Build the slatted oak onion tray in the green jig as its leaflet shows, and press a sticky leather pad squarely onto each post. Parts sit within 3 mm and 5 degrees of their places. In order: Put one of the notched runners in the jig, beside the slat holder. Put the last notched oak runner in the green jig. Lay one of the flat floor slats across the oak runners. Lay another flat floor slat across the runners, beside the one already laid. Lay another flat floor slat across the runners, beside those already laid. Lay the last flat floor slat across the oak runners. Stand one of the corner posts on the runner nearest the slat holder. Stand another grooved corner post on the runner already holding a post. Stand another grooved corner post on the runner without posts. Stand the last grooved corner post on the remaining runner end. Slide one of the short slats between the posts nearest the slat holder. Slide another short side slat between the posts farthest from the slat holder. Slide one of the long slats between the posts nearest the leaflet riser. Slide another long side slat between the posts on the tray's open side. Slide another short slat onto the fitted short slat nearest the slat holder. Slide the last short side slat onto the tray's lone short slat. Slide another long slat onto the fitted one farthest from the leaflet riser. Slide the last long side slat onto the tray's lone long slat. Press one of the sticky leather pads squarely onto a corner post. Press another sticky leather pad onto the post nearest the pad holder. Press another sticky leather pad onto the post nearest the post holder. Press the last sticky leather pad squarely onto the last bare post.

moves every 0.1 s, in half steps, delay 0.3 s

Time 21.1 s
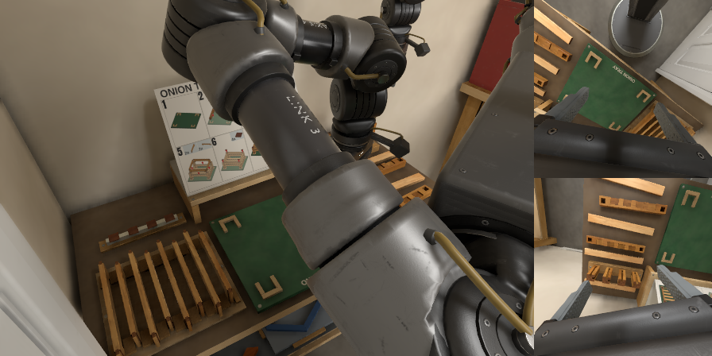C539 R581609473500600500438500421110e632507451 L537617374500600500438500421110e487527347

hold
R500494500 L500494500
R500480500e500482500 L500480500e500482500
R500462500e500464500 L500462500e500464500
R499448497e501450498 L500448500e501448498
R502444497e502450497 L499446497e499448497
R501446498e502450497 L499448497e499450497
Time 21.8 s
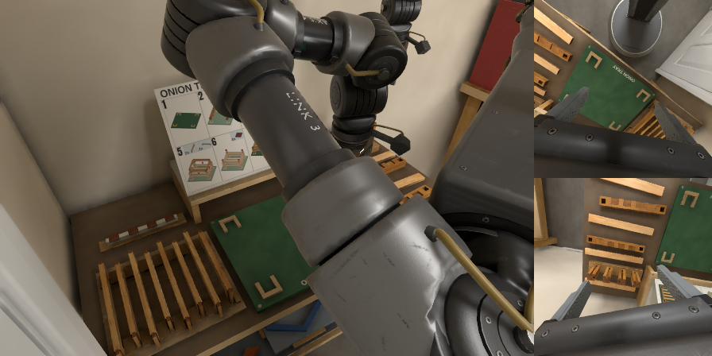C539 R581606473500600500438500421110e632506451 L537615374500600500438500421110e487526347

R500452500e500454500 L501452498e500454500
R499462502e498458503 L500460500e501458503
R499476502e496466507 L499474502e500470504
R500490500
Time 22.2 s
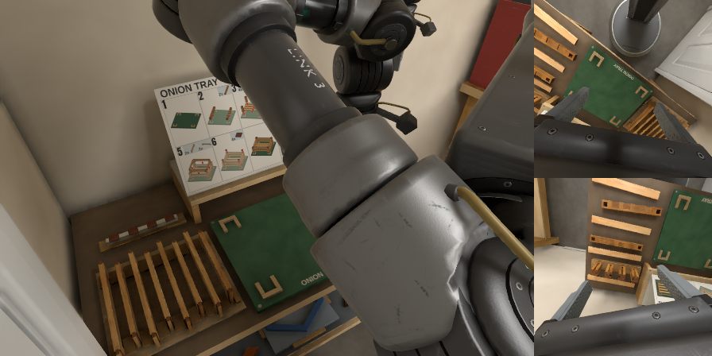C539 R582596473500600500438500421110e632497450 L537604374500600500438500421110e487516346

hold
hold
hold
hold
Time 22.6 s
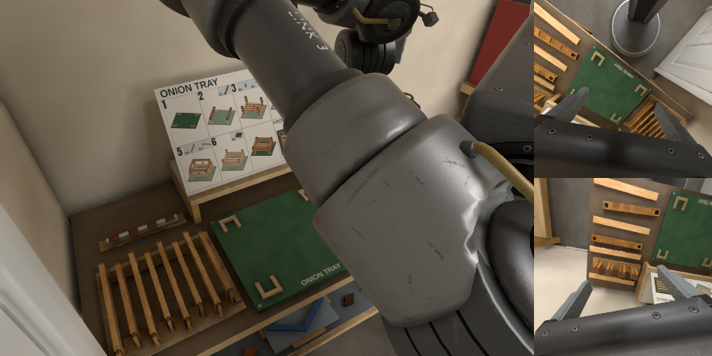C539 R581592473500600500438500421110e632490451 L537600374500600500438500421110e487510347

hold
L496500500500496500500
L486500503499486502500
L471498508496468502500e495492492
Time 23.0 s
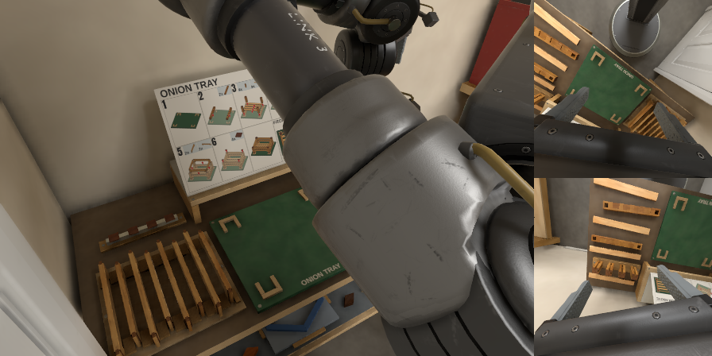C539 R581591473500600500438500421110e632490451 L537600374500600500438500421110e487510347

L455496512495450504500e492486486
L437494518494434506500e488482481
L425492519493420507500e485480479
L407488520495404509500e484474473
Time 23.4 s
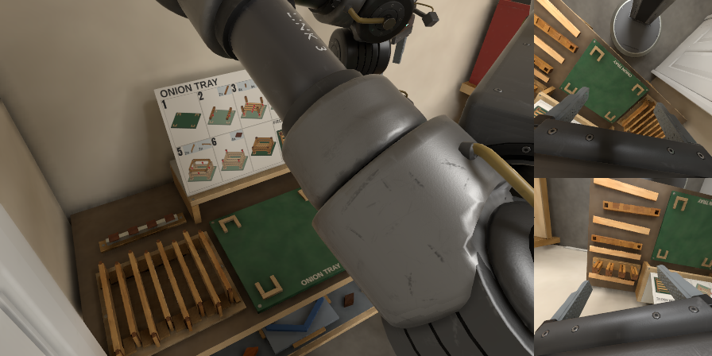C539 R581591473500600500438500421110e632490451 L534600375499600498450498413110e486509346

L393484521496394510500e479474469
L382478519498384511500e479474466
L375470517500376512500e478474463
L366464511502370513500e480470460
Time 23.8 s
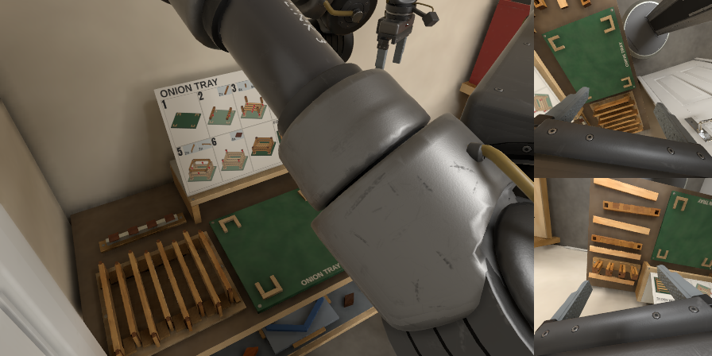C539 R581591473500600500438500421110e632490451 L518598379497600493505493400110e483505342

L362458506503368511500e481470458
L361450501505370510500e482470456
L364446496506372509500e481472455
L371444488508380510500e484474457
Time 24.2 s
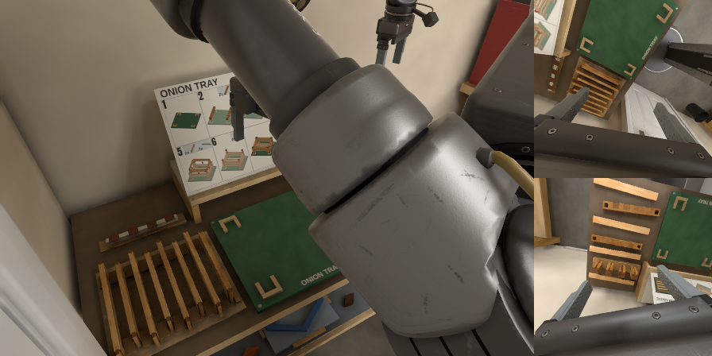C539 R581592473500600500438500421110e632490451 L493592382497599489578496438110e479500335

L378444481507386507500e486476458
L390446477509398505500e488478462
L403448478509410505500e489482465
L419454478507426504500e492484471
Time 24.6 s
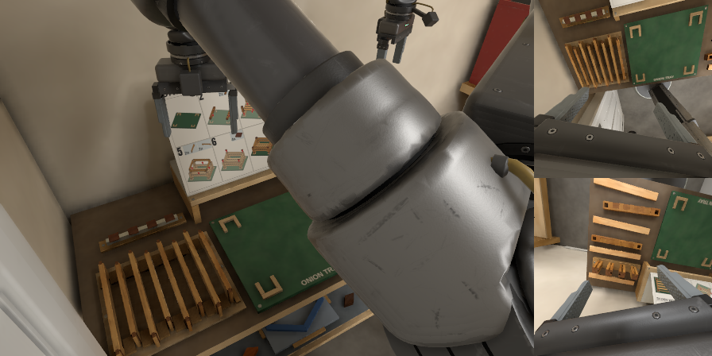C539 R581591473500600500438500421110e632490451 L467582381500600492598502517110e475495326

L437464480506442501500e493488477
L455474486506456501500e495492481
L473484490503474502500e497496489
L489492495e500498496
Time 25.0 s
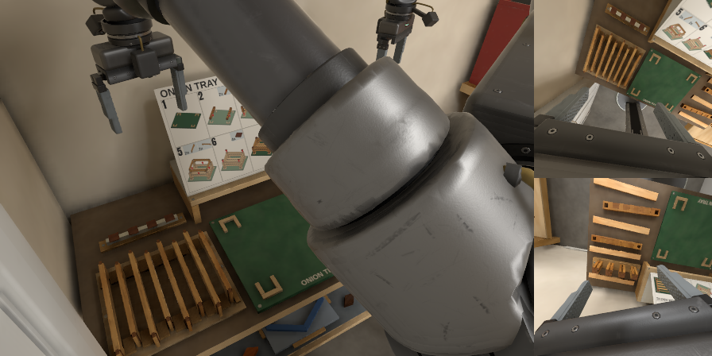C539 R581591473500600500438500421110e632490451 L449572377500600498572501569110e473491319

L498496499500498500500
hold
L500500500
hold
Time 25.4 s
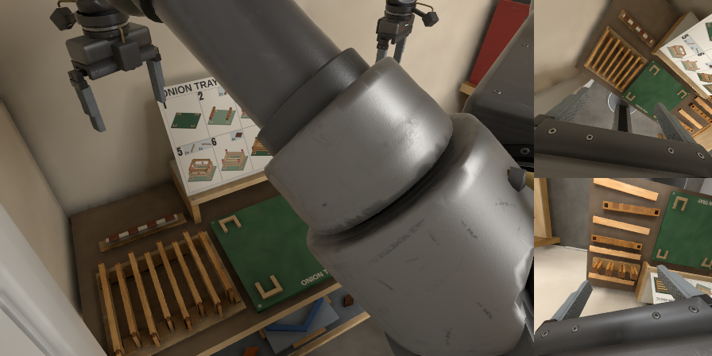C539 R581591473500600500438500421110e632490451 L444569375500600500560500580110e472490317

hold
R504500500
R513500506502502501500
R523500509
R534500514503504502500
R544502516504506500500e537502493
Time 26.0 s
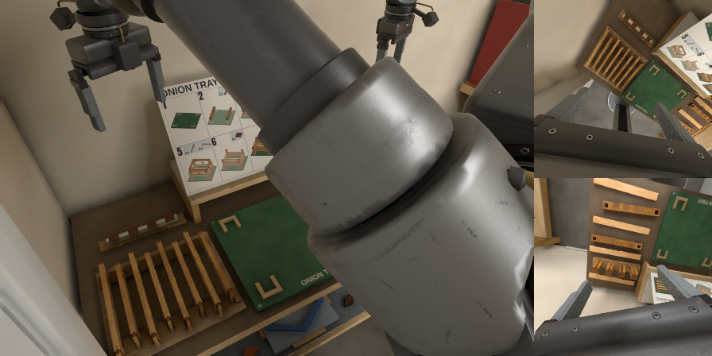C539 R582591473500600500438500421110e632490451 L444569375500600500560500580110e472490317

R553504516504506500500e546504491
R562506515503506502500e552508488
R567512513505506503500e562516487
R574518510503506502500e568522485
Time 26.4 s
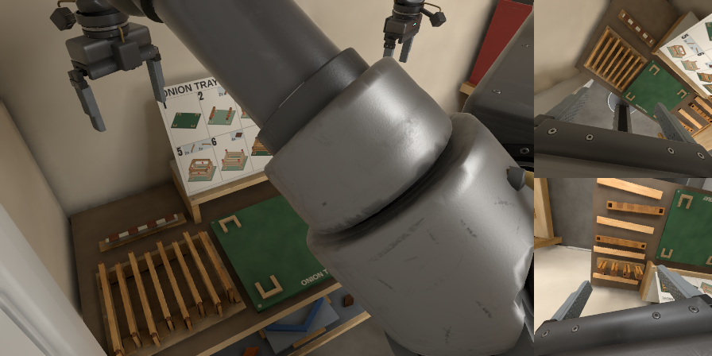C539 R587592475499600502436501423110e638491450 L444569376500600500560500580110e472490317

R574526506503506502500e569528487
R575534500501506503500
R574544491500504504500
R567552483498502503500e573554489
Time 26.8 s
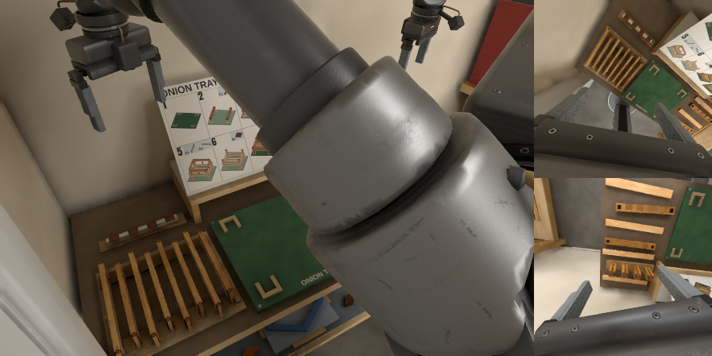C539 R600594478497600505433502426110e650494448 L444569375500600500560500580110e472490317

R558562475495498504500e568564493
R547568466493494503500e559570496
R537576459493492503500e553576498
R522578453492488505500e545582500
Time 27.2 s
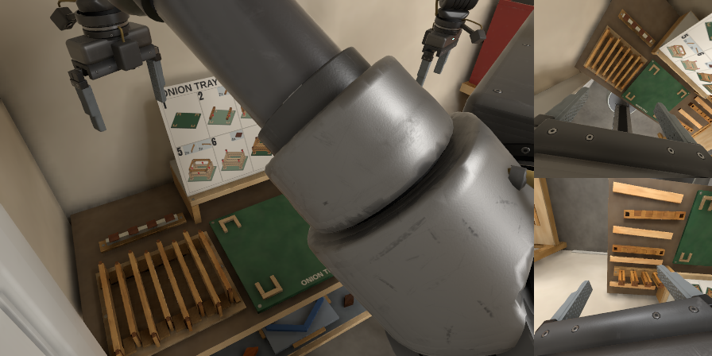C539 R614602477495600505431500428110e664502445 L444569376500600500560500580110e472490317

R507580448492484505500e535584505
R494578445492478505500e521586511
R482576442492474505500e508586517
R470572442492470505500e499586521
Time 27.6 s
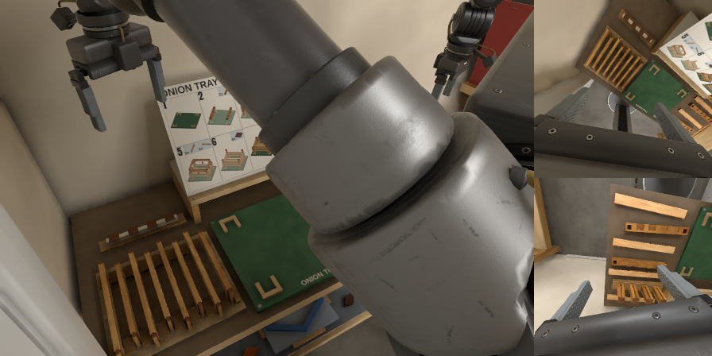C539 R622616469491600499435494424110e675517444 L444569376500600500560500580110e472490317

R463566442493466503500e489578526
R459558444495464504500e481572526
R456550449498462503500e470562529
R458542453501460503500e465556530
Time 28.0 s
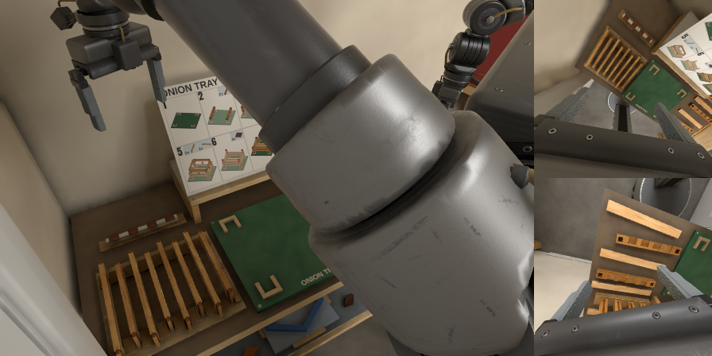C539 R619631458489599492449488415110e678534447 L444569375500600500560500580110e472490317

R460534459502458501500e458546530
R462526467504458500500e457538532
R465520473506458499500e451526531 Le496496500
R469516481508460498500e449518532
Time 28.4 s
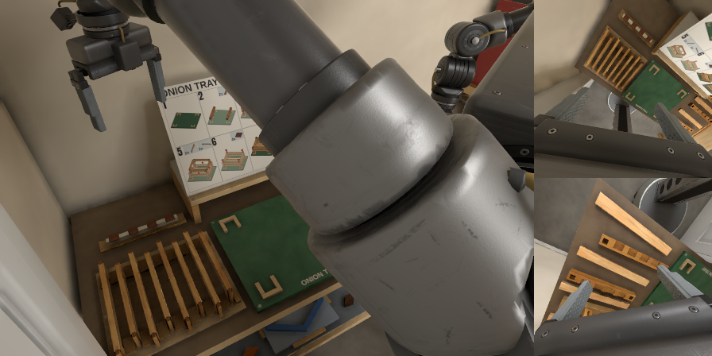C539 R611642448489599488473485405110e673546452 L444569376500600500560500580110e472491317

R472510488508460498500e451508531
R477504491511460497500e450502528
R486502496509466496500e459498521
R488500500509470496500e462496519
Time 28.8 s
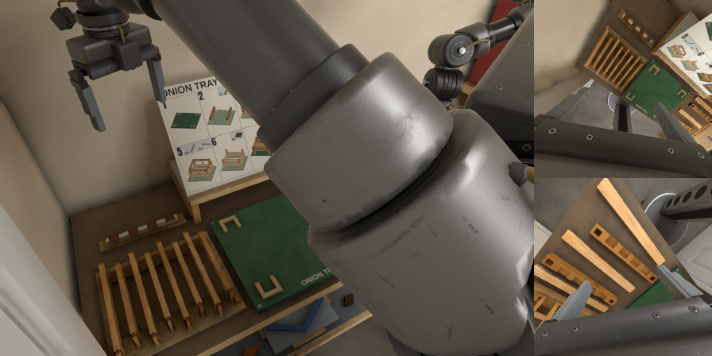C539 R604646443492599488499488401110e664552458 L444570376500600500560500580110e472490317

R491498504509474496500e462492516
R492496505509478496500e466492514
R495496509507482497500e473490509
R496498507507484497500e480494509
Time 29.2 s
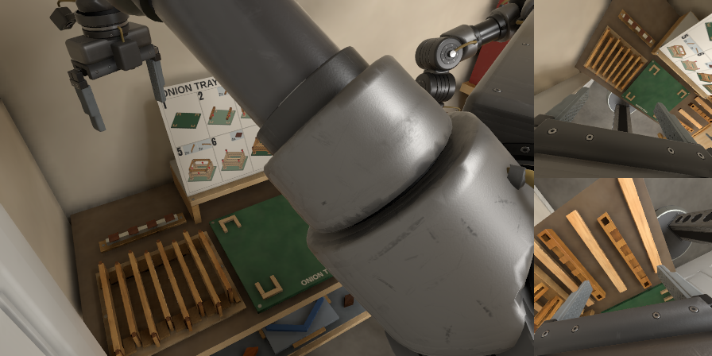C539 R601647442497600494523495403110e655552463 L444569376500600500560500580110e472490317

R499496506506488499500e487490506
hold
hold
hold
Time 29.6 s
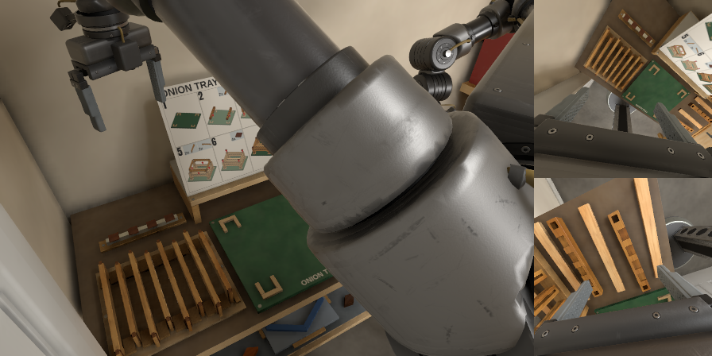C539 R599647443499600499536499407110e650551465 L444569376500600500560500580110e472490317

hold
hold
B499500498
B494500489
B487500473
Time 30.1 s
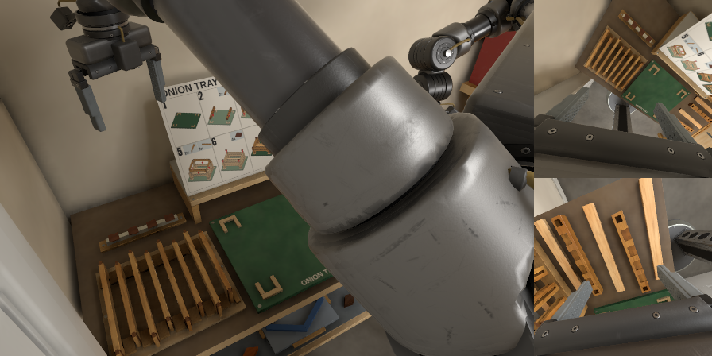C539 R599646444500600500538500408110e649550465 L444569376500600500560500580110e472490317

R506500499 L507498500 B479501457
R511500497 B472501444
L514494500 B466502434
L508494498 B463502428
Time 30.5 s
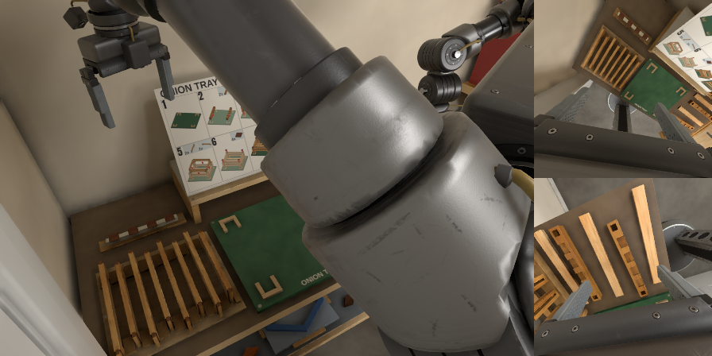C539 R607646441500600500534500406110e656550462 L449570380501600500564500577110e474490319

R502498497 B462503424
L497500498 B462503427
B464502431
B469502441
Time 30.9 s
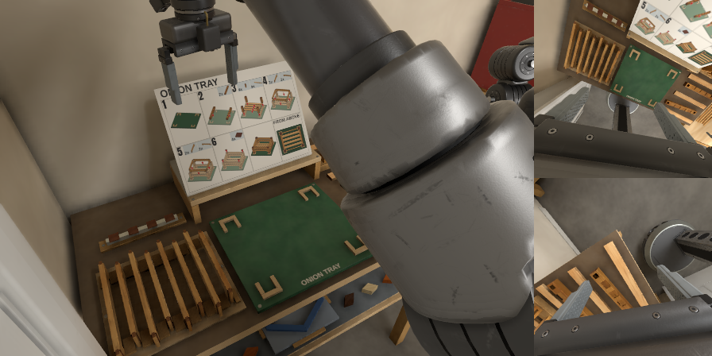C539 R643647425499600500515500401110e691550438 L476569397500600500578500563110e487491331

L497500498 B475501451
B482501464
R493500503 L492504502 B490500481
L489504503 B500500490
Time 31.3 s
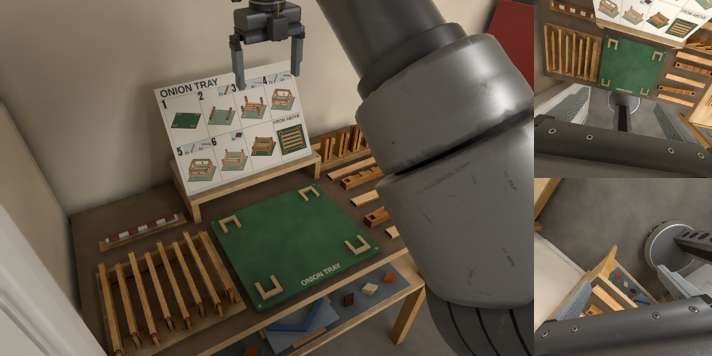C539 R674646403499600500496500400110e725550405 L505569407500600500588500547110e503491341

R491500506 B510500486
B522500471
R500502504498500499500 L502504508 B534499454
R506504506 B543498441
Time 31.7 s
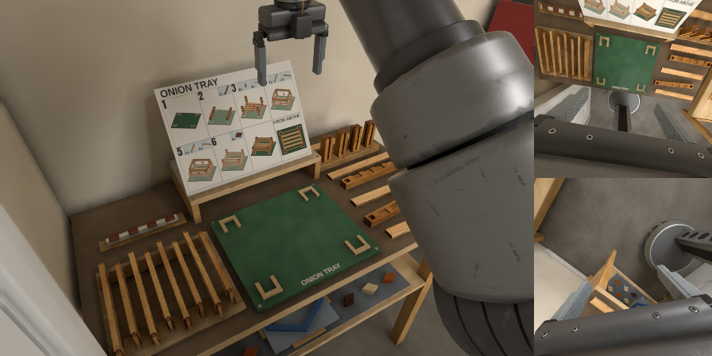C539 R681646396499600501490501400110e735550392 L512569409500600500591500542110e508491344

B550497432
R505504503 L505502508 B553497428
R501500498 B555497426
B552497429
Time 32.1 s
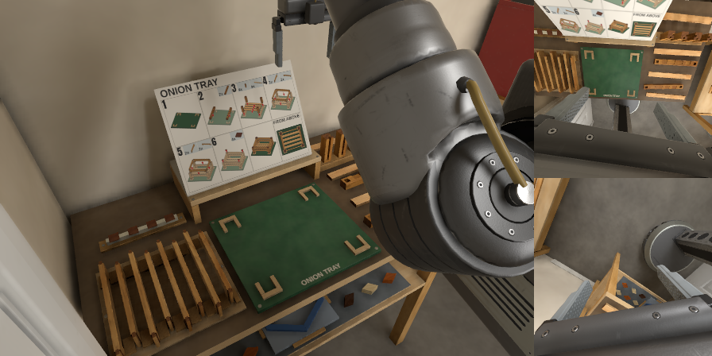C539 R690646399500600500477500403110e741550389 L524569436500600500596500529110e511491368

B548497434
B540498445
B531499458
R499498497 B520499474
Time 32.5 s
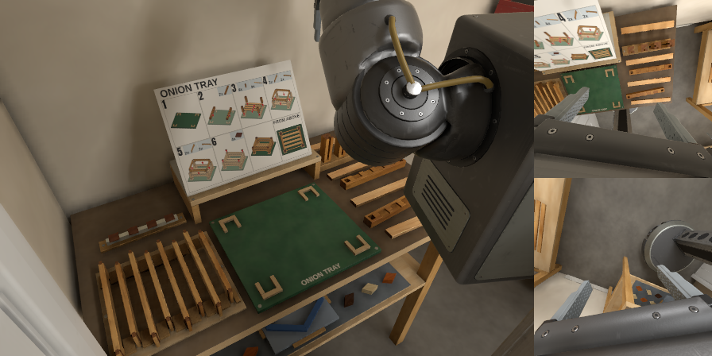C539 R704646402500600500457500410110e753550381 L550570472500600500600500508110e523491408

L494496491
R493496496 L490496489 B502500504
B499500515
B500500525
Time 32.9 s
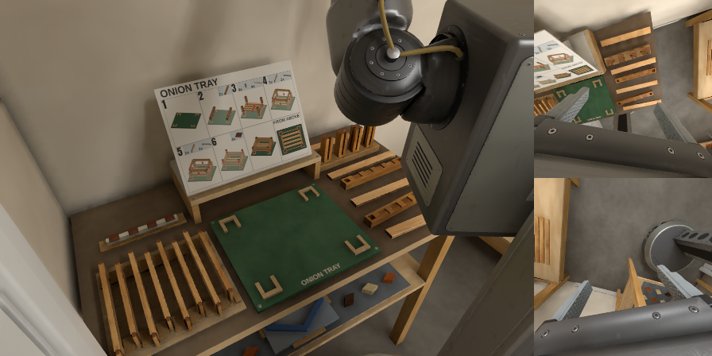C539 R713647402500600499447499415110e759550374 L568570489500600499600500497110e535491431

R498500503 L496502502 B500500534
B500500542
B500500550
R497498501 B500500557
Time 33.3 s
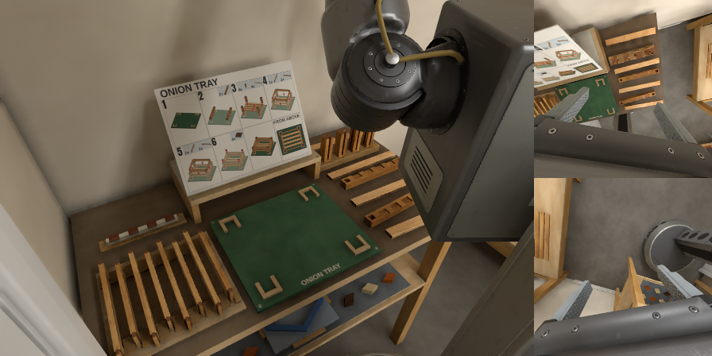C539 R709646407500600500452500412110e757550380 L559569485500600500600500502110e532490429

L494498494 B500500565
B499500570
R498498499500498500500 B500500576
B500500579
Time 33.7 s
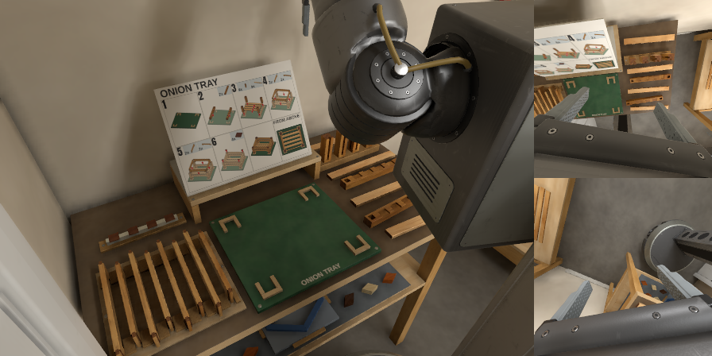C539 R697646423500600500465500406110e749550402 L537570478500600500599500517110e519490418

R499500502 L499500502500498500500 B500500582
B500500585
B500500586
B500500585
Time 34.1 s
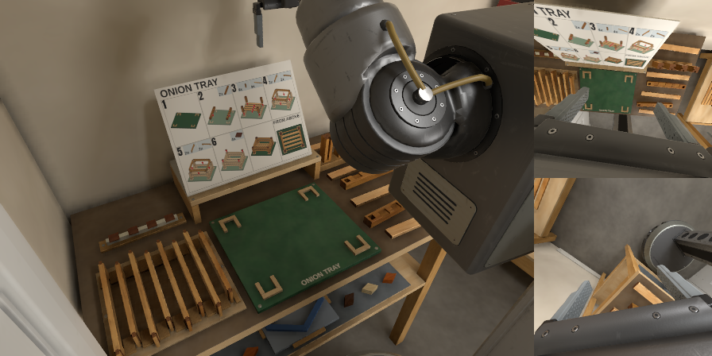C539 R675646441500600500487500401110e732550431 L507570460500600500592500538110e503490399

B500500585
B500500582
B500500579
B500500574
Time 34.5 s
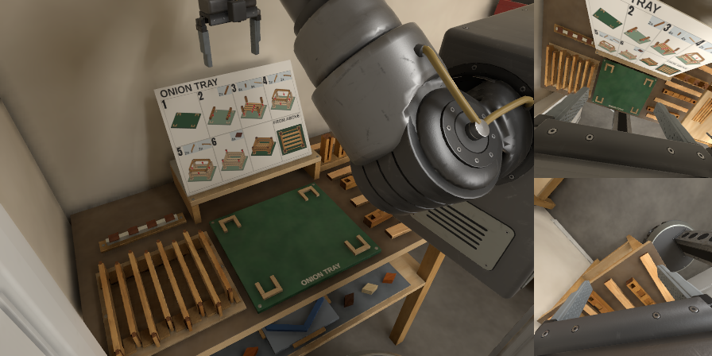C539 R646646456500600500512500401110e704550460 L478570433500600500580500561110e490490372

B500500569
B500500563
R503500499 B500500556
R503500499 B500500548
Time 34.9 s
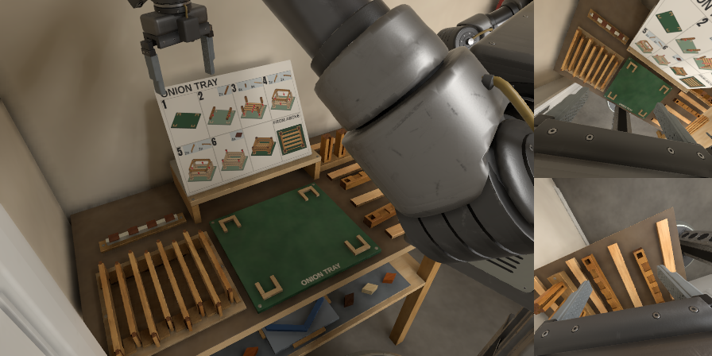C539 R618646463500600500534500406110e672550481 L460570403500600500564500577110e484490346

L503498502 B500500540
B500500531
B500500522
R503500499 L503500502 B500500512
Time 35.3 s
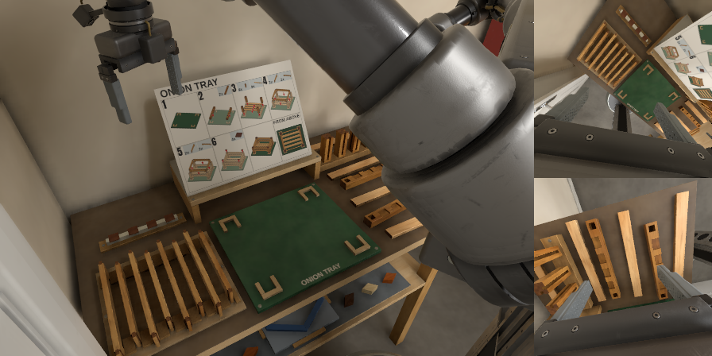C539 R598646464500600500548500412110e647550490 L451570380500600500551500586110e484490326

R504500500500502500500 L502500504500502500500
hold
hold
hold
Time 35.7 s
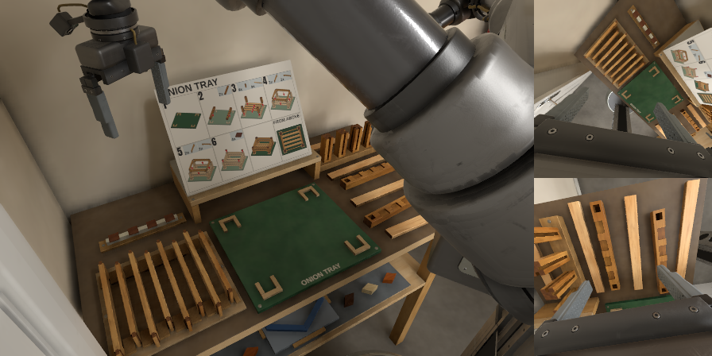C539 R591646464500600500553500415110e636550493 L449569372500600500546500589110e485490318

hold
hold
R515512479500500500460
R532528459500500500460
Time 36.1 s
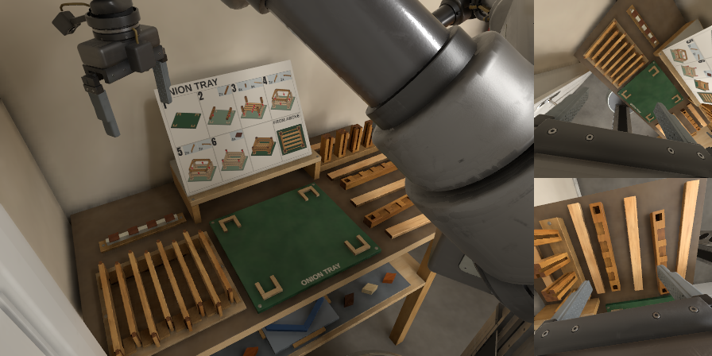C539 R592646464500600500552500415110e637550493 L449569373500600500547500588110e485490319

R548552441500498500460
R553570434502498501460
R556582431500500500466
R555586430500500500500e501572491
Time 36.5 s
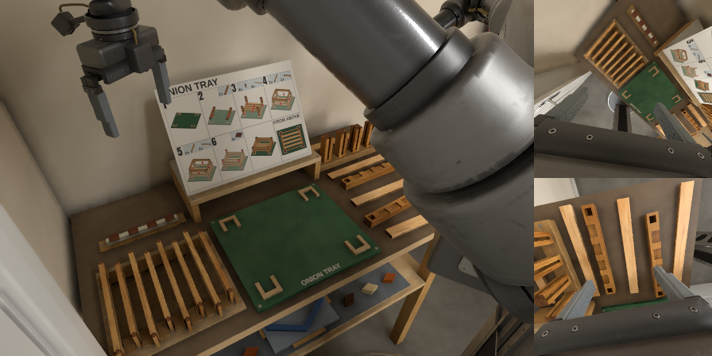C539 R595650459500600500552500415092e637551493 L449569372500600500547500588110e485490319

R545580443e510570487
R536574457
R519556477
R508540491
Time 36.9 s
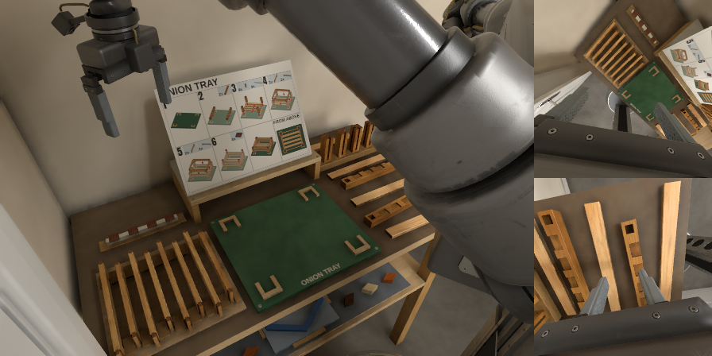C539 R606666446501600500553500415050e635562492 L449569372500600500547500588110e485490319

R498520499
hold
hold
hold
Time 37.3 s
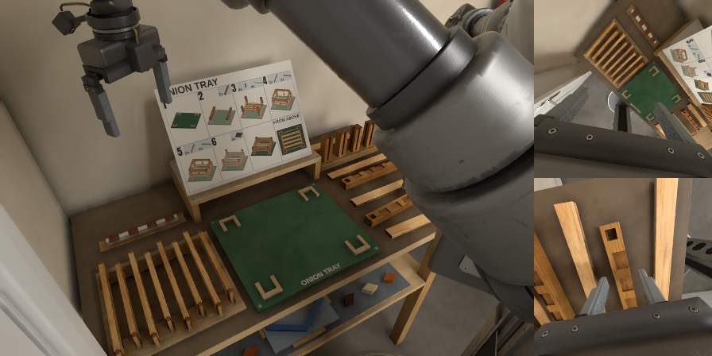C539 R609676442500600501553500415050e635571490 L449569372500600500547500588110e485490319

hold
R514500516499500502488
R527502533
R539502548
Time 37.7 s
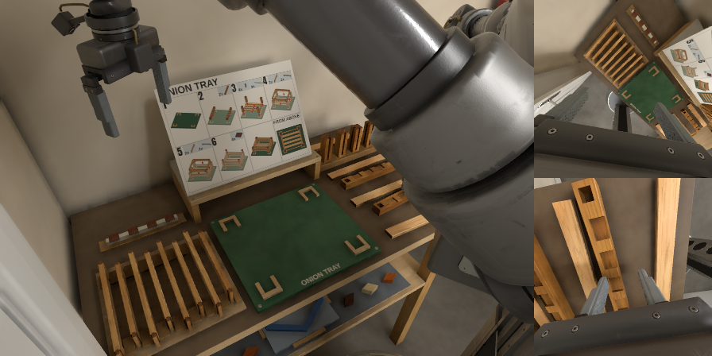C539 R609677442500600500553500415050e635572490 L449569372500600500547500588110e485490319

R538502549500502500500
R533502542
R523504531
R512514515
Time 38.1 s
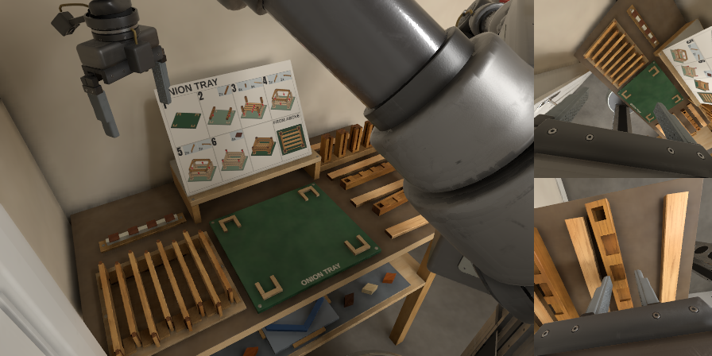C539 R614677448500600500553500415038e643567489 L449569372500600500547500588110e485491319

R503524507
R500524500
R500518500
hold
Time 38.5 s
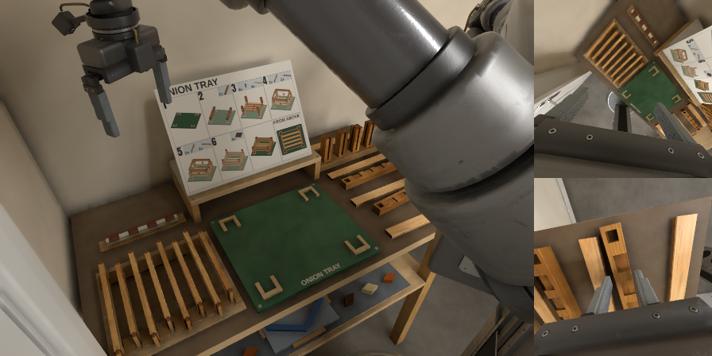C539 R618679453500600500552500415038e650563488 L449569372500600500547500588110e485490319

hold
hold
R500500500500500500462
hold
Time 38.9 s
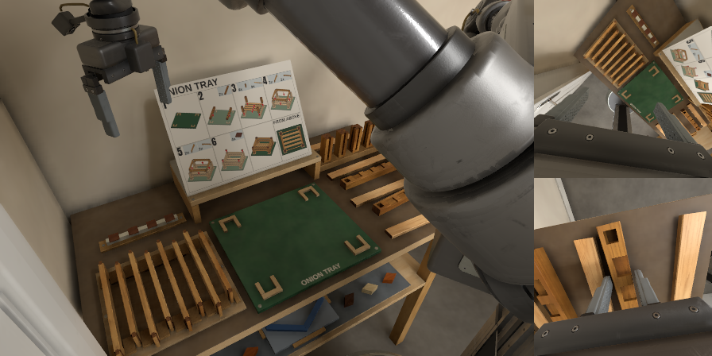C539 R618682453500600500552500415038e648566488 L449569372500600500547500588110e485490319

hold
hold
hold
hold
R497486498
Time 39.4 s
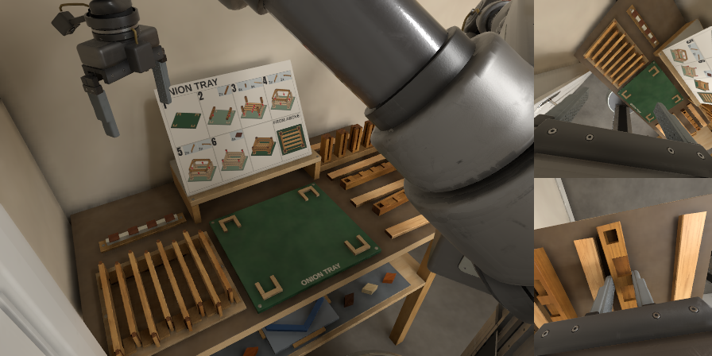C539 R618682453500600500552500415030e648566488 L449569372500600500547500588110e485490319

R490462496500496500500
R465450485500488500500
R430458473500478500500e438510516
R401476462500470500500
R387486458500466500500
R385490457500464500500
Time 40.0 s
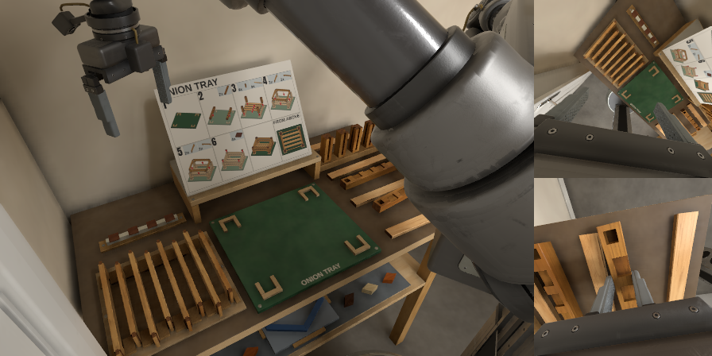C539 R616676452500600500555500416030e649564488 L449569373500600500547500588110e485490319

R385492457500464500500
R386494456500464500500e339524487
R389494455500466500500e347516478
R389494455500466500500e356508470
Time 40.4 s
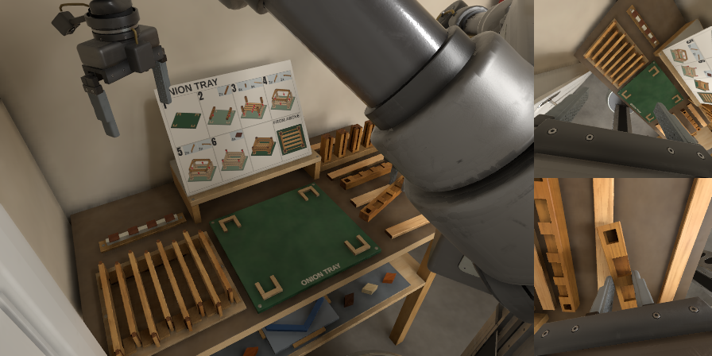C539 R596673445500600500572500430030e625571492 L449570373500600500547500588110e485490319

R389494455500466500500e370504462
R389494455500464500500e379502456
R390494458499464502500e393496453
R390494458499464502500
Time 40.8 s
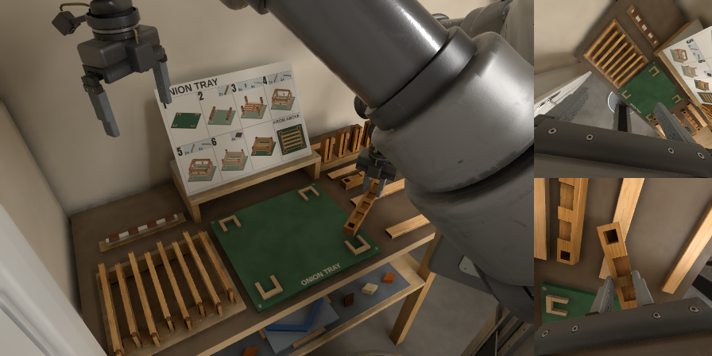C539 R574672437500600500586500449030e595574488 L449569372500600500547500588110e485491319

R390494458499466502500
R391494456500466500500
R388494457502466501500
R389494455501464503500
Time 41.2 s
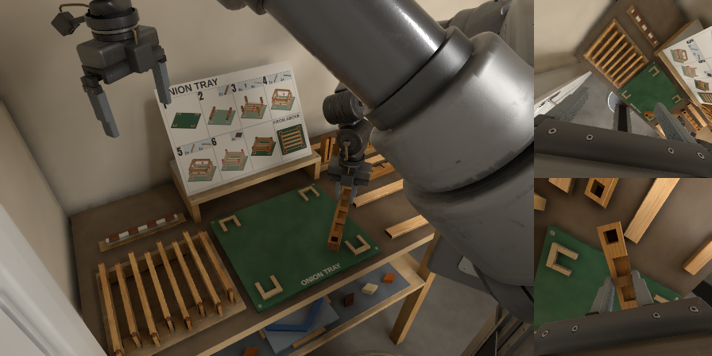C539 R552671428500600500596500471030e573574479 L449569372500600500547500588110e485490319

R388494457499464502500
R390494458499466502500e428484430
R390494458499466502500
R391494456499466502500
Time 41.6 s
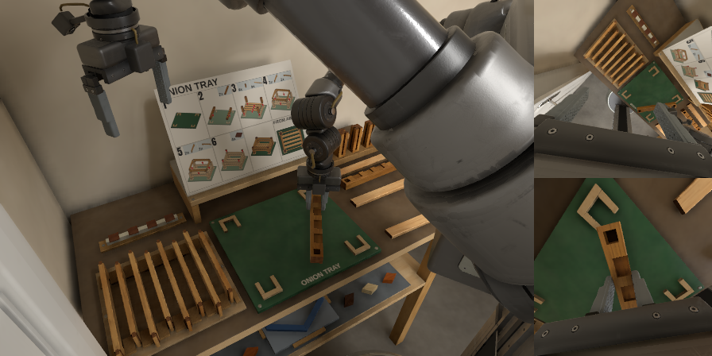C539 R530670420500600500600500495030e556573467 L449569372500600500547500588110e485490319

R390494458500466500500
R390494458502466501500
R390494458501466503500
R402500461501468503500
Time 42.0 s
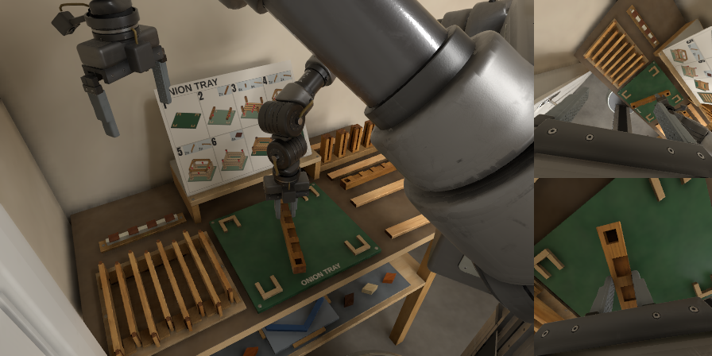C539 R509669412500600499598500519030e543570453 L449569372500600500547500588110e485490319

R420514469499474502500
R448524482502482501500
R473528490
R492522497
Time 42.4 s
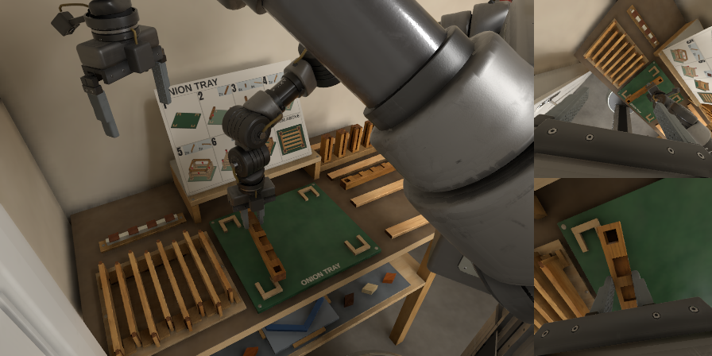C539 R488669404500600500591500541030e532569433 L449569372500600500547500588110e485490319

hold
hold
hold
R503500499498500499500
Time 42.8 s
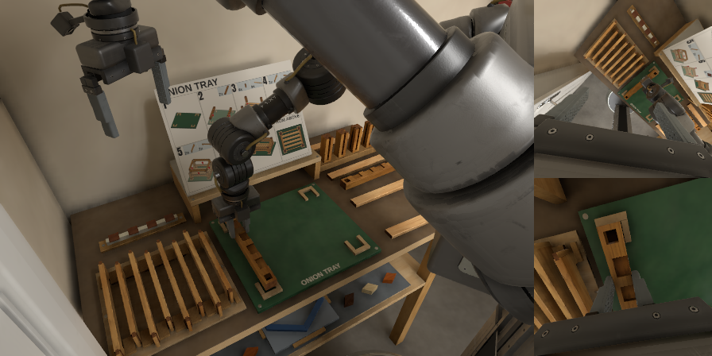C539 R480674401500600501588500548030e529572421 L449569372500600500547500588110e485490319

hold
R500500500
hold
hold
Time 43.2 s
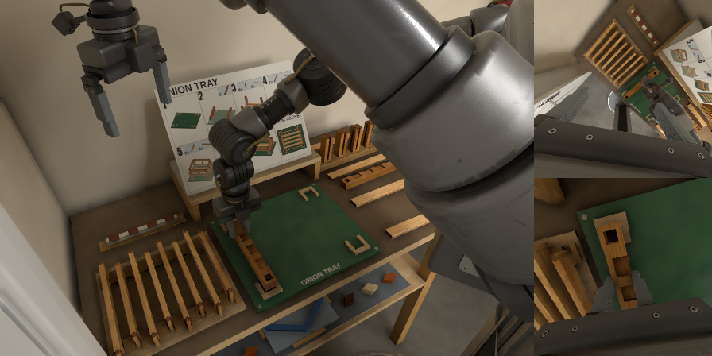C539 R481674401500600500588500548030e529573421 L449569372500600500547500588110e485490319

R499506502
R498512503
R498516503500498500500
R501512503
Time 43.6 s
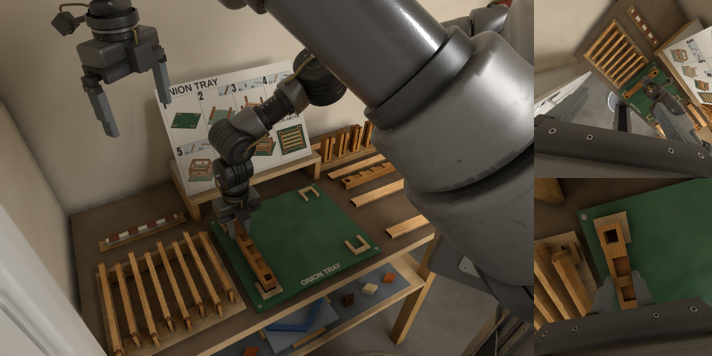C539 R481674401500600500588500548030e529573421 L449569372500600500547500588110e485490319

R500508500500500500500
R500506500500504500500
R500510500
R500514500500500500500
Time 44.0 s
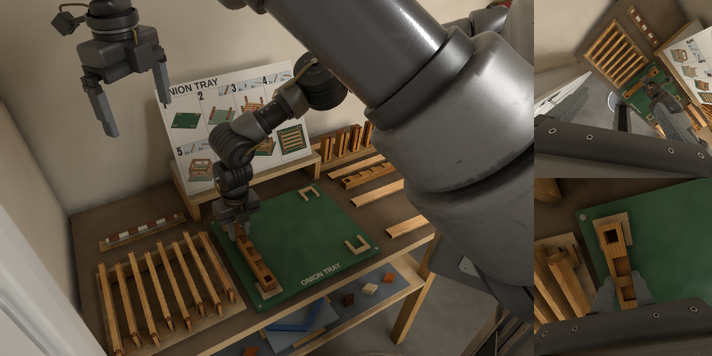C539 R480677402500600500587500548030e529575419 L449569372500600500547500588110e485490319

hold
hold
hold
R500502500500500500514
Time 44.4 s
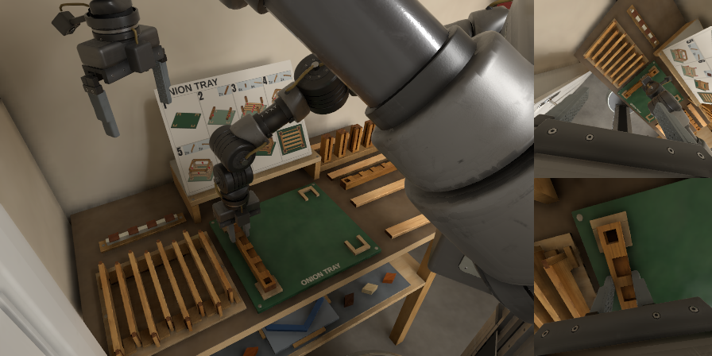C539 R480679402500600500588500547030e530576418 L449569372500600500547500588110e485490319

hold
hold
hold
R502480501
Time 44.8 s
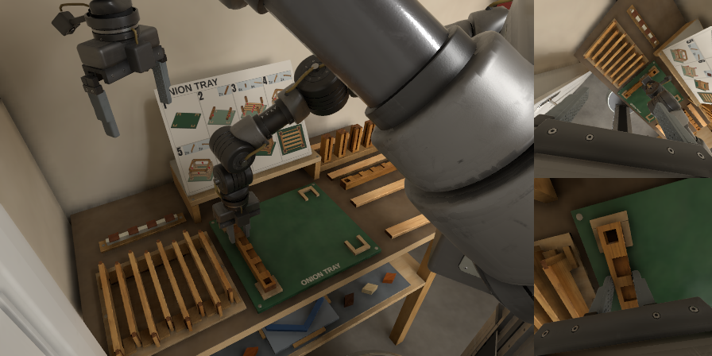C539 R480679402500600500588500548039e530577417 L449569372500600500547500588110e485490319

R505448503
R524436517500510500506
R559452541500522500500e522458610
R591478561500534500500
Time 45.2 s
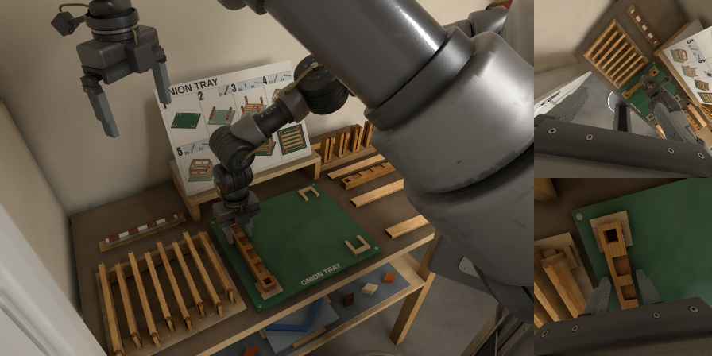C539 R480677402500600500588500547044e530576418 L449569372500600500547500588110e485490319

R607492571498538499500
R608500572498540499500
R607502573499540497500
R607502571501540498500
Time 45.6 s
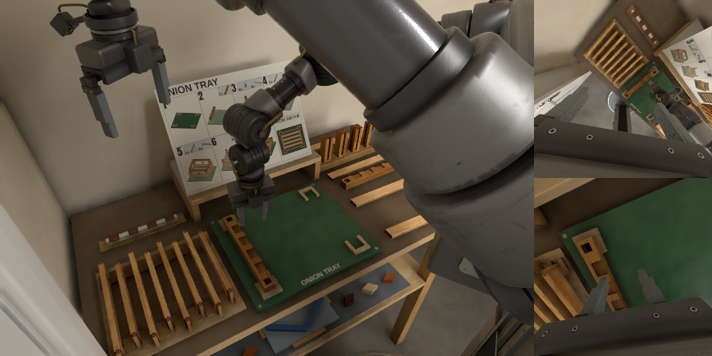C539 R492669410499600500594500533050e533568437 L449569372500600500547500588110e485490319

R606502568500540500500e580504592
R608502569500540500500e586498589
R607502571498540499500
R604500571498540499500
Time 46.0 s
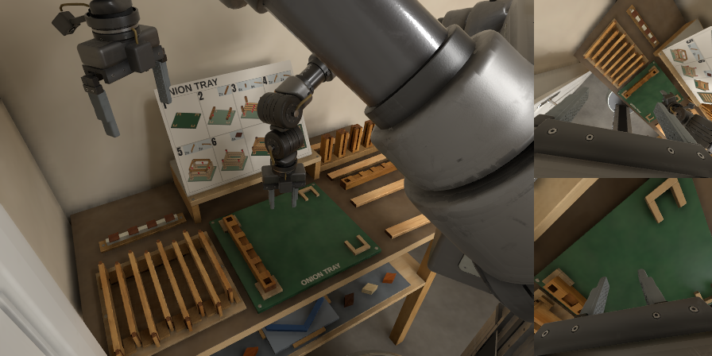C539 R513669424500600500600500507050e548570459 L449569372500600500547500588110e485490319

R606502572499540497500
R605502570501540498500
R606502568501540498500
R605500570500540500500
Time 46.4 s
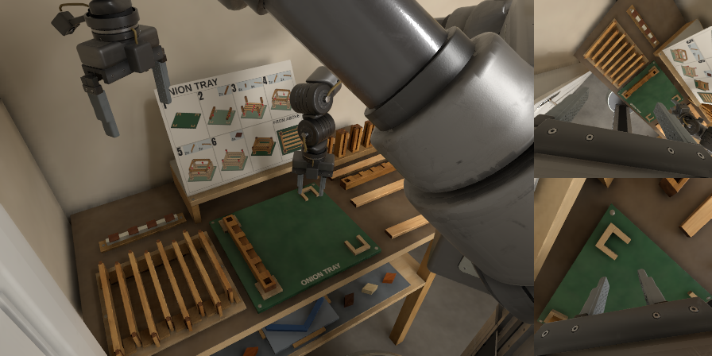C539 R533669437499600500598501480050e566570476 L449569373500600500547500588110e485491319

R605500570500540500500e621482544
R607502571500540500500
R605502570498538499500
R605502570498540499500
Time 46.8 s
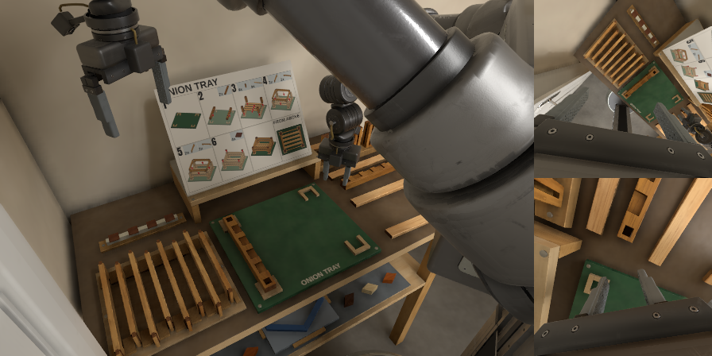C539 R554669451500600500589500454050e588570487 L449569372500600500547500588110e485491319

R603500569500540500500
R605500570500540500500
R605502570500540500500
R597508564500536500500
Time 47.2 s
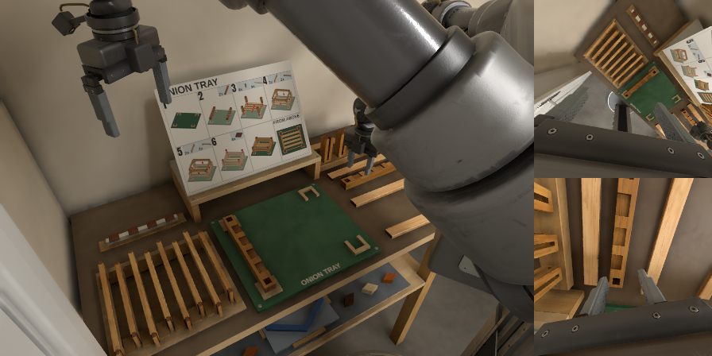C539 R574670465500600500573500432050e613566493 L449569373500600500547500588110e485490319

R581518555500530500500
R556526539501520498500
R528530520
R507524504500504500500
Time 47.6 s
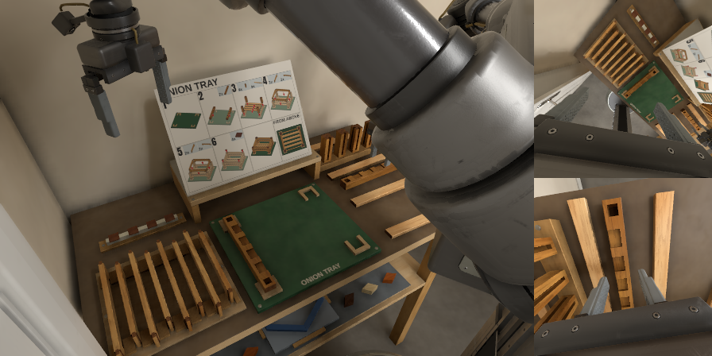C539 R594671477500600500553500415050e637561492 L449569372500600500547500588110e485490319

R498514499
hold
hold
hold
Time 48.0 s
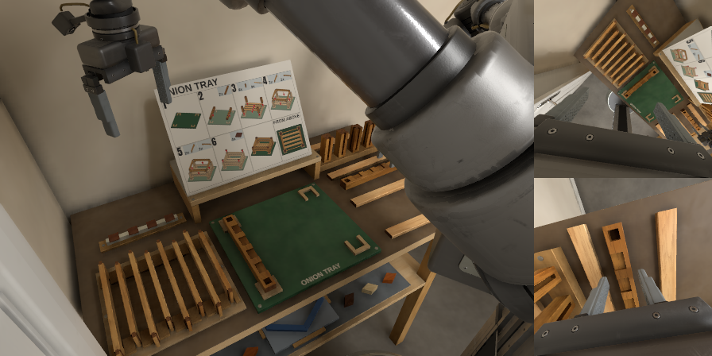C539 R599676481500600500547499412050e641561491 L449569373500600500547500588110e485490319

R503522499
R504544498502500501500e477518502
R504548498
R500532500
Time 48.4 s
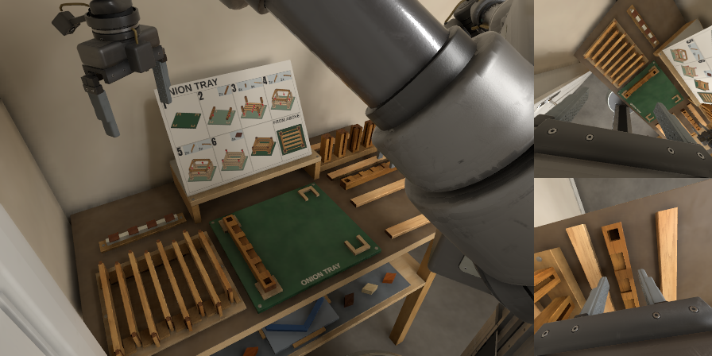C539 R599676481500600500547500412050e641562491 L449569372500600500547500588110e485490319

R500516500
hold
hold
R499498497500500500460
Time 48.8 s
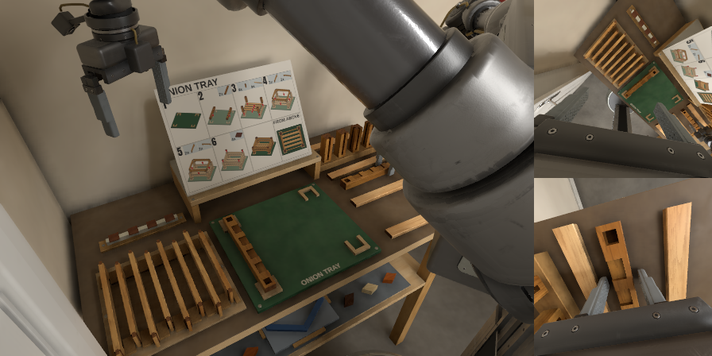C539 R600684481500600500547500412050e637565491 L449569373500600500547500588110e485491319

R498500499500500500460
R500500500500500500460
R500500500500500500466
hold
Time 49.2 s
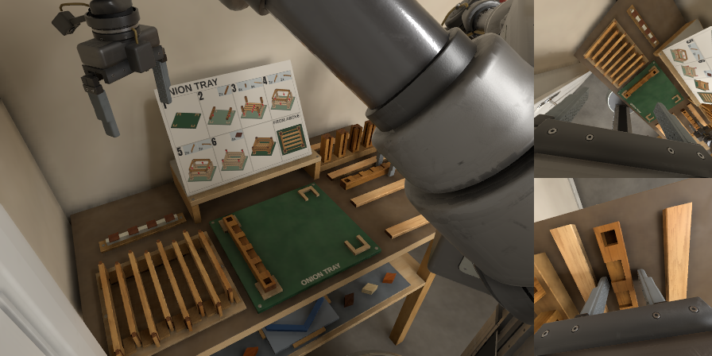C539 R600685481500600500547500412041e637566491 L449569372500600500547500588110e485491319

hold
R500494500
R497470498500496500500
R489446491500492500500
R473444476500480500500
R455460463500468500500
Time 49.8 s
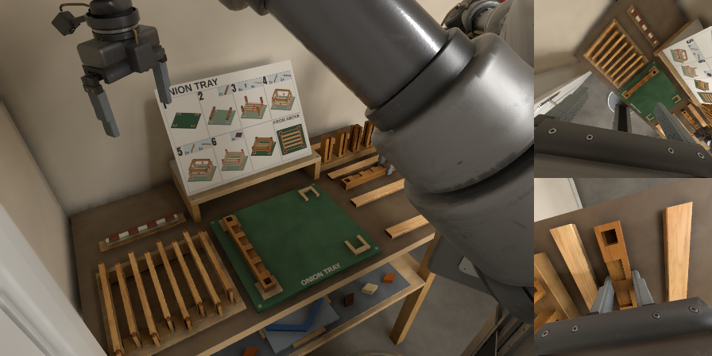C539 R600685481500600500547500412030e637566491 L449569372500600500547500588110e485491319

R443474455500458500500
R441482454500456500500
R440488456500456500500
R443492455498458499500
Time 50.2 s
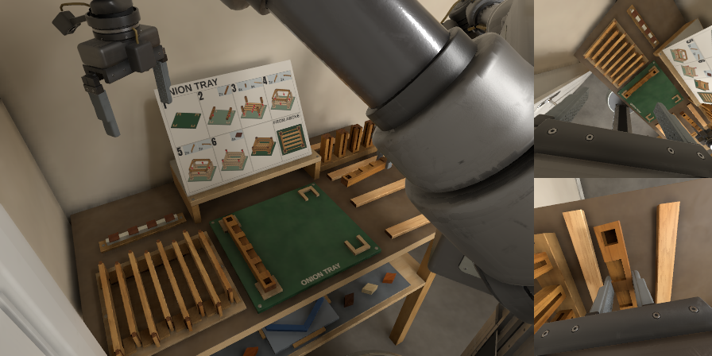C539 R595675477500600501558501418030e637562492 L449569372500600500547500588110e485491319

R444494454498458499500e425510503
R444496454500458500500
R444498454500458500500
R442498453500458500500
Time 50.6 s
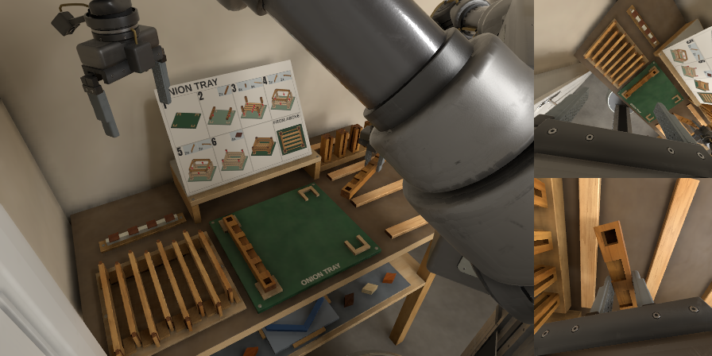C539 R584673469500600500579500439030e626565493 L449569373500600500547500588110e485491319

R441496454500458500500
R443496455499458502500
R443496455499458502500
R444498454500458500500e420506481
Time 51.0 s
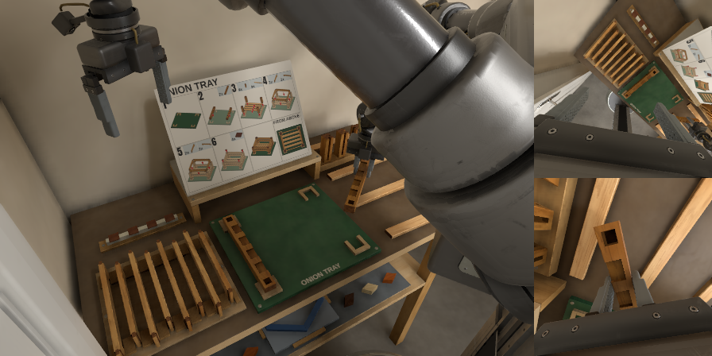C539 R573672459500600500593500464030e611568492 L449569372500600500547500588110e485491319

R444498454500458500500e418504477
R444498454500458500500
R443496455500456500500
R443496455500458500500
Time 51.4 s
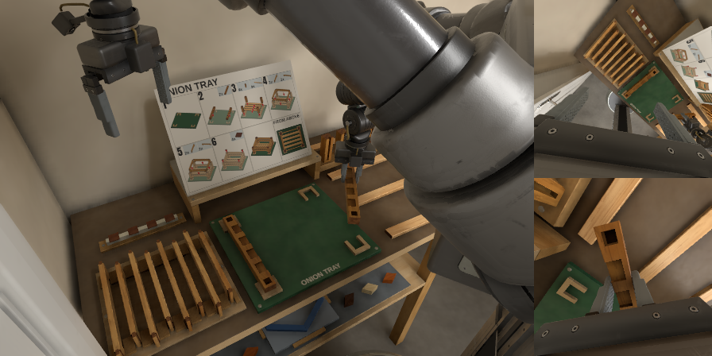C539 R562672451500600500600500492030e596570490 L449569373500600500547500588110e485491319

R443496455500458500500
R446498455500458500500
R451508461500464500500
R462520467497472501500
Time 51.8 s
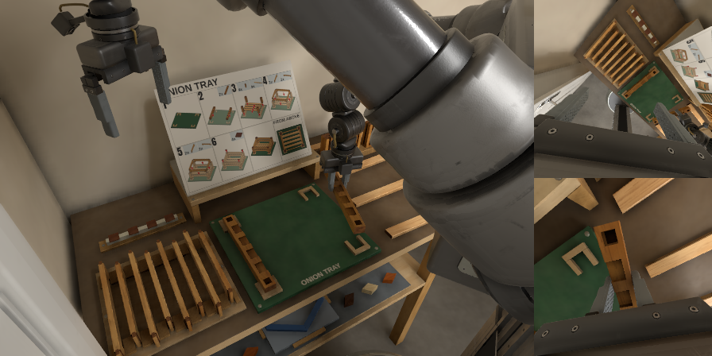C539 R550672442500600501598500521030e581571484 L449569372500600500547500588110e485491319

R478528482499484502500
R493528493
R500518500500498500500
hold
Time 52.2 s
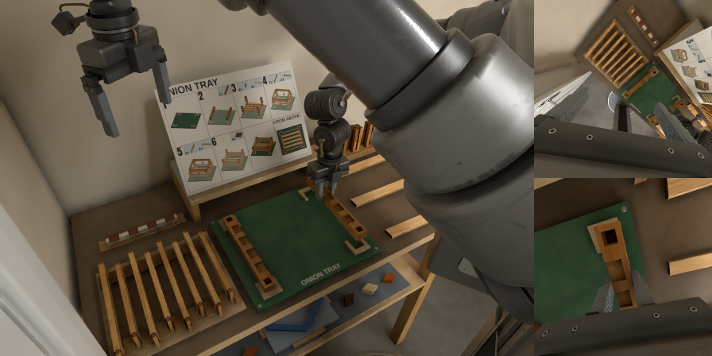C539 R541673434500600500590500544030e570573478 L449569372500600500547500588110e485491319

R500500500
hold
hold
R501504498
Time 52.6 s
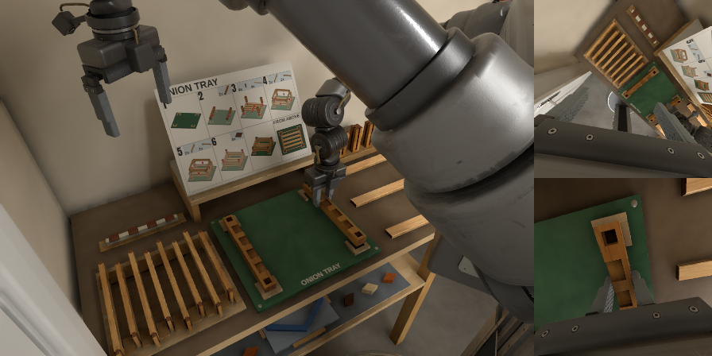C539 R540677434500600500588500547030e569575476 L449569373500600500547500588110e485491319

R501510498
R503514499498498499500
R502514501
R500510500500500500500
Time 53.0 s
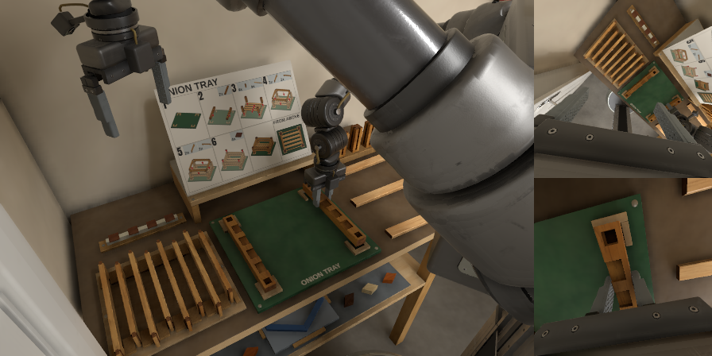C539 R540678434500600500588500547030e569576476 L449569372500600500547500588110e485491319

R498506499500504500500
R498508499e493502493
R500512500502500501500
R500508500
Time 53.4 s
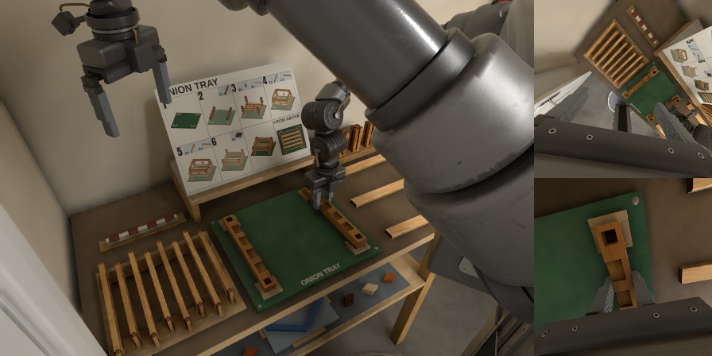C539 R540680434501600499588500548030e569577476 L449569372500600500547500588110e485491319

R501504498
hold
hold
R501504498500500500514
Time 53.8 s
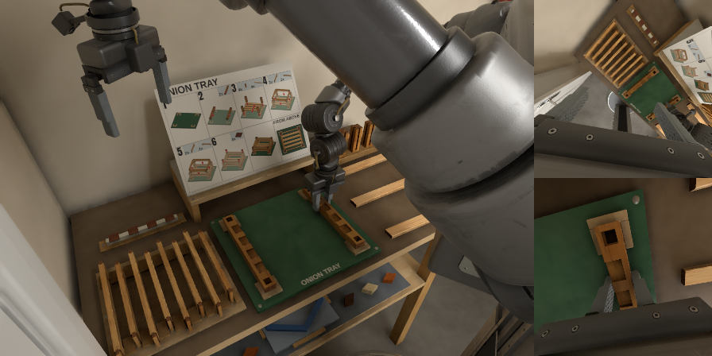C539 R540682434500600500588500547030e569578475 L449569372500600500547500588110e485491319

hold
hold
hold
R500482500
R500452500
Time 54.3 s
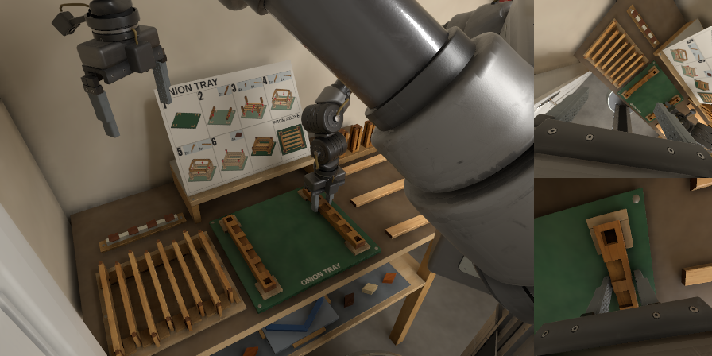C539 R540682434500600500588500547044e569578475 L449569372500600500547500588110e485491319

R505426515500506500504
R517420541500518500500
R527428566501530498500
R532436581499538497500
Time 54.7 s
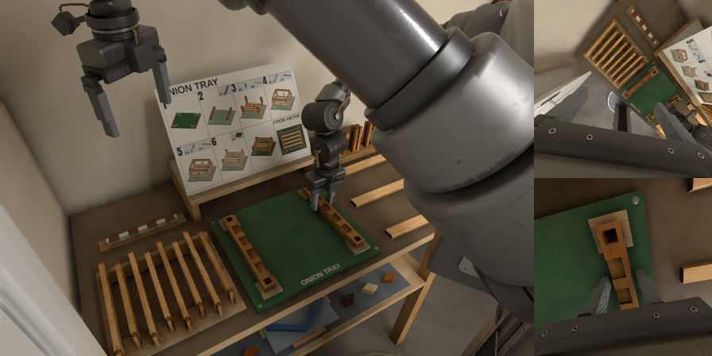C539 R540679434500600500588500547044e569576476 L449569372500600500547500588110e485491319

R535444588498542499500e576446545
R534448589500542500500
R534448589500542500500
R534448587500542500500
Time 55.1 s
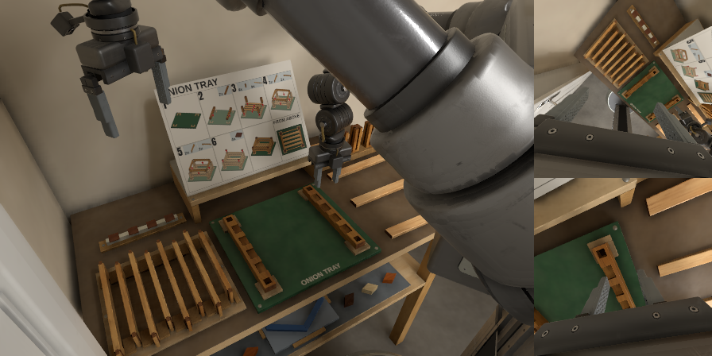C539 R544664444500600500595500532048e578565484 L449569372500600500547500588110e485491319

R534452589500542500500
R535464588500540500500
R537478589501540498500
R535492588501542498500
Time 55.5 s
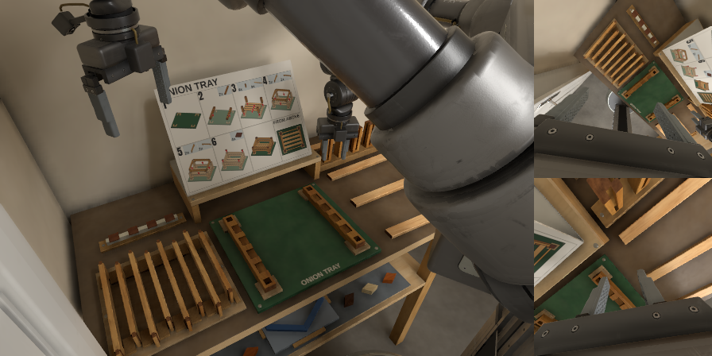C539 R551654461500600500600500503048e595556492 L449569372500600500547500588110e485490319

R532502588500542500500
R532506588500542500500e547496503
R532506588500540500500e541494502
R534504589503540499500e535496500
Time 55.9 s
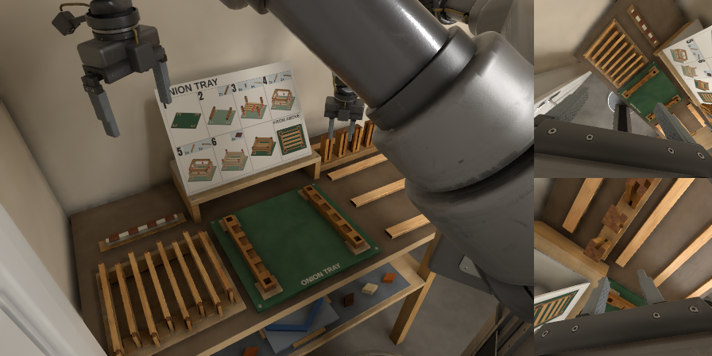C539 R557649479500600500597500476048e609552494 L449569372500600500547500588110e485490319

R534504589502542501500e531498500
R535504588500542500500
R535506588500542500500
R534506587501540498500
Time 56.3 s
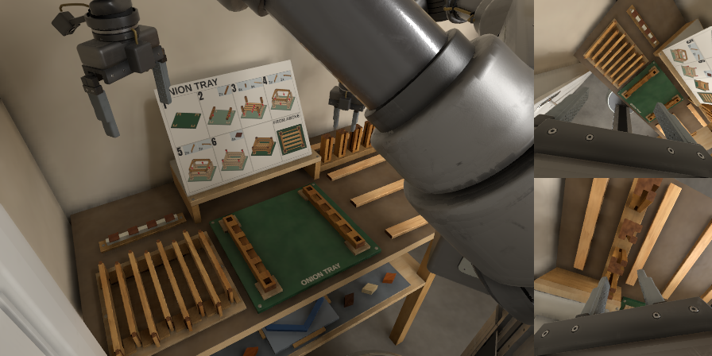C539 R564650496500600500587500450048e617552495 L449570372500600500547500588110e485491319

R531520583503538499500
R528546576502536501500
R526576568502532501500
R523594561500528500500
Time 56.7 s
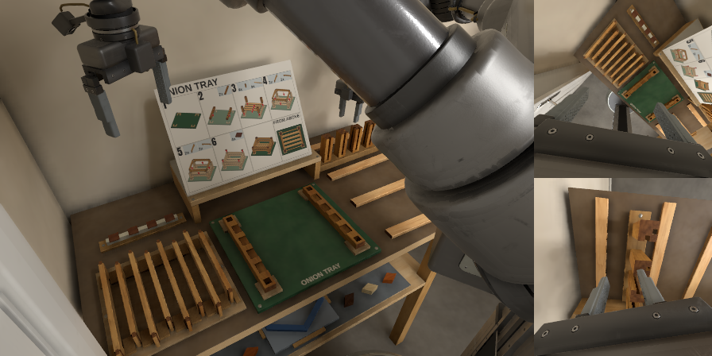C539 R571651513500600499569499428048e621552495 L449569372500600500547500588110e485490319

R519598549501522498500
R513590536503518499500
R506572520502510501500
R503550507502504501500
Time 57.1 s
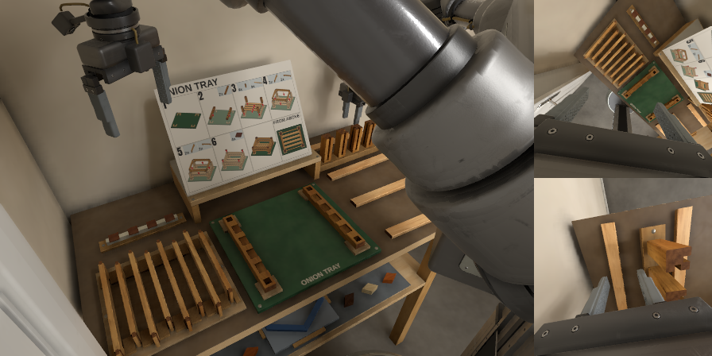C539 R576663527500600499551500414048e615560494 L449569372500600500547500588110e485490319

R502528501
R501512498
hold
hold
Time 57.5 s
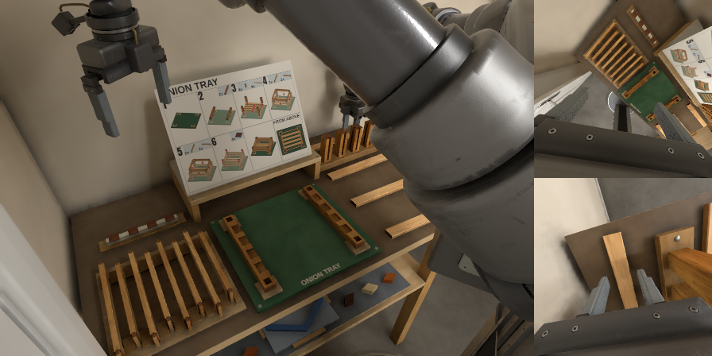C539 R578678532500600500544500410048e607571491 L449570373500600500547500588110e485490319

hold
R499516502
R500530504
R499532502500498500500
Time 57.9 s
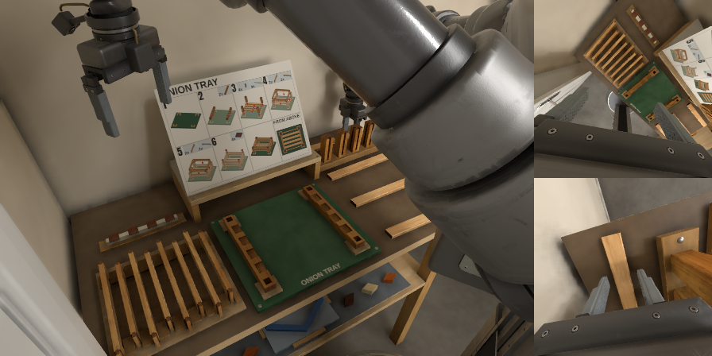C539 R578680532500600500544500410048e606573491 L449569372500600500547500588110e485490319

R499522502
hold
hold
hold
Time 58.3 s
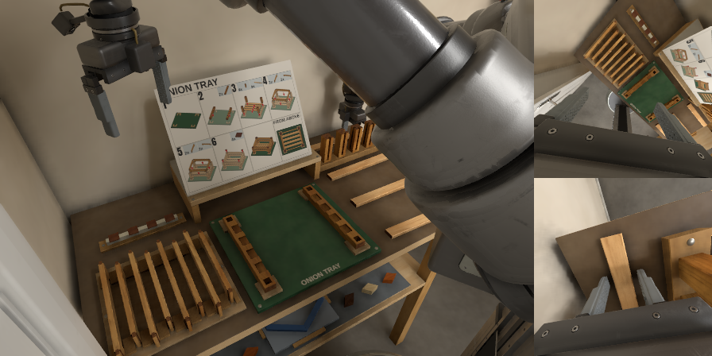C539 R578684533500600500544500410048e603577489 L449569372500600500547500588110e485490319

R500500500500500500460
R500500500500500500460
R500500500500500500460
R500500500500500500461
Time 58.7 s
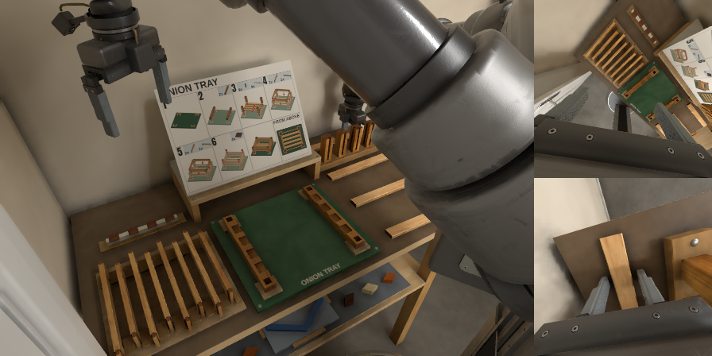C539 R578685533500600500545500411048e602578488 L449569372500600500547500588110e485490319

hold
hold
R501482498
R503454495
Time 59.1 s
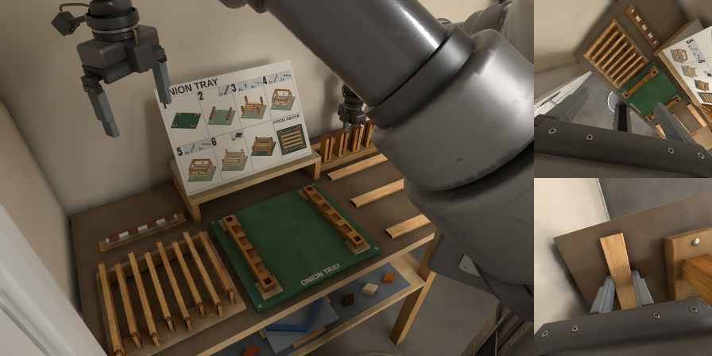C539 R578685533500600500545500411029e602578488 L449569372500600500547500588110e485490319

R506422490e557426530
R512398477
R517386468
R518380464
R524394454
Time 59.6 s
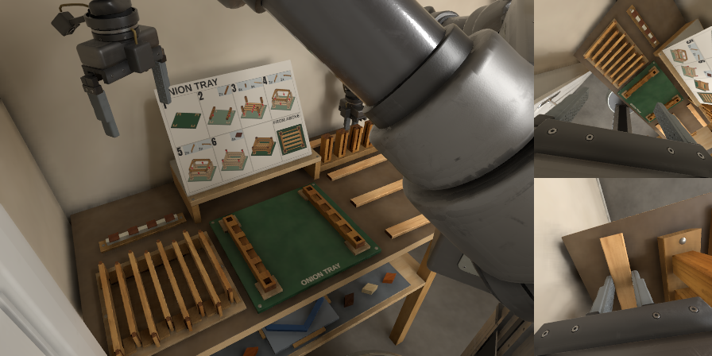C539 R578678532500600501545501411029e608571491 L449570373500600500547500588110e485490319

R532412437
R544442417
R554468402
R553486392
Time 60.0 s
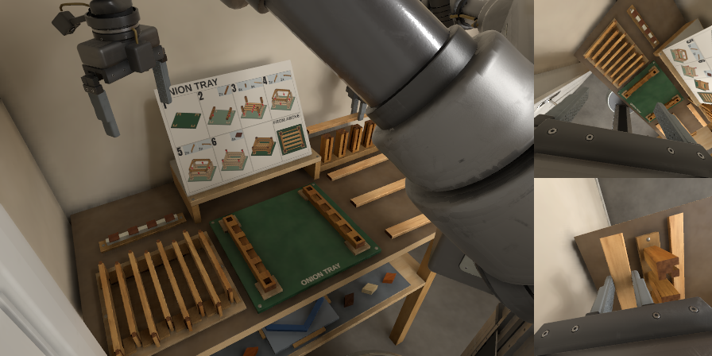C539 R582656525500600501545501411029e625556494 L449569372500600500547500588110e485490319

R546494383
R529502381498498499500
R509514379
R482522381
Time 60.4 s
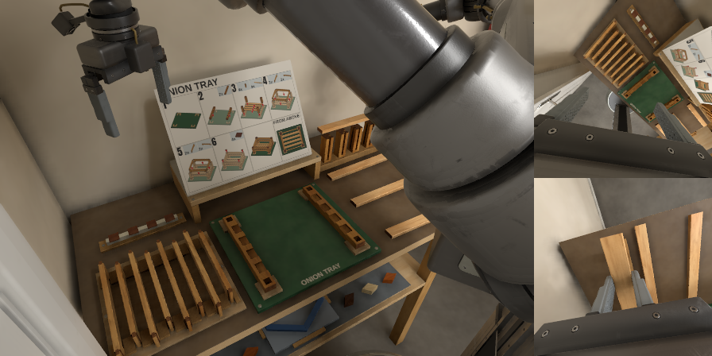C539 R591648508500600501545501411029e643551492 L449569373500600500547500588110e485490319

R457524387e435512518
R434524398497498501500
R417522413
R409524423
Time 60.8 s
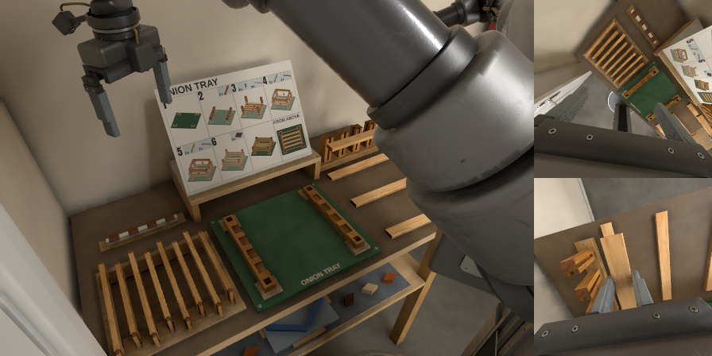C539 R594650485501600501545501411029e646552490 L449569372500600500547500588110e485490319

R401522427
R398522432
R397522434e362526483
R397524434500498500500e365522475
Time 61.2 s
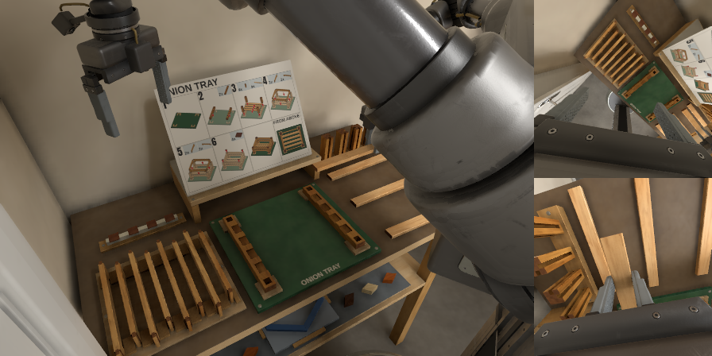C539 R579655467501600500546500411029e625557494 L449569372500600500547500588110e485490319

R397522434
R398522432
R400522434
R399522435
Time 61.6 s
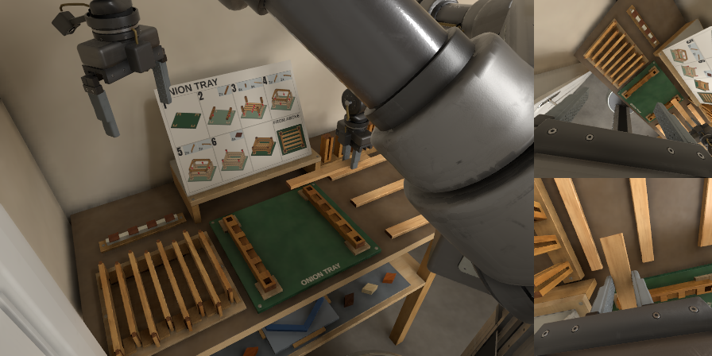C539 R559659455501600500546500411029e598562492 L449569373500600500547500588110e485491319

R397522434499498502500
R407526440e411520438
R424534451
R452538468
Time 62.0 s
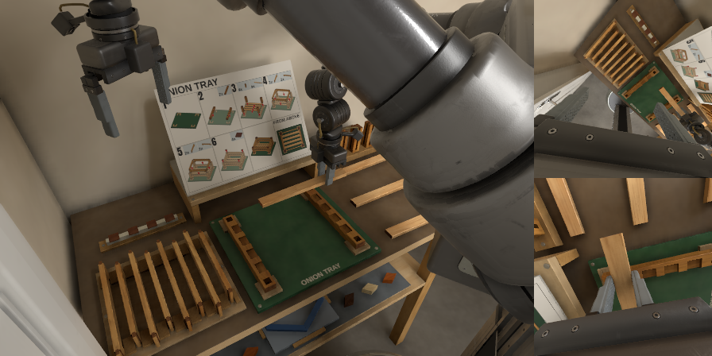C539 R539664442501600500547500412029e575568482 L449569372500600500547500588110e485491319

R477536484
R495524497501500503500
hold
R502502501
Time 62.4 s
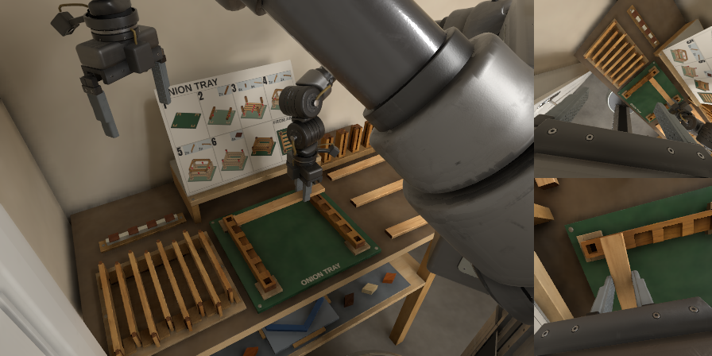C539 R524670432501600500547499412029e560572471 L449570372500600500547500588110e485490319

hold
hold
hold
hold
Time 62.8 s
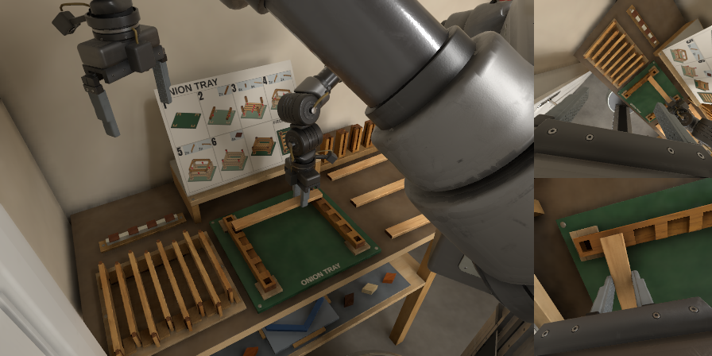C539 R523674431500600500547500412029e560575470 L449569373500600500547500588110e485490319

R502504501
R501508503
R500512500500498500500
R498512499
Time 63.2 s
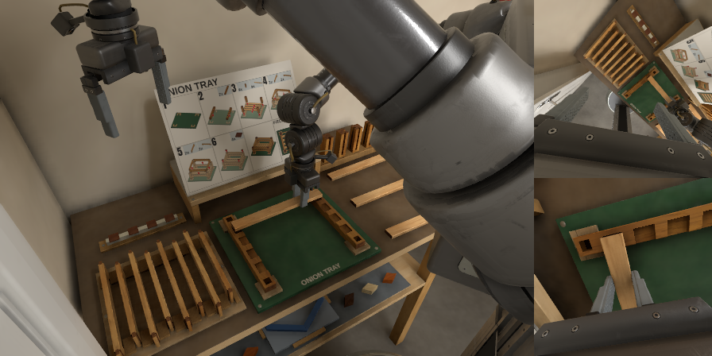C539 R523674431500600500547500412029e560575470 L449569372500600500547500588110e485491319

R498510499499500502500
R500506500499504502500
R502506501
R503508499500500500500
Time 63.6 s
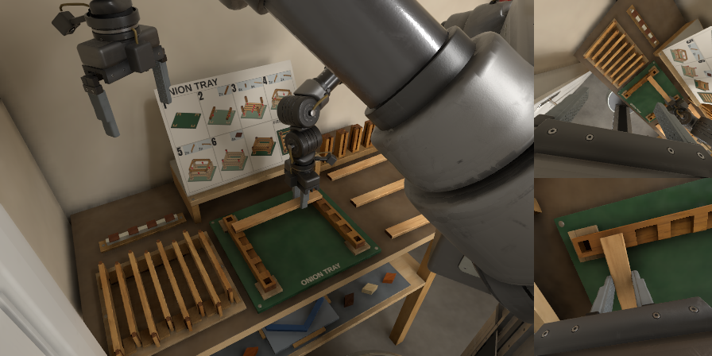C539 R523676432500600500548500412029e560576469 L449569372500600500547500588110e485491319

hold
R500504500
hold
hold
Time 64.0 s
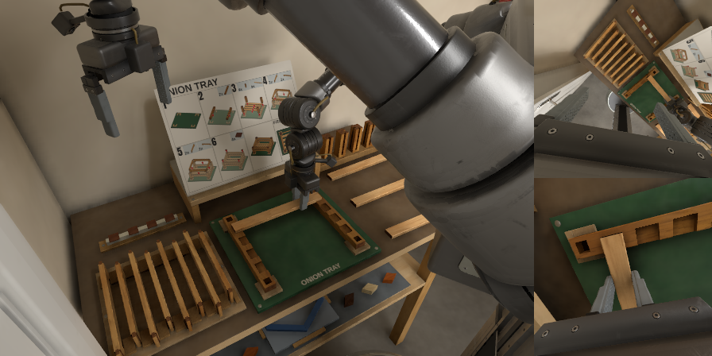C539 R523677432499600500547500412029e560577469 L449569372500600500547500588110e485491319

R500502500500500500510
hold
hold
hold
R500494500
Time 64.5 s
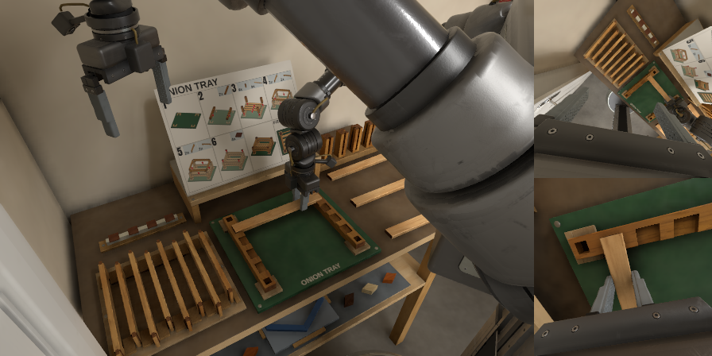C539 R523677432500600500547500412029e560577469 L449569372500600500547500588110e485491319

R502466501
R507440507500500500515
R534442528
R565462554e561464557
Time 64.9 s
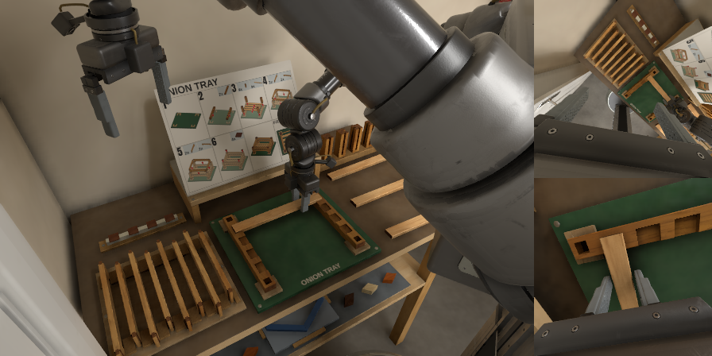C539 R523678432500600500547500412039e560577469 L449569372500600500547500588110e485491319

R589486574
R593498578
R596508581
R594508579
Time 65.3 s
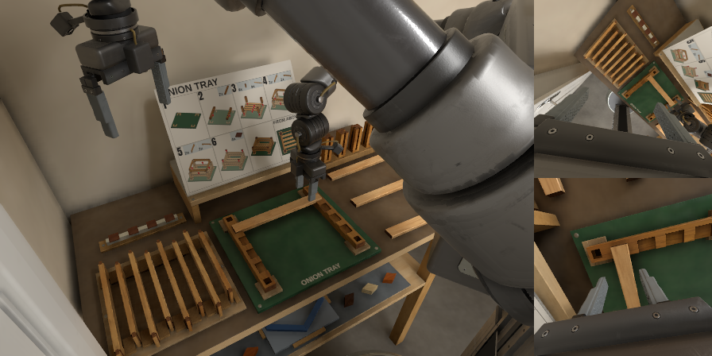C539 R529668436500600500547500412054e566571476 L449570372500600500547500588110e485491319

R592508576e609486541
R592506576e610482535
R591506577e610480528
R593508578
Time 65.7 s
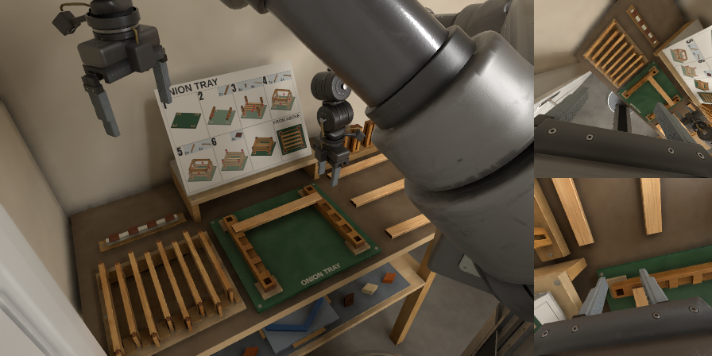C539 R547668452500600500547500412054e587569487 L449569373500600500547500588110e485491319

R594508579
R593508578
R593506578
R592506576
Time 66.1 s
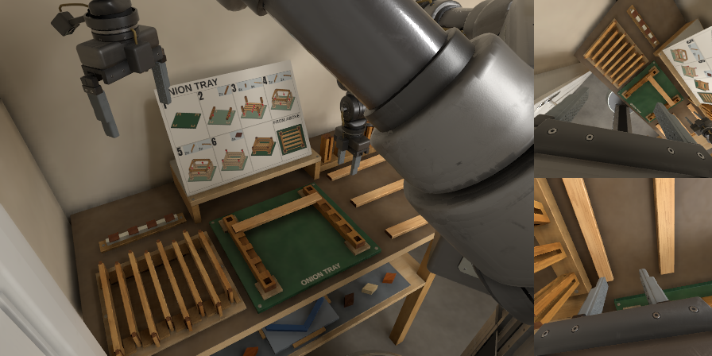C539 R565670467500600500547500412054e608565493 L449569372500600500547500588110e485491319

R592506576
R589510574
R572524563
R552536546e519502495
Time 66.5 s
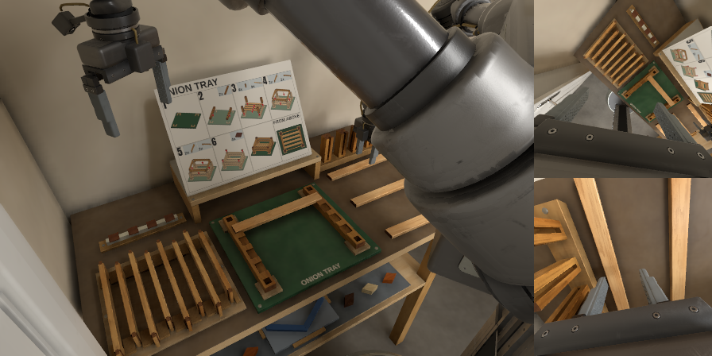C539 R583671482500600500547500412054e629562493 L449569372500600500547500588110e485491319

R526540523e496508500
R509532508
hold
R501506498
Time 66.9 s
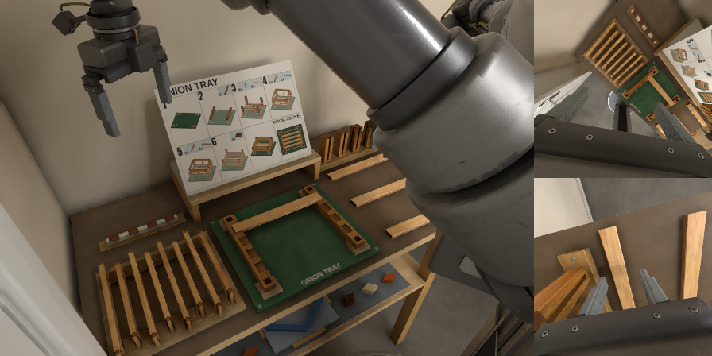C539 R598675494500600500547500412054e639560492 L449569372500600500547500588110e485491319

hold
hold
hold
R498514499
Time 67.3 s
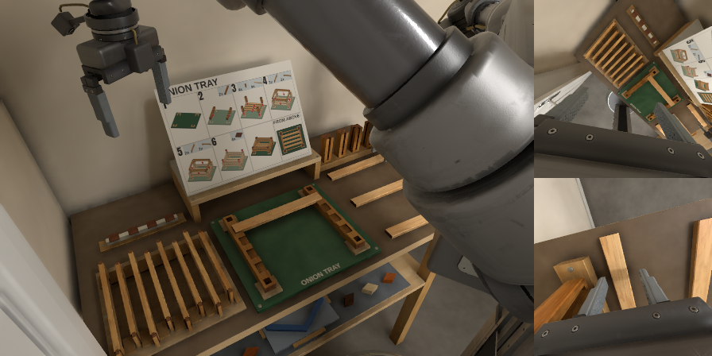C539 R599680495500600500547500412054e638562492 L449570372500600500547500588110e485490319

R498528499
R498530499
R500520500
R500510500
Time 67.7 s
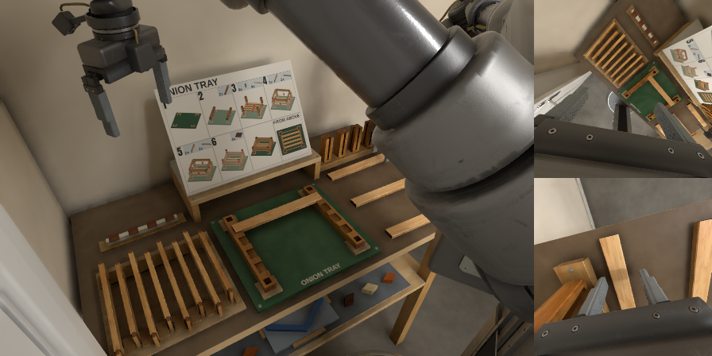C539 R599680495500600500547500412054e637562492 L449569372500600500547500588110e485490319

hold
hold
R500498500500500500460
R500498500500500500460
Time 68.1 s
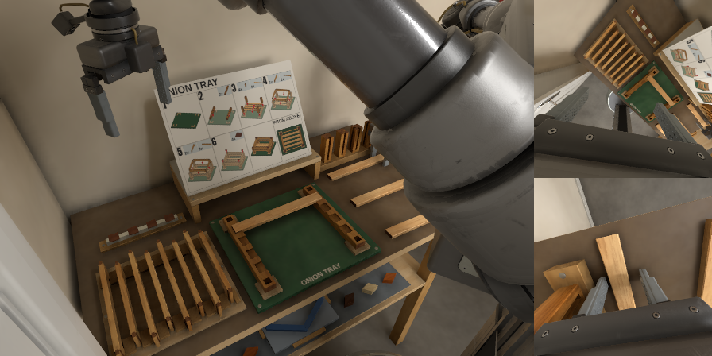C539 R599685495500600500547500412054e635565492 L449569373500600500547500588110e485490319

R500500500500500500460
R500500500500500500460
R501500498500500500470
hold
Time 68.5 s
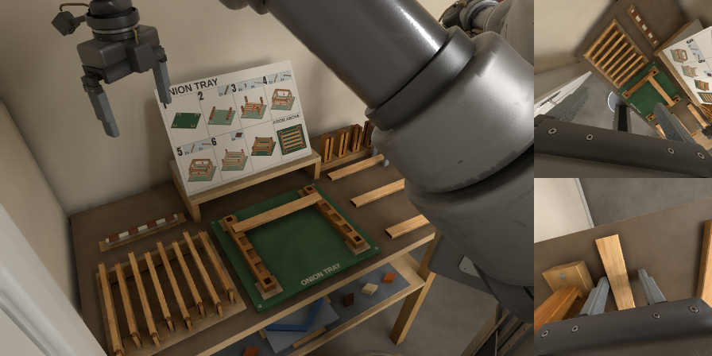C539 R599685495500600500547500412043e635565492 L449569372500600500547500588110e485490319

R500496500
R500470500
R496442495
R476430474
R452436449
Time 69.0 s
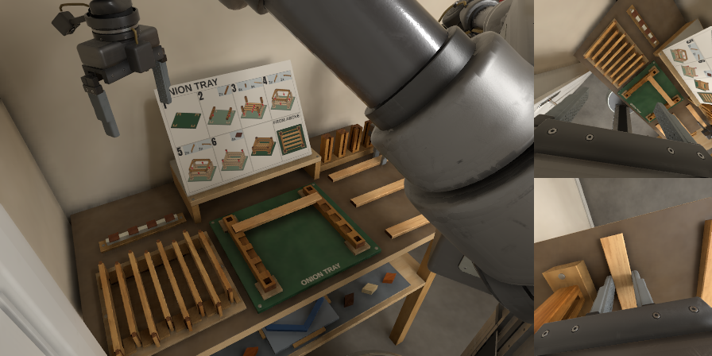C539 R599685495500600500547500412029e635565492 L449569372500600500547500588110e485490319

R429458425
R417478413e432506512
R411490408
R413492409
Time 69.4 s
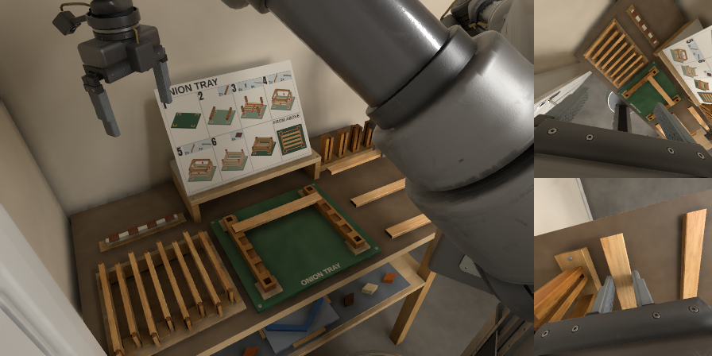C539 R595674491500600500547500412029e638560492 L449569372500600500547500588110e485490319

R414492407
R415494405
R414494407e380522485
R412494406e374516479
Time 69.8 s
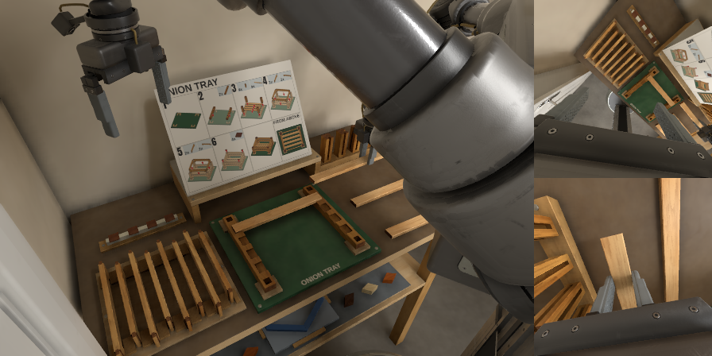C539 R579670474500600500547500412029e623563494 L449570373500600500547500588110e485491319

R413494409
R414494407
R414494407
R414494407
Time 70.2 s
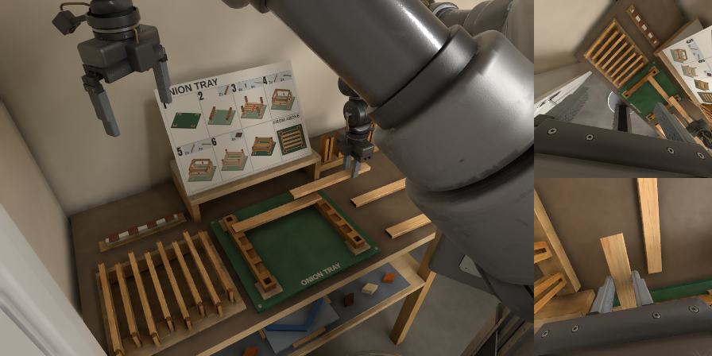C539 R562669456500600500547500412029e600567491 L449569372500600500547500588110e485490319

R416494408e386508437
R418496409
R428506423
R440518437
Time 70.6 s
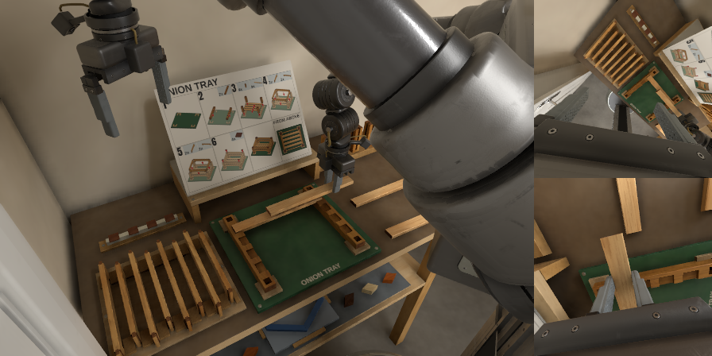C539 R545668438500600500547500412029e576571482 L449569372500600500547500588110e485491319

R465526465
R488526485
R501518498
R502508501
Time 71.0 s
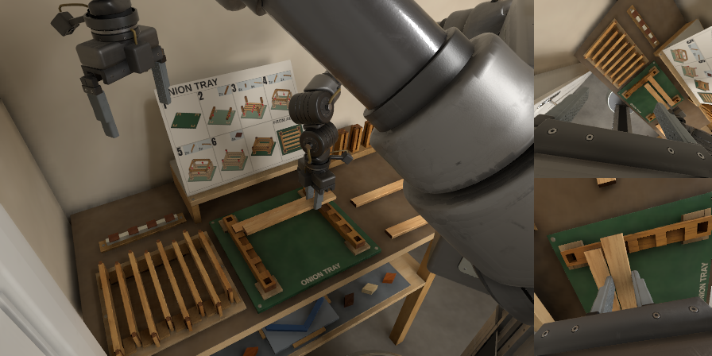C539 R530669423501600500547500412029e559574469 L449570372500600500547500588110e485491319

hold
hold
hold
hold
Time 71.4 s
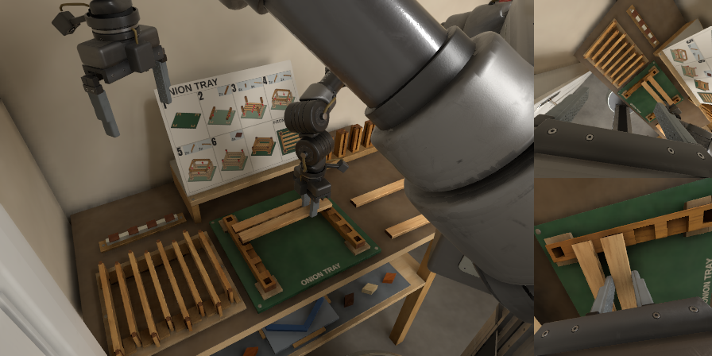C539 R529673421500600500547500412029e557577467 L449569373500600500547500588110e485490319

R502504501
R502510501
R502514501500498500500
R501514498
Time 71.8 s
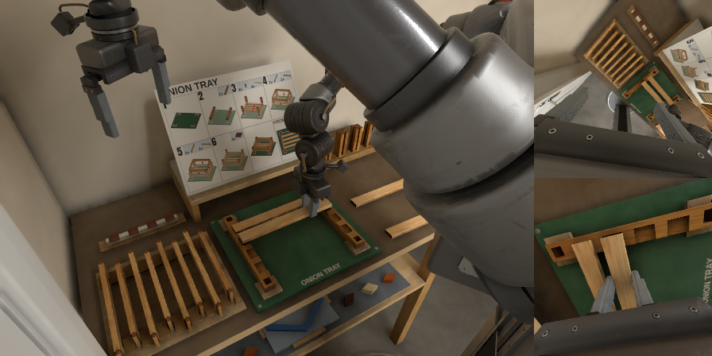C539 R529673421500600500547500412029e557577467 L449569372500600500547500588110e485491319

R498510499500500500500
R500506500500504500500
R499506502
R500508500500500500500
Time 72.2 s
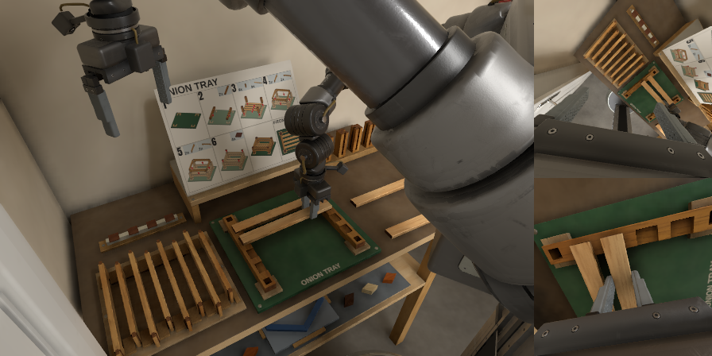C539 R529676421500600500548500412029e558578466 L449569372500600500547500588110e485491319

hold
R501504498
hold
hold
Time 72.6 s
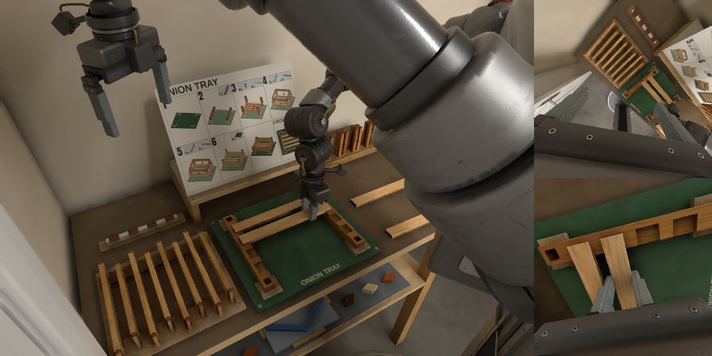C539 R529677421500600500547500412029e558579466 L449569372500600500547500588110e485491319

R501504498500500500510
hold
hold
hold
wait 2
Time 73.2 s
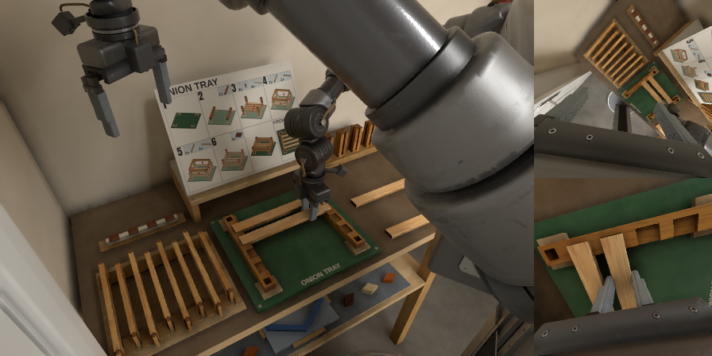C539 R529677421500600500547500412031e558579466 L449569372500600500547500588110e485491319

R502480501
R505448503
R527434514500500500509
R563452534e544464551
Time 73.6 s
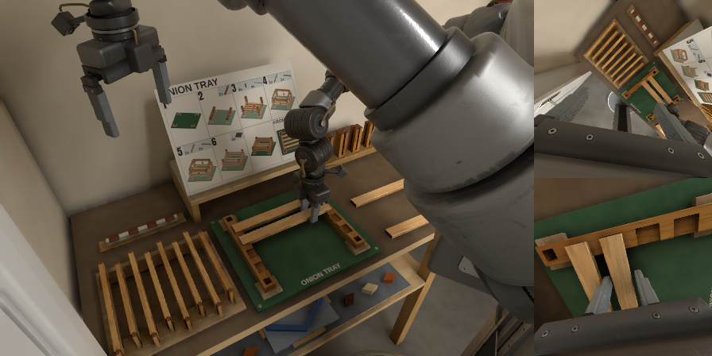C539 R529678421500600500547500412039e558580466 L449569372500600500547500588110e485491319

R598480551e575480565
R614498559e593490567
R616506560
R614510559500502500500
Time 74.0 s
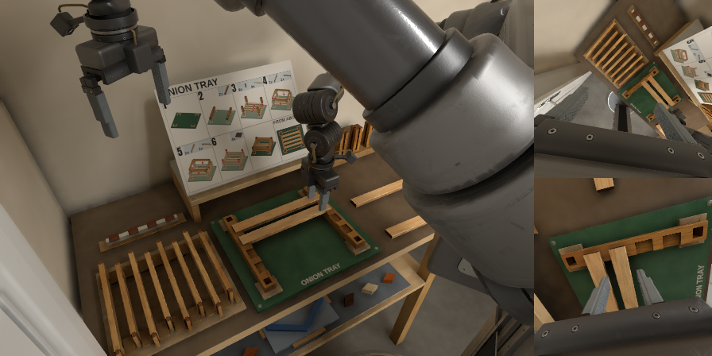C539 R536668425500600500547500412048e561574471 L448570372500600500547500588110e485491319

R612512558
R612510555
R613510556
R612510558
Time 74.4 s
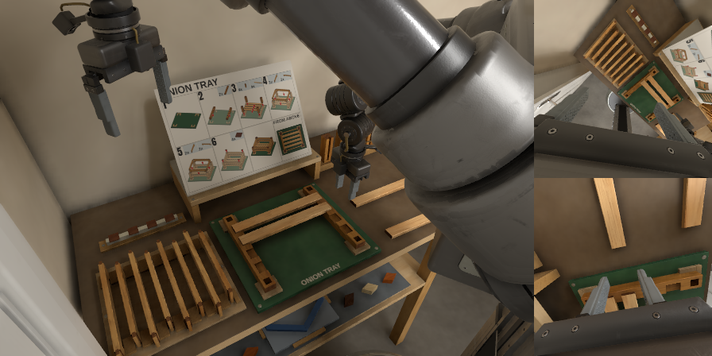C539 R559669436500600500547500412048e581573484 L449569373500600500547500588110e485491319

R614510559500502500500
R614510559e649466510
R612510558500502500500
R610510558
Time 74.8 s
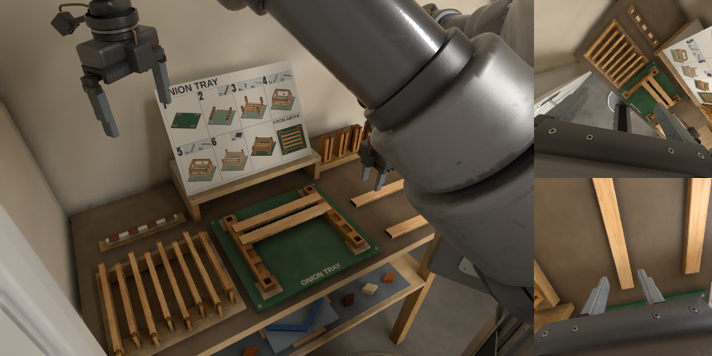C539 R580671447500600500547500412048e608571491 L449569372500600500547500588110e485491319

R602514551
R588524545
R558532531
R530534516
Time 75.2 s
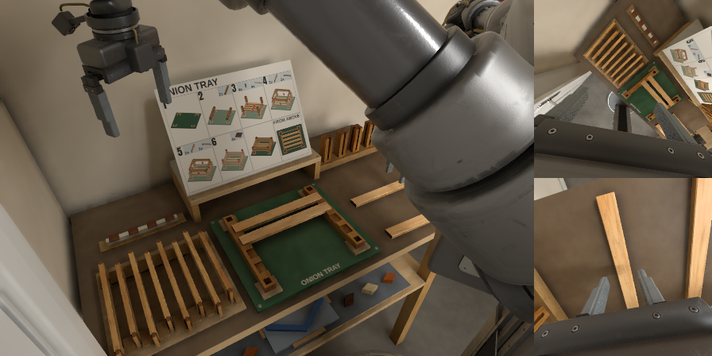C539 R603673459500600500545500411048e636565491 L449569372500600500547500588110e485491319

R507526504
hold
R498502499
hold
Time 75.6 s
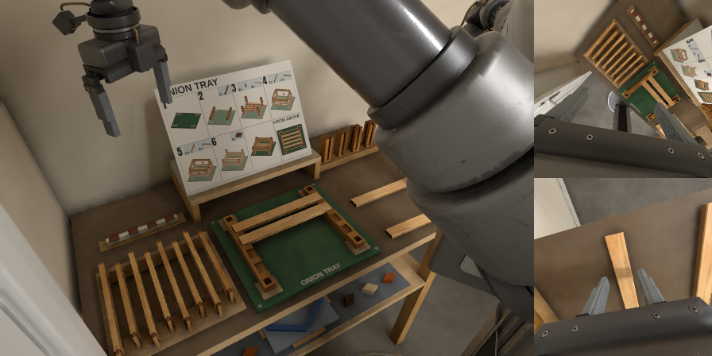C539 R613679464500600500546500411048e648562489 L449569372500600500547500588110e485491319

hold
R503514499
R503528499
R501530498
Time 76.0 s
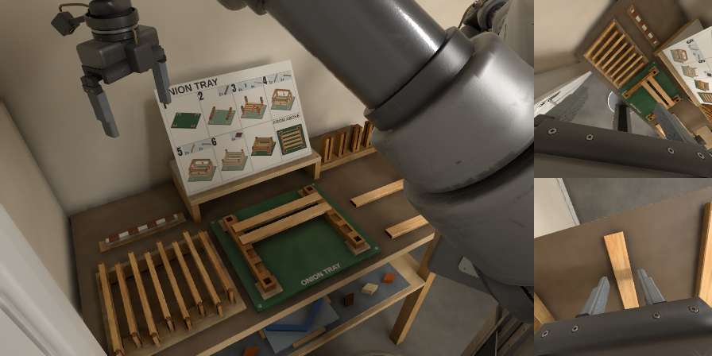C539 R613680464500600500546500411048e648563489 L449569372500600500547500588110e485491319

R498520499
R500510500
hold
hold
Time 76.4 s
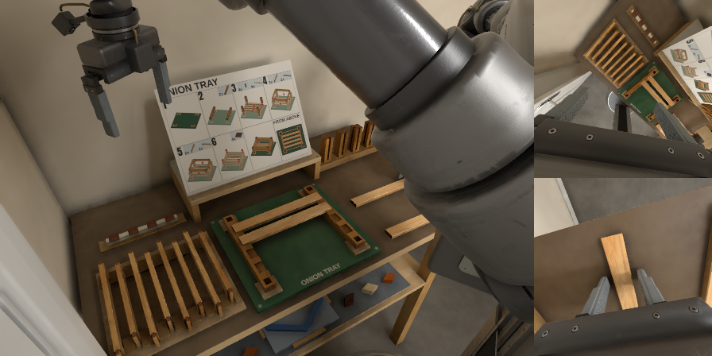C539 R613684464500600500546500411048e646565489 L449569373500600500547500588110e485491319

R500500500500500500460
R500500500500500500460
R500500500500500500460
R500498500500500500460
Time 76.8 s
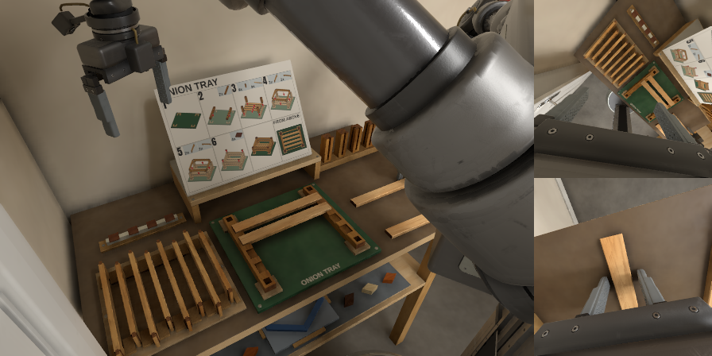C539 R613685464500600500546500411048e645566489 L449569372500600500547500588110e485491319

R500498500500500500469
hold
R498496499
R495474497
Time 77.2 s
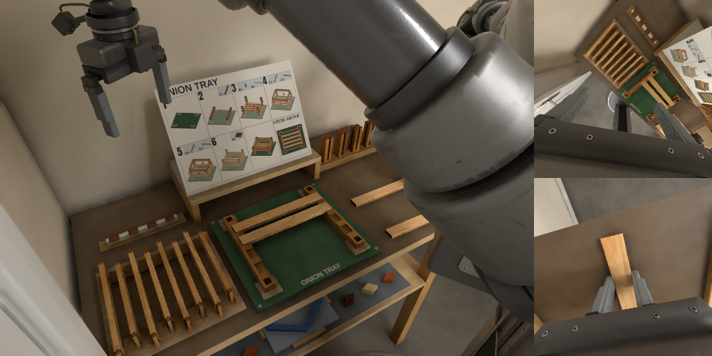C539 R613685464500600500545500411029e645566489 L449569372500600500547500588110e485491319

R489448491
R464434475
R437436457
R417444444e417512519
R412452441
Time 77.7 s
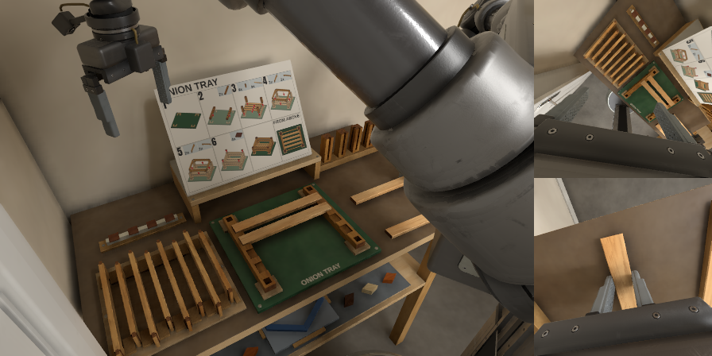C539 R612681463500600500545500411029e647564489 L449569373500600500547500588110e485491319

R407468438
R404484434
R404496431500498500500
R404498434
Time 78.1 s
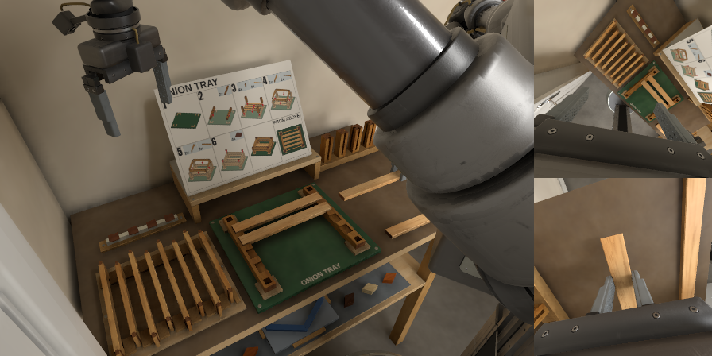C539 R599669454500600500545500411029e635564492 L449569372500600500547500588110e485491319

R404500434500498500500e346520468
R403498433
R403498433
R404500431
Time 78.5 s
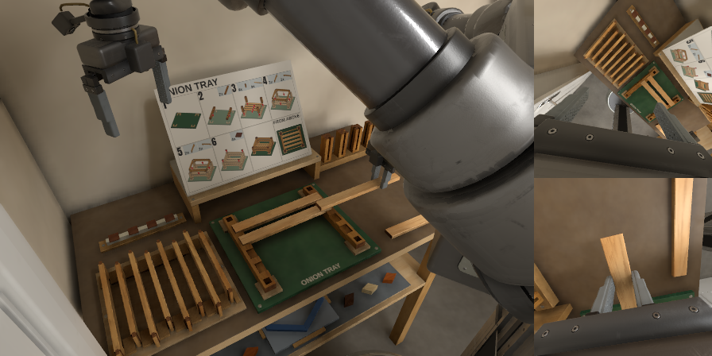C539 R580667441500600500546500411029e605571491 L449569373500600500547500588110e485491319

R403500433
R404500434499498502500
R404498434e403496433
R410500437e402478430
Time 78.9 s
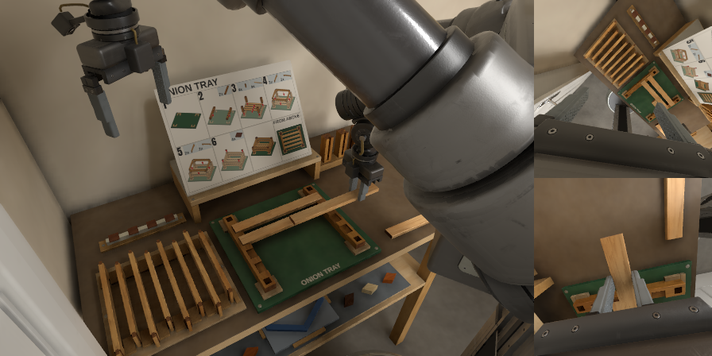C539 R561667428500600500546500411029e578574482 L449570372500600500547500588110e485490319

R422512447e421484437
R441524459
R468530476
R489526491
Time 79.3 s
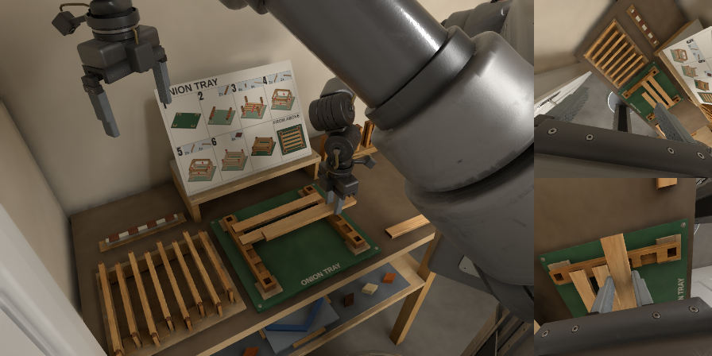C539 R543667416500600500547500412029e558573469 L449569372500600500547500588110e485491319

R500516500
hold
hold
hold
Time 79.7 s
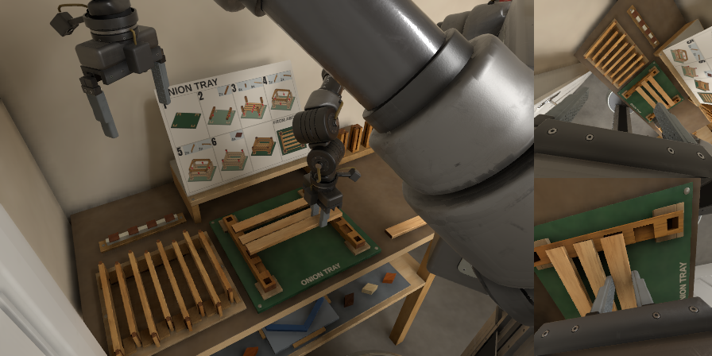C539 R534672410500600500547500412029e552575462 L449569372500600500547500588110e485491319

hold
hold
R502504501
R502510501500498500500
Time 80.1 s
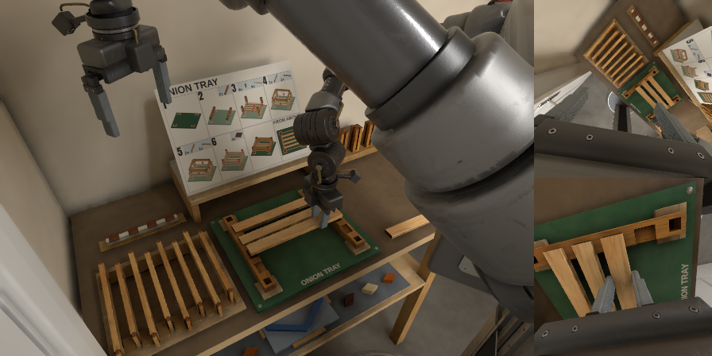C539 R535673410500600500547500412029e552576462 L449569372500600500547500588110e485491319

R500514500
R498512499500498500500
R500510500500500500500
R501506503500504500500
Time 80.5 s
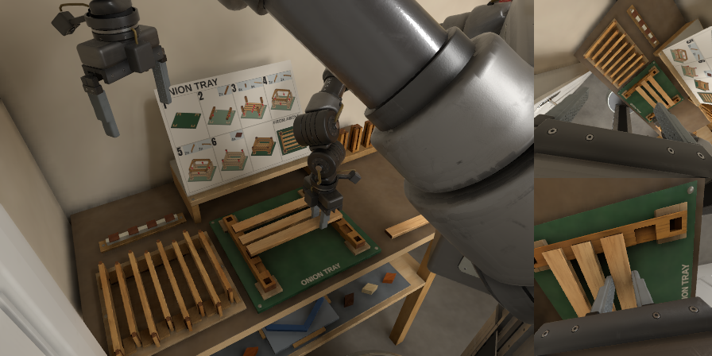C539 R535674410500600500548500412029e552577462 L449569372500600500547500588110e485491319

R502508501
R500510500501500498500
hold
hold
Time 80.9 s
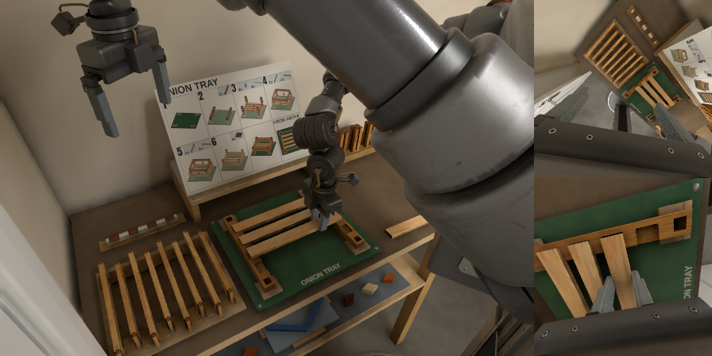C539 R534676410499600500548500412029e553578462 L449569372500600500547500588110e485491319

R500502500
hold
hold
R500502500500500500510
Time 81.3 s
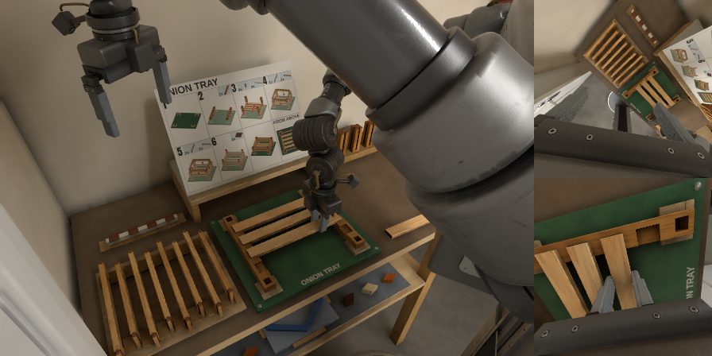C539 R535677410500600500547500412029e552579461 L449569372500600500547500588110e485491319

hold
hold
hold
R503482499
R504452500
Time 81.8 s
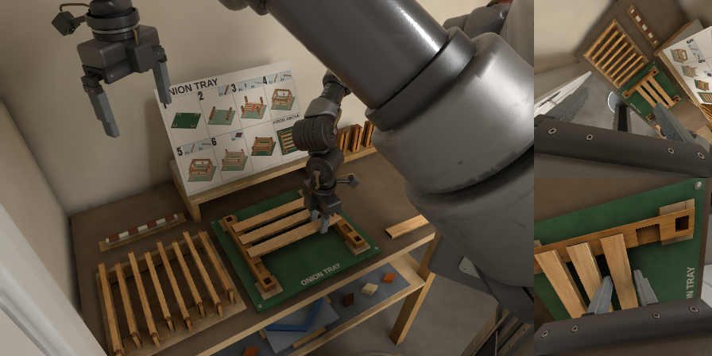C539 R535677410500600500547500412039e552579461 L449569372500600500547500588110e485491319

R525438506499500502509
R563450513
R600476522e540490541
R618494526501502498500e548504544
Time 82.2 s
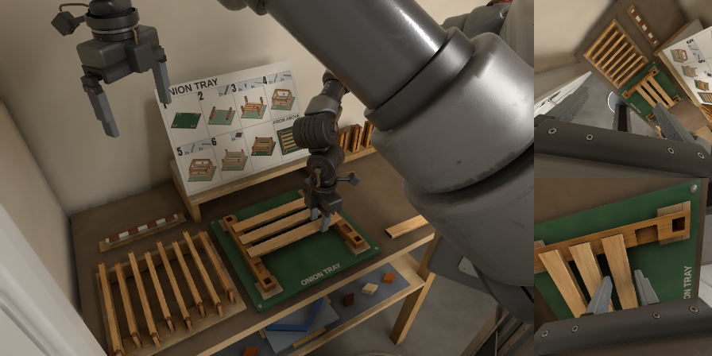C539 R535674410500600500547500412039e552577462 L449569372500600500547500588110e485491319

R620504527e555516541
R618508526e565526540
R616510525500502500500e572528540
R618510526e579528539
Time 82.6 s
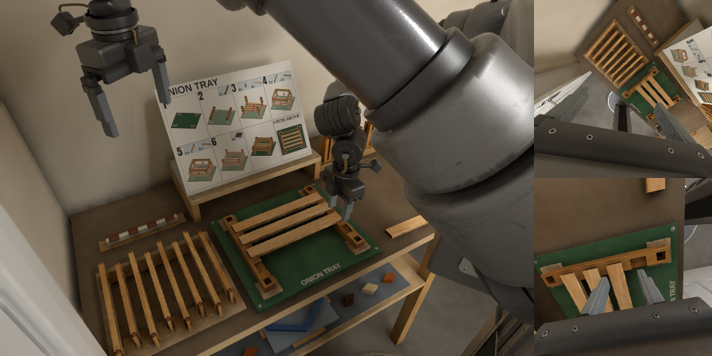C539 R551667414499600500547500412048e559574469 L449569372500600500547500588110e485490319

R619510524
R619510524
R616510525498502499500
R621510525
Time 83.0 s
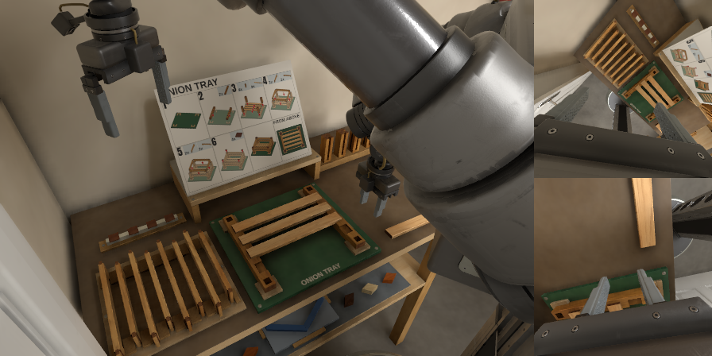C539 R574669419499600500546500411048e572579477 L449570372500600500547500588110e485491319

R616508525500504500500
R614508521
R612508520500502500500
R611508522
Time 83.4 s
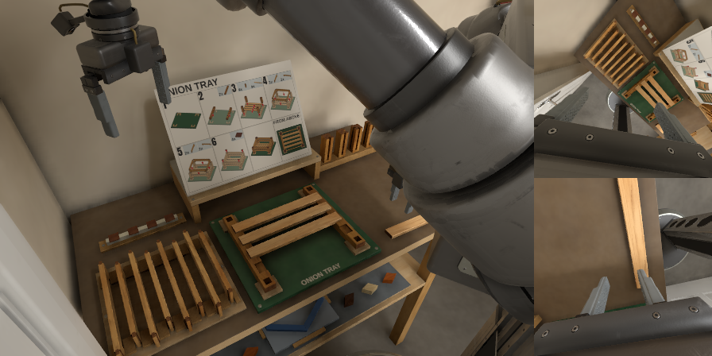C539 R596671424500600499545500411048e598584485 L449569372500600500547500588110e485491319

R602510525
R583520525501502503500
R556530520
R526532511
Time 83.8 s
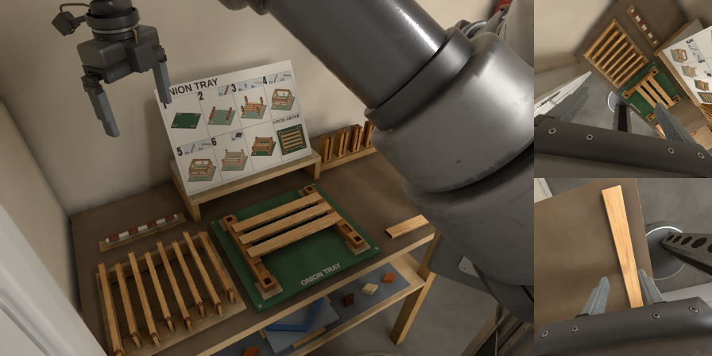C539 R619673427501600499543499410048e642578486 L449569373500600500547500588110e485491319

R507526504
R497514501
hold
hold
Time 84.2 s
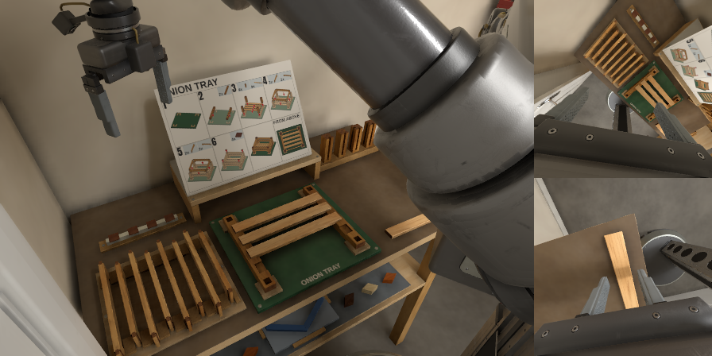C539 R632678431500600500543500410048e657571483 L449569372500600500547500588110e485491319

hold
hold
hold
hold
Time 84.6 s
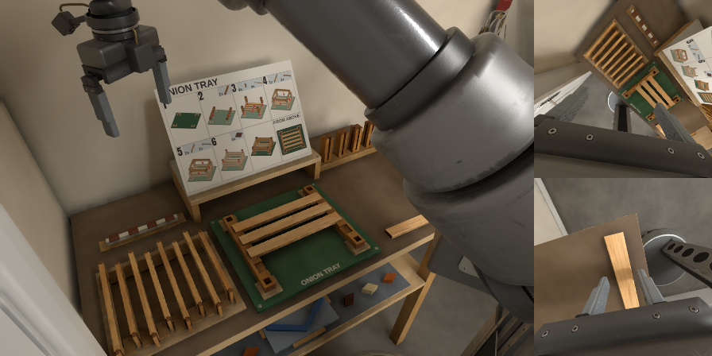C539 R632680432500600500543500410048e657572483 L449569372500600500547500588110e485491319

hold
hold
R501516498
R501530498
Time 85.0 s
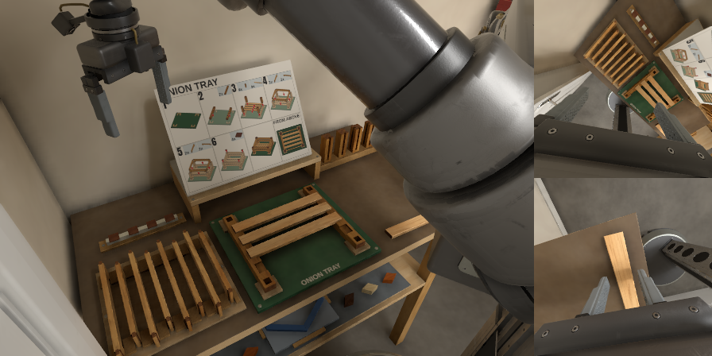C539 R632680432500600500543500410048e657572483 L449569372500600500547500588110e485491319

R501532498
R500522500
hold
hold
hold
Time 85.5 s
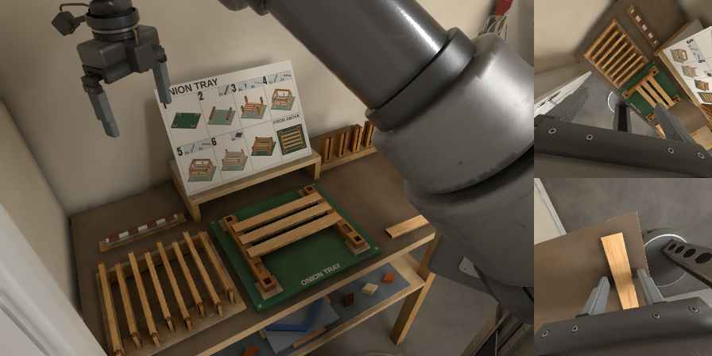C539 R632684431500600500543500410048e656575482 L449569372500600500547500588110e485491319

R500500500501498498460
R500500500501498498460
R500500500500500500460
R500500500500500500466
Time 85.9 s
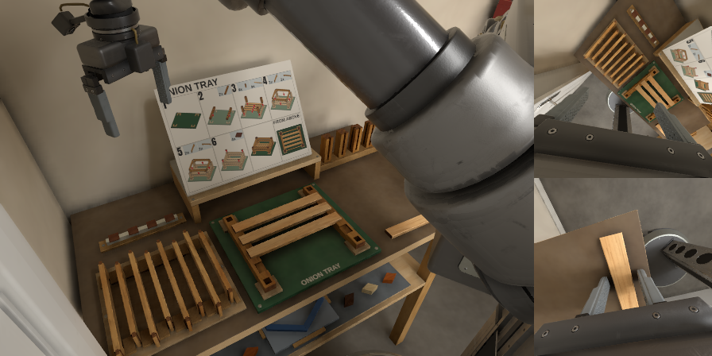C539 R632685431500600500543500410048e656576482 L449569372500600500547500588110e485491319

R500500500500500500500
hold
R495486497
R487462494
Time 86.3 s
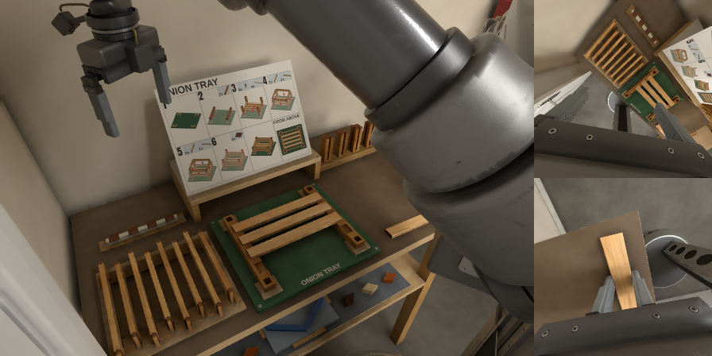C539 R632685431501600500543500410029e655576482 L449569372500600500547500588110e485491319

R468446487
R441444478e453504518
R421454468
R414462468500498500500
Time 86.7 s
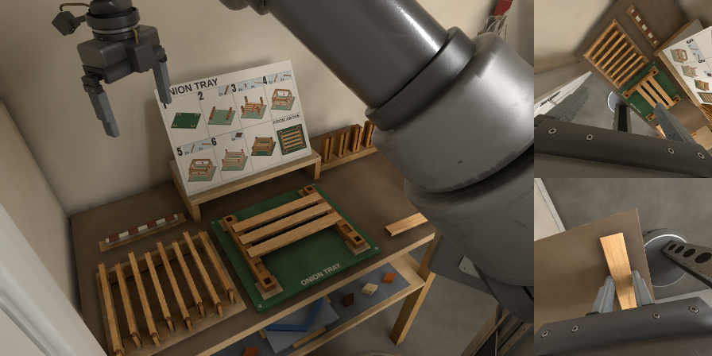C539 R631681431500600500543500410029e656575483 L449569373500600500547500588110e485491319

R418470473
R418478477
R409488476501498498500e225530469
R401494474e242508442
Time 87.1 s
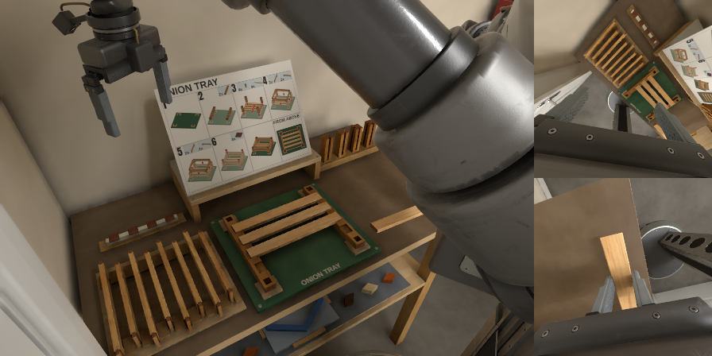C539 R616672425499600499544500410029e640580486 L449569372500600500547500588110e485491319

R393496467504498498500e279494432
R390496465503498499500e323478428
R389496462e365470437
R389496462500498500500
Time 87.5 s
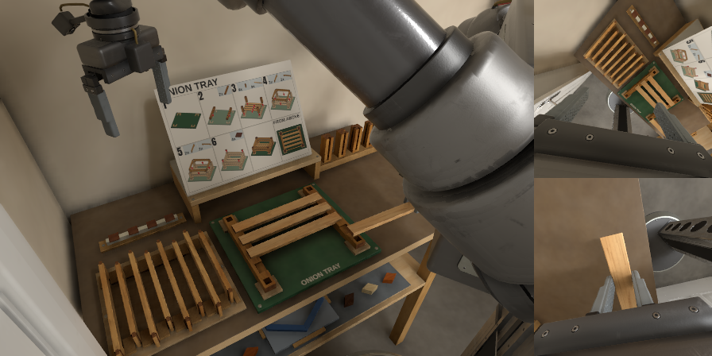C539 R598669419500600499544499410029e593586483 L449570373500600500547500588110e485490319

R390494460
R390494460499498502500
R390496460499498502500
R389496459
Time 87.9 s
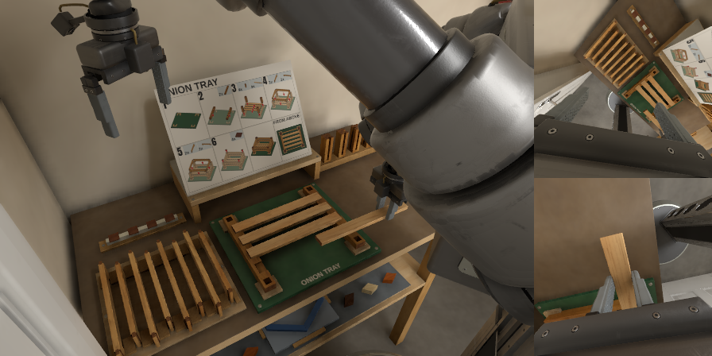C539 R576669412500600500546500411029e564581470 L449569372500600500547500588110e485491319

R389494459500498500500
R400500464
R416514472499498502500
R445526482e486508477
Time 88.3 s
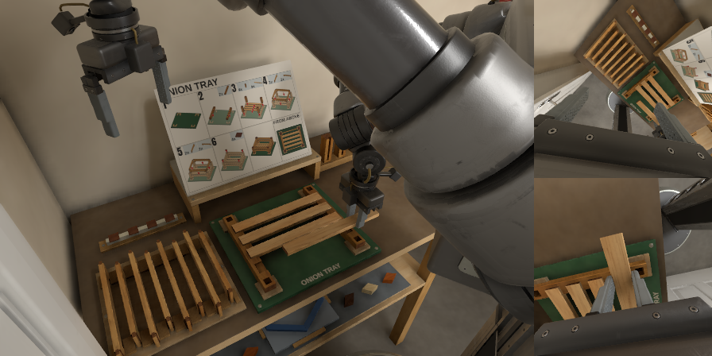C539 R555668405500600500547500411029e552576462 L449569372500600500547500588110e485491319

R475528491
R494522499
hold
hold
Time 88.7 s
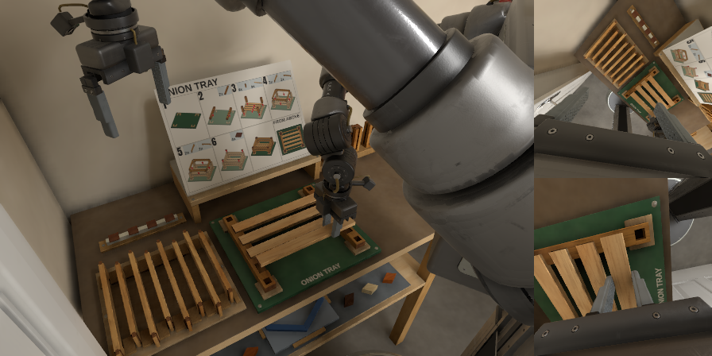C539 R540671400501600500548500412029e546575455 L449569372500600500547500588110e485491319

hold
hold
hold
R500500500
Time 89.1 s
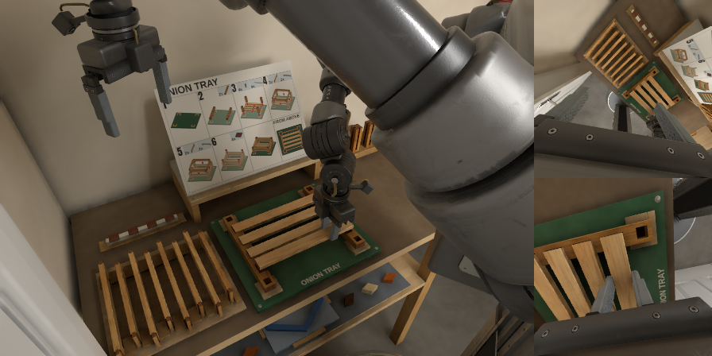C539 R540673400500600500548500412029e546577454 L449569372500600500547500588110e485491319

hold
hold
R501498498
hold
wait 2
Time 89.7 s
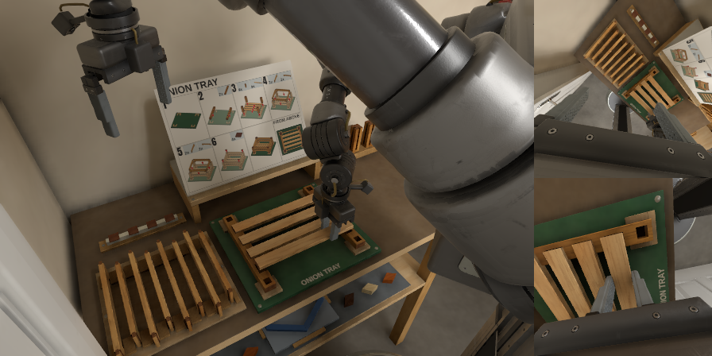C539 R540673400500600500547500412029e546577454 L449569372500600500547500588110e485491319

R500506500
R500512500
R500514500500498500500
R500512500
R500508500500500500500
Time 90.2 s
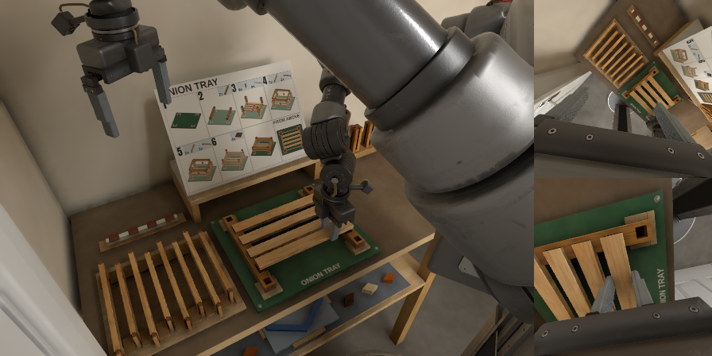C539 R540673400500600500548500412029e546577454 L449569372500600500547500588110e485491319

R502506501500504500500
R502508501500502500500
R500510500
hold
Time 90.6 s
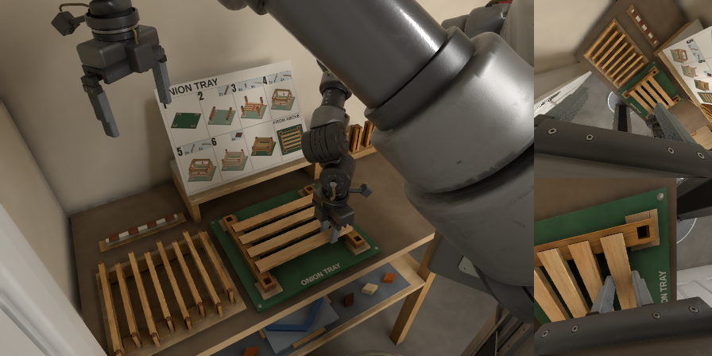C539 R540676400500600500548500412029e546579454 L449569372500600500547500588110e485491319

R500502500
hold
hold
R500502500500498500510
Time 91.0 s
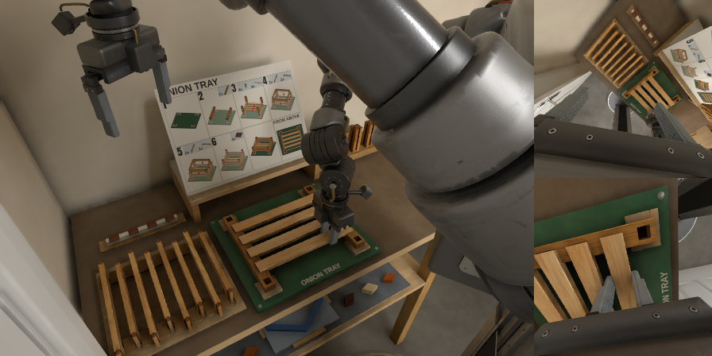C539 R540677400500600500547500412029e547580453 L449569372500600500547500588110e485491319

hold
hold
hold
R500482500
R501450503
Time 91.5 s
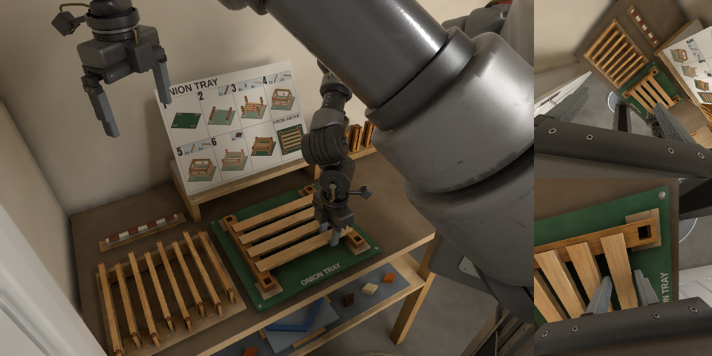C539 R540678400500600500548500412039e547580453 L449569372500600500547500588110e485491319

R506432525500500500507
R515438563
R524456597e559446588
R527468616e579452596
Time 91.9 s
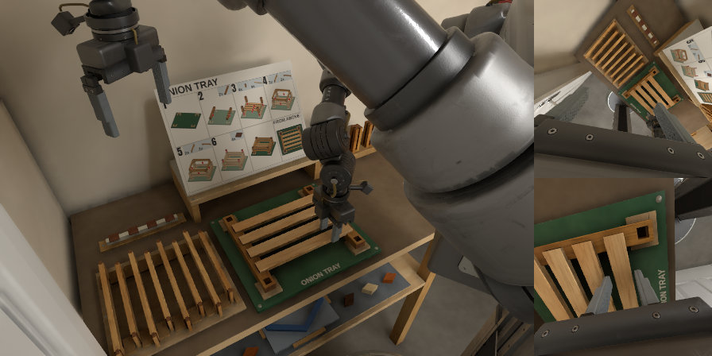C539 R540672400500600500548500412045e546577454 L449569372500600500547500588110e485491319

R528474618e590454593
R528476618e601458588
R527474616e604458579
R527474616e608460569
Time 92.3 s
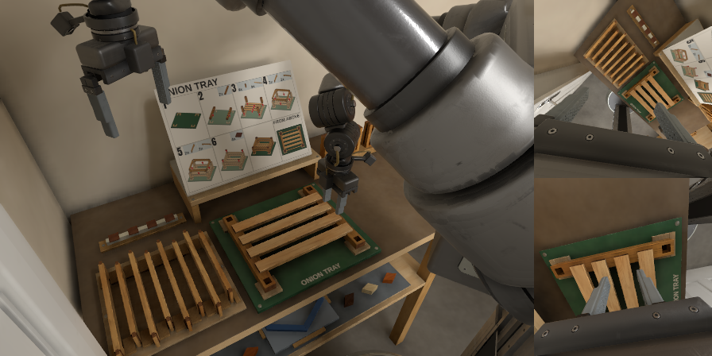C539 R544663419500600500548500412046e555567469 L449570372500600500547500588110e485491319

R526474617e607458559
R528474618
R528476618
R526476617
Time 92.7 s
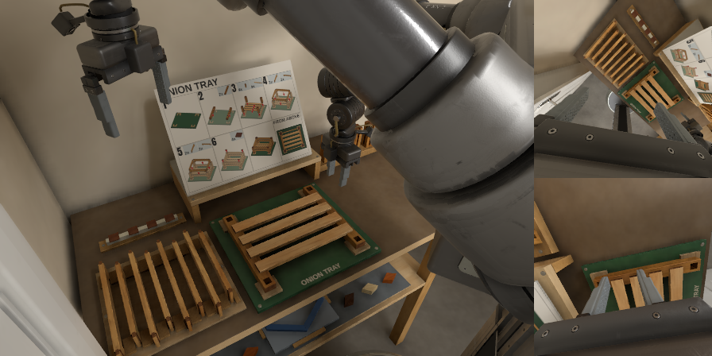C539 R550658441500600500548500412046e576559484 L449569372500600500547500588110e485491319

R527476616
R526474615
R526474615502502501500e571476511
R526474617e561476507
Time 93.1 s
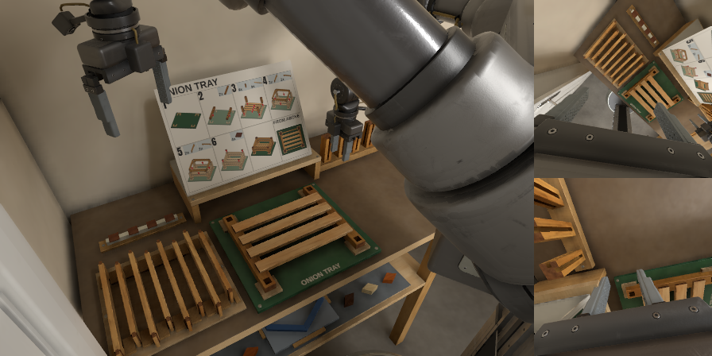C539 R555653465500600500548500412046e596552492 L449569373500600500547500588110e485491319

R525484607e545484507
R521498591
R514514561
R507524530
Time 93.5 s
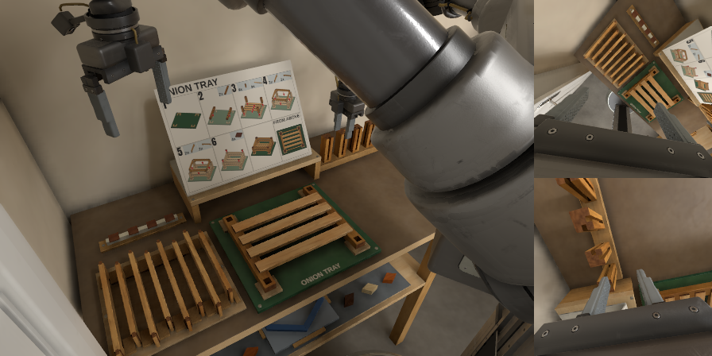C539 R561649487500600500547500412046e611548495 L449569372500600500547500588110e485490319

R502522508
hold
R498502499
hold
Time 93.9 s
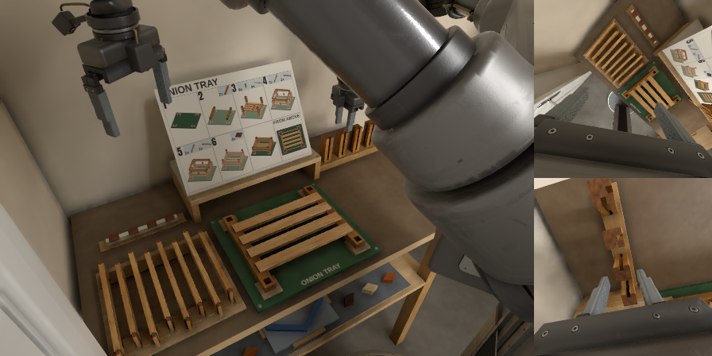C539 R563652498500600500547500412046e614548495 L449569373500600500547500588110e485491319

hold
R502520501
R502540501498502499500
R501550498
R498544499
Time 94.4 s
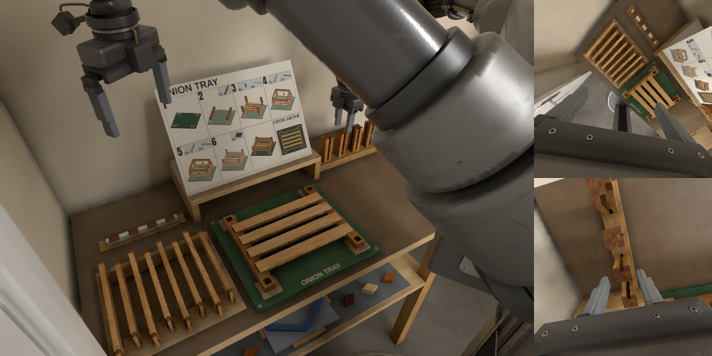C539 R563652498500600500547500412046e614549495 L449569372500600500547500588110e485491319

R498534499
R500522500
hold
hold
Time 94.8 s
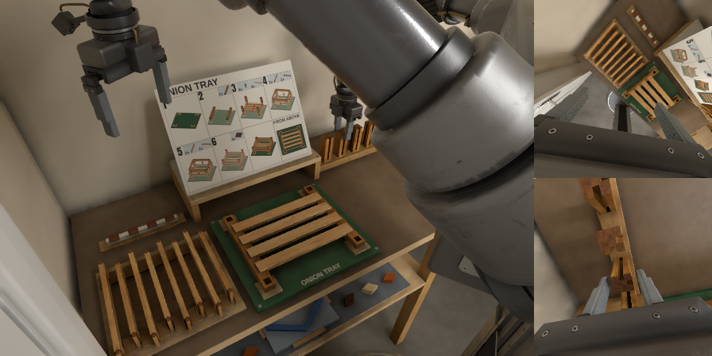C539 R563660498501600499547499412046e611554494 L449569373500600500547500588110e485491319

hold
R500500500502500501460
R500500500500500500460
R503500499500500500460
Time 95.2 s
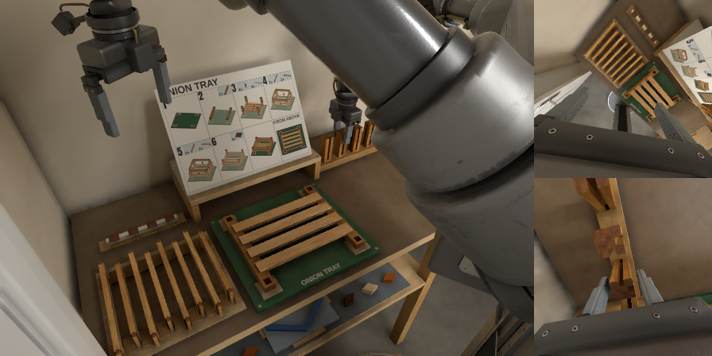C539 R563663498500600500547499412046e610555494 L449569372500600500547500588110e485491319

R503500499500500500468
hold
R500500500
R500482500
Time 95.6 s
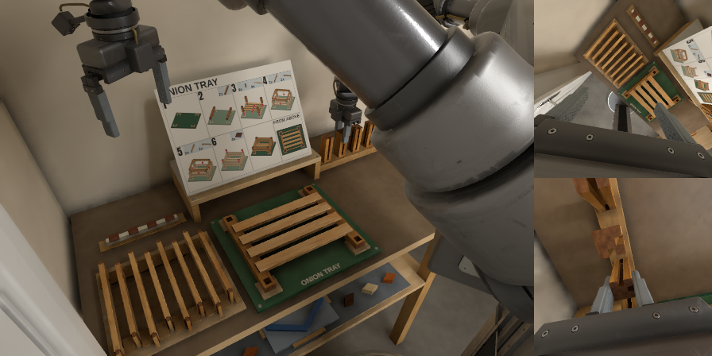C539 R563663498500600500547500412030e610555494 L449569372500600500547500588110e485491319

R500454500e512470503
R507436481
R523438448
R532456414
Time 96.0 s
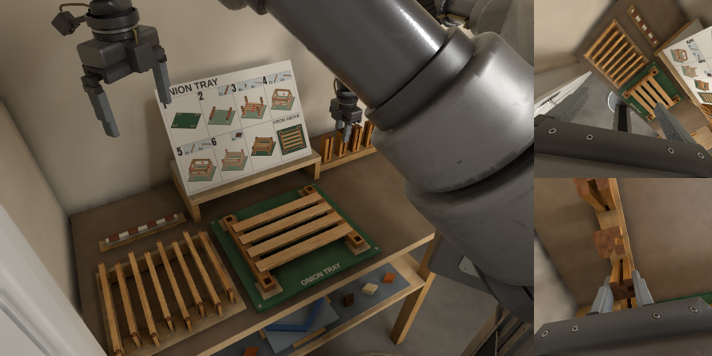C539 R563662498500600500547500412030e611555494 L449569372500600500547500588110e485491319

R530476391
R510490381
R482498381e440502498
R451498390e399498492
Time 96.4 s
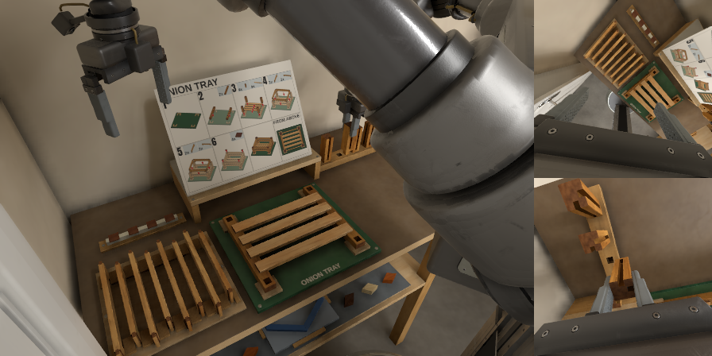C539 R567651487500600500546501411030e617549495 L449569372500600500547500588110e485491319

R424496402e378504484
R406496416e369506473
R398496430e373504466
R392496438e377496459
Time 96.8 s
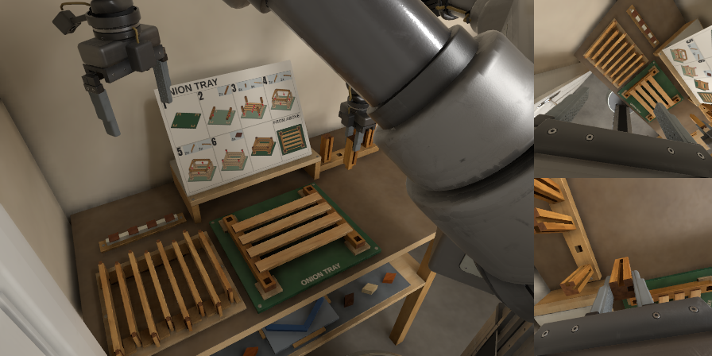C539 R563650465500600500547500411030e608549494 L449569373500600500547500588110e485490319

R389496443e384502452
R387494444e393498448
R388496442
R388494442
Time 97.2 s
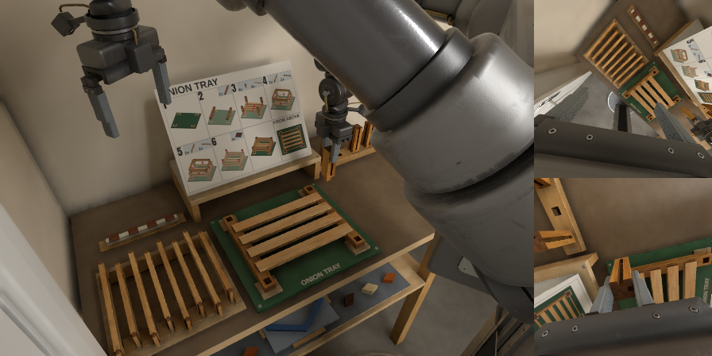C539 R543650451500600500547500412030e583550488 L449569372500600500547500588110e485491319

R388496442500498500500
R388494445
R387494444
R389494443e420502413
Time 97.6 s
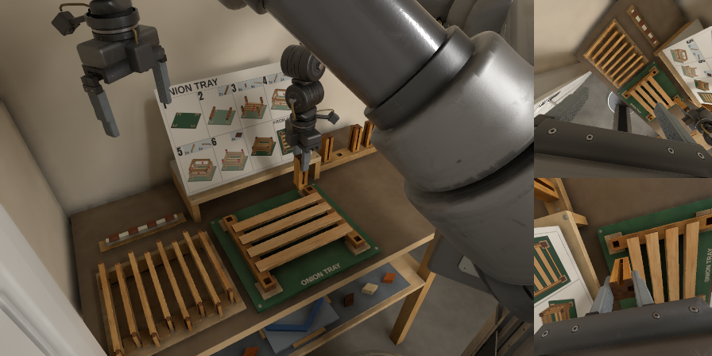C539 R521649440501600500547500412030e563550477 L449569372500600500547500588110e485490319

R389496443e421502404
R389496443e424500394
R388496445
R398500449
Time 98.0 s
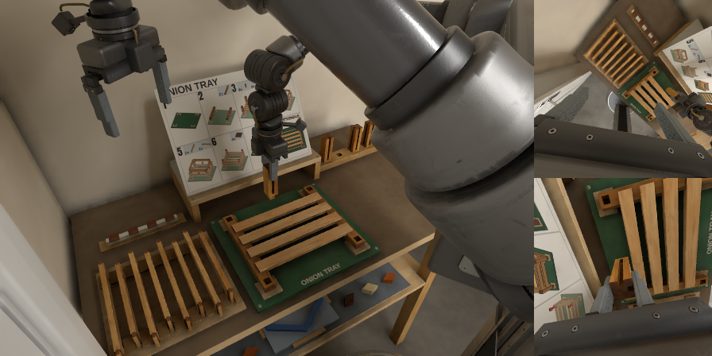C539 R499648429501600499547499412030e546551461 L449569373500600500547500588110e485490319

R416514457
R442524471
R471530487
R491524499
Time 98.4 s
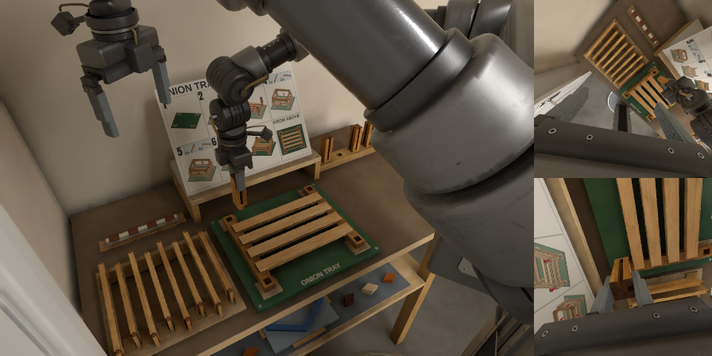C539 R478648419501600499547499412030e532553439 L449569372500600500547500588110e485491319

hold
hold
R502500501
hold
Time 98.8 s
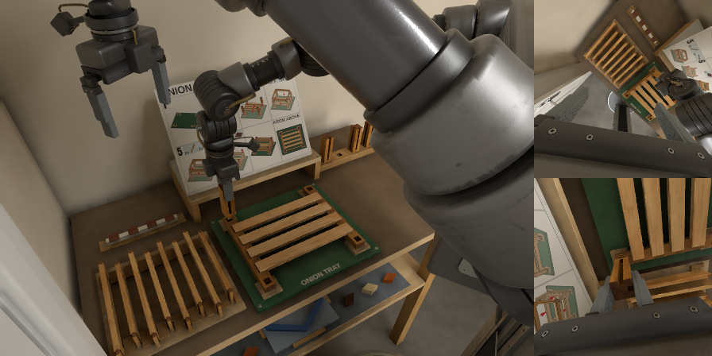C539 R472653416500600500547500412030e527558426 L449569372500600500547500588110e485491319

hold
R500504500
R499510502
R501514503
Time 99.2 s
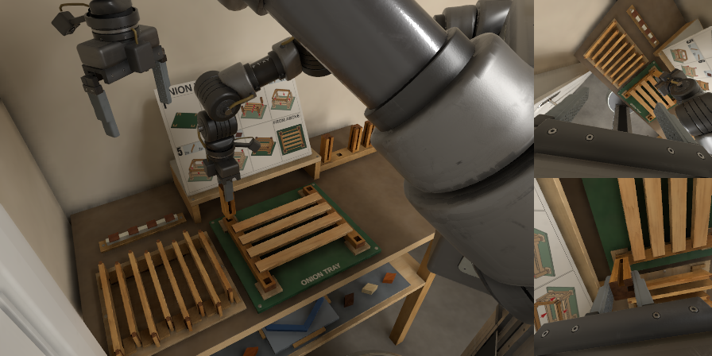C539 R472653416500600500547500412030e527558426 L449569372500600500547500588110e485491319

R500518500
R500522500
R499524497
R501522498
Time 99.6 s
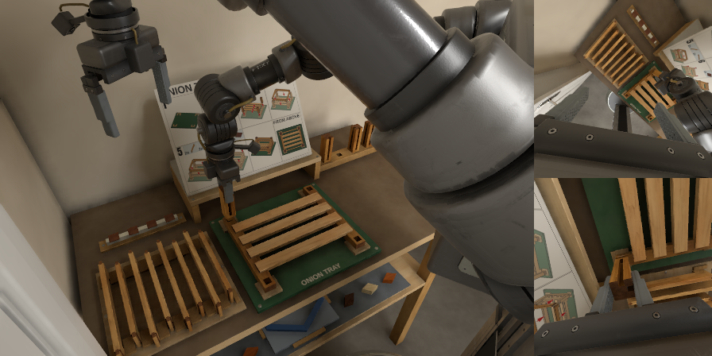C539 R472655416500600500547500412030e527560425 L449569372500600500547500588110e485491319

R501518498
hold
hold
hold
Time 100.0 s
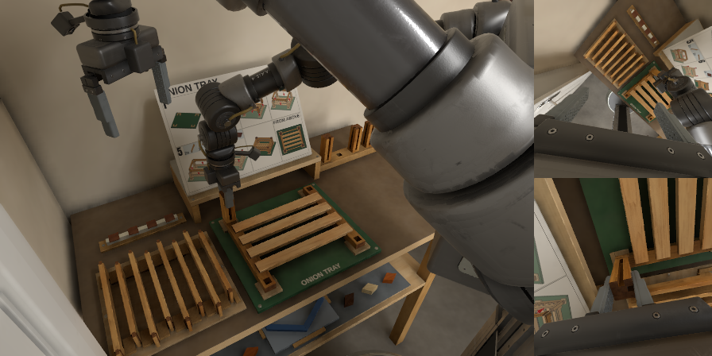C539 R472660416500600500547500412030e527563423 L449569372500600500547500588110e485491319

hold
R502504501500500500516
hold
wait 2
R500500500
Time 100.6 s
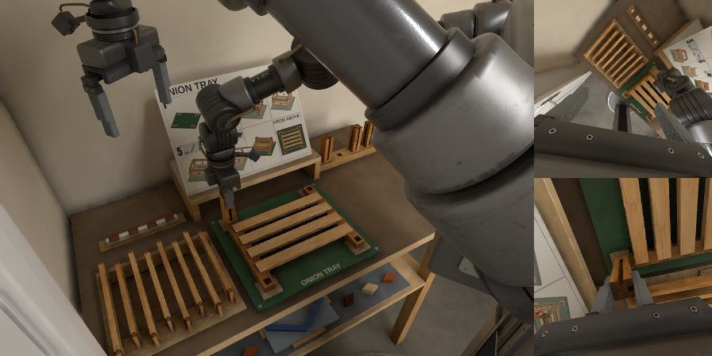C539 R472660416500600500547500412030e527564423 L449569372500600500547500588110e485491319

hold
R500480500
R500446500
R512422512
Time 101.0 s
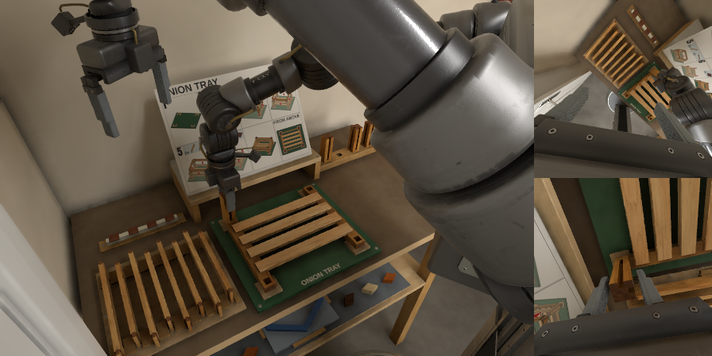C539 R472661416500600500547500412046e528564423 L449570372500600500547500588110e485491319

R534418533
R559432557e537434612
R578450576
R588466582
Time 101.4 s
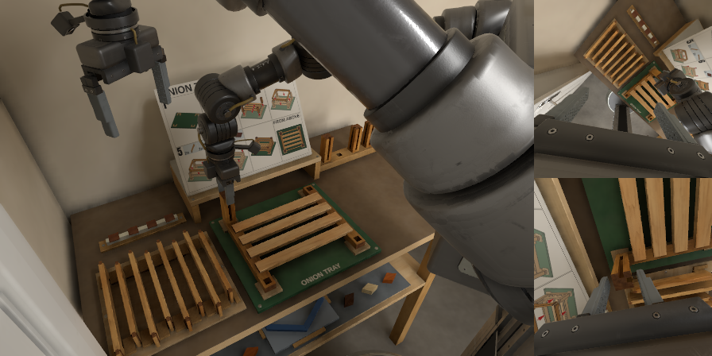C539 R473652417500600500547500412046e528558428 L449569372500600500547500588110e485491319

R590472586
R588470585
R589470584e582468595
R589470584
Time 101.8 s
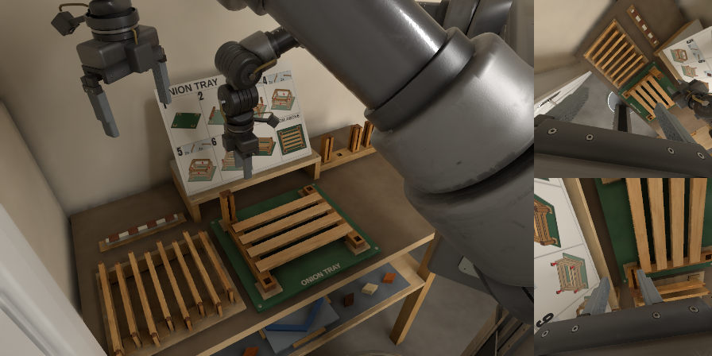C539 R486642430499600501547501412046e538548451 L449569372500600500547500588110e485491319

R590470586
R588472585
R588472585
R588472585e600476559
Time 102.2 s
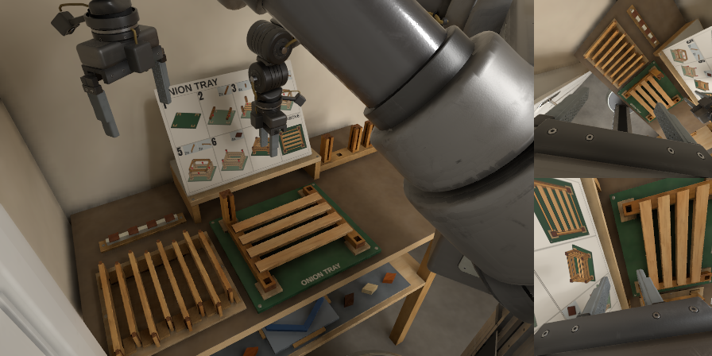C539 R503636446499600500547501412046e554542470 L449569372500600500547500588110e485490319

R589472584e601474550
R589474584
R589484584
R588496585
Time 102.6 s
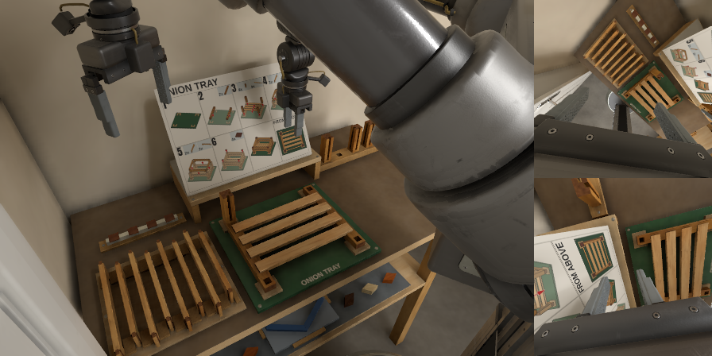C539 R520630463499600500547500412046e573538483 L449569373500600500547500588110e485490319

R587516584
R573544571
R553578551e540536511
R530598528
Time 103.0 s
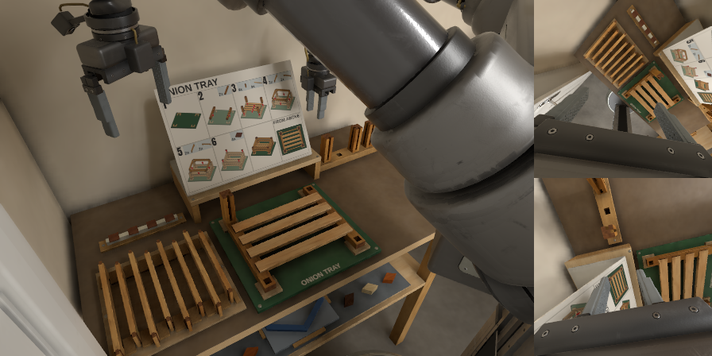C539 R538627479500600500547500412046e593536491 L449569372500600500547500588110e485490319

R512598512
R502580501
R498554499
R500530500
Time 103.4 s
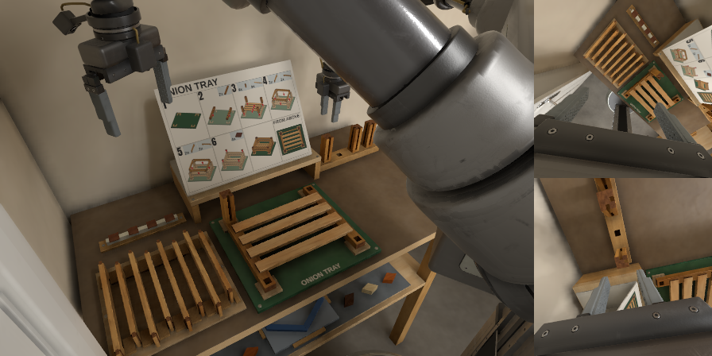C539 R549640490500600500547500412046e603542494 L449569373500600500547500588110e485491319

R500512500
hold
hold
hold
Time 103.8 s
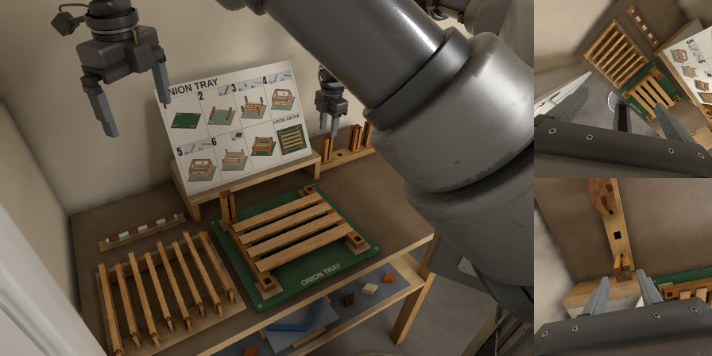C539 R549652491500600500547500412046e600549493 L449569372500600500547500588110e485491319

hold
hold
R501520498
R501538498
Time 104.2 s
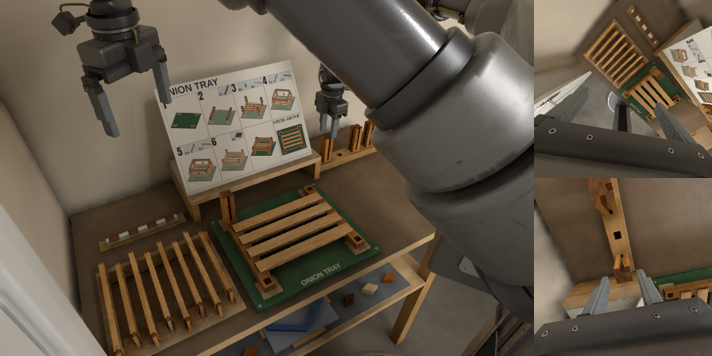C539 R549653491500600500547500412046e600550493 L449569372500600500547500588110e485491319

R501550498
R500544500
R502532501
R500520500
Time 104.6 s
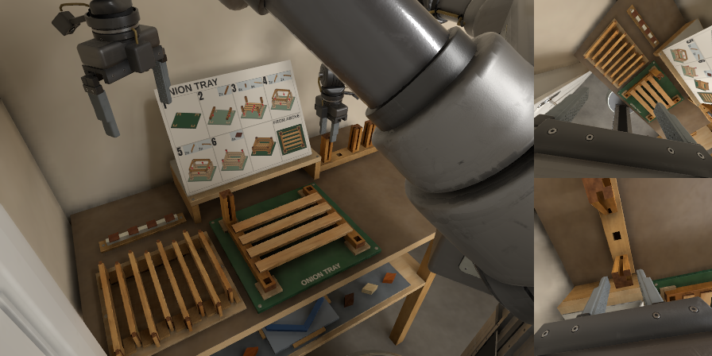C539 R549657490500600500547500412046e599552493 L449569372500600500547500588110e485491319

hold
hold
R500500500
R500500500500500500460
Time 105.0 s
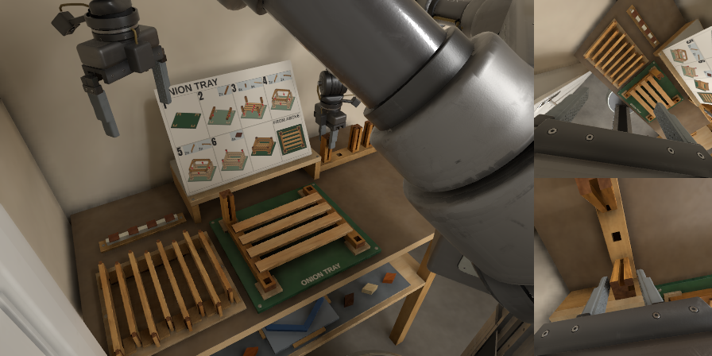C539 R549663491500600500547500412046e598556492 L449569373500600500547500588110e485491319

R500500500500500500460
R500500500500500500460
R500500500500500500464
hold
hold
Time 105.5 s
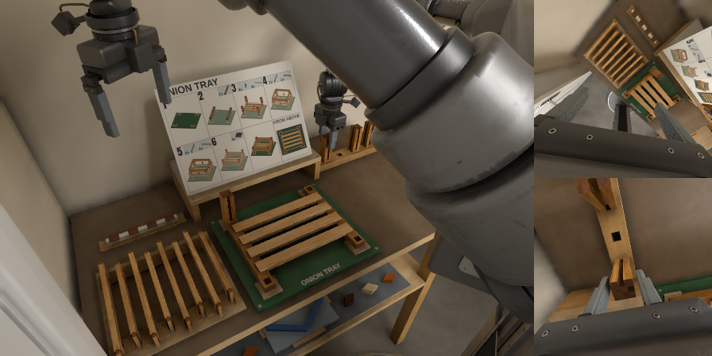C539 R549663490500600500547500412036e598556492 L449569372500600500547500588110e485491319

R501484498e499486502
R501456498e507466504
R500420500
R500396500
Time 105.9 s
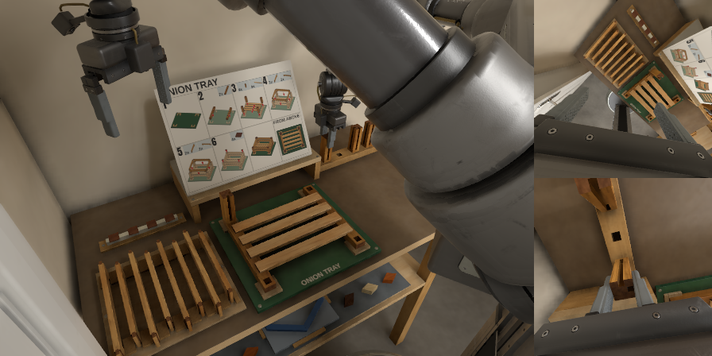C539 R549663491500600500547500412030e598556492 L449569372500600500547500588110e485491319

R505390489500496500500
R515400472498490499500
R525430445498482499500
R534470415499472497500
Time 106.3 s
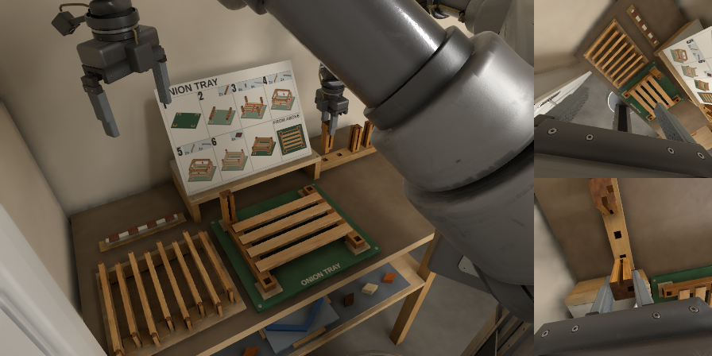C539 R549648490500600500548500412030e601548493 L449569373500600500547500588110e485491319

R534498392501464498500e496494500
R527510380500460500500e473502495
R509508379498460499500e444502491
R493510378498462499500e418504485
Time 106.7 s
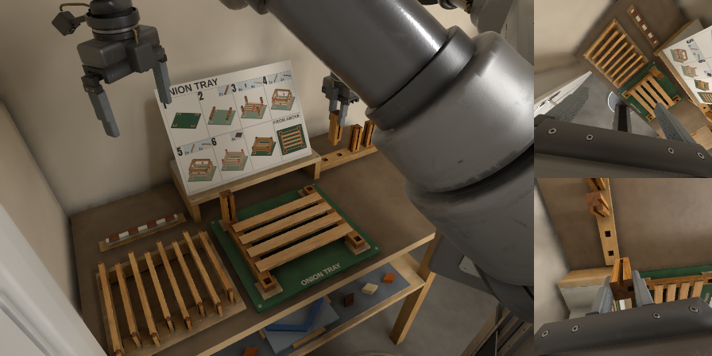C539 R554636478500600500560500420030e607541494 L449569372500600500547500588110e485491319

R476508379498462499500
R462512383498462499500
R449508389498462499500
R439510394500462500500
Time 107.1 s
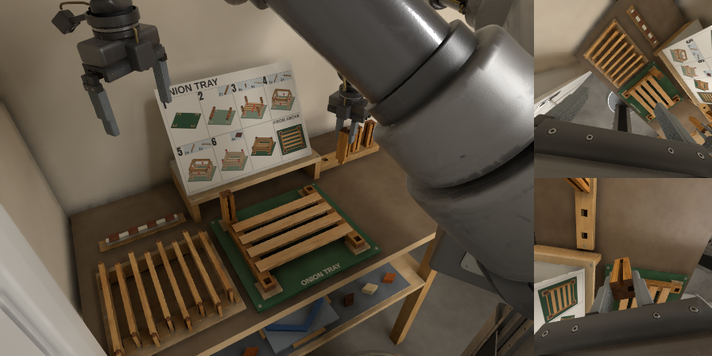C539 R556638455500600501578500438030e597541492 L449569372500600500547500588110e485490319

R435510396499460502500e377510429
R432510397499460502500e384508421
R432508397499462502500e393508415
R432508397500462500500e401510413
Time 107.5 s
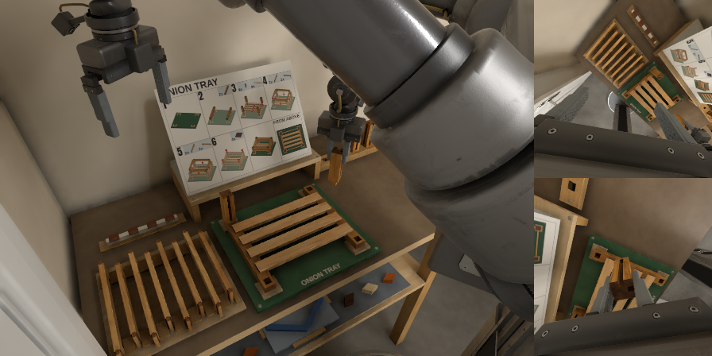C539 R545640434501600500592500460030e572544483 L449569372500600500547500588110e485490319

R432508397500462500500e409510408
R433510400500462500500e419510403
R434510398499462502500e426508403
R433510400499462502500
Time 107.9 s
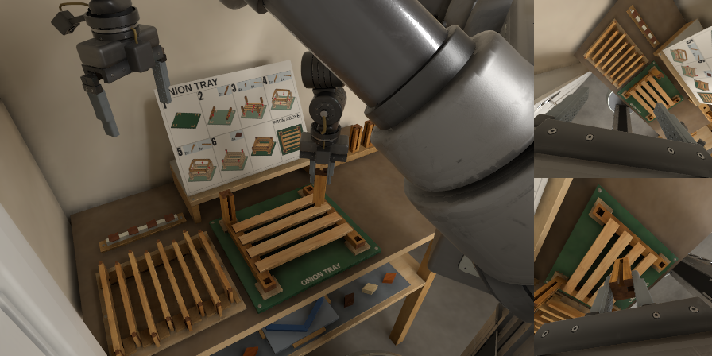C539 R532642414501600500599499486030e551545467 L449569372500600500547500588110e485490319

R432508397499462502500
R433508400500462500500
R434508398500462500500
R433508400499462502500
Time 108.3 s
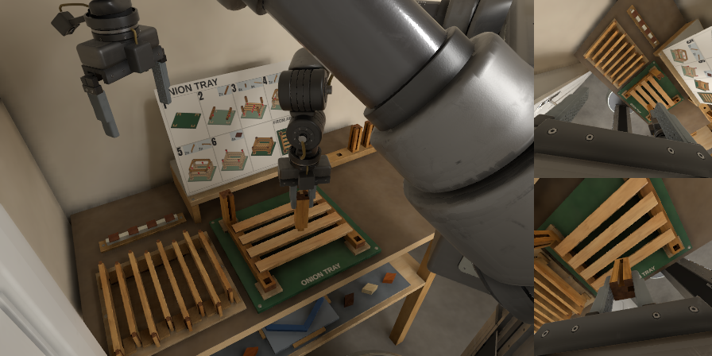C539 R519644394501600500599499512030e536547448 L449569372500600500547500588110e485491319

R439514408499464502500e469504394
R449526424499470502500
R467532451499480502500
R485532479
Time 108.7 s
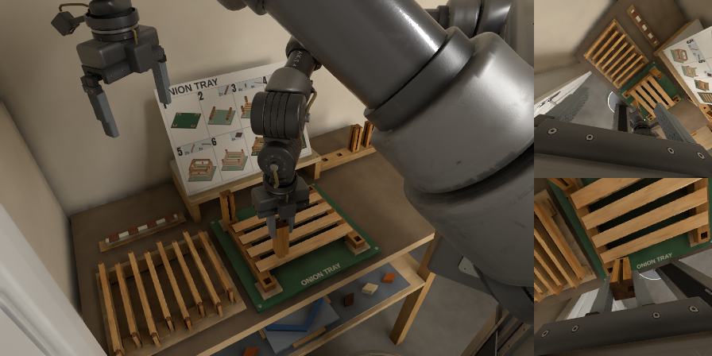C539 R505646374501600500593499537030e527549427 L449569372500600500547500588110e485491319

R495522497
R501512503
hold
hold
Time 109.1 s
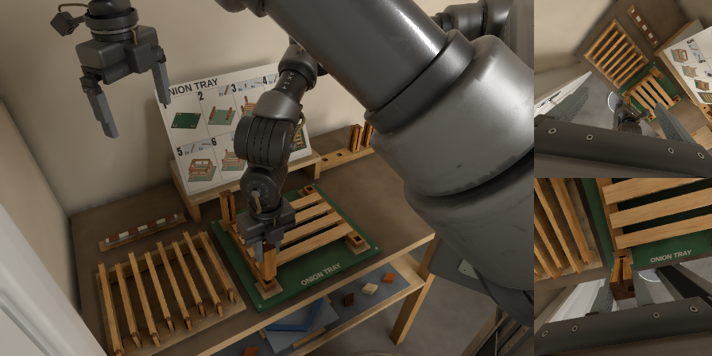C539 R499652365500600500588500548030e524552413 L449569372500600500547500588110e485491319

hold
R500506500
R499512502
R499516502
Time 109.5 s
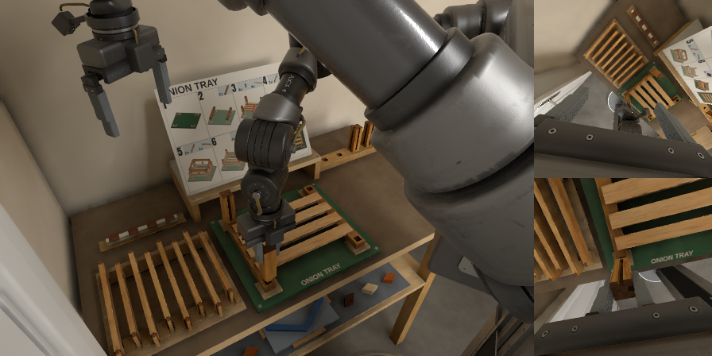C539 R500653366500600499588500547030e524554413 L449569372500600500547500588110e485491319

R499516502
R500520500
R500524500e502526497
R500524500e502530497
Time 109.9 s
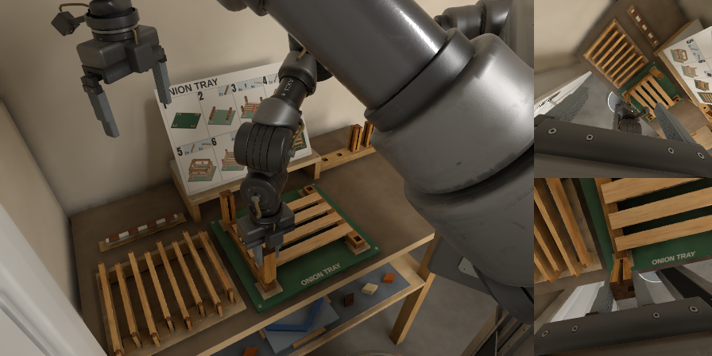C539 R499655366500600499588500548030e524555413 L449569372500600500547500588110e485491319

R500518500e503528499
R500510500e502518501
R500504500
hold
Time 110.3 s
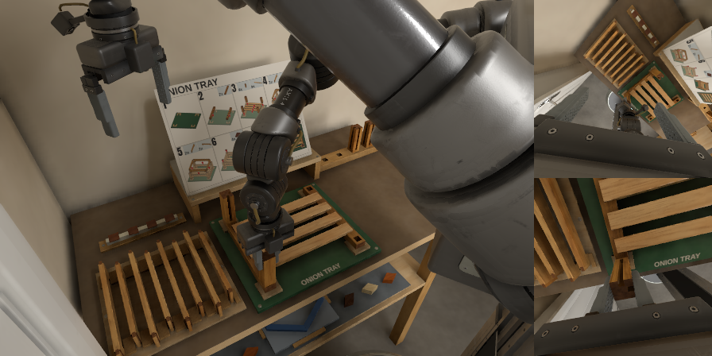C539 R499660366500600500588500547030e525559412 L449569372500600500547500588110e485490319

hold
hold
R500504500500500500516
hold
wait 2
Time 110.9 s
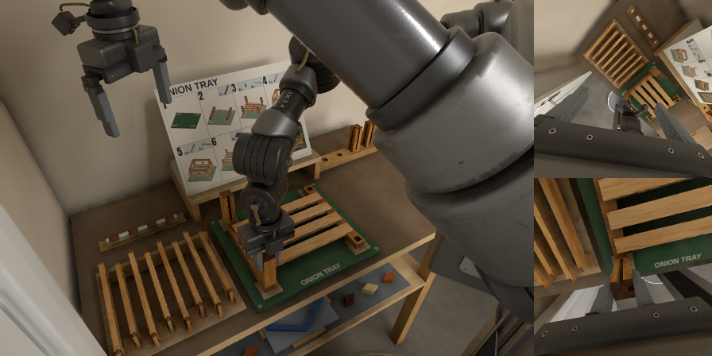C539 R499660366500600500588500547030e525561412 L449569372500600500547500588110e485491319

hold
hold
R500480500
R500448500
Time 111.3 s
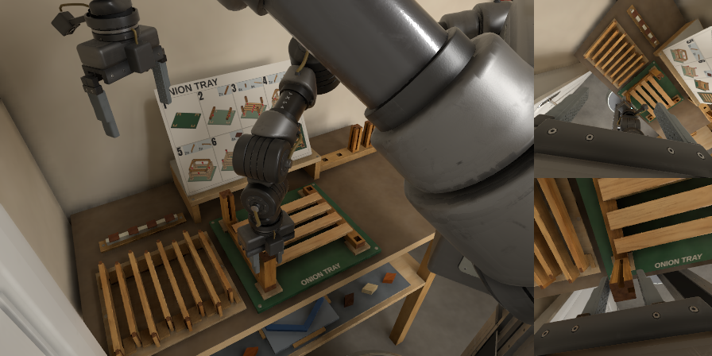C539 R499661366500600500588500548046e525562412 L449569372500600500547500588110e485491319

R505420510500498500500
R515410526500492500500
R530428554500484500500
R546462582501474498500
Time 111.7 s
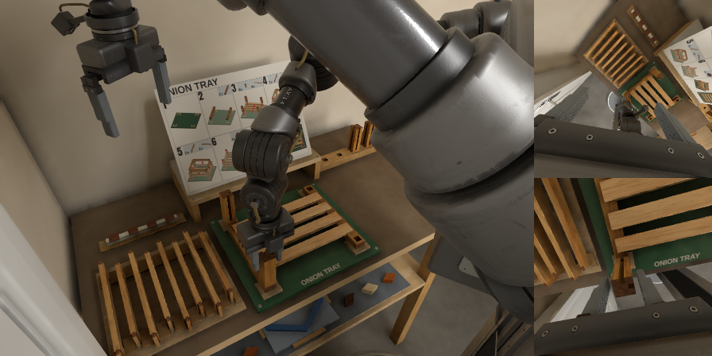C539 R499657366500600500588500547046e525559413 L449569372500600500547500588110e485491319

R558490604501466498500
R562502613501464498500e537482608
R563504614500464500500e546480608
R561502611500464500500
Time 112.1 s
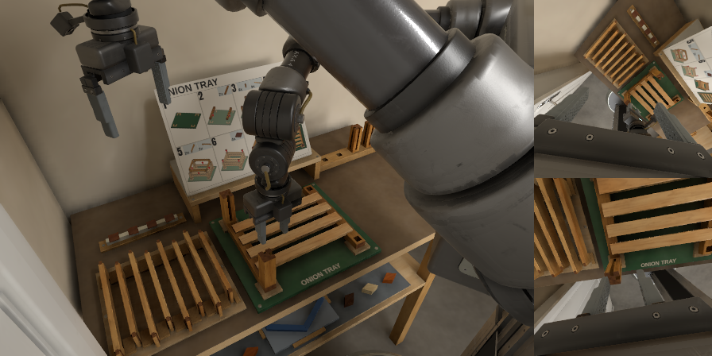C539 R504643374500600500583500556046e526549425 L449569372500600500547500588110e485491319

R563502607501464498500
R560502608501464498500
R560504608501466498500
R561504611500466500500
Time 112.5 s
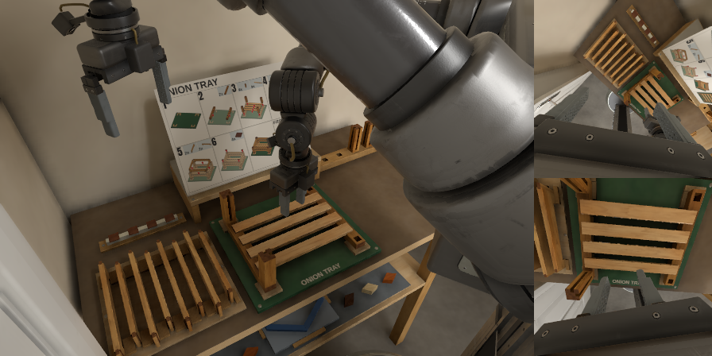C539 R516643396499600500567500574046e535545446 L449570373500600500547500588110e485491319

R561504611500466500500e588488590
R563502612500464500500e596484585
R560502608501464498500
R560502608501464498500
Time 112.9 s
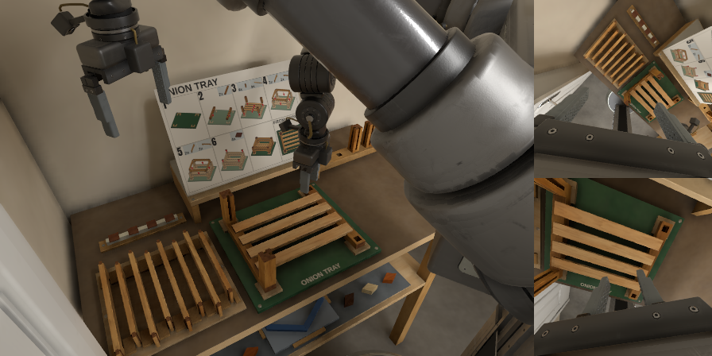C539 R528644417500600500547500588046e549544465 L449569372500600500547500588110e485491319

R560502608500466500500
R559502610500466500500e627510564
R561504611500464500500e629514554
R561504611501464498500e618508540
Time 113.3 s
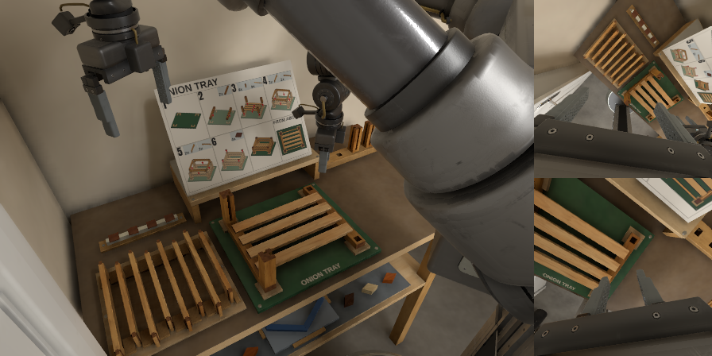C539 R540644439500600500525500597046e569542481 L449569372500600500547500588110e485491319

R562504609500464500500e616508529
R558500608500464500500e616512522 Le500500500
R562502609500464500500
R560502608502464501500
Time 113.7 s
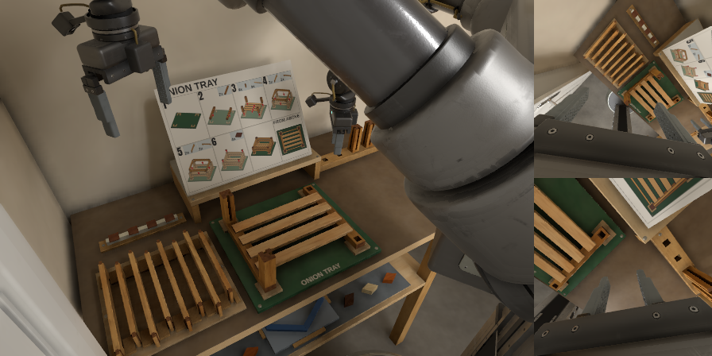C539 R552645461500600500501500600046e593543492 L449570373500600500547500588110e485491319

R561502611502464501500
R559504610503464499500
R556510600501468498500e558512498 Le500502500
R547520583501472498500
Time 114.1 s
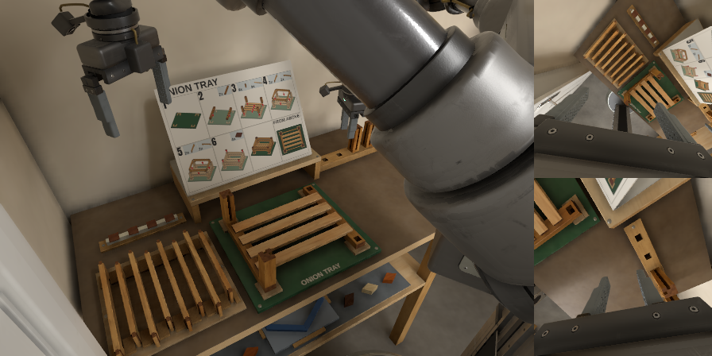C539 R564646482500600500477500597046e615545495 L449569372500600500547500588110e485491319

R533528558500480500500
R515530528
R504524509
hold
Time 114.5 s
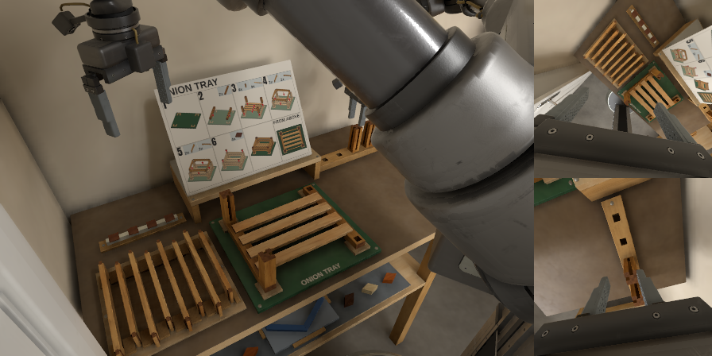C539 R575648501500600500457500590046e627547495 L449569372500600500547500588110e485491319

hold
hold
hold
R501520498
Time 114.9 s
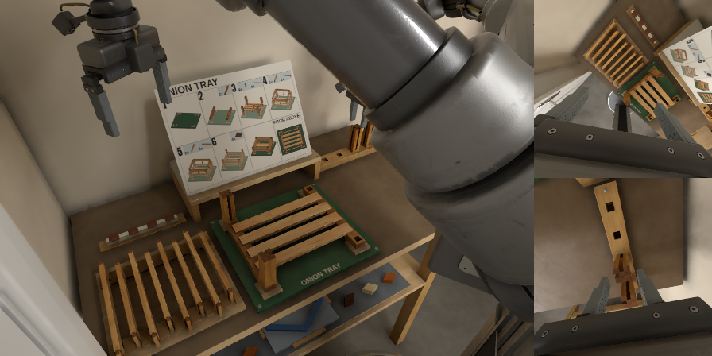C539 R577652505500600500453500588046e627549495 L449569373500600500547500588110e485491319

R501540498
R501550498
R500544500
R500534500
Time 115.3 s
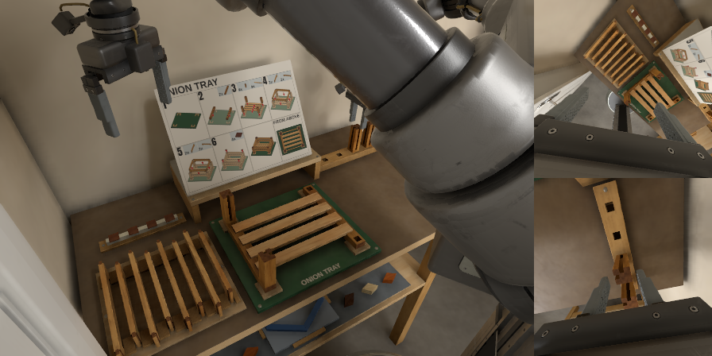C539 R577654505500600500453500588046e626549495 L449569372500600500547500588110e485491319

R501522498
R501510498
hold
hold
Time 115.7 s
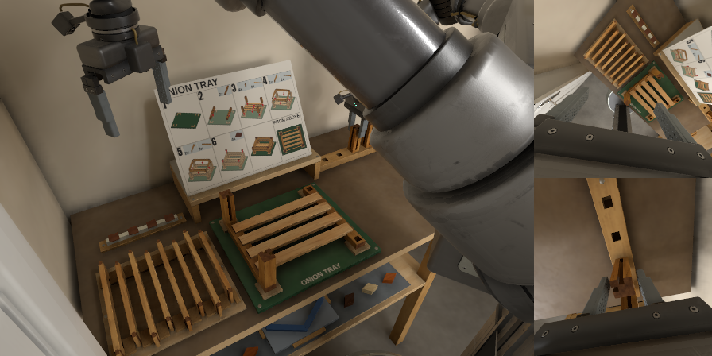C539 R577663505500600500453500588046e623553495 L449569373500600500547500588110e485491319

R500498500500500500460
R500498500500500500460
R500500500500500500460
R500500500500500500465
hold
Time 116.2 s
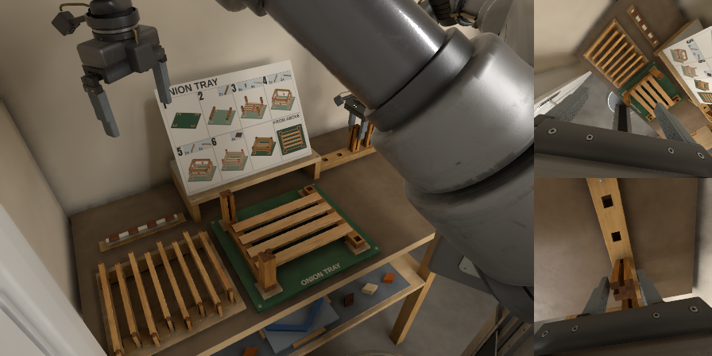C539 R577663505500600500453500588046e623554495 L449569372500600500547500588110e485491319

hold
R500494500
R500470500
R499442494
R490428470
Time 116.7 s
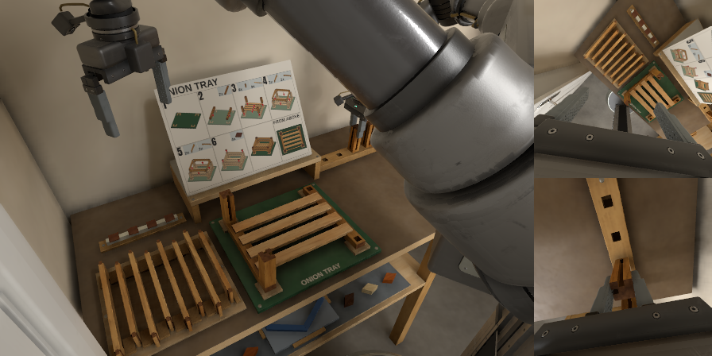C539 R577663505500600500453500588029e623554495 L449569372500600500547500588110e485491319

R479434442
R468458415e479482503
R455480397e453490504
R445492391e432496503
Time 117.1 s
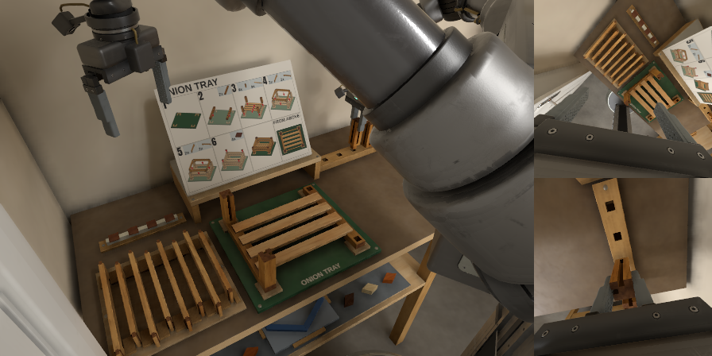C539 R576654503499600500453500588029e626550495 L449569373500600500547500588110e485491319

R441496390e416500500
R435496396
R428496399
R420496406
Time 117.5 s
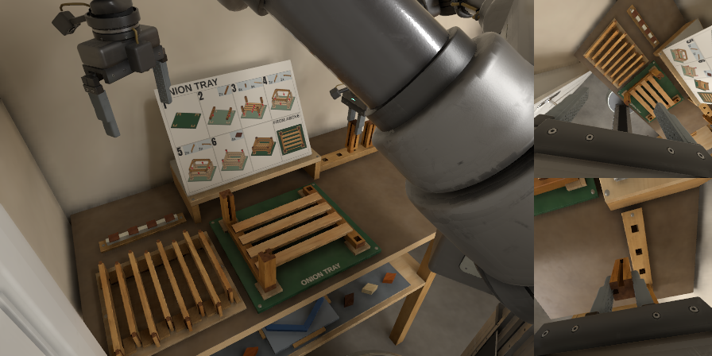C539 R568649485500600500453499588029e619548495 L449569372500600500547500588110e485491319

R411494412500498500500
R407496419
R404498427
R415508440e401508458
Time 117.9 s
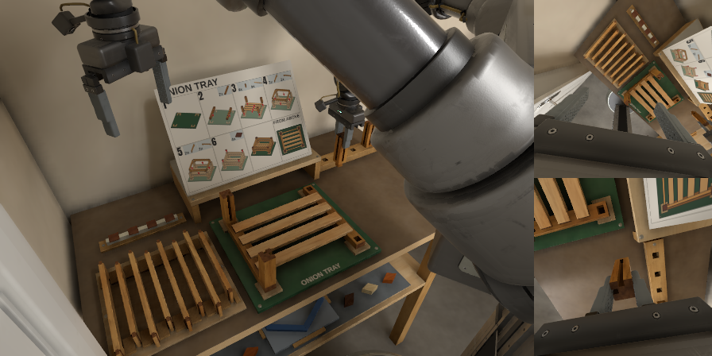C539 R555648466500600500453500588029e599549493 L449569372500600500547500588110e485491319

R434520455e423514462
R464528475e455518474
R486526492
R500518500
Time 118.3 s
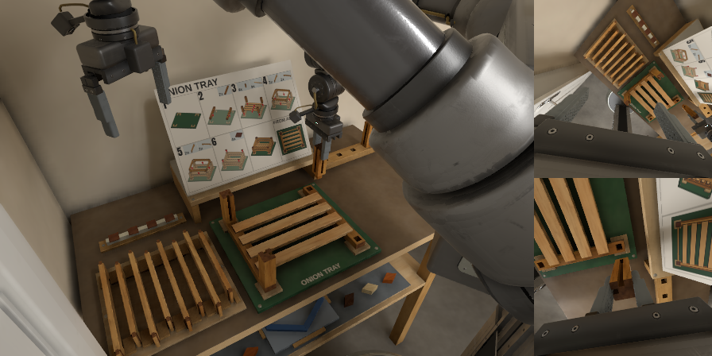C539 R537648451501600500452500588029e577550486 L449570372500600500547500588110e485491319

hold
hold
hold
hold
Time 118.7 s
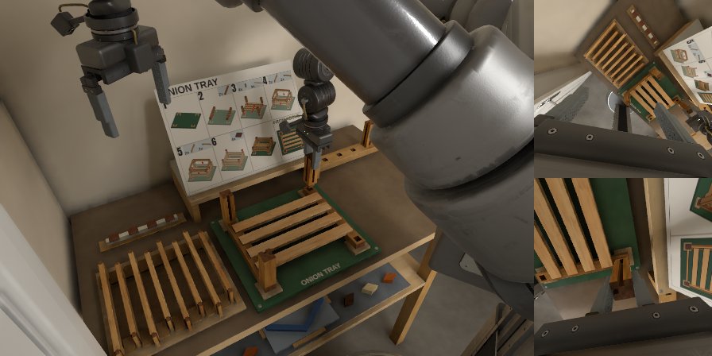C539 R532653448500600500452500588029e571553482 L449570372500600500547500588110e484490318

hold
R500504500
R500510500
R501514498
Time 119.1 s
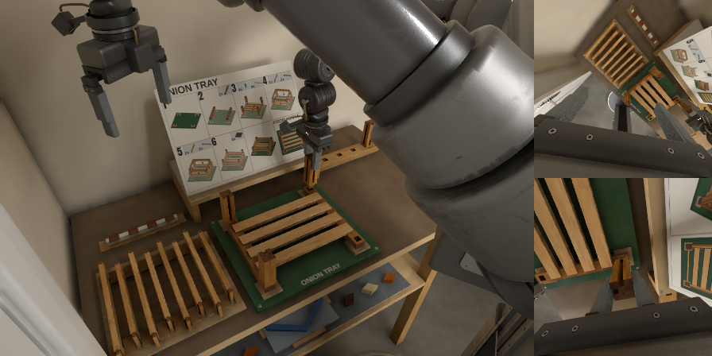C539 R532653448500600500452500588029e571553482 L449569372500600500547500588110e484490318

R501516498
R501520498
R500524500
R500524500
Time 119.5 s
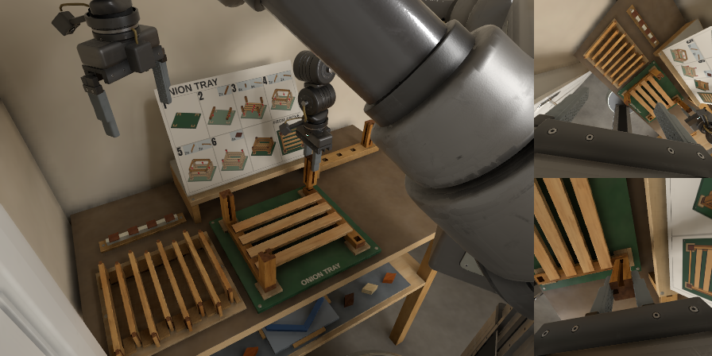C539 R532655448500600500452500588029e571554482 L449569372500600500547500588110e484490318

R500520500
hold
hold
hold
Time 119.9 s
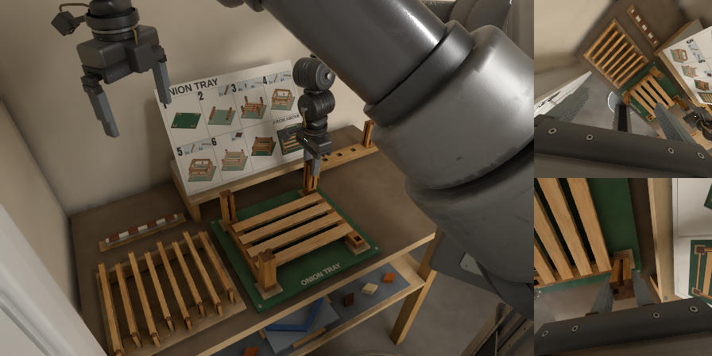C539 R532659448500600500452500588029e571557482 L449569372500600500547500588110e484490318

hold
R500504500500500500517
hold
hold
hold
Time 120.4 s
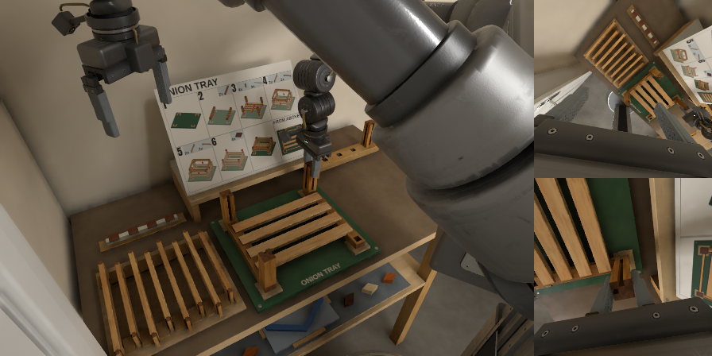C539 R532660448500600500452500588029e571558481 L449569372500600500547500588110e484490318

R500494500
R500464500
R503434502
R517418518
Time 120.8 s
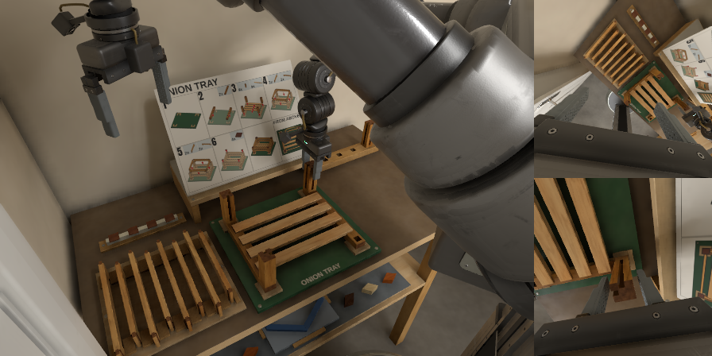C539 R532661448500600500452500588046e571558481 L449569372500600500547500588110e484490318

R539426540
R561452566
R576482582
R584502592e606490537
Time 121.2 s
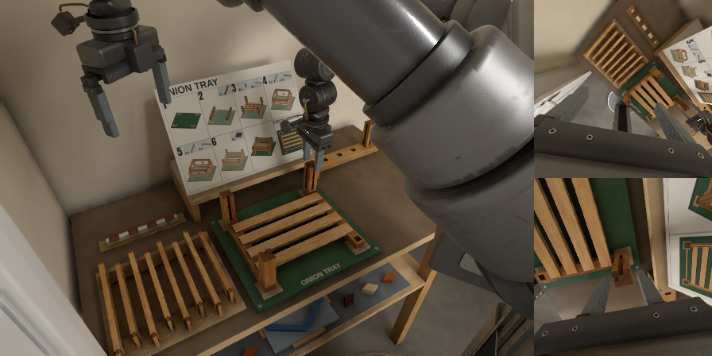C539 R533651449500600500452500588046e573552484 L449569372500600500547500588110e484490318

R583504594
R584502592
R585502590
R584502592
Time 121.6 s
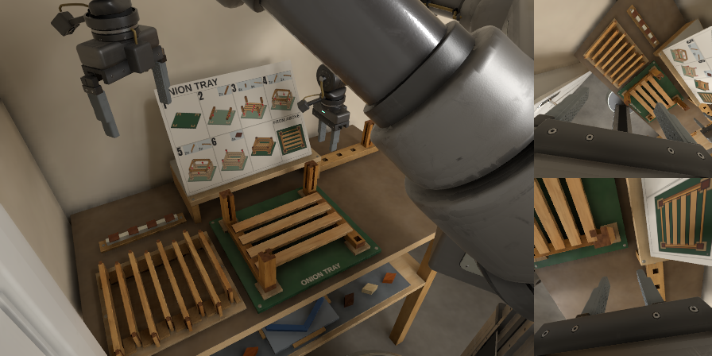C539 R546645464500600500452500588046e592547491 L449569372500600500547500588110e484490318

R584502592
R586502593
R586504593e588496495
R584504592
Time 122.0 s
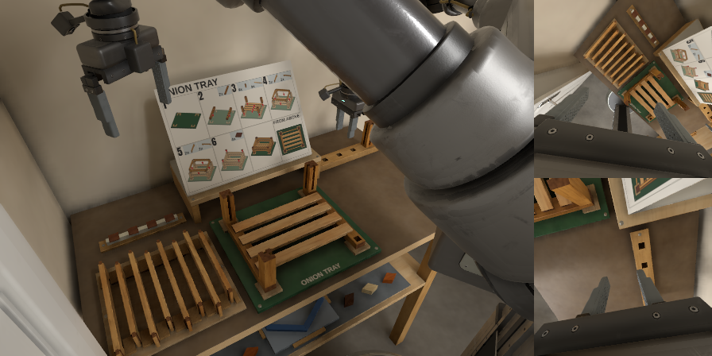C539 R562645482500600500452500588046e614546495 L449569372500600500547500588110e484490318

R581504590
R570514576
R555524560
R533530534
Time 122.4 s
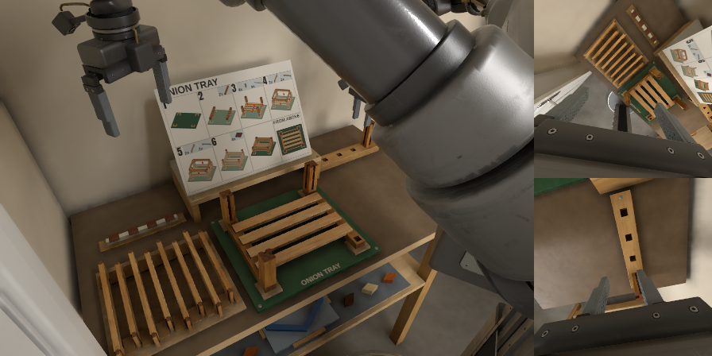C539 R579646500500600500452500588046e631546494 L449569373500600500547500588110e484490318

R512528515
R502518501
hold
hold
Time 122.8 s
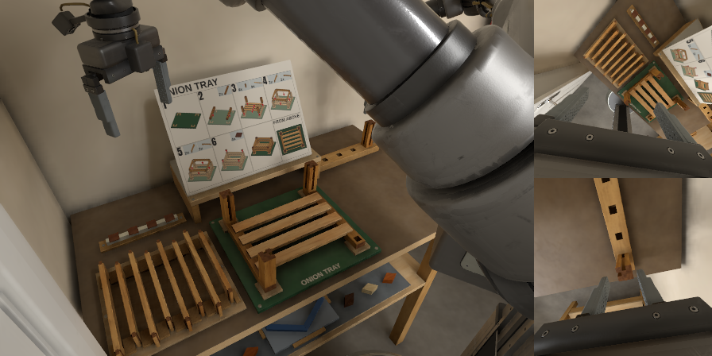C539 R590650512500600500452500588046e638548493 L449569372500600500547500588110e484490318

hold
hold
R499520502500502500500
R497540501
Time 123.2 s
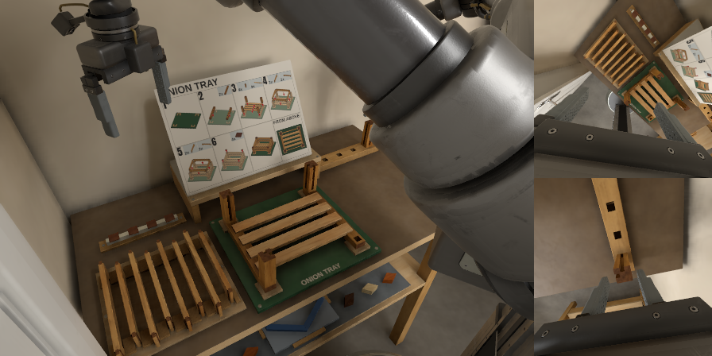C539 R591652512500600500452500588046e638549493 L449569372500600500547500588110e484490318

R498550499
R498544499
R500532500
R503520499
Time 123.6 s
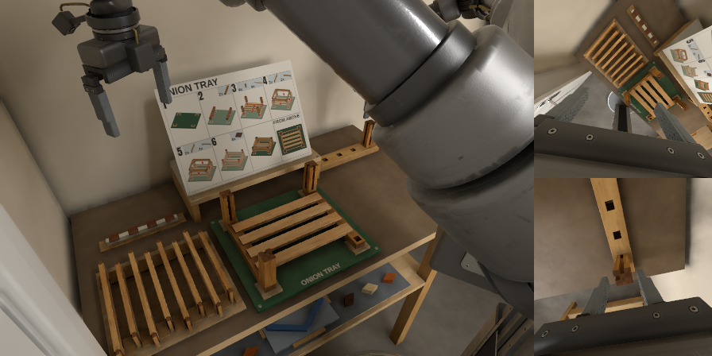C539 R591656512500600500453500588046e636550493 L449569372500600500547500588110e484490318

R501510498
hold
hold
R500498500500500500460
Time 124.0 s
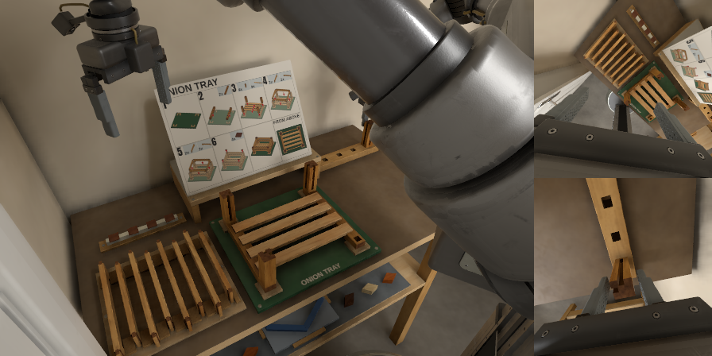C539 R590663512500600500453500588046e633553494 L449569373500600500547500588110e484490318

R500498500500500500460
R500500500500500500460
R500500500500500500470
R500496500
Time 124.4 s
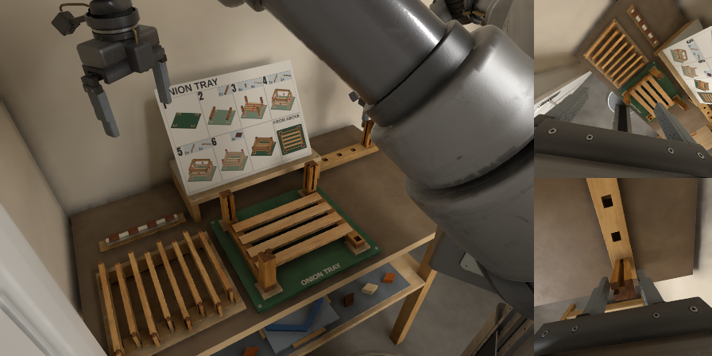C539 R590663512500600500453500588043e633553494 L449569372500600500547500588110e484490318

R500470500
R499442497500502500500
R494422480500508500500
R490422459500516500500
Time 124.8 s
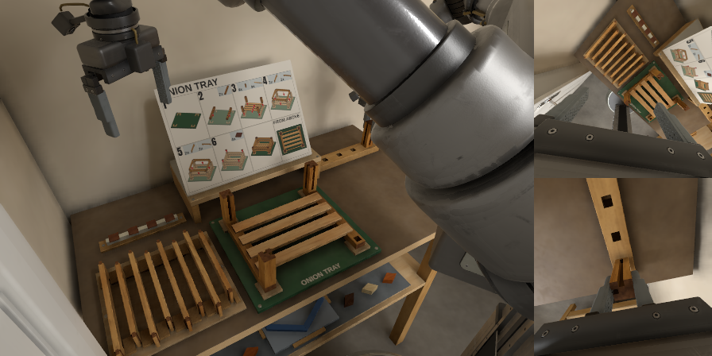C539 R591663512500600500453500588029e633553494 L449569372500600500547500588110e484490318

R481448427500526500500
R475478407498536499500
R471498395498540499500
R470500392498542499500
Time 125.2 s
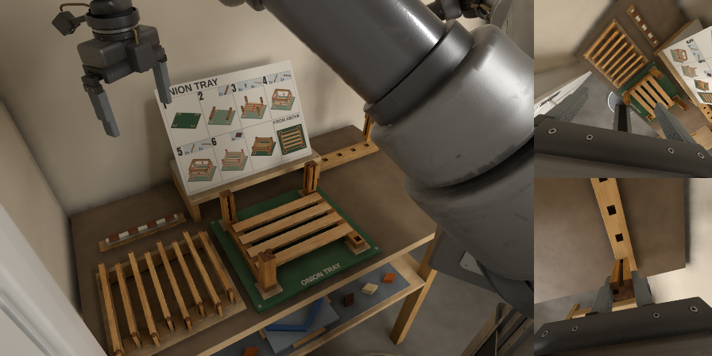C539 R590650509500600500458499591029e639549493 L449569373500600500547500588110e484490318

R470500392500542500500
R471498391500542500500
R471498391500542500500
R472498393497542501500e428504507
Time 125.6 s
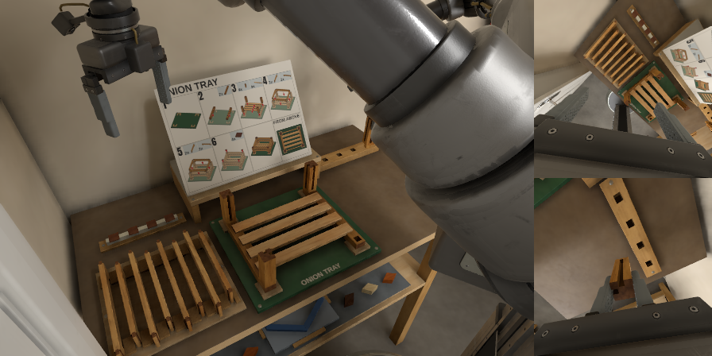C539 R584648490500600500482500598029e637549493 L449569372500600500547500588110e484490318

R470500392497542501500
R470500392500542500500
R470500392500542500500
R470498392500544500500
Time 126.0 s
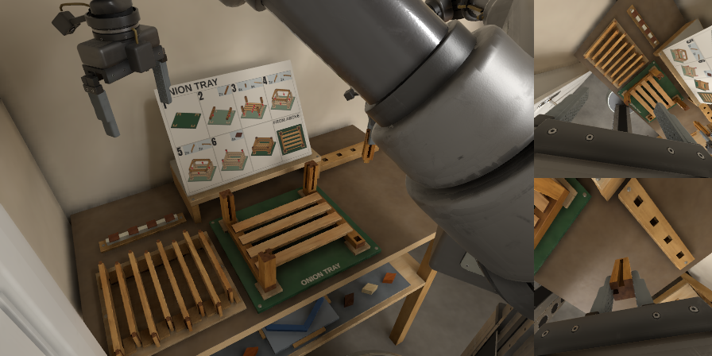C539 R579647469500600501510499600029e626551495 L449569372500600500547500588110e484490318

R472498393498542499500e360514472
R471498391498542499500e348512460
R470498392500542500500e335504443
R470500392500544500500e329496420
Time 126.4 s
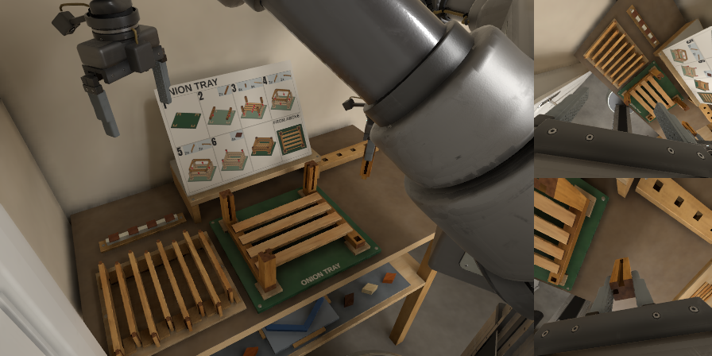C539 R573648449500600501537499593029e604553494 L449569373500600500547500588110e484490318

R471498395500542500500e338496405
R472498393498542499500e354500391
R473498392498542499500
R473500396500542500500
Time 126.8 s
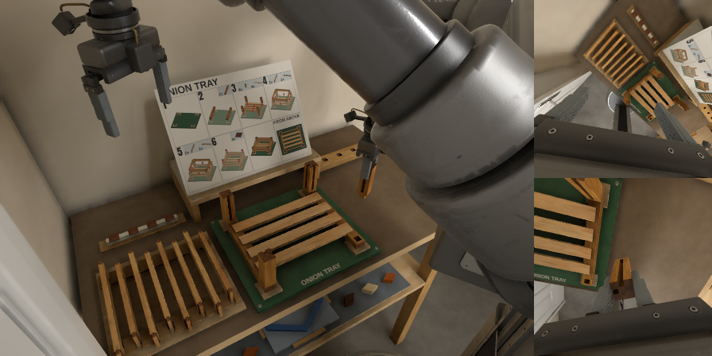C539 R567647428500600500562500579029e572555483 L449569373500600500547500588110e484490318

R478510411500536500500
R482524430500528500500
R490530459500518500500
R497528486
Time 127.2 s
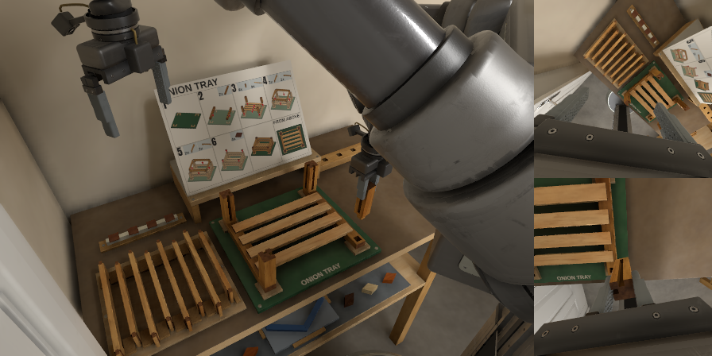C539 R561647407500600500581500559029e545555460 L449569372500600500547500588110e485491319

R502518501
hold
hold
hold
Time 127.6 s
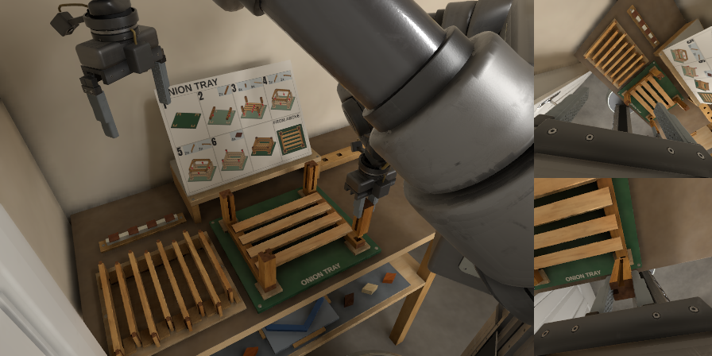C539 R559652397501600501588499547029e538560449 L449569372500600500547500588110e485491319

hold
hold
R498504499
R498508499
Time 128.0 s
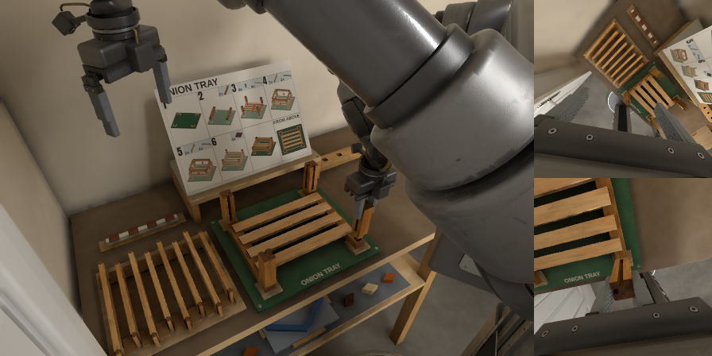C539 R559653398500600500588500547029e538562450 L449569372500600500547500588110e485491319

R498514499
R500516500
R500522500
R500524500
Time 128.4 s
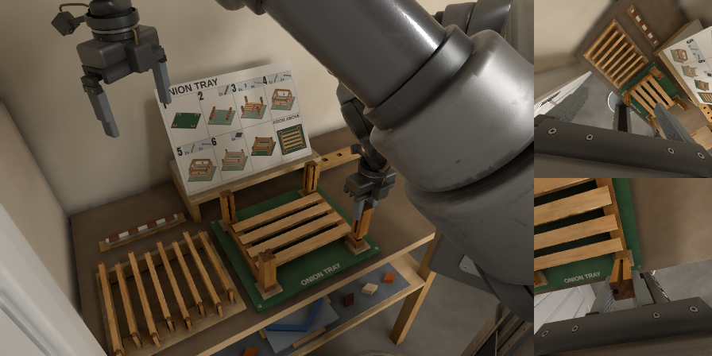C539 R559654398500600500588500547029e539562450 L449569372500600500547500588110e485491319

R500524500
R500516500
R500510500
hold
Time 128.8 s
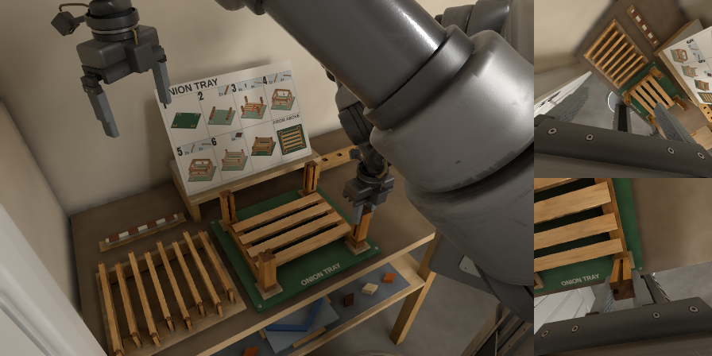C539 R559658398500600501588499547029e540566450 L449569372500600500547500588110e485491319

hold
hold
hold
R500504500500500500517
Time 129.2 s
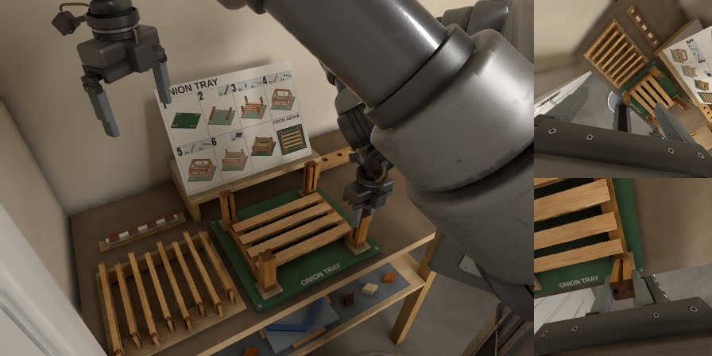C539 R559660398500600500588500547029e541568451 L449569372500600500547500588110e485491319

hold
hold
hold
R500482500500500500504
R500452500
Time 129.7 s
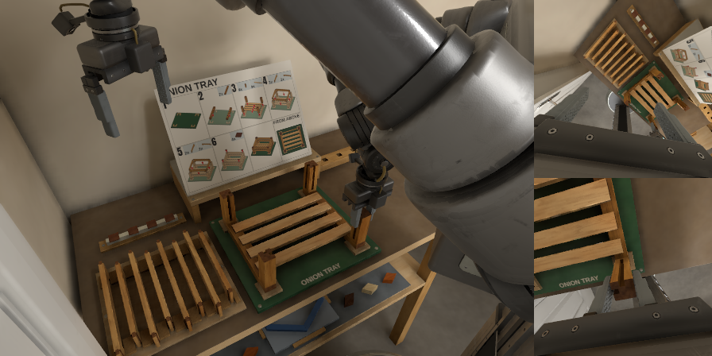C539 R559660398500600500588500547041e541569451 L449569372500600500547500588110e485491319

R501428510
R499418528e501410529
R502436558e534422563
R504466589e576450606
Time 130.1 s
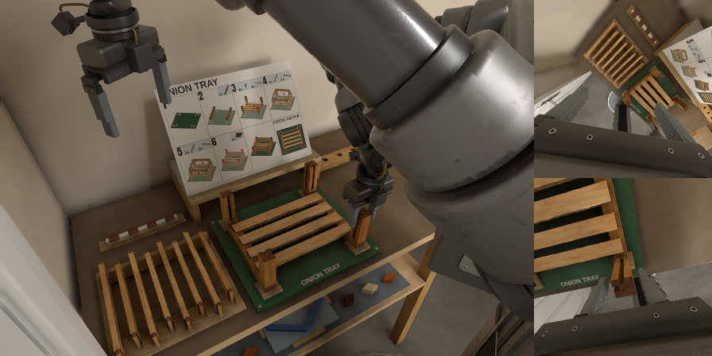C539 R559657398500600500588500547050e540565450 L449569372500600500547500588110e485491319

R512494611e610480627
R521502619e631490626
R530504615e642494613
R539502609e648490599
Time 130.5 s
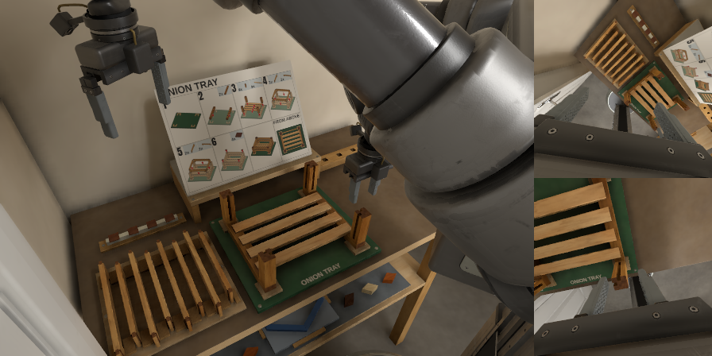C539 R559645407500600501588500547050e545551461 L449570372500600500547499588110e484490318

R546502604e654490581
R555502597
R559502588
R554502576
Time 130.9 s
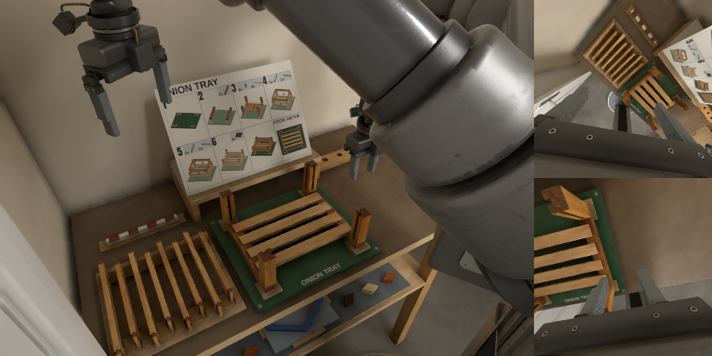C539 R564645430500600500588500547050e573550483 L449569373500600500547500588110e484490318

R544502555
R530502535
R516500519
hold
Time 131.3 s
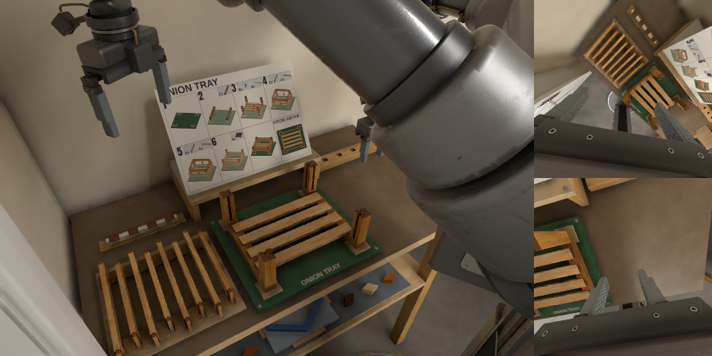C539 R575646447500600500588500547050e602548494 L449569372500600500547500588110e484490318

hold
hold
hold
hold
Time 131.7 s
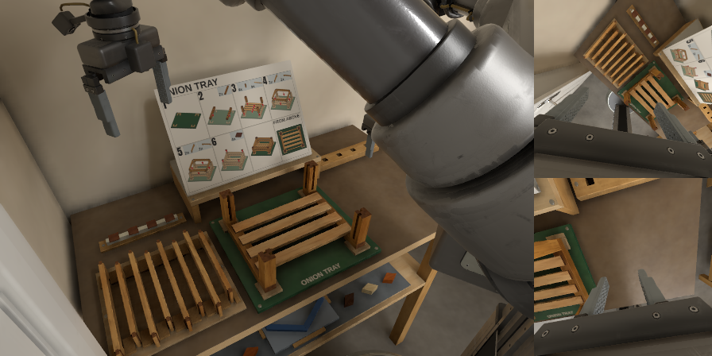C539 R579646452500600500588500547050e612549495 L449569372500600500547500588110e484490318

B501500492
B503500478
R503500499 L501500503 B505500461
B507500448
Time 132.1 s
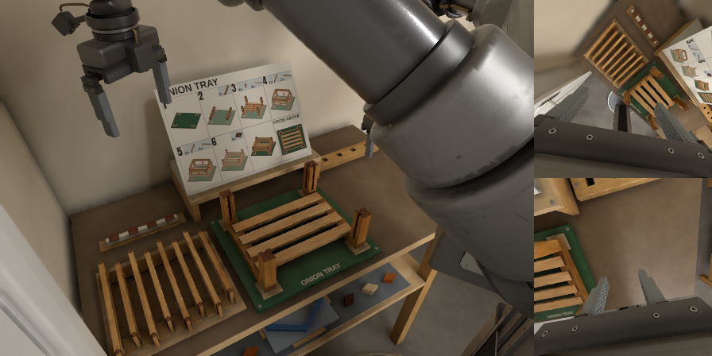C539 R579646453500600500588500547050e612548495 L449569373500600500547500588110e484490318

L504500509 B509499437
B510499430
R502500501 L503500502 B510499426
B510499427
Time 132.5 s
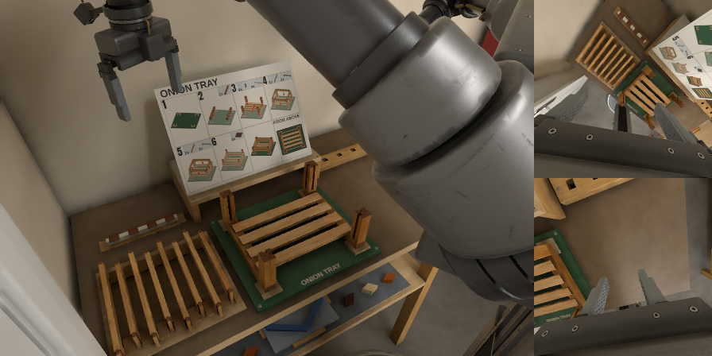C539 R589646454501600501592499538050e626549494 L451569388500600501556499583110e482490331

B509499431
B508499441
B506500451
B505500465
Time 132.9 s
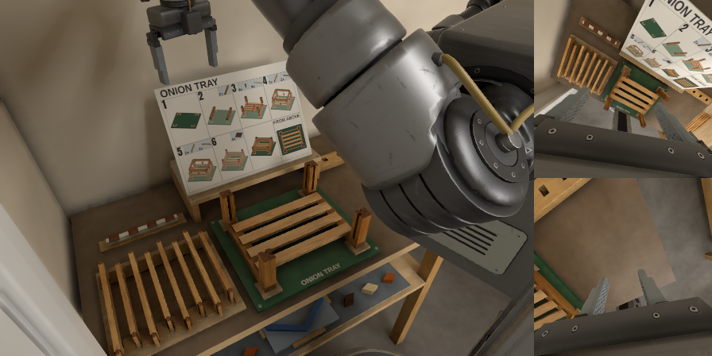C539 R611646457500600500598499518050e656549488 L463570421500600500572500570110e480490359

L495500497 B502500481
R497498498500500500500 L494498494
R495498497 L493500493
R497498498
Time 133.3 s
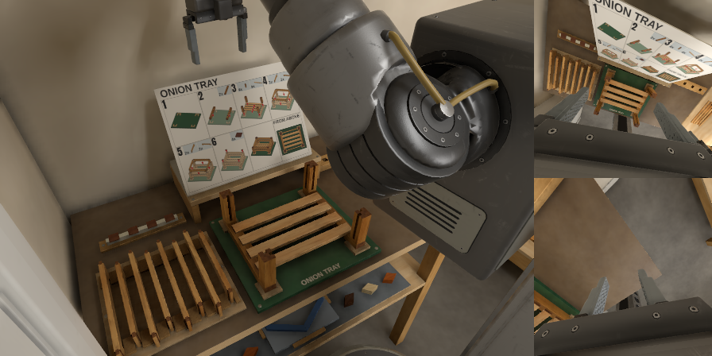C539 R627646456500600500600500504050e675549480 L475570442500600500581500559110e483490378

hold
L503500502
hold
hold
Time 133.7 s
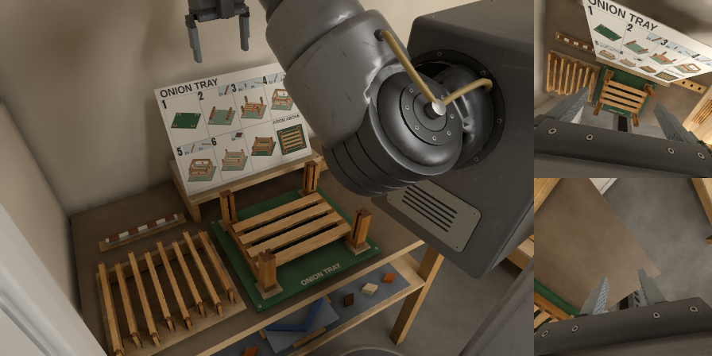C539 R627646456500600500600500503050e676549479 L475569442500600500582500558110e483490379

hold
hold
hold
L499502497500500500460
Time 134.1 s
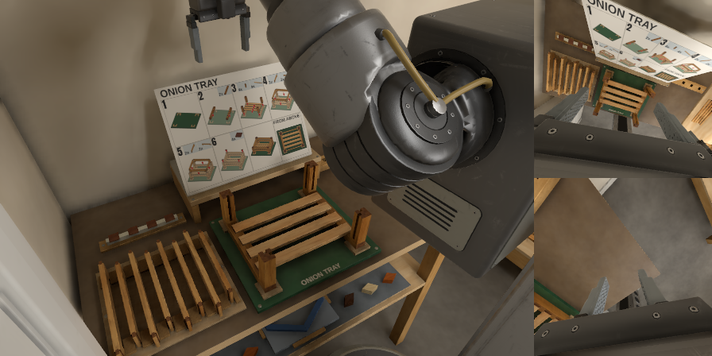C539 R628646456500600500600500503050e676549479 L476570443500600500582500558110e483490379

L492516483500502500460
L484536464500502500460e449520473
L473564448500502500460
L467584440500502500460
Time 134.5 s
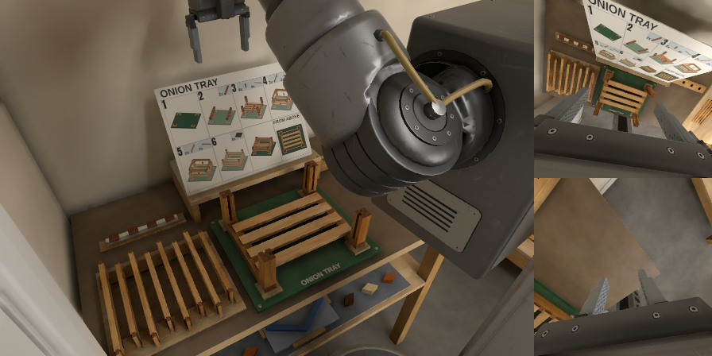C539 R627646456500600500600500503050e676549479 L475570442500600500582500558108e483490378

L464596436500504500462
L469598436e423562457
L472598438500504500500e428568460
L472598438e436564458
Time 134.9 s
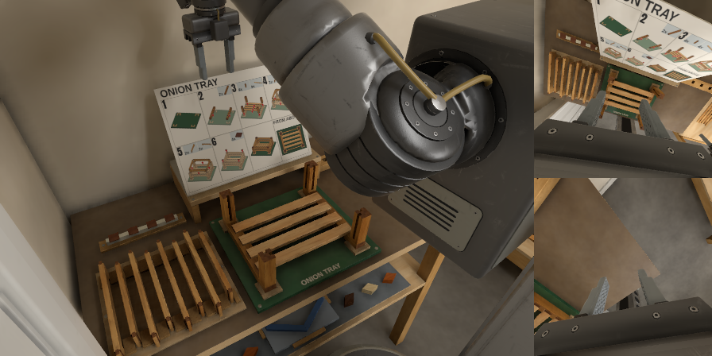C539 R628646456500600500600500503050e676549479 L471580434500600500583500556050e471495372

L471598437500504500500e443566460
L469598436500504500500e445572456
L469598436500504500500e451574458
L468598438e460566461
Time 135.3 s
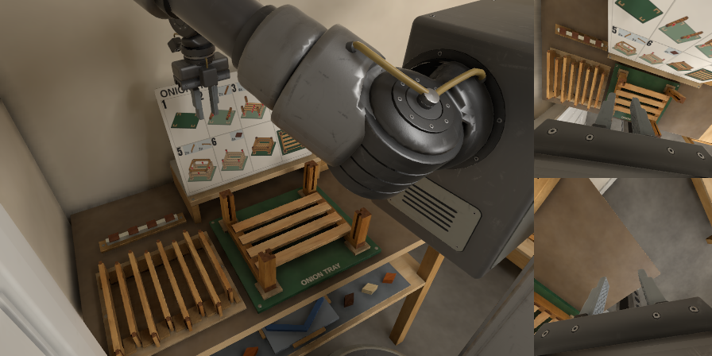C539 R628646456500600500600500503050e676549479 L465600422500600500584500554026e457507364

L470596439500504500500e462570458
L471596437e462578451
L471598437500504500500
L471598437e472576450
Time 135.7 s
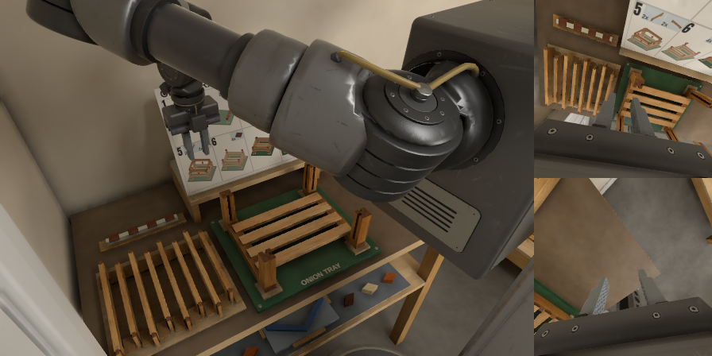C539 R627646456500600500600500503050e676549479 L459619410500600500585500552026e448521356

L470596439502504501500e478576451
L471598437e480574448
L469598436500504500500e487576445
L470596439500504500500e491576450
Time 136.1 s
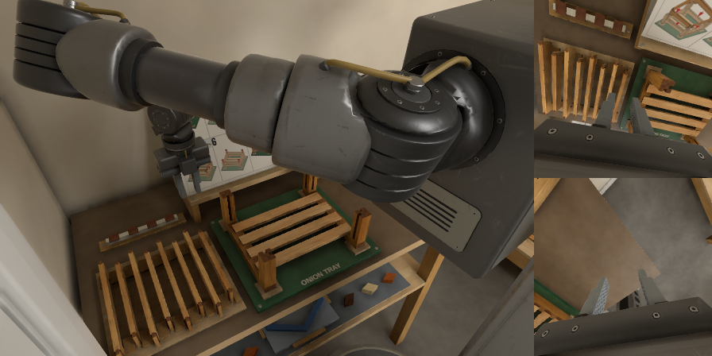C539 R628646456500600500600500503050e676549479 L453638398500600500587500550026e441536348

L477588450e497562467
L483580466
L492558483
L497538493
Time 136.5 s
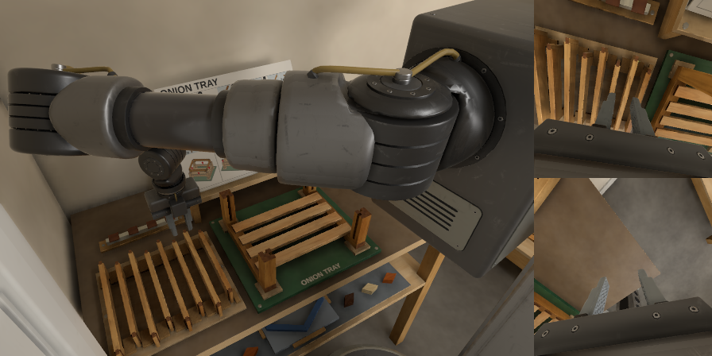C539 R627646456500600500600500503050e676548479 L447657386500600500588500548026e438551338

L502516501
hold
L500500500
hold
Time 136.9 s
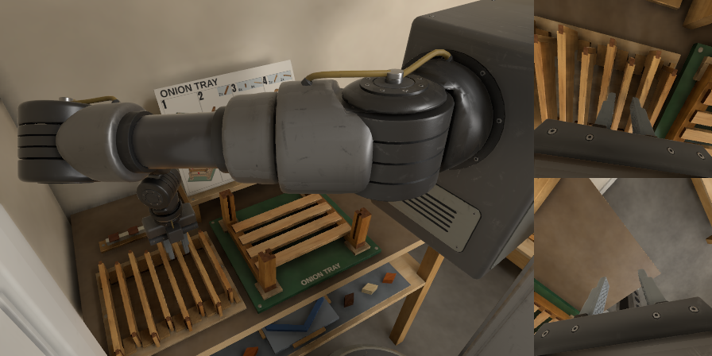C539 R627646456500600500600500503050e676549479 L445670381500600500588500547026e439558336

hold
L500522500
L499540502
L500546500
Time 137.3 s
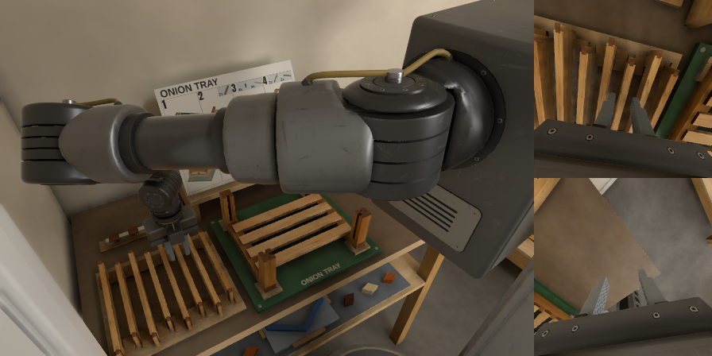C539 R627646456500600500600500503050e676549479 L445671381500600500588500547026e439559336

L499530502
L500516500
hold
hold
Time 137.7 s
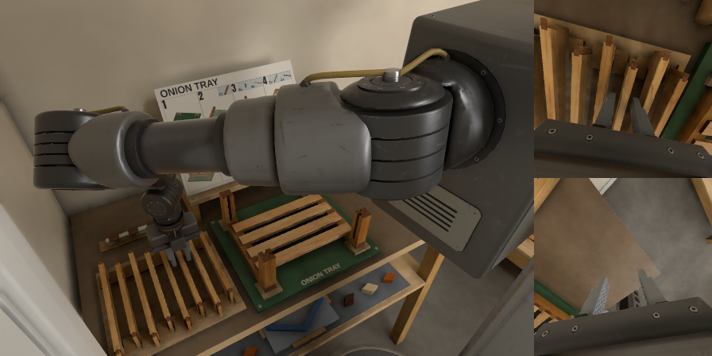C539 R627646456500600500600500503050e676549479 L445677381500600500588500547026e440563338

L501500498500500500474
hold
hold
hold
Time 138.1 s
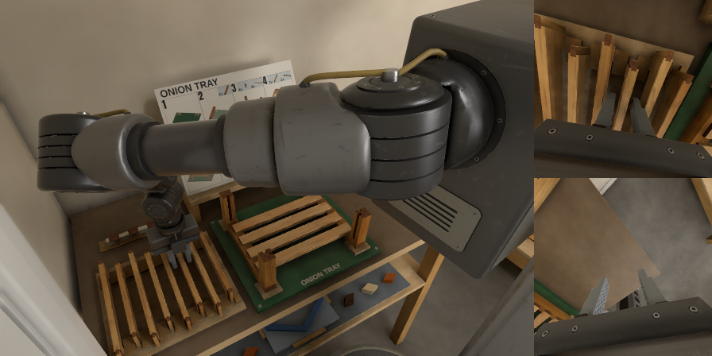C539 R628646456500600500600500503050e676549479 L445678381500600500588500547026e440564338

L500494500
L500470500
L503442502
L519418512
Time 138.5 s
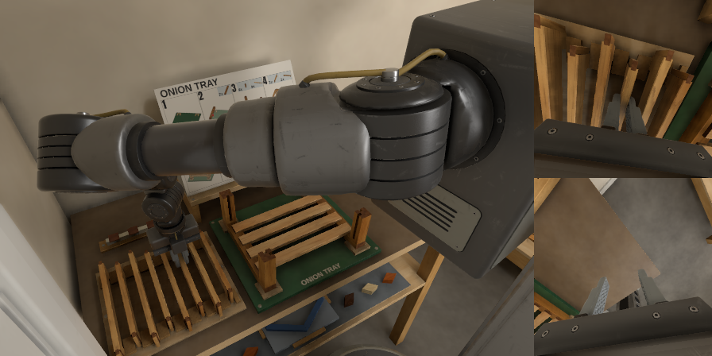C539 R627646456500600500600500503050e676549479 L445679381500600500588500547011e440564338

L540408520e493446503
L563412534e500450523
L580422542e506458544
L588430547e510462556
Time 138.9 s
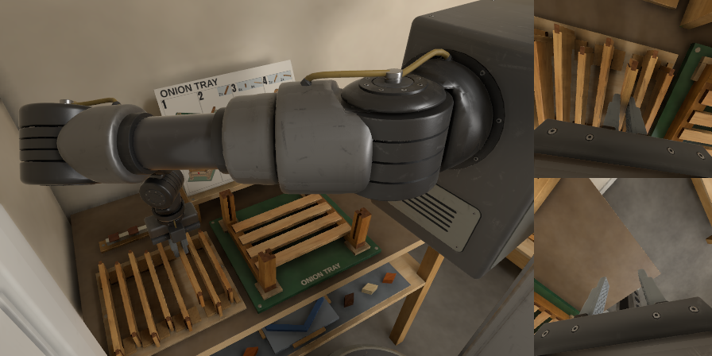C539 R627646456500600500600500503050e676549479 L447667382500600501588500548011e439559336

L588434547e515464563
L588432547e518464570
L585436545e523464569
L576456540
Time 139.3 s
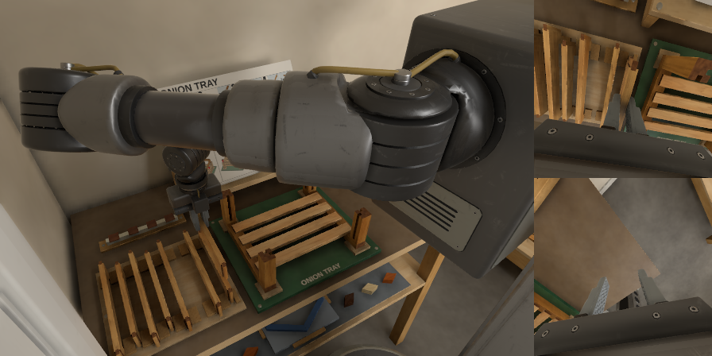C539 R628646456500600500600500503050e676549479 L462652390500600500588500548011e439550342

L563480532
L538506519
L516518508
L502516501
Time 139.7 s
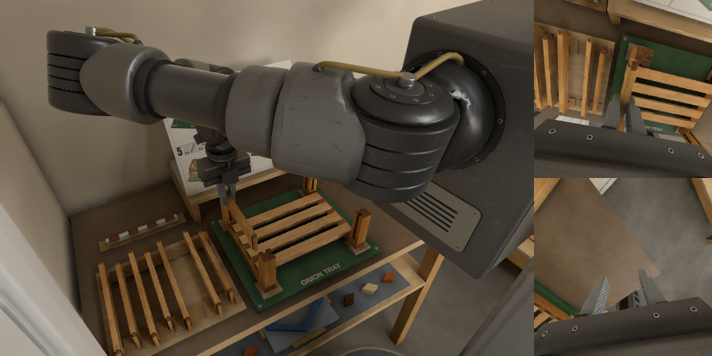C539 R628646456500600500600500503050e676549479 L478641399500600500588500547011e444544355

hold
hold
hold
L500500500
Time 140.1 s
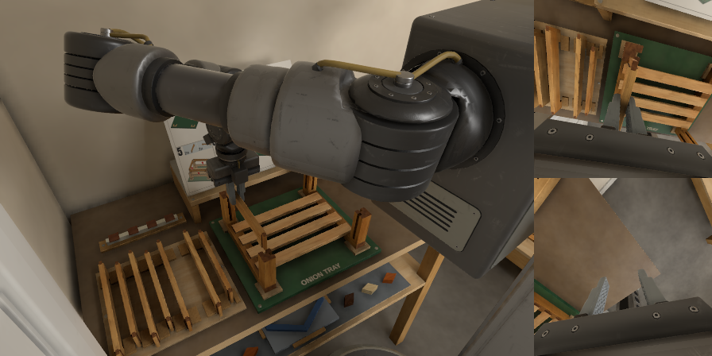C539 R627646456500600500600500503050e676549479 L481644400500600500588500547011e446545360

L500504500
L498508499500502500500
L498512499
L500514500
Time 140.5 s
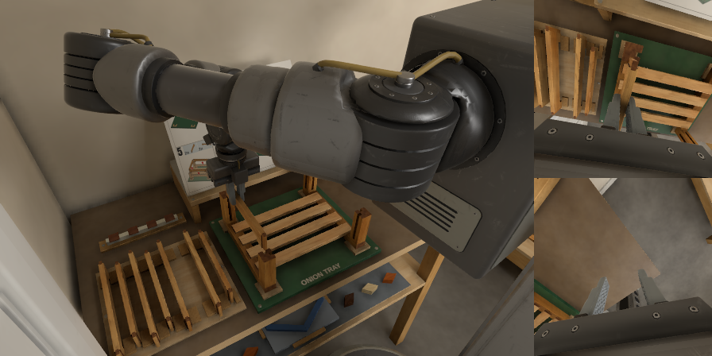C539 R628646456500600500600500503050e676549479 L481644400500600500588500547011e446546360

L500516500
L500514500
L500512500
hold
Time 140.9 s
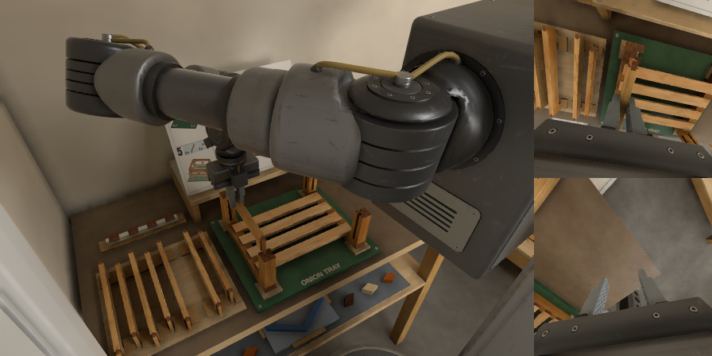C539 R627646456500600500600500503050e676549479 L481646400500600500588500547011e446547360

hold
hold
L501516498
L500538500
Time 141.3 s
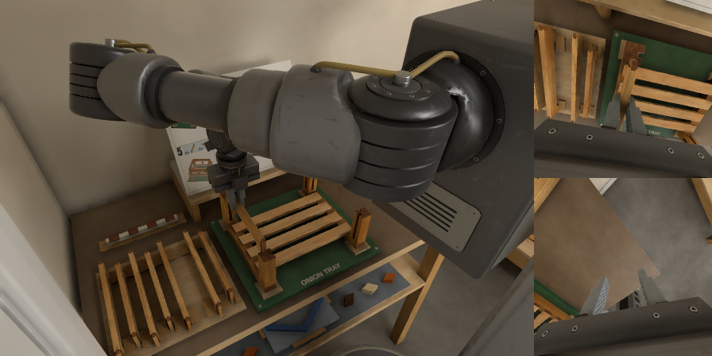C539 R627646456500600500600500503050e676549479 L481648400500600500588500547011e446549361

L500566500
L498578499
L498576499e511546509
L498562499502500501500
L500540500
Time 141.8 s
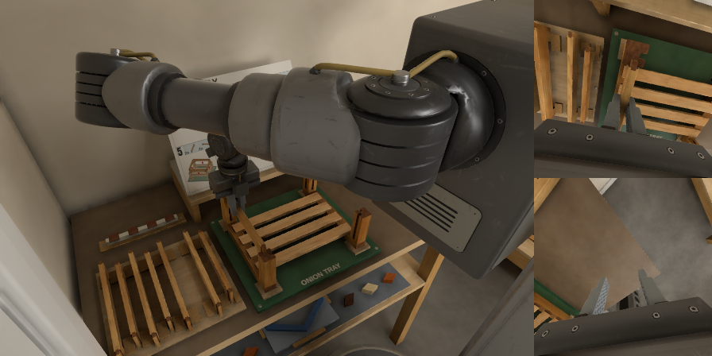C539 R628646456500600500600500503050e676549479 L481655400500600500588500547011e447554361

L501524498
hold
hold
hold
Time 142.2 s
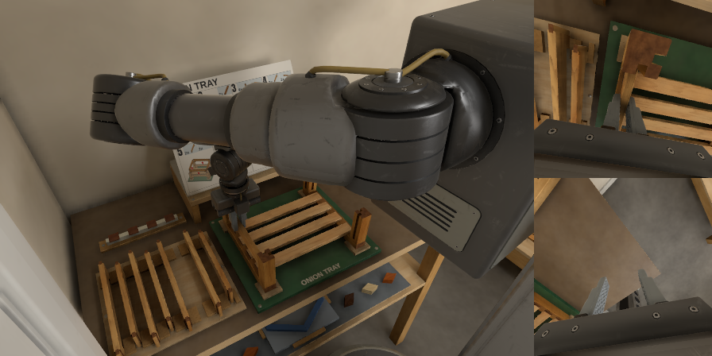C539 R627646456500600500600500503050e676549479 L481668400500600500588500547011e449562363

L500502500500500500517
hold
hold
hold
L500494500
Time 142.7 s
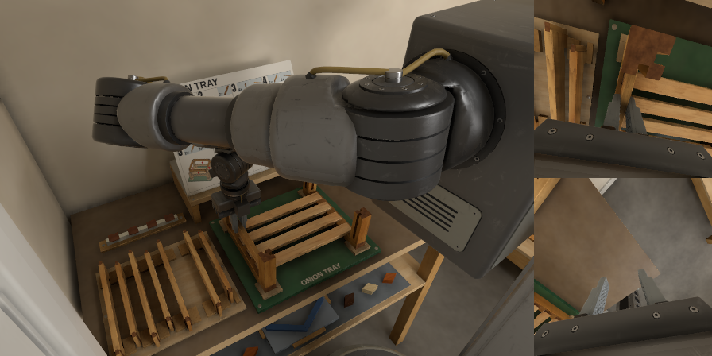C539 R628646456500600500600500503050e676549479 L481669400500600500588500547011e449563363

L500466500
L497438498
L475432487
L451450472500500500497
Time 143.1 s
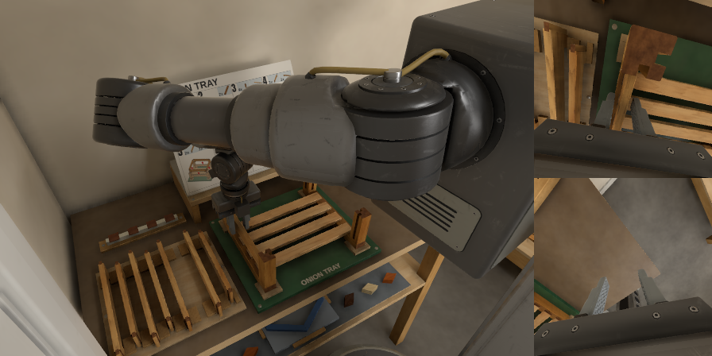C539 R627646456500600500600500503050e676549479 L481669400500600500588500547028e449563363

L426492459
L413530454500500500497
L423558457
L442560469
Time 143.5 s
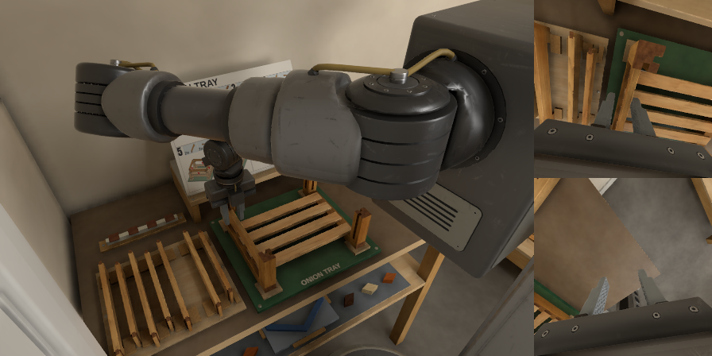C539 R628646456500600500600500503050e676549479 L477658398500600501588500547028e445555357

L470550484e500526488
L489534495e503516502
L500516500
hold
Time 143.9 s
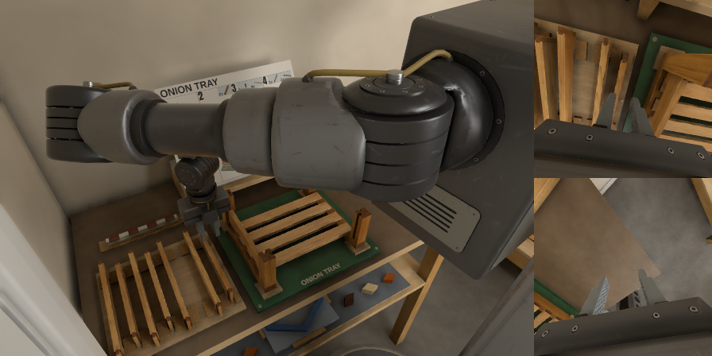C539 R627646456500600500600500503050e676549479 L462666390500600500588500547025e442559347

hold
hold
hold
L500522500
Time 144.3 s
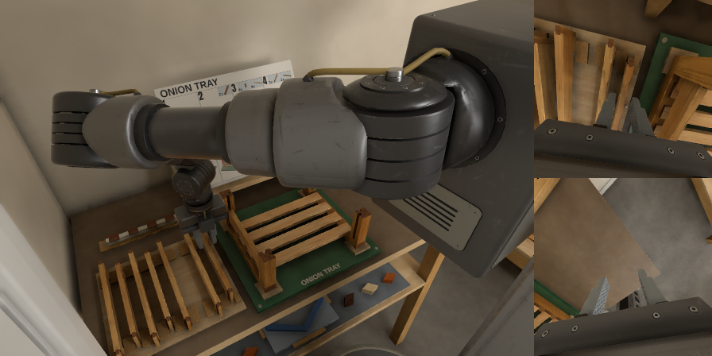C539 R628646456500600500600500503050e676548479 L461670390500600500588500547025e442561347

L500542500
L501546498
L500532500500498500500
L498516499
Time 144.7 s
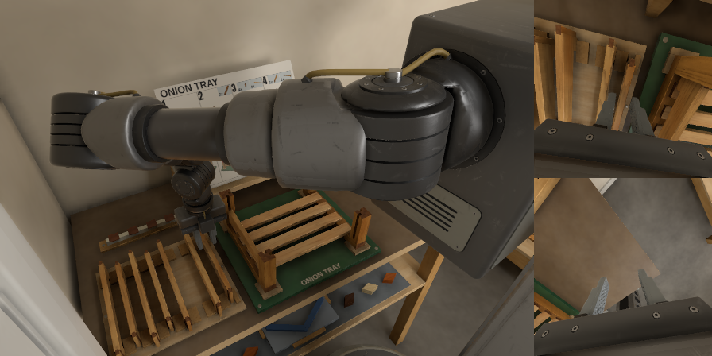C539 R627646456500600500600500503050e676548479 L461671390500600501588500547025e442561347

L500506500
hold
L502500501500500500475
L500500500
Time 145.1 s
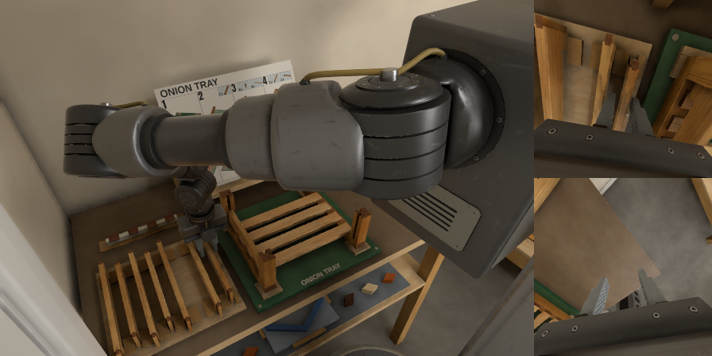C539 R627646456500600500600500503050e676548479 L461679389500600500588500548025e444566348

hold
hold
L500494500
L500472500
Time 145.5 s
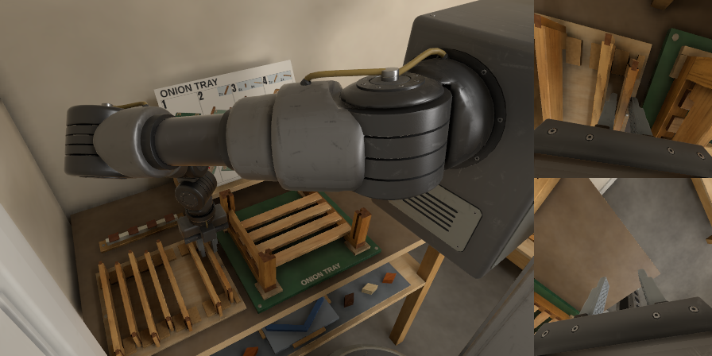C539 R628646456500600500600500503050e676548479 L461679390500600500588500548014e444566348

L502442501
L515414507
L529398513
L541394521e497432517
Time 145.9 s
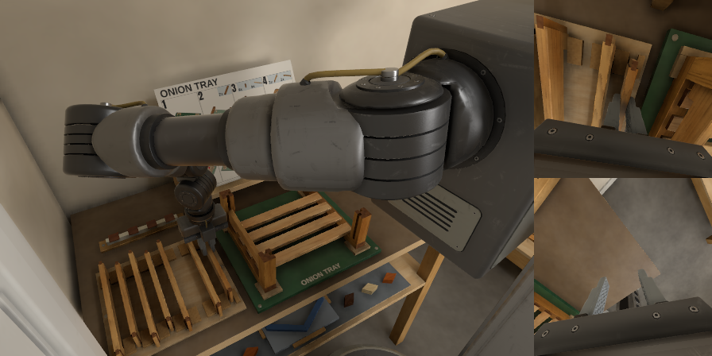C539 R627646456500600500600500503050e676549479 L461677390500600500588500547011e443565348

L546396524e504432531
L553400528
L560408532
L575436539
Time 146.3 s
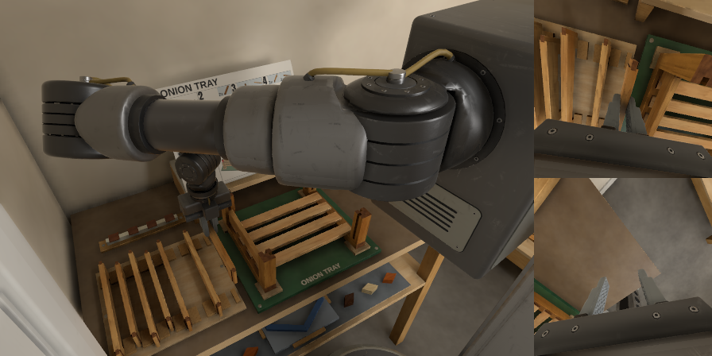C539 R627646456500600500600500503050e676549479 L465659392500600501588500548011e441554347

L592466550
L603488554
L605494558e556500600
L604496557e565498597
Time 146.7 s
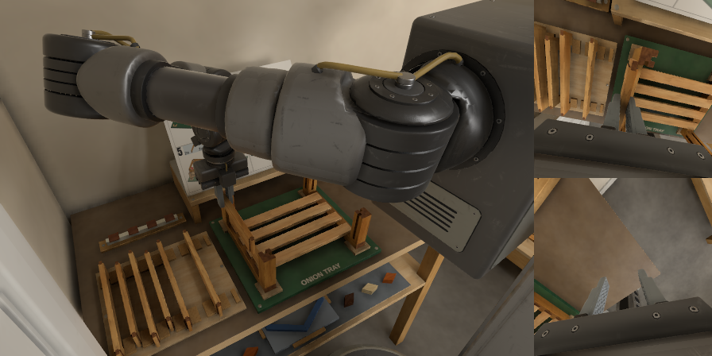C539 R627646456500600500600500503050e676549479 L476641398499600501588500548011e444543355

L604496557
L604498552
L603494554
L605496555
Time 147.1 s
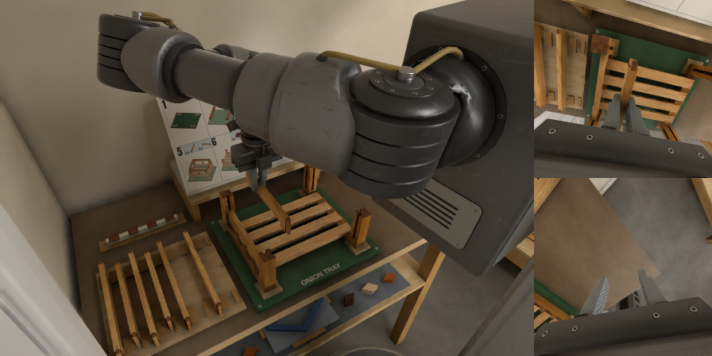C539 R627646456500600500600500503050e676548479 L497639409500600500588500548011e455543375

L605496555
L605494555
L599496552e594488561
L583508544e589482550
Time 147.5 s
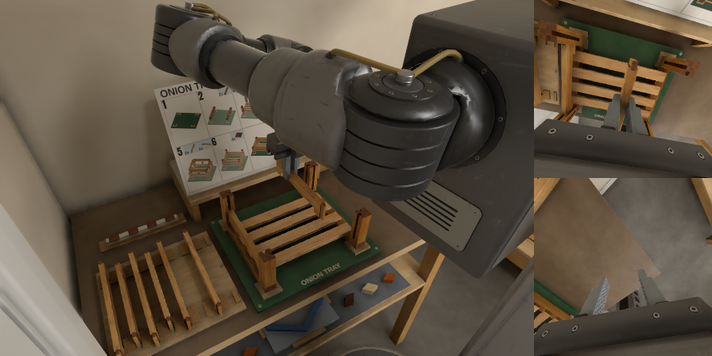C539 R627646456500600500600500503050e676548479 L517639420500600500588500548011e470545391

L563522534e571496537
L535528519
L512528507
L497514501
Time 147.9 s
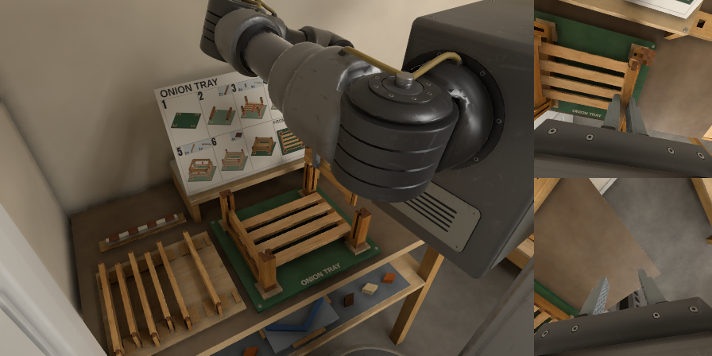C539 R628646456500600500600500503050e676549479 L536639430499600500588501548011e488544403

hold
hold
hold
hold
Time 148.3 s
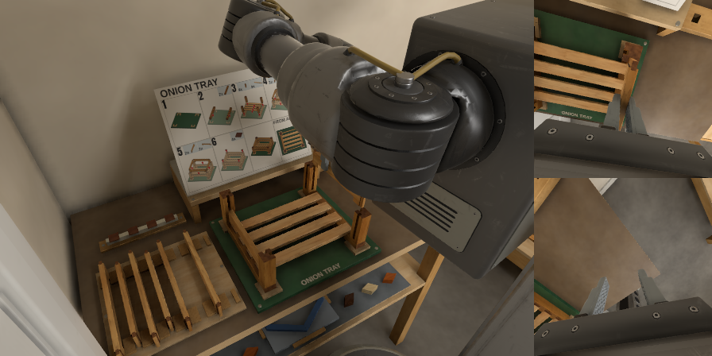C539 R628646456500600500600500503050e676549479 L540644432500600500588500548011e494546406

L500506500
L500512500
L498516499
L500514500
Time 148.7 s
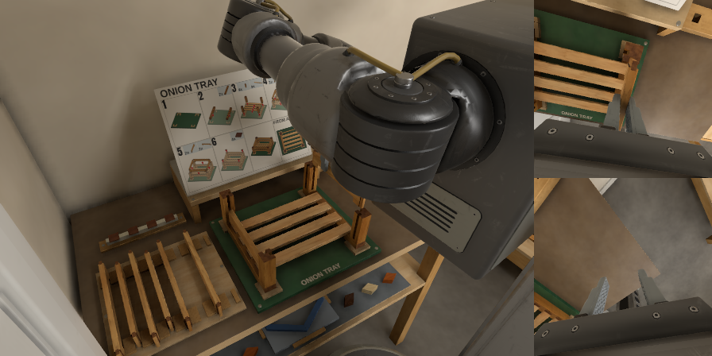C539 R628646456500600500600500503050e676549479 L541644432500600500588500548011e494546406

L501514498
L501514498
hold
hold
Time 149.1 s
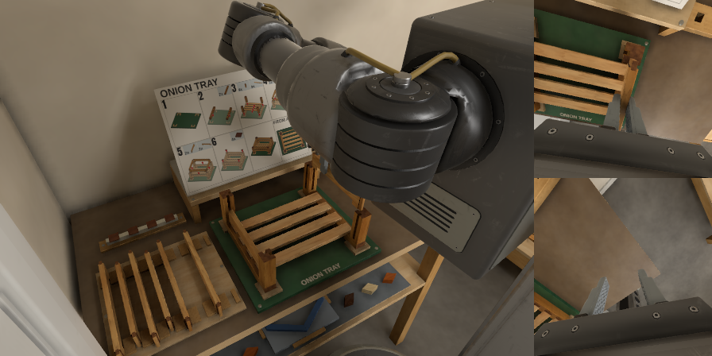C539 R627646456500600500600500503050e676549479 L540646432500600500588500548011e494548406

hold
L500518500
L500538500
L501564498
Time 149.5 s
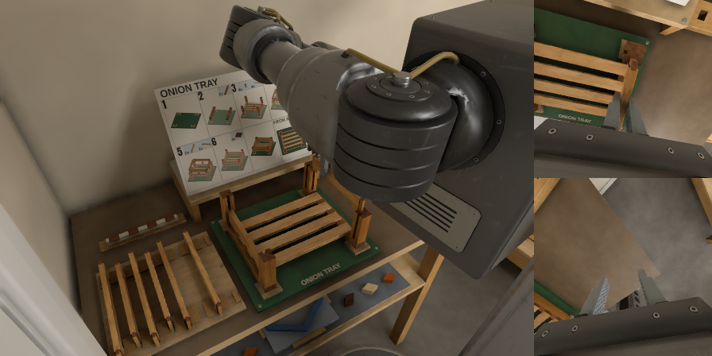C539 R628646456500600500600500503050e676549479 L540648432500600500588500548011e494550406

L500578500
L500578500
L498564499
L500540500
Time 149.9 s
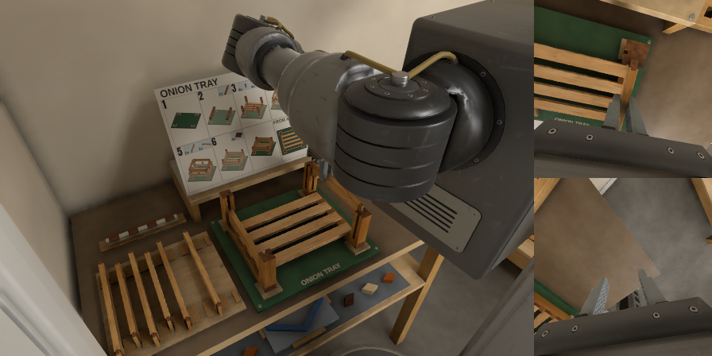C539 R628646456500600500600500503050e676549479 L540655432499600500588500548011e495555406

L501522498
L500508500
hold
hold
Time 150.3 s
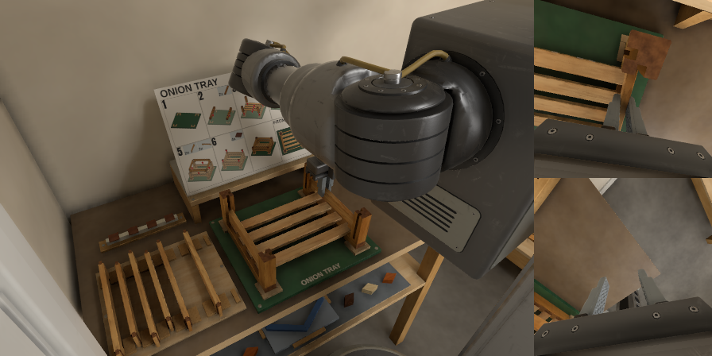C539 R627646456500600500600500503050e676549479 L540668432500600500588500548011e498564405

L500502500500502500517
hold
hold
hold
L499494497
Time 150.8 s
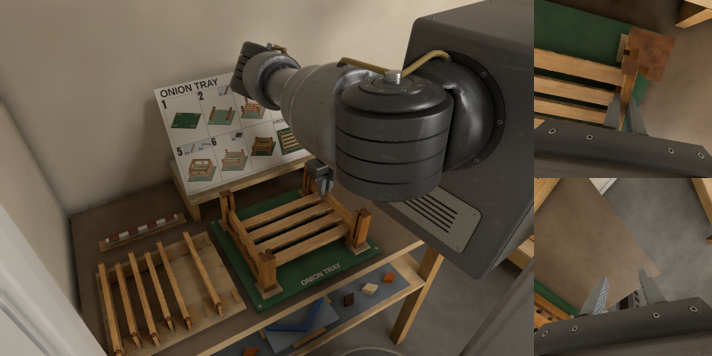C539 R628646456500600500600500503050e676549479 L540669432500600500588500547011e498565405

L499466497
L491440495e483452501
L461438483e454448488
L425458465500498500497e425460470
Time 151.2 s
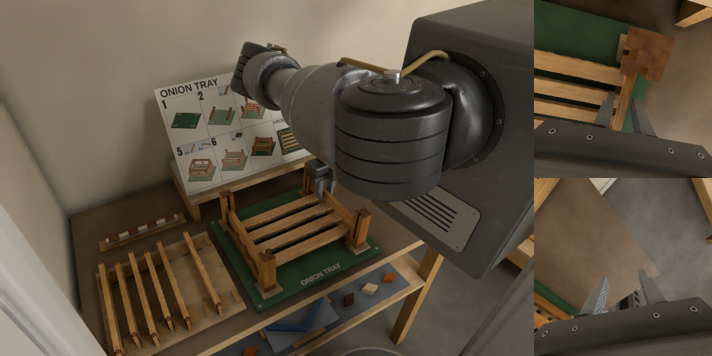C539 R628646456500600500600500503050e676549479 L540669432500600500588500547028e498565405

L400484452e407474457
L392496447
L388502445
L391500449
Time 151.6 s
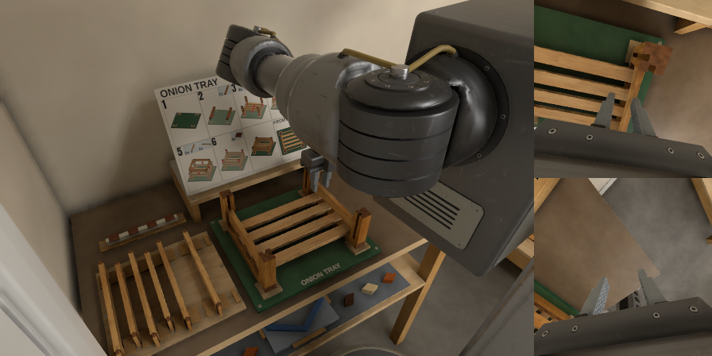C539 R628646456500600500600500503050e676548479 L534659429499600501588500547028e489557403

L392504447
L392504447
L390504446e428486423
L389502448e433488419
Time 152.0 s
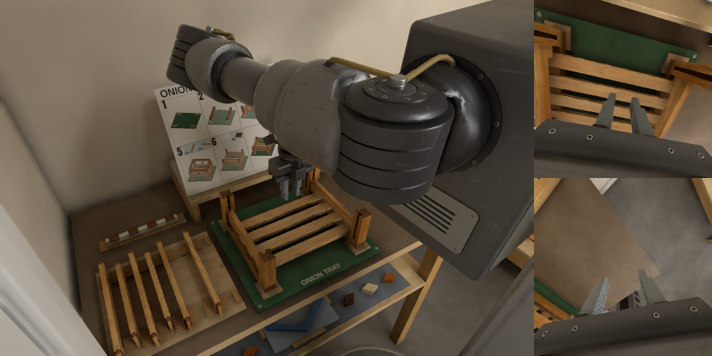C539 R627646456500600500600500503050e676549479 L512658419500600501588500547025e471554391

L389502448e433500407
L390504446e440512404
L392506447e447504406
L393510448e458502415
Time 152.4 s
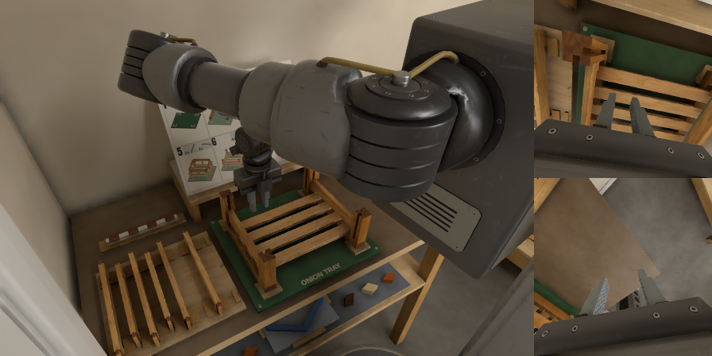C539 R628646456500600500600500503050e676548479 L491659409500600500588500547025e456551376

L391516449e463514411
L397524450e471520418
L411534457
L436542467
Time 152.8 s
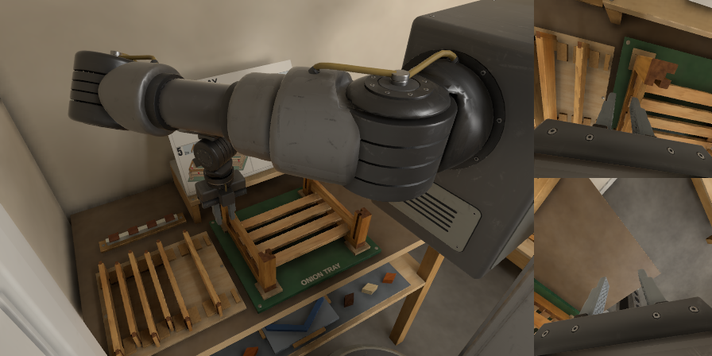C539 R627646456500600500600500503050e676549479 L470660399500600500588500547025e445552358

L464538482
L487532494
L499516502
hold
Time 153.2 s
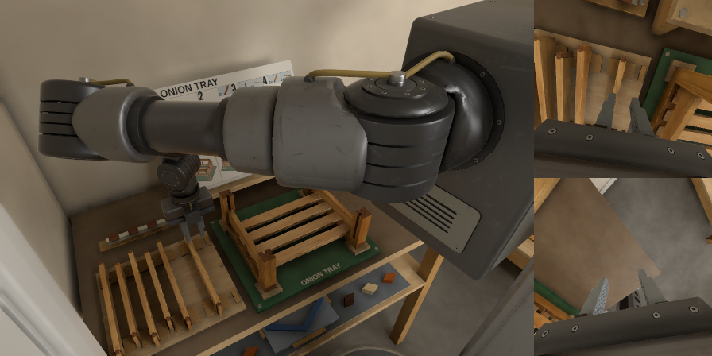C539 R627646456500600500600500503050e676549479 L452666390500600500588500547025e441557345

L500500500
hold
hold
L500522500
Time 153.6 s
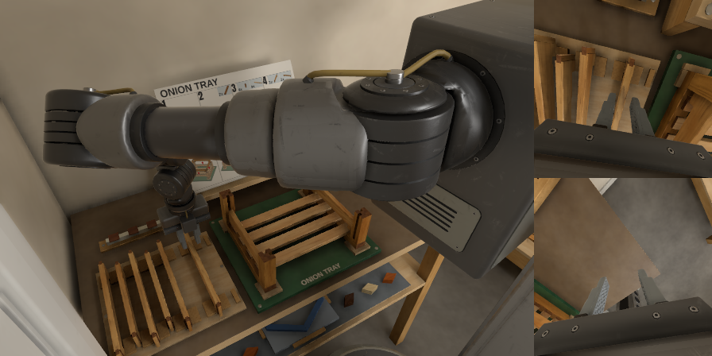C539 R628646456500600500600500503050e676549479 L451670390500600500588500547025e441559345

L502542501500498500500
L502546501
L499532502
L500514500
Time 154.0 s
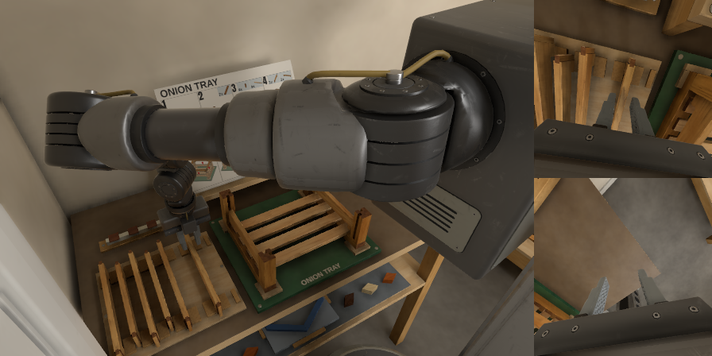C539 R628646456500600500600500503050e676549479 L451673390500600500588500548025e441560345

hold
hold
L500500500500500500475
hold
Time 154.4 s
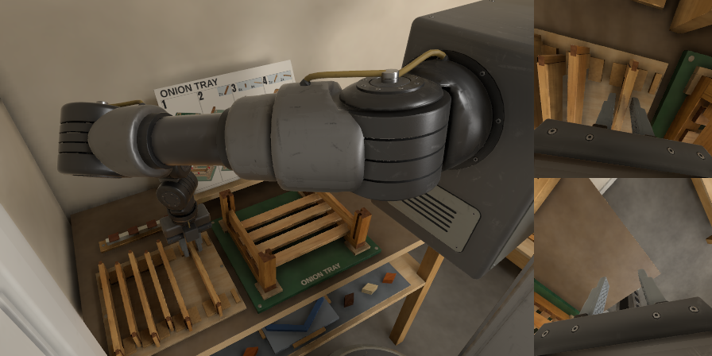C539 R627646456500600500600500503050e676549479 L451678390500600500588500548025e443565347

hold
hold
hold
hold
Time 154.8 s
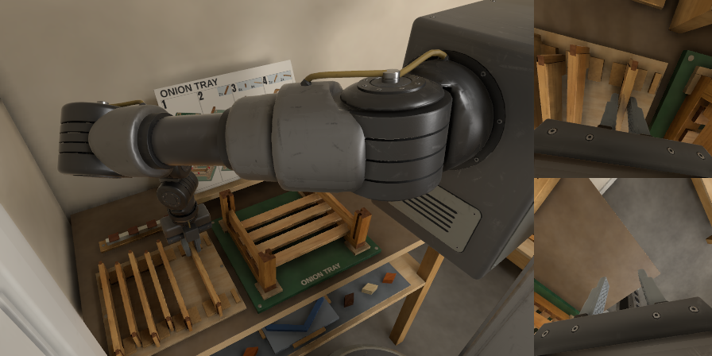C539 R628646456500600500600500503050e676549479 L451678390500600500588500548012e443565347

L500494500
L500470500
L500440504500496500500
L500416523500484500500
L503408542500470500500
L501414555498460499500e504450531
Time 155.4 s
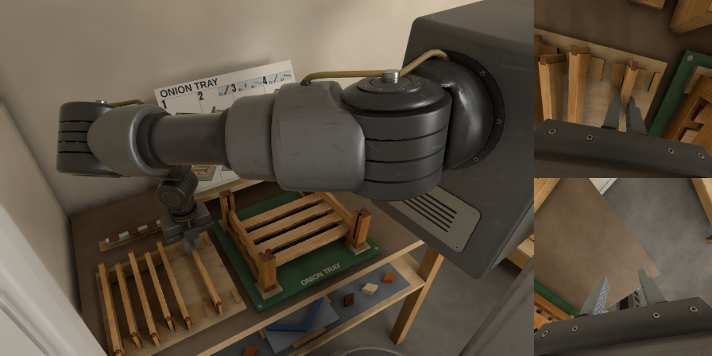C539 R627646456500600500600500503050e676549479 L451677390500600500588500548011e442564346

L503418560498458499500
L504422561498458499500
L509422562500458500500
L513422560500456500500
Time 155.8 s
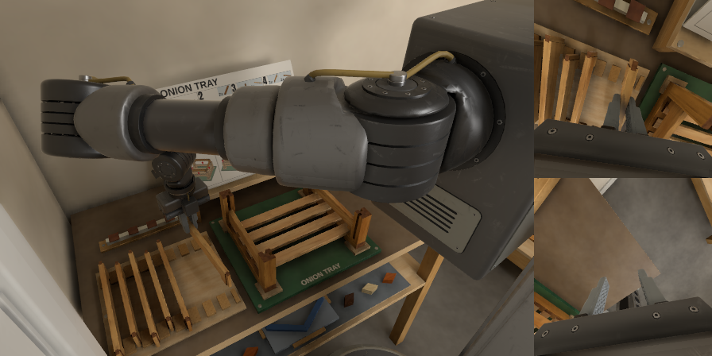C539 R628646456500600500600500503050e676549479 L451660396500600501578500562011e441554348

L517426555500456500500
L525440555500458500500
L531460552498458499500
L538480549498458499500
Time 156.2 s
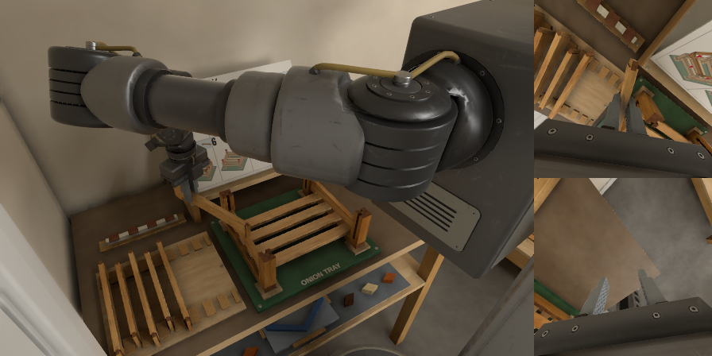C539 R627646456500600500600500503050e676549479 L452645408500600501557499582011e444547355

L544494543500456500500e525494546
L550502533500458500500e525486544
L554502526500458500500
L557502519500458500500
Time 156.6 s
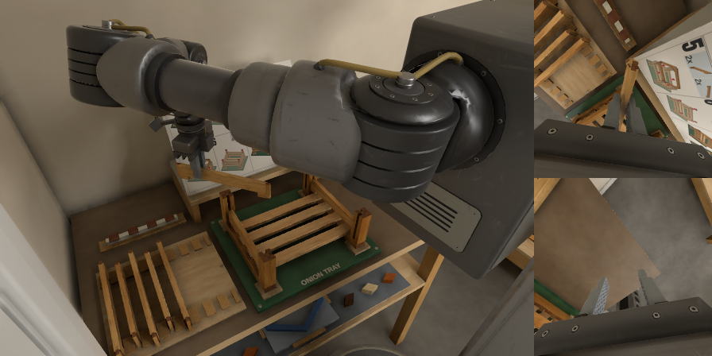C539 R628646456500600500600500503050e676549479 L458636419500600500530500595011e448544363

L560504513500456500500e518504528
L560502509500456500500e516494527
L561502505500458500500e516498524
L561502500501458498500e513508517
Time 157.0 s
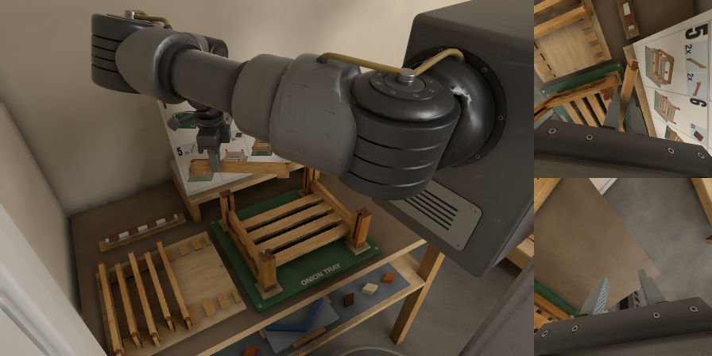C539 R628646456500600500600500503050e676548479 L468636424500600500502500600011e452543371

Re500502500 L561506496499458497500e515516518
L553514498499462497500e512518519
L543528496498470499500
L525532497500482500500
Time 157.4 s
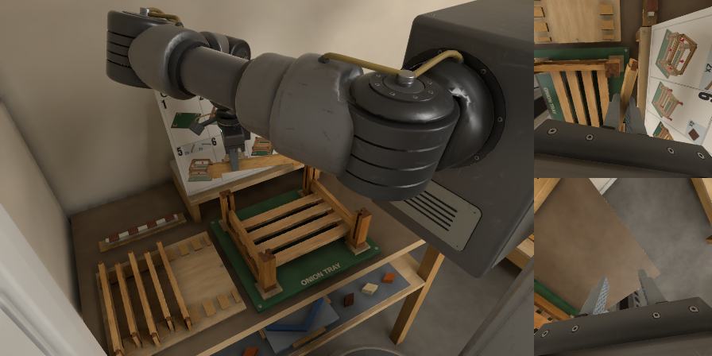C539 R628646456500600500600500503050e676549479 L480637426499600500473499596011e455543376

L510526499
L501518498
hold
hold
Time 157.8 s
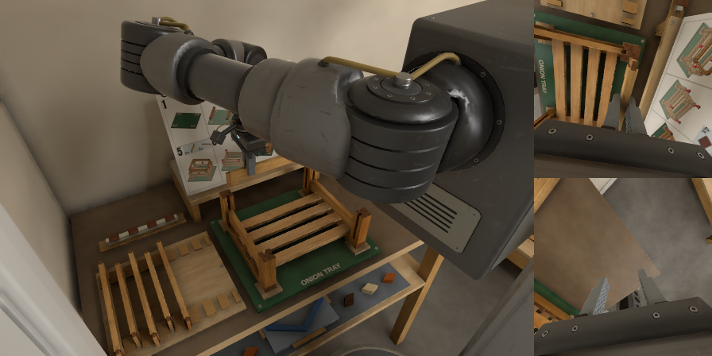C539 R627646456500600500600500503050e676549479 L488641425500600500454500589011e458547379

hold
hold
L500506500
L498510499500498500500
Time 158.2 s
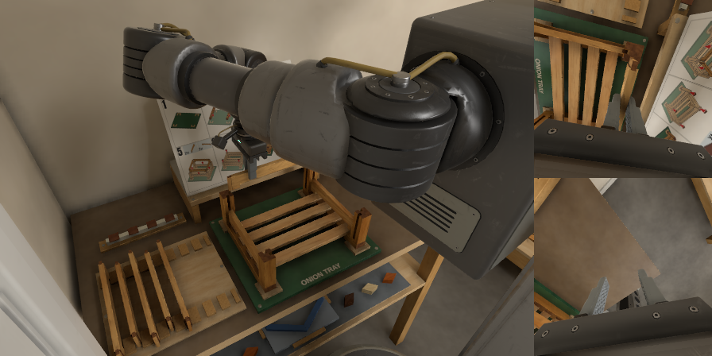C539 R627646456500600500600500503050e676549479 L488644425500600500453500588011e458549379

L498514499
L498514499
L500516500
L500514500
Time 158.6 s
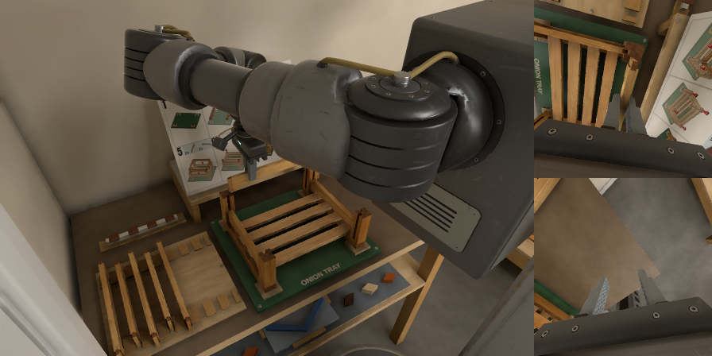C539 R628646456500600500600500503050e676549479 L488645425500600500453500588011e458550379

L500508500
hold
L500500500
hold
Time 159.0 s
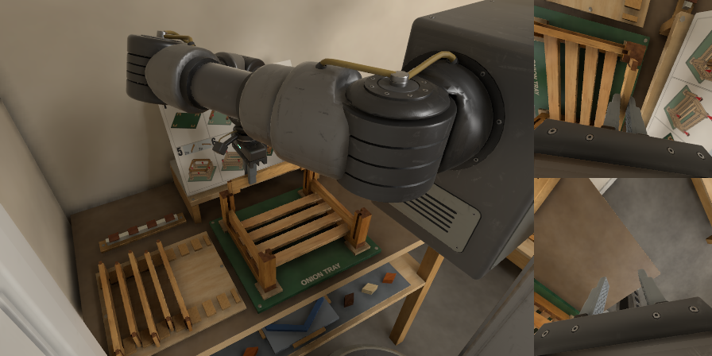C539 R628646456500600500600500503050e676549479 L488648425500600500452500588011e459552379

hold
L501518498
L501538498
L501566498
L500578500
L500576500
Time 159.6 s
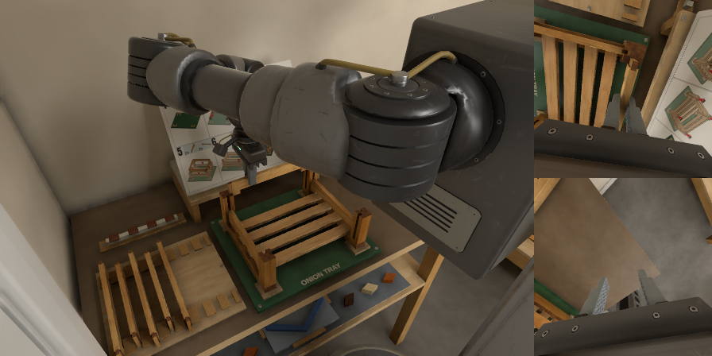C539 R628646456500600500600500503050e676549479 L488650425500600500453500588011e459553379

L500562500
L500542500
L500524500
hold
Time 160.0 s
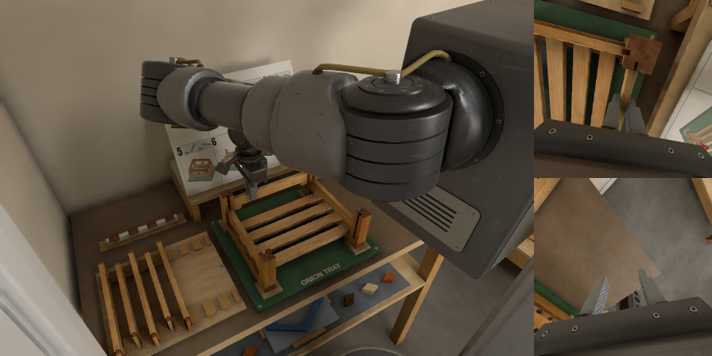C539 R627646456500600500600500503050e676549479 L488664425500600500453500588011e461563380

L500502500
hold
hold
L500502500500500500517
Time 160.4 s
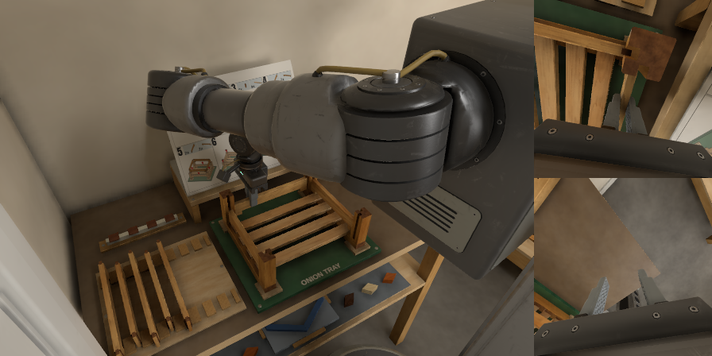C539 R628646456500600500600500503050e676549479 L488668425500600500453500588011e462567381

hold
hold
hold
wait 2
L499480497500502500500e494478499
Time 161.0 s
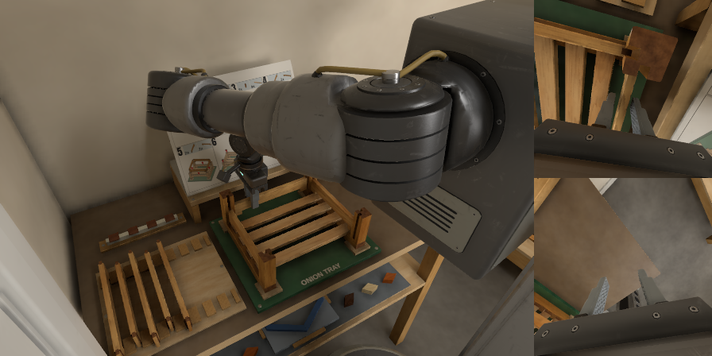C539 R628646456500600500600500503050e676549479 L488669425500600500453500588028e462567381

L498448496
L486418489500510500500
L471408475500524500497
L455420463500538500500
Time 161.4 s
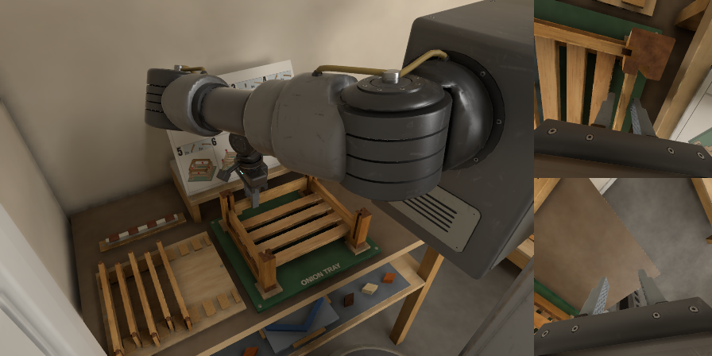C539 R627646456500600500600500503050e676549479 L488667425500600500453500588028e462566381

L449444457498542499500
L447470456498544499500
L448488458498544499500
L448498458500544500500e472478454
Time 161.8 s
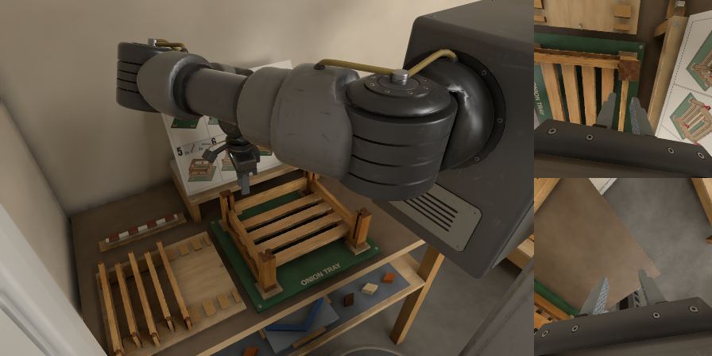C539 R628646456500600500600500503050e676549479 L482651420499600501469499595025e455554375

L450500460500542500500e475480456
L449500457500542500500
L449504457500544500500
L447510456500544500500
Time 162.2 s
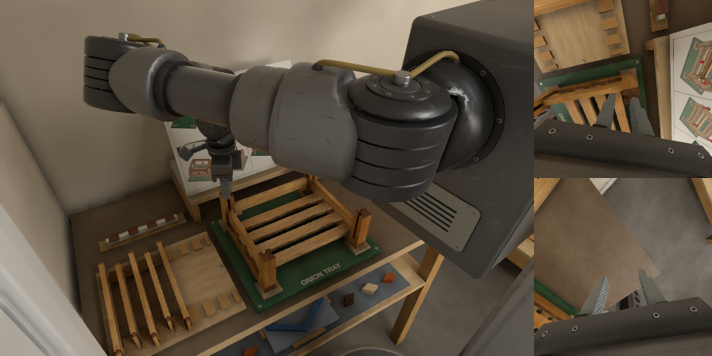C539 R627646456500600500600500503050e676549479 L472648412500600500498500600025e449549366

L447520456499544502500
L446526457499542502500
L448528458500542500500
L448528458500544500500
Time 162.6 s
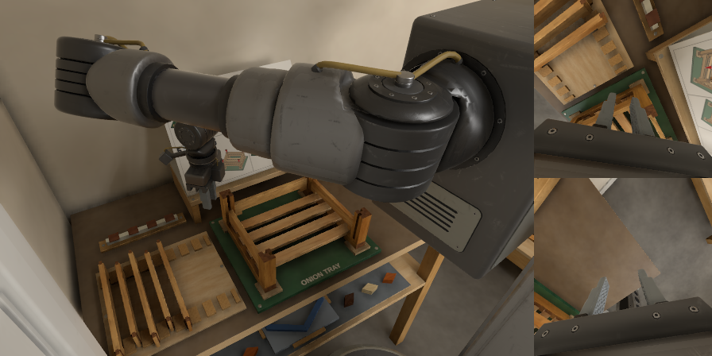C539 R628646456500600500600500503050e676549479 L462649403500600500527500596025e444546357

L449528457500544500500e486522451
L449528457500544500500e487520452
L447528456500544500500e489518453
L448528458502544501500e491518461
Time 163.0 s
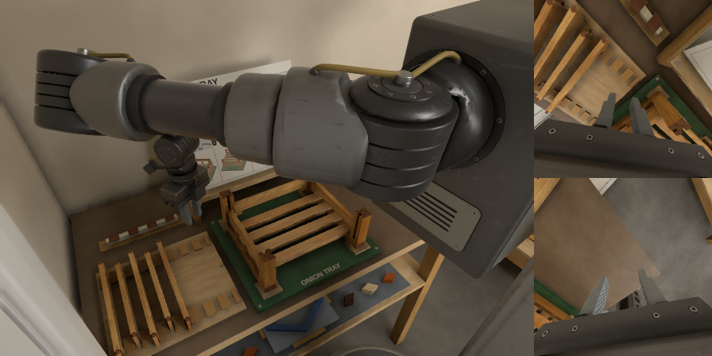C539 R628646456500600500600500503050e676549479 L452655395500600500554500584025e441548349

L450528460500542500500e493518458
L453532462500540500500
L459538468500534500500
L473542476500524500500e501530487
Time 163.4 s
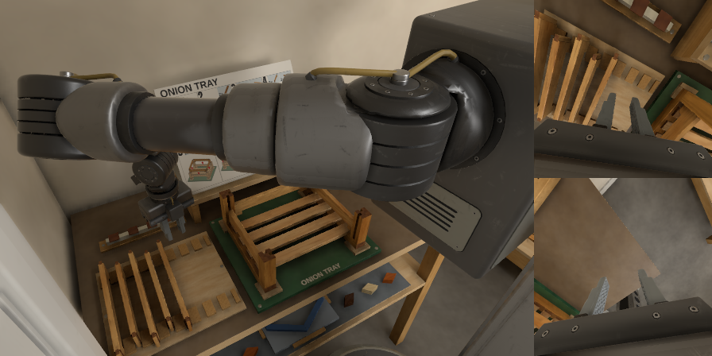C539 R627646456500600500600500503050e676549479 L442660387500600500576500565025e439552340

L487538487e503534492
L496526495e503526492
L500512500e502512501
hold
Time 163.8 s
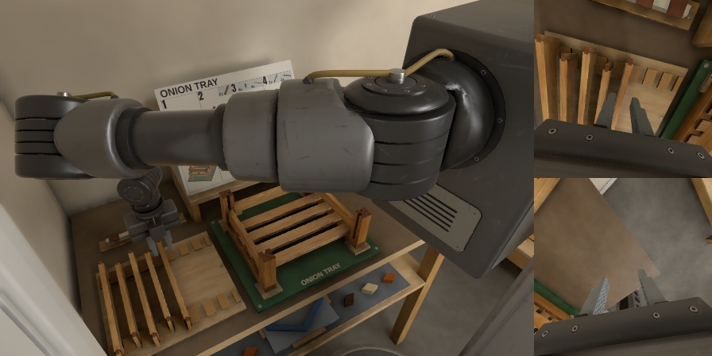C539 R627646456500600500600500503050e676549479 L435668381500600500588500548025e439556336

hold
hold
L502522501
L502542501
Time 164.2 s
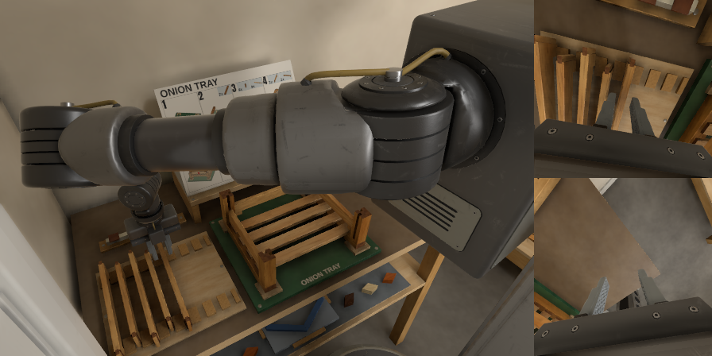C539 R628646456500600500600500503050e676549479 L434670381500600500588500547025e439560335

L503548499
L500532500
L500516500
L500504500502500501500
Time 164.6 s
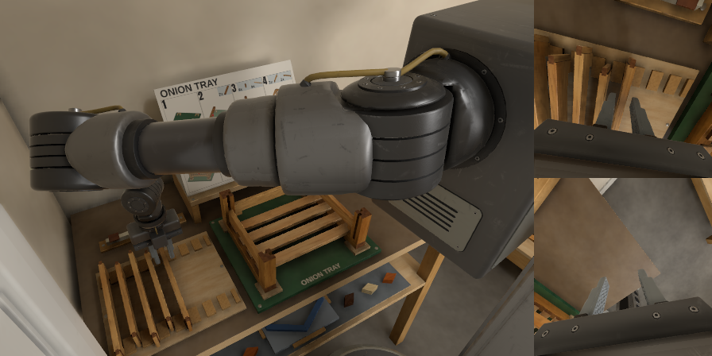C539 R628646456500600500600500503050e676549479 L435675381500600500588500548025e440562337

hold
L500498500500500500475
L500500500500500500500
hold
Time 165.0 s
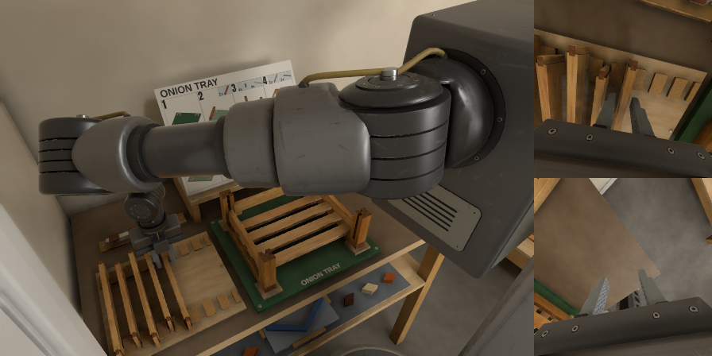C539 R627646456500600500600500503050e676549479 L435678381500600500588500547025e440565338

hold
hold
hold
L500494500
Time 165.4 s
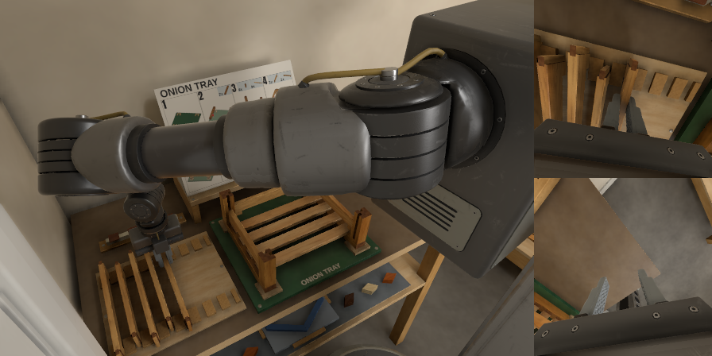C539 R627646456500600500600500503050e676549479 L435678381500600500588500547011e440565338

L502468501
L509440501500502500500
L536426503500516500500
L569428503500530500500
L595440507498540499500
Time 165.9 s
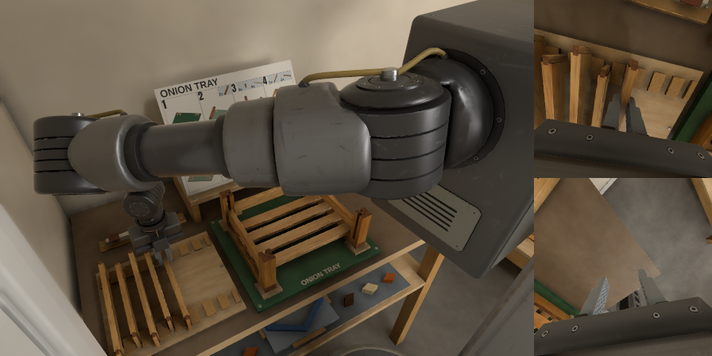C539 R627646456500600500600500503050e676549479 L435675382500600501588500547011e440564337

L603450508498542499500
L607456510498544499500e503474530
L605458509498544499500e505474538
L606458507498544499500e509474550
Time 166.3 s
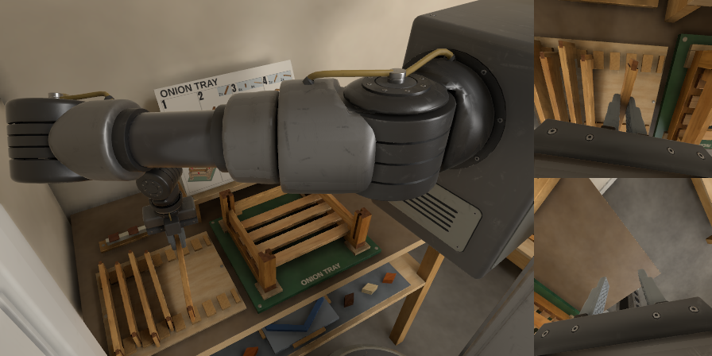C539 R628646456500600500600500503050e676549479 L448662382500600501596500529011e438556334

L606458507498544499500
L606456507498544499500
L605458509500542500500
L605458509500542500500
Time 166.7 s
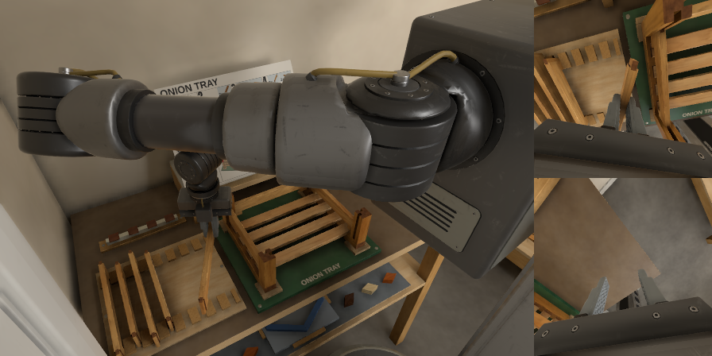C539 R627646456500600500600500503050e676549479 L469654384500600500600500499011e439551341

L605460509500544500500
L605466509498544499500e550480602
L606478507498544499500e560488608
L605486506498544499500e570492607
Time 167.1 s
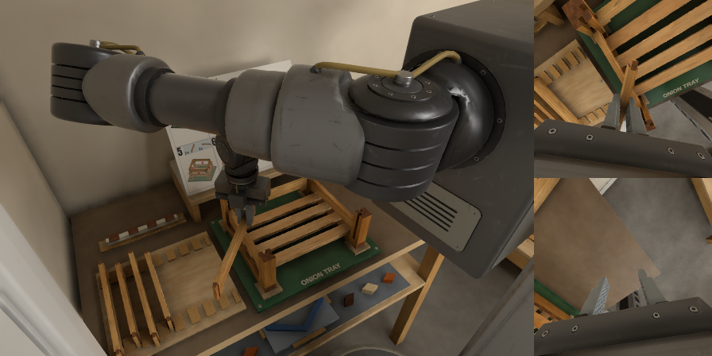C539 R627646456500600500600500503050e676549479 L489645385499600501596501471011e444547355

L606488507500544500500e581500609
L603488508500542500500
L606490507498544499500
L606490507498544499500e608496592
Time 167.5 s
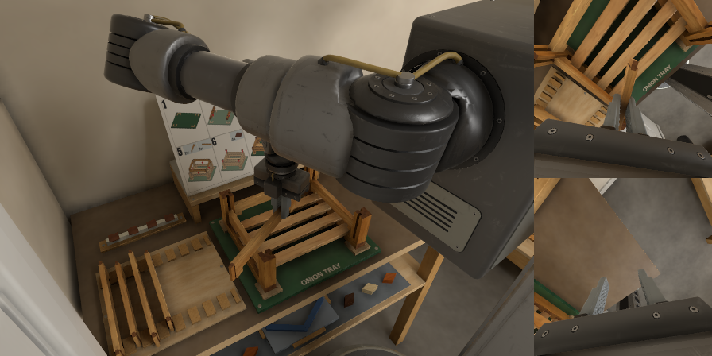C539 R628646456500600500600500503050e676549479 L510641387500600500582501443011e455545375

L605492506500542500500e622478587
L592502507500538500500e610484570
L574514506500530500500e585502548
L545522504498518499500
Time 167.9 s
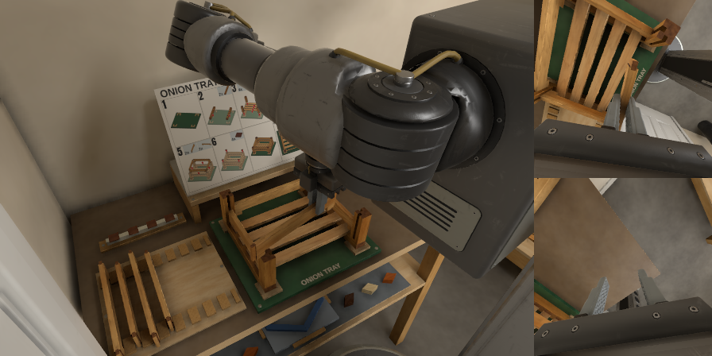C539 R627646456500600500600500503050e676549479 L530639388500600500563500422011e474545394

L515528498500508500500
L498520499
hold
hold
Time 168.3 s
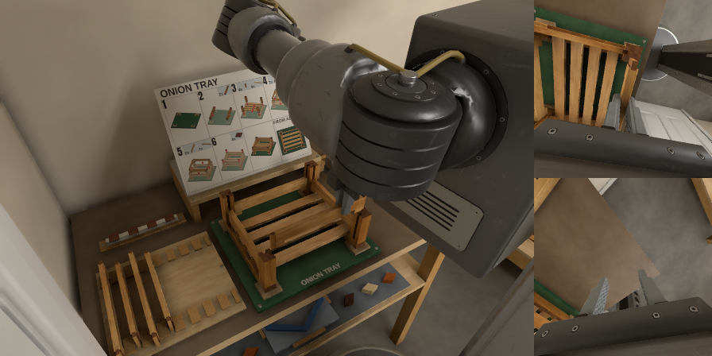C539 R628646456500600500600500503050e676549479 L543642389499600500548500412011e491544405

hold
hold
hold
L498504499
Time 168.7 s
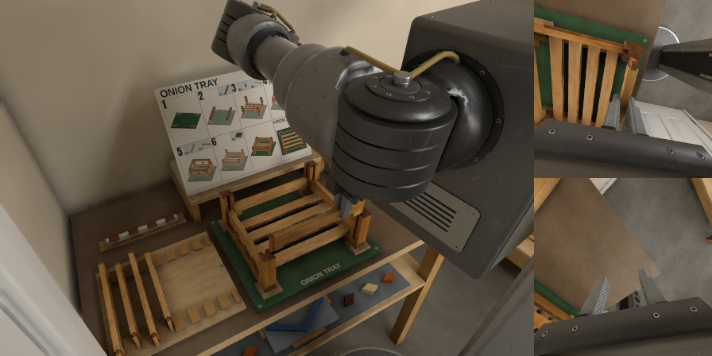C539 R627646456500600500600500503050e676549479 L543644389500600500547500412011e492547405

L498510499
L500514500
L500516500
L500516500
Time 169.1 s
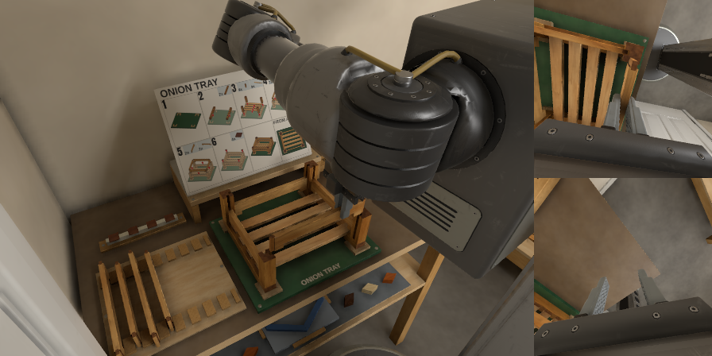C539 R627646456500600500600500503050e676549479 L543644389500600500547500412011e492547405

L500514500
L500508500
hold
hold
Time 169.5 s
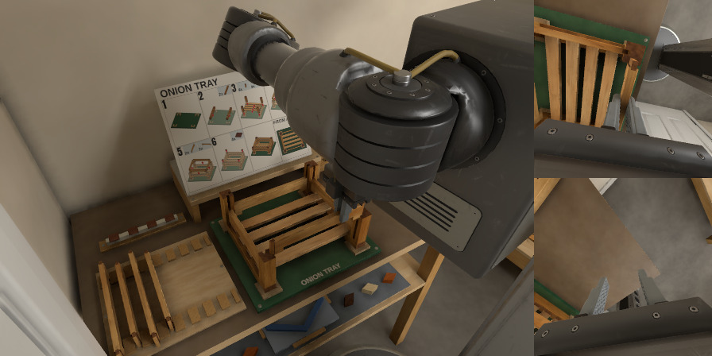C539 R628646456500600500600500503050e676549479 L543647389500600500547500412011e491550405

hold
L501518498
L500538500
L498564499
L498578499
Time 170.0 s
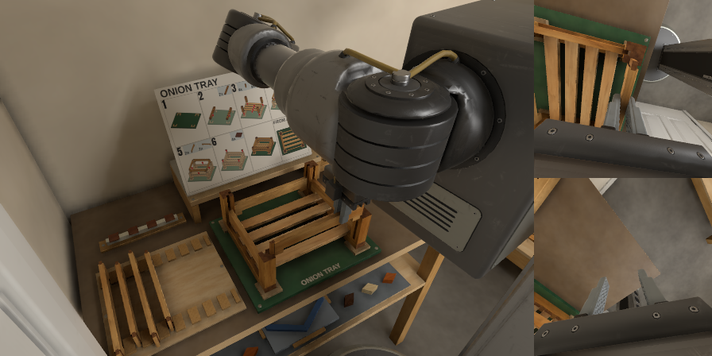C539 R628646456500600500600500503050e676549479 L543648389500600500547500412011e491552405

L498576499
L500562500
L500540500
L500522500
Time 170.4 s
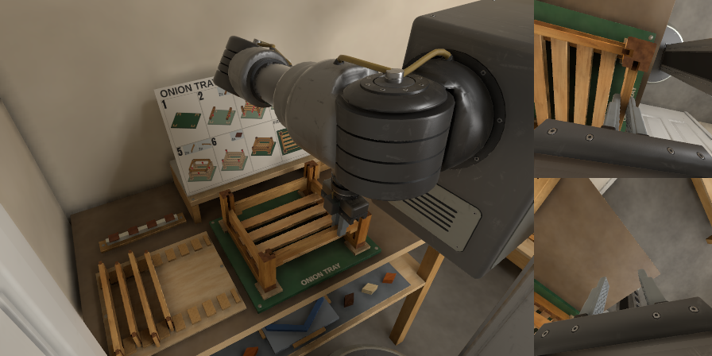C539 R627646456500600500600500503050e676549479 L543661389500600500547500412011e491562403

L500508500
hold
hold
L500502500500500500517
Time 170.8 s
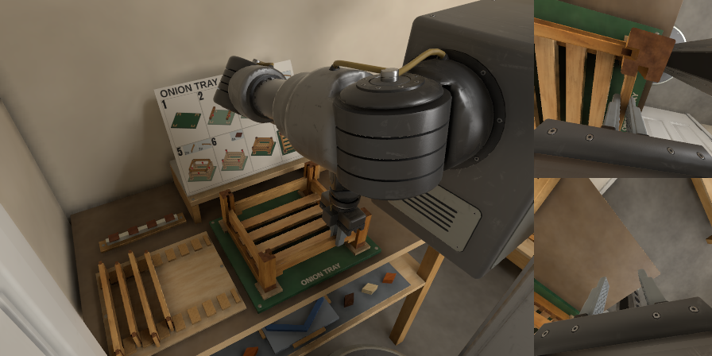C539 R628646456500600500600500503050e676549479 L543668389500600500547500412011e490571401

hold
hold
hold
L497482498500498500500
L492450497
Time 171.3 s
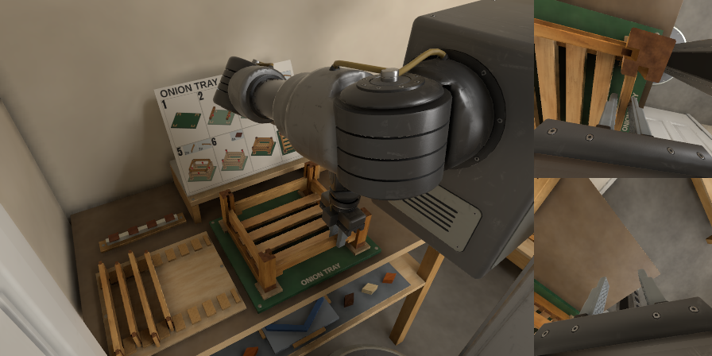C539 R628646456500600500600500503050e676549479 L543669389500600500547500412027e490571400

L465440492500488500500e471440498
L424458486500474500500
L389482478500462500497
L375496474500456500500
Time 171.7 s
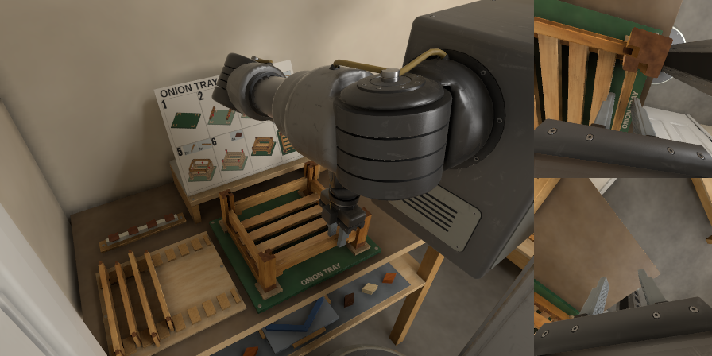C539 R628646456500600500600500503050e676549479 L542665389500600500548500412028e489568401

L371500472500456500500
L375500474500456500500e383492378
L376500475500458500500e389498361
L376500475500456500500e404492358
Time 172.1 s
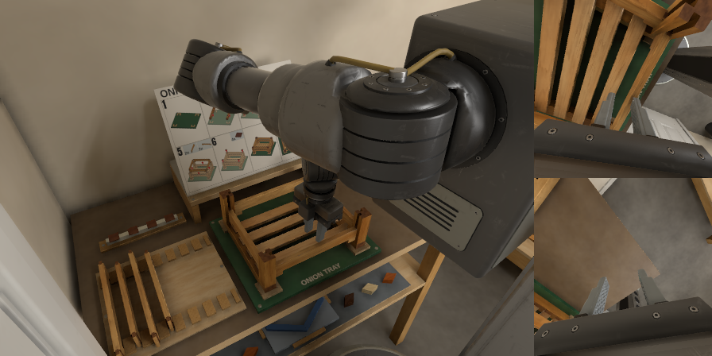C539 R628646456500600500600500503050e676549479 L525659386500600500566501425025e471560391

L375500474500456500500e423482366
L375500474500458500500e440474376
L375502474500458500500
L376506475500456500500
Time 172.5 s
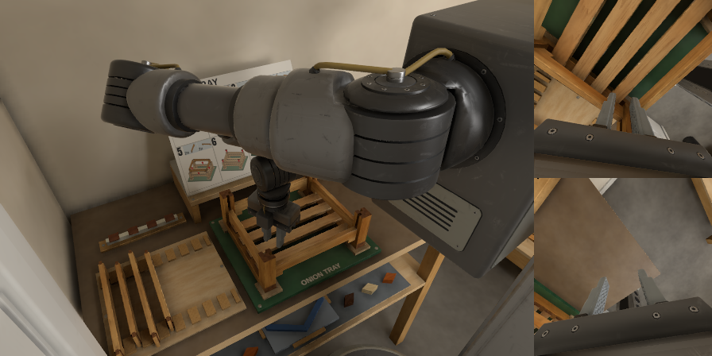C539 R628646456500600500600500503050e676549479 L500659381500600500585500447025e450559365

L378508476500456500500
L378508476500458500500
L376508475500458500500
L375508477502458501500
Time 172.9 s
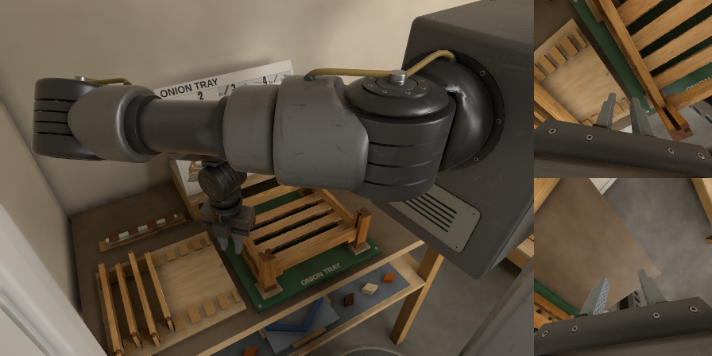C539 R627646456500600500600500503050e676549479 L476660376500600500597500474025e440555342

L374508476501456503500
L376508475499458502500
L378508476500458500500
L378508476500458500500
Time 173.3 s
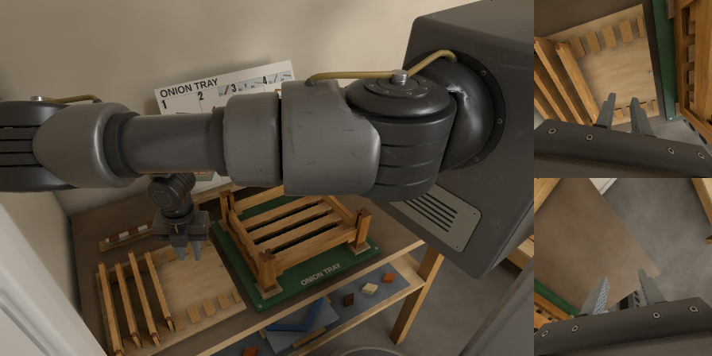C539 R628646456500600500600500503050e676549479 L452662371501600500600499503025e437554326

L387514477501460503500
L406524482501466503500
L435532488501476503500
L468534494
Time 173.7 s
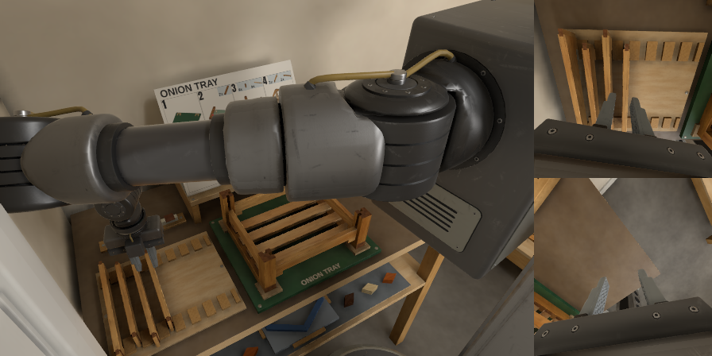C539 R628646456500600500600500503050e676549479 L427663367501600500595499532025e437555320

L491526499
hold
L503502499500500500500
hold
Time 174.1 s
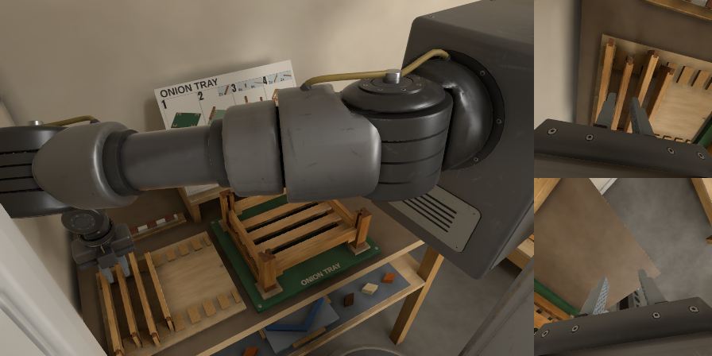C539 R627646456500600500600500503050e676549479 L413669364500600500588500547025e437559323

L500500500
L499504502
L499522502
L500540500
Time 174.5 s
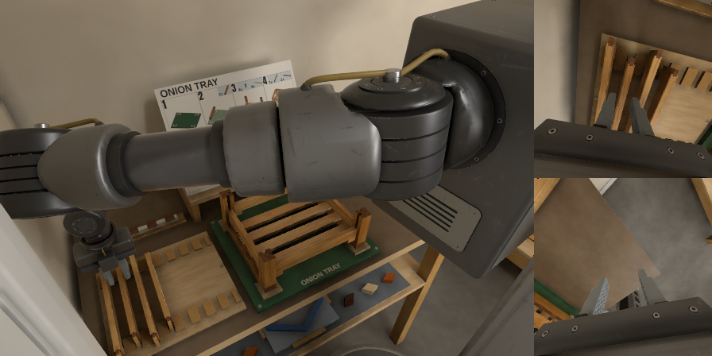C539 R628646456500600500600500503050e676549479 L413670364500600500588500547025e438560324

L501542498
L500532500
L500516500
hold
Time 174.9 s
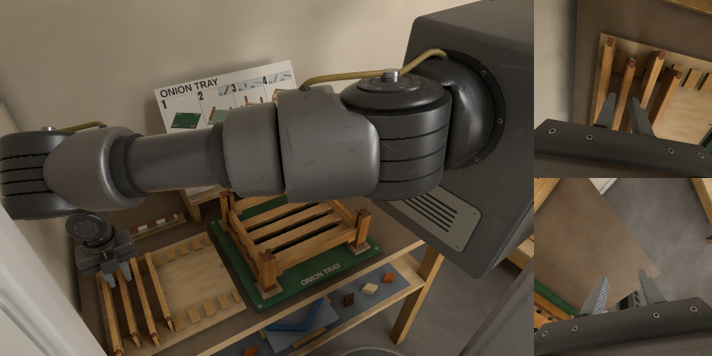C539 R628646456500600500600500503050e676549479 L413674364500600500588500547025e438563325

hold
L500500500500500500475
L500500500
hold
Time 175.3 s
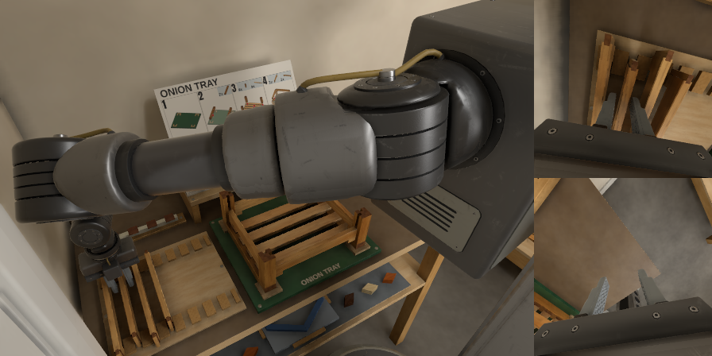C539 R627646456500600500600500503050e676549479 L413678364500600500588500547025e439566327

hold
L500494500
L500472500
L505446503
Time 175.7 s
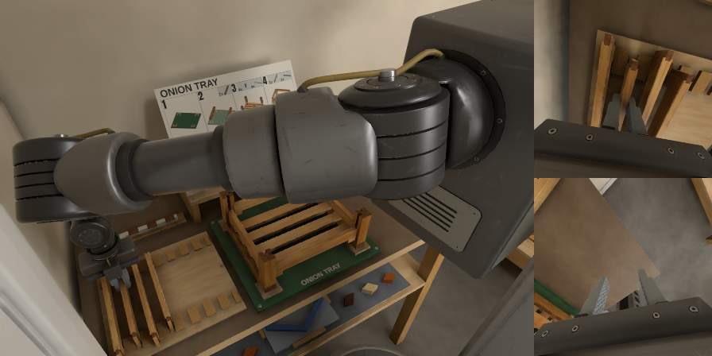C539 R627646456500600500600500503050e676549479 L413678364500600500588500547011e439566327

L523422512
L546414524
L570426539
L588446547
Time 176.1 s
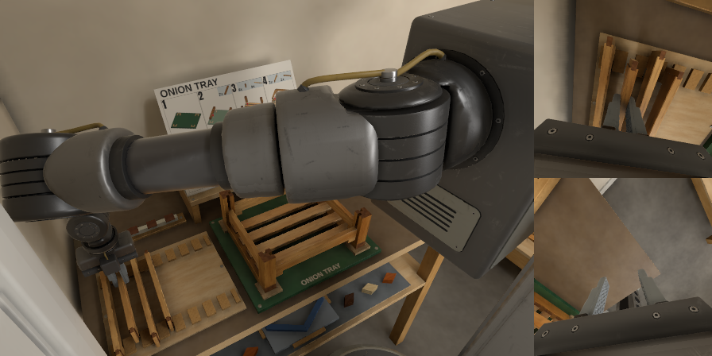C539 R627646456500600500600500503050e676549479 L414672364500600500588500547011e438562325

L597460553
L597462555
L597462553e501482543
L598462551e503482551
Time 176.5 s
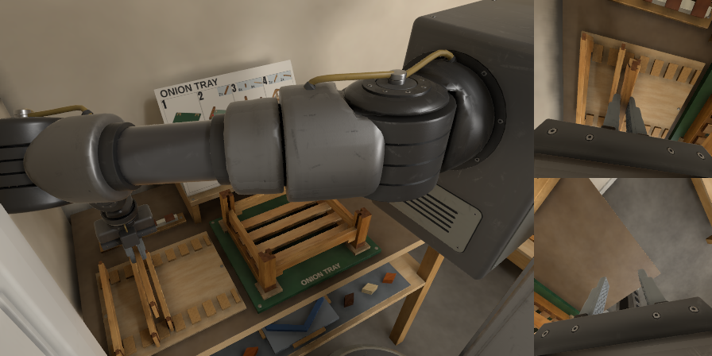C539 R628646456500600500600500503050e676549479 L428659372499600501588500547011e437555322

L598460551e506482555
L597460553e509488565
L597460553e512486571
L595464552e517484579
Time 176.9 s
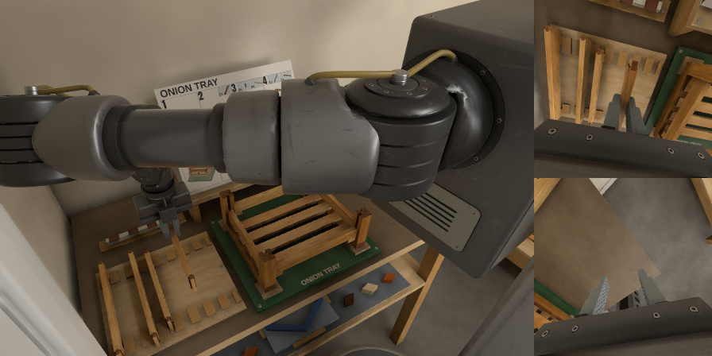C539 R627646456500600500600500503050e676549479 L447651382500600500588500547011e437551329

L597462553
L593464551
L581480543
L562500533
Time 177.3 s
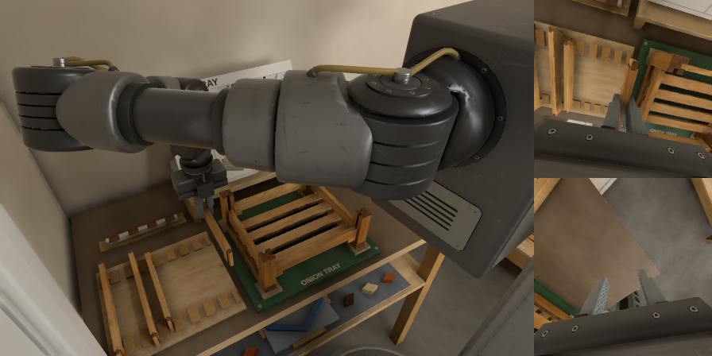C539 R627646456500600500600500503050e676549479 L465644392500600500588500548011e439549342

L536516518
L515522507
L500516500
hold
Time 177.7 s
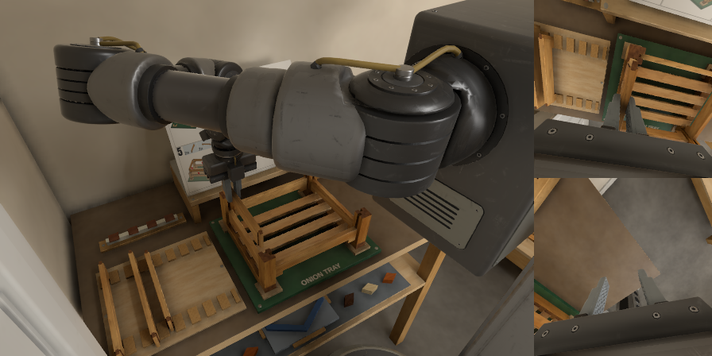C539 R628646456500600500600500503050e676548479 L480641400500600500588500547011e444547357

hold
hold
hold
L500506500
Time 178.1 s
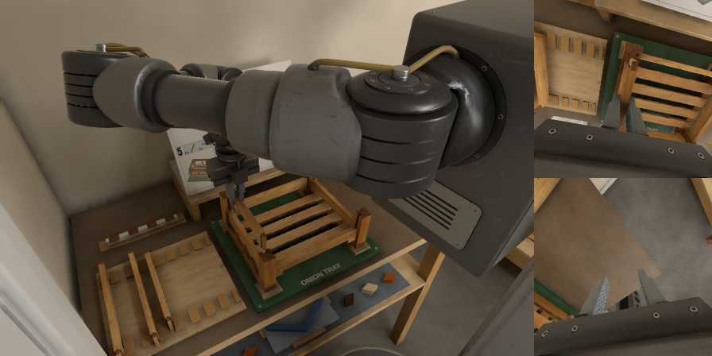C539 R627646456500600500600500503050e676548479 L481644400500600500588500547011e445550359

L499512497
L499516497
L498514499
L500514500
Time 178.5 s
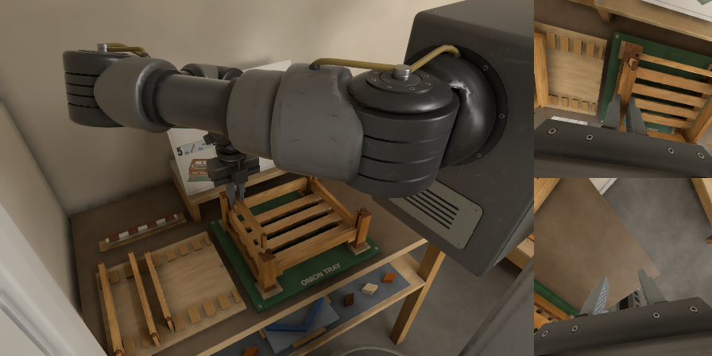C539 R628646456500600500600500503050e676548479 L481644401500600500588500547011e445550358

L501514498
L501510498
L500504500
hold
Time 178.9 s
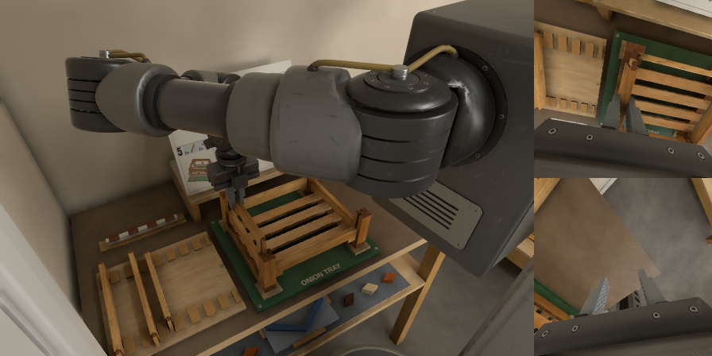C539 R627646456500600500600500503050e676548479 L481647400500600500588500547011e445552358

hold
L500514500
L500530500
L500542500
L500540500
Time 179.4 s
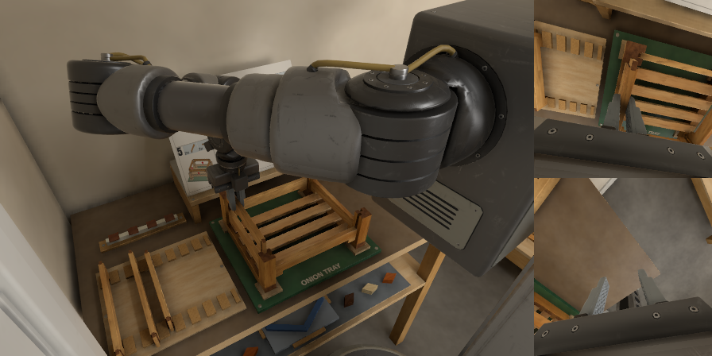C539 R627646456500600500600500503050e676548479 L481648400500600500588500547011e446553359

L500532500
L501520498
hold
hold
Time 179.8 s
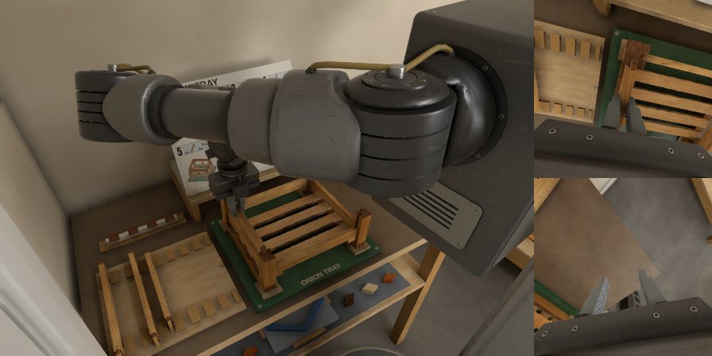C539 R627646456500600500600500503050e676548479 L481655400500600500588500547011e446558359

hold
L500502500
hold
L500502500500500500517
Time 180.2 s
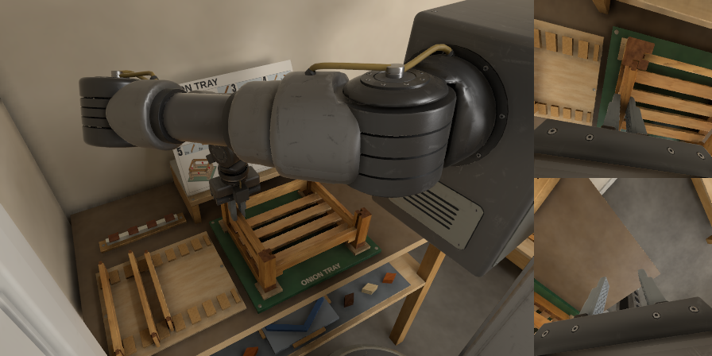C539 R628646456500600500600500503050e676548479 L481657400500600500588500547011e447560359

hold
hold
hold
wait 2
L500482500
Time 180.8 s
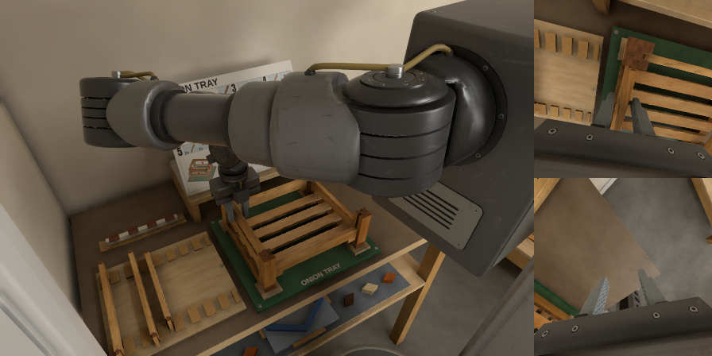C539 R628646456500600500600500503050e676548479 L481658400500600500588500547028e447560359

L500450500
L484432492500500500497
L454438476
L424470455e469466429
L408504448
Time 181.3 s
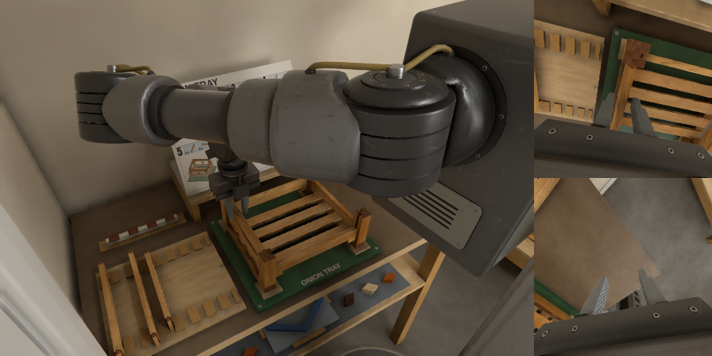C539 R627646456500600500600500503050e676548479 L481652400500600501588500547028e446557359

L400532445
L398542444
L400546445
L402544446
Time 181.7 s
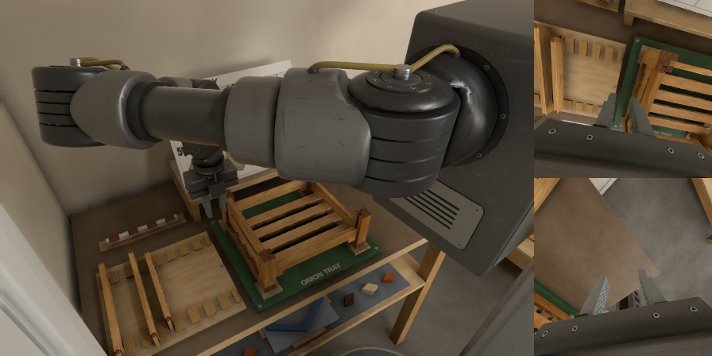C539 R628646456500600500600500503050e676548479 L466648392500600500588500547025e441551347

L402544446
L402544446
L412548453e499514467
L428552460e502516482
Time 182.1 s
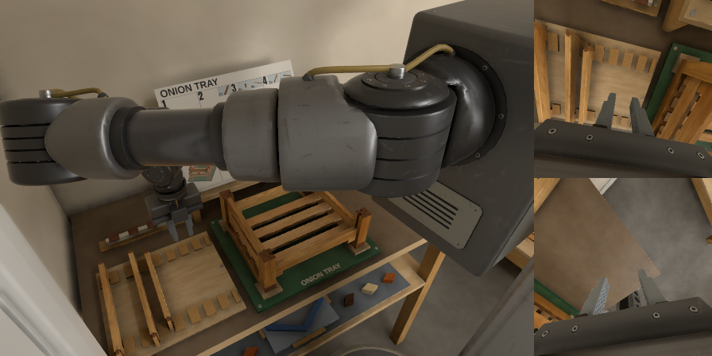C539 R628646456500600500600500503050e676548479 L447657382500600500588500547025e438554333

L454548476
L479538489
L496524500
L502510501
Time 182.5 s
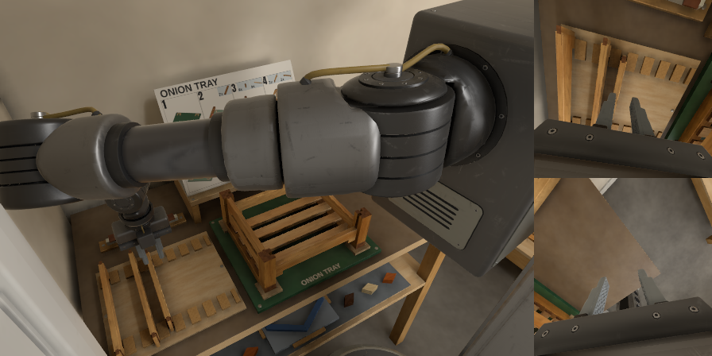C539 R627646456500600500600500503050e676548479 L431666373500600500588500547025e438558326

hold
hold
hold
L500522500
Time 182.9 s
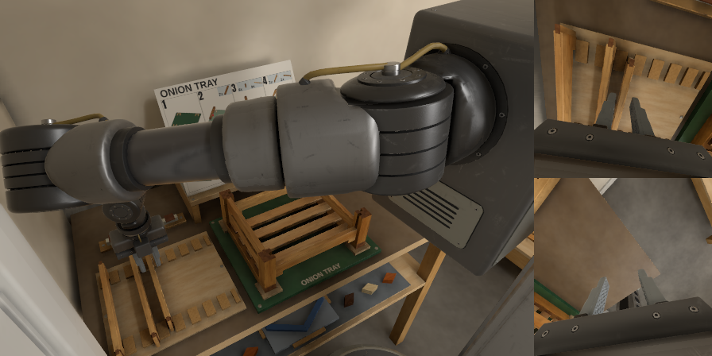C539 R628646456500600500600500503050e676548479 L429670373500600500588500547025e438561327

L500542500
L500546500
L500530500
L502516501
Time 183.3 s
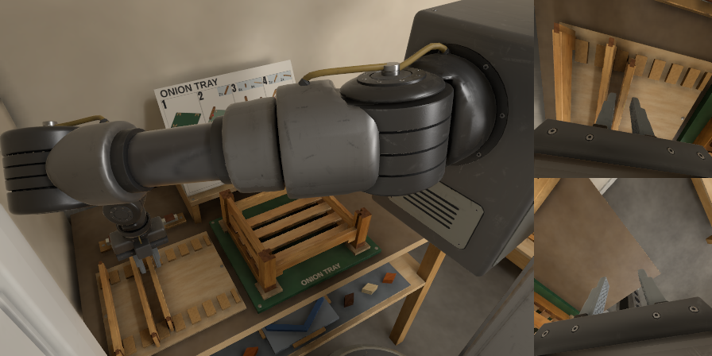C539 R628646456500600500600500503050e676548479 L429673372500600500588500547025e438561327

hold
L500500500
L500498500500500500475
hold
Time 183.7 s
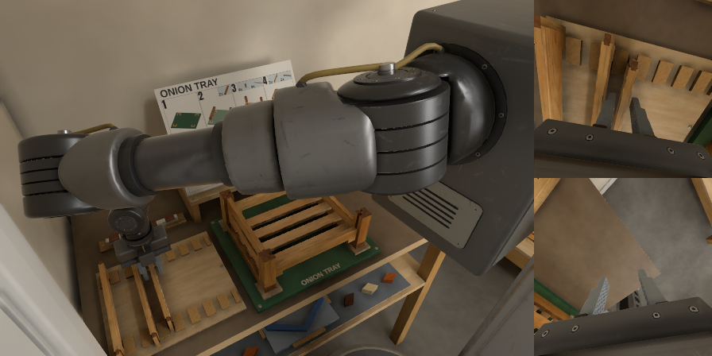C539 R627646456500600500600500503050e676548479 L429679373500600500588500547025e439566329

hold
hold
hold
hold
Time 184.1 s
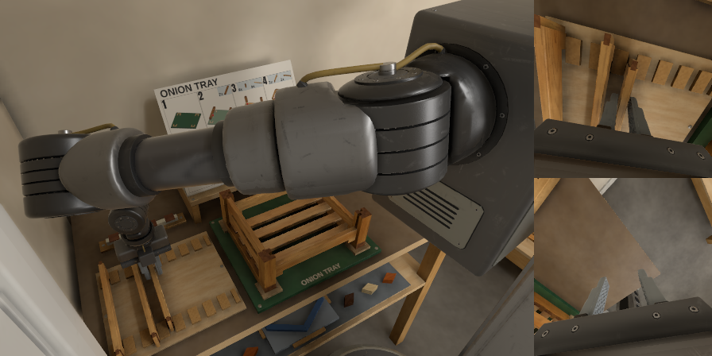C539 R627646456500600500600500503050e676548479 L429678373500600500588500547012e439566329

L500494500
L500472500
L505444503
L528426515
L555422529
L578430541
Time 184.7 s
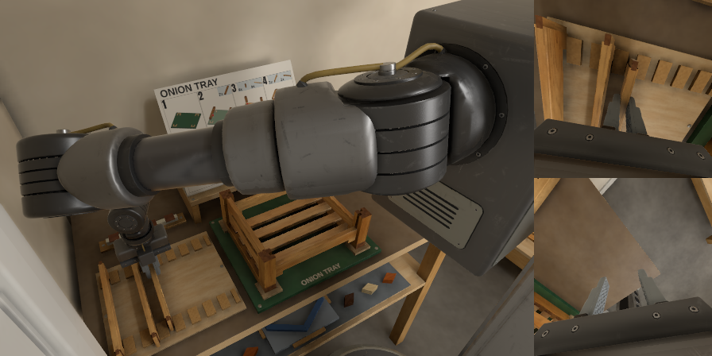C539 R627646456500600500600500503050e676548479 L429677373500600500588500547011e439565329

L590438549e499470532
L595446552e502474546
L595446552e506478555
L595446552e509478562
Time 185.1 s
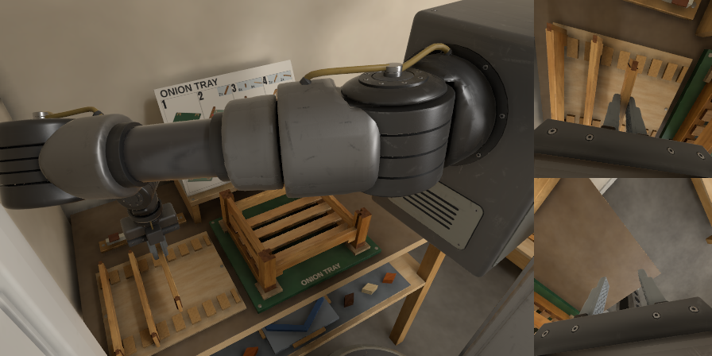C539 R627646456500600500600500503050e676548479 L438662377499600501588500548011e438557327

L594446549e511476566
L596446550e516476573
L597448553e522478579
L600462555e530480592
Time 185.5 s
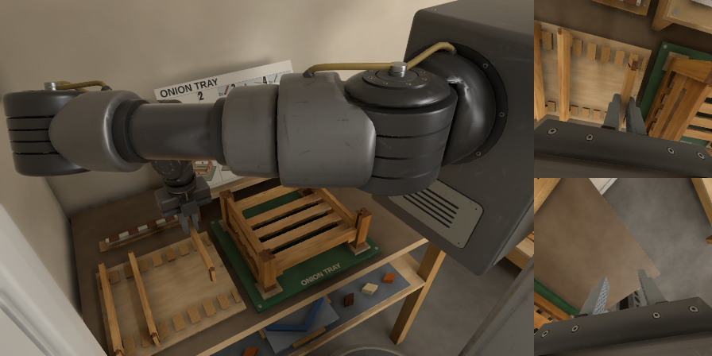C539 R627646456500600500600500503050e676548479 L456652387500600500588500547011e439553337

L602478556e540472602
L605488555e550476606
L606490556
L606492556
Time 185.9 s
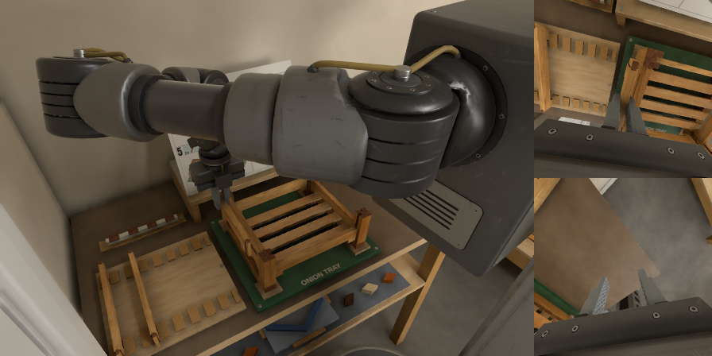C539 R627646456500600500600500503050e676548479 L475642397500600501588500548011e443548353

L606494556e569502597
L605494555e578484595
L605494555e582478591
L604492557e588486582
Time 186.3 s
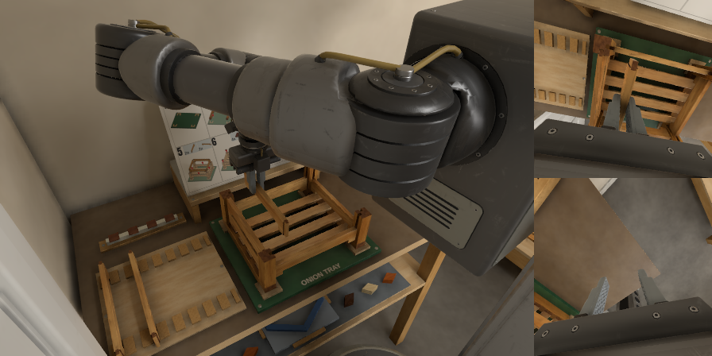C539 R627646456500600500600500503050e676548479 L496640408500600500588500548011e454546373

L606494556e590502575
L605492555e593502567
L601496553
L588506547
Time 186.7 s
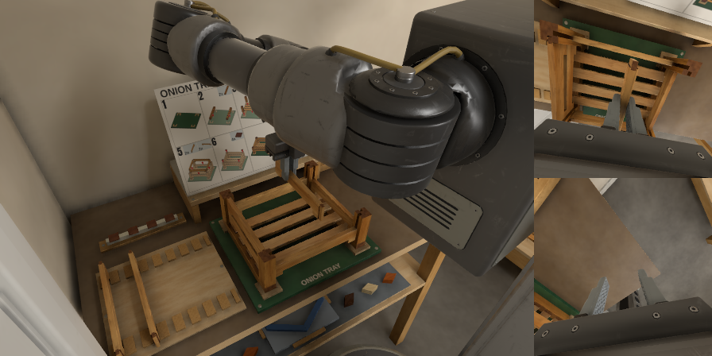C539 R627646456500600500600500503050e676548479 L516639419500600500588500547011e470543391

L568520535
L537526520
L513526506
L498518499
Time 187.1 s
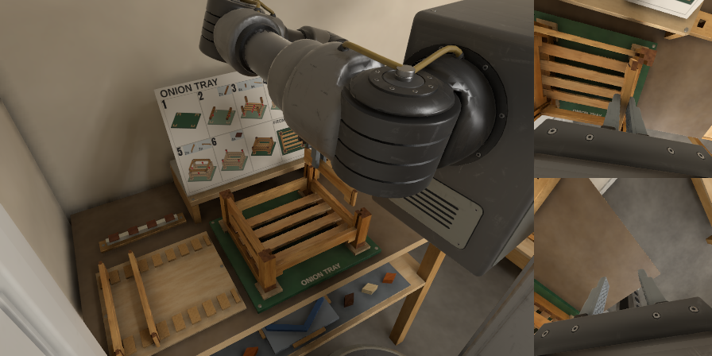C539 R628646456500600500600500503050e676548479 L536639430500600500588500547011e488545403

hold
hold
hold
hold
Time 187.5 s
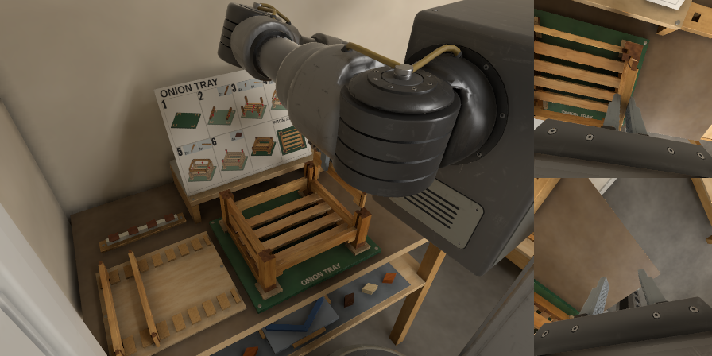C539 R628646456500600500600500503050e676548479 L541644432500600500588500547011e493549405

L500504500
L500510500
L500516500
L500516500
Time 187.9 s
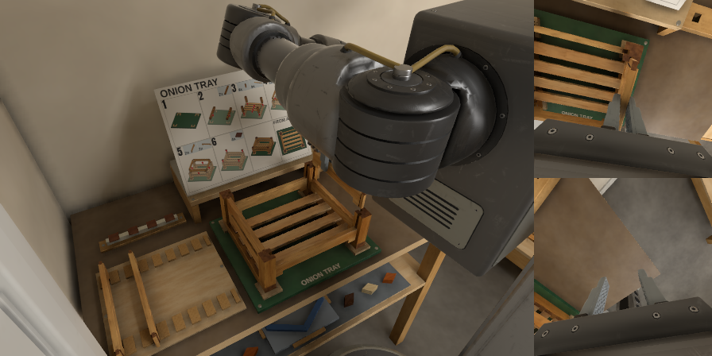C539 R628646456500600500600500503050e676548479 L540644432500600500588500547011e493549405

L500514500
L500512500
L498508499
L498504499
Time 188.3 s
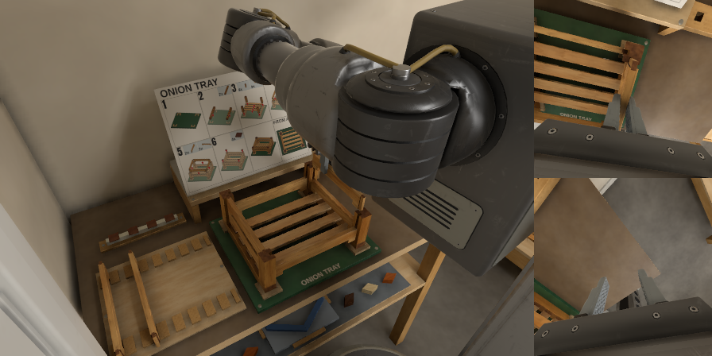C539 R627646456500600500600500503050e676548479 L540646432500600500588500548011e493551405

hold
hold
hold
L500514500
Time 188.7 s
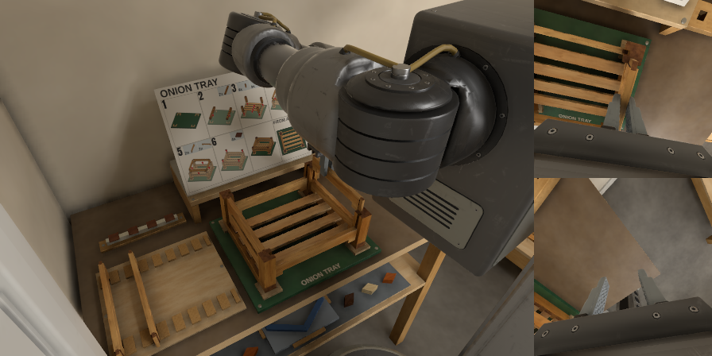C539 R628646456500600500600500503050e676548479 L540648432500600500588500547011e493552405

L500530500
L501542498
L500540500
L500532500
L500520500
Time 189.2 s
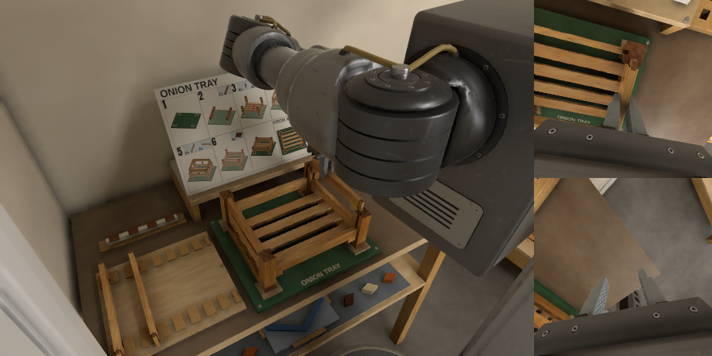C539 R628646456500600500600500503050e676548479 L540651432500600500588500548011e494554405

hold
hold
hold
L500502500500500500517
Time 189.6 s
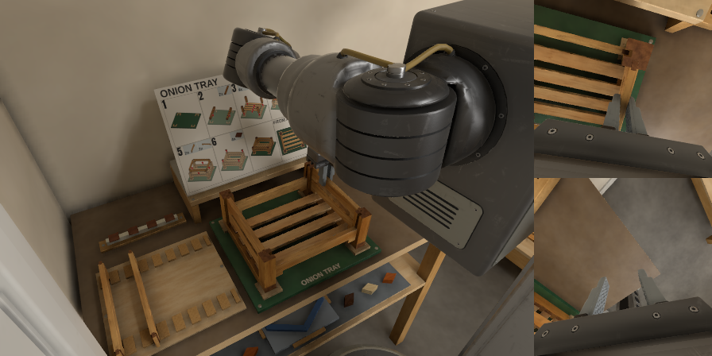C539 R628646456500600500600500503050e676548479 L540657432500600500588500547011e495559405

hold
hold
hold
L499482497
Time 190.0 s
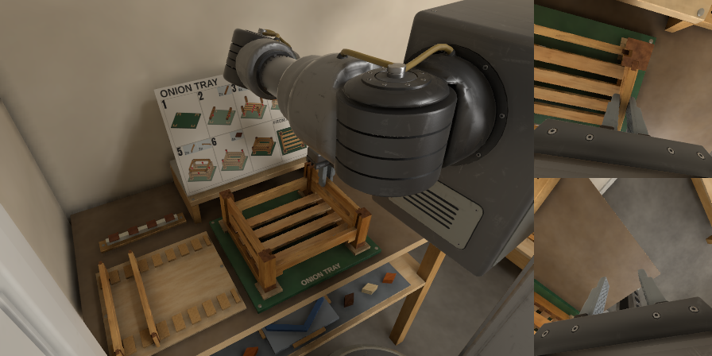C539 R628646456500600500600500503050e676548479 L540658432500600500588500547021e495559405

L499448497
L482430491
L449436476500500500497e446444481
L418462458
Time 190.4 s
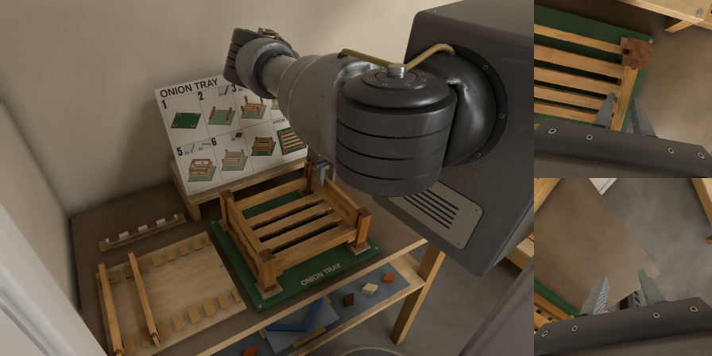C539 R628646456500600500600500503050e676548479 L540656432500600500588500547028e495559405

L396486448500500500497
L388500445
L387506444
L388506445
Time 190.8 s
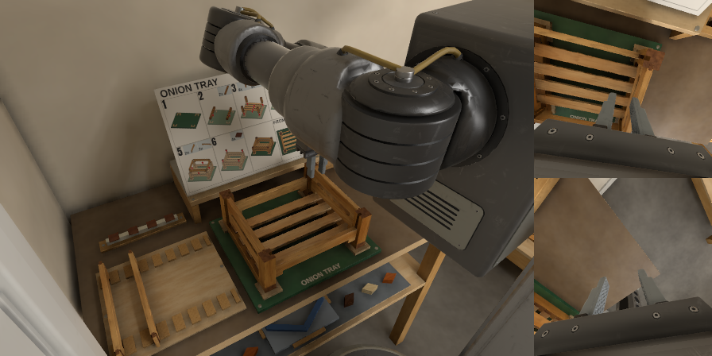C539 R628646456500600500600500503050e676549479 L530645427500600500588500547025e485549401

L391508444
L391506444e426488419
L388506445
L387506444
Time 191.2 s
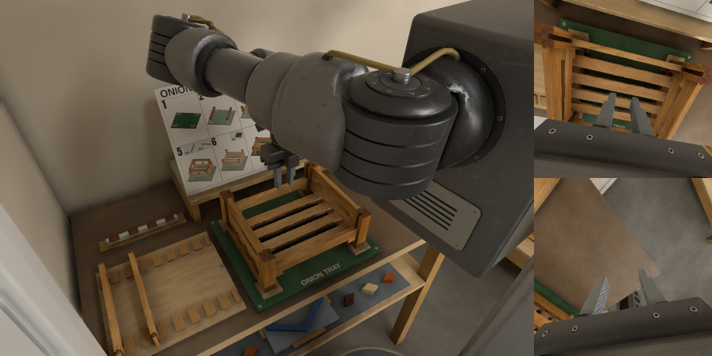C539 R627646456500600500600500503050e676548479 L508646416500600501588500547025e466548388

L387508444
L388508445
L390510446
L390516446
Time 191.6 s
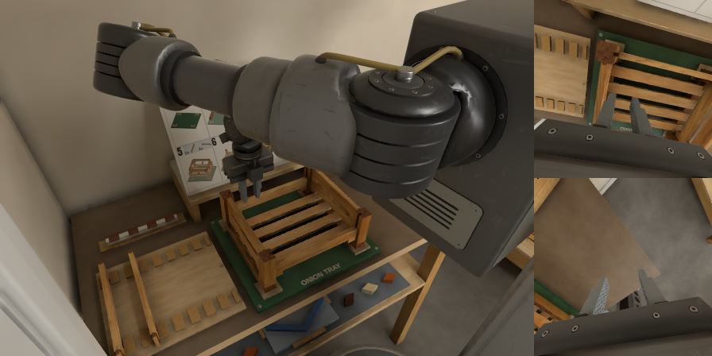C539 R628646456500600500600500503050e676548479 L486647406500600500588500547025e452546371

L393524445e471502421
L393532445
L392534447e481516427
L392534447e485530429
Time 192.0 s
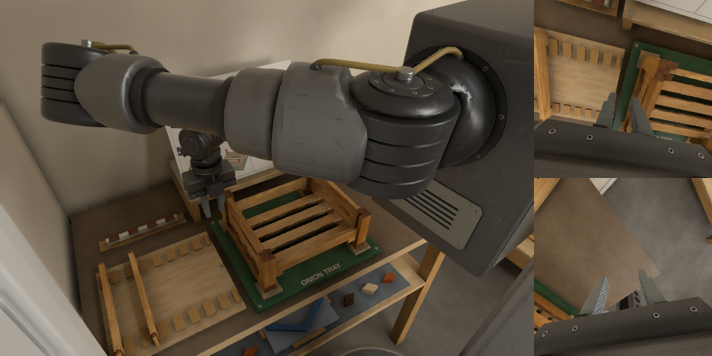C539 R628646456500600500600500503050e676548479 L465650395500600501588500547025e442546352

L394532446
L394532446
L393534445
L402536453
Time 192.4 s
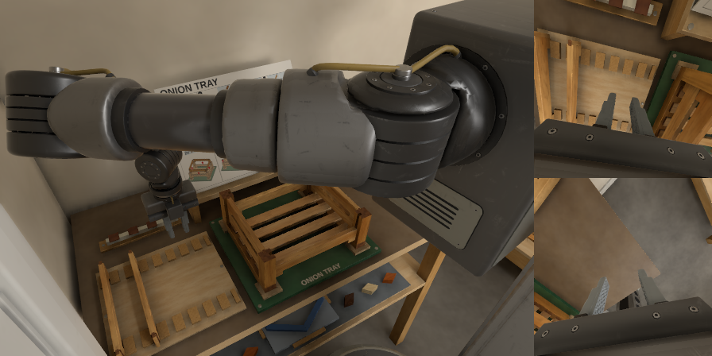C539 R627646456500600500600500503050e676548479 L444657385500600500588500547025e438549338

L421542461
L448542475
L475538487
L492526497
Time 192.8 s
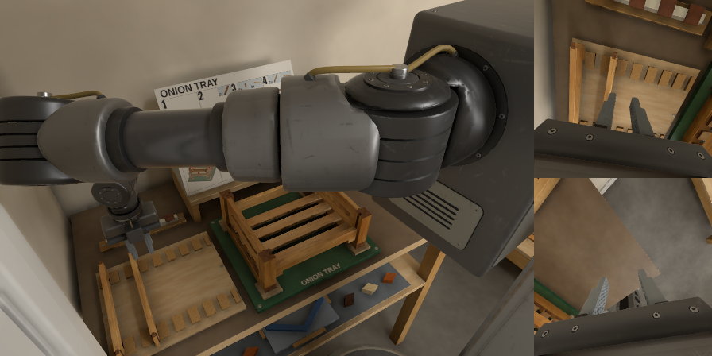C539 R627646456500600500600500503050e676548479 L424663375500600500588500547025e437554330

hold
hold
hold
hold
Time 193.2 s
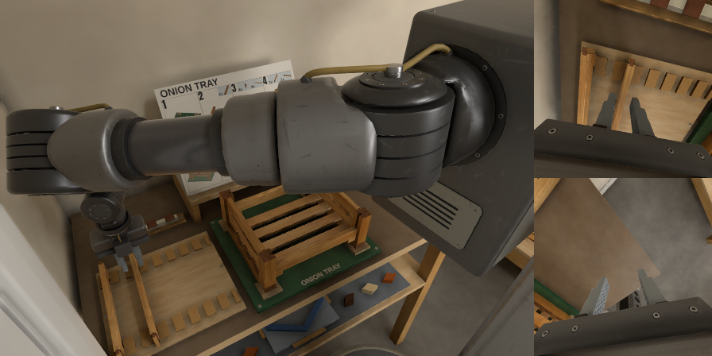C539 R627646456500600500600500503050e676548479 L419670373500600500588500547025e438558331

L500522500
L500542500
L502548501
L502532501
L500516500
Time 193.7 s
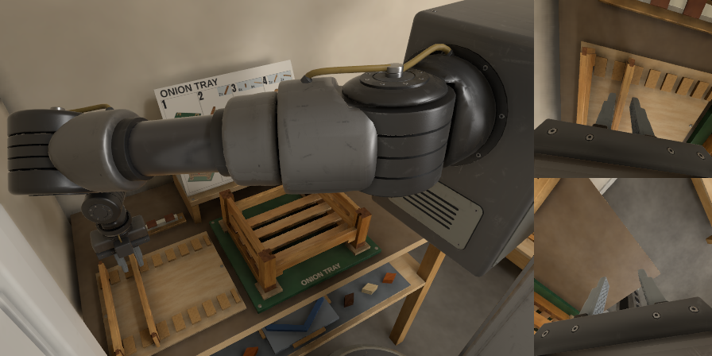C539 R627646456500600500600500503050e676548479 L419671373500600501588500547025e438559331

hold
hold
L500500500500500500475
hold
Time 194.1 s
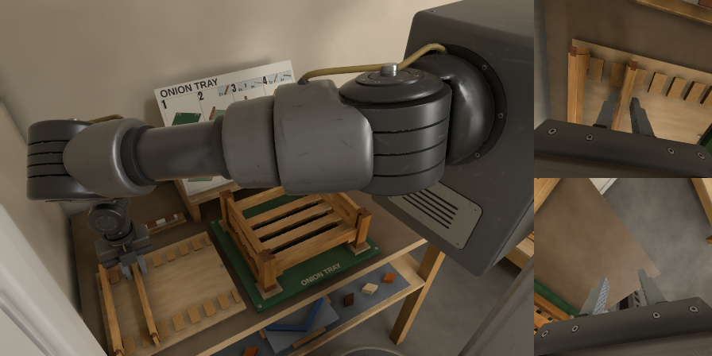C539 R627646456500600500600500503050e676548479 L419678373500600500588500547025e440564334

hold
hold
L501496498
L501470498
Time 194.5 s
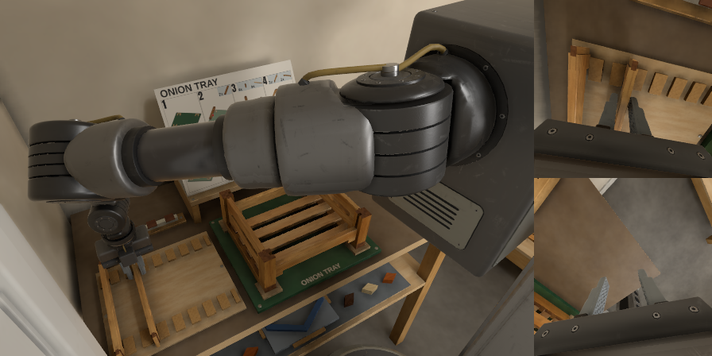C539 R628646456500600500600500503050e676548479 L419678373500600500588500547012e440564334

L504442500500502500500
L530424505500510500500
L563424508498522499500
L591430512498532499500
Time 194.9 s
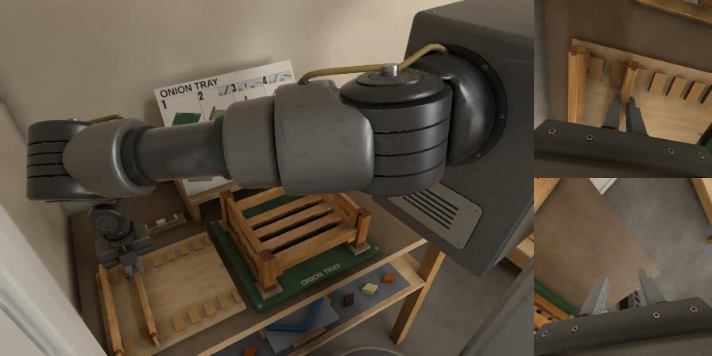C539 R627646456500600500600500503050e676548479 L419677373500600500588500547011e439563333

L602442514498538499500
L609450513498540499500
L609452513500540500500
L611450515501540498500
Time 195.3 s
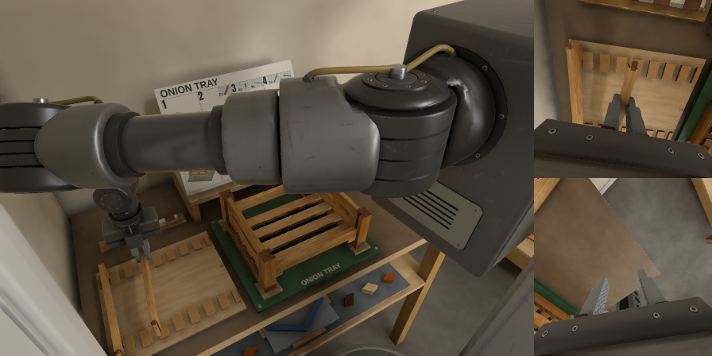C539 R627646456500600500600500503050e676548479 L429662374499600500593500536011e437553327

L613450516499540497500
L613450516498540499500
L613452516498540499500
L613460516498540499500
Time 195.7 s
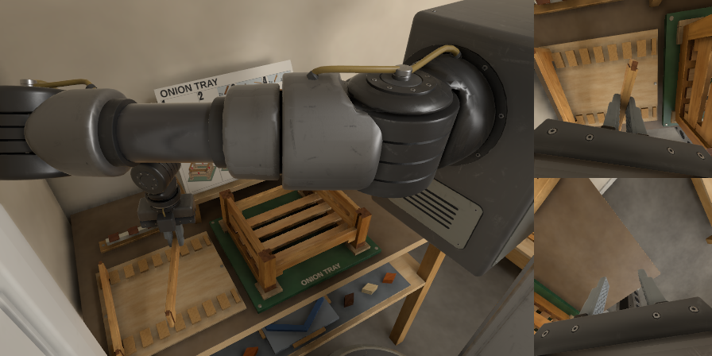C539 R627646456500600500600500503050e676548479 L450653377499600501600501510011e437548328

L613470516498542499500
L614480514498542499500
L615488515498542499500e537498615
L615492515500540500500e550496625
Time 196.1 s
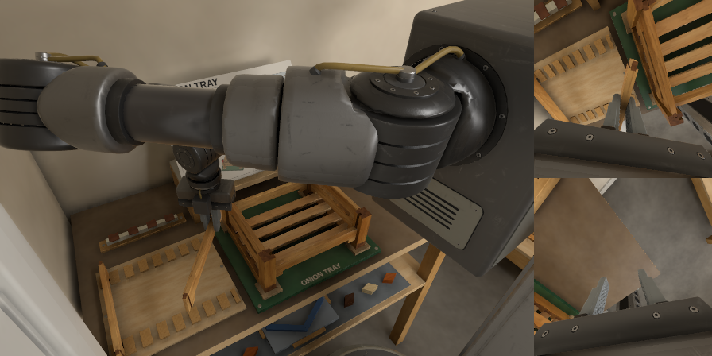C539 R628646456500600500600500503050e676548479 L472643380500600501599501483011e438544338

L617494516500542500500e564494632
L615492515500542500500e577494630
L615492515498542499500e588498625
L615492515498540499500e598504619
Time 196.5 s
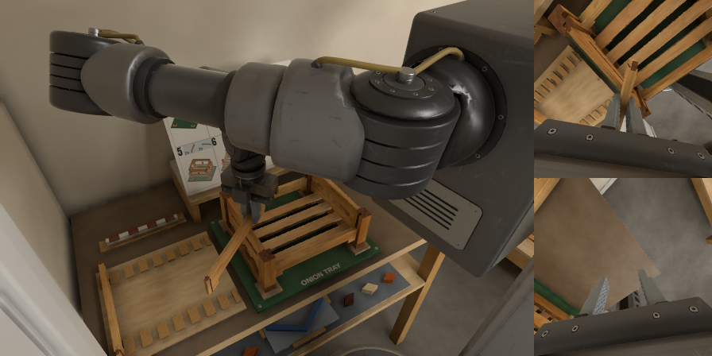C539 R627646456500600500600500503050e676548479 L494641382499600501590501456011e445544359

L615492515498542499500e607504608
L615494515500542500500e618504601
L611494515500540500500e620500591
L597506511500534500500e610500570
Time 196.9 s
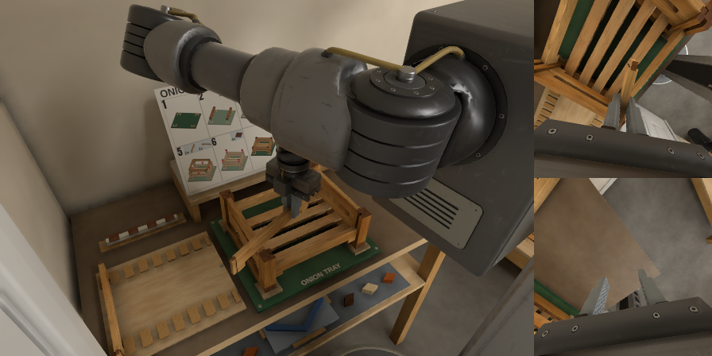C539 R628646456500600500600500503050e676548479 L516639386500600500574500433011e462543384

L575518509501526498500e582512546
L542528505501516498500e545524523
L513528501
L498516499
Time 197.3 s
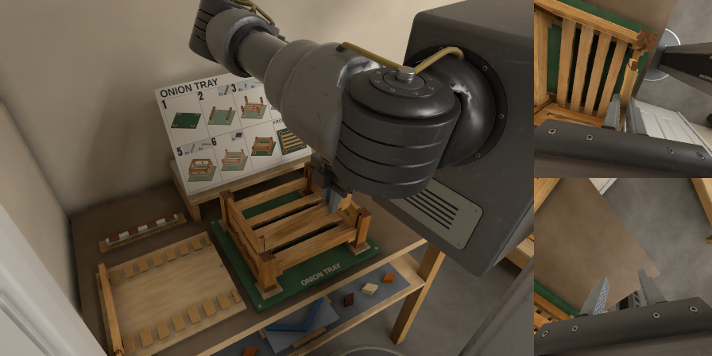C539 R628646456500600500600500503050e676548479 L538639388499600500553500415011e485544401

hold
hold
L500498500499500502500
hold
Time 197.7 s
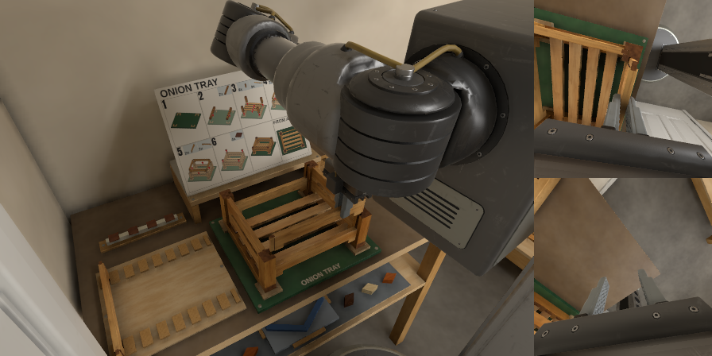C539 R627646456500600500600500503050e676548479 L543644389500600500547500412011e491548404

L500500500
L500504500
L499508502
L499512502
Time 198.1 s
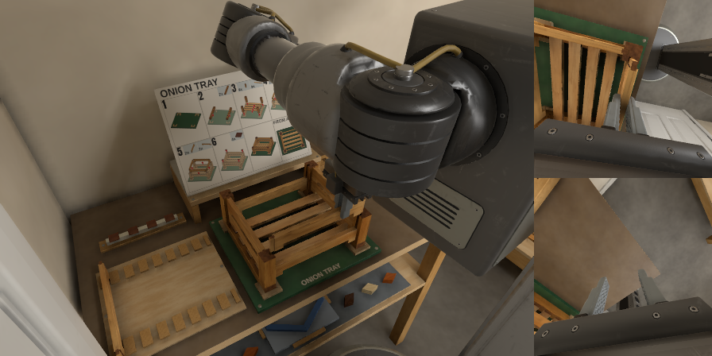C539 R628646456500600500600500503050e676548479 L543644389500600500547500412011e491548404

L500514500
L501514498
L501514498
L500512500
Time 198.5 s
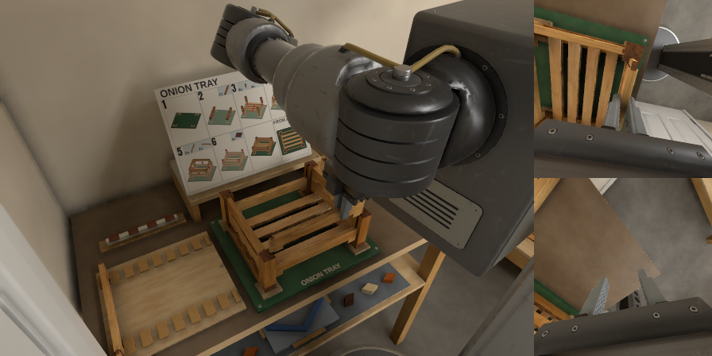C539 R627646456500600500600500503050e676548479 L543645389500600500547500412011e491549404

hold
hold
hold
L500514500
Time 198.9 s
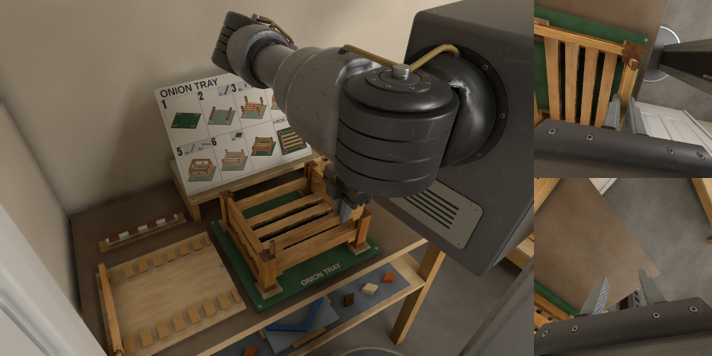C539 R628646456500600500600500503050e676548479 L543648389500600500547500412011e491552404

L500530500
L498542499
L498540499
L498532499
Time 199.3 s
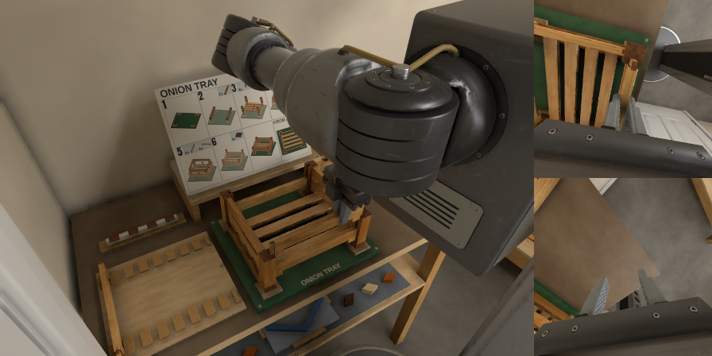C539 R628646456500600500600500503050e676548479 L543650389500600500547500412011e491553404

L500520500
L500510500
hold
hold
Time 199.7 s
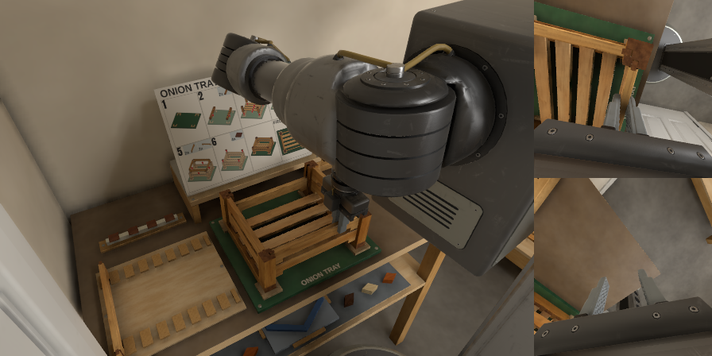C539 R627646456500600500600500503050e676548479 L543657389500600500547500412011e490561403

hold
L500502500500500500517
hold
hold
hold
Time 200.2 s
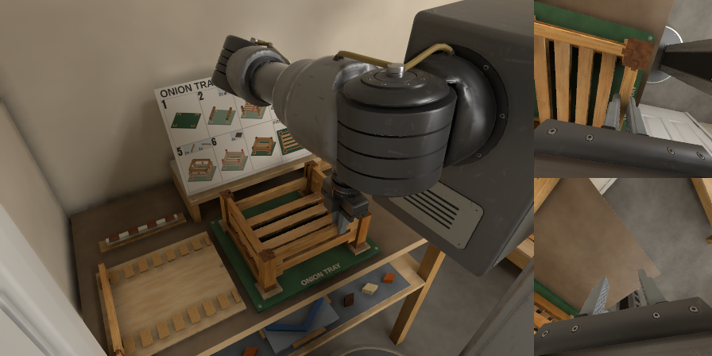C539 R628646456500600500600500503050e676548479 L543657389500600500547500412011e490562402

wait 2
L497482498
L492450497500498500500
L466440493500488500497
L426458487500476500500
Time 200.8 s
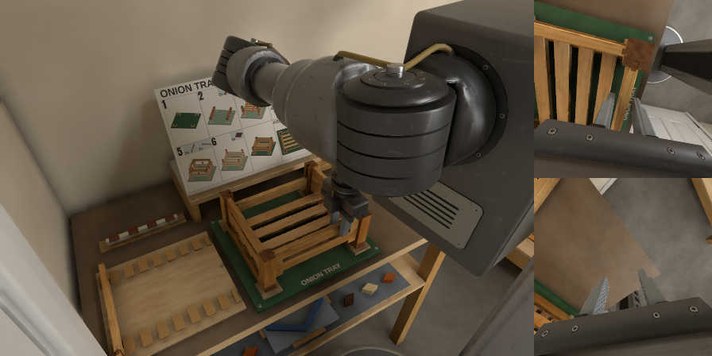C539 R628646456500600500600500503050e676548479 L543658389500600500547500412028e490562402

L389484478500466500500e386472430
L372496475500460500500e374480408
L372500475498460499500e374482392
L375500477498460499500e384484379
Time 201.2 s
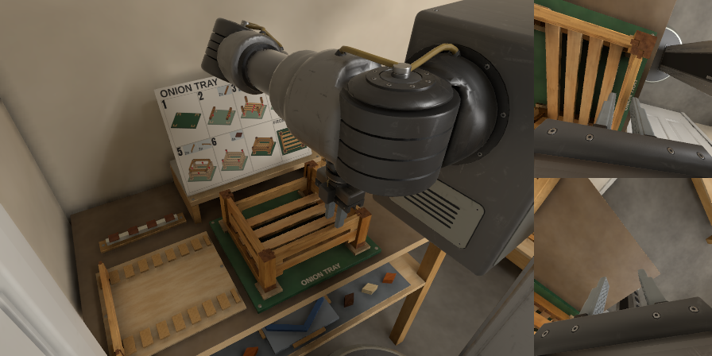C539 R628646456500600500600500503050e676548479 L537649388500600500554501416025e483553400

L377500478500460500500e397484370
L380500477502460501500e411480370
L377500478500460500500
L375502477500460500500
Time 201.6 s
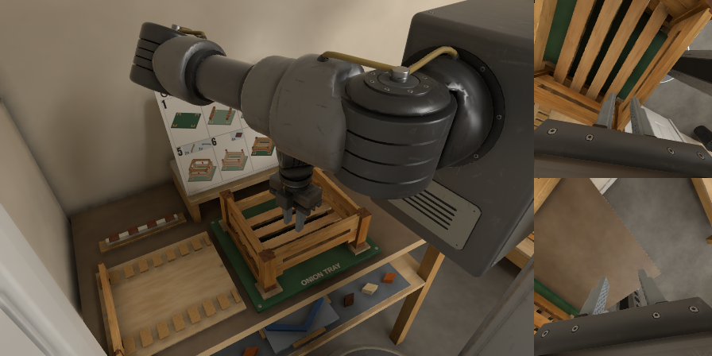C539 R627646456500600500600500503050e676548479 L512648384500600500574500433025e459550380

L374506479500460500500e450500368
L377514478500460500500e464514376
L378520476499460502500
L378522476501462503500
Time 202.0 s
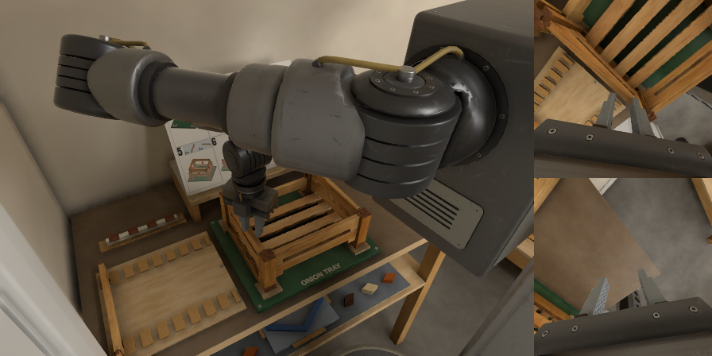C539 R628646456500600500600500503050e676548479 L488649379500600500589500455025e443546354

L380524477501462503500
L380524477500462500500
L379524479500460500500
L379524479502460501500
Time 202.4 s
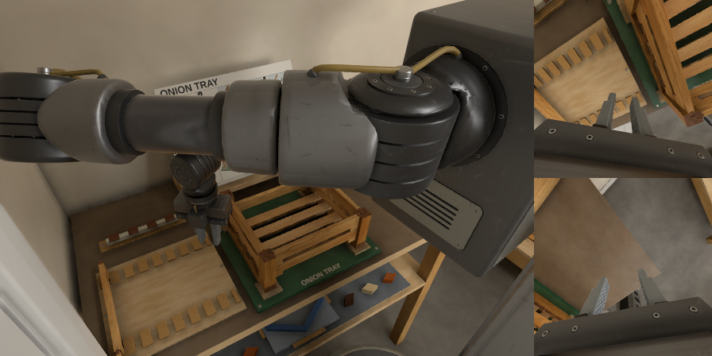C539 R627646456500600500600500503050e676548479 L464652375500600500598500481025e437548332

L379524479502460501500
L379524479502462501500e499510497
L377524478499462502500
L379524479499462502500
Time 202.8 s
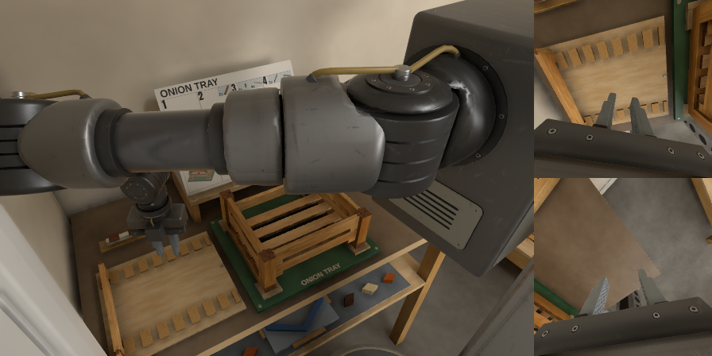C539 R627646456500600500600500503050e676548479 L440657371500600500600500508025e437550322

L389528481499464502500
L409536484502470501500
L438540490502480501500
L470536495501490503500
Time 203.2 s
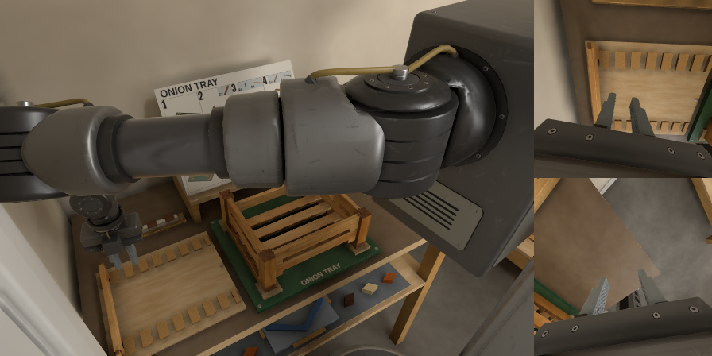C539 R628646456500600500600500503050e676548479 L416662367500600500594500533025e437553323

L491526499
L502514501499500502500
hold
hold
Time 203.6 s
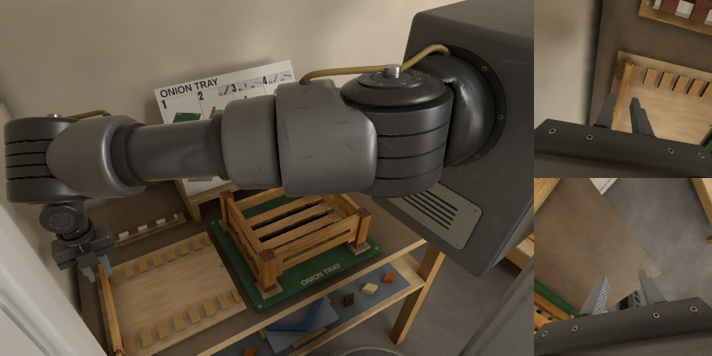C539 R627646456500600500600500503050e676548479 L403668364500600501588499547025e438561329

hold
L501522498
L501542498
L501546498
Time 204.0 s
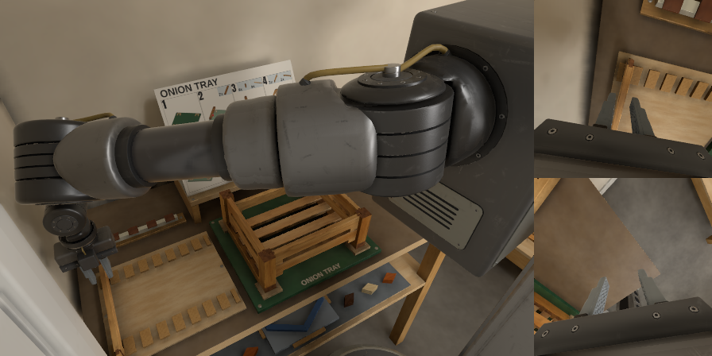C539 R628646456500600500600500503050e676548479 L403670364500600500588500547025e439562330

L499532502
L500516500
hold
hold
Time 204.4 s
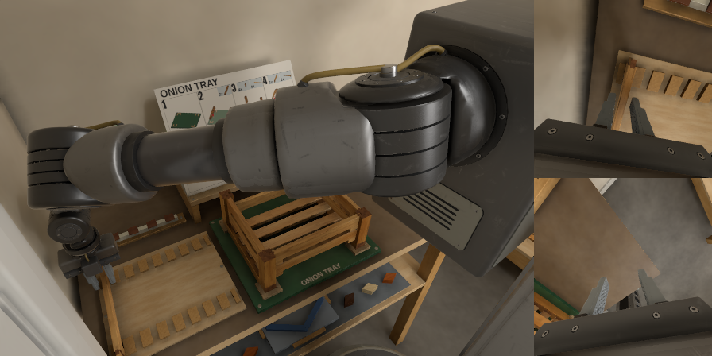C539 R628646456500600500600500503050e676548479 L403676364500600500588500547025e440566333

L500498500500498500475
hold
hold
L500500500
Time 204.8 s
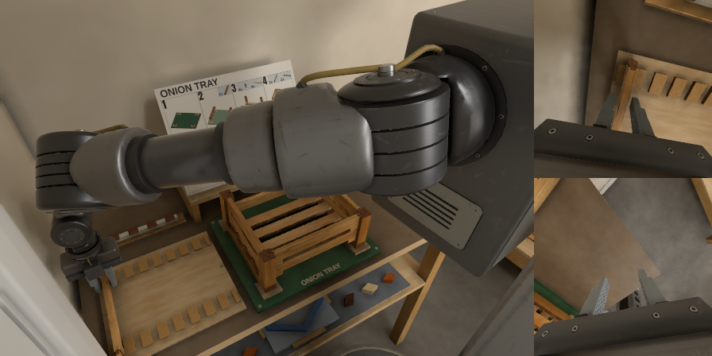C539 R627646456500600500600500503050e676548479 L403678364500600500588500547025e441568334

L500496500
L502470501
L507440504500498500500
L530422521500484500500
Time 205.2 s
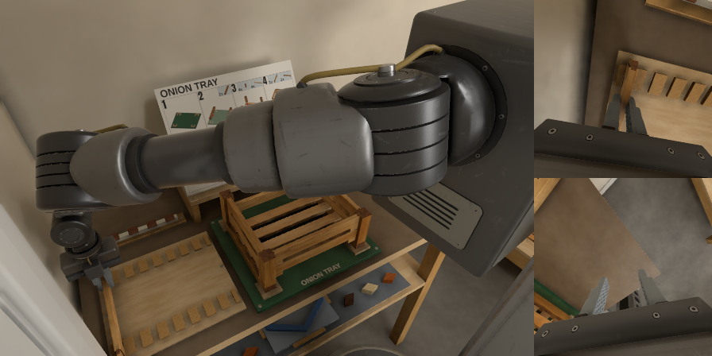C539 R627646456500600500600500503050e676548479 L403678364500600500588500548011e441568334

L558426539501470498500
L578434553501462498500
L582440558498458499500
L583444560498456499500e498470515
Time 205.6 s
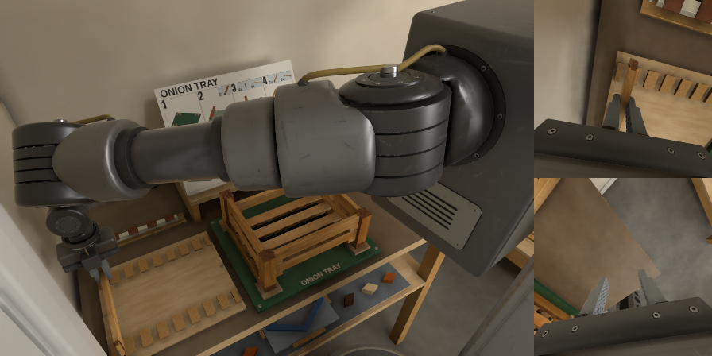C539 R627646456500600500600500503050e676548479 L405669366499600500586500551011e438561329

L583444560498456499500
L585444560499456497500
L585444560501456498500
L584448559500458500500
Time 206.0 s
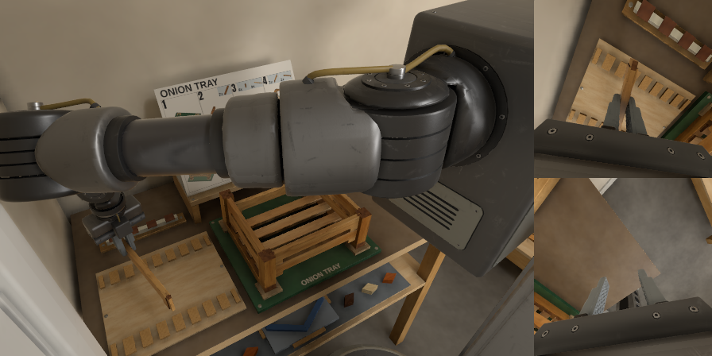C539 R628646456500600500600500503050e676548479 L420657376499600500569500572011e437554327

L584452559498458499500
L583464560499456497500
L583480560499456497500e514494565
L584490559500456500500e518486570
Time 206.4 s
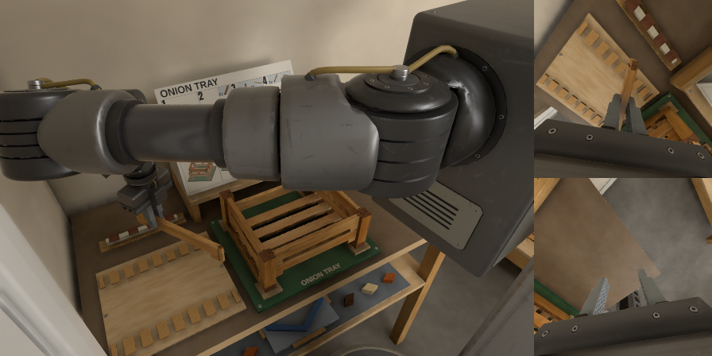C539 R628646456500600500600500503050e676548479 L436646388499600501545500589011e438551333

L584490559500458500500e522486575
L582490558500456500500e526484580
L584490559499456497500e531486580
L584492559499456497500e534492578
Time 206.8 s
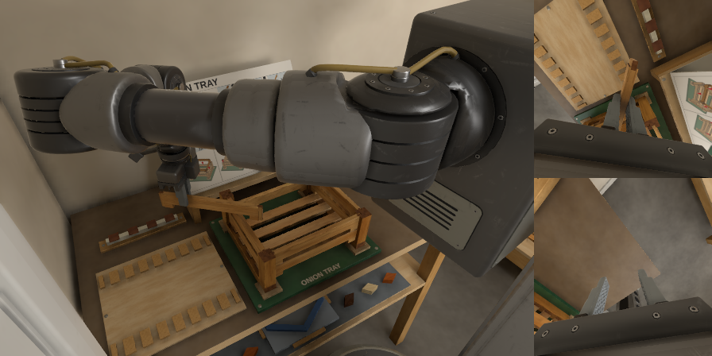C539 R627646456500600500600500503050e676549479 L452641400499600500517500599011e440549345

Re502498501 L584490559501458498500e539488578
L582492558500458500500e545484579
L580492557500458500500e546490578
L570504550500462500500e544508565
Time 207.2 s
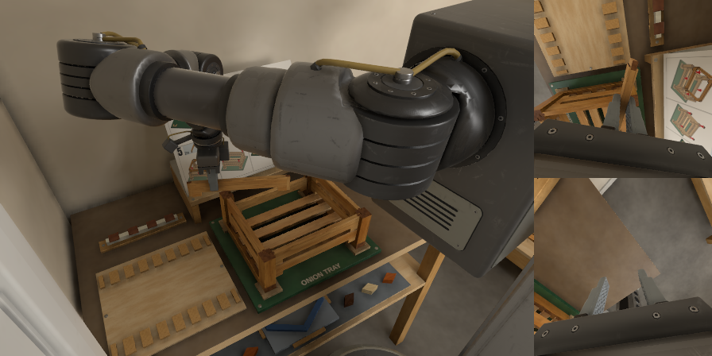C539 R628646456500600500600500503050e676548479 L469639411500600500487500599011e446546360

L559516541501470498500e537520551
L535526524501482498500
L514528508
L500518500
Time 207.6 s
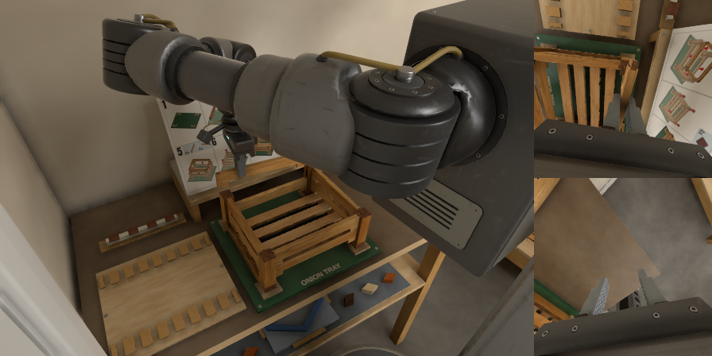C539 R628646456500600500600500503050e676548479 L484639422499600500460500592011e455545375

hold
hold
hold
hold
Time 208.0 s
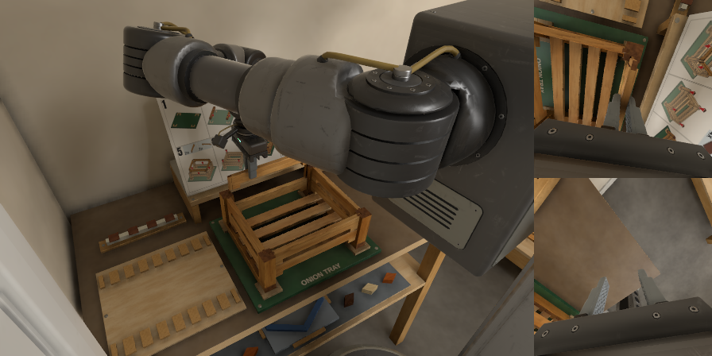C539 R627646456500600500600500503050e676548479 L489643425500600500453500588011e458549379

L500506500
L498512499500498500500
L498516499
L500516500
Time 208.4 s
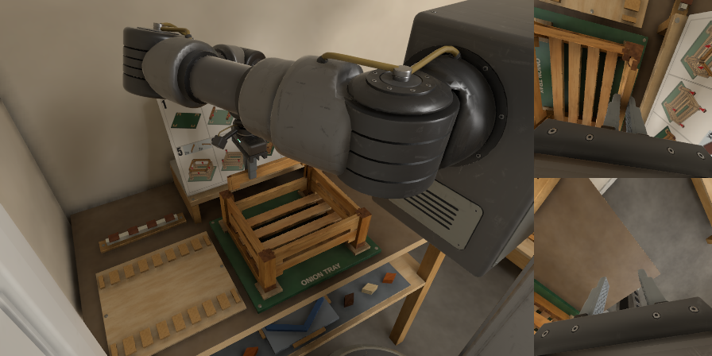C539 R628646456500600500600500503050e676548479 L489643425500600500453500588011e458549379

L501514498
L501514498
hold
hold
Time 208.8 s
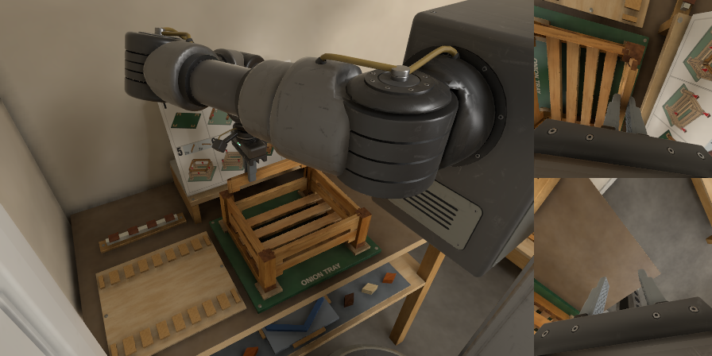C539 R627646456500600500600500503050e676548479 L488646425500600500452500588011e458551379

hold
L500514500
L500530500
L500542500
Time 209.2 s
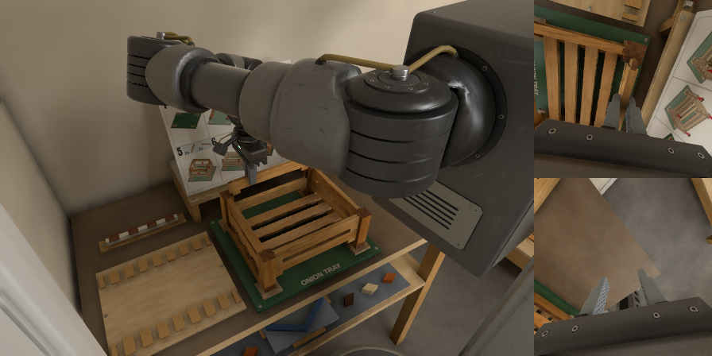C539 R627646456500600500600500503050e676548479 L488648425500600500453500588011e459552379

L500540500
L500532500
L500520500
hold
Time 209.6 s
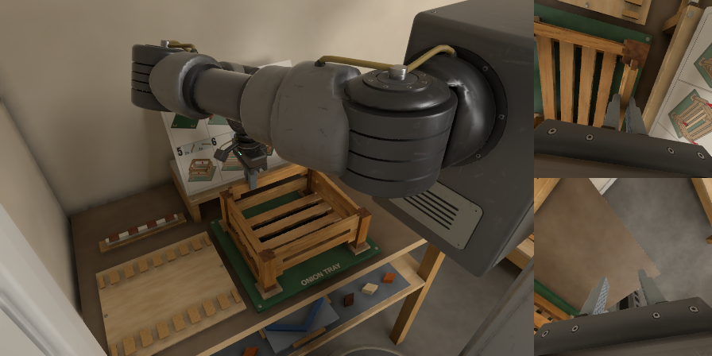C539 R628646456500600500600500503050e676548479 L488654425500600500453500588011e459556380

hold
hold
L500504500
hold
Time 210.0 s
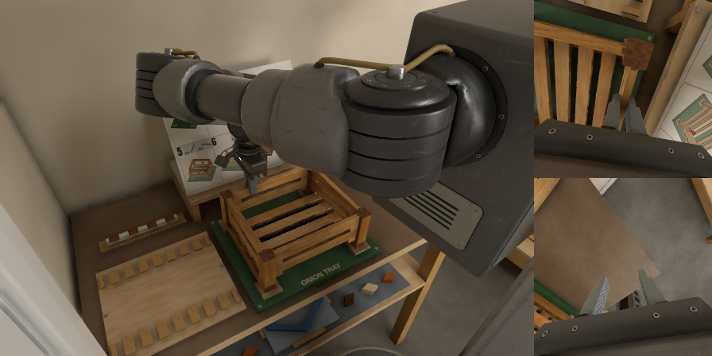C539 R628646456500600500600500503050e676548479 L488657425500600500453500588011e460559380

L501504498500500500517
hold
hold
hold
hold
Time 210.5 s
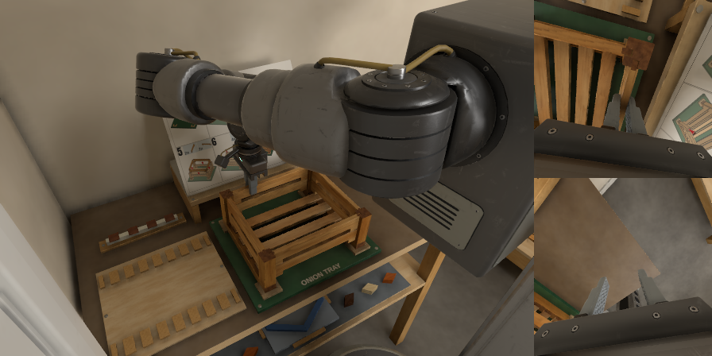C539 R628646456500600500600500503050e676548479 L488657425500600500453500588011e460559380

L500498500
L498480499
L495450497
L471436489500500500515
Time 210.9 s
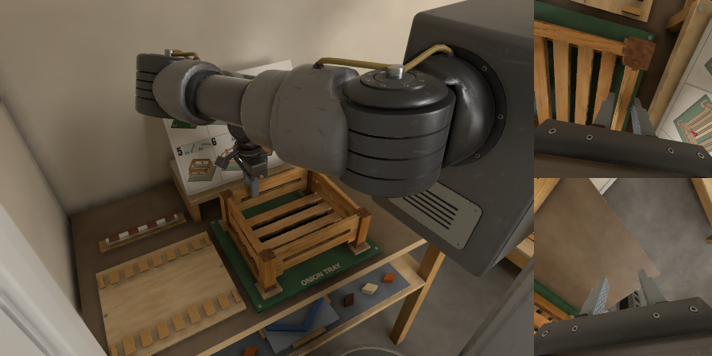C539 R627646456500600500600500503050e676548479 L488658425500600500453500588028e460559380

L434448473e461454457
L401468462e452462440
L385478462
L383484472
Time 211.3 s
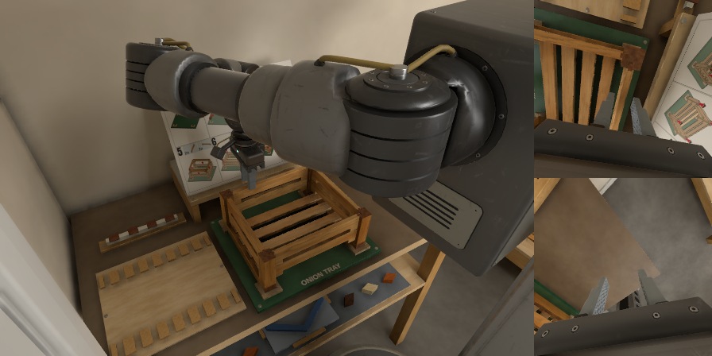C539 R628646456500600500600500503050e676548479 L485649424500600500453499588036e458554378

L382484481
L381484495
L380484504
L381490514
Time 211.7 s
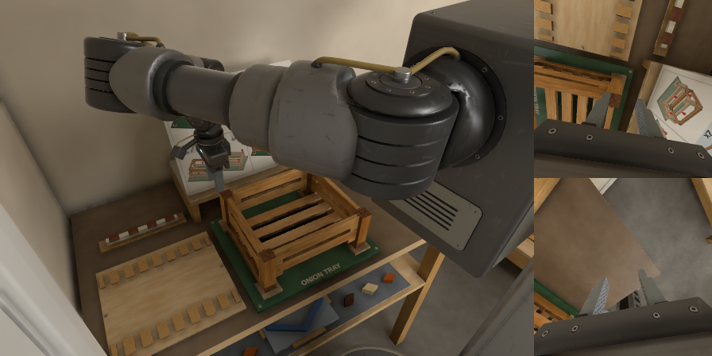C539 R627646456500600500600500503050e676548479 L463645417500600500453500588043e449548366

L382496523
L400520525
L431560521
L464596513
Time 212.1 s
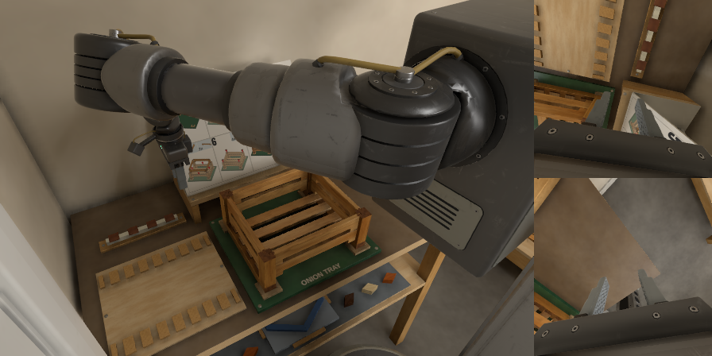C539 R628646456500600500600500503050e676548479 L440642418500600500453500588043e447547363

L487614506
L497614501
L503604499
L503582499e551574532
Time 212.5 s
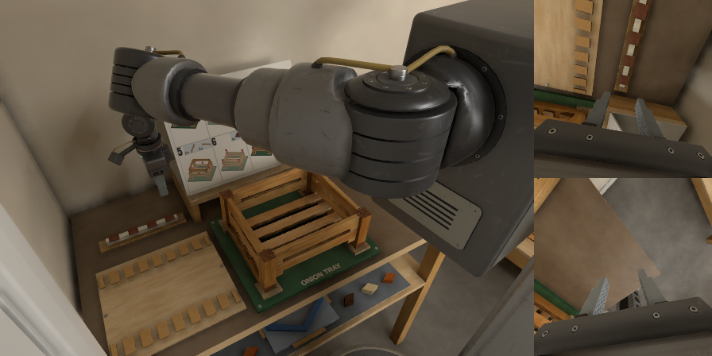C539 R627646456500600500600500503050e676548479 L427654422501600500453500588043e454555373

L502556501e541552521
L501530503
L502514501
hold
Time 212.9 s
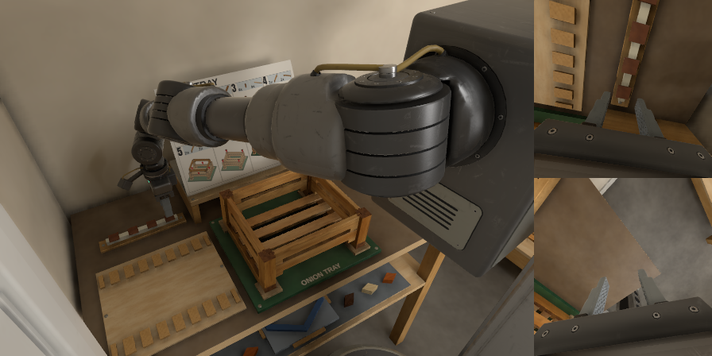C539 R627646456500600500600500503050e676548479 L427673422500600500453500588043e464572380

L500500500
hold
L499502502
L500514500
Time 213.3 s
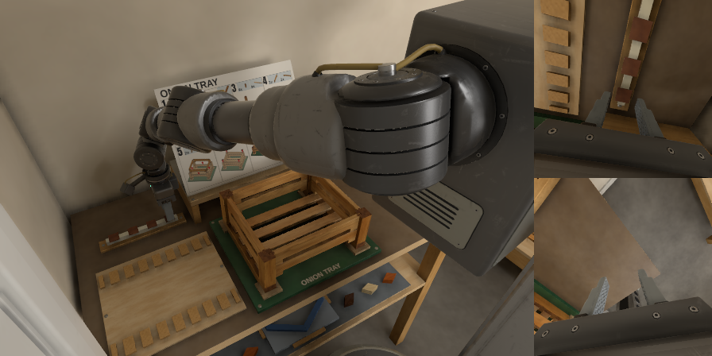C539 R628646456500600500600500503050e676548479 L428675422500600500453500588043e467576381

L502526501500498500500
L501526498
L500516500
L498508499
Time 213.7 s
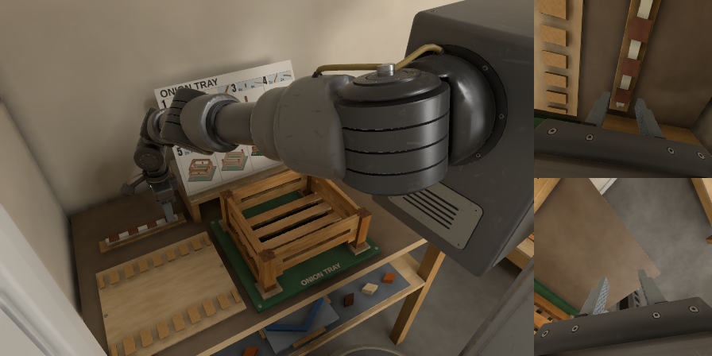C539 R628646456500600500600500503050e676548479 L428677422500600500453500588043e468577382

hold
L500502500
hold
L500502500500500500460
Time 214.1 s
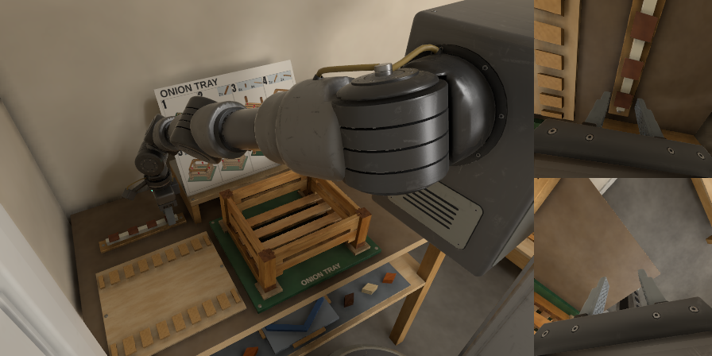C539 R627646456500600500600500503050e676548479 L428680422500600500452500588043e472582382

L500500500500500500460
L500500500500500500460
L500500500500500500465
L500500500
hold
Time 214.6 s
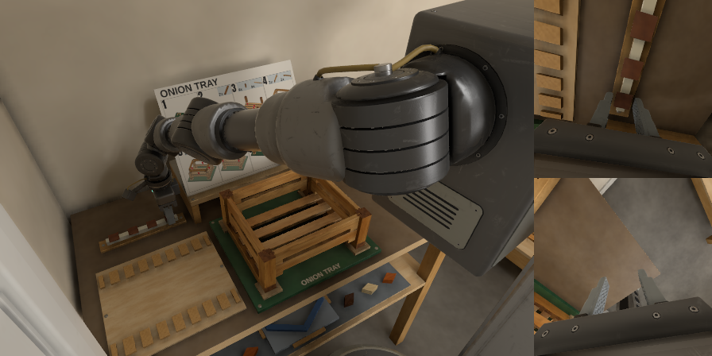C539 R628646456500600500600500503050e676548479 L428680422500600500452500588028e472583382

L500486500
L498460499
L498426499
L501400498
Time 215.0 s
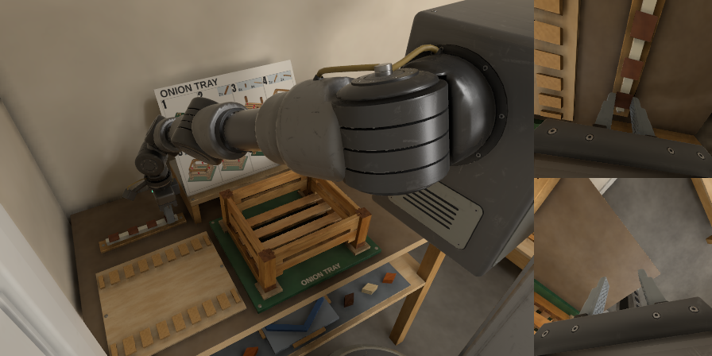C539 R628646456500600500600500503050e676548479 L428680422500600500452500588026e473583382

L503384499
L502378497
L511386490
L527402479
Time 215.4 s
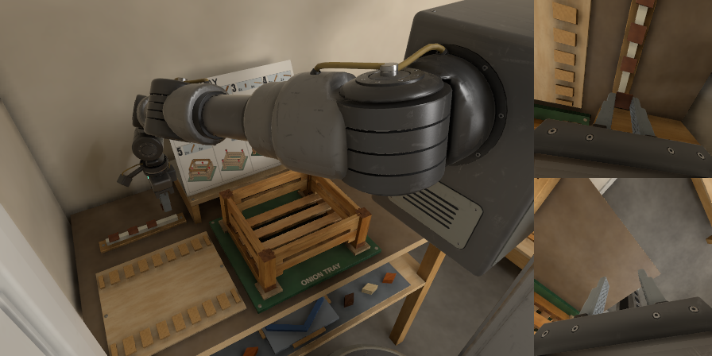C539 R627646456500600500600500503050e676548479 L427666423499600500452499588026e462570378

L549432462
L571466443
L586492429
L592502423e468496426
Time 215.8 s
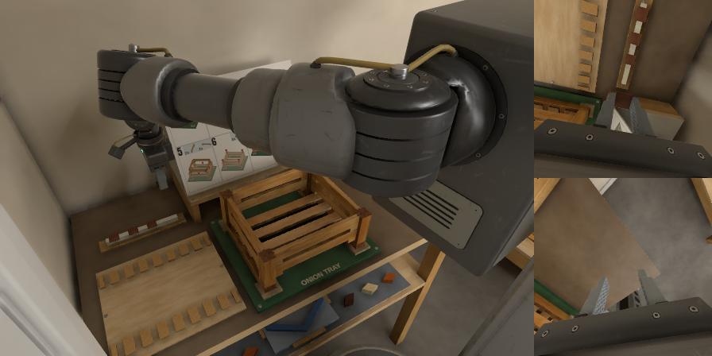C539 R628646456500600500600500503050e676548479 L431645420499600501452499588026e451554368

L594504424
L597504426e482494449
L598506424e487492464
L597506423e492494474
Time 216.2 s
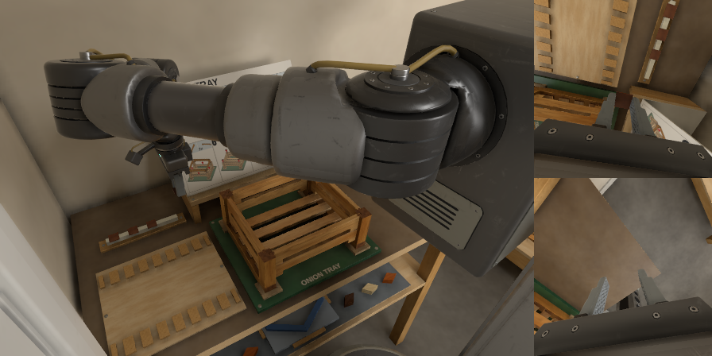C539 R627646456500600500600500503050e676548479 L446642407499600501452499588026e443550353

L597504423
L597504423e496496488
L594506424e499494502
L596502425498502499500e504498517
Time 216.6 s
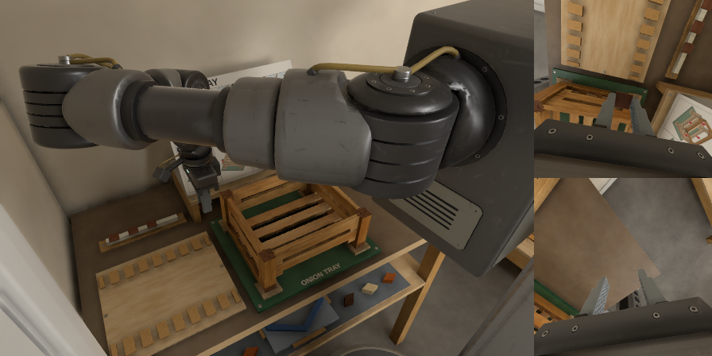C539 R628646456500600500600500503050e676548479 L465643393499600501452499588026e440549345

L597502426e506512525
L595502427e512516541
L583510434e521512558
L567522445e520516559
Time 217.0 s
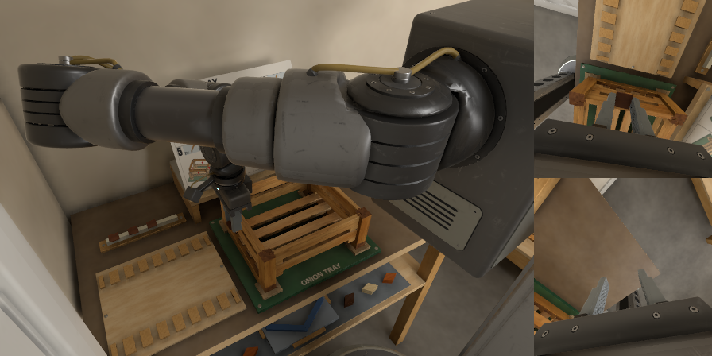C539 R627646456500600500600500503050e676548479 L483643379499600501453499588026e440549344

L543530465
L522530483
L506524494
hold
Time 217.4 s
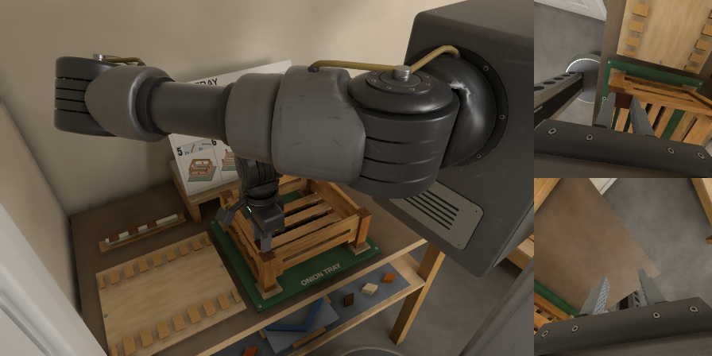C539 R628646456500600500600500503050e676548479 L498646367499600500453499588026e443552354

hold
hold
hold
hold
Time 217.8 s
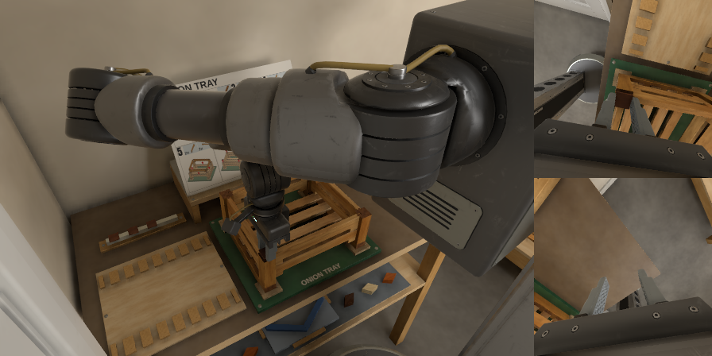C539 R627646456500600500600500503050e676548479 L499650366500600500453500588026e445556356

hold
L500504500
L500508500
L500510500
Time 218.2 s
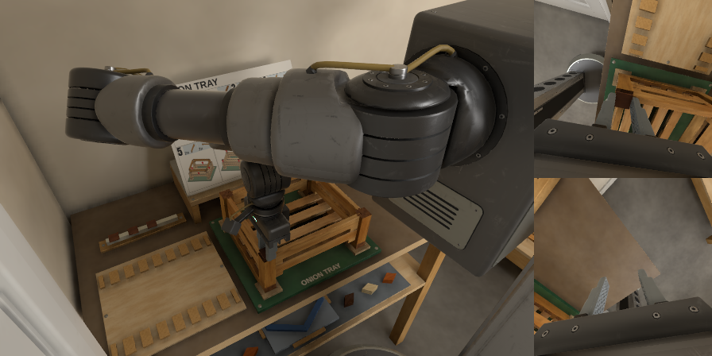C539 R628646456500600500600500503050e676548479 L500650366500600500453500588026e445556356

L500508500500500500510
L500506500
hold
hold
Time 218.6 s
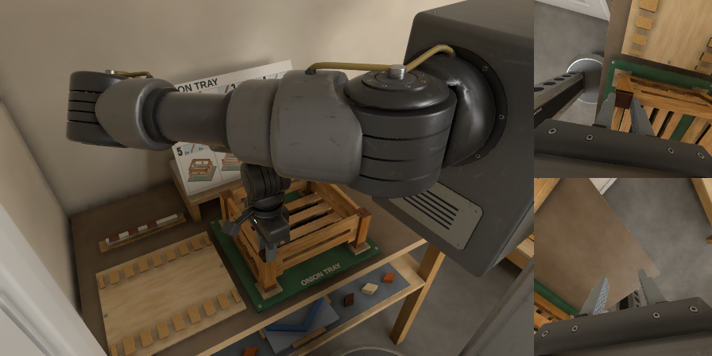C539 R628646456500600500600500503050e676548479 L499651366500600500453500588026e445557355

L500498500
L500494500
L500488500500500500478
hold
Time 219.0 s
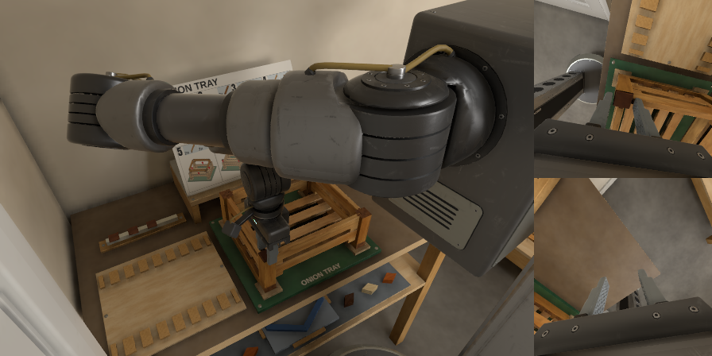C539 R628646456500600500600500503050e676548479 L499652366500600500453500588036e445558355

hold
hold
hold
hold
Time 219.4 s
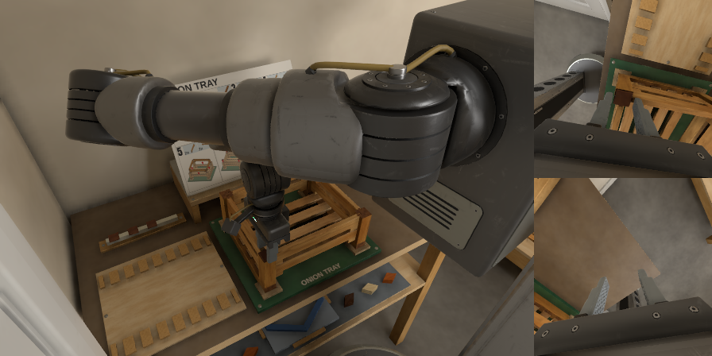C539 R628646456500600500600500503050e676548479 L499650366500600500453500588028e445557355

hold
L500504500
L500508500
L501514498
L501514498
L499512497
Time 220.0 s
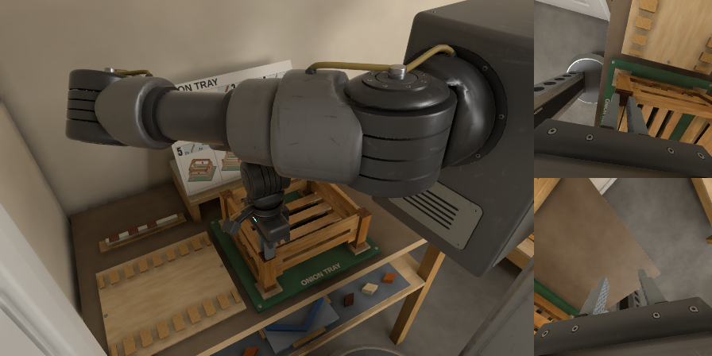C539 R628646456500600500600500503050e676548479 L499650366500600500453500588014e445557355

hold
hold
hold
L498486499
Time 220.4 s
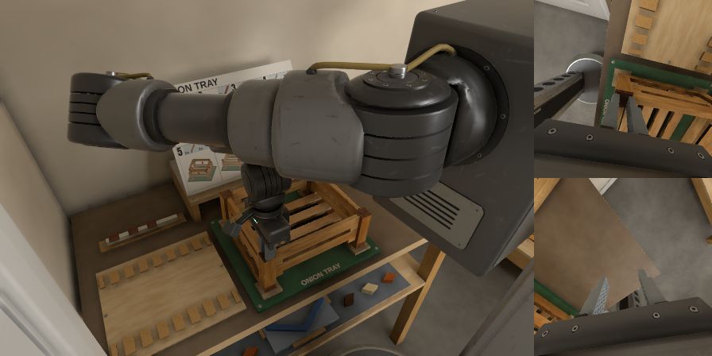C539 R628646456500600500600500503050e676548479 L500651366499600500453499588014e445558355

L494462501500500500536
L477452514
L458464526
L445488532
L447504528e486486458
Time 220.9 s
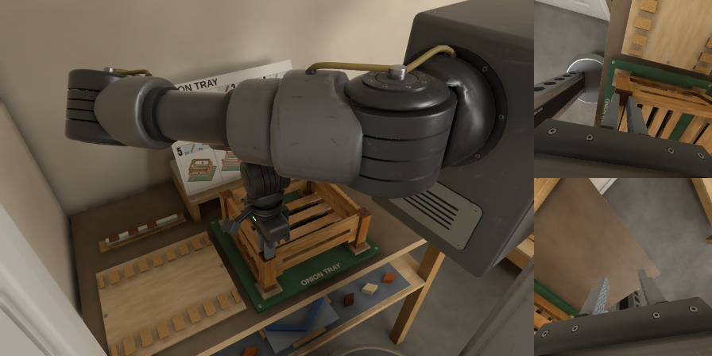C539 R627646456500600500600500503050e676548479 L499648366500600500453500588014e444555355

L460512522e491492476
L474508515e495498485
L490504508e495500492
hold
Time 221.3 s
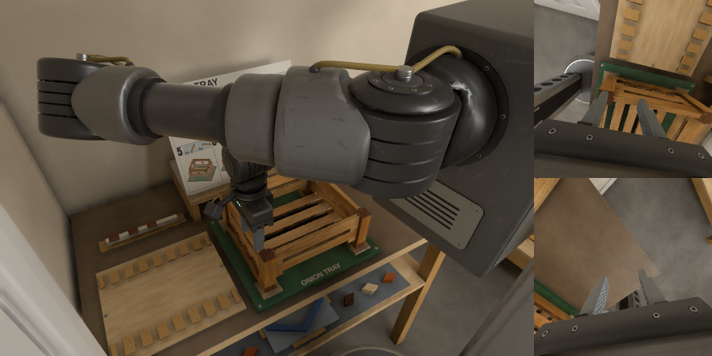C539 R628646456500600500600500503050e676548479 L490645371500600500453500588050e441549348

hold
hold
hold
B504500497
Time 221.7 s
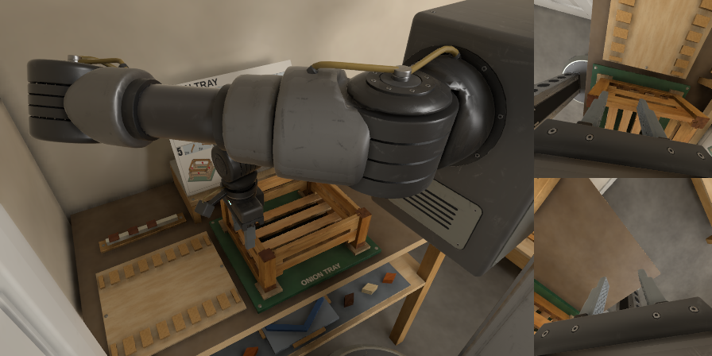C539 R628646456500600500600500503050e676548479 L487646373500600500453500588050e440549346

B516500490
B530500482
B536499477
L494504513 B530499480
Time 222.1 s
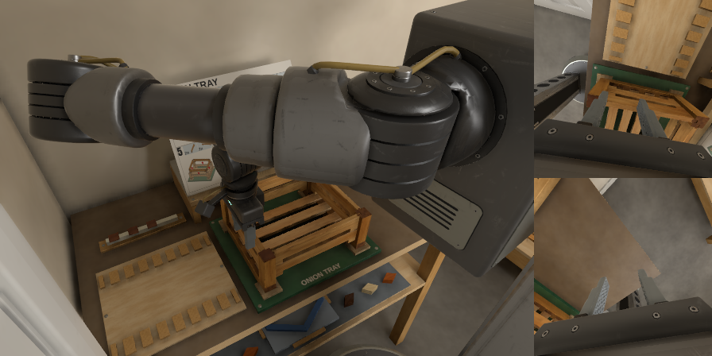C539 R627646456500600500600500503050e676548479 L487646374500600501453499588050e440549347

B515500490
L504496490
hold
hold
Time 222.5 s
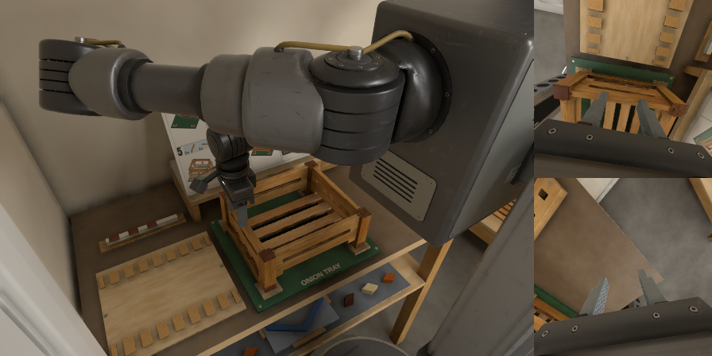C539 R626646466501600500600499497050e677548485 L481646391500600500458500591050e434549366

hold
hold
L494506517
L496504510498500499500
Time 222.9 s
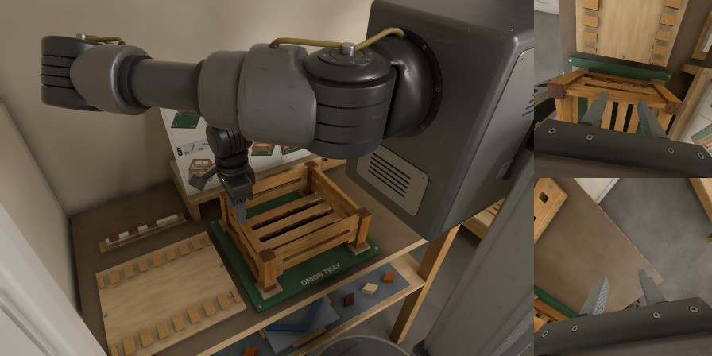C539 R627645464500600500600500497050e677548485 L482645390499600501458499591050e433549367

L502498497
hold
hold
L474496505500500500493
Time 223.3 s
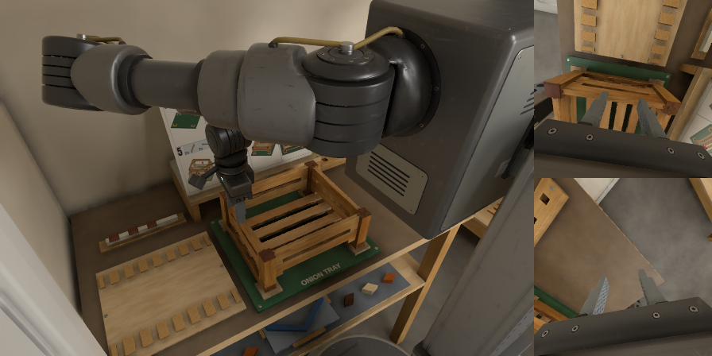C539 R626646467500600500600500497050e677548486 L481646393500600500458500591050e434549367

L442498514
L411508515500498500500
L397522511
L389530509502496501500
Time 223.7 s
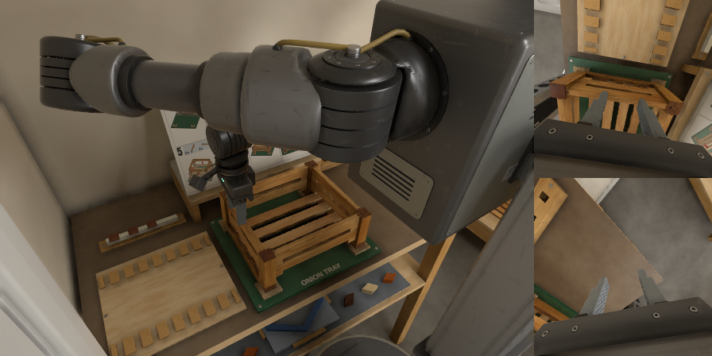C539 R627646465500600500600500497050e677548485 L481645391500600500458499591050e433549365

L388532511
L389532516e494502468
L388534518500498500500
L388532518
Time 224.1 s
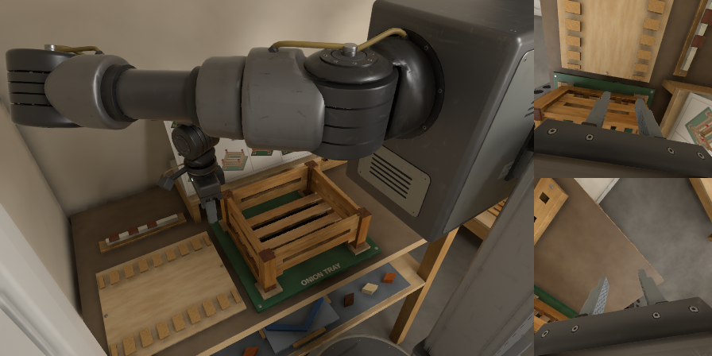C539 R627646465500600500600500497050e677548485 L462649394500600500457500590043e430549353

L387532515
L388532513502498501500
L389534512501496503500
L390532514
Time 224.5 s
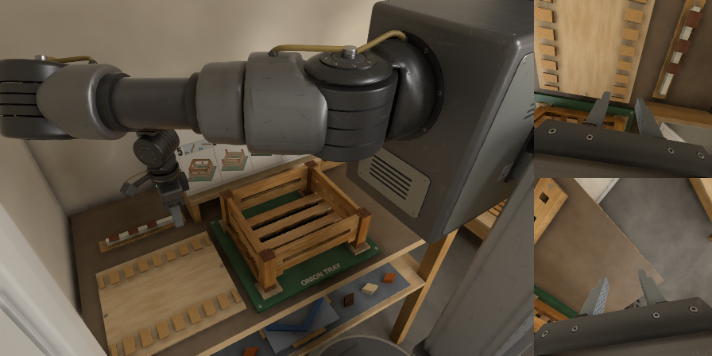C539 R627646466500600500600500497050e677549485 L440655397500600500456500590043e429550348

L389534516
L390532519500498500500
L393534516
L412540514
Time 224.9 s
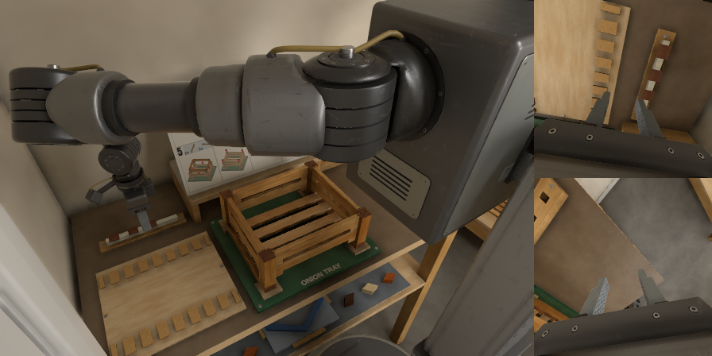C539 R627646465500600500600500497050e677549485 L418661399500600500454500589043e430554352

L435546509501498503500
L466540505
L489530503
L499518502e518526516
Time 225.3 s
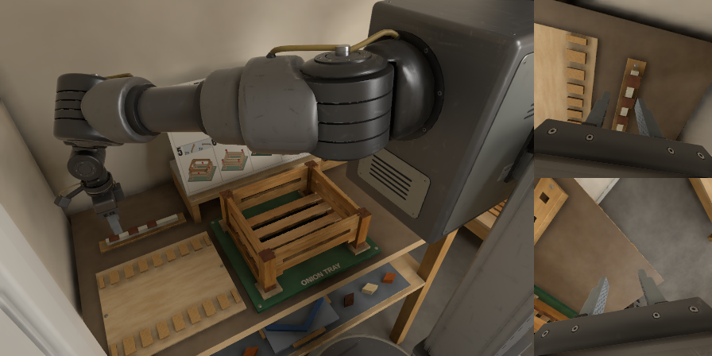C539 R627646465500600500600500497050e677549485 L398668403501600500453500589043e435564366

hold
hold
hold
hold
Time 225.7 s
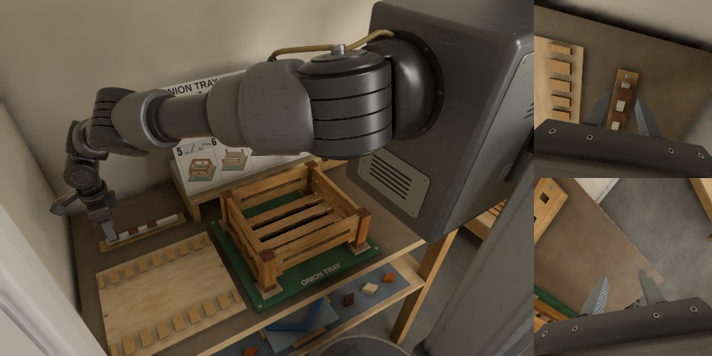C539 R627646465500600500600500497050e677549485 L393674403500600500453500588043e441573373

hold
L500516500
L499530502
L501530503
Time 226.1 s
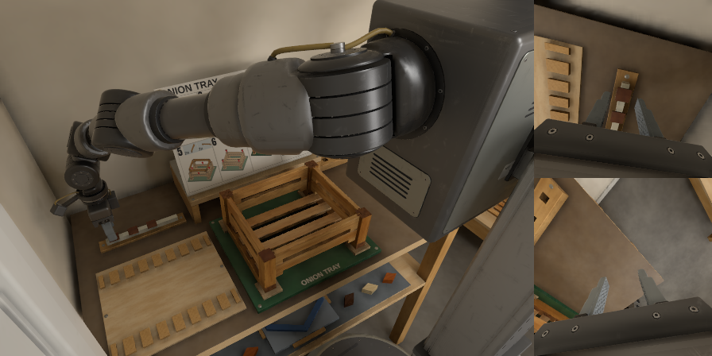C539 R627646465500600500600500497050e677548486 L393675403500600500453499588043e442574374

L501518503
L500508500
L500506500500500500500
hold
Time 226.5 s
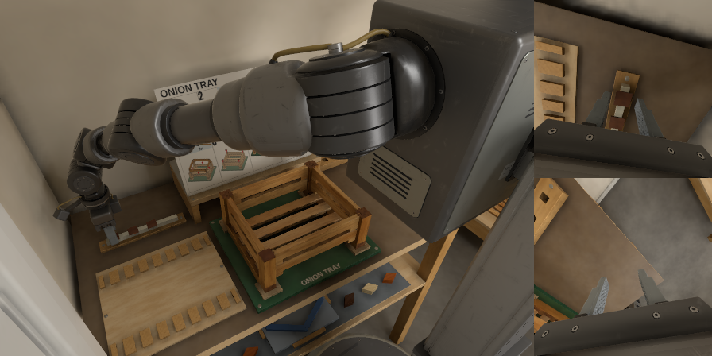C539 R627646465500600500600500497050e677548486 L393679404500600500453500588043e446580377

hold
hold
L500500500500500500460
L500500500500500500460
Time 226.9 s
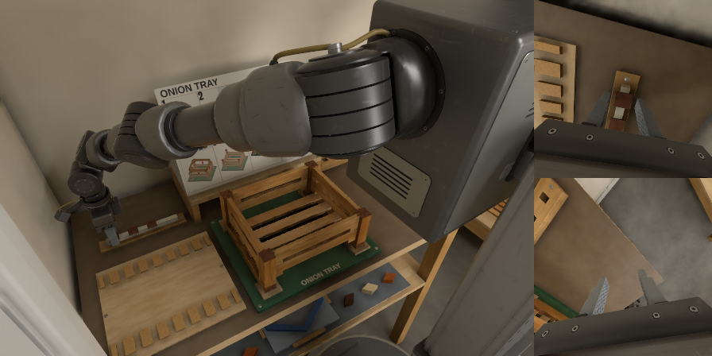C539 R627646465500600500600500497050e677548486 L393680404500600500453500588043e447582378

L499500497500500500460
L501500498500500500460
hold
hold
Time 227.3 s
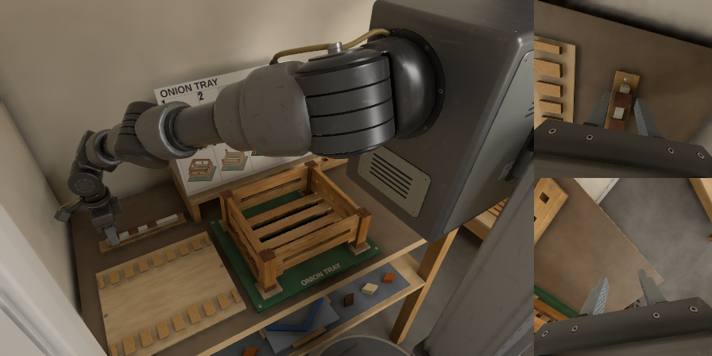C539 R627646465500600500600500497050e677548486 L393680404500600500453500588033e447582378

L498496499
L503474499
L512452500500498500500
L541444506
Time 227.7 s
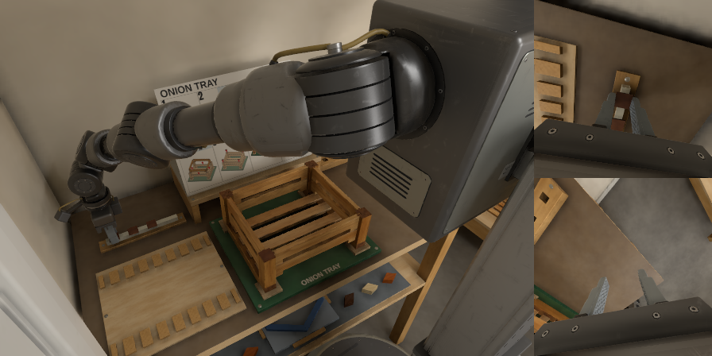C539 R627646465500600500600500497050e677548486 L393680404500600500453500588026e447582378

L566450510e446436420
L588452517
L597454518
L607458517499502497500
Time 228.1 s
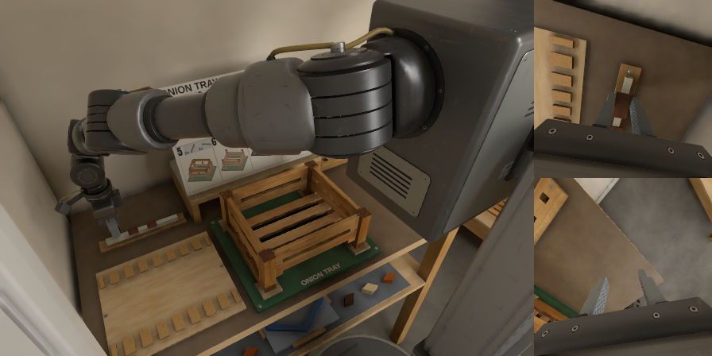C539 R627646465500600500600500497050e677548486 L398673404499600500452500588026e440572371

L609460518
L612462517
L610464516e497482498
L610462516e499476513
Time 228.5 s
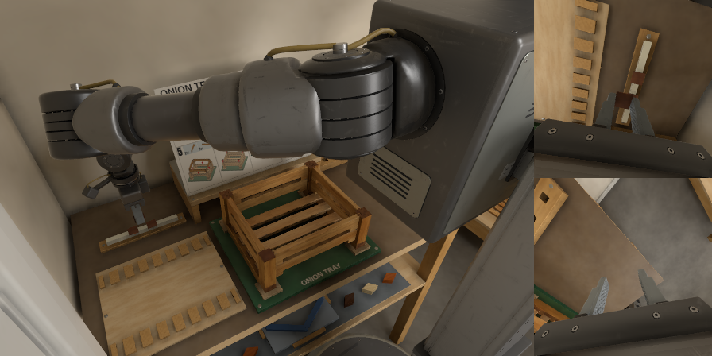C539 R627646465500600500600500497050e677548485 L417664408499600501453499588026e433564358

L608462515
L610462516
L612462517
L609462518e514478553
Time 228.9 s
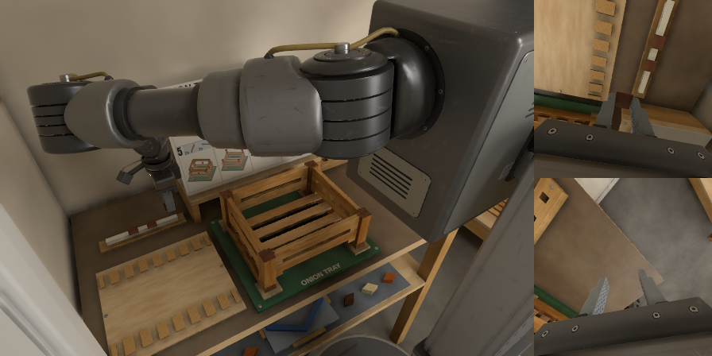C539 R627646465500600500600500497050e677548486 L437656411499600501453499588026e432560356

L609464518e517458564
L597476515
L578494511
L551512505
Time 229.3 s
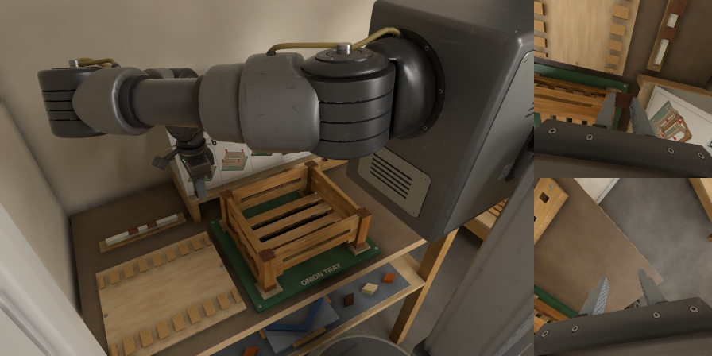C539 R627646465500600500600500497050e677548486 L458648414500600501453499588026e433557363

L524522503
L507520500
hold
L498502499
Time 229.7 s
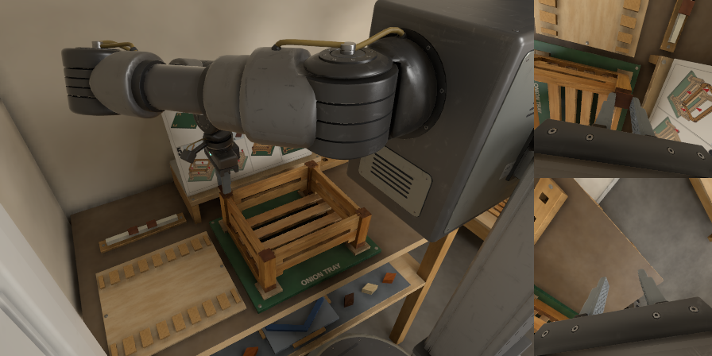C539 R627646466500600500600500497050e677548486 L472647416500600500453500588026e437554373

L500500500
hold
hold
hold
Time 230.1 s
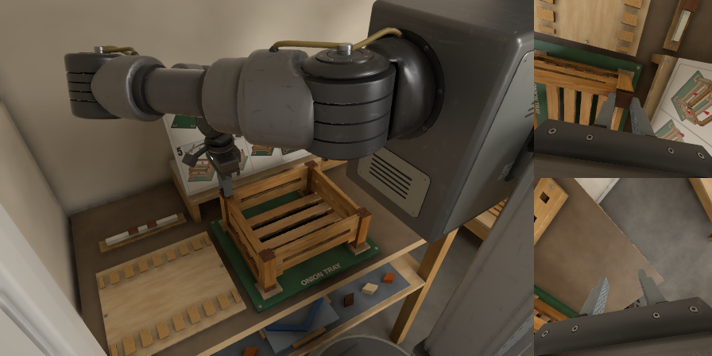C539 R627646465500600500600500497050e677548486 L472649416500600500453500588026e437556374

L498504499
L500508500
L500510500
L500510500500500500510
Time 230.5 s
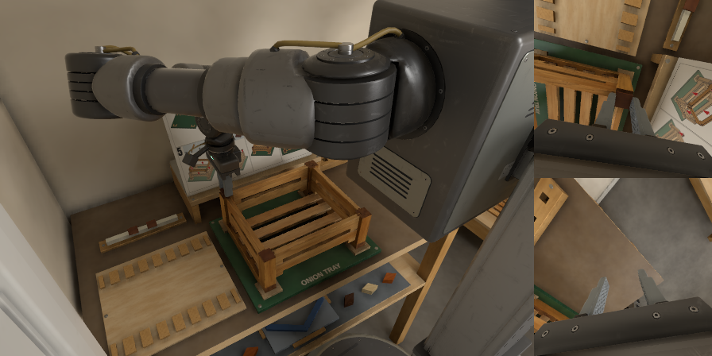C539 R627646465500600500600500497050e677548486 L472650416500600500453500588026e437556374

hold
hold
hold
L500498500
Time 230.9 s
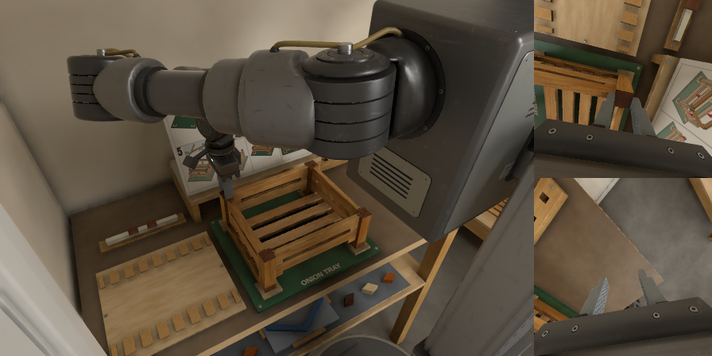C539 R627646465500600500600500497050e677548486 L472651416500600500453500588035e437557374

L500494500
L500490500500500500478
hold
L500496500
hold
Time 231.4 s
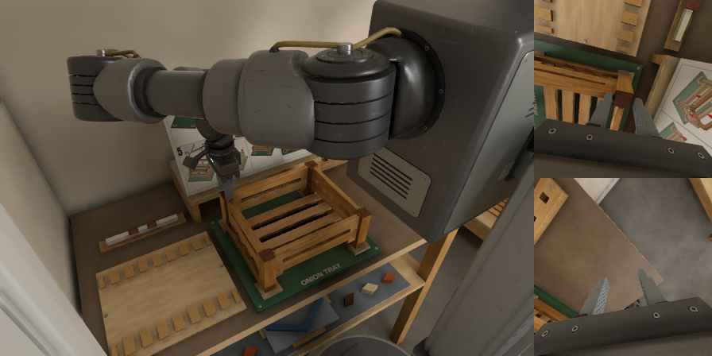C539 R627646465500600500600500497050e677548486 L472651416500600500453500588036e437557374

hold
hold
hold
L500504500
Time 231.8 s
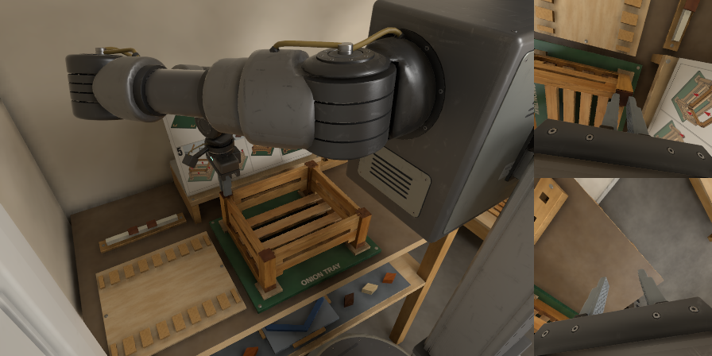C539 R627646465500600500600500497050e677548486 L472650416500600500453500588014e437556374

L500510500
L501514498
L501514498
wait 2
L498512499
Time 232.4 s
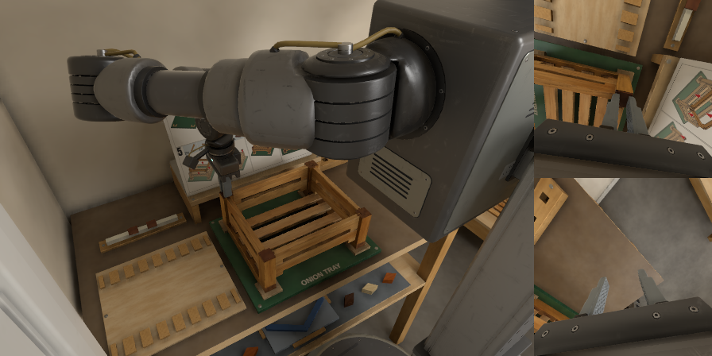C539 R627646465500600500600500497050e677548486 L472651417500600500453500588014e437557374

hold
hold
L494480499
L482452498500500500529e491452492
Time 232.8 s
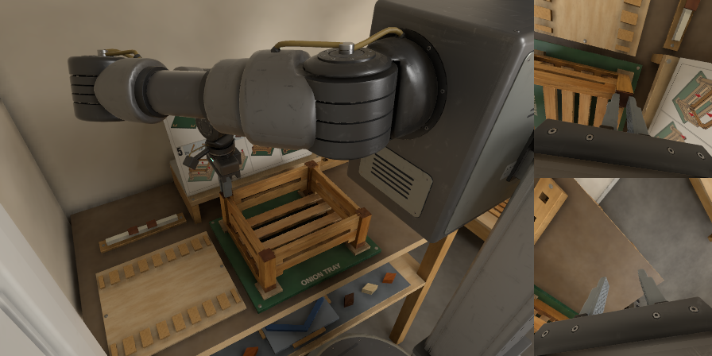C539 R627646465500600500600500497050e677548486 L472651417500600500453500588014e437557374

L443444500e482440472
L405462498
L383482496
L374492498
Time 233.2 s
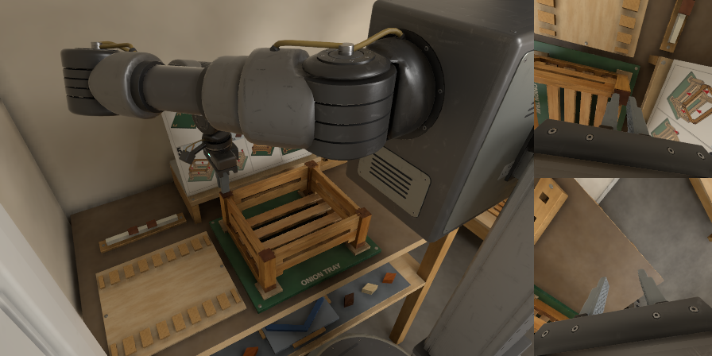C539 R627646466500600500600500497050e677548485 L470646417500600501453500588022e437554373

L376512499
L383532498
L397558500
L407578499499498502500
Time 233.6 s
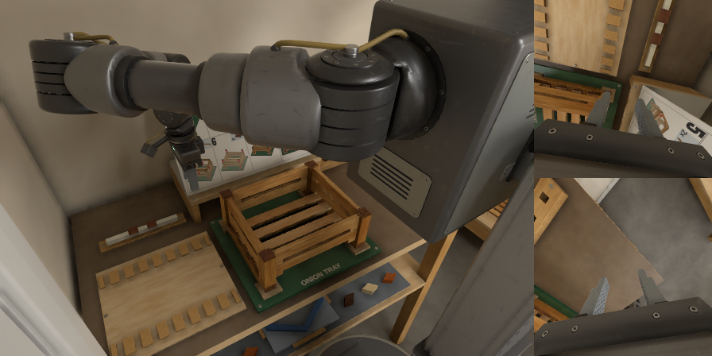C539 R627646465500600500600500497050e677548485 L447642416500600500453500588043e433548364

L418592499e515548528
L426598499
L439594500
L458586500
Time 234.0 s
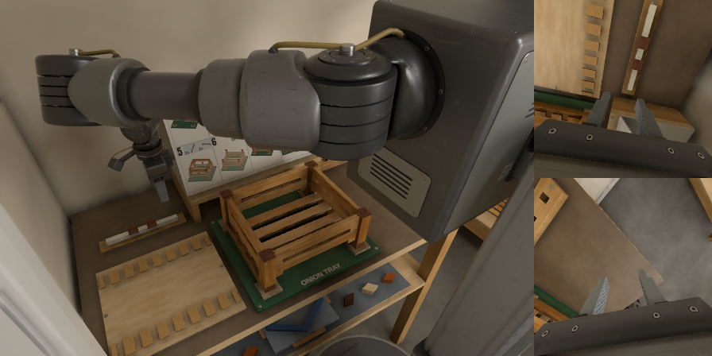C539 R627646465500600500600500497050e677548485 L428654416501600500452501588043e433553363

L478564501
L494542501
L502520501
hold
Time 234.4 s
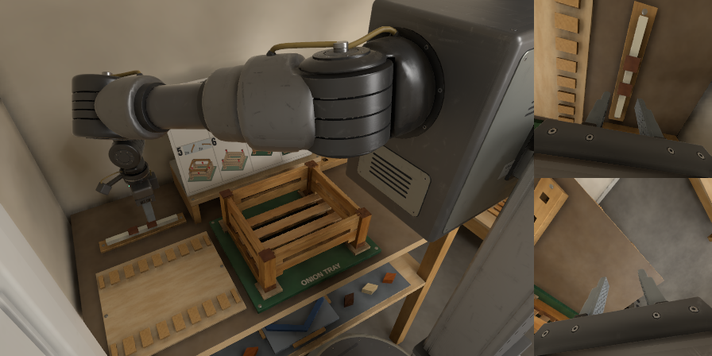C539 R627646465500600500600500497050e677548486 L416671416501600499452501588043e437564370

L500502500
hold
hold
L500514500
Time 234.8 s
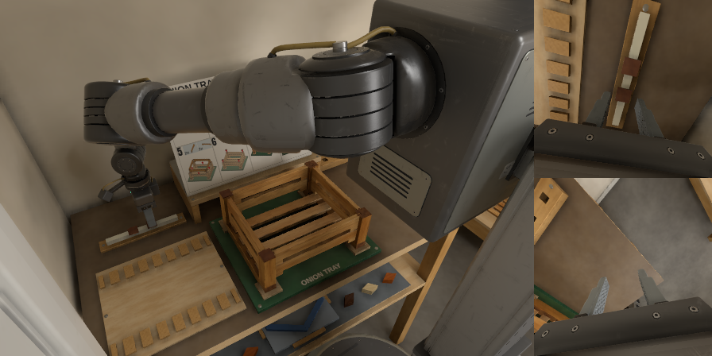C539 R627646465500600500600500497050e677548485 L416675416500600500452500588043e439568372

L500526500500502500500
L500528500
L500516500
L502508501
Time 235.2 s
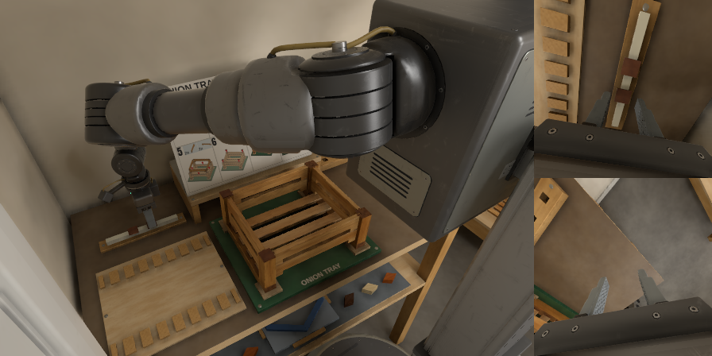C539 R627646465500600500600500497050e677548486 L416677416500600500452500588043e439569372

L500506500
hold
hold
hold
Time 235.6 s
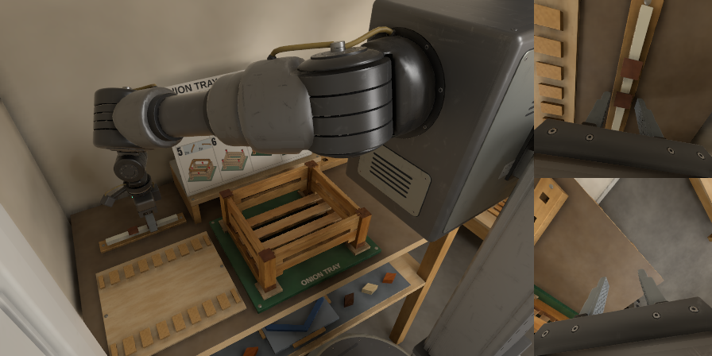C539 R627646465500600500600500497050e677548486 L416680416500600500453500588043e441572374

L500500500500500500460
L500500500500500500460
L500500500500500500460
L501500498500500500465
hold
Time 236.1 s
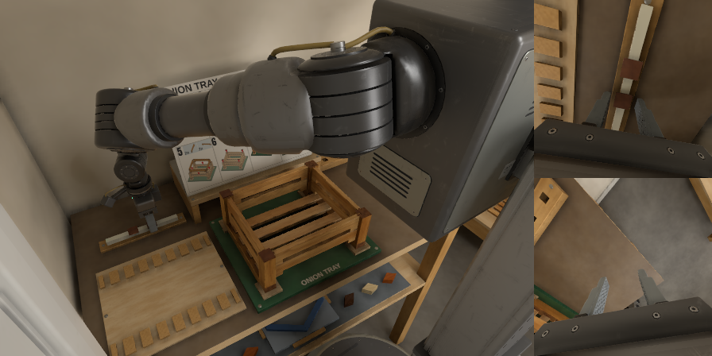C539 R627646465500600500600500497050e677548486 L416680416500600500453500588042e441573374

hold
L503484502
L508454503
L520422505
L534400509
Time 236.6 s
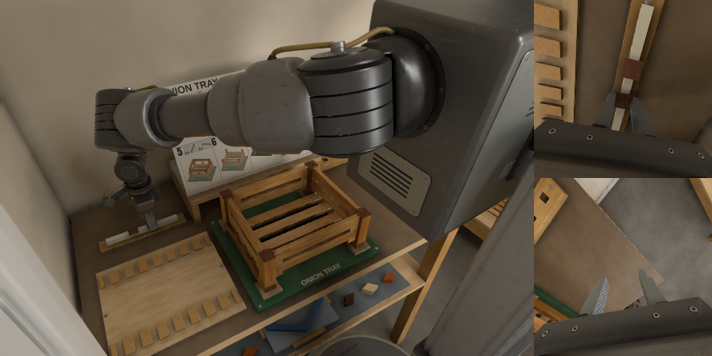C539 R627646465500600500600500497050e677548486 L416681416500600500453500588026e441573374

L545390511e474422470
L548386513e480422478
L553388514e486430484
L558390517e493436493
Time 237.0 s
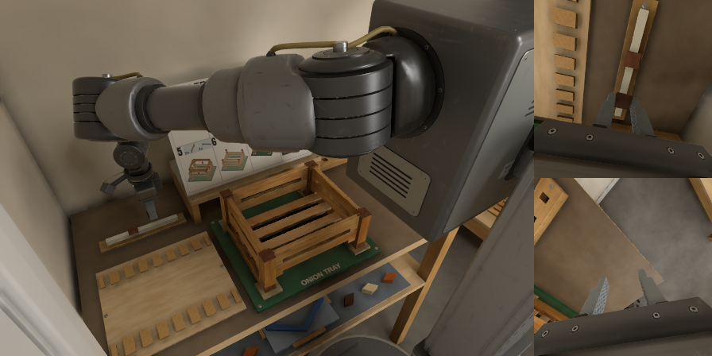C539 R627646465500600500600500497050e677548486 L420668417500600500453500588026e436563369

L570404520e500448500
L587424523e506456518
Re498500499 L605456527e515462537
L615482534e522472556
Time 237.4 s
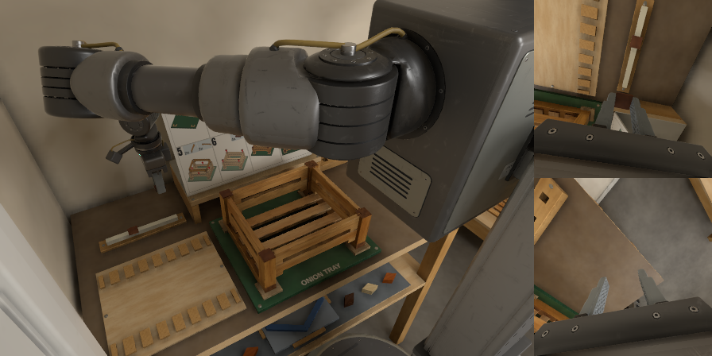C539 R627646465500600500600500497050e677548486 L430646420499600500453499588026e433549365

L622504535
L622510535
L620512534
L618512533
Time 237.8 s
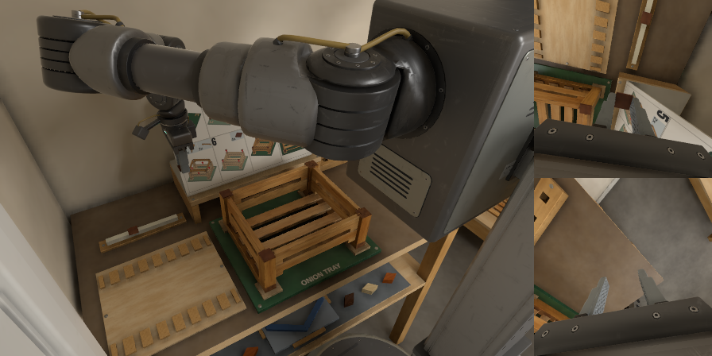C539 R627646465500600500600500497050e676548486 L448636425499600500453500588026e435542371

L621512532e550514578
L621512532e557514580
L622510535e568498584
L622510535e576494587
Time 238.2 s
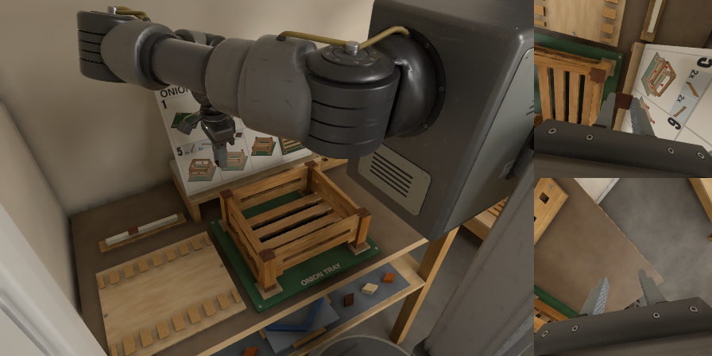C539 R627646465500600500600500497050e676548486 L471638432500600500453500588026e442545385

L620510534e581498578
L621514532e584516573
L617510532e587520568
L618510533e591518561
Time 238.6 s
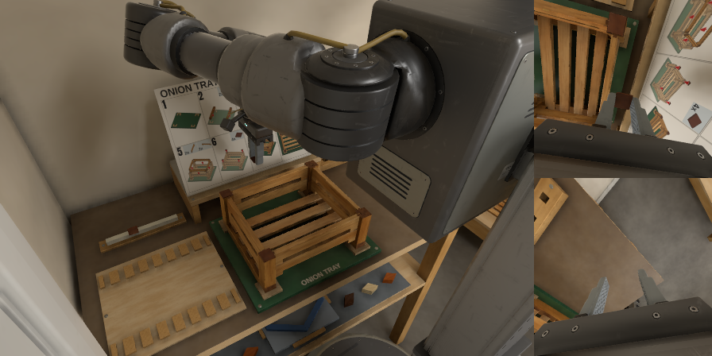C539 R627646466500600500600500497050e677548486 L495640438500600500453500588026e455545401

L609516530e588518552
L592526526
L561534516
L529534506
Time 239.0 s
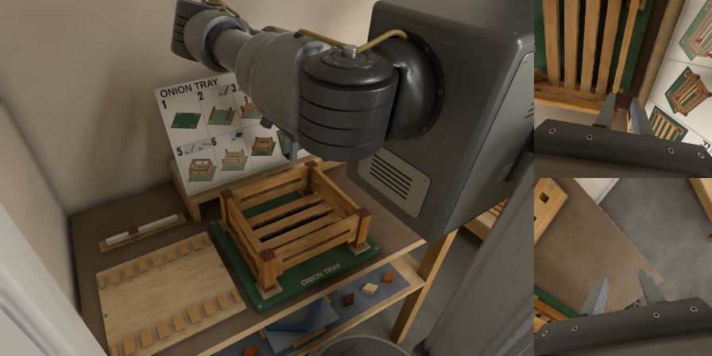C539 R627646465500600500600500497050e677548486 L518642445500600499453500588026e473548415

L506524501
L498512499
hold
L500500500
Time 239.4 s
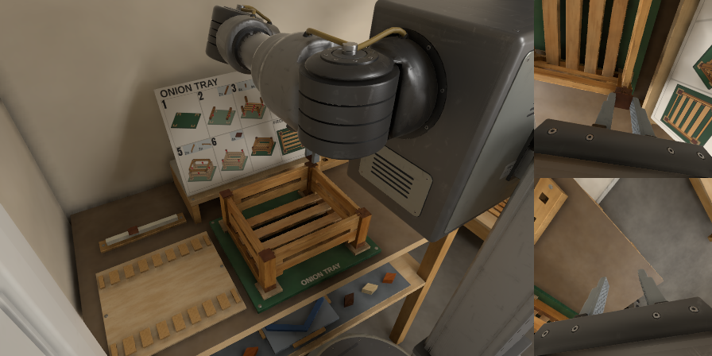C539 R627646466500600500600500497050e677548486 L532648448500600499453500588026e485553421

hold
hold
L500504500
L498508499
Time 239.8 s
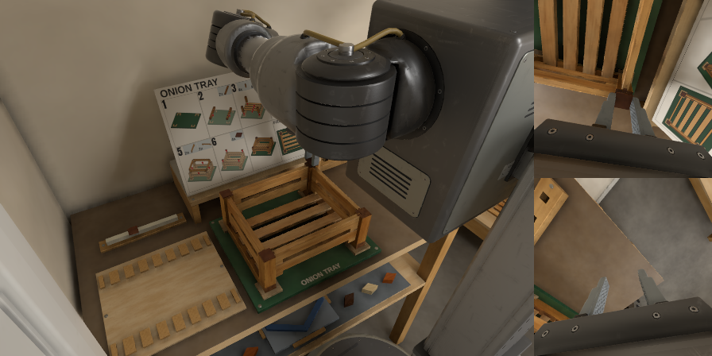C539 R627646465500600500600500497050e677548486 L532650448500600500453500588026e485554420

L498510499
L500508500502500501510
L501506498
L501502498500500500500
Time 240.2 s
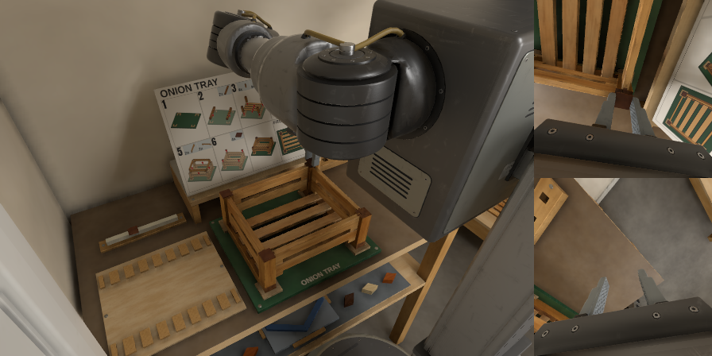C539 R627646465500600500600500497050e677548486 L532650448500600500453500588026e485555421

hold
hold
L500494500
L500490500500500500478
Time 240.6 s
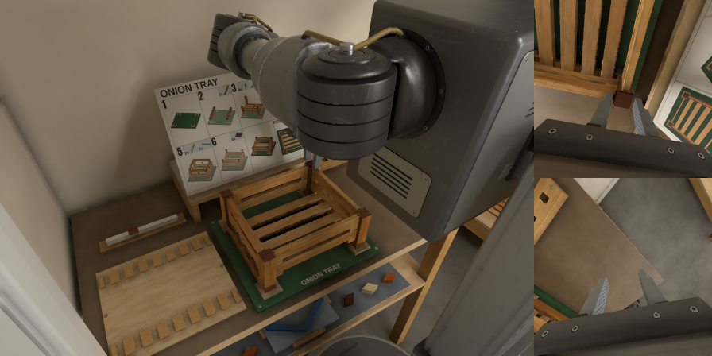C539 R627646465500600500600500497050e677548486 L532652448500600500453500588036e485556420

hold
hold
hold
hold
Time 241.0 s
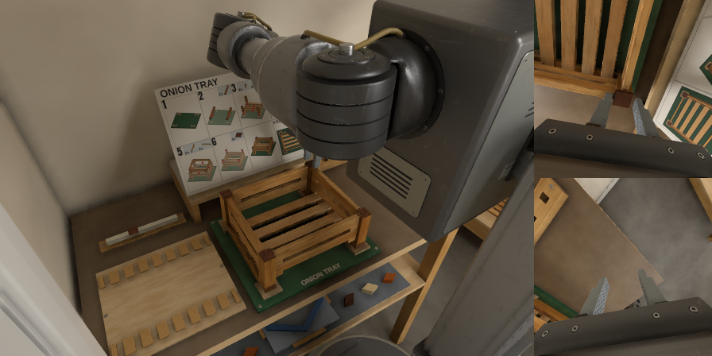C539 R627646465500600500600500497050e677548486 L532651448500600500453500588036e485555421

hold
hold
L500504500
L500508500
L500512500
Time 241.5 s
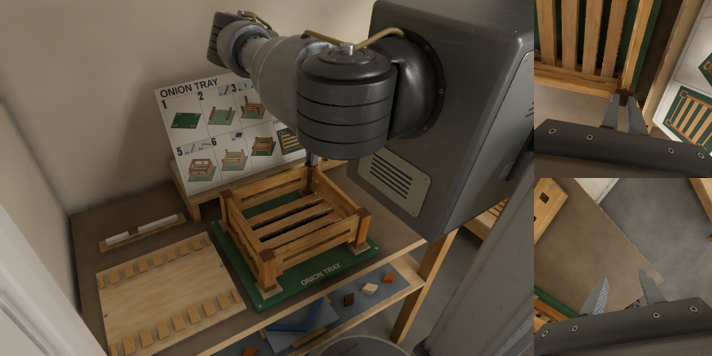C539 R627646465500600500600500497050e677548486 L532650448500600500453500588014e485555420

L499514497
L499514497
hold
hold
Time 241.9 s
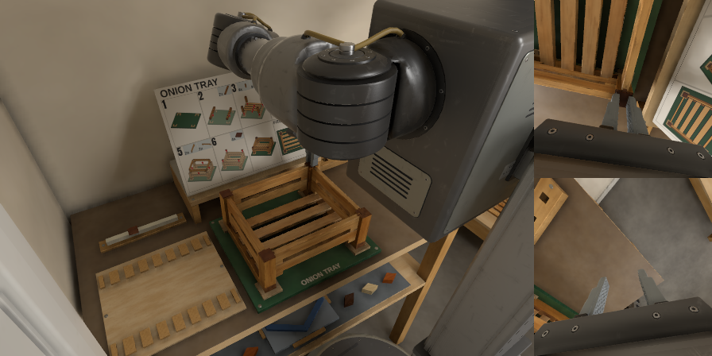C539 R627646465500600500600500497050e677548486 L532651449500600500453500588014e485556420

L495482497
L483454489500500500529
L449452476
L415472455e418472458
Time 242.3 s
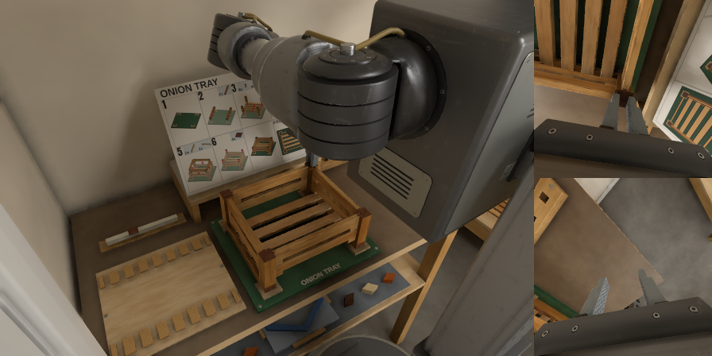C539 R627646465500600500600500497050e677548486 L532651448500600500453499588014e485556420

L395496442e400484441
L389502441e403486436
L389508443498500499500
L391506444
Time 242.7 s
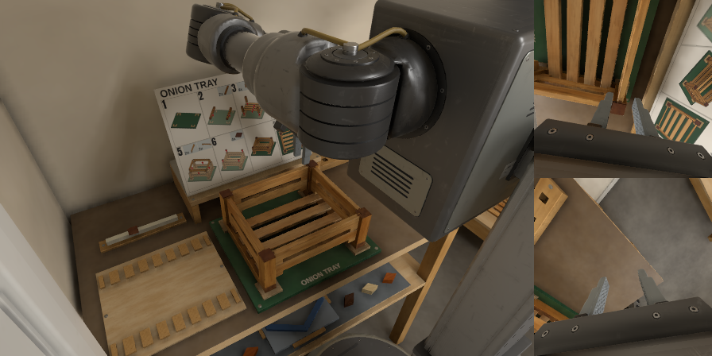C539 R627646466500600500600500497050e677548486 L521644443499600501453499588041e476551416

L393506445
L390506446
L386506448
L386506453e439490413
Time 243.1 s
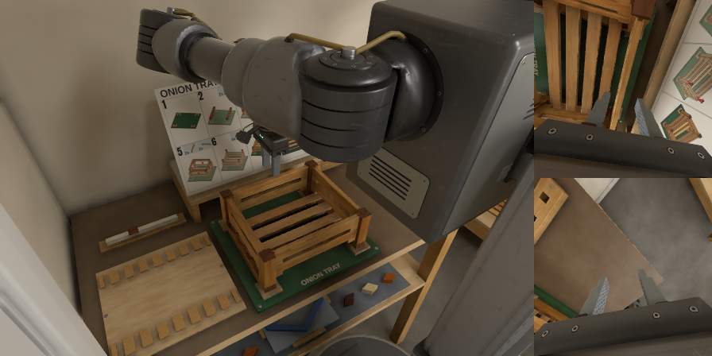C539 R627646465500600500600500497050e677549485 L499646432500600500453500588043e457549402

L385506457e446488412
L384506463e454490418
L382508467e461496422
L383510472e470496434
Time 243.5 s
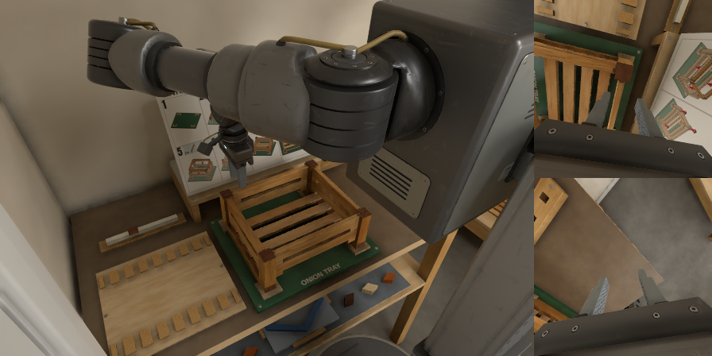C539 R627646465500600500600500497050e677548485 L477647422500600500453500588043e443548385

L381512476
L381516480
L383528484
L388544487
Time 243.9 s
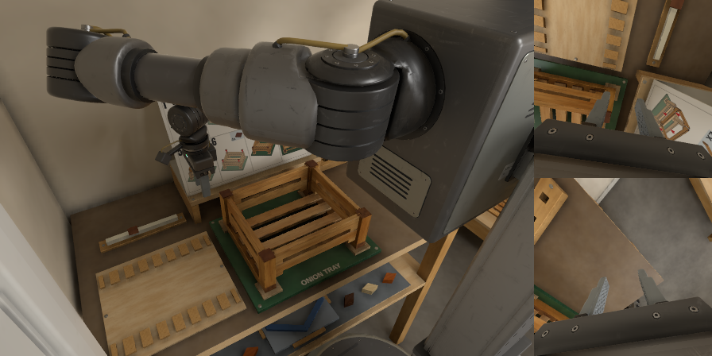C539 R627646465500600500600500497050e677548486 L455648416500600500453500588043e435547370

L390554488
L391558489
L392560488e511538523
L398560491e518546535
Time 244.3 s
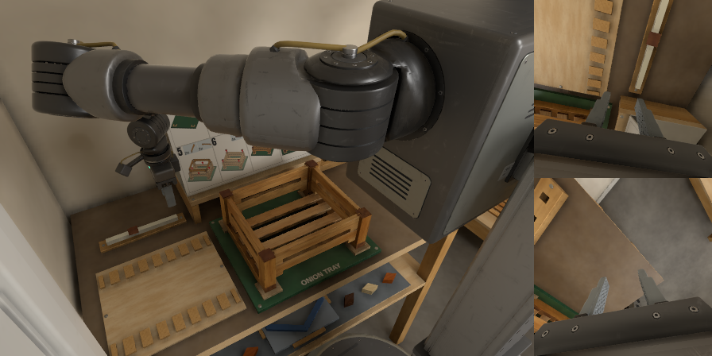C539 R627646465500600500600500497050e677548485 L432655413501600500453500588043e432549363

L413560493e525560532
L436560493e527570533
L467550496
L488538500
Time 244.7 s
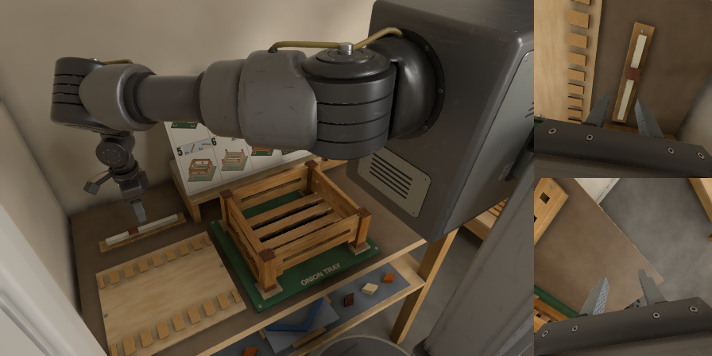C539 R627646465500600500600500497050e677548486 L411666411501600500453500588043e434557366

L501520503
hold
L500500500
hold
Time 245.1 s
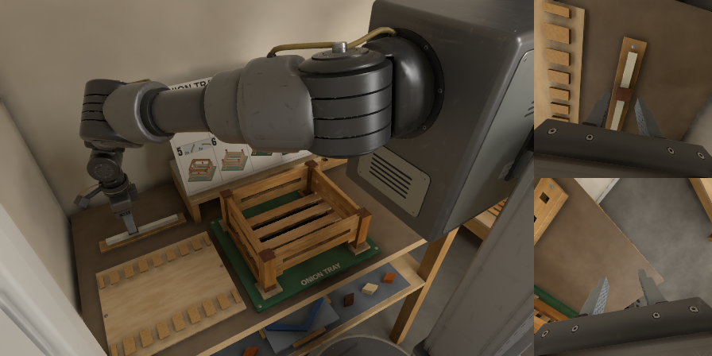C539 R627646465500600500600500497050e677548486 L405675410500600500453500588043e439568372

hold
L500514500
L498526499
L500526500
L500516500
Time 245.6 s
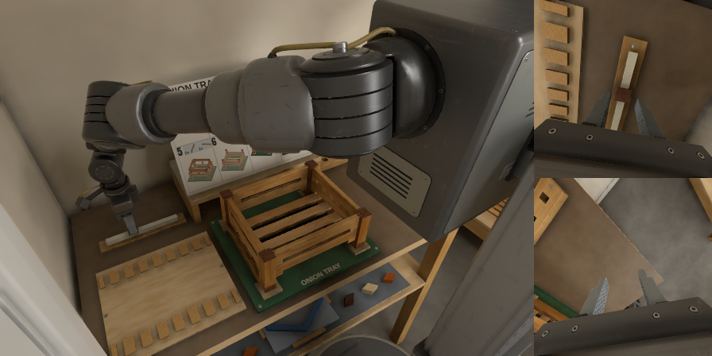C539 R627646465500600500600500497050e677548486 L405676410500600500453500588043e439569372

L500508500
hold
L501504498
hold
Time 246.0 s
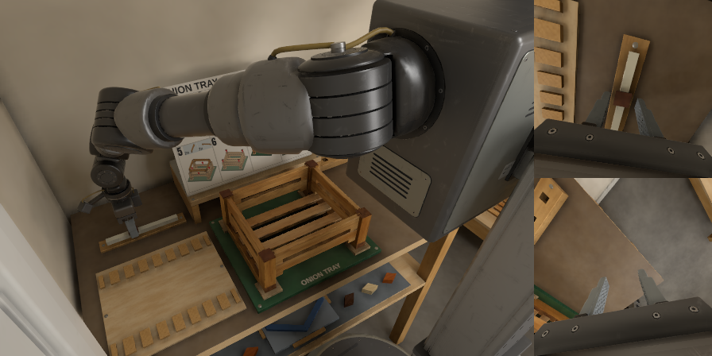C539 R627646465500600500600500497050e677548486 L405680410500600500453500588043e442573374

L500500500500502500460
L499498502500502500460
L500498500500500500460
hold
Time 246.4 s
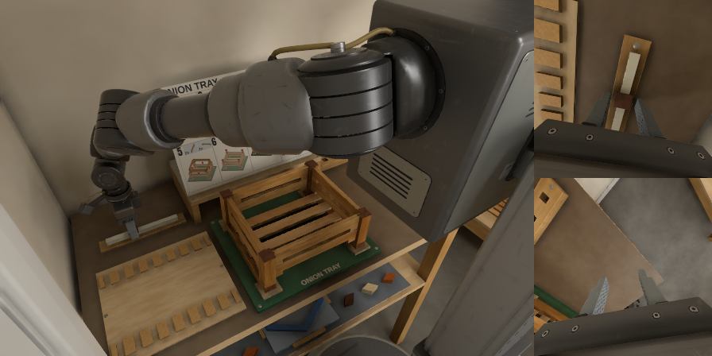C539 R627646465500600500600500497050e677548486 L405681410500600500453500588043e442574374

L501500498500500500471
L500500500
L503486499
L507458500500502500500
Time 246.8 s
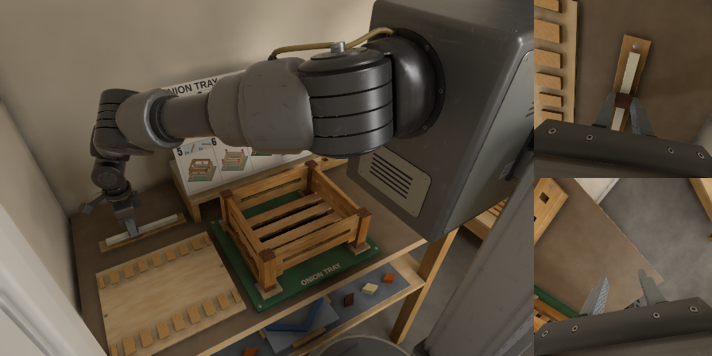C539 R627646465500600500600500497050e677548486 L405680410500600500453500588026e442574374

L529438499500508500500
L564434495500518500500
L595440491500528500500
L607444491500532500500
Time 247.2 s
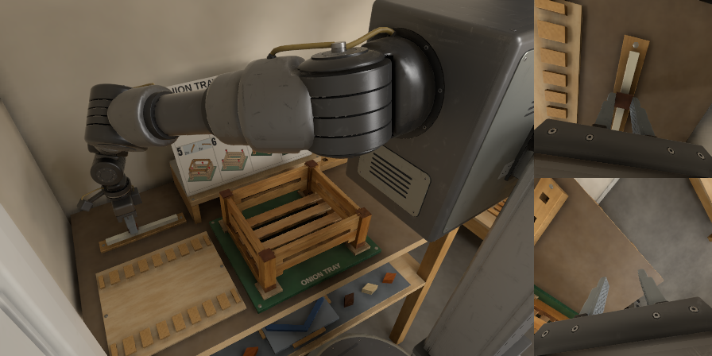C539 R627646466500600500600500497050e677548486 L405676410500600500454500589026e440570372

L611448491499532497500e483450466
L612450494499532497500e489456479
L611454491498532499500e494464494
L613456492498532499500
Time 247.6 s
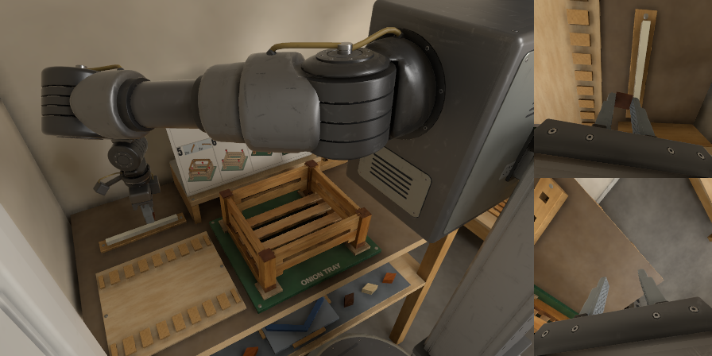C539 R627646465500600500600500497050e677548486 L423664408499600501471499596026e433558361

L614456491498532499500
L614454491499532497500
L614458491498534499500
L614466491498534499500
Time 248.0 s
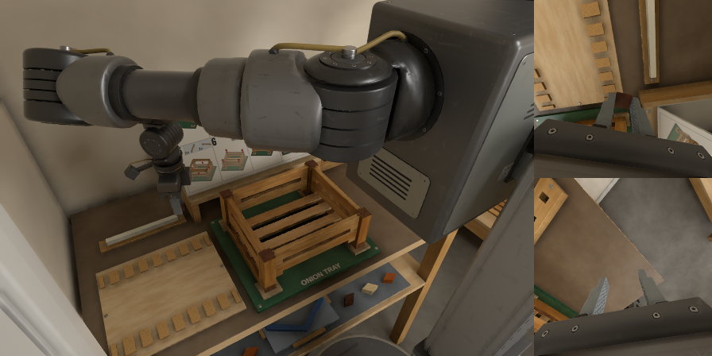C539 R627646465500600500600500497050e677549485 L445655407499600501492499600026e431550359

L617476493498534499500e520490562
L620486492498534499500e530496577
L620494492500534500500e536506586
L621498490500536500500e549512596
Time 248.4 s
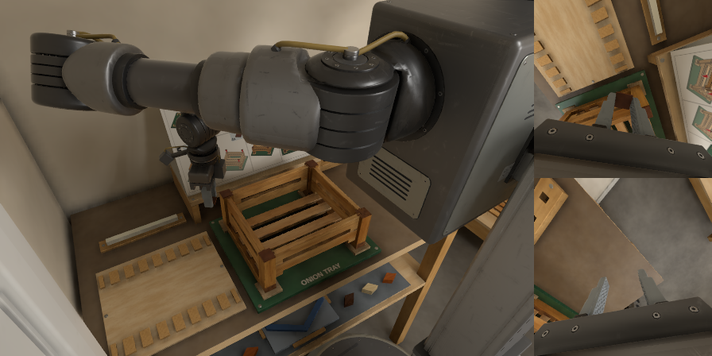C539 R627646465500600500600500497050e677549486 L467647405499600500514500599026e433547364

L621498490500536500500e558512604
L621496490498536499500e574514609
L621498490498534499500e589516611
L621496490498534499500e603514611
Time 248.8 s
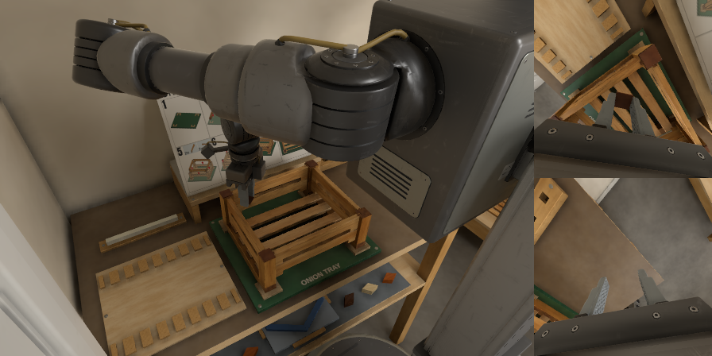C539 R627646465500600500600500497050e677548486 L490646403499600501537500593026e440547380

L621496490500534500500e614514608
L621496490501536498500e628512598
L621496490501536498500e643488596
L621496490500536500500e657484585
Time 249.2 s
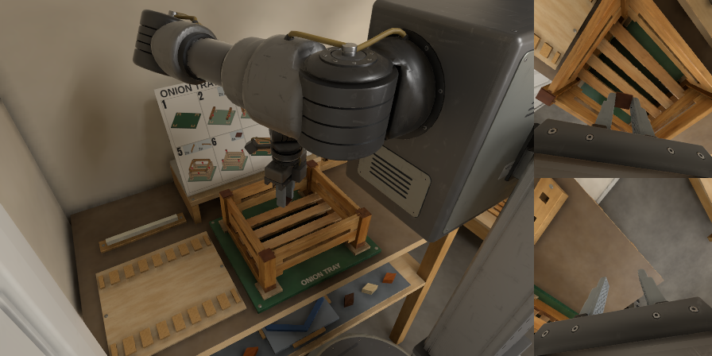C539 R627646465500600500600500497050e677548486 L513645401500600500558500582026e456550402

L621496490500534500500e653492569
L618496491498534499500e641504545
L606504492498532499500
L587516493500526500500
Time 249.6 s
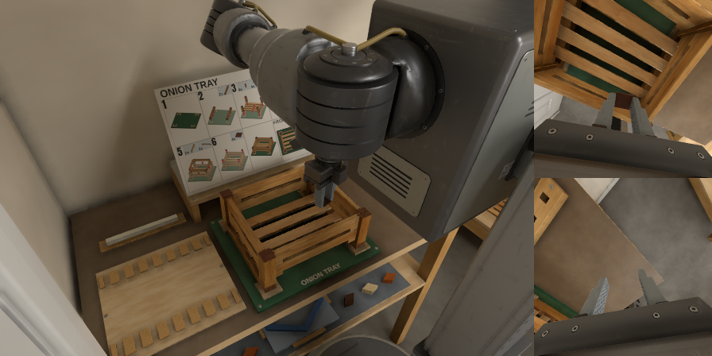C539 R627646465500600500600500497050e677548486 L537644399500600501576500565026e484549421

L558526494501516498500
L528528496501508498500
L507522500
hold
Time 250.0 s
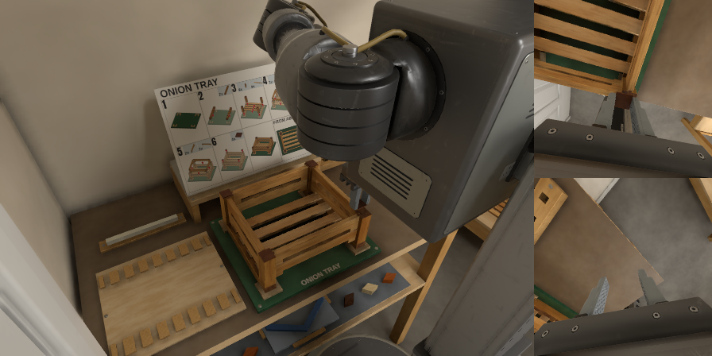C539 R627646465500600500600500497050e677548486 L557646398500600500587500549026e509551428

L497504501
hold
hold
L500504500
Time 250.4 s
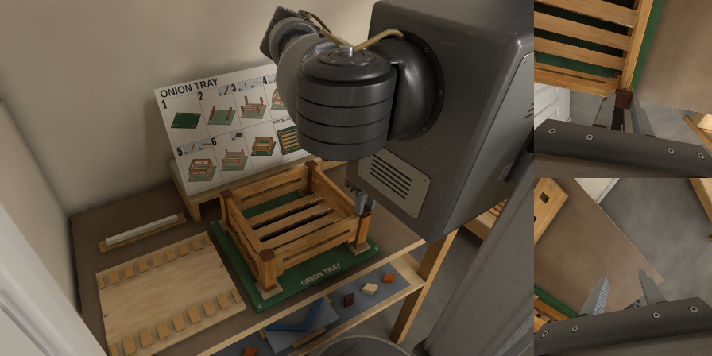C539 R627646465500600500600500497050e677548486 L559650398500600500588500547026e512556428

L500508500
L500510500
L500508500500500500510
hold
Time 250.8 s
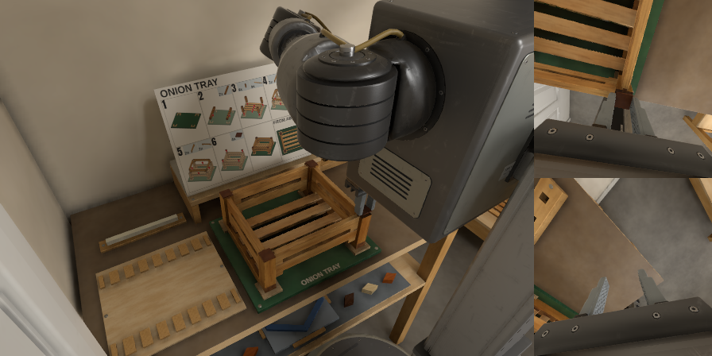C539 R627646465500600500600500497050e677548486 L559650398500600500588500547026e512556428

L500502500
hold
hold
L498500499
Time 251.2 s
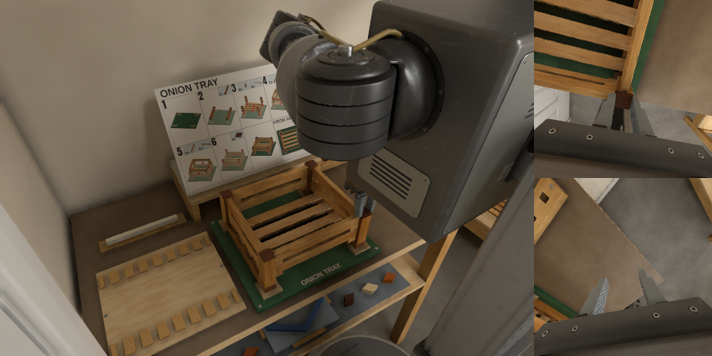C539 R627646465500600500600500497050e677548486 L559652398500600500588500547026e512558427

hold
hold
hold
L500494500
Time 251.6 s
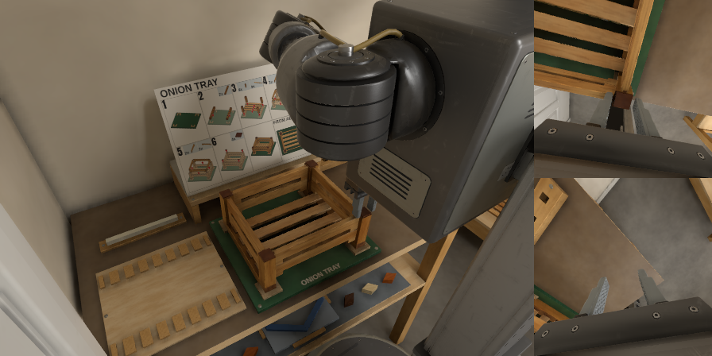C539 R627646465500600500600500497050e677548486 L559652398500600500588500547036e512558427

L500488500500500500478
hold
hold
hold
hold
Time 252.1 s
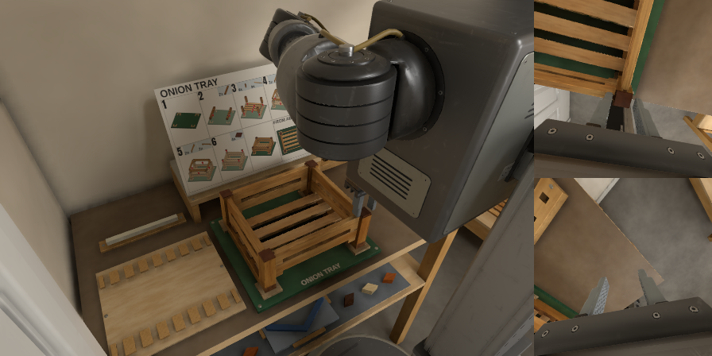C539 R627646465500600500600500497050e677548486 L559650398500600500588500547035e512557428

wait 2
L501504498
L501510498
L500514500
L498514499
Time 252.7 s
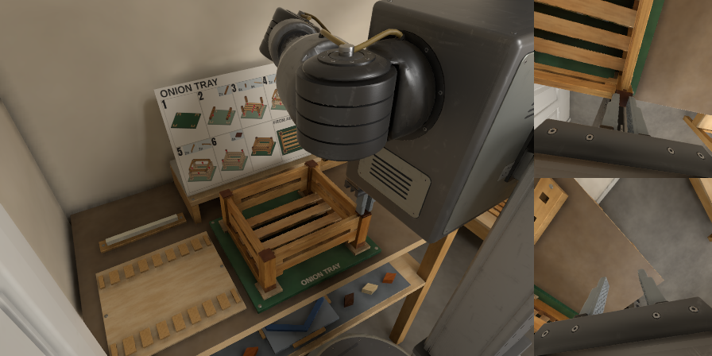C539 R627646465500600500600500497050e677548486 L559650398500600500588500547014e512557428

hold
hold
hold
L496478502499500502536
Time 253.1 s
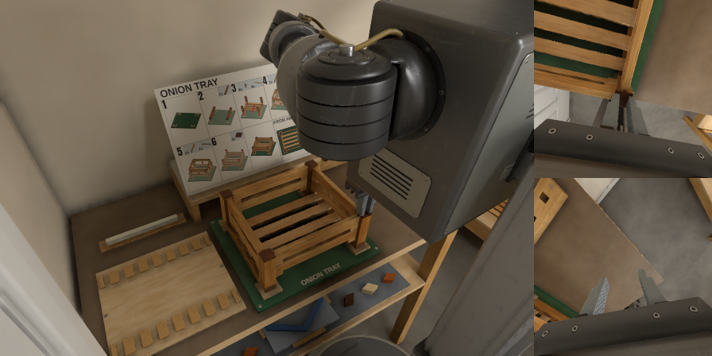C539 R627646465500600500600500497050e677548486 L559651398500600500588500547014e512558427

L488444504
L457424516500500500500
L423430525
L406446531
L411460530
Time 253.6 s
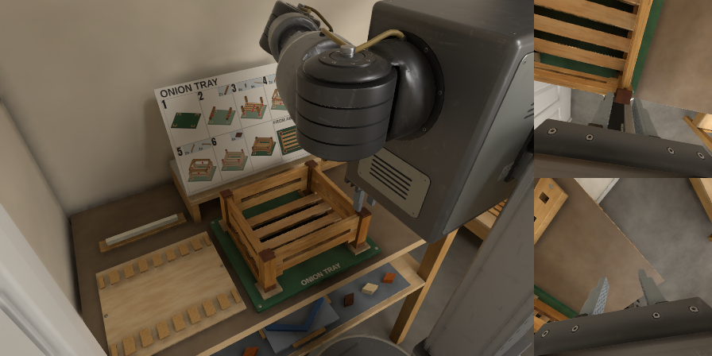C539 R627646466500600500600500497050e677549486 L558645399500600500588500547039e512553428

L431474523
L460484515
L484492507
hold
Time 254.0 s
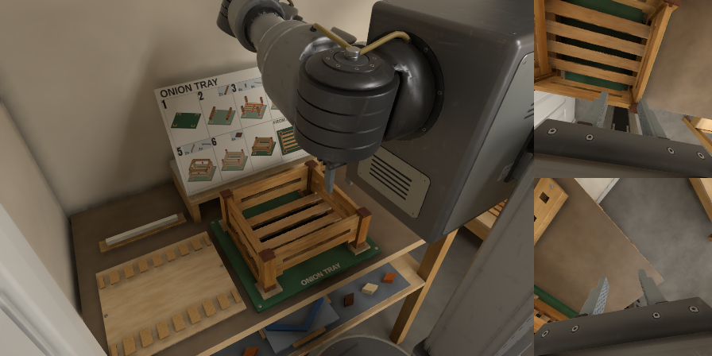C539 R627646465500600500600500497050e677548485 L541635404500600500588500547050e492541424

hold
hold
hold
hold
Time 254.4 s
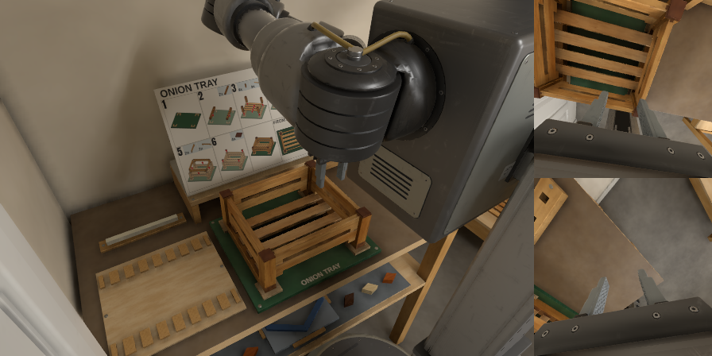C539 R627646465500600500600500497050e677548485 L538633406500600500588500547050e485539421

L500500500
Le502492501
hold
hold
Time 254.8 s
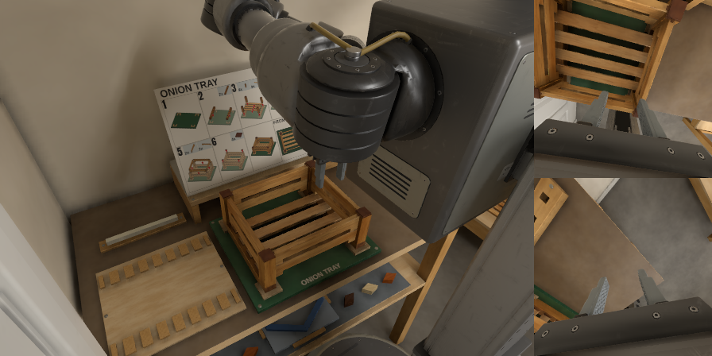C539 R627646465500600500600500497050e677548486 L537633406500600500588500547050e485539421

hold
hold
hold
hold
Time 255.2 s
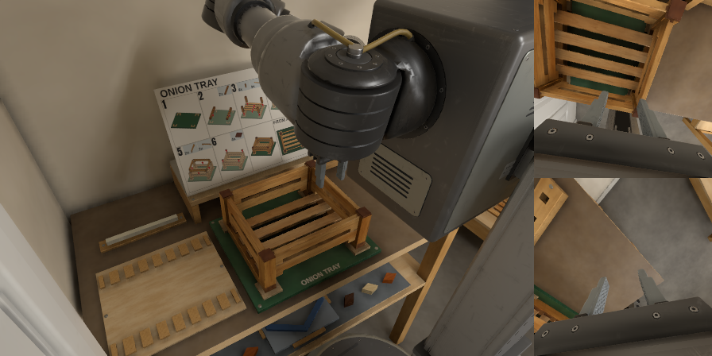C539 R627646465500600500600500497050e677548486 L538633406500600500588500547050e486538421

hold
hold
hold
hold
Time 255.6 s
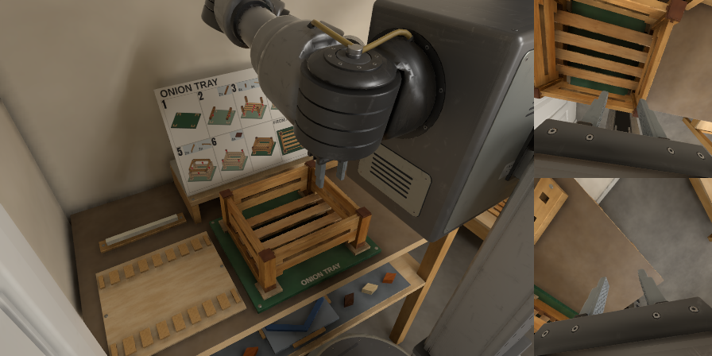C539 R627646465500600500600500497050e677548486 L538633406500600500588500547050e486538421

hold
hold
hold
hold
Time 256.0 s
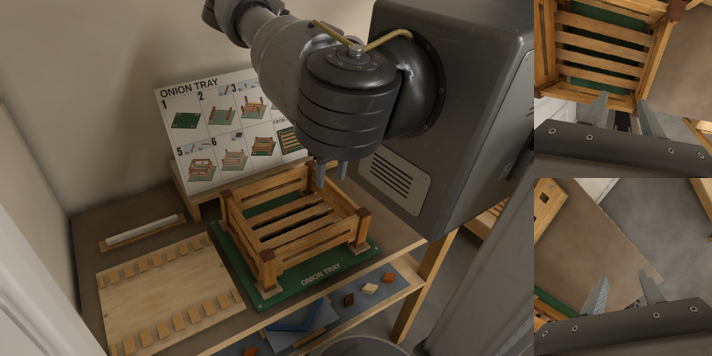C539 R627646465500600500600500497050e677548486 L538633406500600500588500547050e486538421

done
